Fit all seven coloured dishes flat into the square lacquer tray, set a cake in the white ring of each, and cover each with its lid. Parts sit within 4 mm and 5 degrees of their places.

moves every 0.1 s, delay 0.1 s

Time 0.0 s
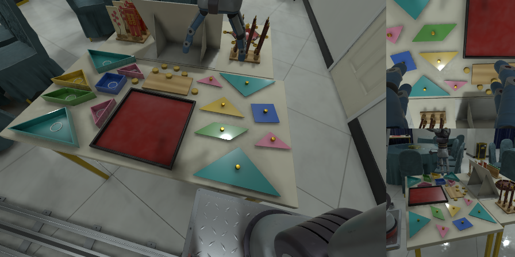C557 R514559352500600500403500523126t518426647i518574647m482574647r482426647e542467266

hold
R504505501500498501500t500504500i500496500m500496500r500504500
R511513503500494501500t500507500i500493500m500493500r500507500
R519523506500489502500t500510500i500490500m500490500r500510500
R525530508501485503500t500510500i500490500m500490500r500510500
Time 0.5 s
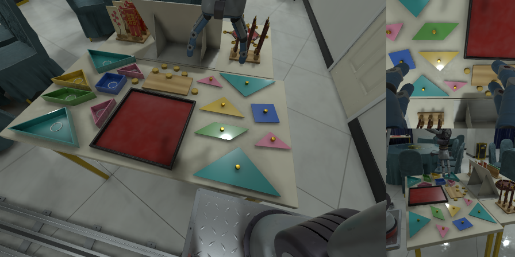C557 R517562352499600500402499518121t518432647i518568647m482568647r482432647e542467266

R528533508501484504500t500509500i500490500m500490500r500510500
R527533508500485504500t500507500i500490500m500490500r500510500
R525531508500485503500t500505500i500489500m500489500r500511500
R525530508500485503500t500505500i500489500m500489500r500511500
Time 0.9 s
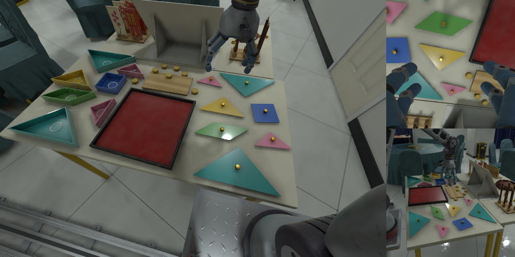C557 R527575356493600499400493497097t518443647i518556647m482556647r482444647e545469272

R525529507500485503500t500506500i500489500m500489500r500511500
R525531507500486503500t500507500i500489500m500489500r500511500
R524530507500486503500t500508500i500489500m500489500r500511500
R525530508500486503500t500508500i500489500m500489500r500511500
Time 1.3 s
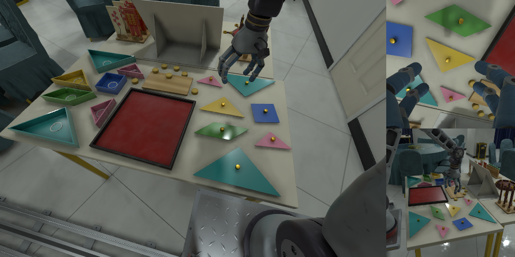C557 R537588359489599497404489476076t518450647i518542647m482542647r482458647e548472281

R526531509499485503500t500509500i500488500m500488500r500512500
R528533509499484503500t500509500i500488500m500488500r500512500
R526531508499485503500t500509500i500488500m500488500r500512500
R521526506499487502500t500510500i500488500m500488500r500512500
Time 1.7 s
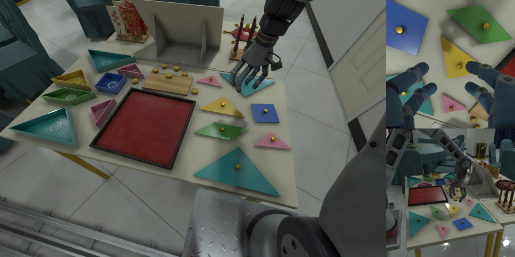C557 R548601362485599493412484456052t518461647i518529647m482529647r482471647e553477292

R513517504499492501500t500510500i500494500m500494500r500506500
R506508502t500511499i500494499m500494499r500506499
Rt500511499
Rt500502499
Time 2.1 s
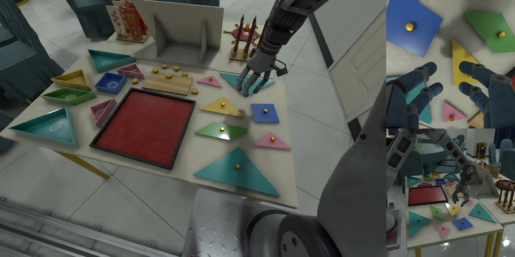C557 R552606363485598490416482448030t518474647i518520647m482520647r482480647e556482298

Rt500506498i500488496m500488496r500512496
R500500500t500501500i500499500m500499500r500501500
Rt500503501i500502501m500502501r500498501 B500503500
Rt500502501 B500508500
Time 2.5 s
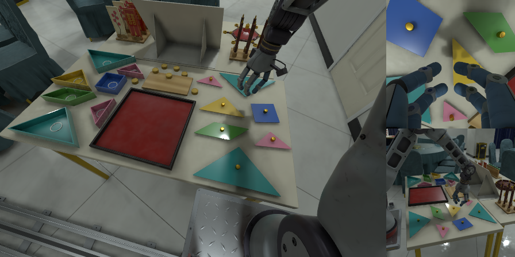C557 R552606363485598490416482448019t518479646i518514645m482514645r482486645e556482298

Ri500498499m500498499r500502499 B500514500
Rt500510496i500485494m500485494r500515494 B500521500
Rt500501500i500501500m500501500r500499500 B499527500
Ri500505502m500505502r500495502 B499534500
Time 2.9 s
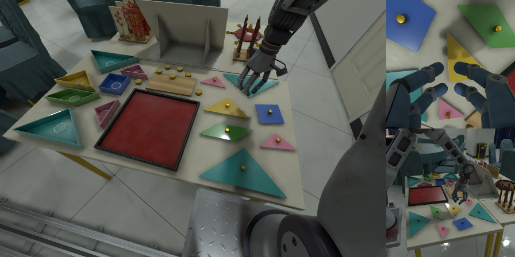C557 R552606363485598490416482448008t518485645i518510643m482510643r482490643e557482298

B500540500
B500545500
B499550500
B499555500
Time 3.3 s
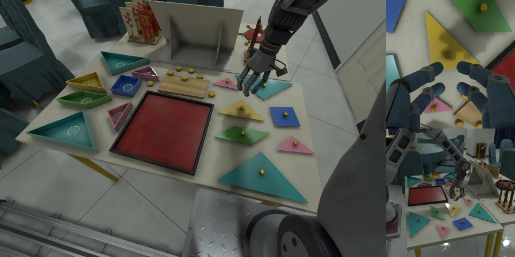C557 R552606363485598490416482448019t518482646i518517646m482517646r482483646e558482298

B499560500
B499564500
B499567500
B500570500
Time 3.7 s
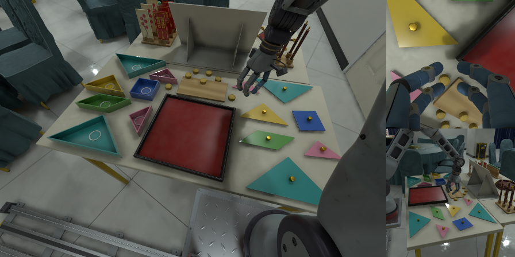C557 R552606363485598490416482448020t518482646i518517647m482517647r482483647e559482298

B499573500
B499576500
B499577500
B499578500
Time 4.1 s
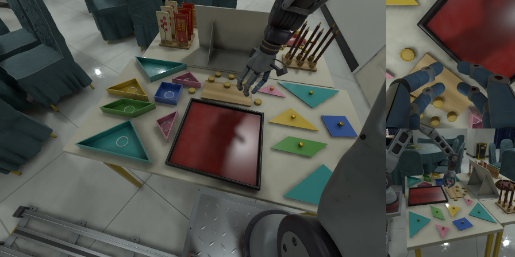C557 R552606363485598491416482448020t518482646i518517647m482517647r482483647e560482297

B499579500
B499580500
B499579500
B499577500
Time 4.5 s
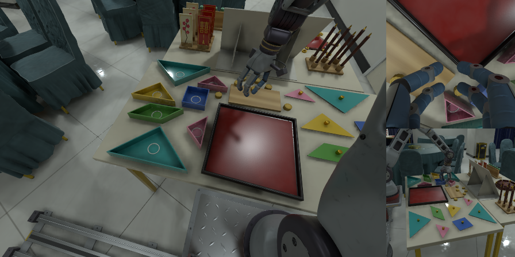C557 R552606363485598490416482448020t518482646i518517647m482517647r482483647e560482298

B499576500
B499574500
B499572500
B499568500
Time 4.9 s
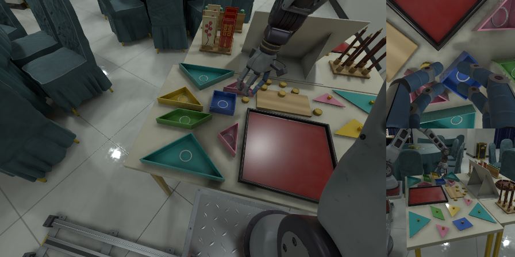C557 R552606363485598490416482448020t518482646i518517647m482517647r482483647e559482298

B499565500
B500560500
B500556500
B499551500
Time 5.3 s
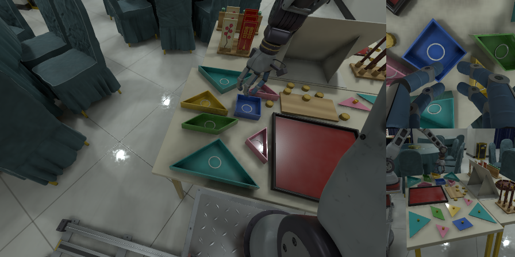C557 R552606363485598490416482448020t518482646i518517647m482517647r482483647e559482298

B499547500
B500541500
B500535500
B499529500
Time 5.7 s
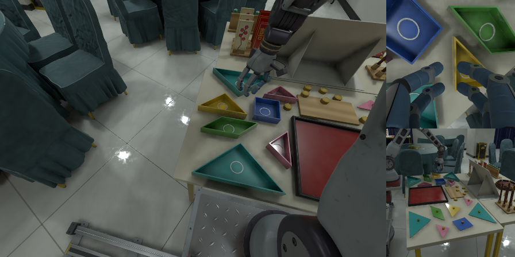C557 R552606363485598490416482448020t518482646i518517647m482517647r482483647e558482298

B499523500
B500516500
B500509500
hold
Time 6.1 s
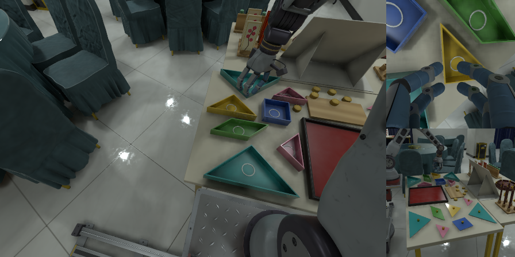C557 R552606363485598490416482448020t518482646i518517647m482517647r482483647e556482298

hold
hold
hold
R499512503
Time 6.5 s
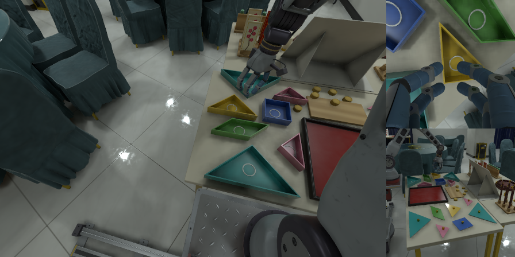C557 R552606363485598490416482448020t518482646i518517647m482517647r482483647e556482298

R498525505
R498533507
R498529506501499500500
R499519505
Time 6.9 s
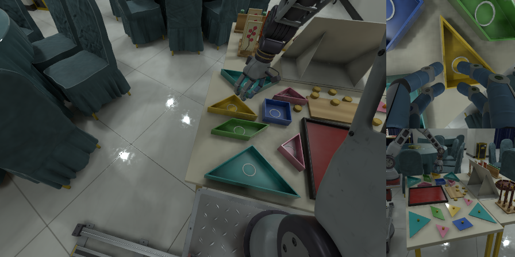C557 R552616365485598490416482448020t518482646i518517647m482517647r482482647e556486304

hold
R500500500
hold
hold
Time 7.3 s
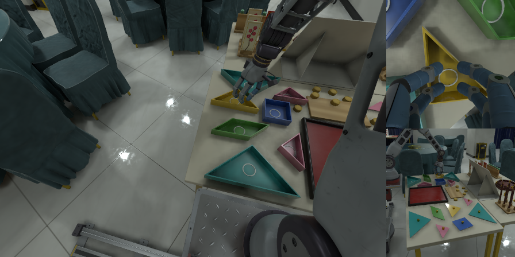C557 R551619366485598491417482448020t518482646i518517647m482517647r482482647e556488307

R500489500
R499479499500497499500
R496477497503489496500
R492484496505480493500
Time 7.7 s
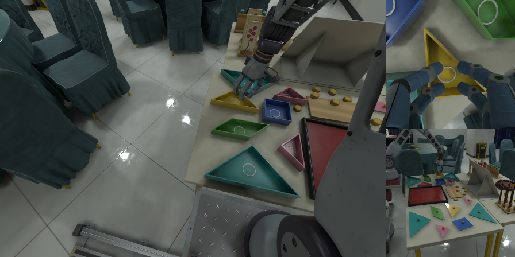C557 R551614366486599491418483445020t518482646i518517647m482517647r482482647e556486305

R489493494507474492500
R489503492508471492500
R489511492510470492500
R489517492511470493500
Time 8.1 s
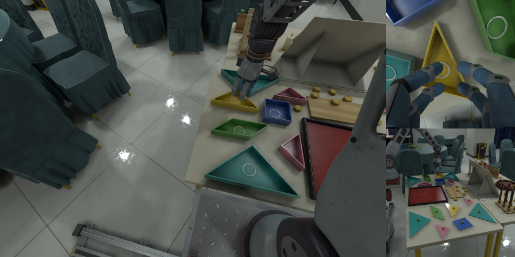C557 R548612363499600499443498418020t518482646i518518647m482517647r482482647e550482299

R490517493510475495500
R493515494507481497500
R496509497504489499500
hold
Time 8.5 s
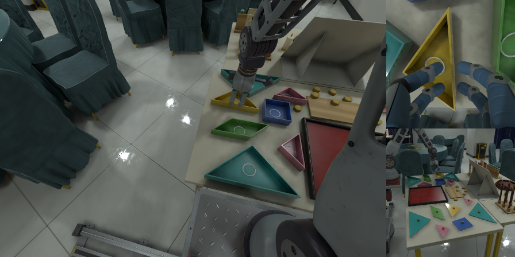C557 R544619361503599511472512405020t518482646i518518647m482518647r482482647e546481297

hold
hold
R501507500
R501515500t500501500i500498500m500498500r500502500
R500520500t500504500i500495500m500495500r500505500
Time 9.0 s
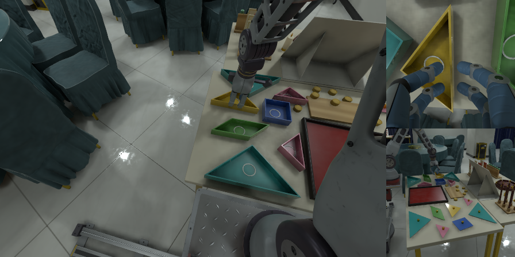C557 R544620361503599512473513404020t518482646i518518647m482518647r482482647e546481298

R500517500
R500511501t500504500i500495500m500495500r500505500
Rt500504500i500495500m500495500r500505500
Rt500504500i500495500m500495500r500505500
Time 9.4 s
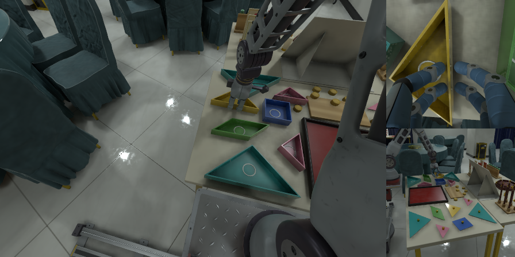C557 R544626361503599512473512404011t518486646i518513647m482513647r482487647e546484302

Rt500504500i500495500m500495500r500505500
Rt500504500i500495500m500495500r500505500
Rt500504501i500495500m500499500r500500499
Rt500504498i500493496m500493496r500508496
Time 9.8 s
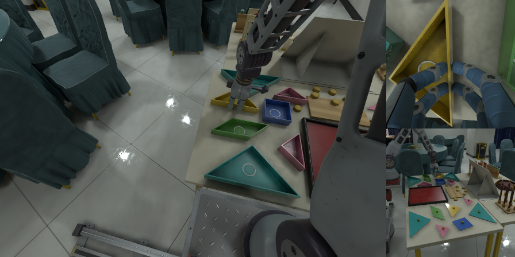C557 R544626361503599512473512404002t518490647i518508647m482509647r482491647e546485302

R500495499t500513493i500480489m500479489r500521489
R500485500t500521487i500469479m500469480r500532480
R500471500t500523486i500467478m500467478r500534478
R500460500i500468479m500468479
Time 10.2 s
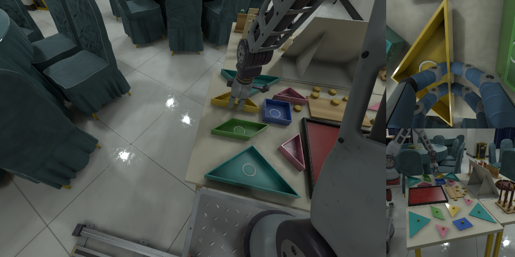C557 R544624361503599512473512404000t518492646i518506646m482507646r482492646e546483301

R504456497500502500500
R510461492500506500500
R520472484501512500500
R531486475501519499500
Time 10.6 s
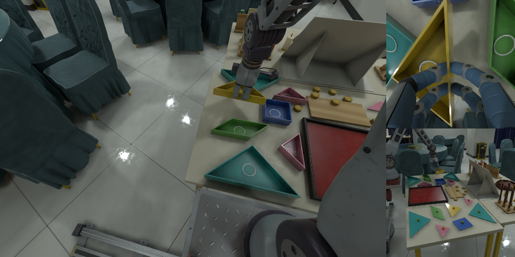C557 R546608360503599512470512405000t518492646i518506646m482506646r482493646e548476289

R540495468500525499500
R545499463500529499500
R547499461501530499500
R548500461501530499500
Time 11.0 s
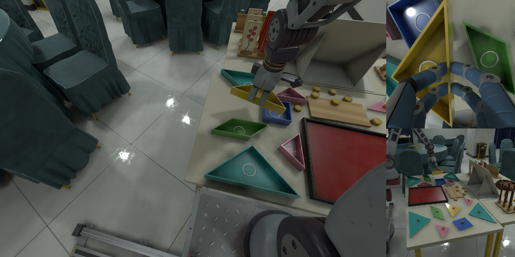C557 R561605348508599511442513420000t518492646i518506646m482506646r482493646e553471279

R548500462501529499500
R547500462500529499500
R547499462500529499500
R547499462500530499500
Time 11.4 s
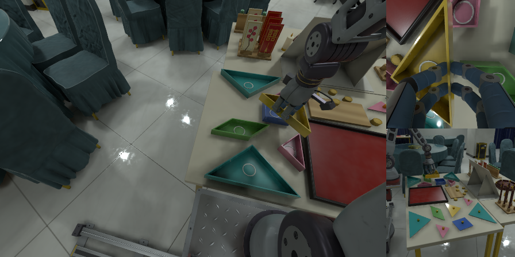C557 R580605332512599508415514450000t518492646i518506646m482506646r482493646e559468270

R548499462500530498500
R548500462500530498500
R548499462500530498500
R548499463499529498500
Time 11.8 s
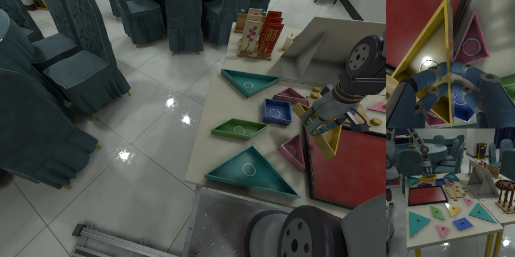C557 R599605317515599503402515489000t518492646i518506646m482506646r482493646e564467264

R548499463499529498500
R548499463499529499500
R548499462499530499500
R548500462499530498500
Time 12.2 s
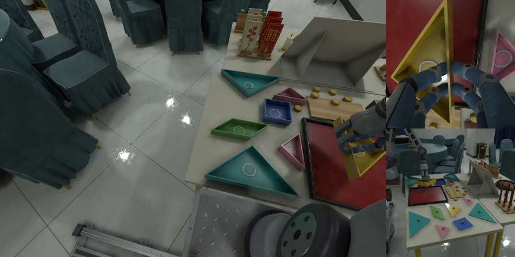C557 R619605302515599496406516529000t518492646i518506646m482506646r482493646e571467261

R548501462499530498500
R548504463499529498500
R547511464499528499500
R544519466499526499500
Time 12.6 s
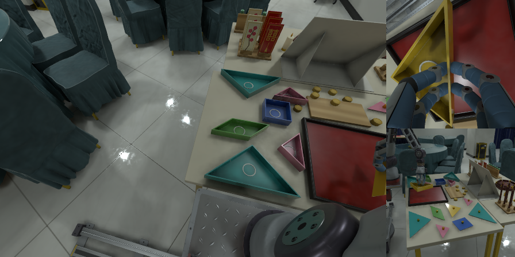C557 R638606286513599489425517564000t518492646i518506646m482506646r482493646e581469259

R537523472499522499500
R527522480499516498500
R516515489499510499500
R507507495499504499500
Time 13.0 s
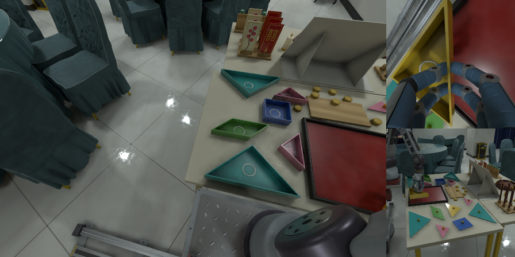C557 R652614275510598485449518584000t518492646i518506646m482506646r482493646e596475260

hold
R500499500i500469480m500469480
hold
hold
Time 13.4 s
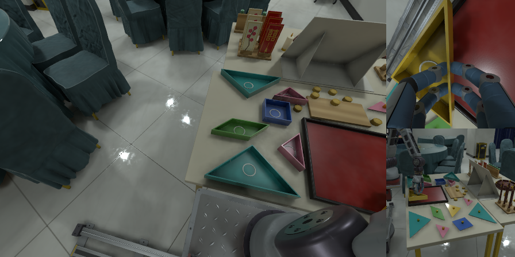C557 R654616273510598484452518586000t518492646i518506646m482506646r482493646e598477260

hold
R500505501
R500510502500500499500
R500515502
R500515500
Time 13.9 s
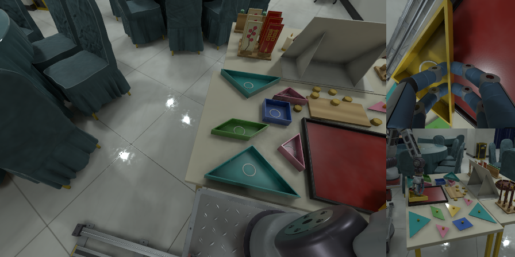C557 R654618274511598484452519586000t518492646i518506646m482506646r482493646e600478261

R500514500
R500511500t500517490i500476486m500476487r500526485
R500507500t500506497i500491496m500491496r500510496
Rt500499500i500500501m500500501r500500501
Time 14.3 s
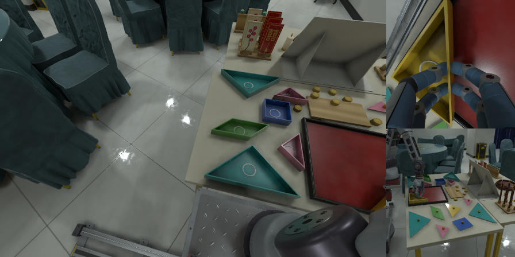C557 R654624274511598485452519586000t518492646i518506646m482506646r482492646e604480263

Ri500501500m500501500r500499500
R500501500
Rt500500499i500501499m500500499r500500499
Rt500498499i500503499m500502499r500498499
Rt500495500i500507500m500506500r500495499
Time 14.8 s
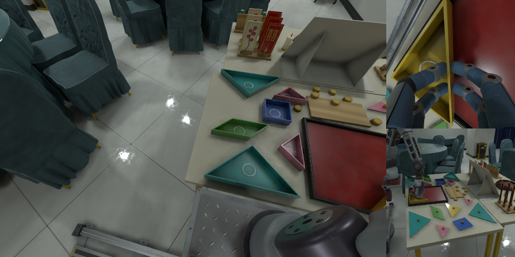C557 R654624274511598484452519586003t518490646i518508646m482509646r482490647e604481263

Rt500494501i500507501m500507501r500494500
R500497500t500497501i500504501m500505501r500496501
R500487500
R498475501
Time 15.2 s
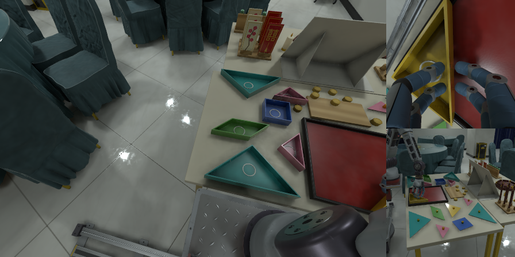C557 R654624274511598484452519586014t518484646i518515646m482515646r482485647e604481263

R494467504500501500500
R487469509500503500500t500498500i500503500m500503500r500498500
R475480517500505500500t500497500
R463492524500507501500
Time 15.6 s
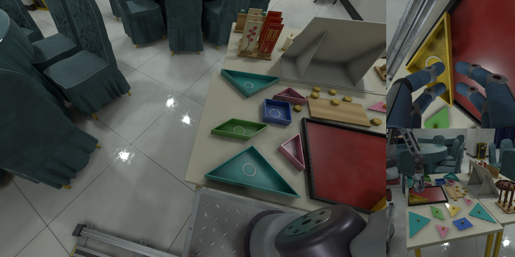C557 R651612276511598484454519587016t518484647i518516646m482516647r482484647e595475260

R453498530501509501500
R449500532501510501500
R447500533501510501500r500499500
R449501533501511501500
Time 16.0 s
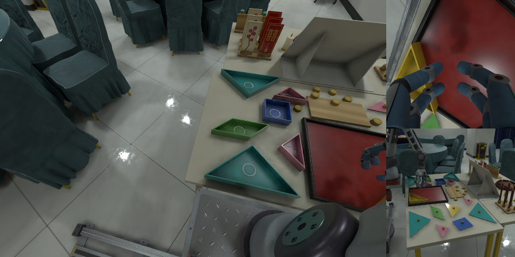C557 R632611288508598483465519592020t518482647i518518646m482518647r482483647e585472264

R450500532501511501500
R450501532501510501500
R450500532502510501500
R450500532502510502500
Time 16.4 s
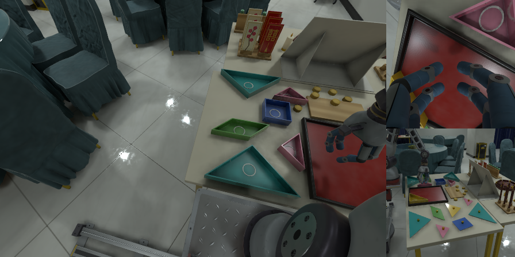C557 R611611301506598483479518596020t518482646i518518646m482518647r482482647e576470269

R450500532501510502500
R450501532501510501500
R450501532501510501500
R450500533502510501500
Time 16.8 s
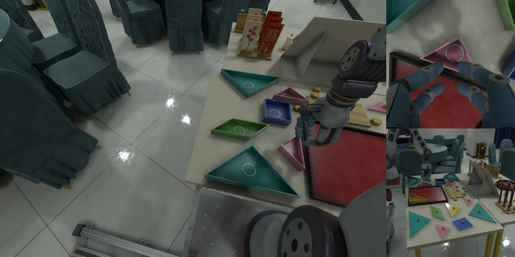C557 R591611314503599484493517598020t518482646i518518646m482518647r482482647e568470274

R450500533502510502500
R450501532502510501500
R450503533501510501500
R450506532501510501500
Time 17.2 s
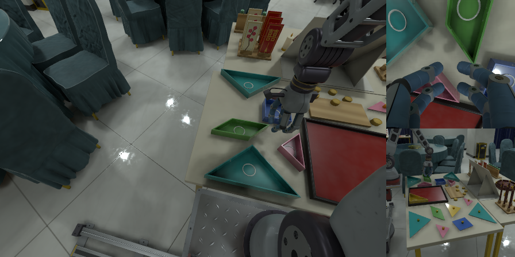C557 R570611326501599485506515599020t518482646i518518646m482518647r482482647e560472280

R453513531501510501500
R457518528501509501500
R467519523501507501500
R477515515501504501500
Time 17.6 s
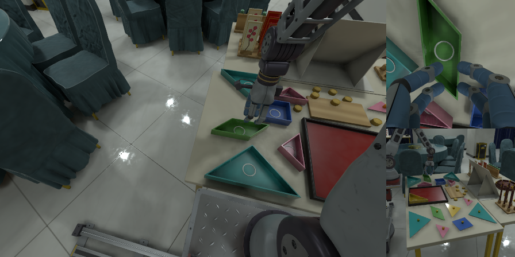C557 R552616338499599486519514597020t518482646i518518646m482518647r482482647e553476290

R489508508501502501500
hold
hold
hold
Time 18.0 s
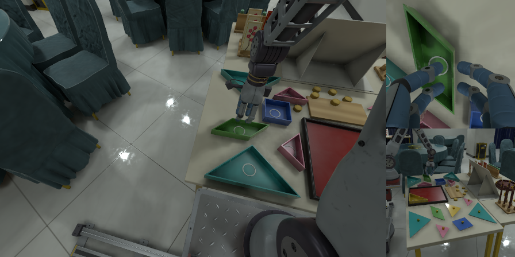C557 R548619341498599486521514597020t518482646i518518646m482518647r482482647e550479295

hold
R500508500
R501515501t500502500i500499500m500498500r500503499
R501519501t500505500i500495500m500495500r500506499
R500517501r500506500
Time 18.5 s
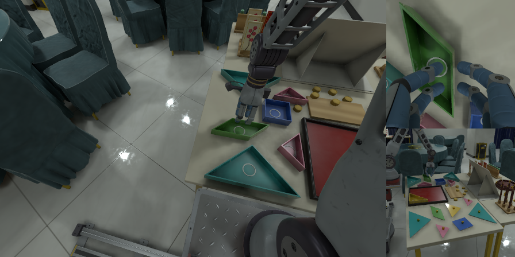C557 R548622341497599487521514597019t518482646i518518646m482517647r482482647e550480297

R500511500t500505500i500495500m500495500
R500505500t500505500i500495500m500495500r500504500
Rt500505500i500495500m500495500r500505500
Rt500505500i500495500m500495500r500505500
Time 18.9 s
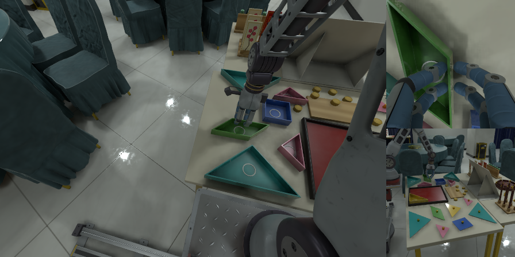C557 R548626341497599487521514597007t518489647i518512647m482512647r482488647e550483300

Rt500499500i500495500m500495500r500505500
Rt500499500i500498500m500499500r500501500
Rt500510496i500487494m500487494r500514494
R500494500t500520490i500475485m500475485r500526485
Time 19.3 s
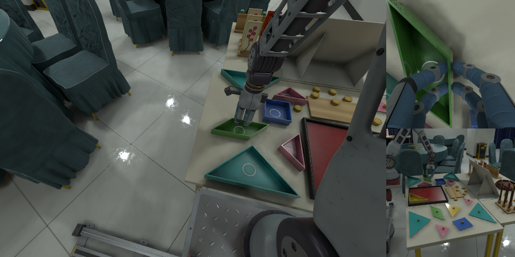C557 R548626341497599487521514597003t518490647i518508647m482508647r482491648e550483300

R500484500t500525485i500467477m500466477r500535476
R500471500t500523486m500467478r500534477
R500462499i500469479m500468479
R504458496i500469480r500533478
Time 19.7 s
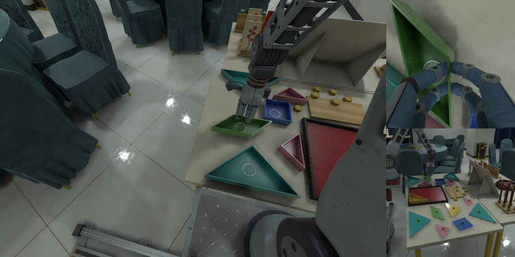C557 R548619341497599487521513597000t518493646i518506645m482506646r482493646e550480296

R511461492
R521472484
R532486476499501500500
R539496470498501501500
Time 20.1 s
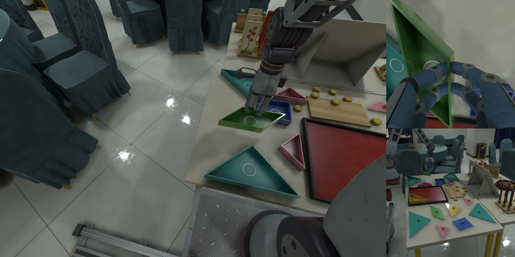C557 R554605337497599487521513597000t518493646i518506645m482506646r482493646e552473283

R542500468
R542500468498501500500
R541500469
R541499470
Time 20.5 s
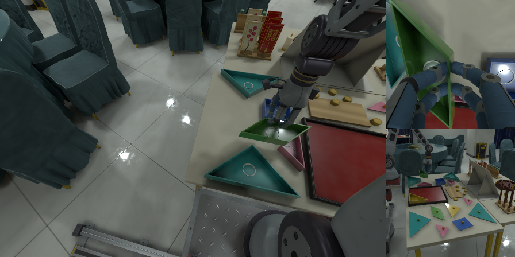C557 R571605324496599485523515596000t518493646i518506645m482506646r482493646e559470275

R541499470498501500500
R541499470
R540500469
R540500470499501499500
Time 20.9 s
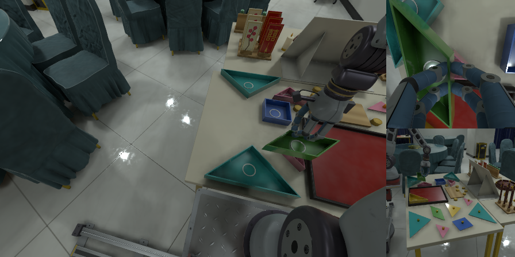C557 R587605312495599484524516596000t518493646i518506645m482506646r482493646e565468269

R540500471498501499500
R539499471t500523486m500469480
R538499471498500500500
R538500472
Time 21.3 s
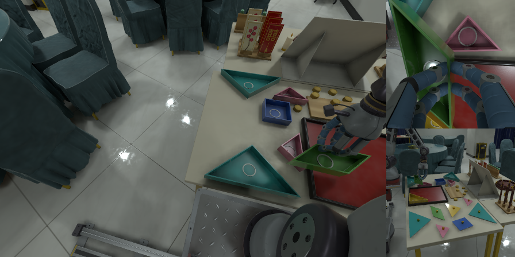C557 R603605300495598483525517595000t518493646i518506645m482506646r482493646e570468265

R538503473498501500500
R537507472
R536513473
R533515477498500499500
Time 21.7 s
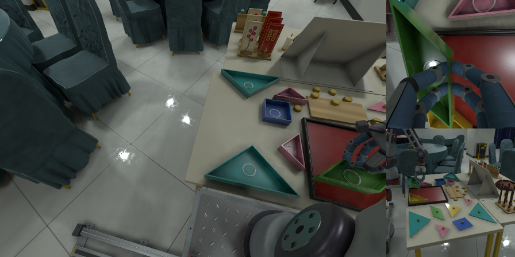C557 R618607288494598482526519595000t518493646i518506645m482506646r482493646e577469262

R526515482
R517511489
R508506495
hold
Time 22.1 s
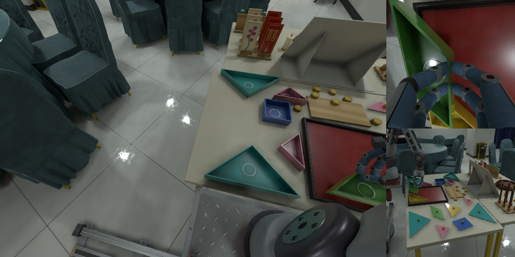C557 R627613282495598481526520595000t518493646i518506645m482506646r482493646e586472263

hold
hold
R500503501498500501500
R500507500
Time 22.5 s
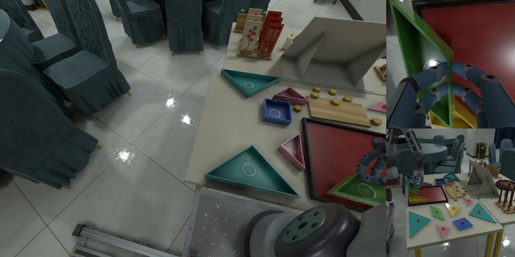C557 R627613282495598481526520595000t518493646i518506645m482506646r482493646e587473263

R500512500498500501500
R500515500
R500518501
R500517500
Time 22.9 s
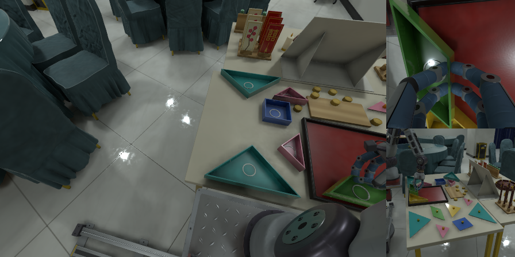C557 R627618282494597479525522594000t518493646i518506645m482506646r482493646e591475267

R500514500
R500511500t500518490i500476487m500476487r500526484
R500506500t500506497i500491496m500491496r500510496
R500503500t500499500i500500501m500500501r500500501
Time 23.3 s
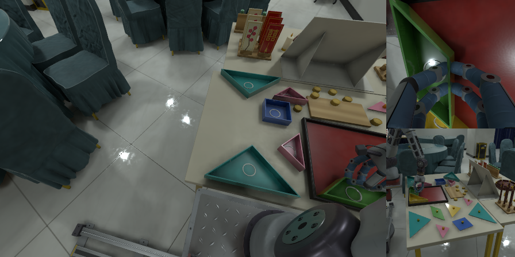C557 R627624282494597479525522594000t518493646i518507646m482507646r482492647e596478270

Ri500501500m500501500r500499500
hold
Rt500500499i500501499m500501499r500500499
Rt500498499i500503499m500503499r500498499
Rt500495500i500506500m500506500r500494499
Rt500494500i500507500m500507500
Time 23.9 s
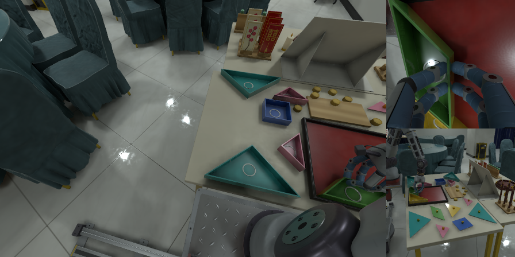C557 R627624282494597478525522594004t518490646i518509646m482509645r482490647e596479270

R500497500t500497501i500504501m500505501r500496500
R500488500m500502501
R499478500
R496469503501498499500
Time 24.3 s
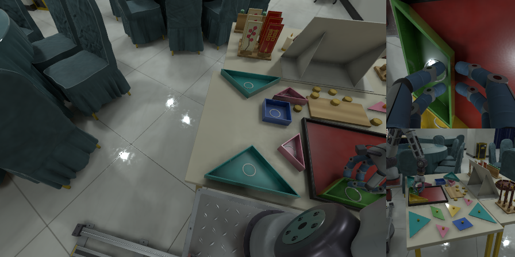C557 R627623282494597478525523594014t518485647i518515646m482515646r482485646e595478269

R491468508501495500500t500498500i500502500m500502500r500498500
R481477516502489500500t500497500i500503500m500503500r500497500
R474489523502485500500
R470497525503483500500
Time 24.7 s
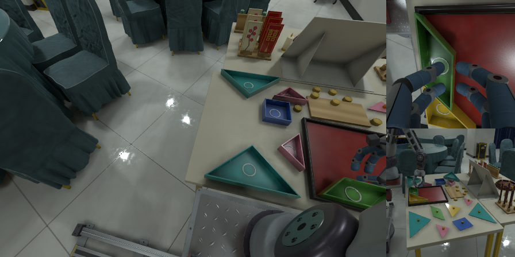C557 R623611285496598480518521596017t518484647i518516646m482516646r482483646e584472264

R471499525503483500500
R471500524503484500500
R471500524503484500500
R471501524503484501500
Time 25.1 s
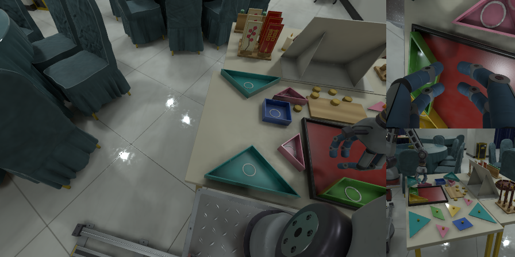C557 R612610295501599483495517598020t518482647i518518646m482518647r482482646e576470266

R471501525504484501500
R470502526504483502500
R469506527504482502500
R469513526503482502500
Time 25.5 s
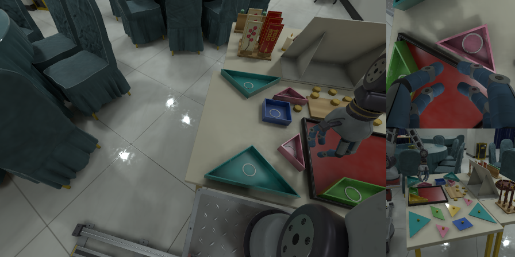C557 R600611305504599488473513595020t518482647i518518646m482518647r482482646e570469269

R472518524503483501500
R477518520503487501500
R482515515502490501500
R490509508
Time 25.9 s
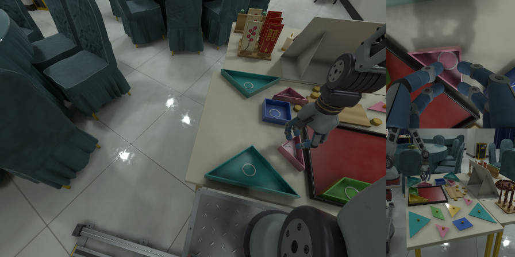C557 R588617315505600492451509587020t518482647i518518646m482518647r482482646e567472277

R497503503501498501500
hold
hold
R500501500
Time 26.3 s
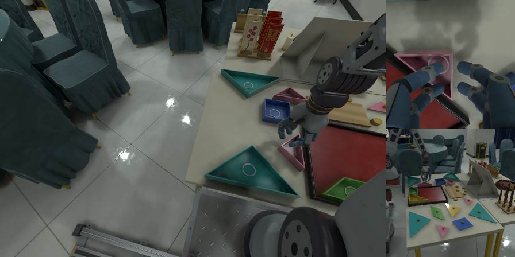C557 R586619317504600494447507585020t518482647i518518646m482518647r482482646e567473280

R500507500
R500514500t500502500i500499500m500498500r500501500
R500518500t500506500i500496500m500495500r500504500
R500517500
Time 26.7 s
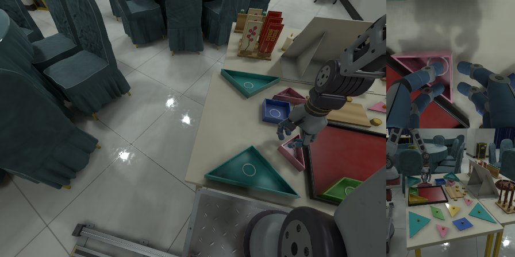C557 R586622317504600494447507585019t518483647i518518646m482518647r482482646e568474282

R500511500t500506500i500496500m500495500r500504500
Rt500506500i500496500m500495500r500505500
Rt500506500i500496500m500495500
Rt500501500i500495500m500495500r500505500
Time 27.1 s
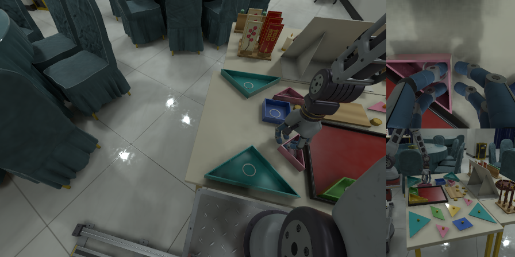C557 R586626317504600494447507585008t518490647i518513646m482512647r482486646e570476287

Ri500495500m500495500r500505500
Ri500495500m500500499r500505500
Ri500501500r500502500
R500494500t500511495i500487493m500485493r500513493
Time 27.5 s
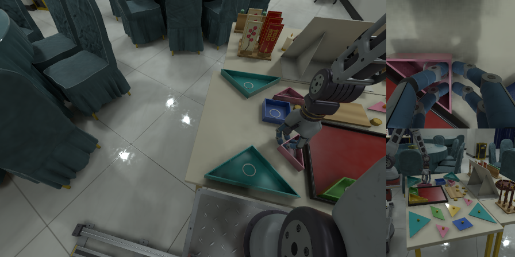C557 R586626317504600494447507585003t518491647i518509647m482509647r482491647e570476286

R500483500t500520490i500474485m500473486r500526485
R500470500t500525485i500467478m500465478r500533478
R500460500t500524486i500468480m500468480
R506457500
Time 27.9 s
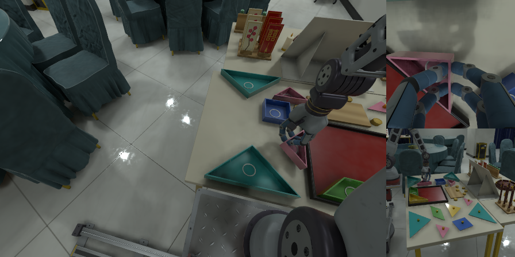C557 R586618317504600494447507585000t518493646i518507645m482506645r482492646e567473280

R515461500t500523486
R529473499
R542486498499500500500
R551496498498500499500
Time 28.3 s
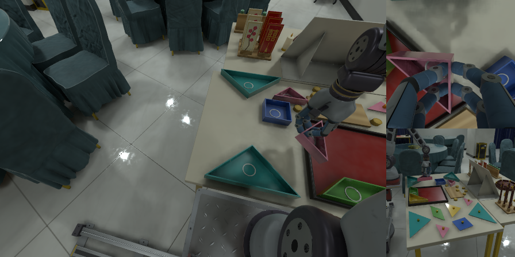C557 R594605317504600494447507585000t519493646i518507645m482506645r482492646e564468268

R552499498
R550500499498500499500
R550500499
R550501499499501498500
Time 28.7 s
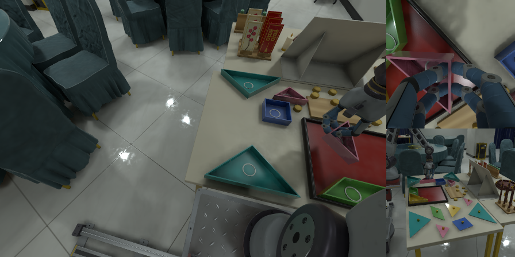C557 R614604316504600492447509584000t519493646i518507645m482506645r482492646e573470270

R550500498499501498500
R549499498
R548499498498500499500
R546499498
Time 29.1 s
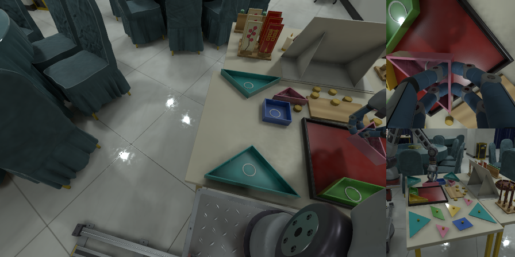C557 R635604316505599491448510585000t519493646i518507645m482506645r482492646e583474273

R545500499
R544500499499501498500
R543503499i500470481m500469480
R542507498
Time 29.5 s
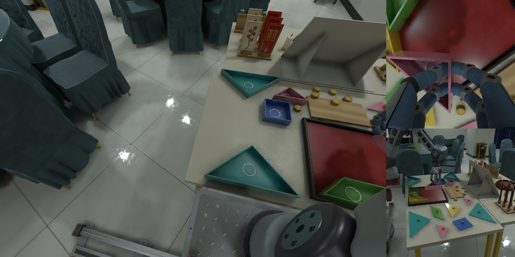C557 R653604315506599489449512585000t519493646i518507645m482506645r482492646e593479275

R541514498499500499500
R536518499
R530518499499500499500
R520512499499500499500
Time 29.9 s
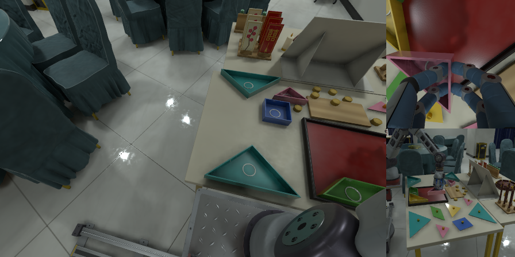C557 R668610315506599488449513585000t519494646i518507645m482506645r482492646e604487278

R510506500
R502501500
hold
hold
R499502501499499498500
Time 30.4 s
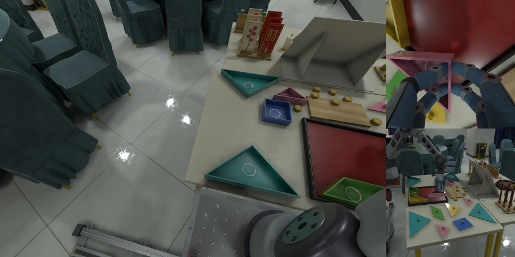C557 R672613314507599488449514585000t519494646i518507645m482506645r482492646e609490279

R498505501498499496500
R498511501
R499515500
R500519500
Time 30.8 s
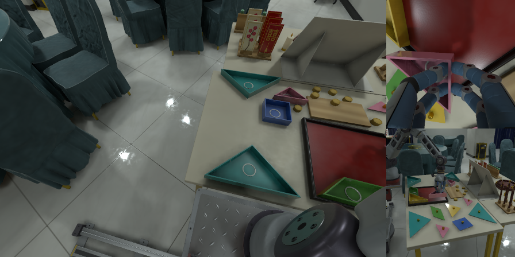C557 R672615315510598486449517584000t519494646i518507645m482506645r482492646e608490281

R500519500
R500516500
R500512500t500518490i500477488m500475486r500526485
R500507500t500506497i500492497m500491496r500510496
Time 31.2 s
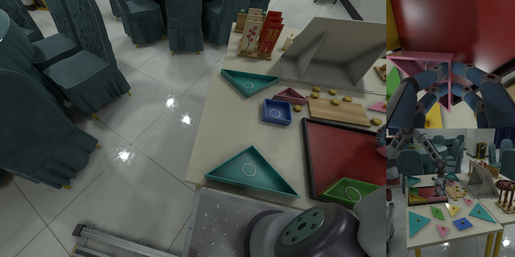C557 R672623315510598486449517584000t519494646i518507645m482506645r482492646e611494283

Rt500499500i500500501m500500501r500500501
Ri500501500m500501500r500499500
R500501500
Rt500500499i500501499m500501499r500500499
Rt500498499i500502499m500502499r500498499
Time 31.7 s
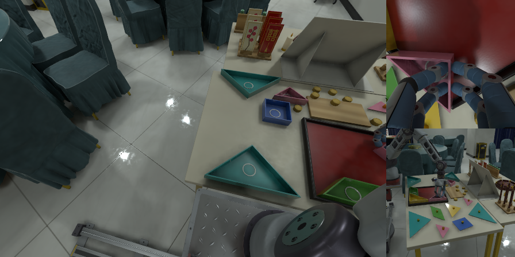C557 R672624315510598486449517584002t519491647i518509646m482508646r482490647e612495283

Rt500494500i500506500m500506500r500495499
Rt500494500i500507500m500507500r500495499
R500498500i500504501m500505501r500497500
R500488500t500499500r500499501
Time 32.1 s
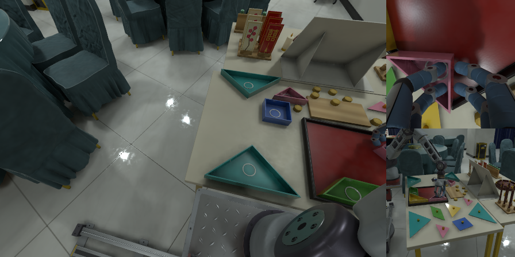C557 R672624315510598486449517584013t519485646i518515646m482513645r482486646e612495284

R499477500500499500500m500501501
R494469503500498500500
R486468506500497500500t500497500i500502500m500503500r500497500
R473477512500494500500i500503500m500503500
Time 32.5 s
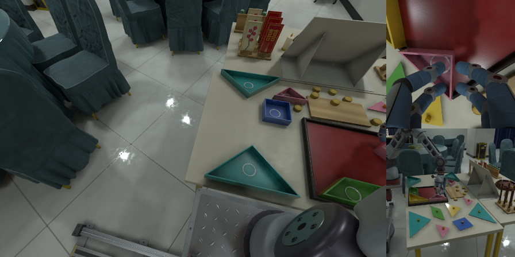C557 R670615315511598486447517583014t519485646i518515646m482515646r482485647e608491281

R461490517500491500500
R451499523500488500500
R447500524500488501500
R447500524499488501500
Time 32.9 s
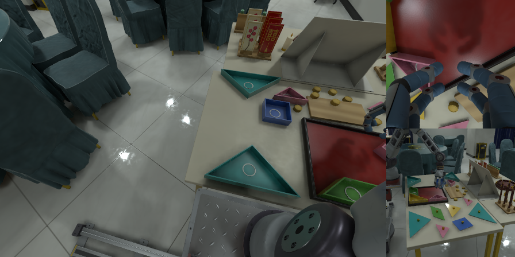C557 R654611323513598488437518576020t519482646i518518646m482518646r482482647e598484282

R449500522499488501500
R450500522500488500500
R450500523500488501500
R450500523500488501500
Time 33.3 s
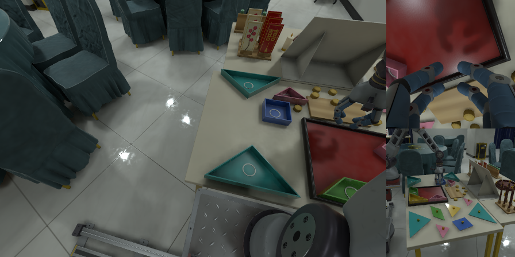C557 R633611332515598489425518564020t519482646i518518646m482518646r482482647e587481285

R450501522500489501500
R451501522500489501500
R451500522500488501500
R452500522500488500500
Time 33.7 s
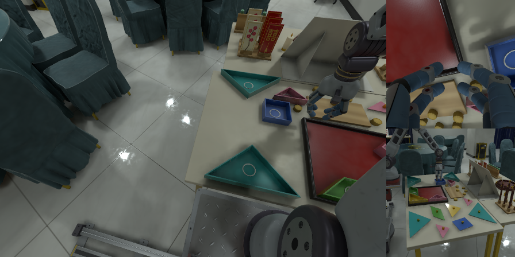C557 R613611341515598491416518551020t519482646i518518646m482518646r482482647e577479288

R452500521500489500500
R453502522500489501500
R453504521500489501500
R454511521500489501500
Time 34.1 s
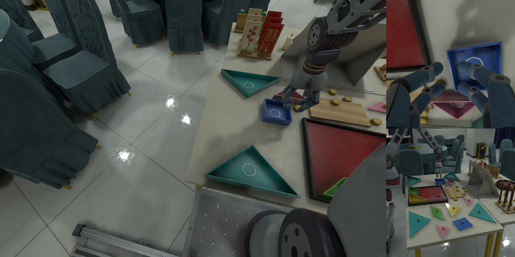C557 R594611350517598494409518536020t519482646i518518646m482518646r482482647e567479292

R457516519500490501500
R465518516500492501500
R474516512500494500500
R486510507
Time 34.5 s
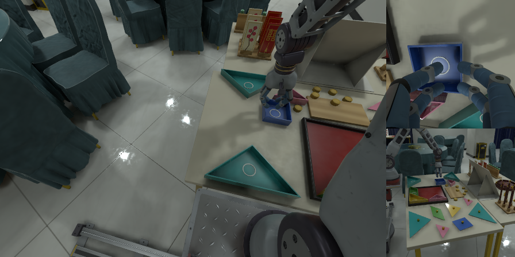C557 R578617357517598495405518524020t519482646i518518646m482518646r482482647e559482298

R495504502
hold
hold
hold
R500507500
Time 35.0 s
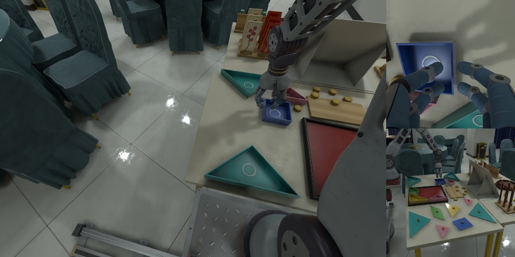C557 R575619358517598496404518523020t519482646i518518646m482518646r482482647e558484301

R500514500t500501500i500499500m500499500r500502500
R500519500t500504500i500496500m500495500r500505500
R500517499
R500511499t500504500i500496500m500495500r500505500
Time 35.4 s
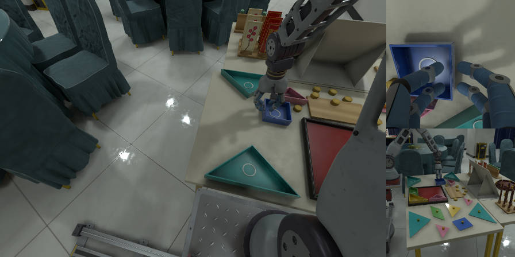C557 R575624358517598496404518523018t519483646i518517646m482517646r482484647e558486304

R500504500t500504500i500495500m500495500r500505500
Rt500504500m500495500r500505500
Rt500504500i500495500m500495500r500505500
Rt500504500i500495500m500495500r500505500
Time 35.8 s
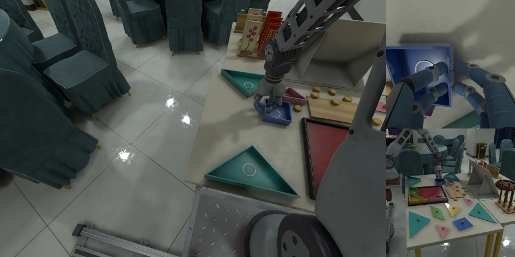C557 R575626357517598496404518523007t519489646i518512646m482511647r482489647e558487305

Rt500504500i500495500m500495500r500501499
Rt500499500i500495500m500500499r500500499
Rt500504498i500494497m500492496r500509496
Rt500514493i500481490m500479489r500523489
R500495500t500523487i500471481m500469481r500534480
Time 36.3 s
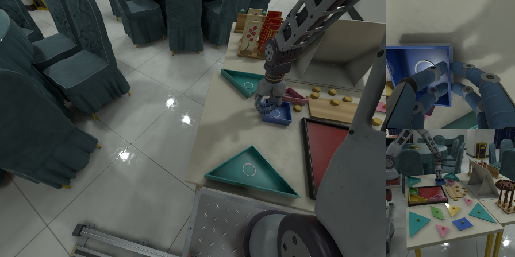C557 R575626357517598496404518523002t519490647i518508647m482508646r482490647e558487305

R500484500t500524486i500468478m500467478r500535477
R500471500i500469479r500534478
R500461500m500468479
R503457498500501500500
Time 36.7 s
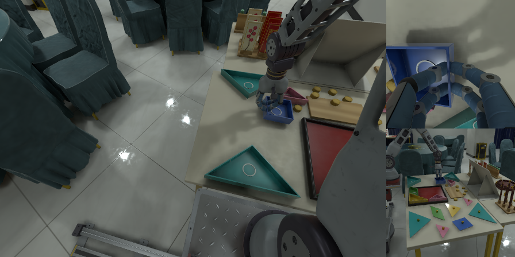C557 R575621357517598496404518523000t519492646i518506645m482506646r482493646e558484302

R509459494500502500500
R518469487500505500500
R529483479499509499500
R538494474499512498500
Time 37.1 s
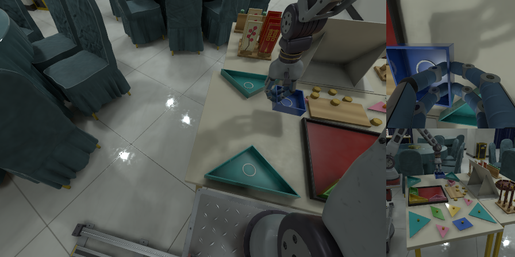C557 R579605355517599496405517526000t519492646i518506645m482506646r482493646e559477291

R542499471499513498500
R543499470499513498500
R542500471499513498500
R541499472499513498500
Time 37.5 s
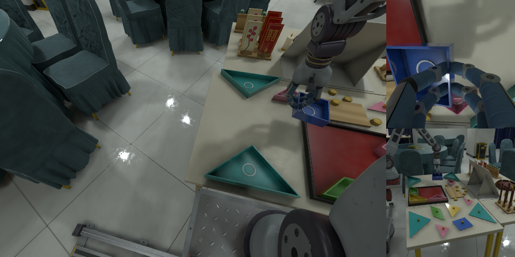C557 R595604344517598492411519542000t519492646i518506645m482506646r482493646e565475285

R540499472499512498500
R540499472498512498500
R540499472498513498500
R540500473499513498500
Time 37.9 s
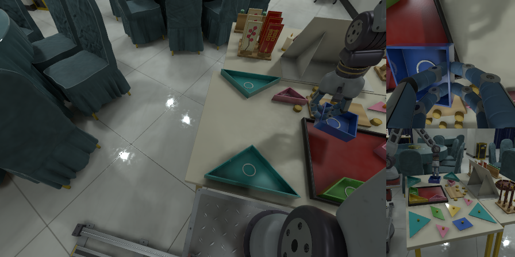C557 R612604332517598488420521556000t519492646i518506645m482506646r482493646e572474281

R539499473499512498500
R538499474498511498500
R537499474498511498500
R537501475499511498500
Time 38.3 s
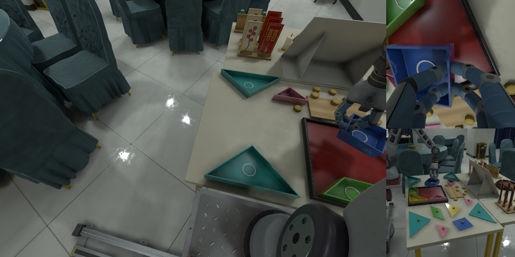C557 R627604321516597483431523569000t519492646i518506645m482506646r482493646e579475278

R536503474499511498500
R535508476498511499500
R534515477498511499500
R530519480498509499500
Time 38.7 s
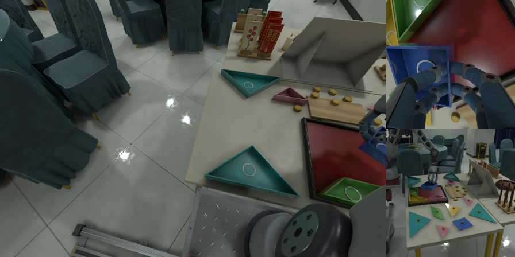C557 R642605311514597480443525578000t519492646i518506645m482506646r482493646e587477276

R524517483499507499500
R515512489499505499500
R507506495
hold
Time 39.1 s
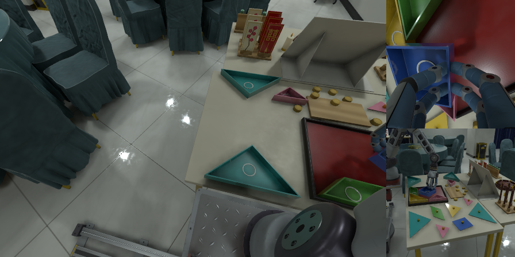C557 R652612304512597477452526584000t519492646i518506645m482506646r482493646e596481277

Ri500470480m500468480
hold
R500499500500500499500
R500502500501500499500
R499505500502500500500
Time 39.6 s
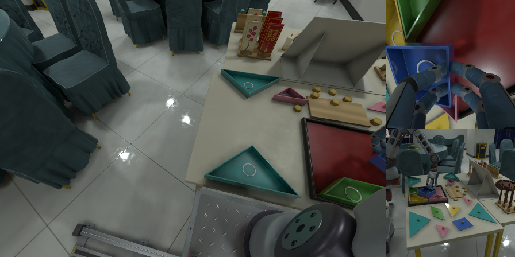C557 R653613304513596477453526584000t519492646i518506645m482506646r482493646e597481277

R499511500502500501500
R500515500
R500518500
R500518500
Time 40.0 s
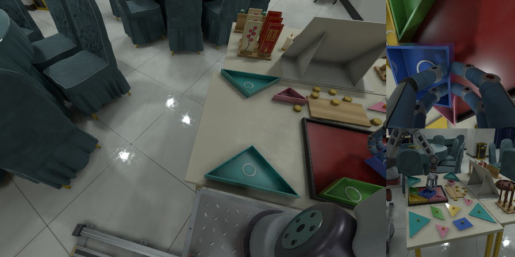C557 R653617304512597479453524585000t519492646i518506645m482506646r482493646e598483278

R500515500
R500512500t500518490i500476487m500476487r500527485
R500506500t500506497i500491496m500491496r500510496
R500503500t500499500i500500501m500500501r500501500
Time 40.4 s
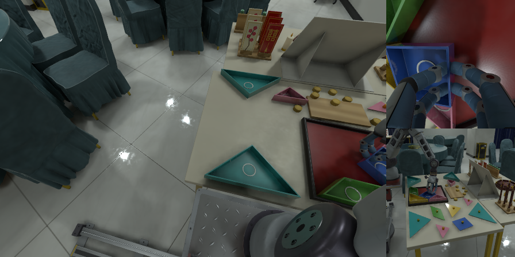C557 R653623304512597479453524585000t519492646i518506645m482506646r482493646e602486281

Ri500501500m500501500r500500499
Rr500500499
Rt500500499i500501499m500501499r500500499
Rt500498499i500502499m500502499r500498499
Rt500495500i500506500m500506500r500495500
Rt500494501i500507501m500507501r500494500
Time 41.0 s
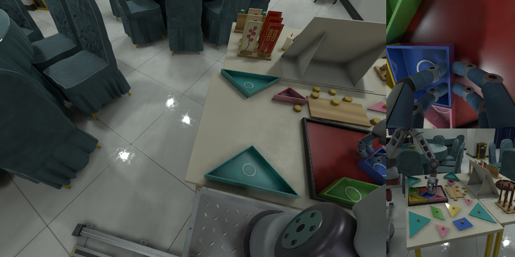C557 R653624304512597479453524585005t519489646i518509645m482509646r482489646e602486281

R500496500t500497501i500505501m500505501r500496500
R500486500r500499500
R499476501
R496468505501501500500
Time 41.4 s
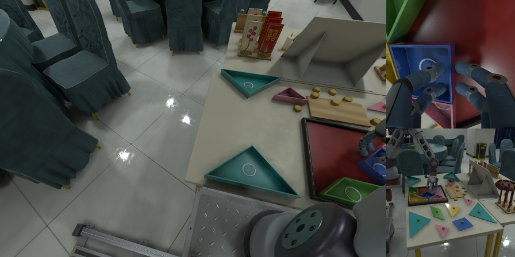C557 R653621304512597479453524585014t519485647i518515646m482515646r482485646e601485280

R490469513501503500500t500497500i500503500m500503500r500497500
R482479524501505501500
R475492534501507501500
R469499543502508501500
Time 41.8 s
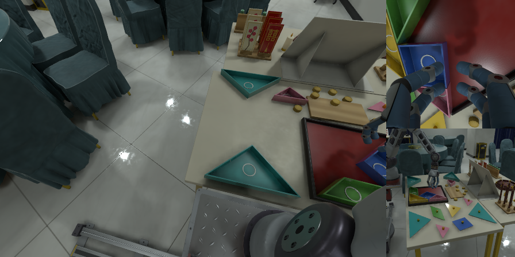C557 R647610311511597480457523587019t519482647i518517646m482517646r482483646e594480278

R465500548502509501500
R463501550502509502500
R464500549502509502500
R465500548503509501500
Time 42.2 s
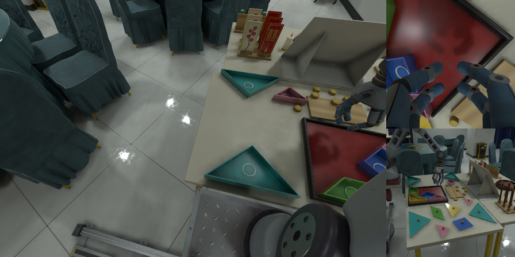C557 R633610330507598481468520592020t519482647i518518646m482518646r482482647e588482286

R465500548503510501500
R464500548503510501500
R465501548503509501500
R465500548503509501500
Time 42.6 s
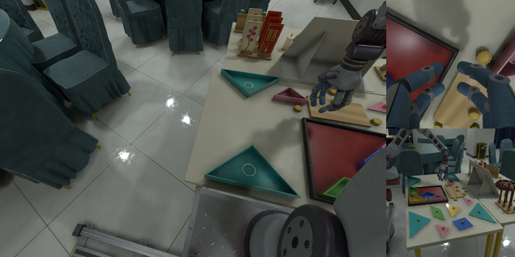C557 R619610349504599484480517597020t519482647i518518646m482518646r482482647e583486295

R465500548503509501500
R464500548503509501500
R465500548503509501500
R465500548502510501500
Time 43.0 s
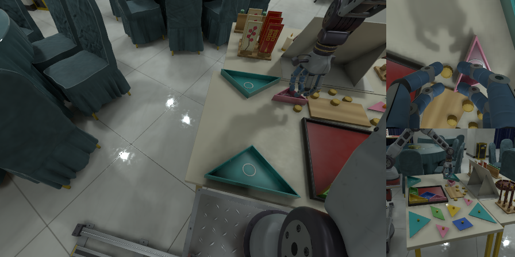C557 R604610369502599487493514599020t519482647i518518646m482518646r482482647e577491305

R465500548502509500500
R465500548503509500500
R465501547503509500500
R465503547503509500500
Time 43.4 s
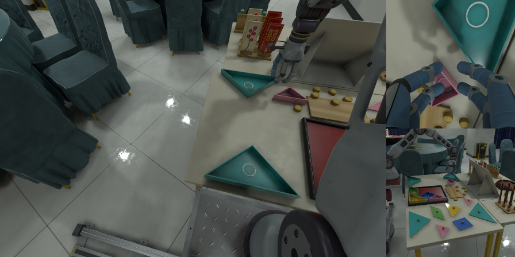C557 R590610388500599489506511599020t519482647i518518646m482518646r482482647e571498315

R466508546503509500500
R468514544503508500500
R472518538502507500500
R478518529502506500500
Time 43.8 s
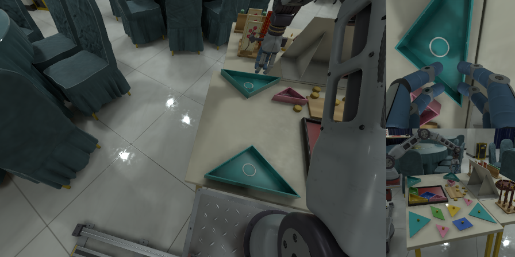C557 R576614406499600492518508598020t519482647i518518646m482518646r482482647e565509325

R486513519502504500500
R494507509
R498503503
hold
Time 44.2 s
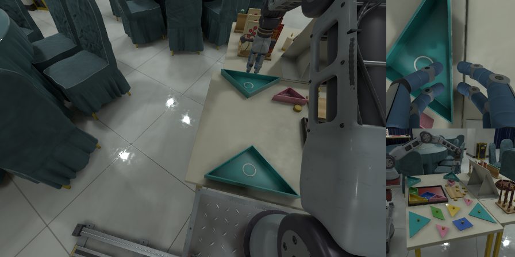C557 R571619413499600494522506597020t519482647i518518646m482518646r482482647e561518331

hold
R500507500
R500514500t500502500i500499500m500499500r500502500
R500520500t500505500i500496500m500495500r500505500
R500518499t500505500
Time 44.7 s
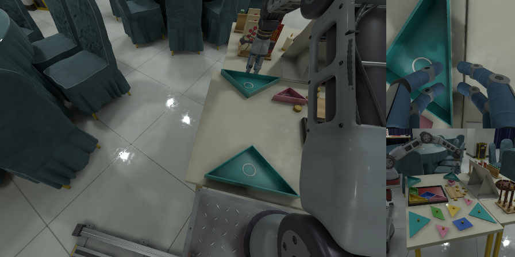C557 R571622413499600494522506597020t519482647i518518646m482518646r482482647e562519331

R500512500t500505500i500496500m500495500r500505500
Rt500505500i500495500m500495500r500505500
Rt500505500m500495500r500505500
Rt500505500i500495500m500495500r500505500
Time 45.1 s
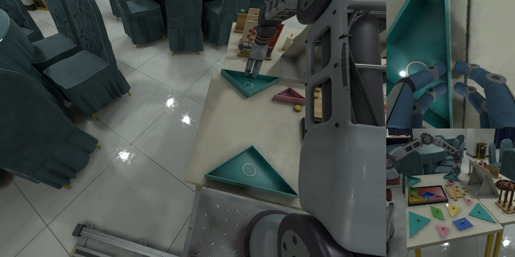C557 R571627413499600494522506597009t519489647i518513646m482512647r482488647e562522333

Rt500500499i500495500m500495500r500505500
R500500500t500499500i500495500m500495500r500500499
Ri500498500m500500499
R500494499t500511496i500487494m500486493r500515493
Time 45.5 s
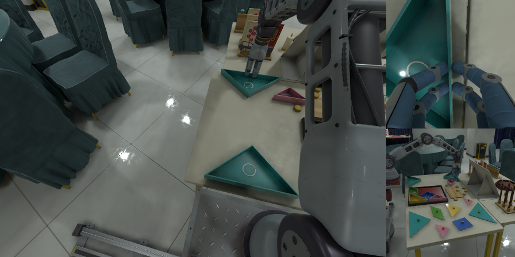C557 R571627413499600494522506597003t519490647i518508647m482508647r482491647e562522333

R500483499t500521490i500475485m500474484r500528485
R500468500t500525486i500467478m500466478r500535478
R500457501i500468478
R500451500m500468479
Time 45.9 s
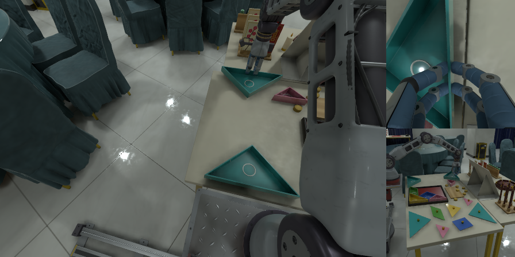C557 R571621413499600494522506597000t519492646i518506646m482506646r482492646e562518331

R501449498t500524486i500469480r500535478
R507457492499500501500m500469480
R517469483498500501500
R529483472496501501500
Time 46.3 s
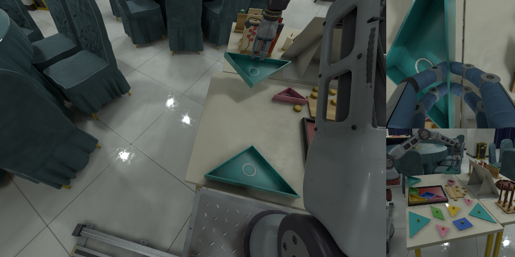C557 R572602412499600495522506597000t519492647i518506645m482506645r482492647e562510326

R538492462495501501500
R543497458495501501500
R542498458496500501500i500470481r500535477
R541499459496500501500
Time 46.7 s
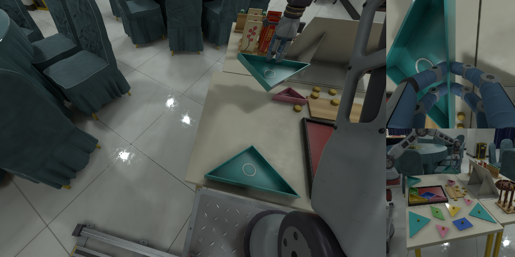C557 R586598398497599490523510597000t519492647i518506645m482506645r482492647e568501318

R540499460495501501500
R541499460495501501500
R541499460495501500500
R541499459496500500500
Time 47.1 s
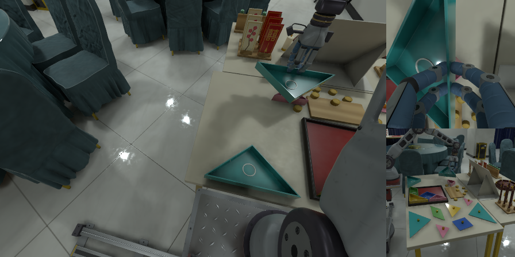C557 R602598382496599485524516596000t519492647i518506645m482506645r482492647e576495310

R540499460495500501500
R540498460495501501500t500524485r500536475
R540499461495501501500
R539499461496501501500
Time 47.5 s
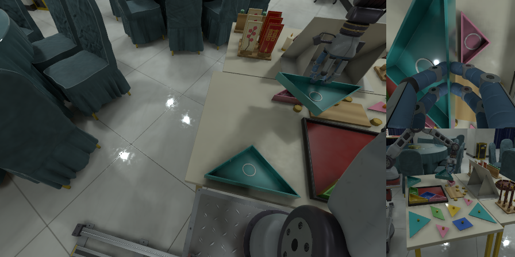C557 R619598366495598480524521595000t519492646i518506645m482506645r482492647e584492303

R539499462496500501500
R539502462496500500500
R538507462496500500500
R535516465496501501500
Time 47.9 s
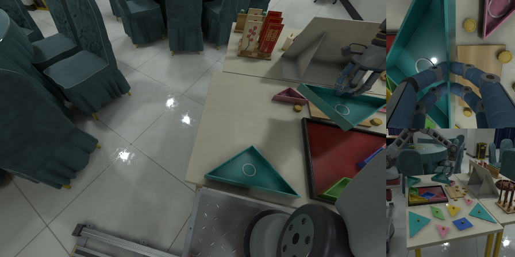C557 R635598350494597475524525594000t519492646i518506645m482506645r482492647e592491297

R532527468496501501500
R526532475i500471482m500470481
R519528481497500500500
R512518489
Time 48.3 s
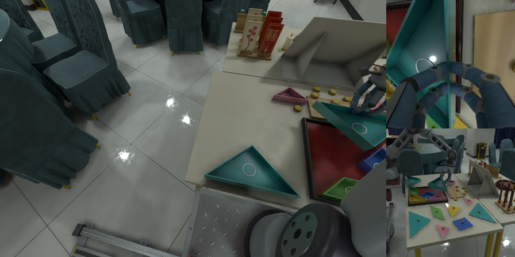C557 R648608337492596472525529592000t519492646i518506645m482506645r482492647e601495295

R506508495
hold
hold
hold
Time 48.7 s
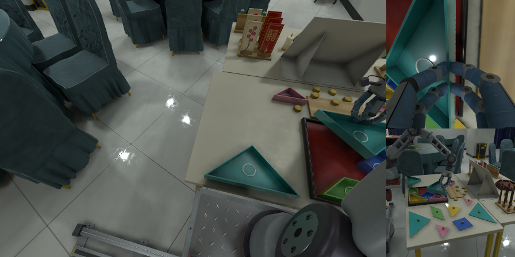C557 R651613334492595470525531592000t519492646i518506645m482506645r482492647e604497296

R499503500498500500500
R499507500497499499500
R499512500
R500514500
R500517500i500472483r500537474
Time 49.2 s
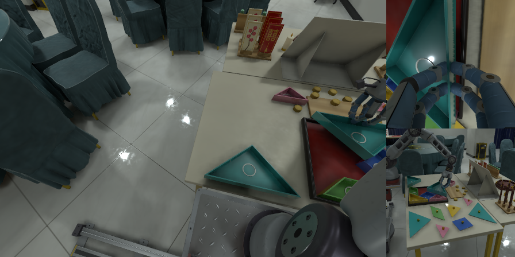C557 R651616334494595468524532591000t519492646i518506645m482506645r482492647e604499297

R500516500
R500513500
R500510500t500519489i500478488m500477487r500529482
R500507500t500507497i500492497m500491496r500511495
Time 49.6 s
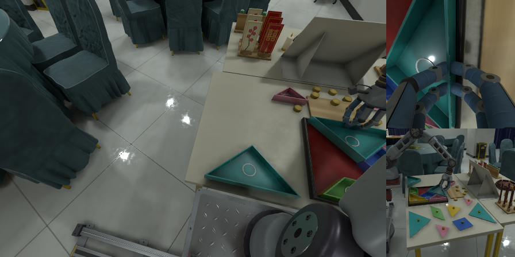C557 R651622334494595468524532591000t519492646i518506645m482506645r482492647e606502299

Rt500499500i500500501m500500501r500500501
Ri500501500m500501500r500499500
hold
Rt500500499i500501499m500501499r500500499
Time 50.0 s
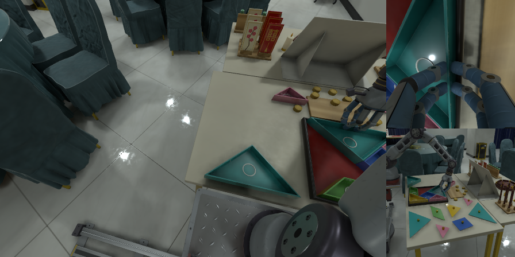C557 R651624334494595468525533591002t519490647i518508646m482508646r482489648e607503300

Rt500498499i500503500m500503500r500498499
Rt500495499i500506500m500507500r500495499
Rt500495500i500507501m500507501r500495499
R500499500t500497501i500505501r500497500
R500491500t500499500
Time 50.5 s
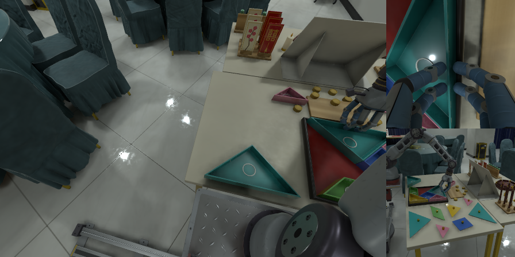C557 R651624334494594468524533591011t519486646i518512646m482513646r482486646e607503300

R500480500i500503501
R497470503501499500500i500501500
R494466507501497500500t500499500i500502500m500502500r500499500
R485474516502493500500t500497500i500503500m500503500r500497500
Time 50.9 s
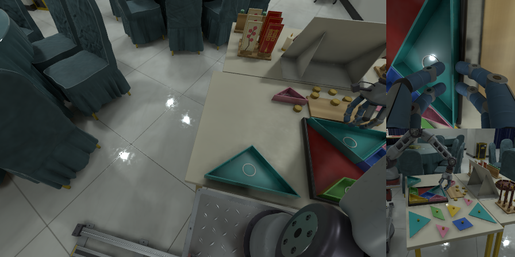C557 R651617334494595468524532592015t519485646i518515647m482515647r482485647e604500298

R477486525504488500500
R470495531505486500500r500498500
R470498531505485500500
R470500531504485500500
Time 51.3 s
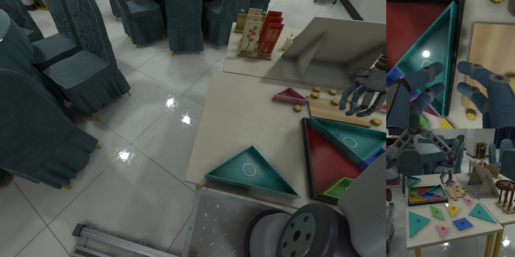C557 R642610343498596472511528595020t519482646i518518647m482518647r482482647e597495299

R471500531504485500500
R471500531505486501500
R472500531505486501500
R472500530505486501500
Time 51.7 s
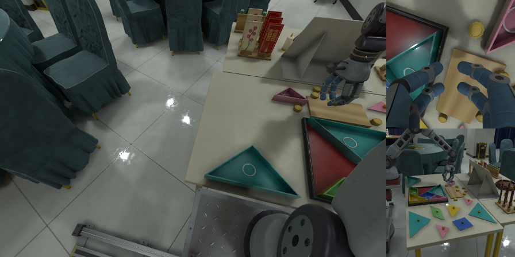C557 R631610356503598478491522597021t519482646i518518647m482518647r482482647e589494303

R473500530505486501500
R475500527504487502500
R477500525504488502500
R478502523503489502500
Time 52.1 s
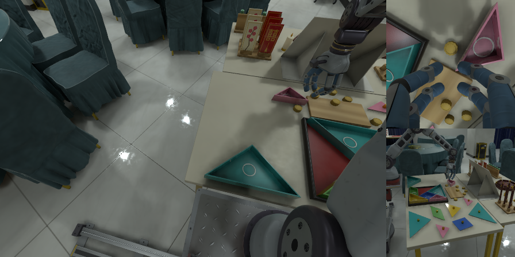C557 R620610368505599485472516595021t519482646i518518647m482518647r482482647e583494306

R479506523503489501500
R479513523503489502500
R479518523504490502500
R481520520503491502500
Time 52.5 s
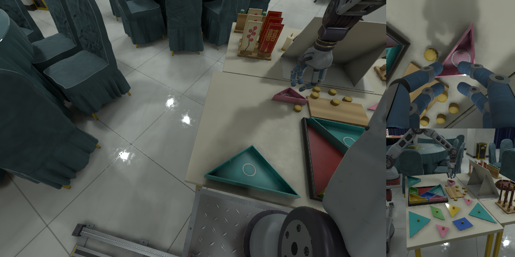C557 R611612377505599490457511589021t519482646i518518647m482518647r482482647e579497310

R484517517502492501500
R491510510502495501500
R496504504
hold
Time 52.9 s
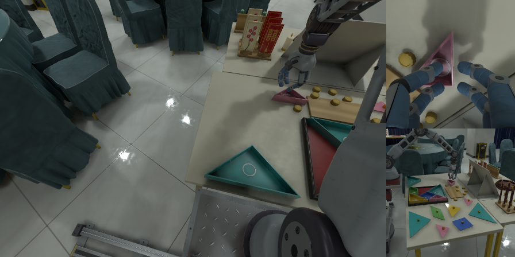C557 R604619384504600493447508585021t519482646i518518647m482518647r482482647e577501315

hold
hold
R500507500
R500514500t500501500i500498500m500498500r500502500
R500519500t500504500i500495500m500495500r500505500
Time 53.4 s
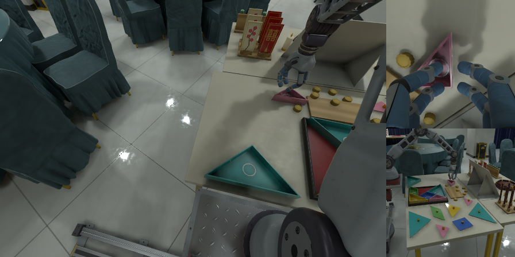C557 R604620384504600494447507585021t519482646i518518647m482518647r482482647e577501315

R500517500500499500500
R499512500t500504500i500495500m500495500r500505500
Rt500504500i500495500m500495500r500505500
R500500500t500504500i500495500m500495500r500505500
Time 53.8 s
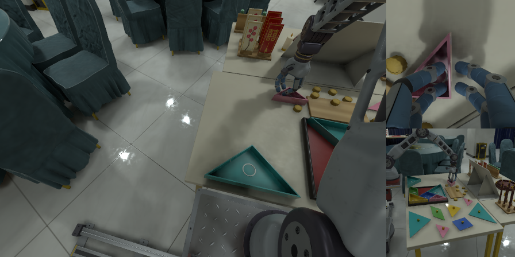C557 R604627384504600494446507584012t519486646i518514647m482513647r482486647e578504318

Rt500504500i500495500m500495500r500505500
Rt500504501i500495500m500495500r500506500
Rt500504501i500495500m500495500r500500499
Rt500501500i500498499m500498499r500503499
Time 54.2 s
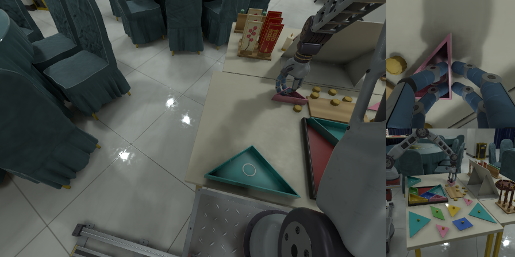C557 R604627384504600494446507584003t519490647i518509647m482509647r482491647e578504318

R500495501t500509495i500485492m500485492r500517492
R500485500t500518489i500473484m500473484r500529484
R500471500t500524486i500467478m500467478r500535477
R500460500t500523486
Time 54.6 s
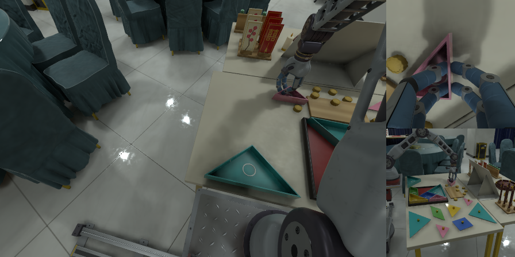C557 R604624384504600494446507584000t519492646i518507646m482507646r482492647e578503317

R501457496
R503460489
R507471477499501500500
R511484465499501499500
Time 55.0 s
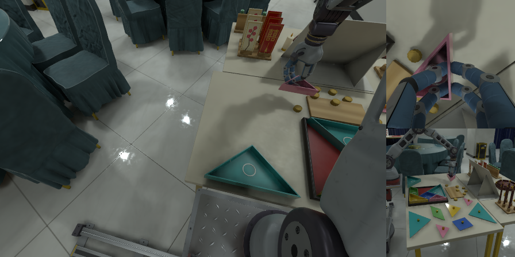C557 R605608382504600494446507584000t519493646i518506646m482506646r482493646e576495310

R514495455
R516499451499501499500
R516500450498501499500
R515500451
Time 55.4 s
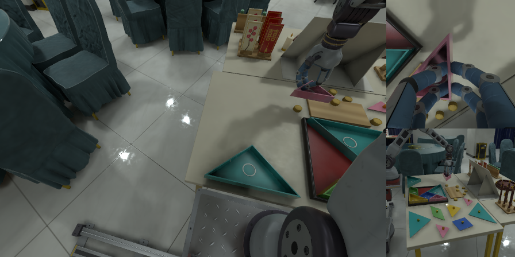C557 R610605366505600494448508585000t519493646i518506646m482506646r482493646e577486299

R514500452498500499500
R515499453
R515499453499501499500
R515499453499501499500
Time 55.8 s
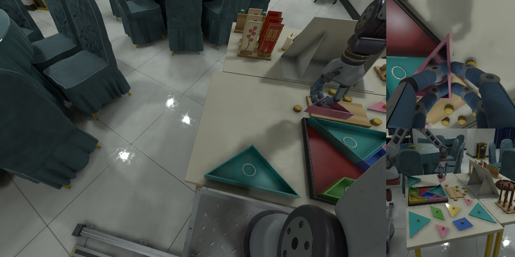C557 R616605346506600492448510585000t519493646i518506646m482506646r482493646e578480288

R514500453498501499500
R514500454
R514500455498501499500
R514499456
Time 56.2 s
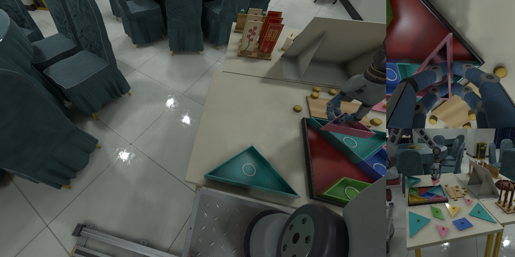C557 R622605327506599491449511585000t519493646i518506646m482506646r482493646e579475278

R514501457499501498500
R514503457
R513508458498500499500
R512513459498500499500
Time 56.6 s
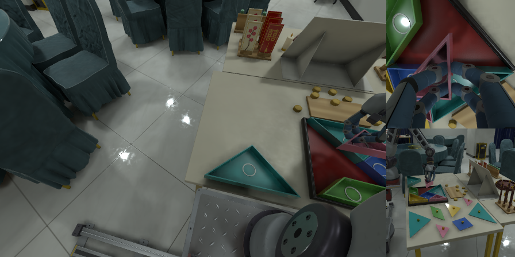C557 R628605310508599490450512586000t519493646i518506646m482506646r482493646e580472270

R511517465
R509516472499501499500
R506512482
R502506491
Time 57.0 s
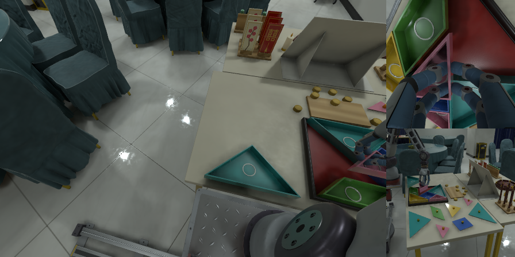C557 R633611295508599489451514586000t519493646i518506646m482506646r482493646e584472266

hold
hold
hold
R501503500499500501500i500469480
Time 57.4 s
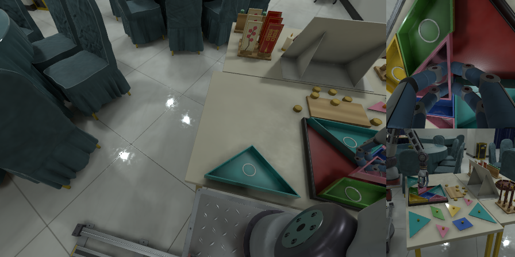C557 R633613293509599488451514586000t519493646i518506646m482506646r482493646e586473266

R501507500498500501500
R501512500
R500515500
R500518500500501501500
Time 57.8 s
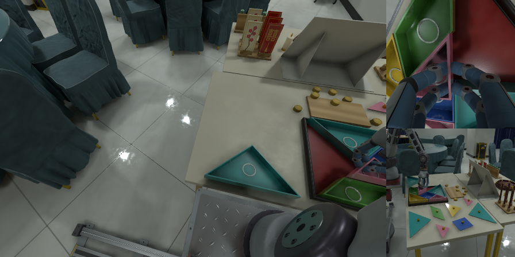C557 R634616293508599487451516586000t519493646i518506646m482506646r482493646e588474268

R500517500
R500514500500500500500
R500511500t500517490i500476486m500475485r500527484
R500507500t500506497i500491496m500491496r500510496
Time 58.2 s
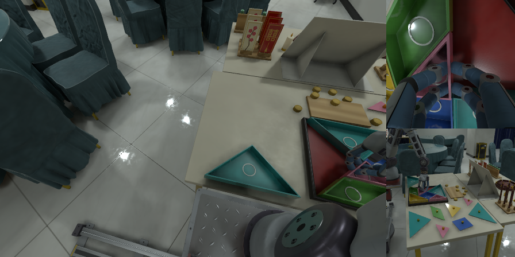C557 R633623293507599487451515586000t519493646i518506646m482506646r482493646e593478272

R500503500t500499500i500500501m500500501r500500501
Ri500501500m500501500r500499500
hold
Rt500500499i500501499m500501499r500500499
Rt500498499i500503499m500502499r500498499
Rt500495500i500507500m500507500r500494499
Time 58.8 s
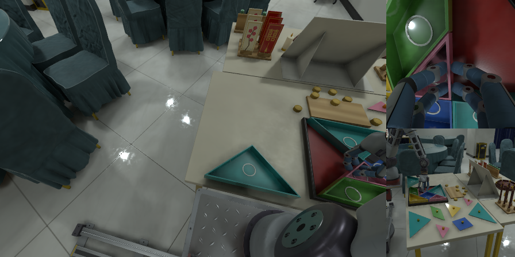C557 R634624293507599487451515586003t519490646i518508646m482508646r482490647e594478273

Rt500494500m500507500
Rt500497501m500505501r500496500
hold
R500498500
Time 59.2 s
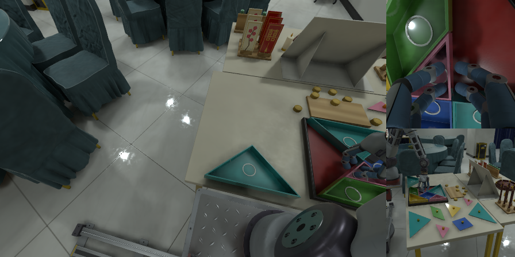C557 R633624293507599487451515586015t519484646i518515646m482515646r482485646e594479273

R500489500
R500480500
R500475500
R500477500
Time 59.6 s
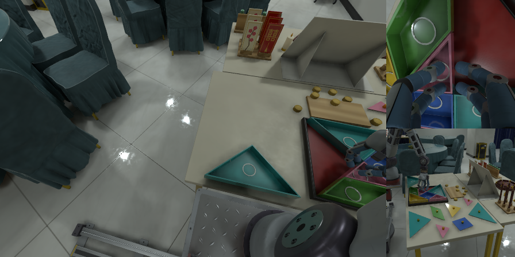C557 R633619293507599487451515586014t519485647i518515646m482515647r482485646e591476271

R500485500
hold
hold
hold
hold
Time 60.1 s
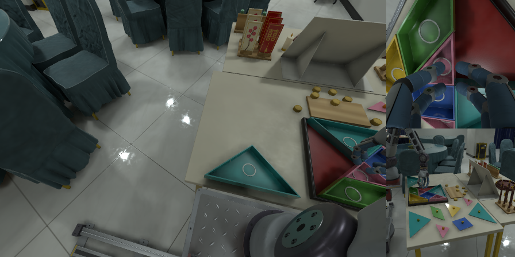C557 R633614293507599487451515586014t519485647i518515646m482515647r482485646e587474267

hold
B500505500
B500515500
B500526500
B500537500
B499545500
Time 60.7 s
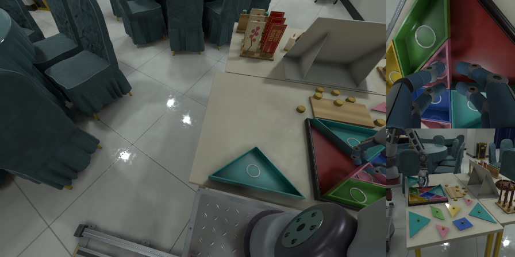C557 R633614293507599487451515586014t519485647i518515646m482515647r482485646e587474267

B499554500
B500560500
B500566501
B499570501
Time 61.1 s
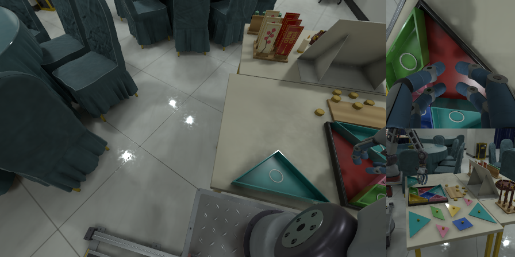C557 R633614293507599487451515586014t519485647i518515646m482515647r482485646e587474267

B499573500
B499574500
B499573500
B499571501
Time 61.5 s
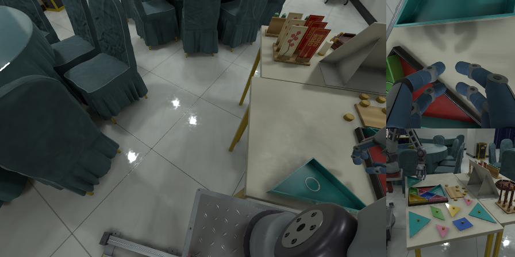C557 R633614293507599487451515586014t519485647i518515646m482515647r482485646e587474267

B499567500
B499561500
B500555500
B500547500
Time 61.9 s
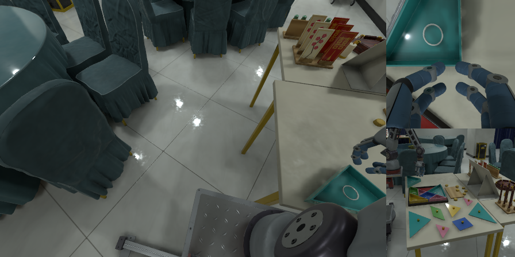C557 R634614293507599487451515586014t519485647i518515646m482515647r482485646e587474267

B499538500
B499528500
B500518500
hold
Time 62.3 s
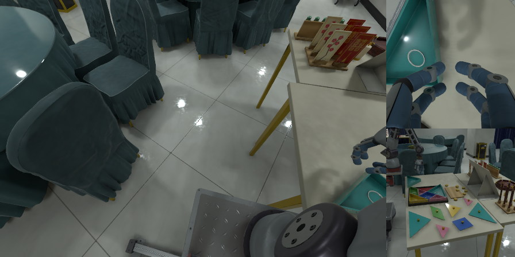C557 R634614293507599487451515586014t519485647i518515646m482515647r482485646e587474267

hold
hold
R501494496501502501500 B500501500
R503489489503506502500t500498500i500502501m500502500r500498501
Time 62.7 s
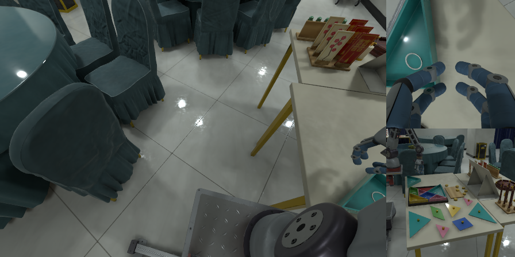C557 R633614293507599487451515586014t519485647i518515646m482515647r482485646e587474267

R505490479507511503500t500497500i500503501r500497501
R507496472509515504500i500503500m500502500
R508499468510517504500
R508500468510517503500r500499500
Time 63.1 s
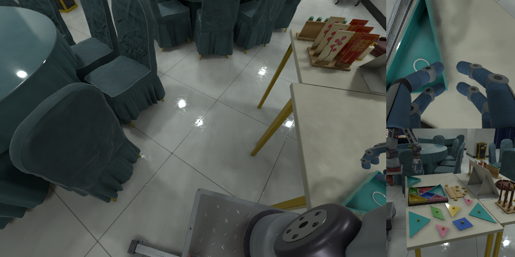C557 R635611286502600494463506593019t519482647i518517647m482517647r482483647e586471260

R507500469510517502500
R507500470510517501500
R507501470510516501500
R507504470510516501500
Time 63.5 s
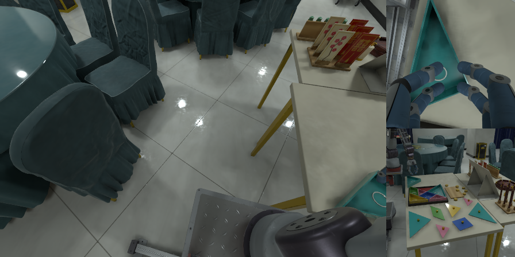C557 R638611273499600508486492599020t519482647i518518646m482518647r482482647e588470251

R507511469510517500500
R507516468511517499500
R506518470510516499500
R506515475508514499500
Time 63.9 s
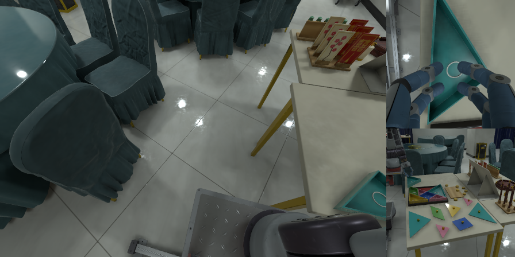C557 R641614261502597523509477597020t519482647i518518646m482518647r482482647e592471242

R503509485505508499500
R501504494502503499500
hold
R500500500
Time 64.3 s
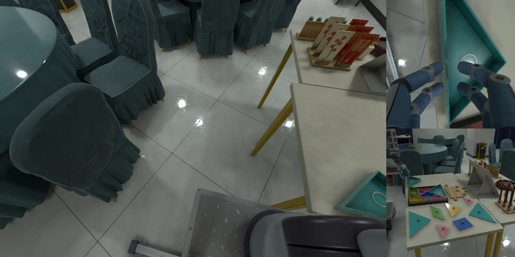C557 R643619255507595531521469593020t519482647i518518646m482518647r482482647e597474237

hold
R500504500
R500511501
R501517501t500504500i500497501m500496500r500505500
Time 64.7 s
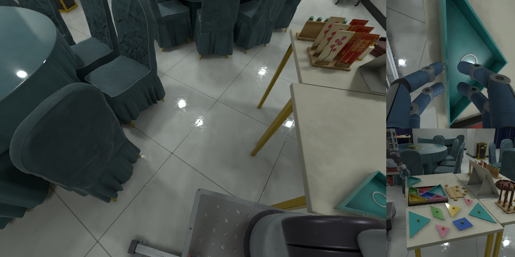C557 R643620255507595530521469593020t519482647i518518646m482518647r482482647e598474237

R501518501t500505500i500496501m500494500r500506500
R501514500t500505500i500495500r500506500
R500507500t500505500i500494500m500494500r500506500
Rt500505500i500494500m500494500r500506500
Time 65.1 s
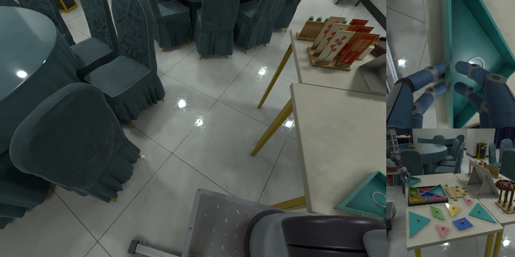C557 R643626255507595530521469593011t519487647i518514647m482512647r482487647e605477237

Rt500505500i500494500m500494500r500506500
Rt500505500i500494500m500494500
R500500500t500502499i500497499m500497499r500504498
Rt500510495i500485493m500484492r500517492
R500499500t500519489i500473484m500472483r500529483
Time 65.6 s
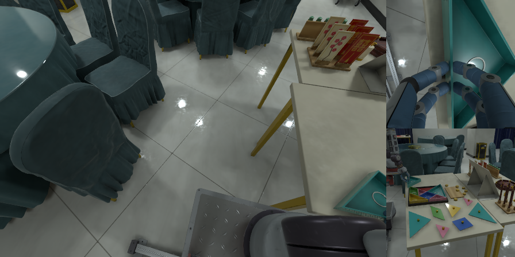C557 R643626255507595530521469593002t519491647i518509648m482508648r482491648e605478237

R500490500t500524485i500466477m500465476r500536476
R500478500t500523486i500467478r500534477
R500465500t500522487
R501458501500502500500t500521488m500465476r500533478
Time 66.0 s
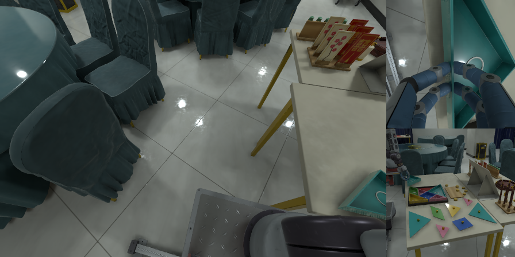C557 R643621255507595530521469593000t519494645i518508647m482508647r482493646e601476237

R508459504500507500500
R517468509500513500500
R528482514501521500500
R534492517501526500500
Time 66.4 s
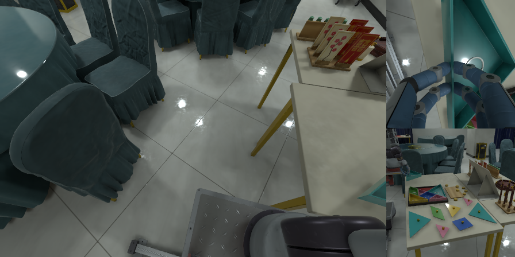C557 R648606257510595528533470590000t519494645i518508647m482508647r482493646e587469238

R536498518501528500500
R535498517501528499500
R534499517501527499500
R534498517501527499500
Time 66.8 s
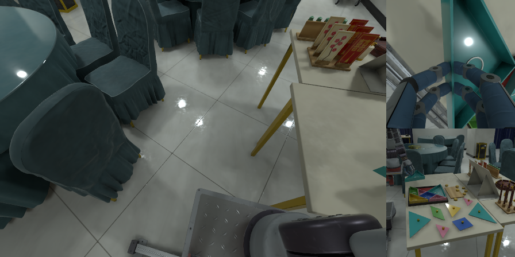C557 R662606264520595522564470571000t519494645i518508647m482507647r482493646e591471242

R534499518501527499500
R535498518501527499500
R534498517501526499500
R532498516500525499500
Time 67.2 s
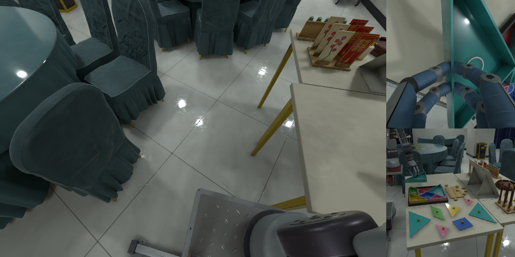C557 R676606271527595513585470543000t519494645i518508647m482508647r482493646e597474248

R529498515500524499500
R528499515501522499500
R527500513501521499500
R526503513500521499500
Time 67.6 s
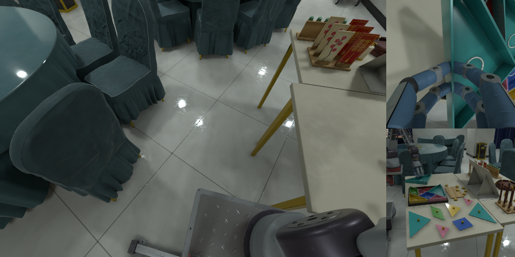C557 R689606277530595504594470514000t519494645i518508647m482507647r482493646e604479254

R527507514500521499500
R528512515500522498500t500520489i500466477m500464475r500532479
R527513513500520498500
R522511511500517499500
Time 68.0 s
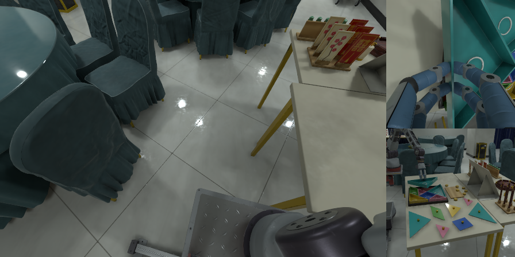C557 R700610282530595495594469486000t519494645i518508647m482507647r482493646e613486260

R513506506500510499500
hold
hold
hold
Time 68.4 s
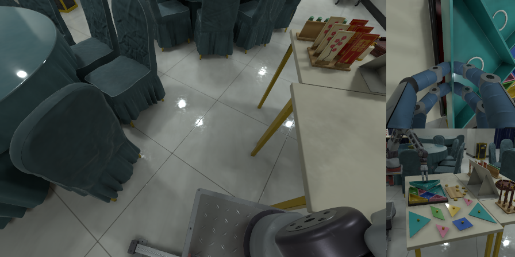C557 R704613285530595491592469475000t519493645i518508647m482507647r482493646e618491264

hold
R499500500499500497500
R498503501499500495500
R498508501499500495500
R499513501
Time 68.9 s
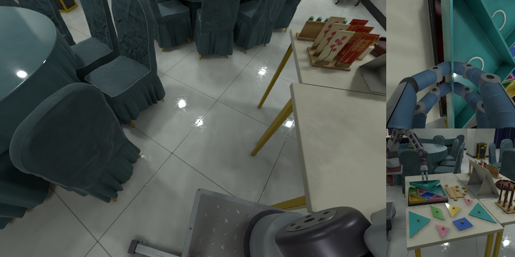C557 R704613285533594490591466475000t519493645i518508647m482507647r482493646e618491264

R500518501499500498500
R500519500
R500517500
R500514500500500500500t500515492i500473484m500471482r500525486
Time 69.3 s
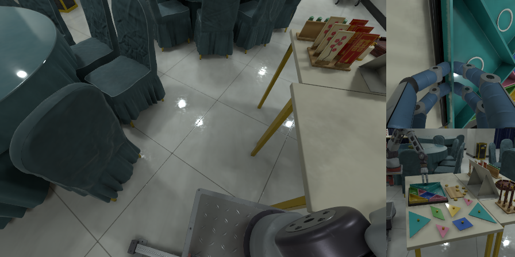C557 R704620285535593490590463475000t519493645i518508647m482507647r482493646e620494266

R500508500t500505498i500490496m500489495r500509496
R500503500t500499500i500501500m500500501r500500501
Rm500501500r500499500
hold
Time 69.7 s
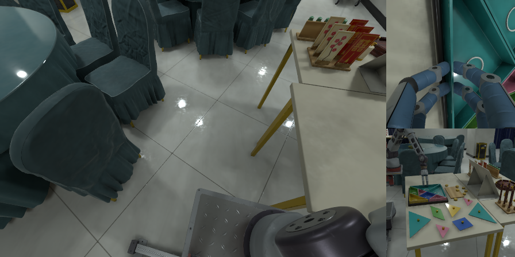C557 R704624285535593490590464475001t519492646i518509647m482508648r482492647e622496267

Rt500500499i500500499m500500499r500500499
Rt500498499i500502499m500502499r500498499
Rt500494500i500506499m500507499r500494499
Rt500492501r500493500
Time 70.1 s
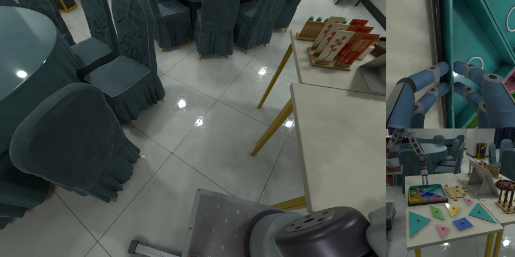C557 R704624285535593490590463475005t519490645i518511647m482511647r482490646e622496267

Rt500495501i500504500m500504499r500495500
R500491500m500501500r500498501
R500480500t500497501
R501468504502500501500t500501500i500497499m500496499r500503499
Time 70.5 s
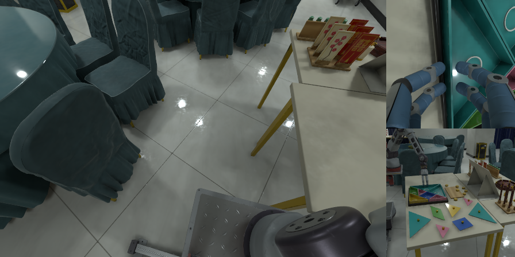C557 R704622285535593490590463475015t519484646i518515646m482516646r482484646e622495267

R502465510503499501500t500505498i500492497m500492497r500508497
R504473521507498502500t500502499i500496498m500496498r500504498
R506486533510498504500t500492501i500508501m500508501r500492501
R508496538512498505500t500484502i500518502m500518502r500482502
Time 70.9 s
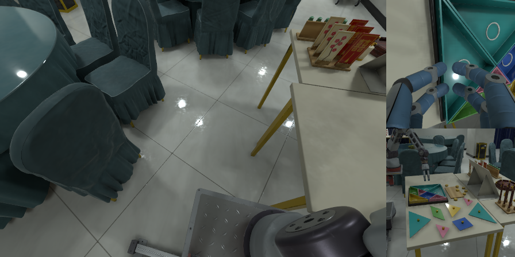C557 R705610291533594497591467474008t519487645i518510644m482510644r482489645e616490265

R508499539512497505500t500485501i500518502m500518502r500482502
R508500537513497504500
R507501537513497504500
R507500537513497504500
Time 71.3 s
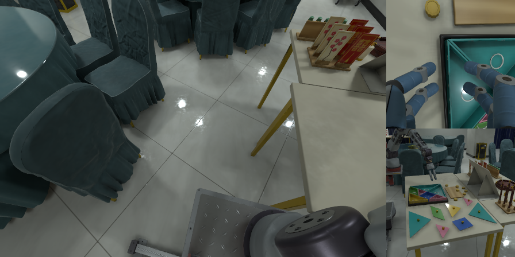C557 R708610307527595513594477473042t519471646i518529646m482528647r482471647e620494268

R508500537512497504500
R507500534511498504500
R506501530510498503500
R506502527510498503500
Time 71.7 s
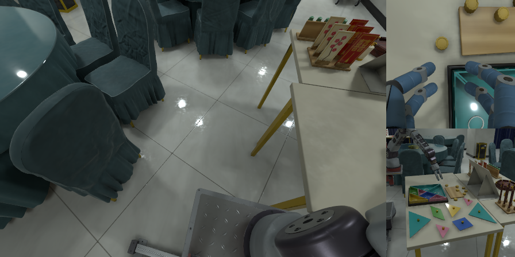C557 R710610322521594529595487473044t519470646i518530646m482530647r482470647e624499271

R506504525509498502500
R505510526509498503500
R505517528510498503500
R506521528509498503500
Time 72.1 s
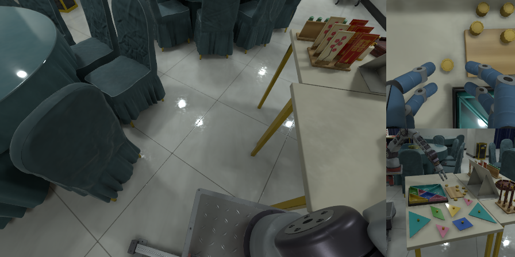C557 R712612333516590541597494475044t519470646i518530646m482530647r482470647e628505273

R506518524508498502500
R504512516506499501500
hold
R500500501501500500500
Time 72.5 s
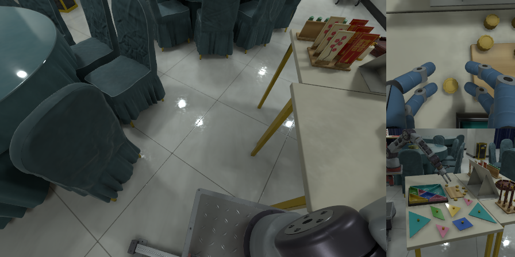C557 R714619341513586549597499476044t519470646i518530646m482530647r482470647e633514276

hold
hold
R500509500
R500517500t500501500i500499500m500498500r500502500
R500522500t500505500i500495500m500495500r500505500
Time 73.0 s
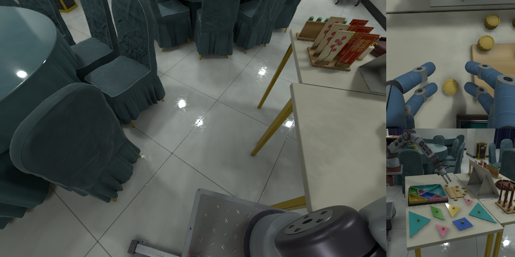C557 R714621341513586550597499476044t519470646i518530646m482530647r482470647e633514277

R500519499t500508500m500495500r500505500
R500513499t500504500i500495500m500495500r500505500
Rt500504500i500495500m500495500r500505500
R500500500t500503500i500495500m500495500r500505500
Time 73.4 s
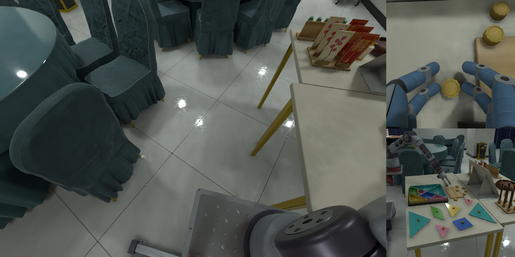C557 R714627341513586550597499476032t519477646i518525646m482524647r482476647e636518277

Rt500502500i500498500m500497499r500503499
Rt500504498i500494498m500492497r500508497
Rt500507497i500490496m500487495r500513495
Rt500508497i500488496m500486495r500515495
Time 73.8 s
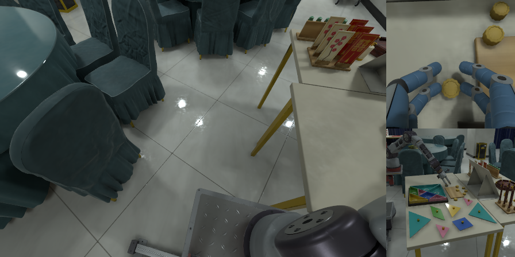C557 R714627341513586550597499476023t519481645i518519645m482522646r482478646e636518277

R500496500i500492497
R500486500t500502500m500487496
R500473500t500492503i500511504m500500501r500500501
R500461499t500493503i500510504m500499501r500500501
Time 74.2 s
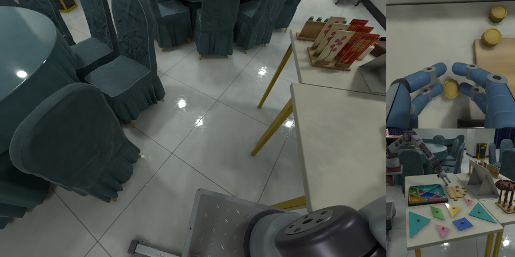C557 R714624341513586550597499476007t519487643i518510642m482521646r482480646e635517277

R500458494i500509504
R502464481
R503477469m500497500r500502500
R504489460500501501500r500503500
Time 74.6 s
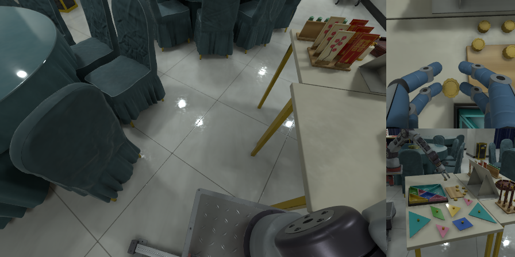C557 R715609336513586550597499476024t519480646i518520647m482522647r482478647e631509274

R503497458
R504500457500501500500m500496499r500504499
R504500458
R504500458r500504499
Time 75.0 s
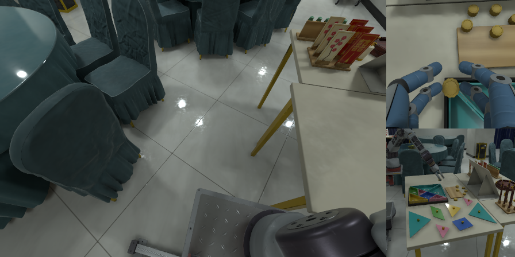C557 R716607320513586550597500475024t519480646i518520647m482522647r482478647e631504265

R504500460m500495499r500504499
R503501463499501500500r500505499
R503500466
R503501469m500495498r500505498
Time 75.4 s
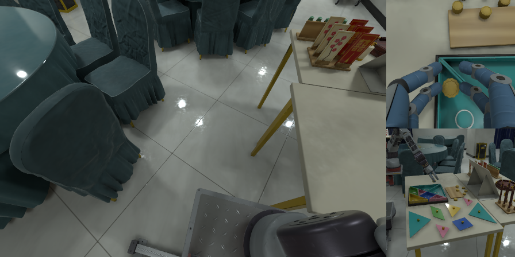C557 R718607304514586549597499474024t519480646i518520647m482521647r482478647e631502256

R503503471m500494498r500506498
R503508471
R503512470500501500500r500506498
R503515471m500494498
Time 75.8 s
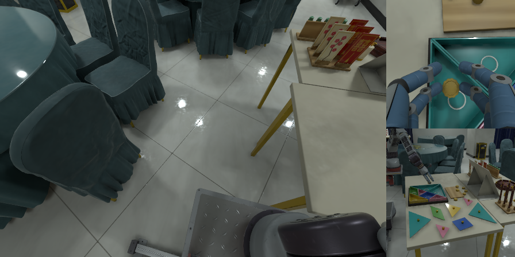C557 R719609292514586549596499474024t519480646i518520647m482521647r482479647e632502250

R502513475
R501508485r500506498
Rm500494498
Rm500493498
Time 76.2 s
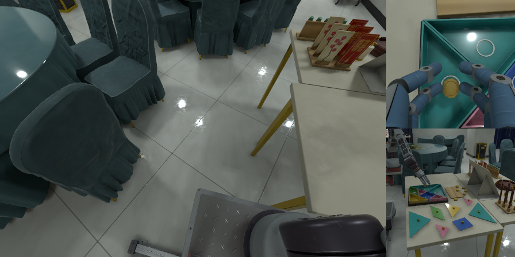C557 R720613283514586549596499473024t519480646i518520647m482521647r482479647e634504246

Rr500506498
Rr500507498
R500504500
R500511500
R500517500
R500519500
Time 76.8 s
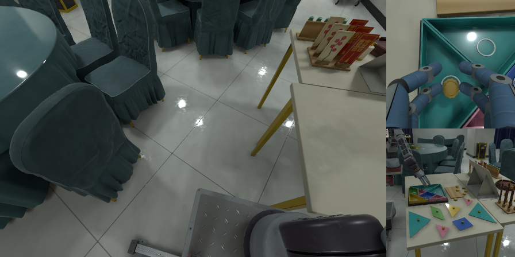C557 R720615283514586549596499473024t519480646i518520647m482521647r482479647e635504246

R500518500m500492497
R500515500t500499500i500501500m500494497r500506498
R500509500t500495501i500505500m500498498r500502499
R500505500m500500499r500500499
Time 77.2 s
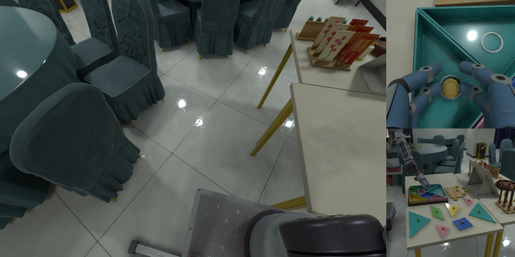C557 R720622283514586549596499473024t519480646i518520647m482520646r482479647e637508246

R500502500t500496500i500504500m500500499r500499499
Rm500501500r500499499
Rr500499499
R500500500m500502500r500499500
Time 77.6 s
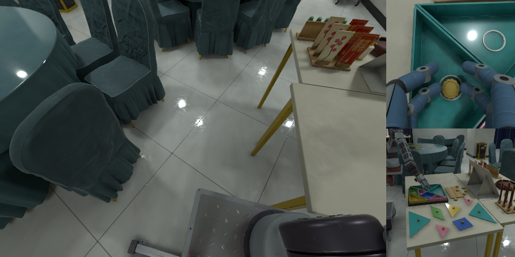C557 R720624284514586549596499473034t519475647i518525647m482522645r482478646e638509246

Rm500502500r500498500
Rm500502501r500498501
Rm500502501
R500497500
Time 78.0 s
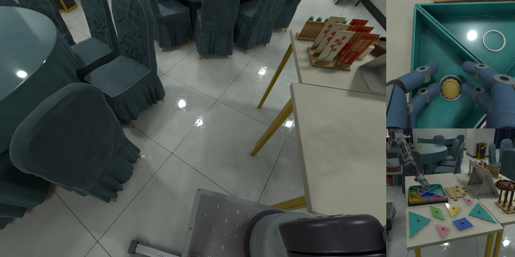C557 R720624284514586549596499473034t519475646i518525647m482524646r482476646e638509246

R500487500
R500477502
R502468506501501500500
R503468514501503500500t500497500i500503500m500503500r500497500
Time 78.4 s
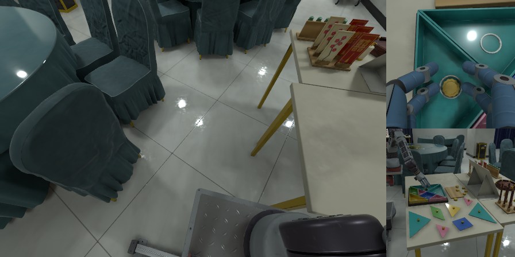C557 R720619284515586549596499473034t519475646i518525647m482525647r482475646e636506246

R507478527501505500500t500495500i500505500m500505500r500495500
R509491539501507500500
R511499544502508500500
R511499544502509499500
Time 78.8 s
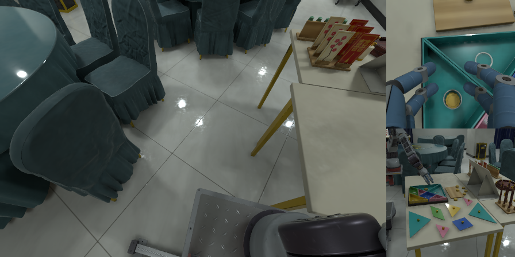C557 R722610293518585549594500467043t519471646i518529647m482529647r482471646e633503251

R511500544502509499500
R511500544502509499500
R511501543502508499500
R511500543502508499500
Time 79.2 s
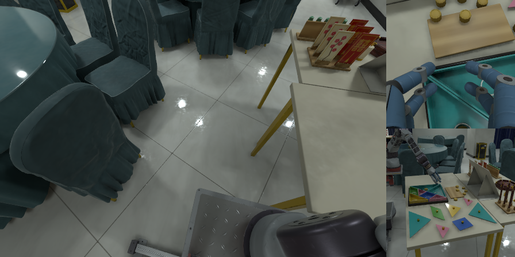C557 R727610311524584549589500455044t519470646i518530647m482530647r482470646e634507260

R510500542502508498500
R510500542502508498500
R510499539501508499500
R509501537501508499500
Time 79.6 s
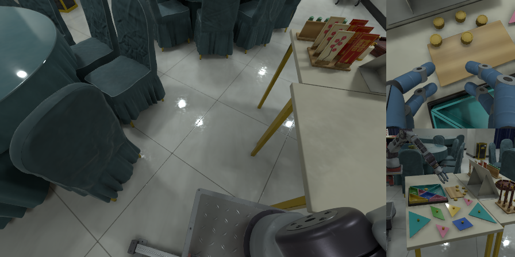C557 R731610328531582547584500446044t519470646i518530647m482530647r482470646e634511269

R509501535501507499500
R509504535502507499500
R509508535502507498500
R508512533501506498500
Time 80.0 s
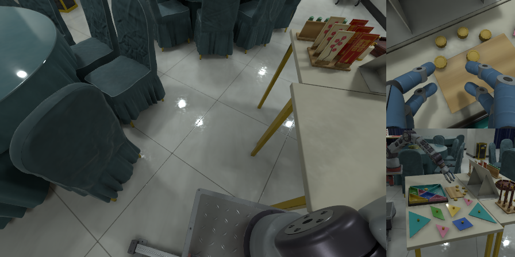C557 R735610343536582545578500437044t519470646i518530647m482530647r482470646e635518278

R507512530501505499500
R506510523501505499500
R503506513
hold
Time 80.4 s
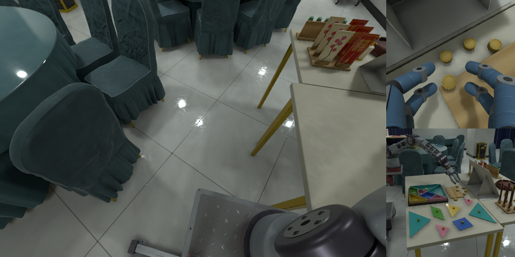C557 R738615355541580543573500431044t519470646i518530647m482530647r482470646e636527285

hold
hold
R501508500
R501516500t500501500i500498500m500498500r500501500
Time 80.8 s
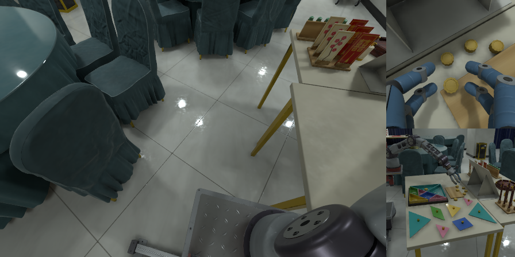C557 R738615356542580543572500431044t519470646i518530647m482530647r482470646e636528286

R500522500t500505500i500494500m500495500r500505500
R500519499t500508500i500491500m500491500r500508500
R500512500t500510500i500494500m500495500r500510500
R500505500t500505500i500494500m500495500r500505500
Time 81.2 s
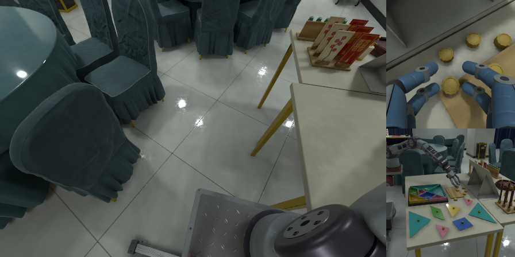C557 R738623356542580543572500431032t519476646i518524647m482524647r482475646e637532287

Rt500504500i500496500m500495500r500505500
Rt500501499i500495498m500494498r500504498
Rt500505498i500491497m500489497r500509497
Rt500508497i500487495m500485495r500514495
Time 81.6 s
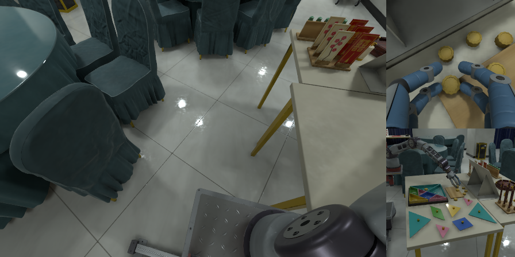C557 R738624356542580543572500431021t519481646i518518646m482522647r482478646e638532287

hold
R500494500m500486495
R500484500t500494503i500510504m500498500r500502501
R500472499
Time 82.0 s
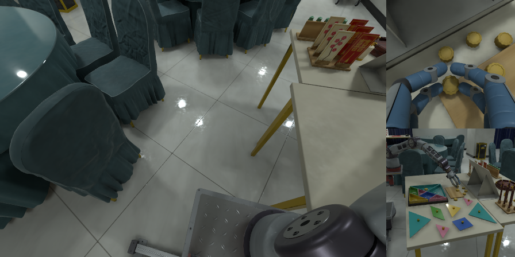C557 R738622356542580543572500431003t519488643i518507642m482520646r482480646e638532287

R500463497r500503501
R500463487500498500500
R500474474500496500500m500497500r500504499
R500488460500494500500m500496500r500505499
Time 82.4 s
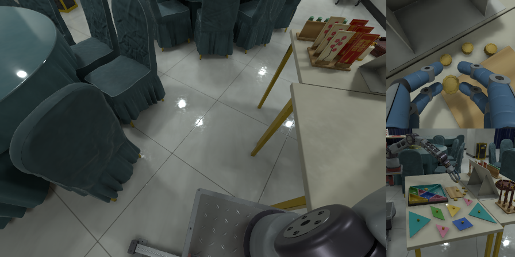C557 R738609353541580544573499432021t519482647i518518646m482521647r482479648e635524285

R500495450500492500500r500505498
R500499446500491500500m500495499
R500500448500492501500r500505498
R499501451500492501500m500494498r500505498
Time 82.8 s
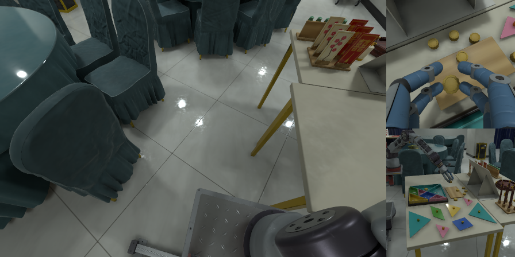C557 R738607333537580548580499440021t519482647i518519646m482521648r482480647e636516273

R500499451500492500500
R500500450500492500500m500493498
R500500450500492500500m500493498r500506498
R500500451500492500500m500493497
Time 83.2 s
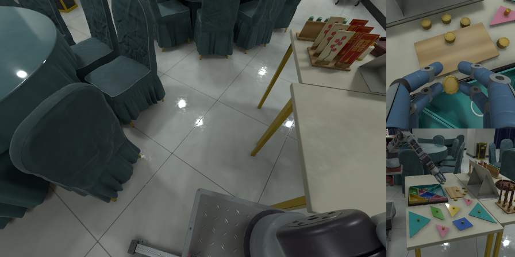C557 R738607314531580552586500449021t519482647i518519646m482521647r482480647e637512262

R499500452499492501500
R499500453499493501500m500492497r500507498
R500500454500493500500
R500502455500493500500
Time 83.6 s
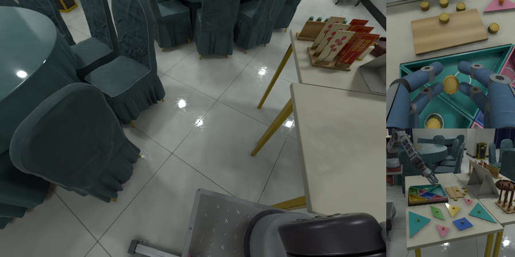C557 R738607294525580554591500458021t519482647i518519646m482520647r482480647e639511251

R500503456500493501500r500508498
R500505457500493501500m500492498
R500510458500493500500
R500514462500494500500r500508497
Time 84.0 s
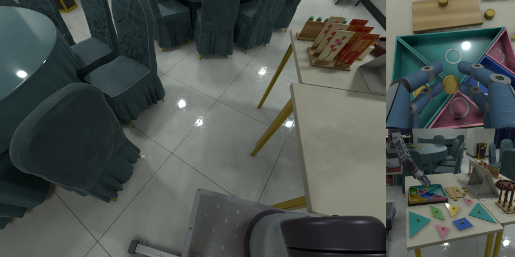C557 R738608277519580557595500468021t519482647i518519646m482520647r482480647e641513241

R500514468500495500500
R500510479m500491497r500509497
R499506490
R500501498
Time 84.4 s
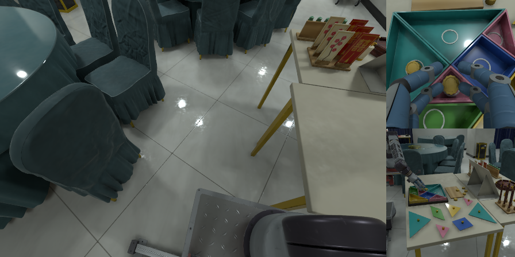C557 R737613265516580558596500473021t519482647i518519646m482520647r482480646e644518233

hold
hold
R500506501
R500512501500499500500m500490497r500509498
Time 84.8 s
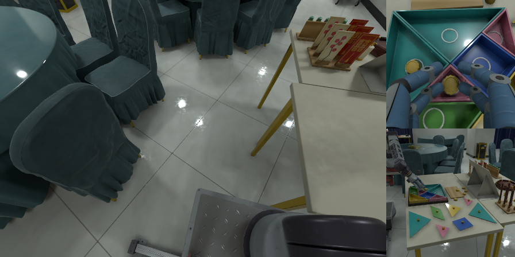C557 R737613265516580558596500473021t519482647i518519646m482520647r482480646e644518233

R500517501
R500517500
R500516500r500510497
R500512500t500498500i500502500m500492497r500508497
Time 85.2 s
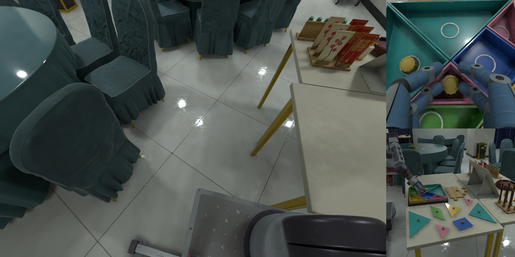C557 R737620265516580558597500474021t519482647i518519646m482519647r482480647e646521233

R500508500t500495500i500505500m500496498r500504497
Rt500494500i500506500m500498498r500502498
R500501500m500499498r500501498
Rm500500499r500501499
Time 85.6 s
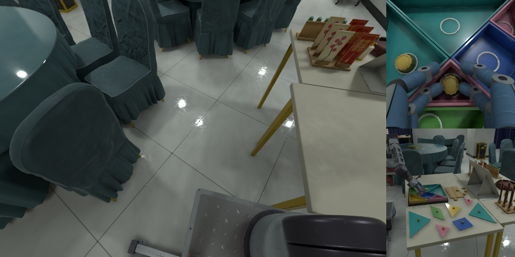C557 R737622265516580558597500474031t519476647i518523647m482520646r482480646e647523233

Rm500500499r500500499
Rm500501500r500499500
Rm500501500r500499500
Rm500502500r500499500
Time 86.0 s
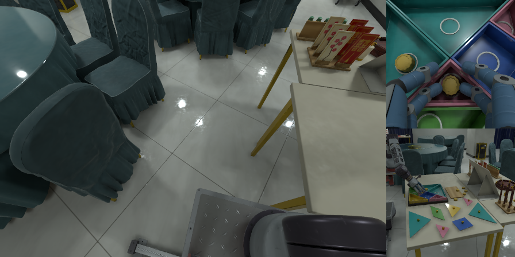C557 R737622265516580558597500474034t519475647i518525647m482522645r482478645e647523233

Rm500502501r500498501
Rm500502501r500497501
Rm500502501
R500494500
R500484500
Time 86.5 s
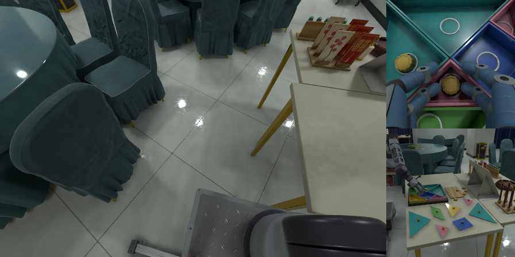C557 R737622265516580558597500474034t519475647i518525647m482524646r482476646e646523233

R501473504500501500500
R502468510500503500500
R505473523500507500500t500497500i500503500m500504500r500497500
R508485536500511500500t500495500i500505500m500505500r500495500
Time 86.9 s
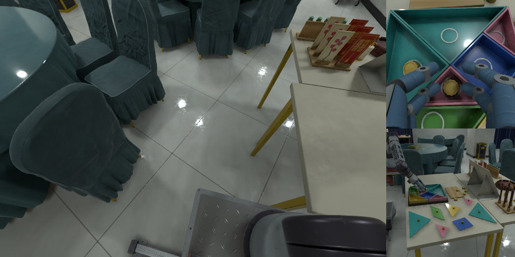C557 R738613267517580558596500472034t519475647i518525647m482525646r482475646e644518234

R511496546500514500500
R512499549500515500500
R512500549501515499500
R511500548501514499500m500501500
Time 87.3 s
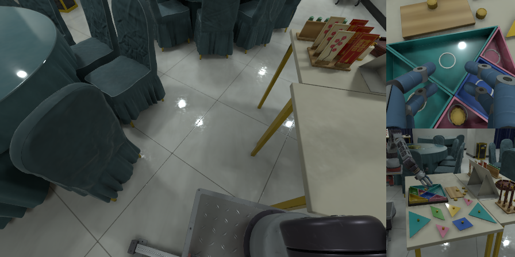C557 R742609284526580554590500456043t519470647i518529647m482529647r482471646e642515244

R511500547500514499500
R511500547500514500500
R511500547500514499500
R511500546501514499500
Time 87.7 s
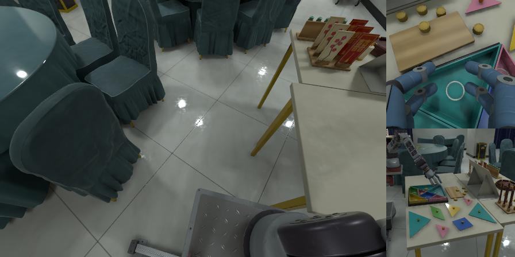C557 R747609303537579548579500439044t519470647i518530647m482530647r482470646e641516256

R511500546501514499500
R511500543500513500500
R510500542500513500500
R510501541500513499500
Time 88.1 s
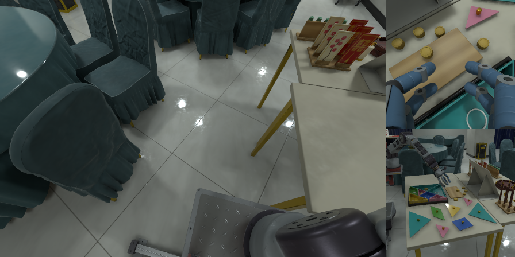C557 R751609321546579541566500425044t519470647i518530647m482530647r482470646e641521268

R510505540500512499500
R510510539500512499500
R509513536501511499500
R508512532501510499500
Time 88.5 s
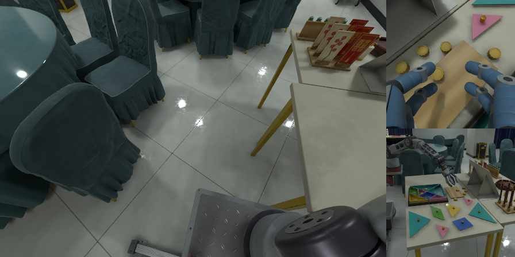C557 R756611337552579532553499415044t519470647i518530647m482530647r482470646e641531279

R506509521500507499500
R503505510500504500500
hold
hold
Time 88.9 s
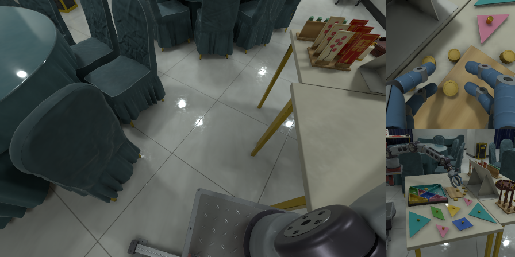C557 R758615346556578527544499410044t519470647i518530647m482530647r482470646e642543286

hold
R500509500
R500517500t500502500i500498500m500498500r500501500
R500523500t500505500i500495500m500495500r500505500
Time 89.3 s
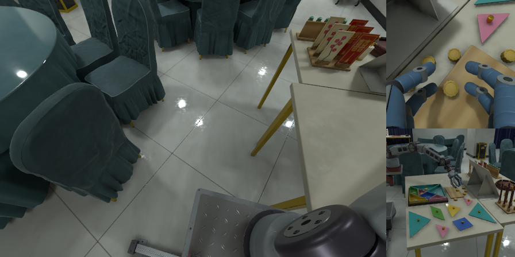C557 R758617346556579527544500410044t519470647i518530647m482530647r482470646e642543286

R500520499t500505500
R499514499t500505500i500495500m500495500r500505500
Rt500505500i500495500m500495500r500505500
Rt500504500i500495500m500495500r500505500
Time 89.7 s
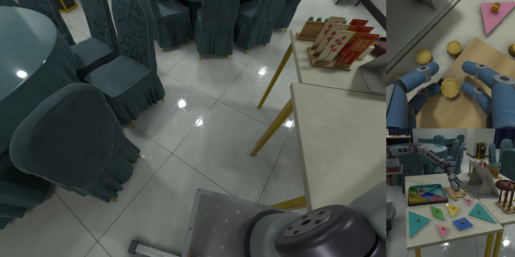C557 R758624346556578527544500410032t519476647i518524647m482525646r482475646e643547287

Rt500502500i500498500m500498500r500502500
Rt500504498i500494498m500494498r500506498
Rt500507497i500490496m500488496r500512496
Rt500509497i500487495m500485495r500514495
Rt500506498i500491497
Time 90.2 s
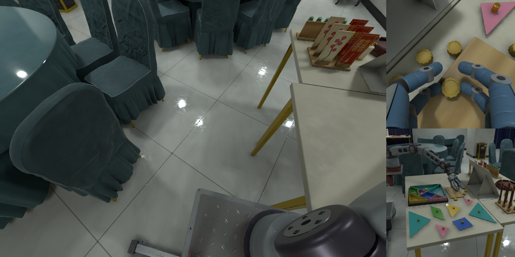C557 R758624346556578527544500410019t519482645i518517645m482522646r482478646e643547287

R500494500m500487496
R500483500t500492503i500510504m500499501r500501501
R500470499500499500500r500501501
R499461497i500510504r500502501
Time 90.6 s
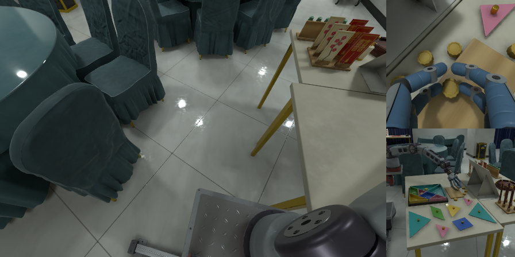C557 R758621346556578527544500410008t519487644i518510643m482520646r482479646e642545286

R495464487500496500500t500498501
R490475474500492500500r500503500
R486488458500487500500r500503500
R483496449500484500500m500497499r500504499
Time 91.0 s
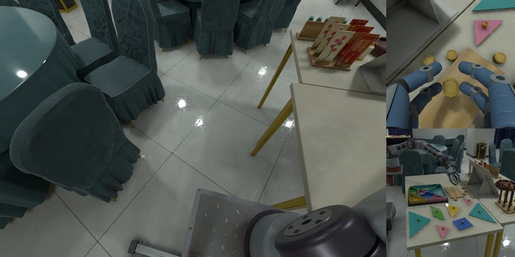C557 R756608341554578530549500413024t519480647i518520647m482522647r482478647e640532282

R481499445500483500500
R481500447500483501500m500496499
R482500449500484501500r500504499
R483500450500484500500
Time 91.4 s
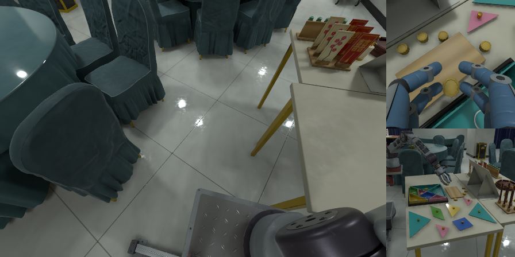C557 R748607320547578541567500426024t519480647i518520647m482522647r482479647e638516267

R483500450500484500500m500495499
R483500450500484500500r500505499
R482500450500484501500r500505498
R482500451499484501500m500494498
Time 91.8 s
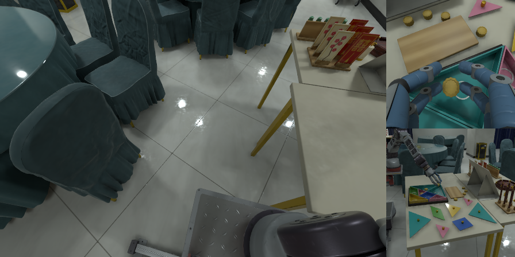C557 R741607300537578551581499442024t519480647i518520647m482522647r482479647e638510254

R483500451499484500500
R484501452500485500500r500505498
R484501452500485501500m500494498r500506498
R484502453500485501500
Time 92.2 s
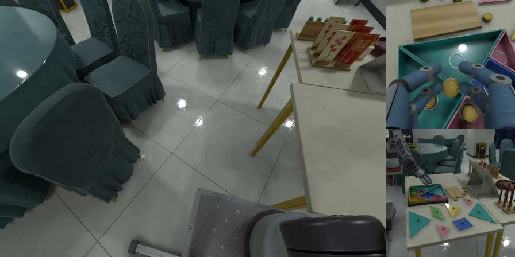C557 R734607281525578557592499461024t519480647i518520647m482521647r482479647e637508241

R484505454500485501500
R484511455500486500500m500494498
R486513460499488500500r500507498
R489513468499490500500
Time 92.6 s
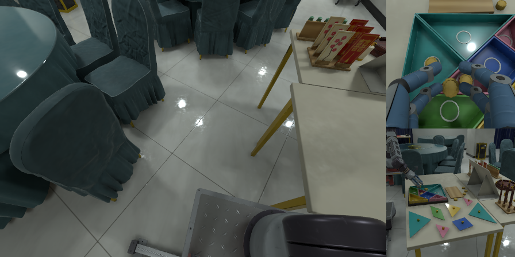C557 R727609262513578561598500480024t519480647i518520647m482521647r482479647e639510230

R493510479500493501500
R497506490
Rm500494498
R500500501
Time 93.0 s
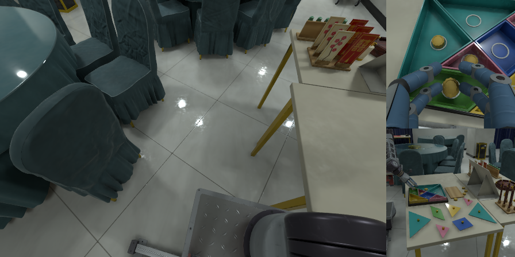C557 R724613252506578562600500490024t519480647i518520647m482520646r482479647e640513225

Rr500508498
R500501501
R500506500
R500512500m500493499
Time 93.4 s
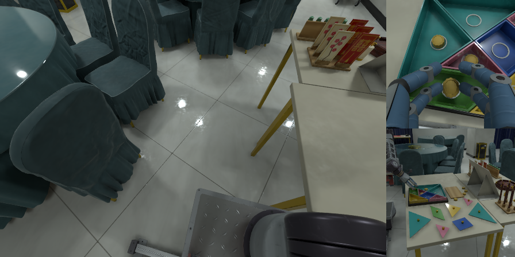C557 R724613252506578562600500490024t519480647i518520647m482521646r482480647e640513225

R500517500
R500519501
R500517500
R500513500t500499500i500502500m500494498r500506498
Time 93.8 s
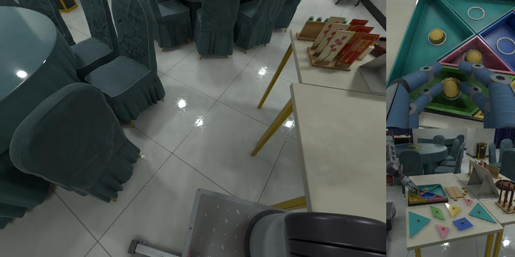C557 R724620253506578562600500490024t519480647i518520647m482521647r482480647e642516225

R500507500t500495500i500505500m500498498r500502498
R500503500i500505500m500500498r500500498
R500501500t500496500i500504500m500500498r500499499
R500501500m500501499
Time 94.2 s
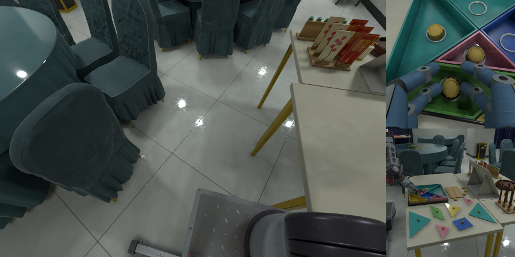C557 R724623253506578562600500490033t519476647i518524647m482522646r482479645e643518225

Rr500499500
Rm500502500r500498500
hold
Rm500502501r500498501
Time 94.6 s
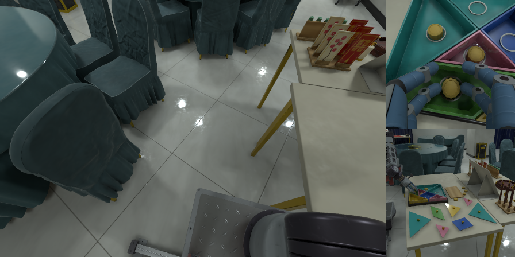C557 R724623253506578562600500490034t519475647i518525647m482523645r482477646e643518225

Ri500502500m500502501r500498501
R500495500
R500486500
R500477500
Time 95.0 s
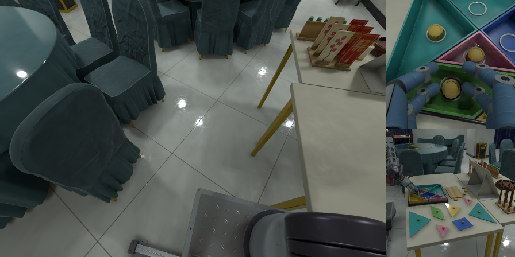C557 R724622253506578562600500490035t519475647i518526647m482525646r482475646e643518225

R500474500i500499500
R500480500i500499500
R500490500
R500498500
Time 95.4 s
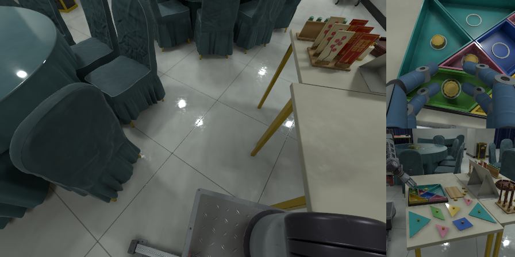C557 R724613253506578562599500490035t519475647i518526647m482525646r482475646e640513225

hold
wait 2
B500496500
B500488500
B500478500
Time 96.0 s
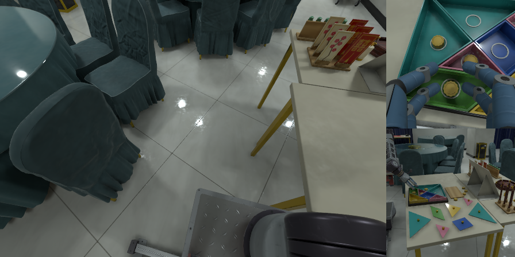C557 R724613252506578562599500490035t519475647i518526647m482525646r482475646e640513225

B501469500
B501461500
B500453500
R500500500 B500446500
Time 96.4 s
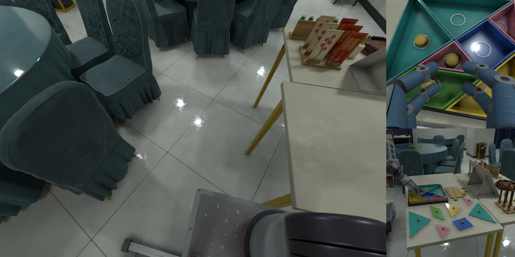C557 R724613253506578562599500490035t519475647i518526647m482525646r482475646e638513226

B501440501
B501435501
B501431500
B501428500
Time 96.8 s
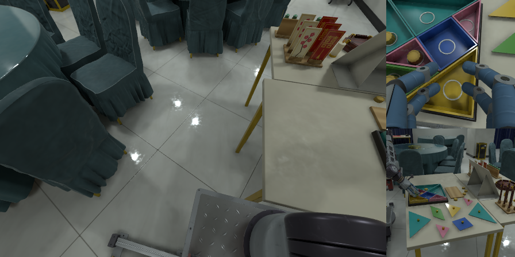C557 R724613253506578562599500490035t519475647i518526647m482525646r482475646e637513226

B500426500
B500424501
B501424500
B501426500
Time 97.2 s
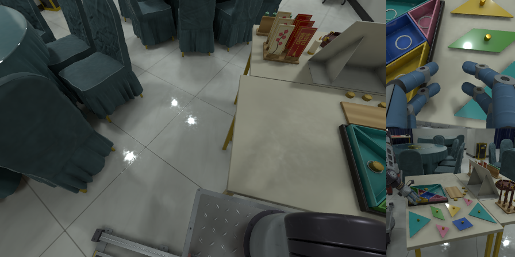C557 R724613253506578562599500490035t519475647i518526647m482525646r482475646e636513226

B501429500
B501432501
B500436501
B500441500
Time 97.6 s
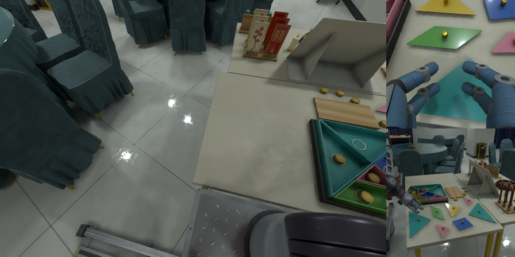C557 R724613253506578562600500490035t519475647i518526647m482525646r482475646e637513226

B501448500
B501455500
B500464500
B500472500
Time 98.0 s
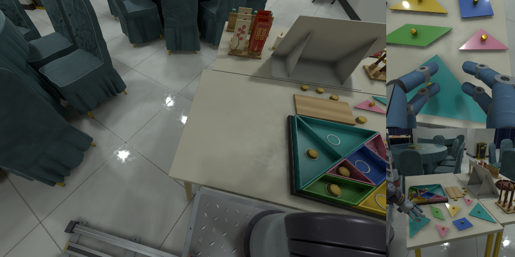C557 R724613253506578562600500490035t519475647i518526647m482525646r482475646e638513226

B500481500
B500490500
hold
hold
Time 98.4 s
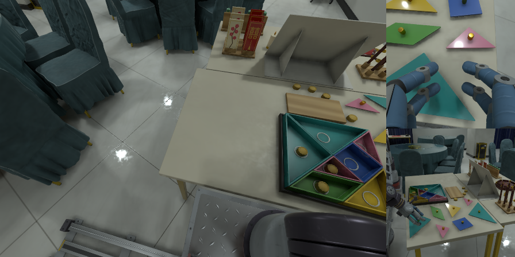C557 R724613253506578562600500490035t519475647i518526647m482525646r482475646e640513225

hold
hold
R500499501
R498494505
R494489511t500498500i500501500m500502500r500498500
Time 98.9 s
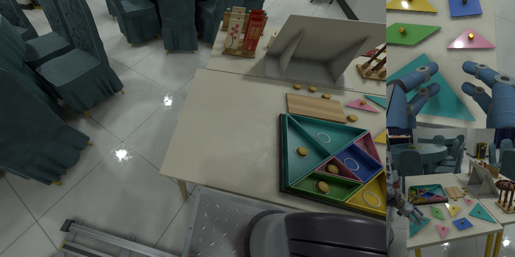C557 R724613253506578562600500490035t519475647i518526647m482525646r482475646e640513225

R487490523499501500500t500495500i500504500m500505500r500495500
R481496535
R475499548499501500500
R472500555498502500500i500502500
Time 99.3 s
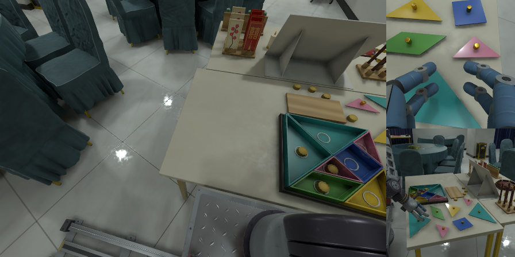C557 R719609261507579561599500489042t519471647i518528647m482529646r482471647e637507230

R470500559498502500500
R469500559498502500500
R469500558499502501500
R470499558499502501500
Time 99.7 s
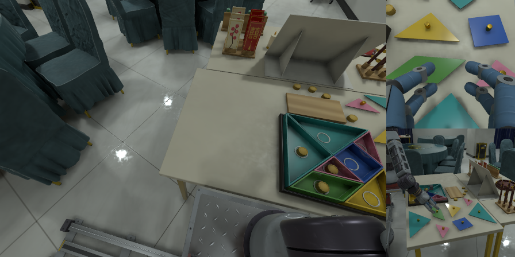C557 R707610284508580559599500486044t519470647i518530647m482530646r482470647e629498243

R470500558498502500500
R469500558
R470500558499501500500
R470500557499502501500
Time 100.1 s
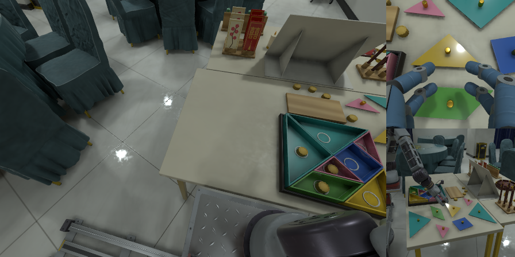C557 R695609307510582557599499484044t519470647i518530647m482530646r482470647e622492255

R470499558498502501500
R469499558
R470500558499502500500
R470500558499502500500
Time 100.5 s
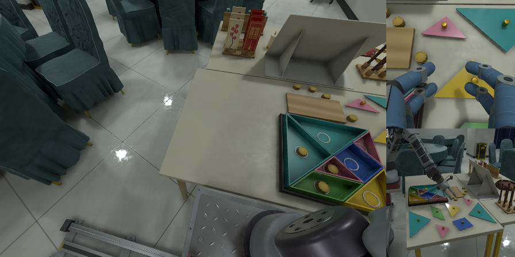C557 R682609331510583554598500482044t519470647i518530647m482530646r482470647e615490268

R470500558498502500500
R470500558498502501500
R470502557
R471505555499501500500
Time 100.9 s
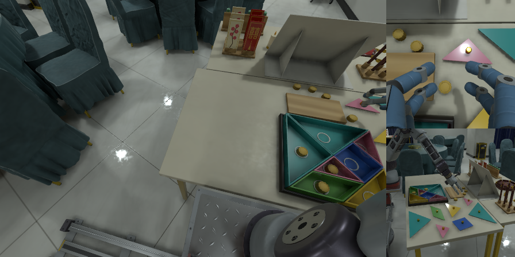C557 R670609354512585552598499479044t519470647i518530647m482530646r482470647e608490281

R473512553499502500500
R475517549499502500500
R480520538
R486516526
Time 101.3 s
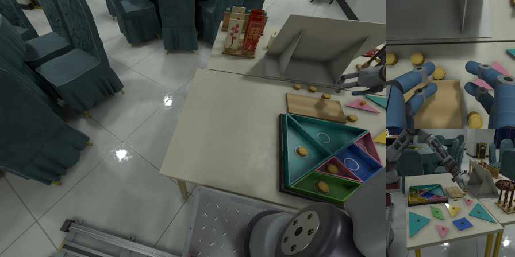C557 R659614375513586550597500476044t519470647i518530647m482530646r482470647e603495294

R493510514500500500500
hold
hold
hold
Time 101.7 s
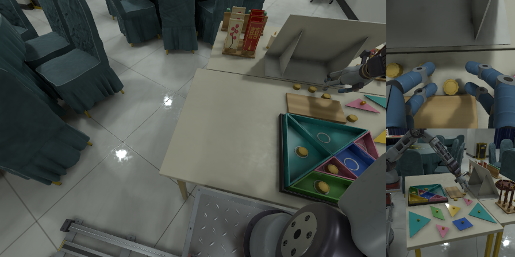C557 R655619383513586550597499476044t519470647i518530647m482530646r482470647e602499299

hold
R500508499
R500517499t500502500i500498500m500499500r500502500
R500522499t500505500i500495500m500495500r500505500
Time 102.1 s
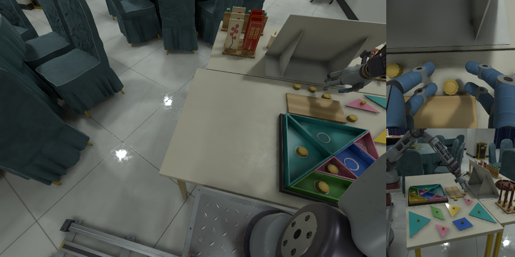C557 R655619383513586550597499476044t519470647i518530647m482530646r482470647e603499299

R500520499500501500500t500505500m500492500
R500512500t500505500i500495500m500495500r500505500
Rt500505500i500495500m500495500r500505500
R500500500t500505500i500495500m500496500r500505500
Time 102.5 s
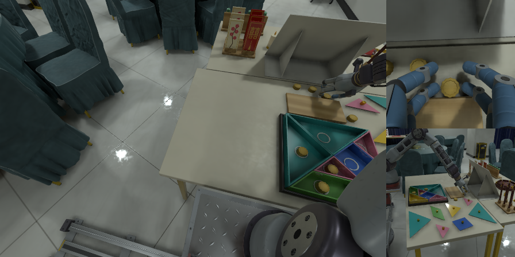C557 R655627382513586549597499475034t519475647i518525647m482524646r482475646e605503302

Rt500502499i500497499r500503499
Rt500504498i500494498m500492498r500507498
Rt500507497i500489496m500487496r500513496
Rt500508497i500488496m500485495r500514495
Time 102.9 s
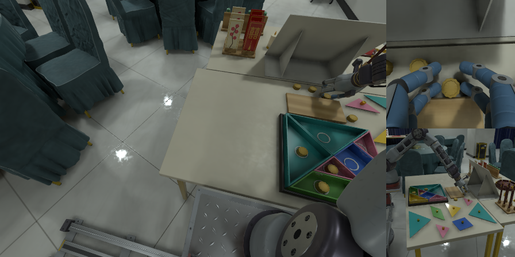C557 R655627382513586549597499475025t519480646i518520646m482522647r482477646e605503302

R500494500i500492497
R500484500
R500471500t500493503i500510504m500500501r500501501
R500462500m500500501
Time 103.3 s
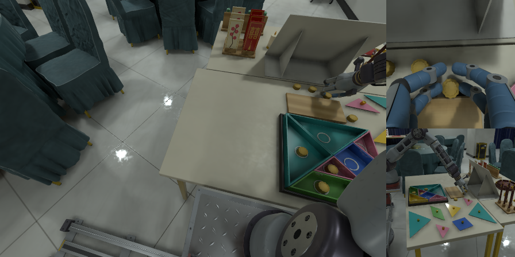C557 R655624382513586550597499475006t519487643i518509642m482520646r482479646e604502301

R497459494500497500500t500494503i500509504
R491466484500492500500r500502500
R485477473500486500500r500503500
R481490466500482501500m500497499
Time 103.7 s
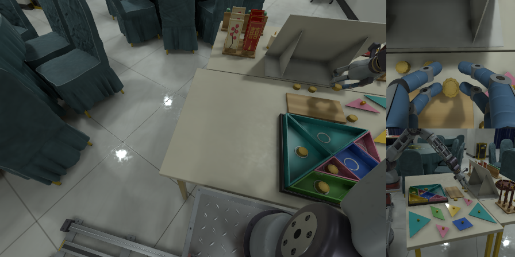C557 R653610379511586550598499480023t519480646i518519646m482522647r482478647e600493294

R480497462500480501500r500504500
R479501463500480500500r500504499
R480500463500481500500
R480501464499481500500m500496499
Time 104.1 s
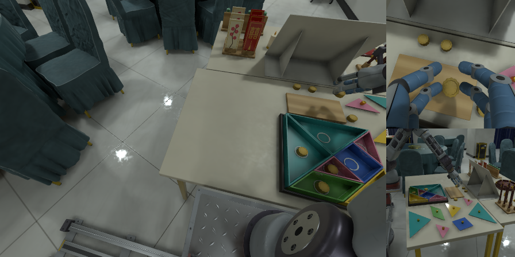C557 R645607365498586552600499506024t519480647i518520647m482522647r482478648e598487285

R480500464499481501500r500504499
R480501464499481501500r500505498
R481500466500482501500m500495498
R483500470500484500500
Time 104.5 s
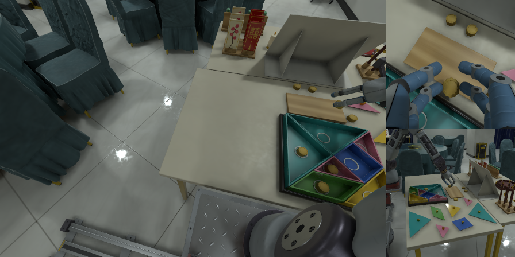C557 R637607350484586549595500532024t519480647i518520647m482522647r482479647e598483278

R484501473500485500500m500494498
R485502473499486500500
R485505473499486501500r500505498
R485511473499486501500m500494499
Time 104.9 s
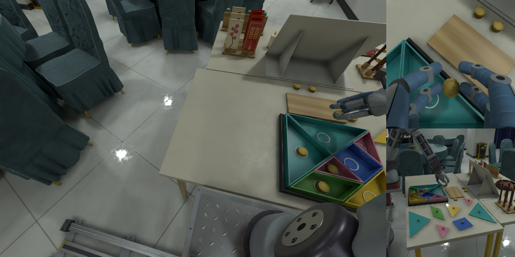C557 R630607338474586545586499551024t519480647i518520647m482521647r482479647e597480273

R485514474500486500500r500506498
R486514476500487500500m500493499
R490510482500490500500
Rm500493498
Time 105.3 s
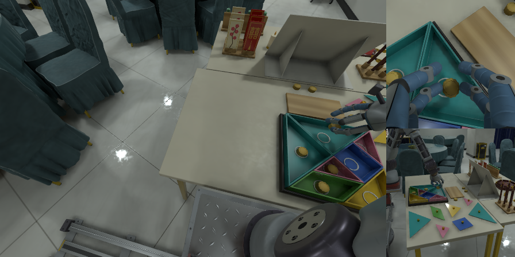C557 R624612328466586539575499567024t519480647i518520647m482521647r482479647e599481272

hold
hold
R500500500
R500501500r500507499
R500506500
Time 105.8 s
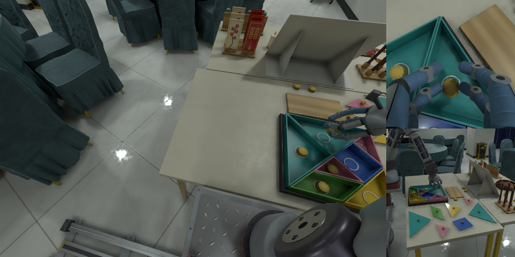C557 R622613325464586537572500570024t519480647i518520647m482520647r482479647e600481272

R500512500499500500500
R500518501r500507498
R500520501
R500518500
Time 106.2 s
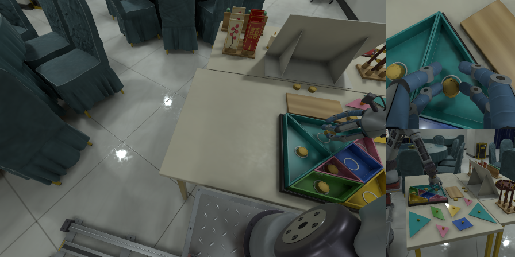C557 R622617326464586536571500570024t519480647i518520647m482520647r482479647e603483274

R500513499t500498500i500502500m500495498r500506498
R501507500t500495500i500505500m500499498r500502498
R500504500t500495500i500506500m500500498r500500498
Ri500504500m500501498r500499498
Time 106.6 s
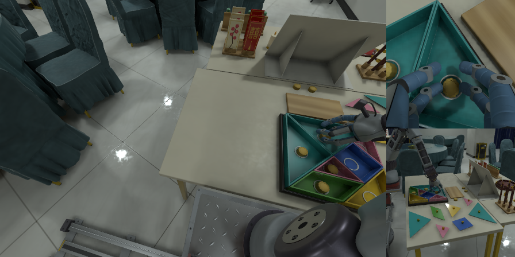C557 R622623325464586536572500570027t519478647i518521647m482521646r482479647e606486276

R499501500r500499499
Rm500501500r500499499
Rm500501500r500498500
Rm500502501
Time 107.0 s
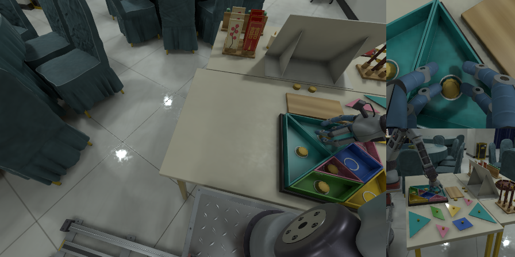C557 R622623326464586536572500570034t519475647i518525647m482522645r482477645e606487276

Rm500502501r500498501
hold
R500495500
R500485500m500501501r500499501
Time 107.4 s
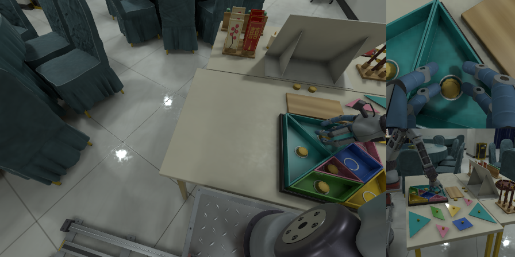C557 R622623326464586536572500570034t519475647i518525647m482524646r482475646e606487276

R501474502
R502467507
R505470517501500501500t500496500i500504500m500503500r500497500
R509482530t500495500i500505500m500504500r500496500
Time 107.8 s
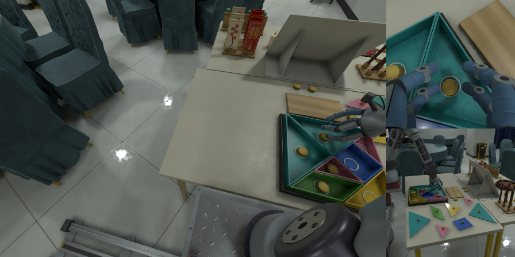C557 R623614327464586536572500570035t519475647i518525647m482526647r482474647e601482273

R512494538501499502500m500504500
R512498542502499502500
R513500542
R513500541502500501500
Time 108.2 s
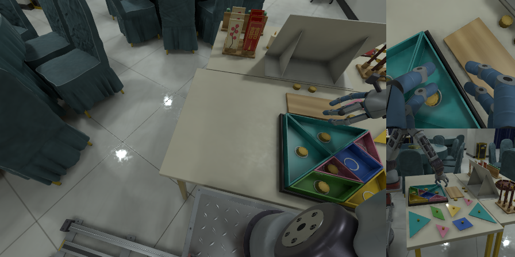C557 R627609341462585537571501570044t519470647i518530647m482529647r482471647e601485278

R513500540502500501500
R512500540502500501500
R512500540502500501500
R512500539502499502500
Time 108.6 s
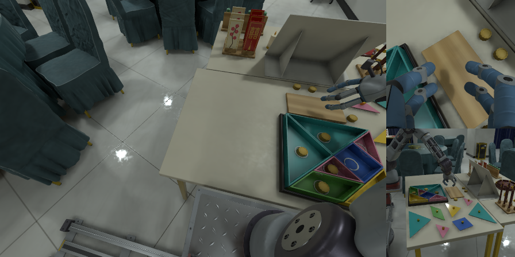C557 R632609357461583539571500571044t519470647i518530647m482530647r482470647e605492287

R512500537
R510501535501500501500
R509501532502500501500
R510504531
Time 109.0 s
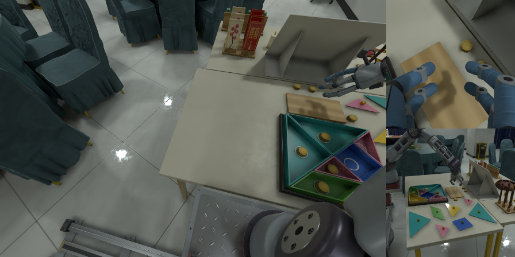C557 R636610372459582539570501571044t519470647i518530647m482530647r482470647e608500295

R510509530502500501500
R509516531
R508519529501500501500
R507518525
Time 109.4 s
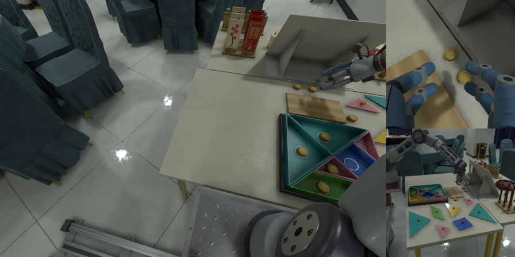C557 R640613385457581541570500572044t519470647i518530647m482530647r482470647e612510302

R506513517
R503506509501500500500
hold
hold
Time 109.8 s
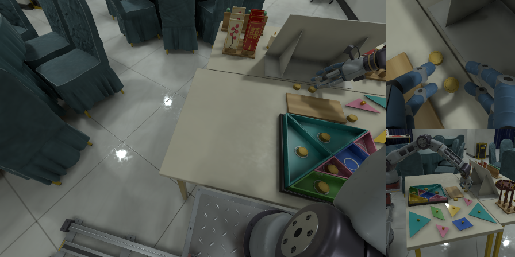C557 R642619393457580541569501572044t519470647i518530647m482530647r482470647e614519307

hold
R500508499
R500516500t500502500i500498500m500498500r500502500
R500522500t500505500i500494500m500494500r500505500
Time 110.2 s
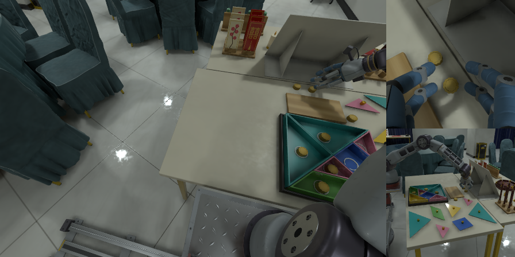C557 R642620392457580541569500572044t519470647i518530647m482530647r482470647e614519307

R500520500t500509500i500491500m500491500r500509500
R500513499t500505500i500495500m500494500r500505500
Rt500505500i500495500m500494500r500505500
R500500500t500501499i500497499m500497499r500502499
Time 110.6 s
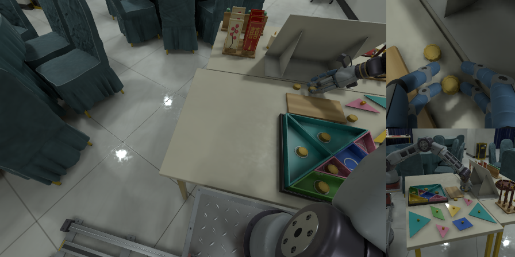C557 R642627392457580541569500572030t519477647i518523647m482523647r482477647e616523309

Rt500505499i500493498m500492498r500508498
Rt500507497i500488496m500487495r500513496
Rt500509497i500487496m500485495r500515495
Rt500506498i500491497
R500499500
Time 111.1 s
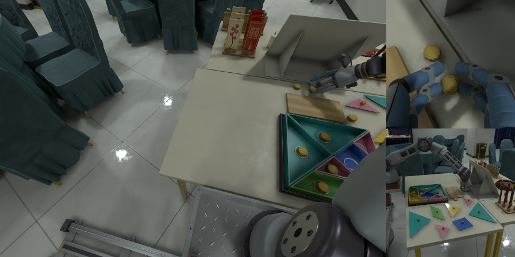C557 R642627392457580541569500572011t519485644i518512643m482520646r482479646e616523309

R500491500i500499499
R500481500t500493504i500511505m500499501r500502501
R500468500t500493503i500511505
R500461499r500502501
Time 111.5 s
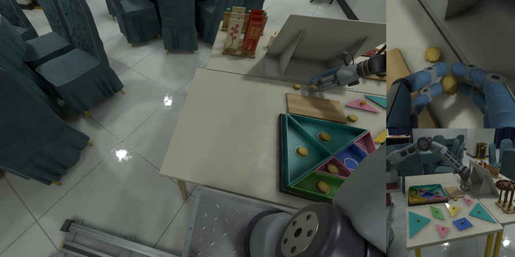C557 R642623392457580542570500572007t519487644i518510643m482519646r482480646e615521308

R501461491501499500500r500503500
R502468480500496500500i500501500m500497499r500504499
R504480466500494500500
R505492457500492500500m500496499r500505499
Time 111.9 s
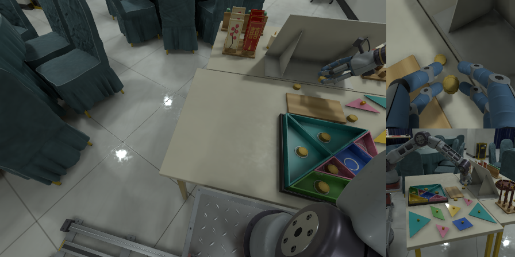C557 R642609389456580541568500573022t519481646i518518647m482521648r482479648e613512303

R506499453500492500500
R506500454500492500500m500495498
R506500455500492500500r500505498
R505501455499491501500m500494498r500506498
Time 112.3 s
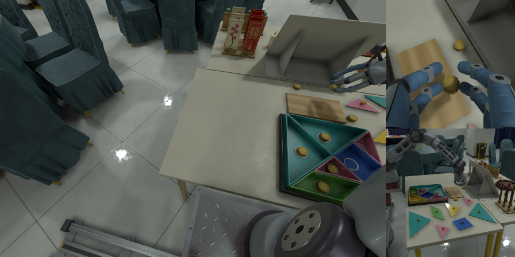C557 R644607371452580537560499580022t519481646i518518647m482521647r482480648e614505295

R505501455499491501500
R505500455499492500500m500494498r500506498
R505500456500492500500
R505500457500492500500m500493498r500507497
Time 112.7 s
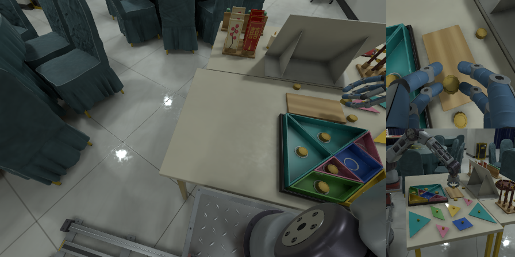C557 R646607352448580531550499586022t519481646i518518647m482521647r482480647e617502287

R505500459499492500500
R504500461499493500500m500493498
R504502463499493500500m500492498r500507498
R505502462500493500500
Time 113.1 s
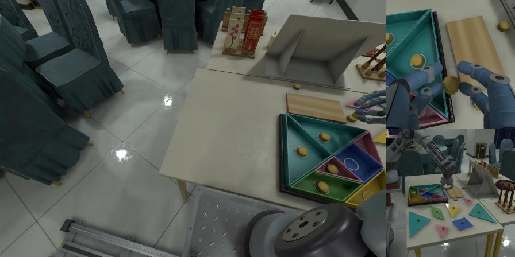C557 R648607335445580525541499591022t519481646i518518647m482521647r482480646e619499280

R505507463500493500500
R504511463499493500500m500491498
R503514468499494500500r500508498
R503512474500495500500
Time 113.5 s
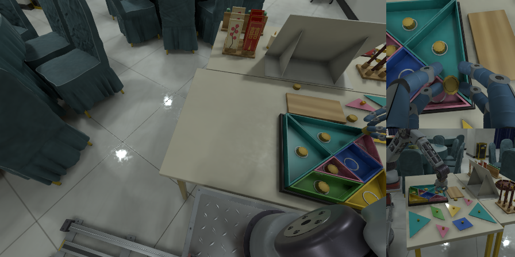C557 R650609320443580520532499595022t519481646i518518647m482520647r482480647e621498274

R502508484m500491497
R500504493
Rr500509498
hold
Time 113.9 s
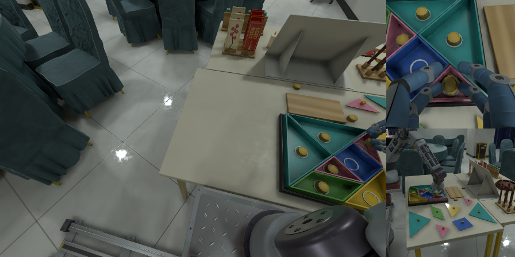C557 R651613313442580518528499596022t519481646i518518647m482519647r482480647e623499272

hold
R501505501r500510497
R501511500
R501517500m500491497
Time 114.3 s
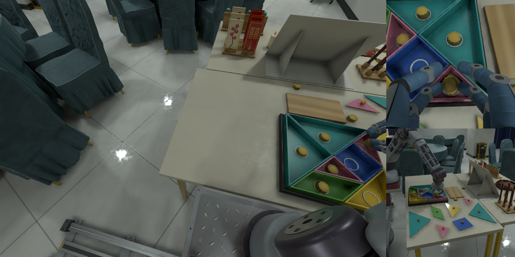C557 R651613313442580518528499596022t519481646i518518647m482519647r482480647e624499272

R500518500
R500516500499500500500r500510496
R500512500t500498500i500502500m500493497r500508496
R500508500t500495500i500506500m500497497r500504497
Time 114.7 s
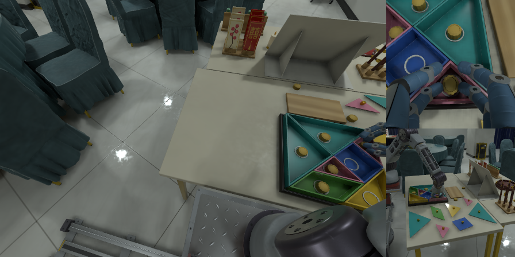C557 R651620313442580517528500596022t519481646i518518647m482519647r482480647e626503273

Rt500494500i500506500m500499497r500502497
R500501500m500499498r500501498
Rm500500499r500500499
Rm500500499
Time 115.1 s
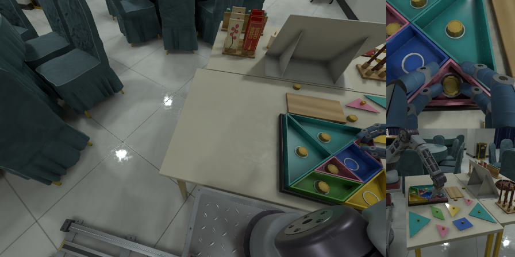C557 R651622313442580517528500596033t519475646i518524647m482521645r482480645e627504274

Rm500501500r500499500
Rr500499501
Rm500501501r500498501
Rm500502501r500498501
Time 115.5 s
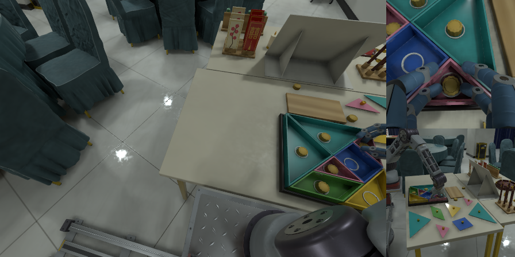C557 R651622313442580517528500596034t519475646i518525647m482522645r482478645e627504274

Rm500502501r500498501
Rm500502501r500498501
R500494500
R500484500
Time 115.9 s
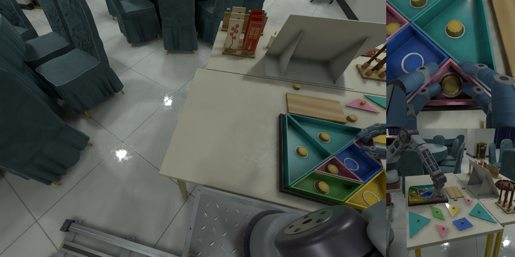C557 R651622313442580517528500596034t519475646i518525647m482524646r482476646e627504274

R501474502
R502469507
R505473515500499499500t500496500i500504500m500504500r500496500
R508484525500499498500t500495500i500505500m500505500r500494500
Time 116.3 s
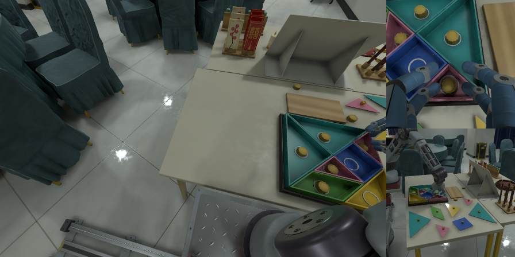C557 R652612314442580517528500596034t519475646i518525647m482525646r482475647e624500273

R511494531499499498500r500495500
R511498531499499498500
R510500530500499498500
R510500528500499497500
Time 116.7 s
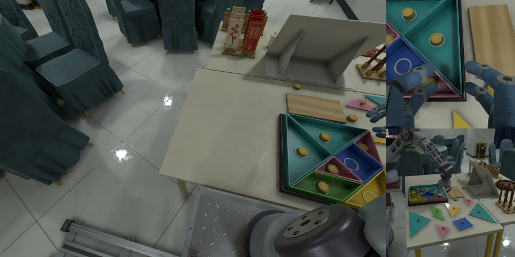C557 R656609326445582515526500596044t519470646i518529647m482530646r482470647e623502278

R510502528
R509504527500500498500
R509510528500500498500
R510516528500499497500
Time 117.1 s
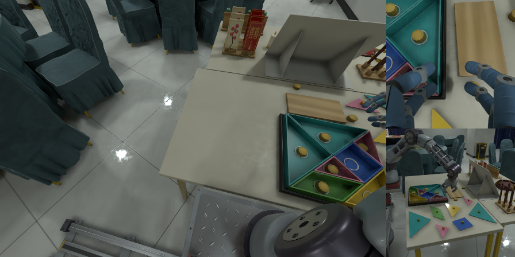C557 R660610338447584514525500597044t519470646i518530647m482530646r482470647e624508284

R510520528499499497500
R509519524
R506513517500500498500
R503507508
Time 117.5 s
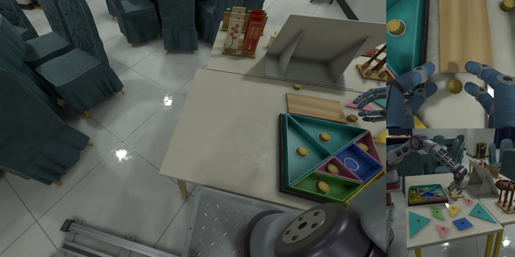C557 R664618348449585512524500597044t519470646i518530647m482530646r482470647e627517291

hold
hold
hold
R500508500
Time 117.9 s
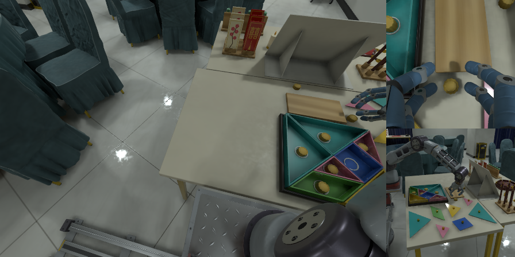C557 R664618349450586513524500597044t519470646i518530647m482530646r482470647e627519293

R500517500t500501500i500498500m500498500r500502500
R500522500t500505500i500495500m500495500r500505500
R500519500t500508500i500495500
R500512500t500504500i500495500m500495500r500505500
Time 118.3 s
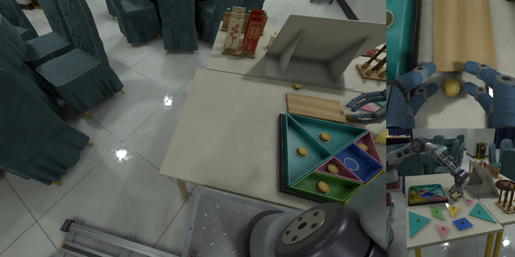C557 R664625349450586513524500597038t519473646i518527647m482527646r482473647e628522293

Rt500504500i500495500m500495500r500505500
R500500500t500504500i500495500m500495500r500505500
Rt500502499i500497499m500497499r500503499
Rt500504498i500493497m500493497r500508497
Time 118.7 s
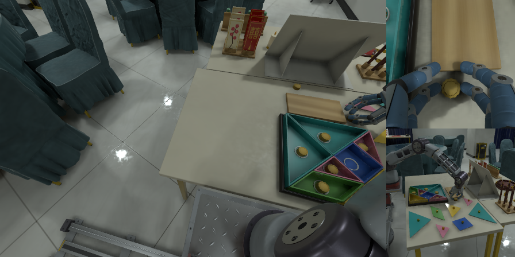C557 R664627349450586513524500597027t519479646i518521647m482523647r482477647e629524294

Rt500507497i500488495m500487495r500513495
Rt500508498i500488496m500486496r500514496
Rt500505499i500492498m500487496r500513496
R500493500i500497499
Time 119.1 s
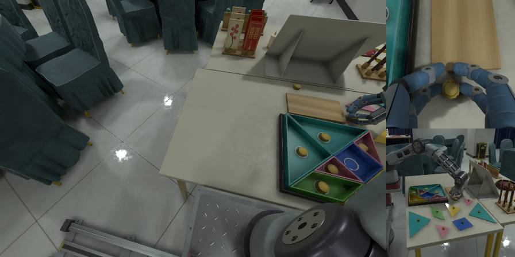C557 R664627349450586513524500597008t519486644i518510642m482521646r482479646e629524294

R500483500t500493503i500511504m500499501r500501501
R500471499t500493503
R500463499i500510504m500499501
R496461494
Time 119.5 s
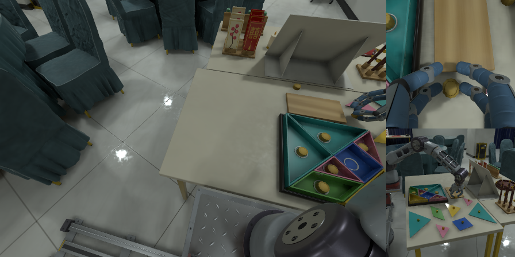C557 R664619349450586513524500597021t519481646i518517645m482521647r482478647e628520293

R491466486m500498500r500503500
R485478476m500497500
R481489469
R479498466500501501500r500503499
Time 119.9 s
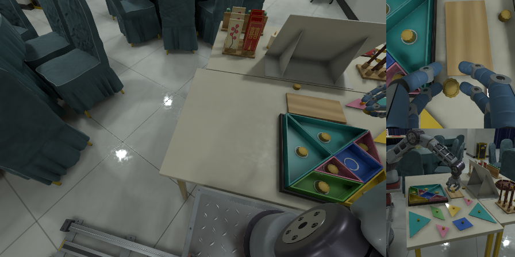C557 R660607342450586513524499597024t519480646i518520647m482522647r482478648e623509288

R479499466m500496499r500504499
R480500466
R480500467499500500500
R481500467m500495498r500504498
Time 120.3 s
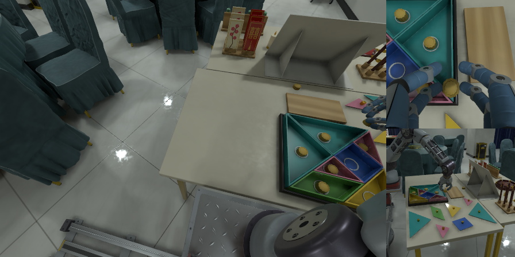C557 R651607328450586514526499597024t519480646i518520647m482522648r482479647e618498280

R480500468r500505498
R481500470500501500500m500495498
R484500473
R486500476m500495498
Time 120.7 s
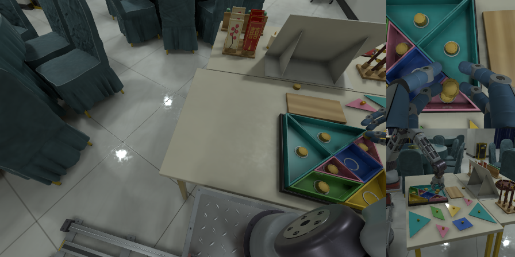C557 R644607316450586514527499596024t519480646i518520647m482521647r482479647e613491273

R487502478r500506498
R486506477m500495498
R485511475m500494498
R485513475
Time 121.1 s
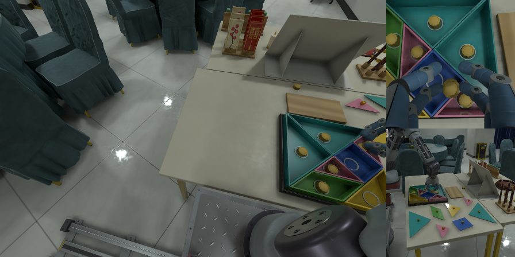C557 R638609306450586514527499596024t519480646i518520647m482521646r482479647e611487268

R487512478499501500500
R491508485m500494499r500506498
R496504492
Rm500493499
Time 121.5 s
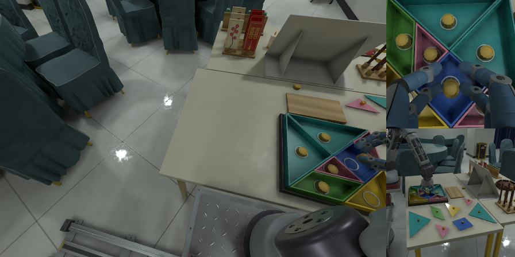C557 R633613298450586514528500596024t519480646i518520647m482521647r482479646e610485265

R500500500
Rr500506499
Rm500493498
hold
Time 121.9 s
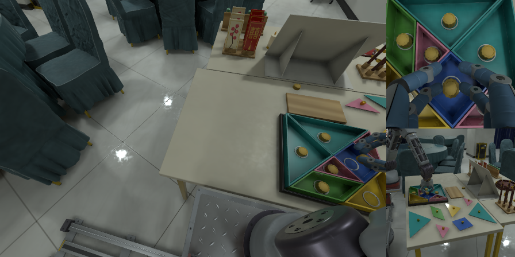C557 R633613298450586514528500596024t519480646i518520647m482521647r482479647e610485265

R500504500r500507498
R501510500
R500516500
R500519500
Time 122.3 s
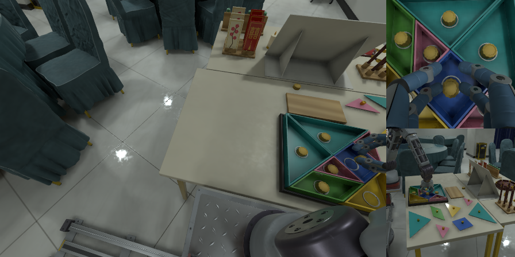C557 R633615298450586514528500596024t519480646i518520647m482520647r482479647e611486265

R500518500r500507498
R500515500i500501500
R500510500t500496500i500504500m500497498r500503498
R500505500t500495500i500506500m500500498r500501498
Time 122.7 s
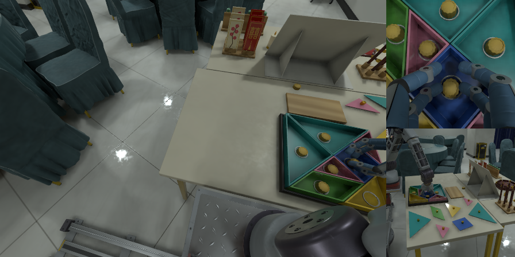C557 R633622298450586514528500596024t519480646i518520647m482520647r482479647e615490267

R500502500m500501498r500500499
Rr500499499
R500501501t500499500i500501500m500501499r500499500
Rm500501500r500498500
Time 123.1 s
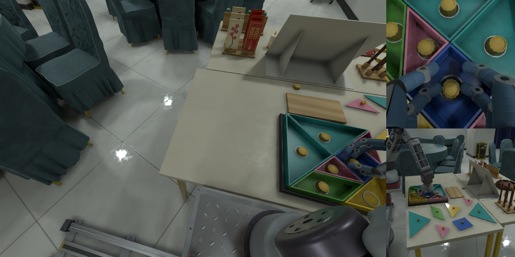C557 R633623298450586514528500596034t519475646i518525647m482522645r482478646e616491267

Rm500502500
Rm500502501r500498501
Rr500498501
R500498499m500502501
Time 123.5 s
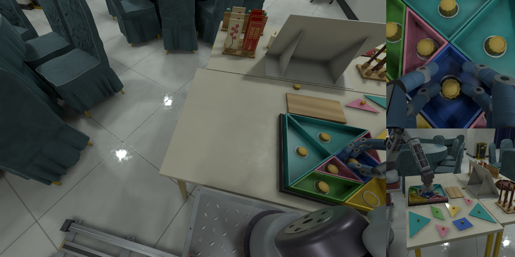C557 R633623298450586514528500596035t519475646i518526647m482524645r482476646e616491268

R499488499m500501501
R499477501
R499468507501500500500
R499468515501501501500t500498500i500502500m500502500r500497500
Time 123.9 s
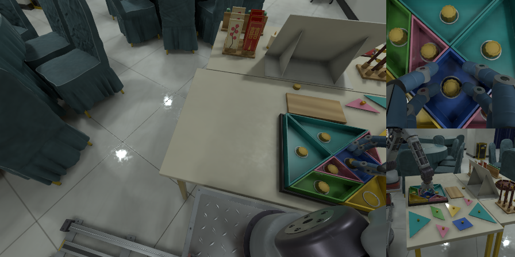C557 R633617298451586514528500596035t519475646i518526647m482526647r482475647e613488266

R498477528501503501500t500495500i500504500m500504500r500495500
R497490541500504502500i500504500m500504500
R495498551500504502500
R495500555501505502500
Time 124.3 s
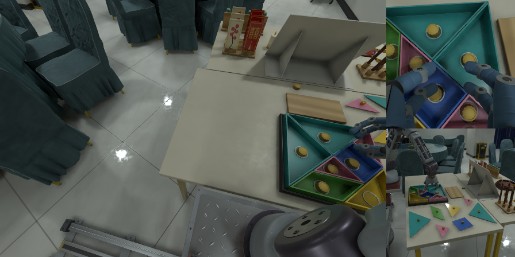C557 R632609311450585516531500595043t519470646i518529647m482529647r482471647e608485269

R495500555502505502500
R496501553502505502500
R496500552501505502500
R495500552501505502500
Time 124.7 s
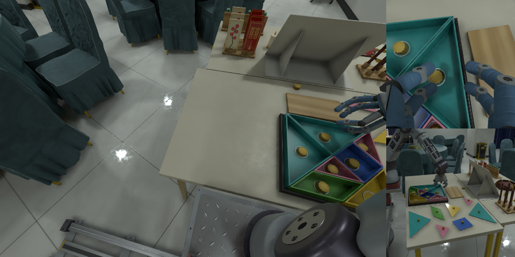C557 R630609333449583521537500593044t519470646i518530647m482530647r482470647e608489279

R495500552502505502500
R495500552502505502500
R496500551502506502500
R496500550501505502500
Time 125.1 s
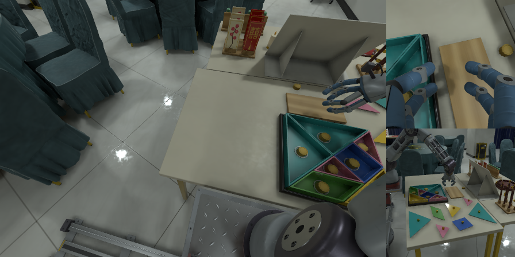C557 R628609355448582525544500590044t519470646i518530647m482530647r482470647e608495289

R496500549501505502500
R495501549502505502500
R496502548502505502500
R496506547502505501500
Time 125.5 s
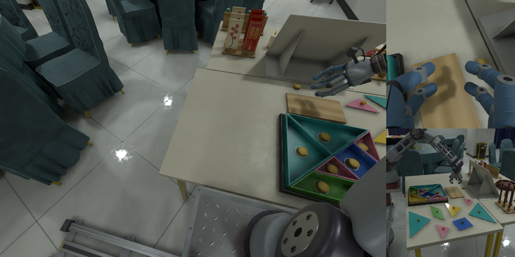C557 R626609375448580530550500587044t519470646i518530647m482530647r482470647e607502298

R496513546502504501500
R496518542502504501500
R497520534501504501500
R498515525501503501500
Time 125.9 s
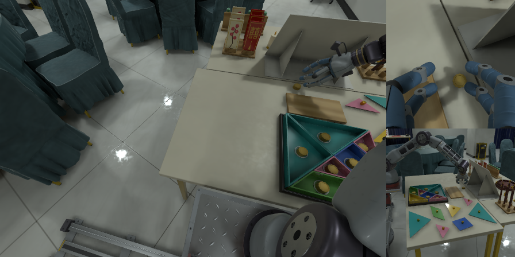C557 R624615393448579534554500584044t519470646i518530647m482530647r482470647e607513308

R499509513
hold
R500500500
hold
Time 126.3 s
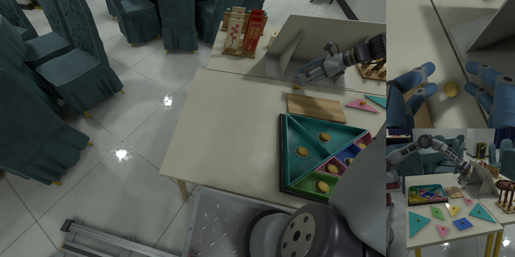C557 R624618398448578535556500583044t519470646i518530647m482530647r482470647e608518312

hold
R500505500
R500513500i500499500
R500519500t500504500i500496500m500496500r500504500
R500521500t500507500i500495500m500495500r500505500
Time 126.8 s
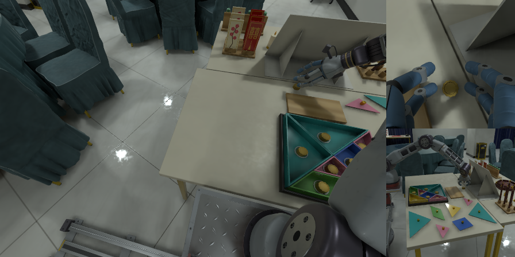C557 R624622398448578535556500583044t519470646i518529647m482530647r482470647e608519313

R500516500t500505500i500495500m500495500r500505500
Rt500505500i500495500m500495500r500505500
Rt500505500i500495500m500495500r500505500
R500500500t500501500i500498500m500498500r500502500
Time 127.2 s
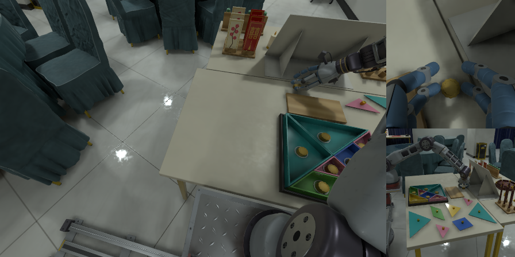C557 R624627398448578535556500583031t519477646i518523647m482524647r482476647e609523314

Rt500503499i500494498m500494498r500506498
Rt500506497i500490496m500489496r500511496
Rt500509497i500487495m500485495r500515495
hold
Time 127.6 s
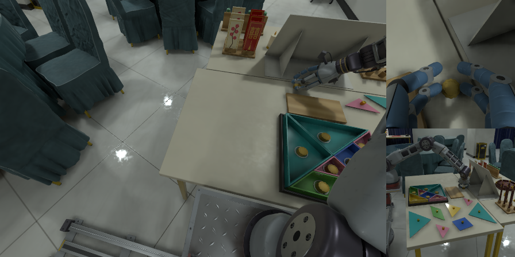C557 R624627398448578535556500583017t519483645i518515644m482522646r482478646e609523314

R500497500
R500487500t500493503i500510505m500500501r500500501
R500475499t500493503i500511505m500500501r500501501
R500463499
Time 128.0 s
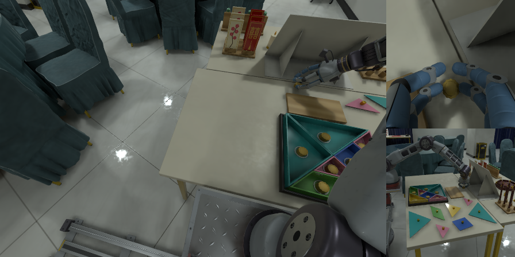C557 R624623398448578535556500583014t519484645i518513644m482521646r482479646e609522314

R501459496500498500500m500498500
R502463485500491500500
R504475472500484500500m500497500r500503500
R505487458500476500500
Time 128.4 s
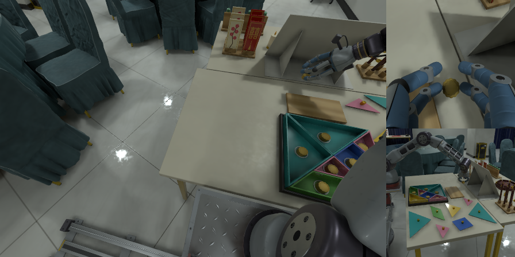C557 R624609393446578531549499587023t519480646i518519647m482522647r482478647e607514310

R506496449500470500500m500496499r500504499
R507500443499465501500
R507500441499464501500
R506501441499464500500m500495498r500504498
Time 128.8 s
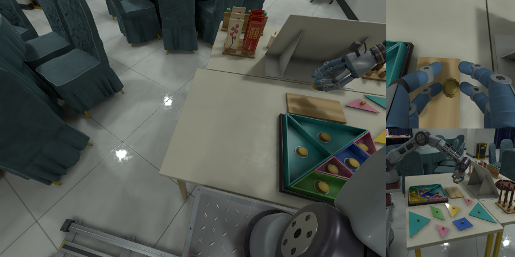C557 R627607372438578507510499600023t519480646i518520647m482522647r482478647e610512306

R506500442500465500500r500505498
R506501442499465500500
R505500442499465500500m500495499
R505500442499465500500r500506499
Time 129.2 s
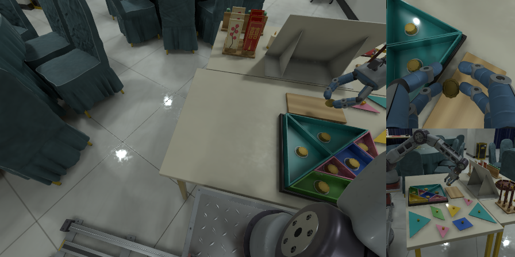C557 R629607348442578477463499593023t519480646i518520647m482521647r482479647e611510303

R505500442499465500500m500494499
R505501442499465499500
R504501442500465499500r500506498
R504500442499465500500m500494498
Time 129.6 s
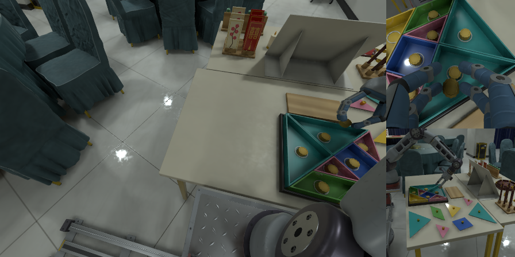C557 R632607324459578453424499565023t519480646i518520647m482521647r482479647e607502298

R504500441499464500500
R504500441499464499500m500493498r500506498
R503501441500465499500r500507498
R504502442500466500500
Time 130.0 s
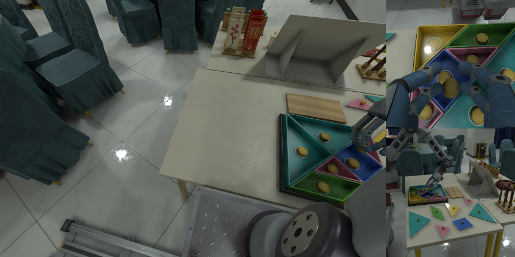C557 R635607299485578439403499522023t519480646i518520647m482521647r482479647e600491291

R504504443500466500500m500493498
R504508444499467499500
R503512449499470499500
R502514460500476500500
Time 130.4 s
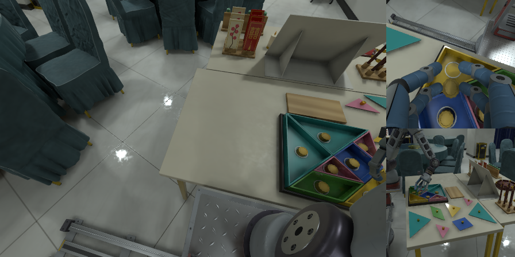C557 R637609276514578438403499477023t519480646i518520647m482521647r482479647e593481280

R501511472500484500500
R500506486500492500500r500508498
R500503496500497500500
Rm500492497
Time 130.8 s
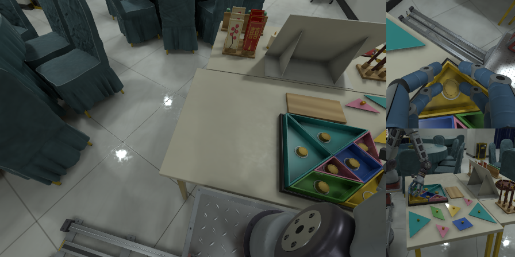C557 R638612267525578442409499459023t519480646i518520647m482521647r482479647e592478275

R500500500
hold
hold
R500506501
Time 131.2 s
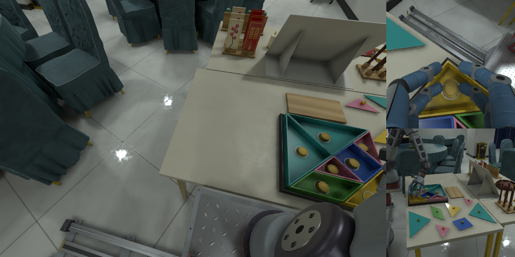C557 R638612267525578442409499459023t519480646i518520647m482520646r482479647e592478275

R499512501
R500518501m500493498r500508497
R500518500
R500517500
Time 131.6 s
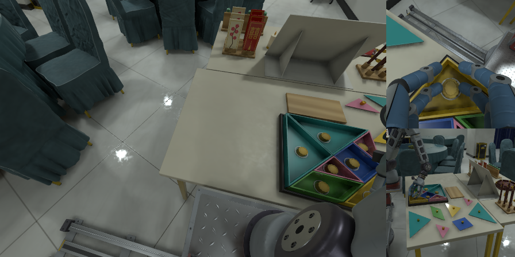C557 R638618267525578442409499459023t519480646i518520647m482520646r482480647e594481278

R500512500t500498500i500502500m500495498r500506497
R500508500t500494500i500506500m500499499r500502498
Rm500500499r500501498
R500502500m500500499r500500499
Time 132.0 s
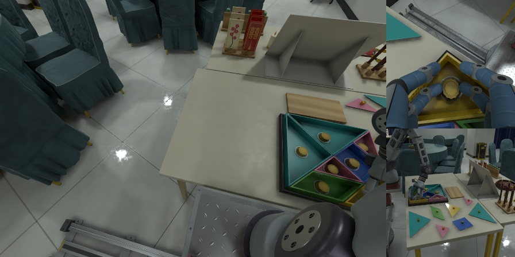C557 R638622267525578442409499459030t519477646i518523647m482521646r482479646e598484281

Rm500501499r500499500
hold
Rm500501500r500499500
Rm500501501r500498501
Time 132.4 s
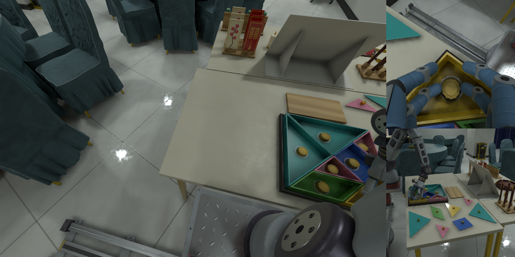C557 R638622267525578442409499459035t519474646i518525647m482523645r482478645e598484281

Rm500502501
Rr500498501
R500499499
R500491499r500499500
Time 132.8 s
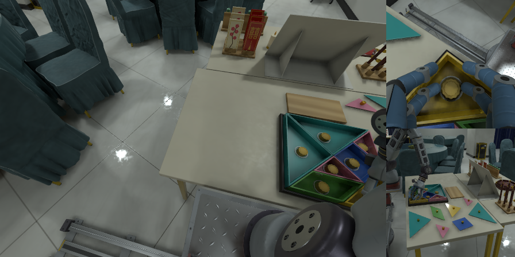C557 R638622267525578442409499459035t519474646i518526647m482524646r482476646e598484281

R500480500r500499500
R503470503501501500500m500501500
R507467508502502501500t500501500i500498500m500499500r500501500
R517475516505505502500t500504500i500495500m500496500r500504500
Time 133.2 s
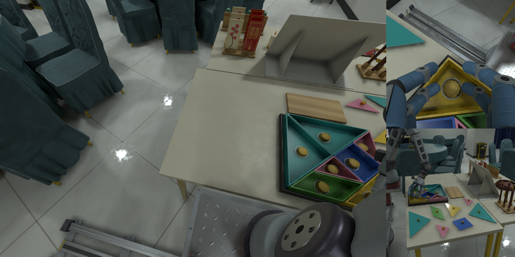C557 R639614268525578443409499459035t519474646i518526647m482525646r482475646e594480277

R526487525507508503500t500502499i500496499m500496499r500504499
R534496532509510504500t500500501i500499500m500500501r500500501
R536499535511511504500t500502500i500499500m500499500r500501500
R536500535511511503500t500503499i500495499m500496499r500505499
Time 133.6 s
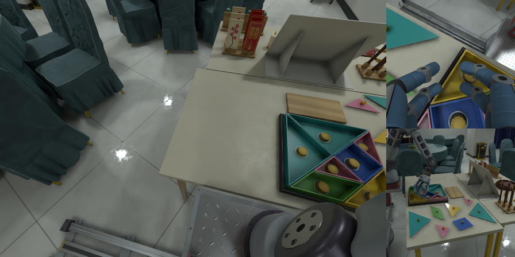C557 R649609279515585449405499470030t519476646i518522646m482523646r482477646e594479274

R535499533511510502500t500501500i500499500m500499500r500501500
R534499533511510501500t500501500i500498500m500498500r500502500
R534499532511510501500t500505499i500494498m500494498r500506498
R533500533511510501500t500499500i500501500m500501500r500499500
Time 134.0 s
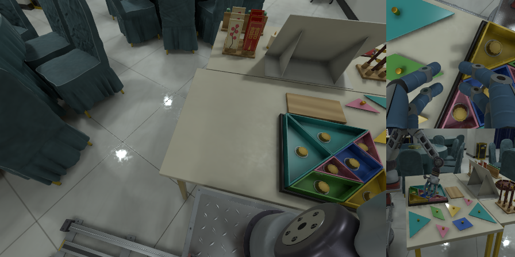C557 R663609293505592461401499484025t519479646i518520646m482520646r482480646e603485276

R533500532511510501500t500499501m500502501
R532500532510510500500
R532500531510509500500i500502501
R530500530510509500500
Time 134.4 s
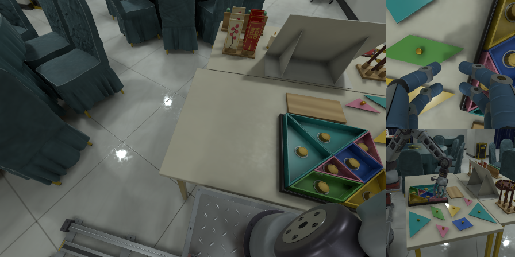C557 R676609306500597474400499498026t519479647i518520646m482521647r482479646e611492279

R530500528510509499500
R529503528510509499500
R529507528510509498500
R527516527509508498500
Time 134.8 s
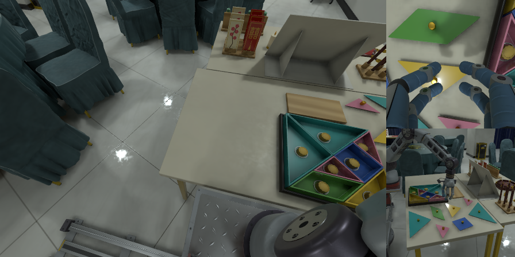C557 R688609318498599488401499511026t519479647i518521647m482521647r482479646e619500281

R525522525508508498500
R521524520507506499500
R516519515506505499500
R509511509
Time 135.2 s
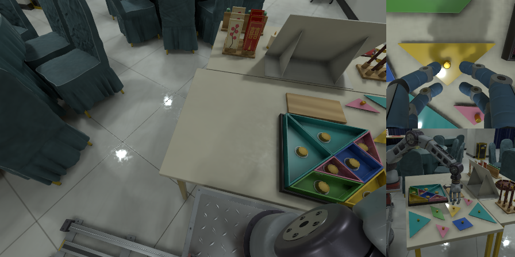C557 R697618328499600498402499521026t519479647i518521647m482521647r482479646e626510285

hold
hold
hold
hold
R500509500
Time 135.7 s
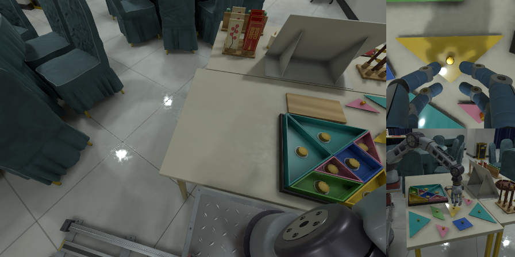C557 R699620330499600500403499522026t519479647i518521647m482521647r482479646e628513286

R500517500t500503500i500498500m500498500r500501501
R499522499t500506500i500495500m500495500r500504501
R499519499m500495500
R500513500t500506500i500495500m500495500r500506500
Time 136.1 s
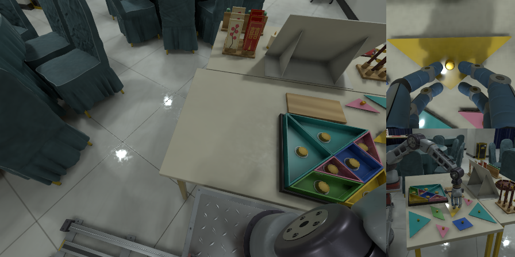C557 R699626330499600500403499522020t519483647i518518647m482518647r482481647e629516286

Rt500506500i500495500m500495500r500506500
R500500500t500501500i500495500m500495500r500506500
Rt500502499i500498499m500499499r500502499
Rt500507496i500491496m500492496r500508496
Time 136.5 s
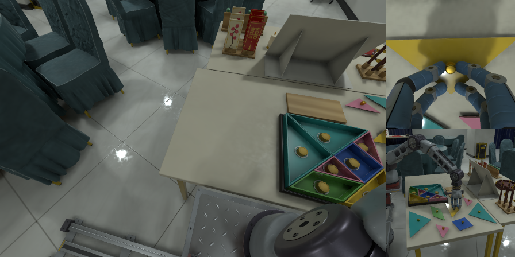C557 R699628330499600500403499522013t519486648i518515647m482513647r482487647e630517287

Rt500514494i500484493m500485493r500515493
Rt500517493i500479490m500481491r500519491
Rm500486493r500514493
Ri500478490m500487494
R500493500
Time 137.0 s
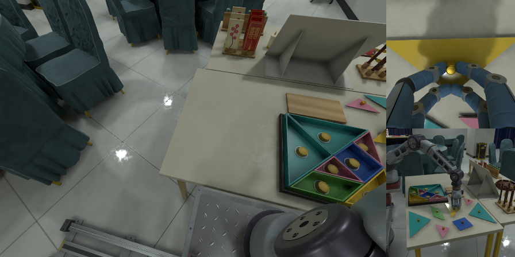C557 R699628330499600500403499522010t519488646i518514646m482506643r482495643e630517287

R500482500
R500469500500501499500
R500459500
R494458496500505500500
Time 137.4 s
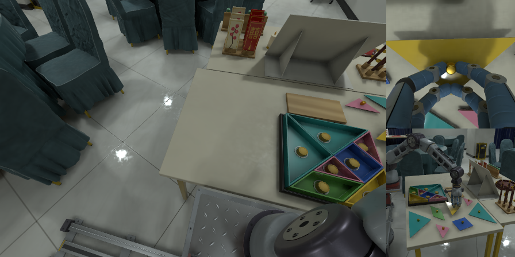C557 R699622330500600500403500523010t519488646i518514646m482505643r482494643e628514286

R487466489500513501500
R478480481500524501500
R471491476500532500500
R466498473499535500500
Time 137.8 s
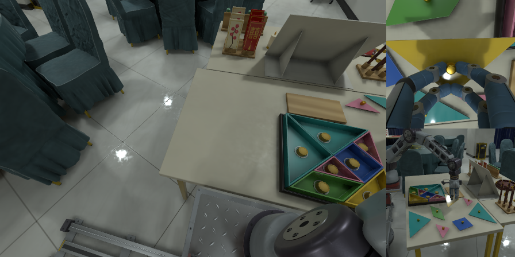C557 R694609326500600500408499539010t519488646i518514646m482505643r482494643e622503281

R466500472499536501500
R467500472500535501500
R467499473500535500500
R467499473500535500500
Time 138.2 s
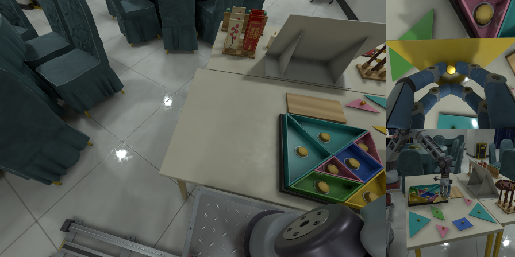C557 R681608314500600500438500579010t519488646i518514646m482505643r482494643e613491275

R468500473500535501500
R468500473500534501500
R467500473500534501500
R468499474499534501500
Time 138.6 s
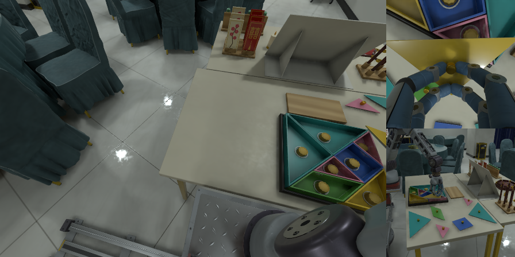C557 R667608303500600501482499598010t519488646i518514646m482505643r482494643e605483268

R469499474499533501500
R471500476500532500500
R471500476500531500500
R472501477500530501500
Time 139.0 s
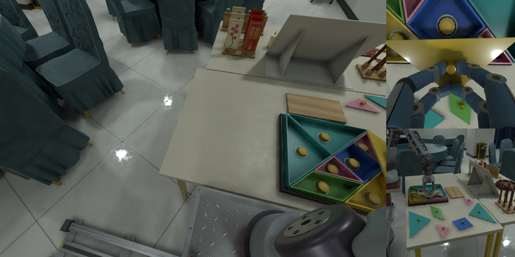C557 R655608293500600501528499596010t519488646i518514646m482505643r482494643e597476262

R472502477500530501500
R472505476500530500500
R471510476500530500500
R474512479500527501500
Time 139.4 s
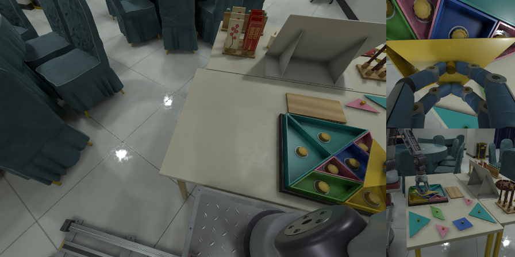C557 R643609283500600501566499576010t519488646i518514646m482505643r482494643e590472257

R478512483500523501500
R486508488500515501500
R493504494500507500500
hold
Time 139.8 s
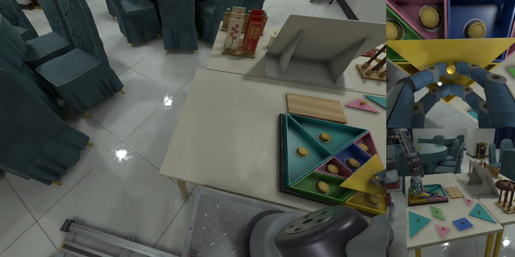C557 R635614276500600501586500551010t519488646i518514646m482505643r482494643e588471255

hold
hold
R505501490
R509503479501500501500
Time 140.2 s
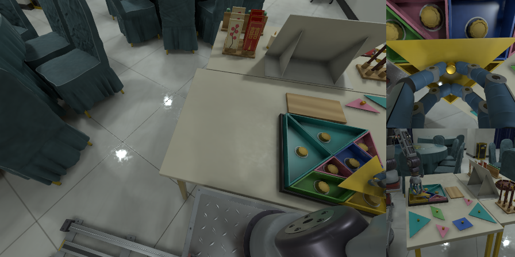C557 R634614276500600501587499549010t519488646i518514646m482505643r482494643e588471255

R512504474
R510505477501500501500
R507507485
R503510494t500511496i500483493m500491496r500510496
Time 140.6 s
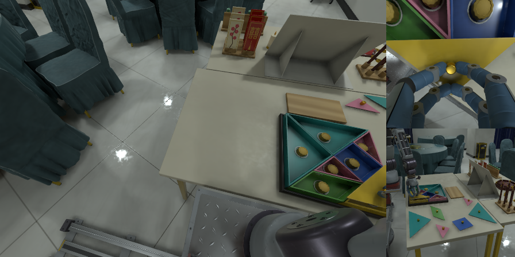C557 R638616267499600502587500549010t519488646i518514646m482505643r482494643e592472251

R500508500t500504499i500494498m500497499r500503499
Rt500499500i500501500m500501500r500499500
R500501500
hold
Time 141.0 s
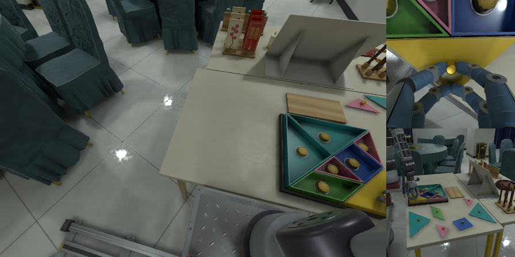C557 R639618265499600502587500550013t519487647i518515647m482507644r482493644e595473251

Rt500499500i500501500m500501500r500499500
Rt500497500i500503500m500503500r500497500
Rt500492500i500507500m500508501r500492501
Rt500487500i500512500m500513502r500487502
Rt500486500i500514500m500514502r500486502
R500500500t500488500i500512500m500510502
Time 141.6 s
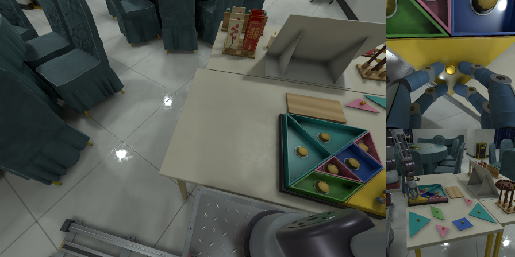C557 R639619265499600502587500550025t519480646i518521646m482514645r482486645e595473251

R500493500i500509500m500506501r500493501
R500483500t500502500i500501500m500505501r500495501
R505473499500498500500t500505500i500495500m500503500
R513470498500496500500t500500501i500500501m500500501r500500501
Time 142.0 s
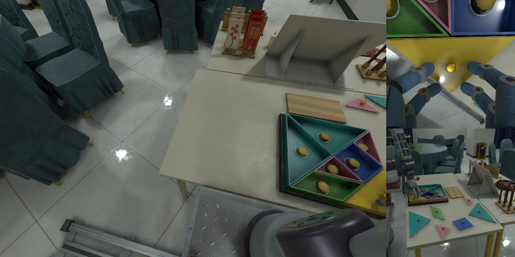C557 R639616265499600502587500549047t519469646i518532646m482524646r482476646e592472250

R525477496500492500500t500501500i500498500m500496500r500504500
R537488494500488500500t500504500i500496500
R543497492499485500500t500506500
R543500492499485500500t500505500i500495500
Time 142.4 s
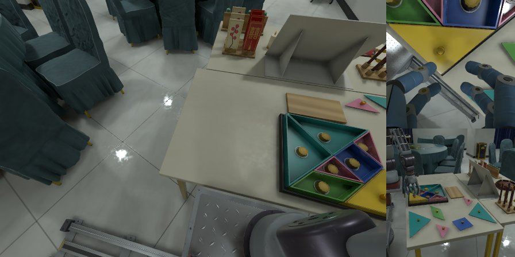C557 R648606264499600502581500558040t519473647i518529647m482523647r482477647e590471248

R542500492500485499500t500503500i500495500
R542500493500486499500t500502500i500495500
R542500493500486499500t500504499i500496499m500494499r500506499
R542501493499486499500t500501500i500499500m500500501r500501500
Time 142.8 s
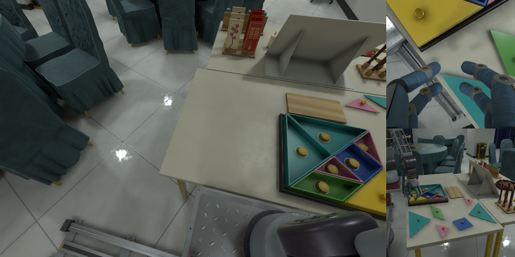C557 R665606261499600502567500574029t519478647i518523647m482521646r482478647e601476248

R541500492499486499500i500499500m500501500
R539500493500487499500m500502500
R537500494500487499500t500499500m500501500
R534500494500488499500r500499500
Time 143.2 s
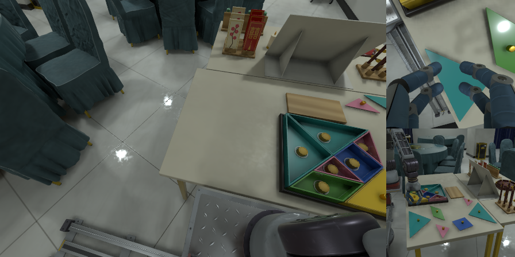C557 R682606258499600501552500586026t519480647i518521646m482521647r482480646e611482247

R532503495499489500500
R530508495500490500500
R530518495500490499500
R529526494500490499500
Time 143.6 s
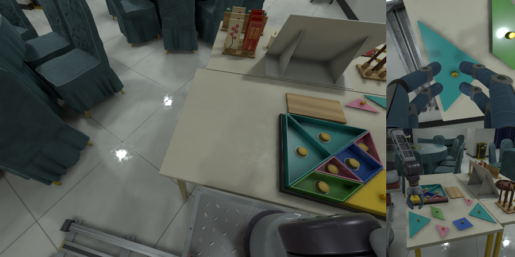C557 R695608256499600500537500593026t519479647i518521646m482521647r482479646e620489246

R527528495500491499500
R522524496500493499500
R514515498500495499500
hold
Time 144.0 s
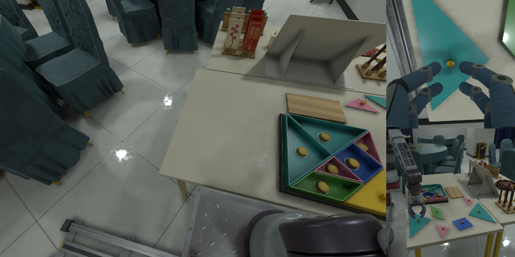C557 R706618254500600501525500597026t519479647i518521646m482521647r482479646e630499246

hold
hold
hold
R500508500
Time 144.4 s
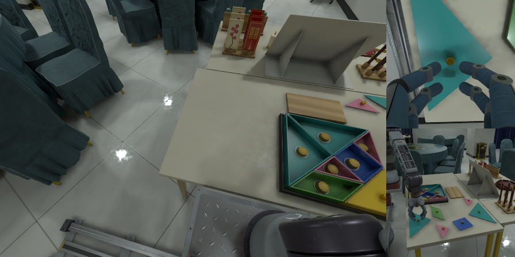C557 R707620254500600501523500597026t519479647i518521646m482521647r482479646e631500246

R500516500t500502500i500499500m500498500r500501500
R500522500t500505500i500496500m500495500r500505500
R500519500m500495500
R500513500t500505500i500496500m500495500r500505500
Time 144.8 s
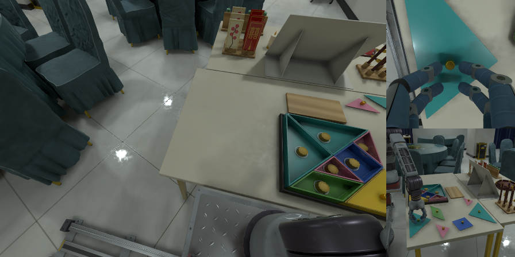C557 R708626254500600500523500597021t519482647i518519646m482518647r482481646e634503246

Rt500505500i500496500m500495500r500505500
Rt500505500i500496500m500495500r500505500
Rt500499500i500496500m500495500r500505500
Rt500502499i500499499m500498499r500501499
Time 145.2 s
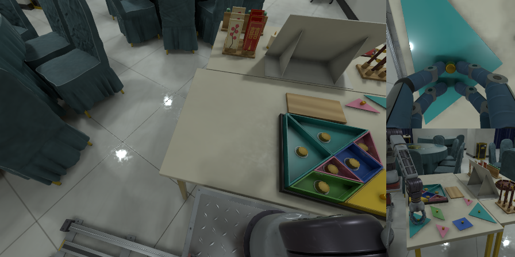C557 R707628254500600500523500597013t519486647i518515647m482513647r482487647e635504246

Rt500511495i500487494m500487494r500512494
Rt500520491i500476488m500477487r500523488
Rt500524487i500468482m500471482r500528483
Rt500523488m500476485r500524486
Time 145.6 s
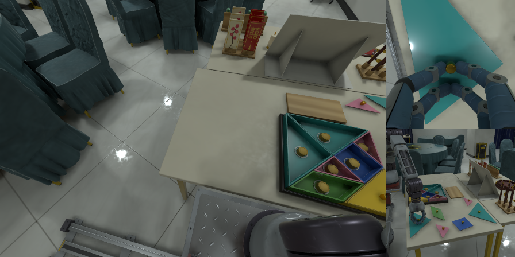C557 R707628254500600500523500597010t519488646i518514646m482505643r482495643e635504246

R500494500m500476485
R500483500r500524486
R500470500t500520490i500471485m500479488r500521488
R500458500t500518491i500474487m500481490r500518490
R499454501500501500500t500520490i500471485m500479488r500521488
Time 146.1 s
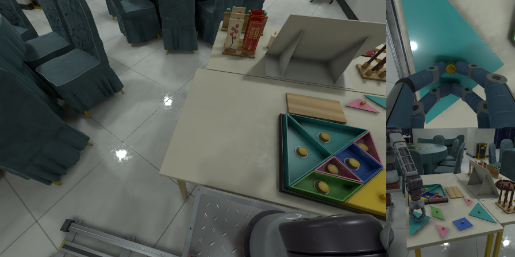C557 R707622254500600501523499597009t519488646i518513646m482505643r482495643e632501246

R497453502500502500500t500523488i500468483m500476485r500524486
R488463507500507501500
R476475514499514501500
R464489522499521501500
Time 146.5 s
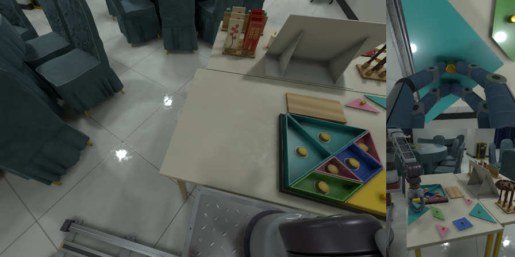C557 R706605255501600501527499596009t519488646i518513646m482505643r482495643e624493246

R457495526499525500500
R453499528500526501500
R454499527500526501500
R456500526500525501500
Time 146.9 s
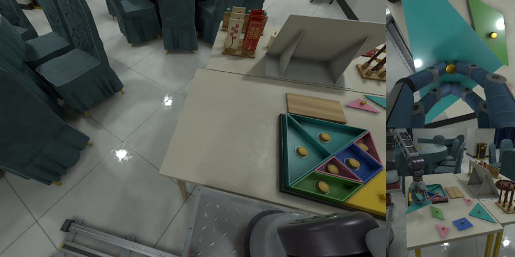C557 R689602265500600499557500583009t519488646i518513646m482505643r482495643e613484250

R457499526500525501500
R457499526500525501500
R457499526500525501500
R457499526500524501500
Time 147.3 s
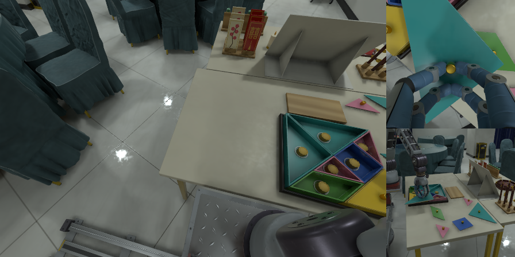C557 R671602275500600499582501558009t519488646i518513646m482505643r482495643e603478254

R458499525500524502500
R459499524500524502500
R460500524500523501500
R461500524500522501500
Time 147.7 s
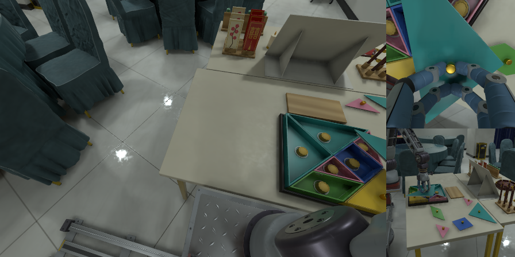C557 R654602285498600499596502527009t519488646i518513646m482505643r482495643e593474257

R461501524500522501500
R462505523501523501500
R462510522501522501500
R467514519501519501500
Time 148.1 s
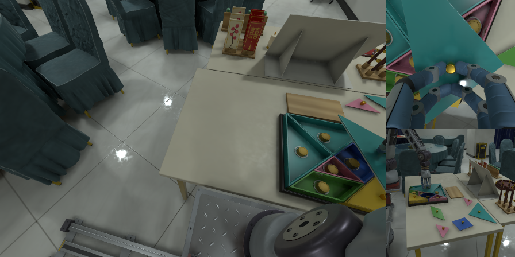C557 R638603295497600499600503496009t519488646i518513646m482505643r482495643e585471260

R473514516500515501500
R482510511501511501500
R491505506
hold
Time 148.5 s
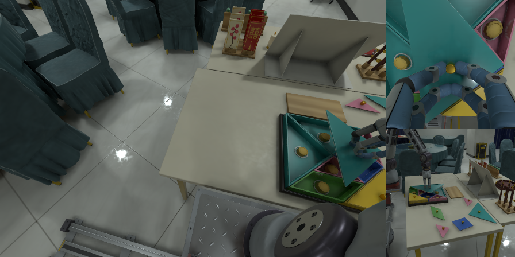C557 R627609301497600500597503474009t519488646i518513646m482505643r482495643e583471264

hold
hold
R491499500
R481500501
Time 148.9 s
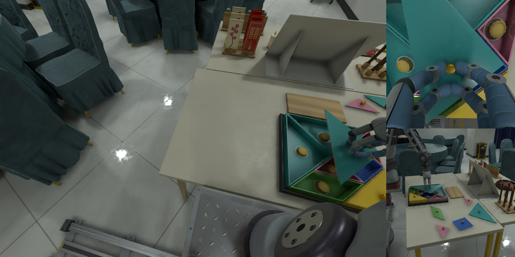C557 R626609302496600501596504473009t519488646i518513646m482505643r482495643e583471265

R470500503
R464501503499500500500
R461501503
R461501503
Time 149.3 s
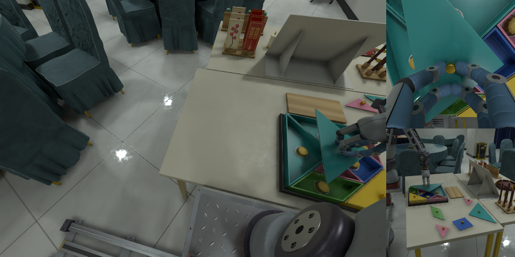C557 R616609303496600500596503473009t519488646i518513646m482505643r482495643e578470264

R463501503500499500500
R466502503
R474506502500500500500
R484509501
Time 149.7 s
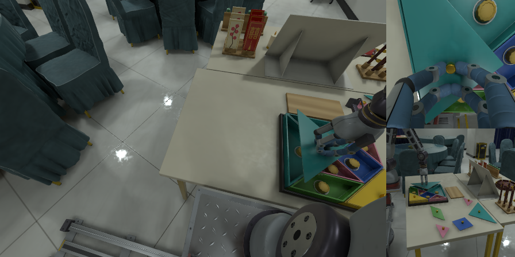C557 R601610304497600499596502474009t519488646i518513646m482505643r482495643e571468264

R493512501500500500500
R498513501
R499512500
R500511500t500517492i500476488m500481490r500518490
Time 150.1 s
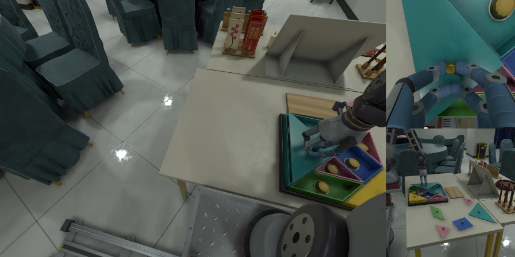C557 R596615304498600499596502473009t519488646i518513646m482505643r482495643e572469268

R500507500t500506498i500491497m500493497r500506497
Rt500499500i500500501m500501500r500500501
Ri500501500r500499500
R500501500
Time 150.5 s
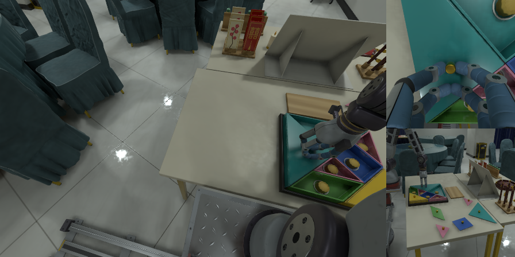C557 R596618304497600499596502473011t519487647i518514646m482506644r482494644e574470270

Rt500500499i500501499m500500499r500500499
Rt500498500i500503500m500502500r500498500
Rt500493500i500507500m500509501r500491501
Rt500488500i500511500m500514502r500486502
Rt500491500m500514502r500486502
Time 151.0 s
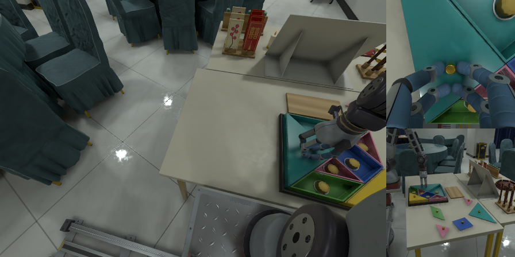C557 R596618304497600499596502473018t519483646i518518646m482510644r482491644e574470270

Rt500496500i500508501r500490502
R500494500i500505501m500506501r500494501
R500486500i500504501
R500479500i500500501
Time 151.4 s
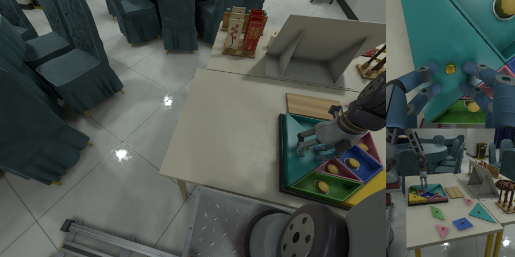C557 R596618304497600499596502473037t519475646i518527646m482523646r482477646e573470270

R500478500i500497500
R500484500
R500493500
hold
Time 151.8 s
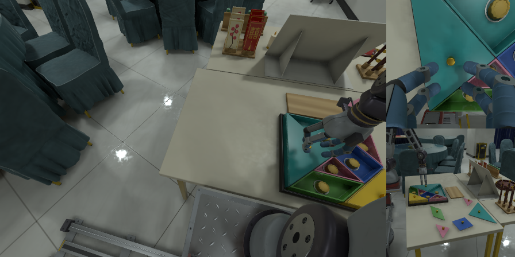C557 R596610304498600499596502473036t519475646i518526647m482525646r482476646e568467263

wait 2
B500498500
B500491500
B500481500
B500470500
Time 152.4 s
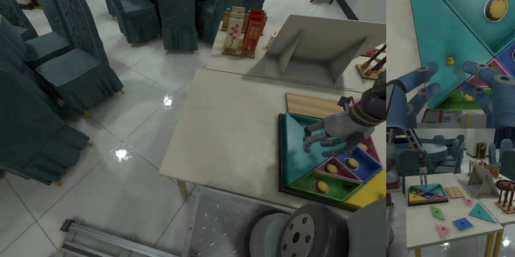C557 R596609304497600499596502473035t519475646i518526647m482525646r482475646e568467262

B500461500
B500453500
B501446500
B501439500
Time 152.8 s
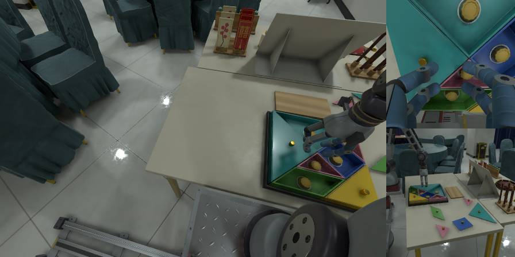C557 R596609304497600499596502473035t519475646i518526647m482525646r482475646e568467262

B500434500
B500430499
B501427499
B501426500
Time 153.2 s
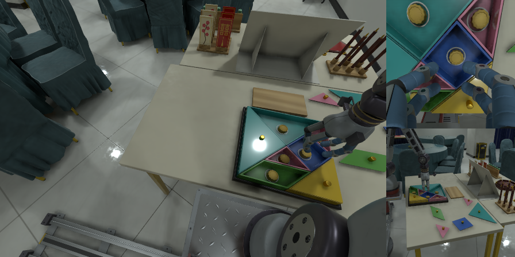C557 R596609304497600499596502473035t519475646i518526647m482525646r482475646e568467262

B501425500
B500426500
B500428500
B501432500
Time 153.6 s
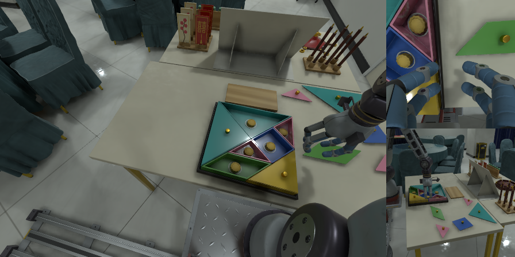C557 R596610304497600499596502473035t519475646i518526647m482525646r482475646e568467262

B501437500
B500443499
B500450500
B501457500
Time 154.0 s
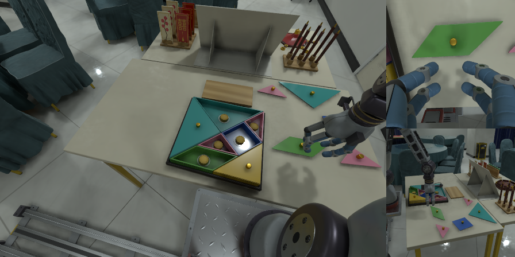C557 R596609304497600499596502473035t519475646i518526647m482525646r482475646e568467262

B501465500
B500474500
B500485500
B500494500
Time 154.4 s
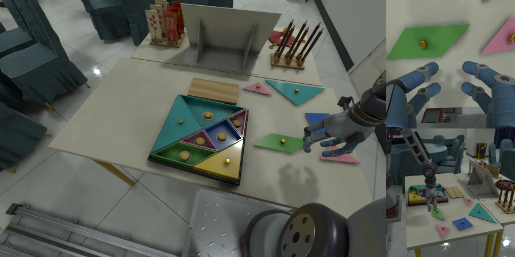C557 R596609304497600499596502473035t519475646i518526647m482525646r482475646e568467263

hold
hold
hold
hold
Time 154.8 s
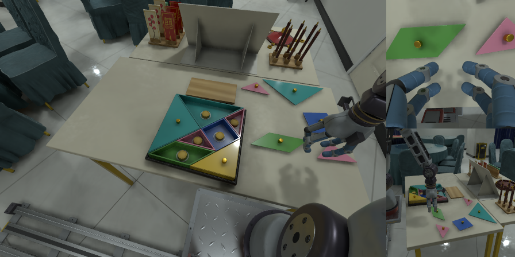C557 R596609304497600499596502473035t519475646i518526647m482525646r482475646e568467262

R500499501
R503494503500501500500
R507489507500503500500t500501500i500498500m500499500r500501500
R514491515500507500500
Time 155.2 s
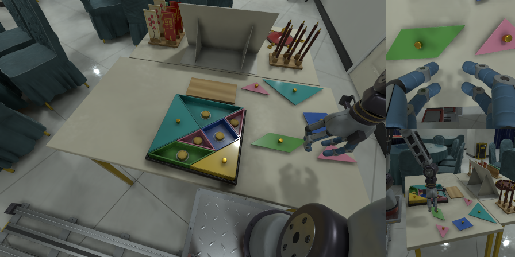C557 R597608305497600499596502473035t519475646i518526647m482525646r482475646e568467262

R520496523500510499500t500506499i500490498m500491498r500509498
R523500527500511499500t500501500i500499500m500499500r500501500
R523500526500511499500t500501500i500498500m500498500r500501500
R523500525500511499500t500509497i500487496m500488496r500512496
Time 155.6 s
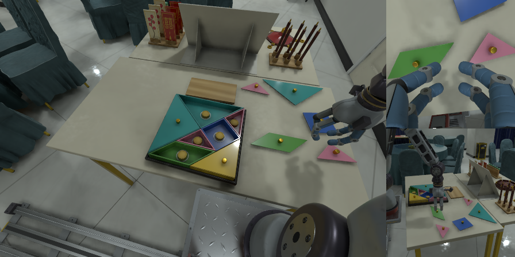C557 R605606314498600499592502460026t519478646i518520646m482521646r482480646e571468266

R523500525500511499500t500500501i500500501m500500501r500500501
R523500525500511499500t500503499i500495498m500496499r500504499
R523501526500511499500t500496502i500507502m500506502r500494502
R523506526501511499500m500504501r500496501
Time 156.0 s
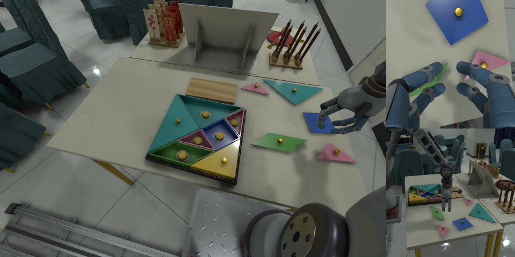C557 R614606324499600499584500446019t519481646i518516645m482517645r482483645e576472273

R522512526501511499500
R522521524500511500500
R520526523500510500500
R517527519500508499500
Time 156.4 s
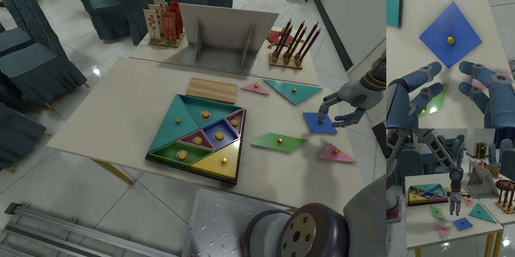C557 R623612334499600499575500434025t519479647i518521646m482520646r482480646e584478282

R513520515500506499500
R507512508500504499500
R503504503
hold
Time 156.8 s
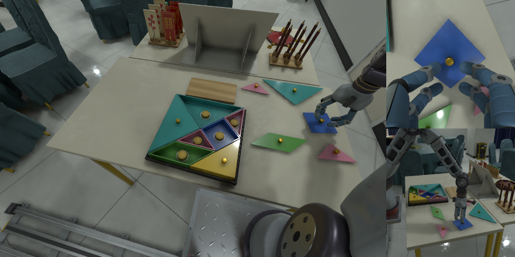C557 R627620339500600499570499428026t519479647i518521647m482521646r482479646e590485290

hold
hold
R499508500
R499516500501500500500t500502500i500498500m500499500r500501500
R499521500t500505500i500495500m500496500r500504500
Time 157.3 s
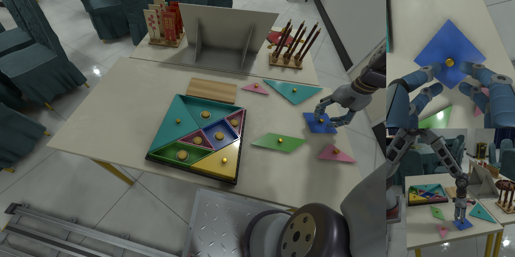C557 R627621340500600499570499428026t519479647i518521647m482521646r482479646e590485291

R500519499t500505500
R500512500t500505500i500495500m500496500r500504500
R500505500t500505500i500495500m500496500r500504500
Rt500503500i500495500m500496500r500504500
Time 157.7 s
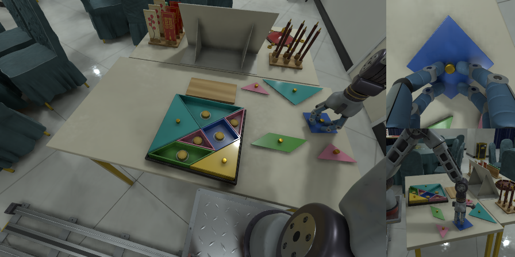C557 R627628339500600500570500428015t519485647i518516647m482517646r482484646e593489294

Rt500500499i500499500m500496500r500504500
Rt500499499m500496500r500504500
Rt500506498i500493497m500496498r500504498
Rt500512496i500485494m500489495r500511495
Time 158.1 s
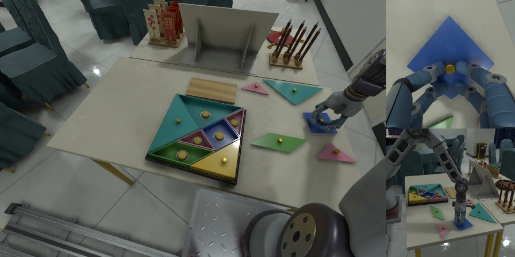C557 R627628340500600500570500428014t519485646i518515647m482512646r482488646e593489294

Rt500516493i500478490m500483491r500517491
Rt500516493i500477489m500485492r500515492
R500494499m500488494r500512494
R500482499i500478490
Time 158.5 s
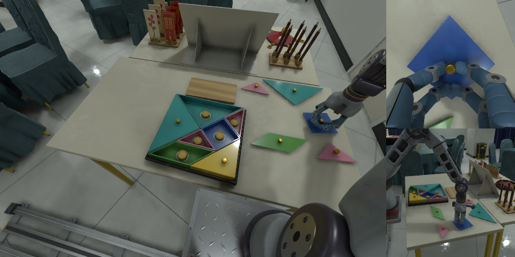C557 R627628339500600500570500428010t519488646i518513646m482506643r482494643e593489294

R500468500
R500458500
R497454499500499500500
R492455498
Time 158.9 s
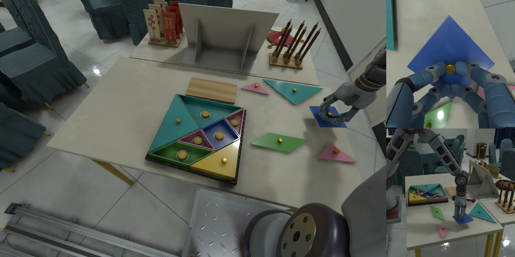C557 R627614339500600500570500428010t519488646i518513646m482506643r482494643e589484288

R480465495500497500500
R465480491500495500500
R452493487500493500500
R445499486500492500500
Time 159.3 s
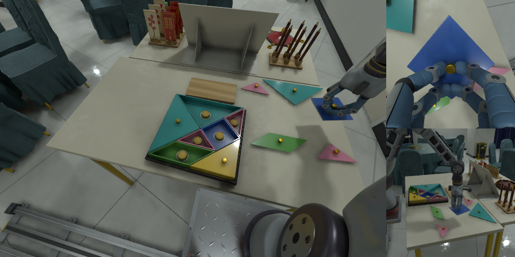C557 R617603337501600500573500432010t519488646i518513646m482506643r482494643e579476280

R442500485500492501500
R443500485500492501500
R445499485500492501500
R446499486500492500500
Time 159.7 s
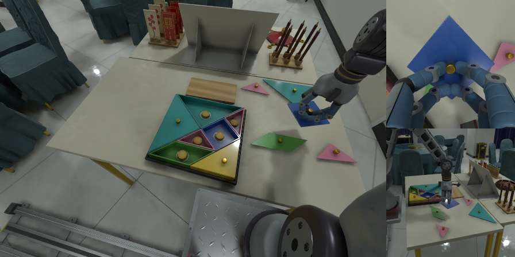C557 R594603330501600501581500441010t519488646i518513646m482506643r482494643e568470273

R446500488500492500500
R445500490500492501500
R445500492500492501500
R445500494500492501500
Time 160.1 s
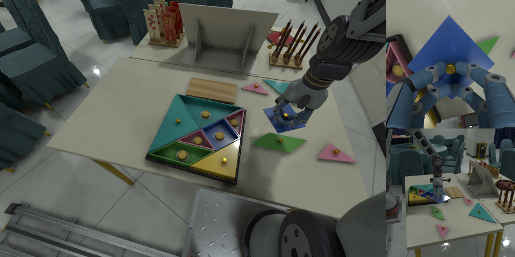C557 R572603326501600501587500450010t519488646i518513646m482506643r482494643e558467267

R446500495500492501500
R446499493500492501500
R446499490500492501500
R446501486500493501500
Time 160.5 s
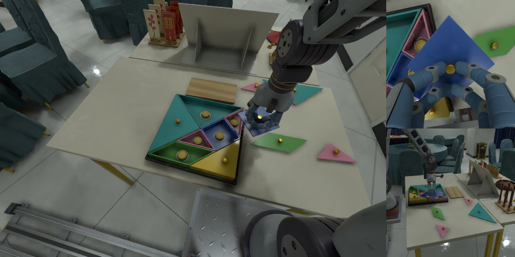C557 R550602323501600501592500460010t519488646i518513646m482506643r482494643e551466263

R447506483499493501500
R449510480500493501500
R457513481500494501500
R467513483500495501500
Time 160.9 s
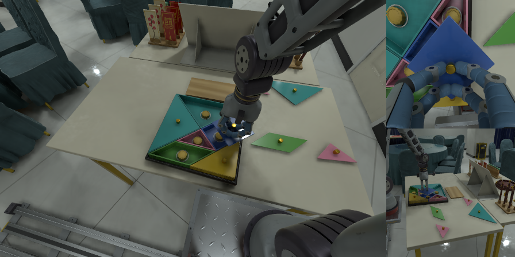C557 R529605315501600501595500470010t519488646i518513646m482506643r482494643e545466261

R479511489
R490505495
hold
R500499500500499500500
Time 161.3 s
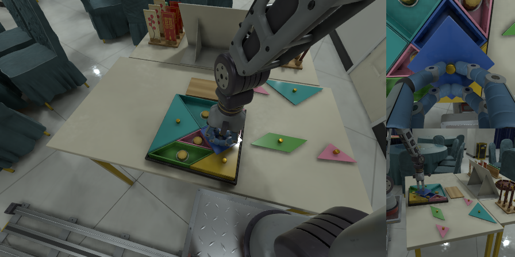C557 R522609311500600501596500473010t519488646i518513646m482506643r482494643e541466263

hold
hold
hold
hold
R502502511500501500500
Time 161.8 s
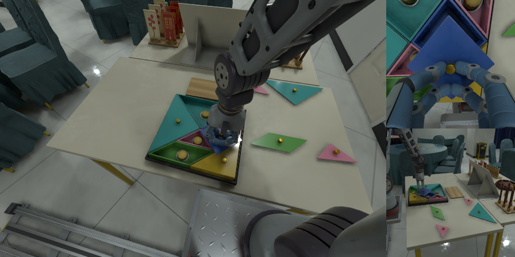C557 R522609311500600500597500474010t519488646i518513646m482506643r482494643e541466263

R504504520
R504508522499501500500
R503510515
R502514509500501500500
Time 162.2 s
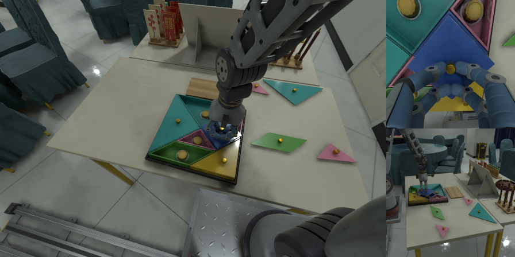C557 R523611318500600499596500473010t519488646i518513646m482506643r482494643e540468269

R501515504
R500514501
R500512500t500512495i500483493m500491496r500509496
R500507500t500504499i500494498m500497499r500503499
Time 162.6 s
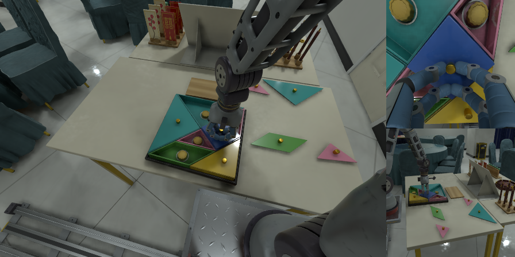C557 R523617319500600500596500472010t519488646i518513646m482506643r482494643e538471276

R500504500t500499500i500501500m500501500r500499500
hold
Rt500499500
Ri500501500m500501500r500499500
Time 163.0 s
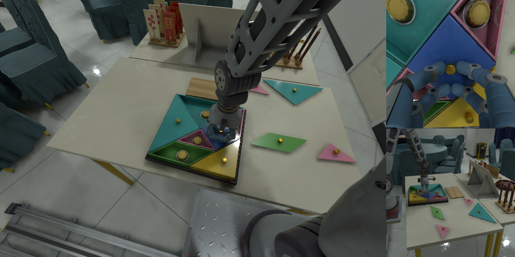C557 R523618319500600500596500472014t519486647i518515647m482507643r482493643e537471278

Rt500497500i500503500m500503500r500497500
Rt500493499i500507499m500508501r500492501
Rt500488499i500512499m500514502r500486502
Rt500492500i500510500m500513503r500487503
Ri500504501m500510502r500490502
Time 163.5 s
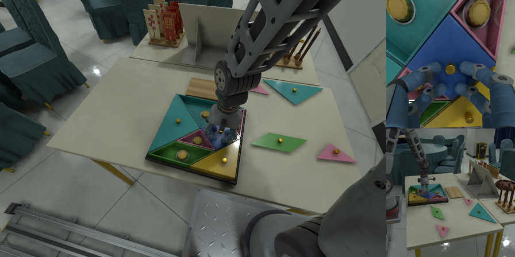C557 R523618319500600500596500472031t519477646i518523646m482517645r482483645e537471278

R500493500
R500482500
R506473501500502500500m500502500
R515471502500506500500m500501500
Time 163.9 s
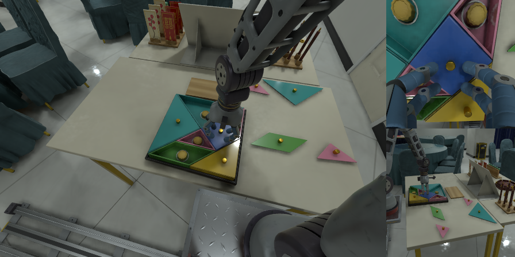C557 R524614319500600500596500472035t519475646i518525647m482524646r482476646e538470275

R529478504500511500500t500503500i500496499m500497500r500503500
R542489506500517500500t500502500
R552498507499521499500t500507498i500489497m500490497r500510497
R556500507500522499500t500502500i500498500m500499500r500501500
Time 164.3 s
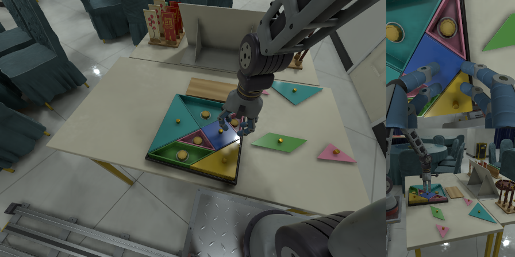C557 R537607321500600500589500455029t519477646i518522646m482522646r482478646e545467267

R557500505500522499500t500503499i500496499m500496499r500504499
R557500501500522500500t500507498i500490497m500490497r500510497
R556500496500521499500t500500501i500500501m500500501r500500501
R555500492500520499500t500497502i500505502m500505502r500495502
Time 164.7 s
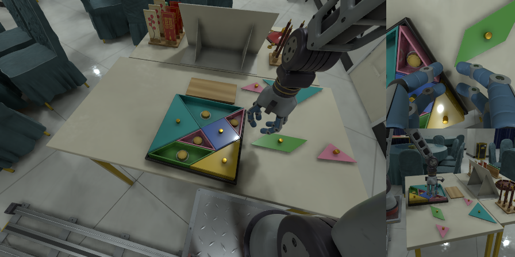C557 R559606323499600500571500430014t519484645i518514644m482514644r482487644e553467267

R553500488500520499500t500495502
R552501485500521499500
R550501482500521499500
R549501481500521499500
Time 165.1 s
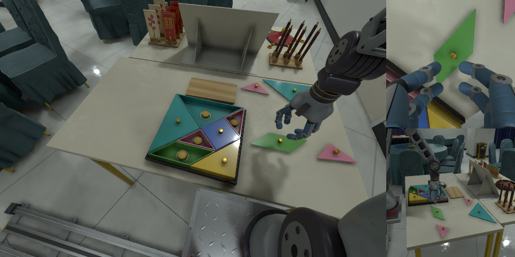C557 R581606318499600500549500413026t519479647i518521647m482521646r482480646e560467266

R549500483499520499500
R549500486499520499500
R549503489499520499500
R549507492500520499500
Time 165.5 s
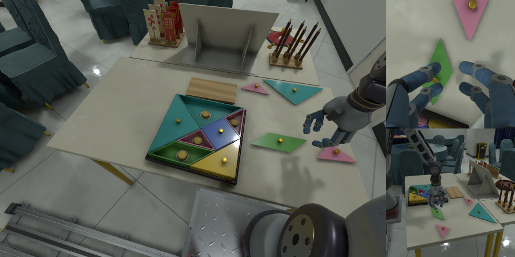C557 R600606312499600500522500402026t519479647i518521647m482521646r482479646e568468265

R546515494500518499500
R542524495500517499500
R535528496500514499500
R527525497500511499500
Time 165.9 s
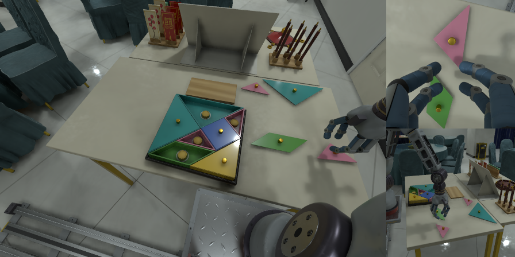C557 R618614309499600500497500400026t519479647i518521647m482521646r482479646e580472269

R517517498500506499500
hold
hold
hold
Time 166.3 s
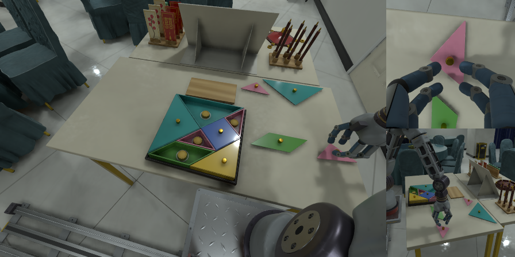C557 R624619309500600500489500401026t519479647i518521647m482521646r482479646e588476274

hold
R500500500500501500500
hold
R500505500
R500513500
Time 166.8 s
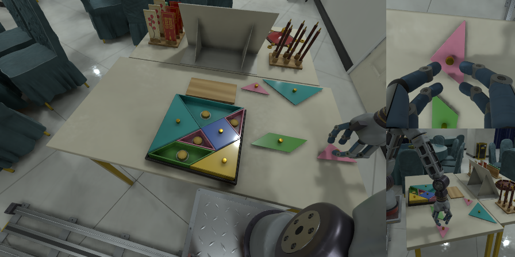C557 R624619309500600500488500401026t519479647i518521647m482521646r482479646e588476274

R500519500t500504500i500496500m500496500r500503500
R499521500500499500500t500505500i500495500m500495500r500505500
R500516500t500505500i500495500
R500508500t500505500i500495500m500495500r500505500
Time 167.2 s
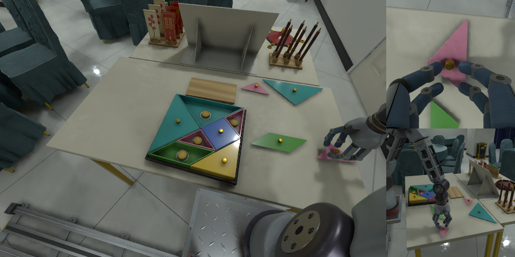C557 R624626309500600500489500401021t519482647i518518647m482518647r482481647e592479277

Rt500505500i500495500m500495500r500505500
Rt500505500i500495500m500495500r500505500
Rt500501500i500498500m500499500r500501500
Rt500506497i500491496m500494497r500506497
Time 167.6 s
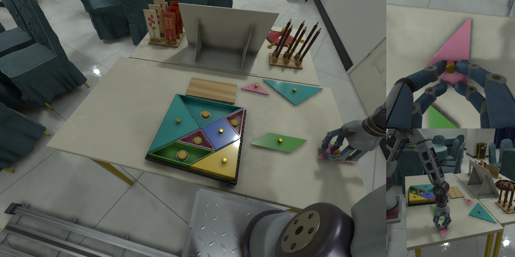C557 R624628309500600500489500401013t519486647i518515647m482513647r482487647e593480279

Rt500511495i500485493m500488494r500512494
Rt500514494i500481491m500484493r500516493
Rt500513494m500489495r500511495
R500498500t500513494m500490495r500510495
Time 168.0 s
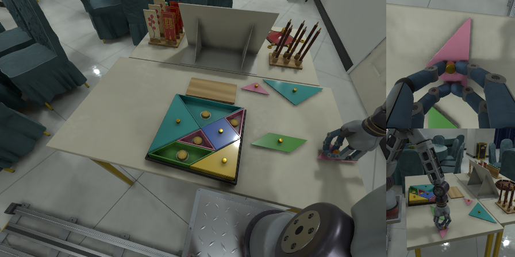C557 R624628309500600500489500401011t519487647i518513646m482506643r482494643e593480279

R500488500
R500477500i500481492
R500465500
R499458500
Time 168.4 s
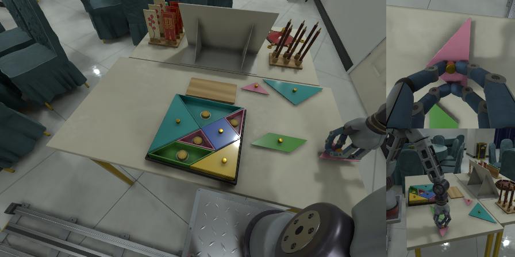C557 R624623309500600500489500401010t519487646i518513646m482506643r482494643e590478276

R497455501499498500500
R492459502499495500500
R479471506499488500500
R467484509500480500500
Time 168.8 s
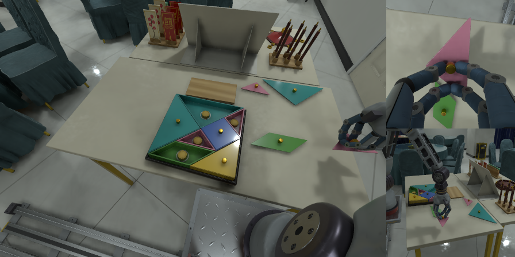C557 R623607309500600500492500400010t519487646i518513646m482506643r482494643e579471266

R459495512499475501500
R457498511499474501500
R457500511499474501500
R458499511500475500500
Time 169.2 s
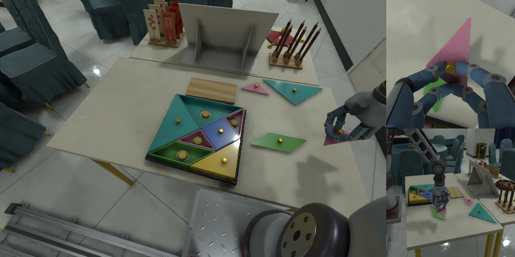C557 R608602313500600499523499403010t519487646i518513646m482506643r482494643e570468264

R459500511500476500500
R460500511500476501500
R460500511500476501500
R461500511500476501500
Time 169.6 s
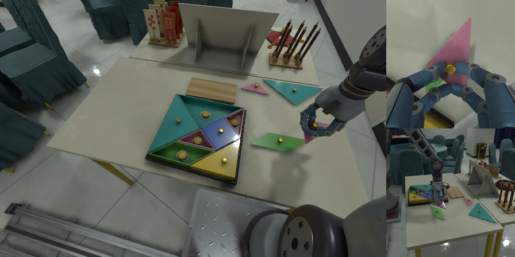C557 R591602317501600498555498417010t519487646i518513646m482506643r482494643e563467264

R463500510500478500500
R467501509499480500500
R468502509499481500500
R469504509500481501500
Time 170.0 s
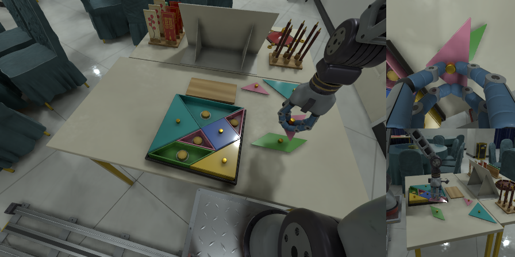C557 R576602321502600498578497438010t519487646i518513646m482506643r482494643e558466264

R468509509500481501500
R469513508500482500500
R472514508500483500500
R477512505500486500500
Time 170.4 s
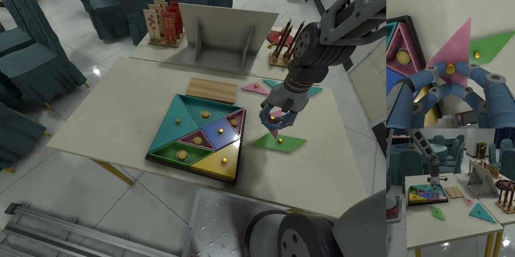C557 R563606325503600498592497461010t519487646i518513646m482506643r482494643e554467269

R487507504
R495502501
R500500500500500501500
hold
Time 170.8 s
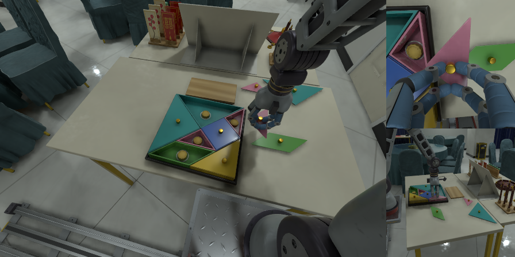C557 R557609326503600498596496472010t519487646i518513646m482506643r482494643e552469273

hold
R498500501
R489500505
R478501510
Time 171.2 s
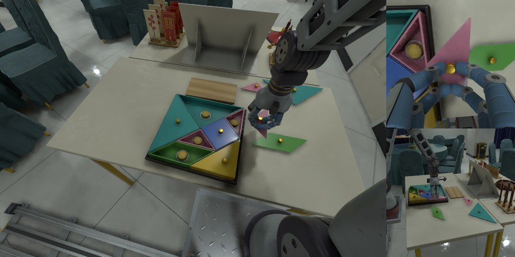C557 R557609326503600498596497473010t519487646i518513646m482506643r482494643e552469273

R468502515500500501500
R464504517501500502500
R469507515
R477509511
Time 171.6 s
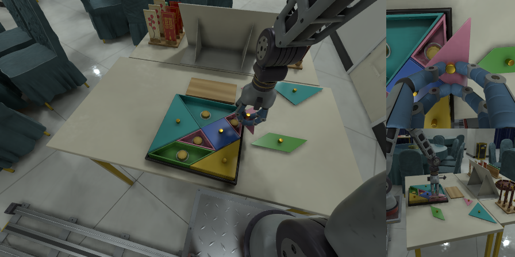C557 R545610331502600498596498473010t519487646i518513646m482506643r482494643e548470277

R488513506
R495515502
R500515500
R500512500t500510496i500485494m500492497r500508497
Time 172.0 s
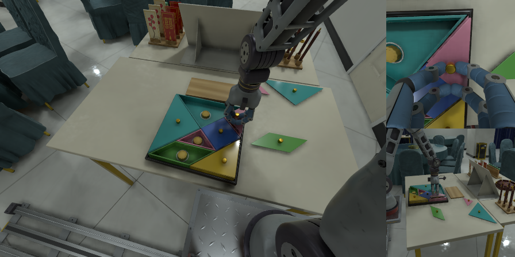C557 R539615334501600499596499473010t519487646i518513646m482506643r482494643e545473283

R500508500t500503499i500495498m500497499r500503499
R500504500t500499500i500501500m500501500r500499500
hold
Rt500499500
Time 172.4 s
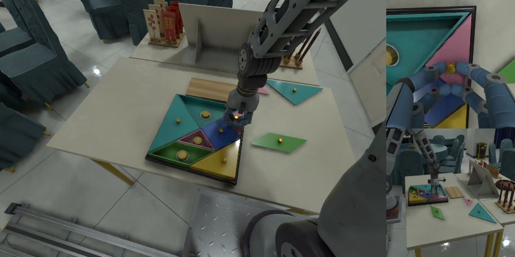C557 R539618335501600499596499472013t519486647i518515647m482507644r482493644e545475286

Rt500499500i500501500m500501500r500499500
Rt500497500i500503500m500503500r500497500
Rt500492500i500507500m500509501r500491501
Rt500487500i500512500m500514502r500486502
Rt500487500i500513500m500513502r500487502
Rt500489500i500511500m500509502r500490502
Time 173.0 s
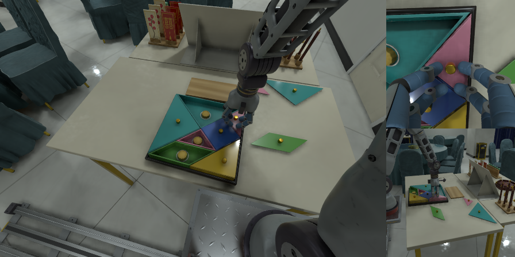C557 R539618334501600499596499472025t519479646i518521646m482515645r482485645e545475286

R500495500m500505501
R500484500t500497500i500502500m500503501
R504474502500498500500t500503500i500496500
R511470506500494500500
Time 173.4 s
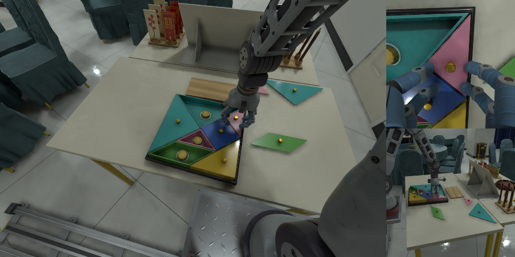C557 R539616334501600499596499472046t519469646i518531646m482524646r482476646e545473284

R522476513500488500500t500507500i500495500m500497500r500503500
R533487521500481500500t500504500i500496500
R542496527499477500500t500504500i500496500r500503500
R546499528500475500500t500504500i500496500
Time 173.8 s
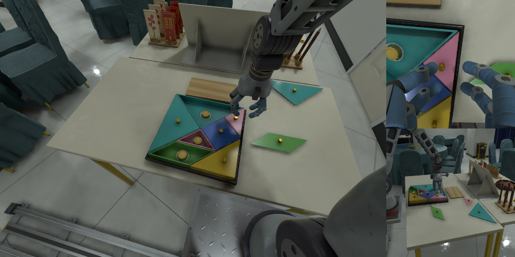C557 R547607339501600499599499488034t519475646i518525646m482523647r482477647e549471279

R547500528500474500500i500495499m500494499r500505499
R546500527500474499500t500500501i500499500m500499500r500501500
R545500528500475499500t500500501m500499500r500501500
R544500527501475500500t500501500i500500501m500502500r500498500
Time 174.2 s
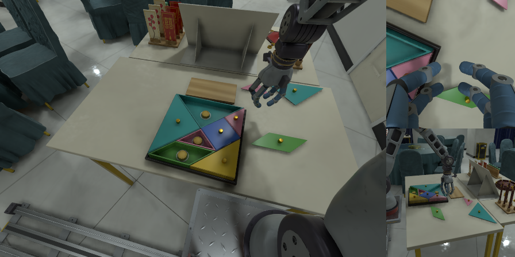C557 R566606351501600499597500523027t519478646i518521646m482519646r482481646e557475287

R544501527501475500500
R544500527501475500500r500499500
R544500527500476499500
R543500526500477499500
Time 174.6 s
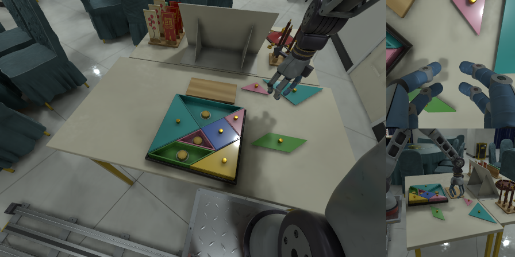C557 R584606362500600500583500555026t519479646i518521647m482520646r482479646e566480294

R542500526500477500500
R541499526501477500500
R541502525501477500500
R540507524500477500500
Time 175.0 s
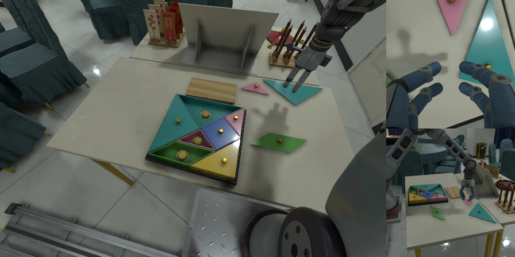C557 R601606373500600500561500579026t519479646i518521647m482521646r482479646e574487301

R538516523500479500500
R534524522500481499500
R529527518501484499500
R523526514500487500500
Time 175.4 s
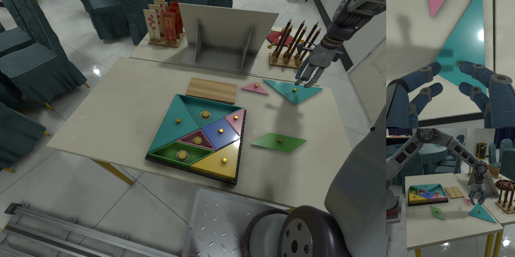C557 R616612382500600500535500594026t519479646i518521647m482521646r482479646e583498310

R515517508501492500500
R507509504
hold
hold
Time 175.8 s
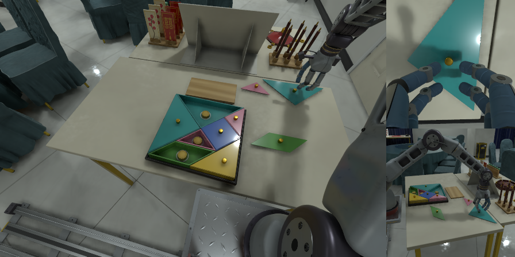C557 R623619386500600500523500597026t519479646i518521647m482521646r482479646e588505314

R499500500
hold
hold
hold
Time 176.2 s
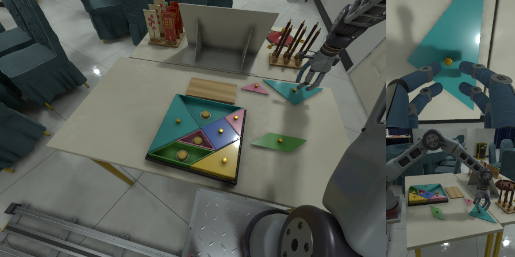C557 R623619386500600501523499597026t519479646i518521647m482521646r482479646e588505314

R499500500
hold
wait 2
R501508499
R501516498499499500500t500501500i500498500m500499500r500501500
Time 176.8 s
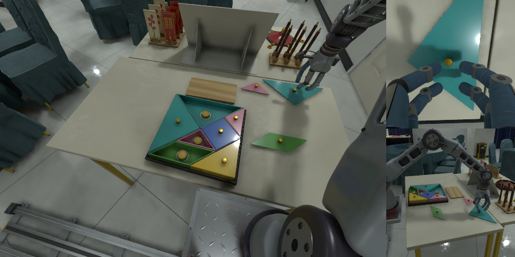C557 R622619386500600501523499597026t519479646i518521647m482521646r482479646e588505314

R500522497t500504500i500494500m500496500r500504500
R500520499t500504500
R500513500t500504500i500494499m500496500r500504500
Rt500504500i500494499m500496500r500504500
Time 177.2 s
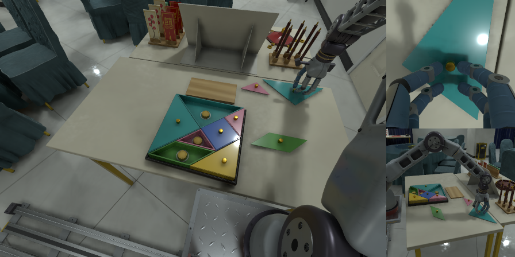C557 R623627386500600500522500597019t519482646i518517647m482518646r482482646e589508317

Rt500504500i500495500m500496500r500504500
Rt500505500i500501500m500496500r500504500
Rt500499500i500501500m500496500r500504500
Rt500504498i500493497m500496498r500504498
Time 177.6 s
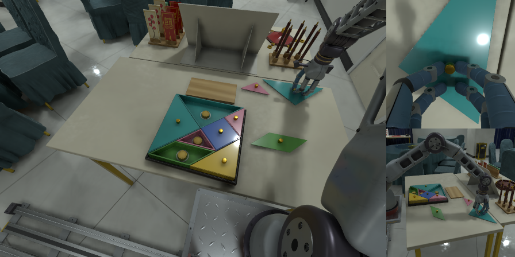C557 R623628386500600500522500597013t519485647i518514647m482514646r482486646e589509317

Rt500513494i500479491m500484492r500516492
Rt500522489i500469483m500474485r500526485
Rt500524488i500466481m500474485r500526485
Rr500523487
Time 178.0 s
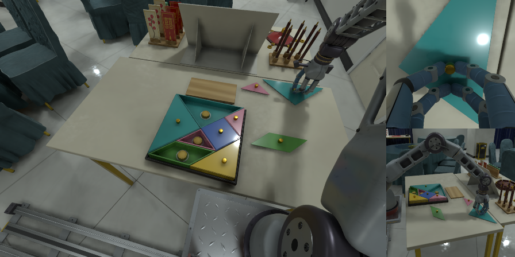C557 R623628386500600500522500597010t519487646i518512646m482505643r482494643e589509317

hold
R500494500
R500483500
R500468500
R500457500
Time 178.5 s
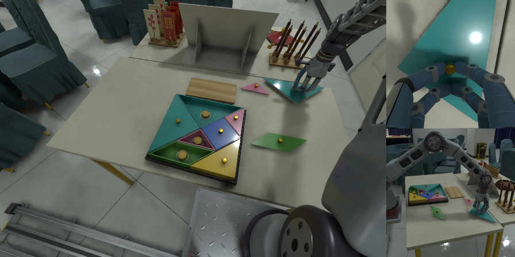C557 R623624386500600500522500597009t519488646i518512646m482505643r482495643e589508316

R498452499
R494453498
R483463496
R468478493501501500500
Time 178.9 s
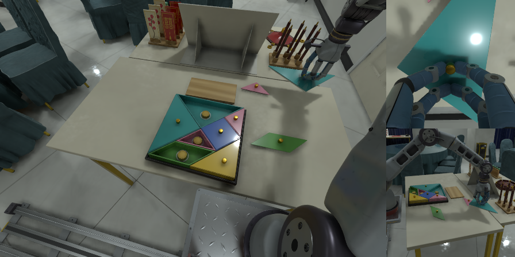C557 R621606385500600500522500597009t519488646i518512646m482505643r482495643e586499310

R454491490
R445497489
R443499488
R444499488501501500500
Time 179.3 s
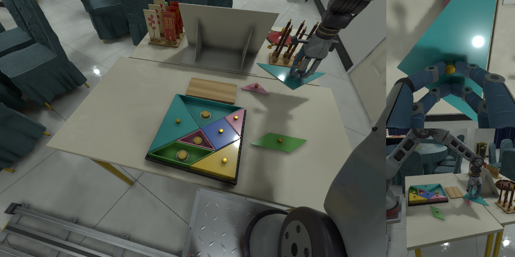C557 R602602381501600501523499597009t519488646i518512646m482505643r482495643e576491305

R446499488
R446499489
R446499489
R446499489501501501500
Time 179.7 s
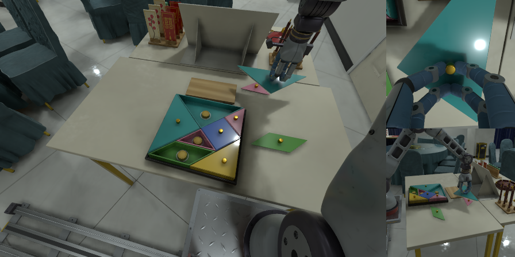C557 R580602376501600502524498597009t519488646i518512646m482505643r482495643e565484300

R447500488
R447499488
R448499489500500500500
R449499489501501500500
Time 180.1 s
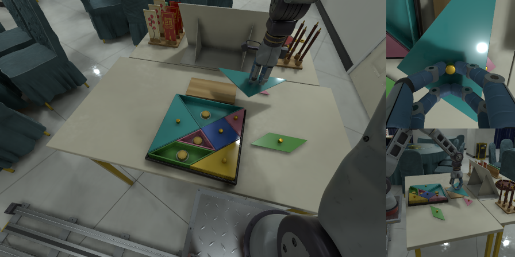C557 R558602371501600503525497597009t519488646i518512647m482505643r482495643e555480296

R449500489
R449500489
R450505490t500521489i500466480
R451511490501500500500
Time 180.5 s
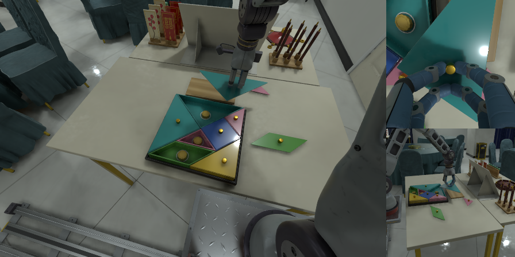C557 R538603367502600503526496597009t519488646i518512647m482505643r482495643e546478293

R457514491
R465514492
R478510495500501501500
R490505498
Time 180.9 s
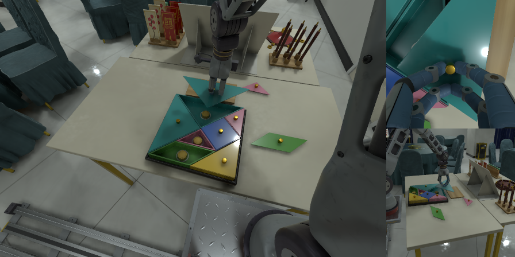C557 R522608363502600504526495596009t519488646i518512646m482505643r482495643e537480294

hold
hold
hold
hold
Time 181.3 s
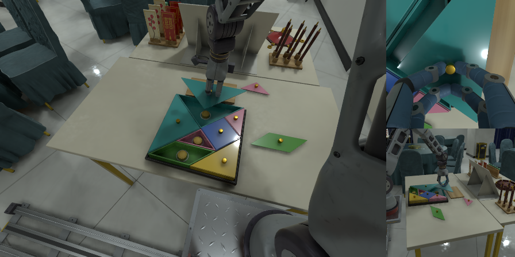C557 R520609363502600504527496596009t519488646i518512646m482505643r482495643e536480295

R498500490
R495501480
R492502471501499500500
R491503469
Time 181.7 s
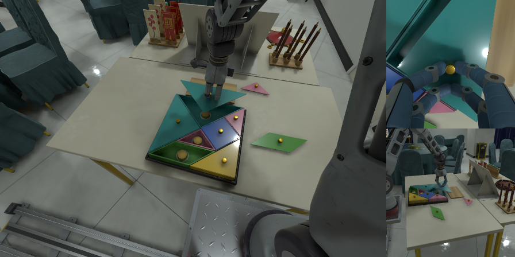C557 R519610358502600504527496596009t519488646i518512646m482505643r482495643e536479293

R493506473500499500500
R496510483
R498513493
R499514497
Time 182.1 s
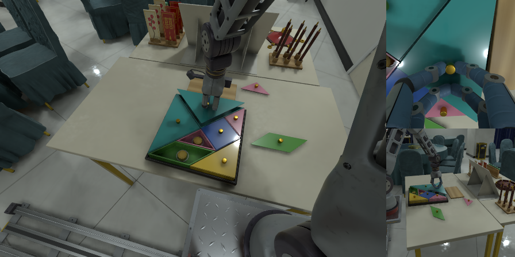C557 R517613349502600505525495597009t519488646i518512646m482505643r482495643e535477288

R500513500
R500511500t500516493i500473486m500483491r500517491
R500507500t500506498i500490496m500494497r500506497
Rt500499500i500500501m500500501r500500501
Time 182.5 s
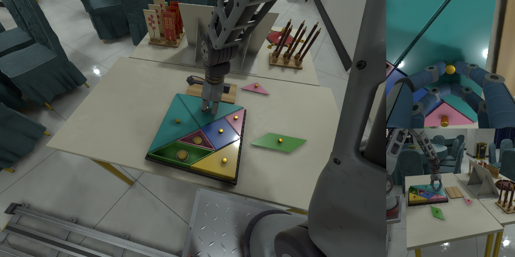C557 R517618349502600504525495597009t519487646i518512647m482505643r482495643e533479292

Ri500501500m500501500r500499500
Rt500499500
Ri500500499m500500499r500500499
R500501500t500497499i500502499m500502499r500498499
Rt500492500i500507499m500509501r500491501
Rt500487500i500512499m500514502r500486502
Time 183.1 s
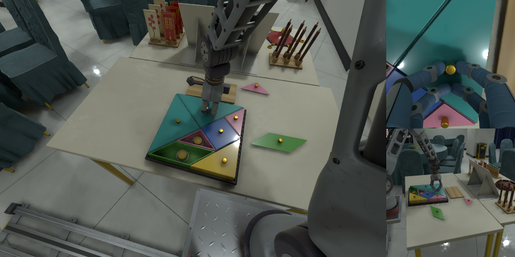C557 R517618349501600505525495597014t519485646i518515647m482508643r482492643e533479292

Rt500486501i500509500m500514503r500486503
Rt500488500m500510502r500490502
R500494500t499492501i500501501
R500483500m500503501r500497501
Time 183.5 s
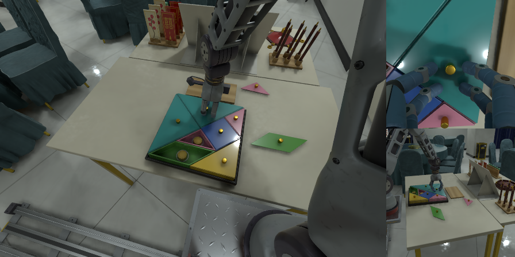C557 R517618349501600505525495597037t519472646i518525646m482522646r482478646e533479292

R504473503t500502501
R511469507
R522476515499501500500i500496500m500497500r500503500
R532487522t500505500
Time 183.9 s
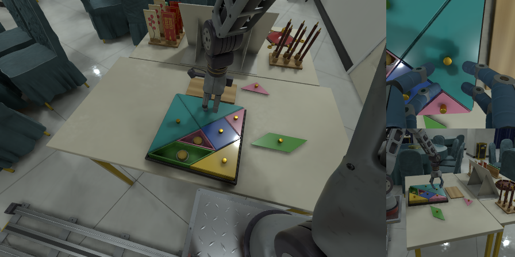C557 R519609350501600505526495597039t518470647i518525647m482524647r482475647e536476287

R539498527499501500500t500505500
R540500527499501500500t500505500
R539500527t500501500i500498500m500499500r500501500
R538500527500501500500t500506498i500491497m500491497r500509497
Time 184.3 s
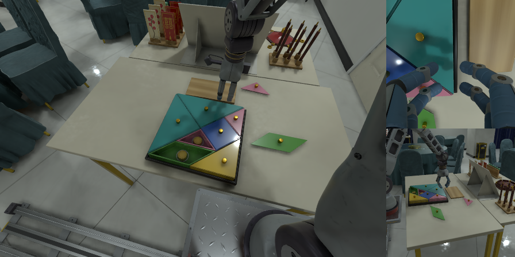C557 R533606360501600503527497596030t518475647i518522647m482521646r482478646e543477291

R538500527500501500500t500502500i500499500m500499500r500501500
R538500526t500504499i500496499m500496499r500504499
R537500526500501500500t500500501i500504501m500504502r500496502
R536500525499502500500m500503501r500497501
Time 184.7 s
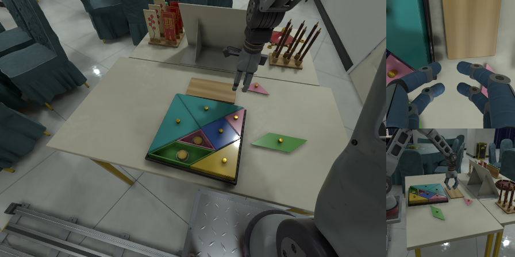C557 R548606371500600502528498596023t518479646i518518646m482518646r482482646e549481298

R534500524
R533500523
R531503522
R530508521500501500500
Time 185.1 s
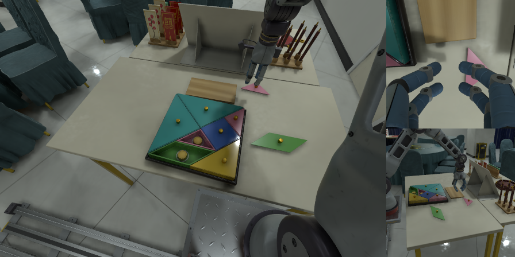C557 R562606380500600501530499595025t518479647i518520646m482520647r482480647e556486304

R528516520
R527525519500501500500
R524528516
R520526514
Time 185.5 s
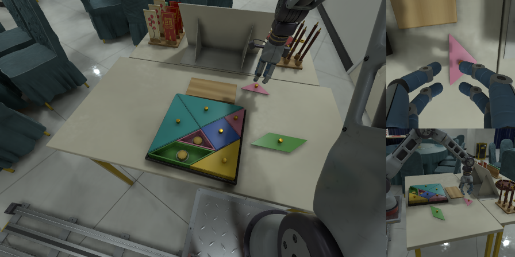C557 R574612389500600501531499595025t518479647i518520646m482521647r482479647e562494312

R513517509500501500500
R506508504
hold
hold
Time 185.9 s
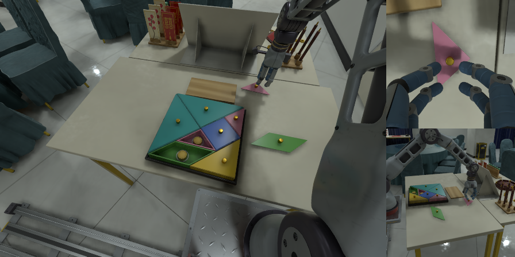C557 R579620393499600500532500595025t518479647i518520646m482521647r482479647e566500318

R500502500
R500508500
R499516500t500502500i500499500m500498500r500502500
R499520500t500505500i500496500m500495500r500505500
R500520500t500505500
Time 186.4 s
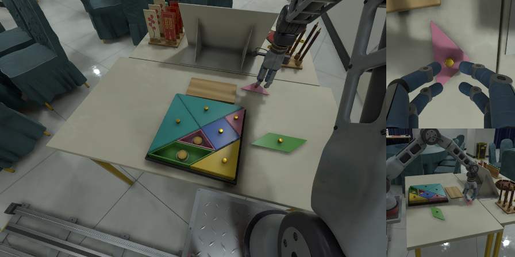C557 R579623393500600500532500595025t518479647i518520646m482520647r482480647e566502319

R500513500t500505500i500496500m500495500r500505500
Rt500505500i500496500m500495500r500505500
Rt500505500i500496500m500495500r500505500
Rt500499500i500495500m500495500r500505500
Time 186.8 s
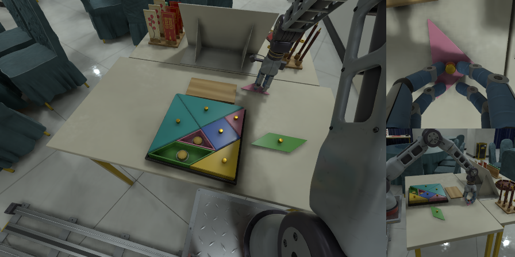C557 R579628393500600500532500595015t518485647i518516646m482515647r482485647e566504321

Rt500504498i500495498m500496498r500504498
Rt500509496i500489495m500491495r500509495
Rt500514494i500484492m500485492r500514492
R500494500i500483492r500513494
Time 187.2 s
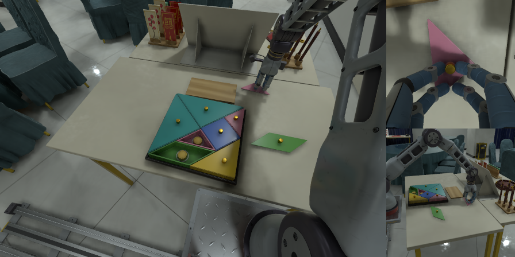C557 R579628393500600500532500595012t518486647i518514646m482508645r482492645e566504321

R500484500t500513495
R500472500i500483493
R500462500
R499456499
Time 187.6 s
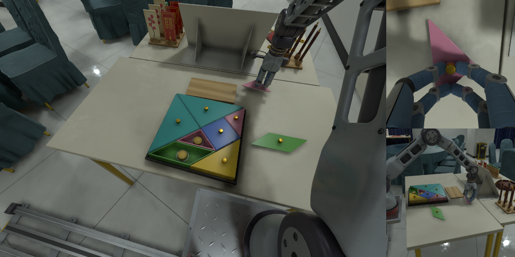C557 R579622393500600500532500595010t518488646i518514646m482506643r482494643e566501319

R497455496
R490464490500499500500
R481477481
R471490472
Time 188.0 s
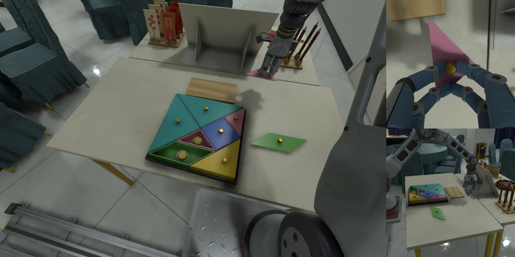C557 R578606391500600501531499595010t518488647i518514646m482506643r482494643e564493311

R466496466
R463499464499499500500
R465500464
R466500466500499500500
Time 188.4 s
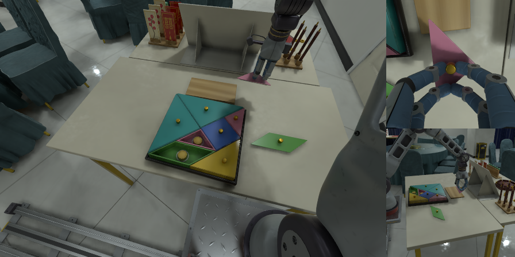C557 R565603378500600501530499595010t518488647i518514646m482506643r482494643e557484301

R466499466500499500500
R466500466
R466500466
R467500467500499500500
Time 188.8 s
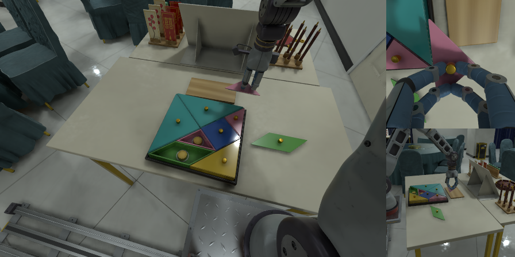C557 R551603364501600501529499596010t518488647i518514646m482506643r482494643e551478292

R467500468
R468500468
R469500469499499501500
R470500470
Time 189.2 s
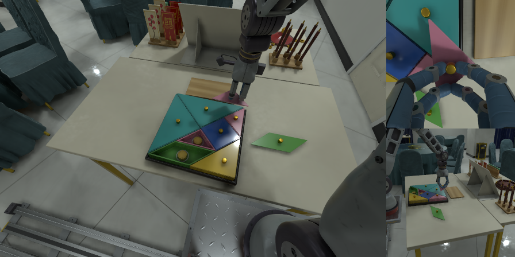C557 R538603351501600501528499596010t518488647i518514646m482506643r482494643e545473283

R470502470
R470505470500499500500
R471510472
R474513475
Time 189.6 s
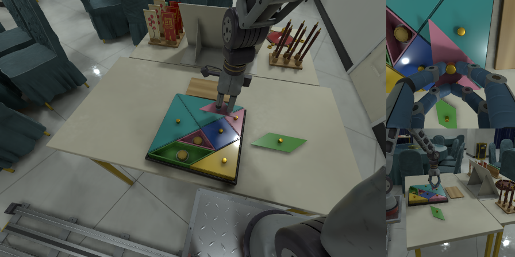C557 R526604338501600501527499596010t518488647i518514646m482506643r482494643e541470276

R479513479
R486510485
hold
R498501498
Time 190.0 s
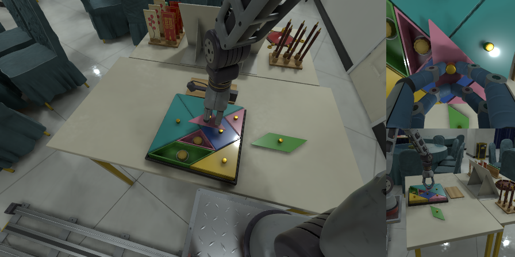C557 R517609330501600501527499596010t518488647i518514646m482506643r482494643e537471275

hold
hold
R495501492
R489502484499500500500
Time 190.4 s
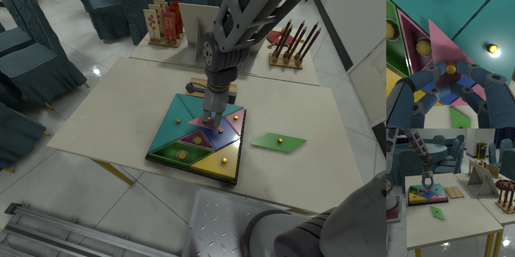C557 R516609329501600501527499596010t518488647i518514646m482506643r482494643e536471275

R483502476
R482504473498499500500
R485507477
R490511486
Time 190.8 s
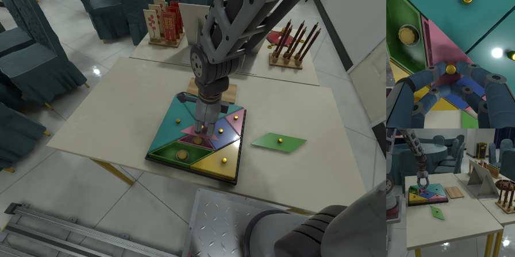C557 R510610319501600499526501597010t518488647i518514646m482506643r482494643e534470272

R495513494
R498514497
R500513499
R500511500t500510496i500487495m500492497r500508497
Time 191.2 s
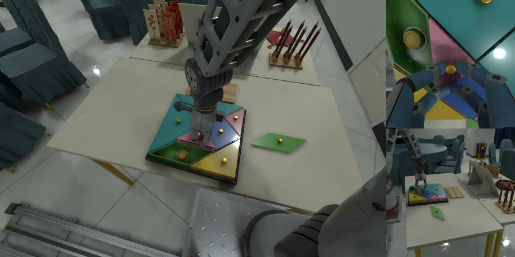C557 R508616316501600499526501597010t518488647i518514646m482506643r482494643e531471274

R500507501t500503499i500495499m500497499r500503499
R500504500t500499500i500501500m500500499r500499500
Rm500501500
Rt500499500
Rt500499500i500501500m500501500r500499500
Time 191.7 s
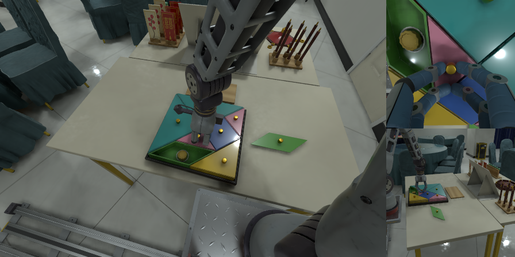C557 R508618317501600499526501597014t518486647i518516646m482507644r482493644e530473277

Rt500497500i500503500m500503500r500497500
Rt500492500i500507500m500508501r500491501
Rt500487500i500512500m500514502r500486502
Rt500487499i500514500m500513502r500487502
Rt500490499i500512500m500510502r500490502
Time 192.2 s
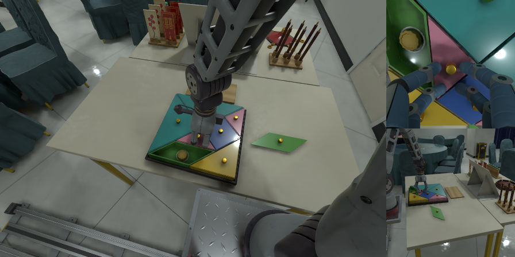C557 R508618317501600499526501597031t518476647i518523646m482517645r482483645e530473277

R500494500t500499500i500509500
R500483500t500503501
R505474501500499500500t500504501i500498501m500502500
R513471503500497500500i500494501
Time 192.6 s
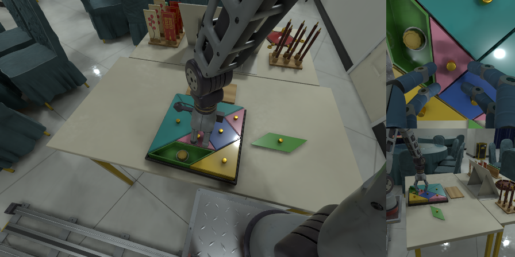C557 R508614317501600499526501597044t518473647i518533646m482524647r482476647e531471275

R525476506500493500500t500502500i500498500m500497500r500503500
R537487508500488500500t500505500i500496500
R546497509500485500500i500495500r500503500
R548500509500485500500
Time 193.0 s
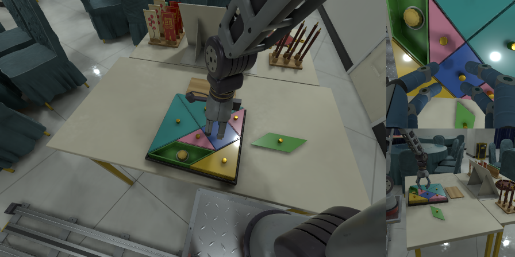C557 R520606319500600499514501599036t518477647i518529647m482522647r482478647e539467267

R547500509501486499500i500495500
R547500508501486499500t500501500i500498500m500498500r500502500
R547500507500486499500t500500499i500496500m500499500r500501500
R548500505500486499500t500499500
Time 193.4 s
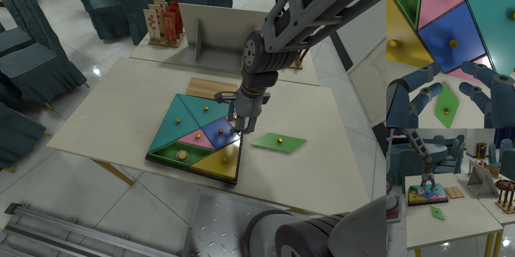C557 R539606323500600500494500600028t518480647i518524647m482521647r482479647e546467267

R547500503500486499500t500499500i500498500m500501500r500499500
R545500500501487500500
R543501498500487500500
R540500495500488499500
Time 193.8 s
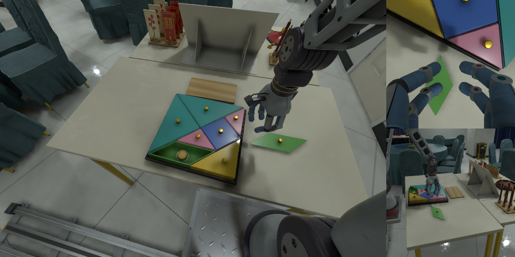C557 R558606324499600500475500597027t518479647i518521647m482521647r482479647e552467268

R538503495500488499500
R536506494501489499500
R535515496500489499500
R534523498500490499500
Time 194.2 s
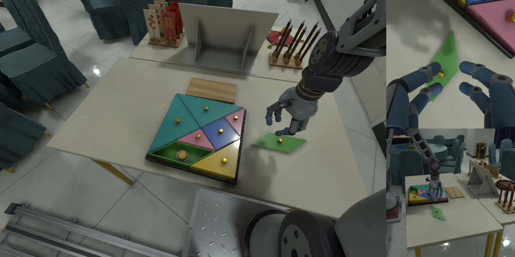C557 R573608322500600501460499592027t518479647i518521647m482521647r482479647e558467268

R530528500500491500500
R525525500500493500500
R517517501500495499500
R508508501
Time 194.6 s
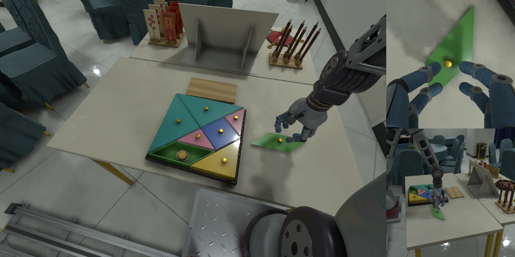C557 R584618322499600500449499586027t518479647i518521647m482521647r482479647e567472278

hold
hold
R500500500
R500501500
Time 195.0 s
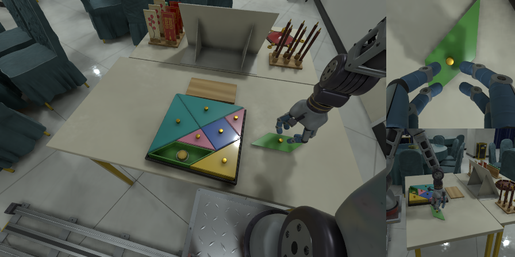C557 R585619322500600500448500585027t518479647i518521647m482521647r482479647e568473280

R500508500
R500516500t500502500i500498500m500498500r500502500
R500521500t500505500i500495500m500495500r500505500
R500519500i500495500r500505500
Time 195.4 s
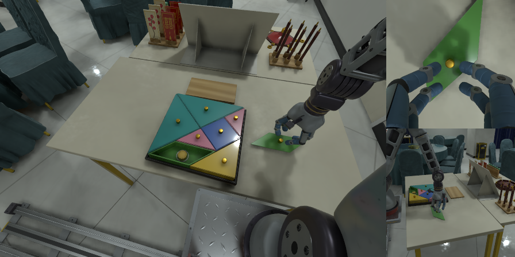C557 R585623322500600500448500585025t518480647i518520647m482520647r482480647e569474283

R500512500t500505500i500495500m500495500r500505500
R500505500t500505500i500495500m500495500r500505500
Rt500505500i500495500m500495500r500505500
Rt500499500i500495500m500495500r500505500
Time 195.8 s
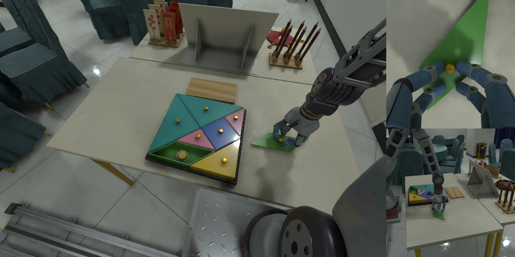C557 R585628322500600500448500586013t518485647i518515647m482514647r482486647e571477288

Rt500505498i500492497m500494497r500507497
Rt500511495i500485493m500487494r500513494
Rt500517492i500479489m500482490r500518490
Rt500516493i500480490m500486493r500514493
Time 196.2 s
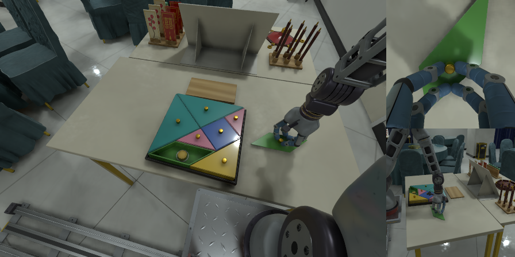C557 R585628322500600500448500586011t518486646i518513646m482506644r482494644e571477288

Rt500516493i500479490m500486493r500514493
R500493500
R500482500m500487494
R500469500
R500459500
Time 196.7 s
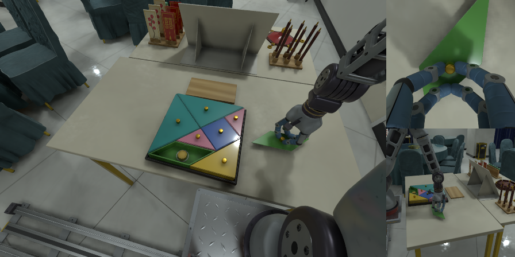C557 R585623322500600500448500586010t518487646i518512646m482506643r482495643e570476285

R497454500
R492455501
R480465502
R466480503
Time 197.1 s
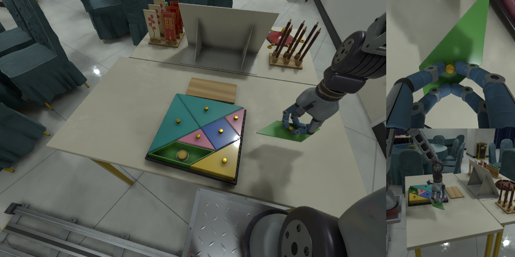C557 R583606322500600501448500586010t518487646i518512646m482506643r482495643e563468269

R454493505
R450498505
R449500504500501501500
R449500503
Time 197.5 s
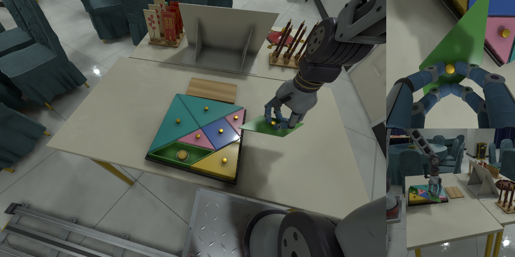C557 R565602324501600500448500586010t518487646i518512646m482506643r482495643e556466264

R449500503
R449500501
R450500498501501501500
R450500495
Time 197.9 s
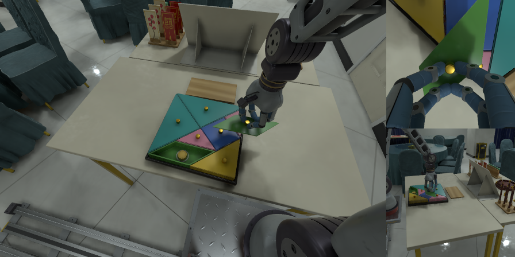C557 R545602324501600500449500586010t518487646i518512646m482506643r482495643e550466264

R452500492
R455500489
R459500484
R461502479500501501500
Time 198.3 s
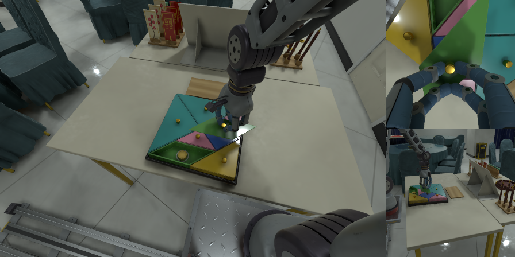C557 R526602320501600501450499586010t518487646i518512646m482506643r482495643e544466263

R464506475
R465511474
R469514476
R474515479
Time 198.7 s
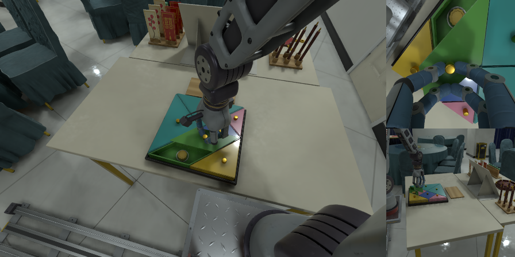C557 R511605310501600502450499587010t518487646i518512646m482506643r482495643e539466260

R483511486
R492505494
hold
R500500500
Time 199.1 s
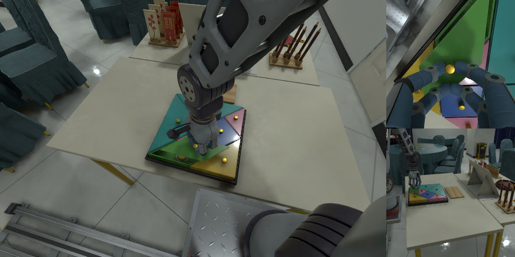C557 R505609305500600502451499587010t518487646i518512646m482506643r482495643e535467262

hold
hold
hold
R491501501499500500500
R482502502
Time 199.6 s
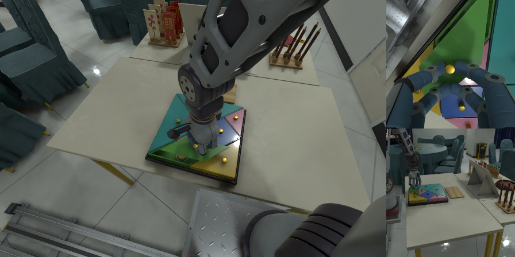C557 R505609305500600501451499587010t518487646i518512646m482506643r482495643e535467262

R475504502498501499500
R475505502498501499500
R480508502
R489511501
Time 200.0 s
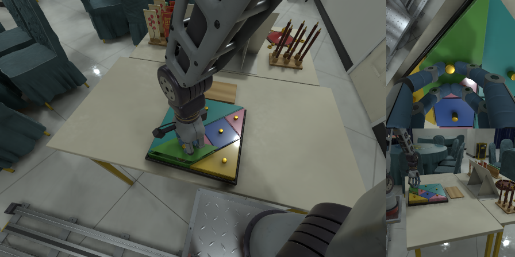C557 R496611306501600499451502587010t518487646i518512646m482506643r482495643e529469266

R496513501
R499514500
R500512499
R500510500t500512495i500484493m500490495r500510495
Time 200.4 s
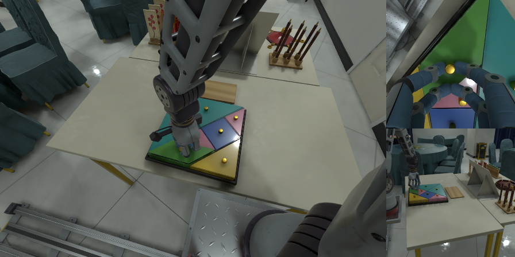C557 R494616306501600499451502587010t518487646i518512646m482506643r482495643e524471270

R500506500t500504499i500494498m500496499r500503499
Rt500499500i500501500m500501500r500499500
R500501500
Rm500501500
Rt500499500i500501500m500501500r500499500
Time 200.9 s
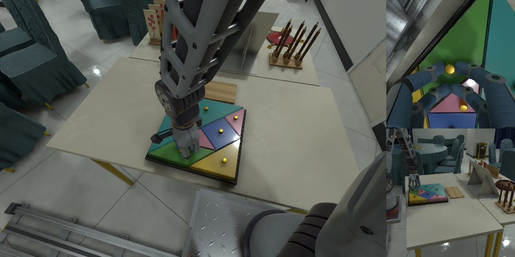C557 R494618306501600499451502587013t518485647i518514646m482507644r482493644e523472272

Rt500497500i500503500m500503500r500497500
Rt500493500i500509500m500509501r500491501
Rt500488500i500514501m500514502r500486502
Rt500488499i500514500m500513502r500486502
R500500500t500490500i500512501m500509502
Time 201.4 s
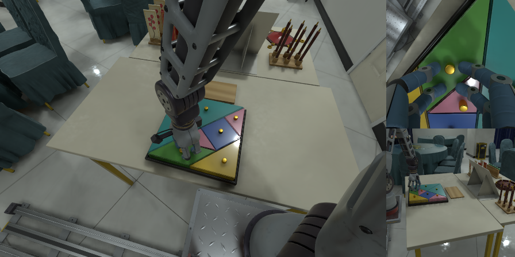C557 R494619306501600499451502587030t518476647i518521646m482517645r482483645e522472272

R500493500t500499500i500510501m500505501
R500483500t500504501m500504501r500497501
R500469500i500499500m500502500
R500458500t500503500i500495500
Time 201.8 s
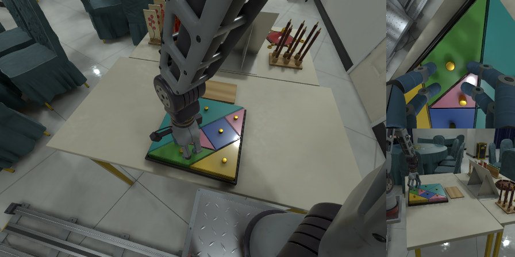C557 R494614306501600499451502587043t518473647i518532647m482524647r482476646e524471270

R500451500i500494500
R500451500i500495500
R500458500
R501469500
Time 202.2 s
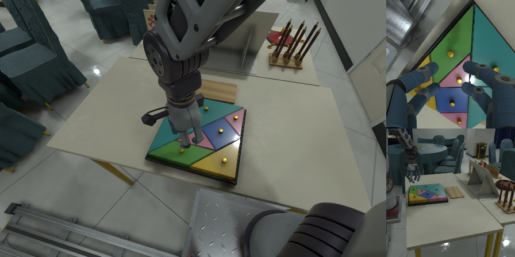C557 R494595306501600499451501587035t518475647i518526647m482525647r482475647e535466257

R500483500
R500493500
hold
hold
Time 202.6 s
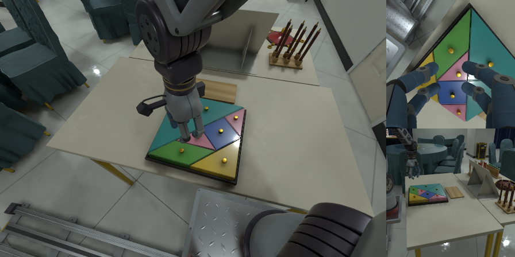C557 R494589306501600499451502587034t518475647i518525647m482525647r482475647e540464251

hold
hold
hold
hold
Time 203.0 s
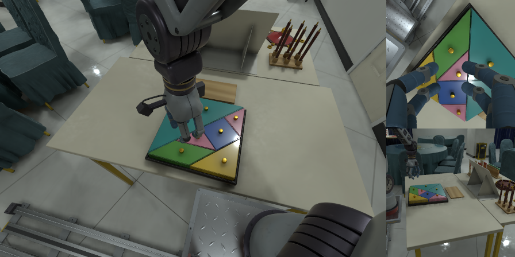C557 R494589306501600499451502587034t518475647i518525647m482525647r482475647e540464251

hold
hold
hold
hold
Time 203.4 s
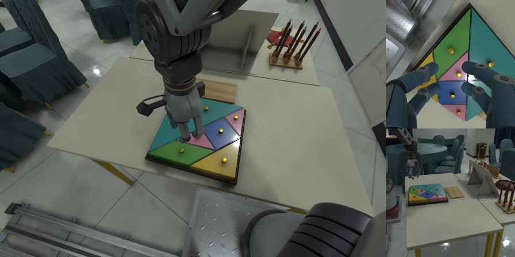C557 R494589306501600499451502587034t518475647i518525647m482525647r482475647e540464251

done
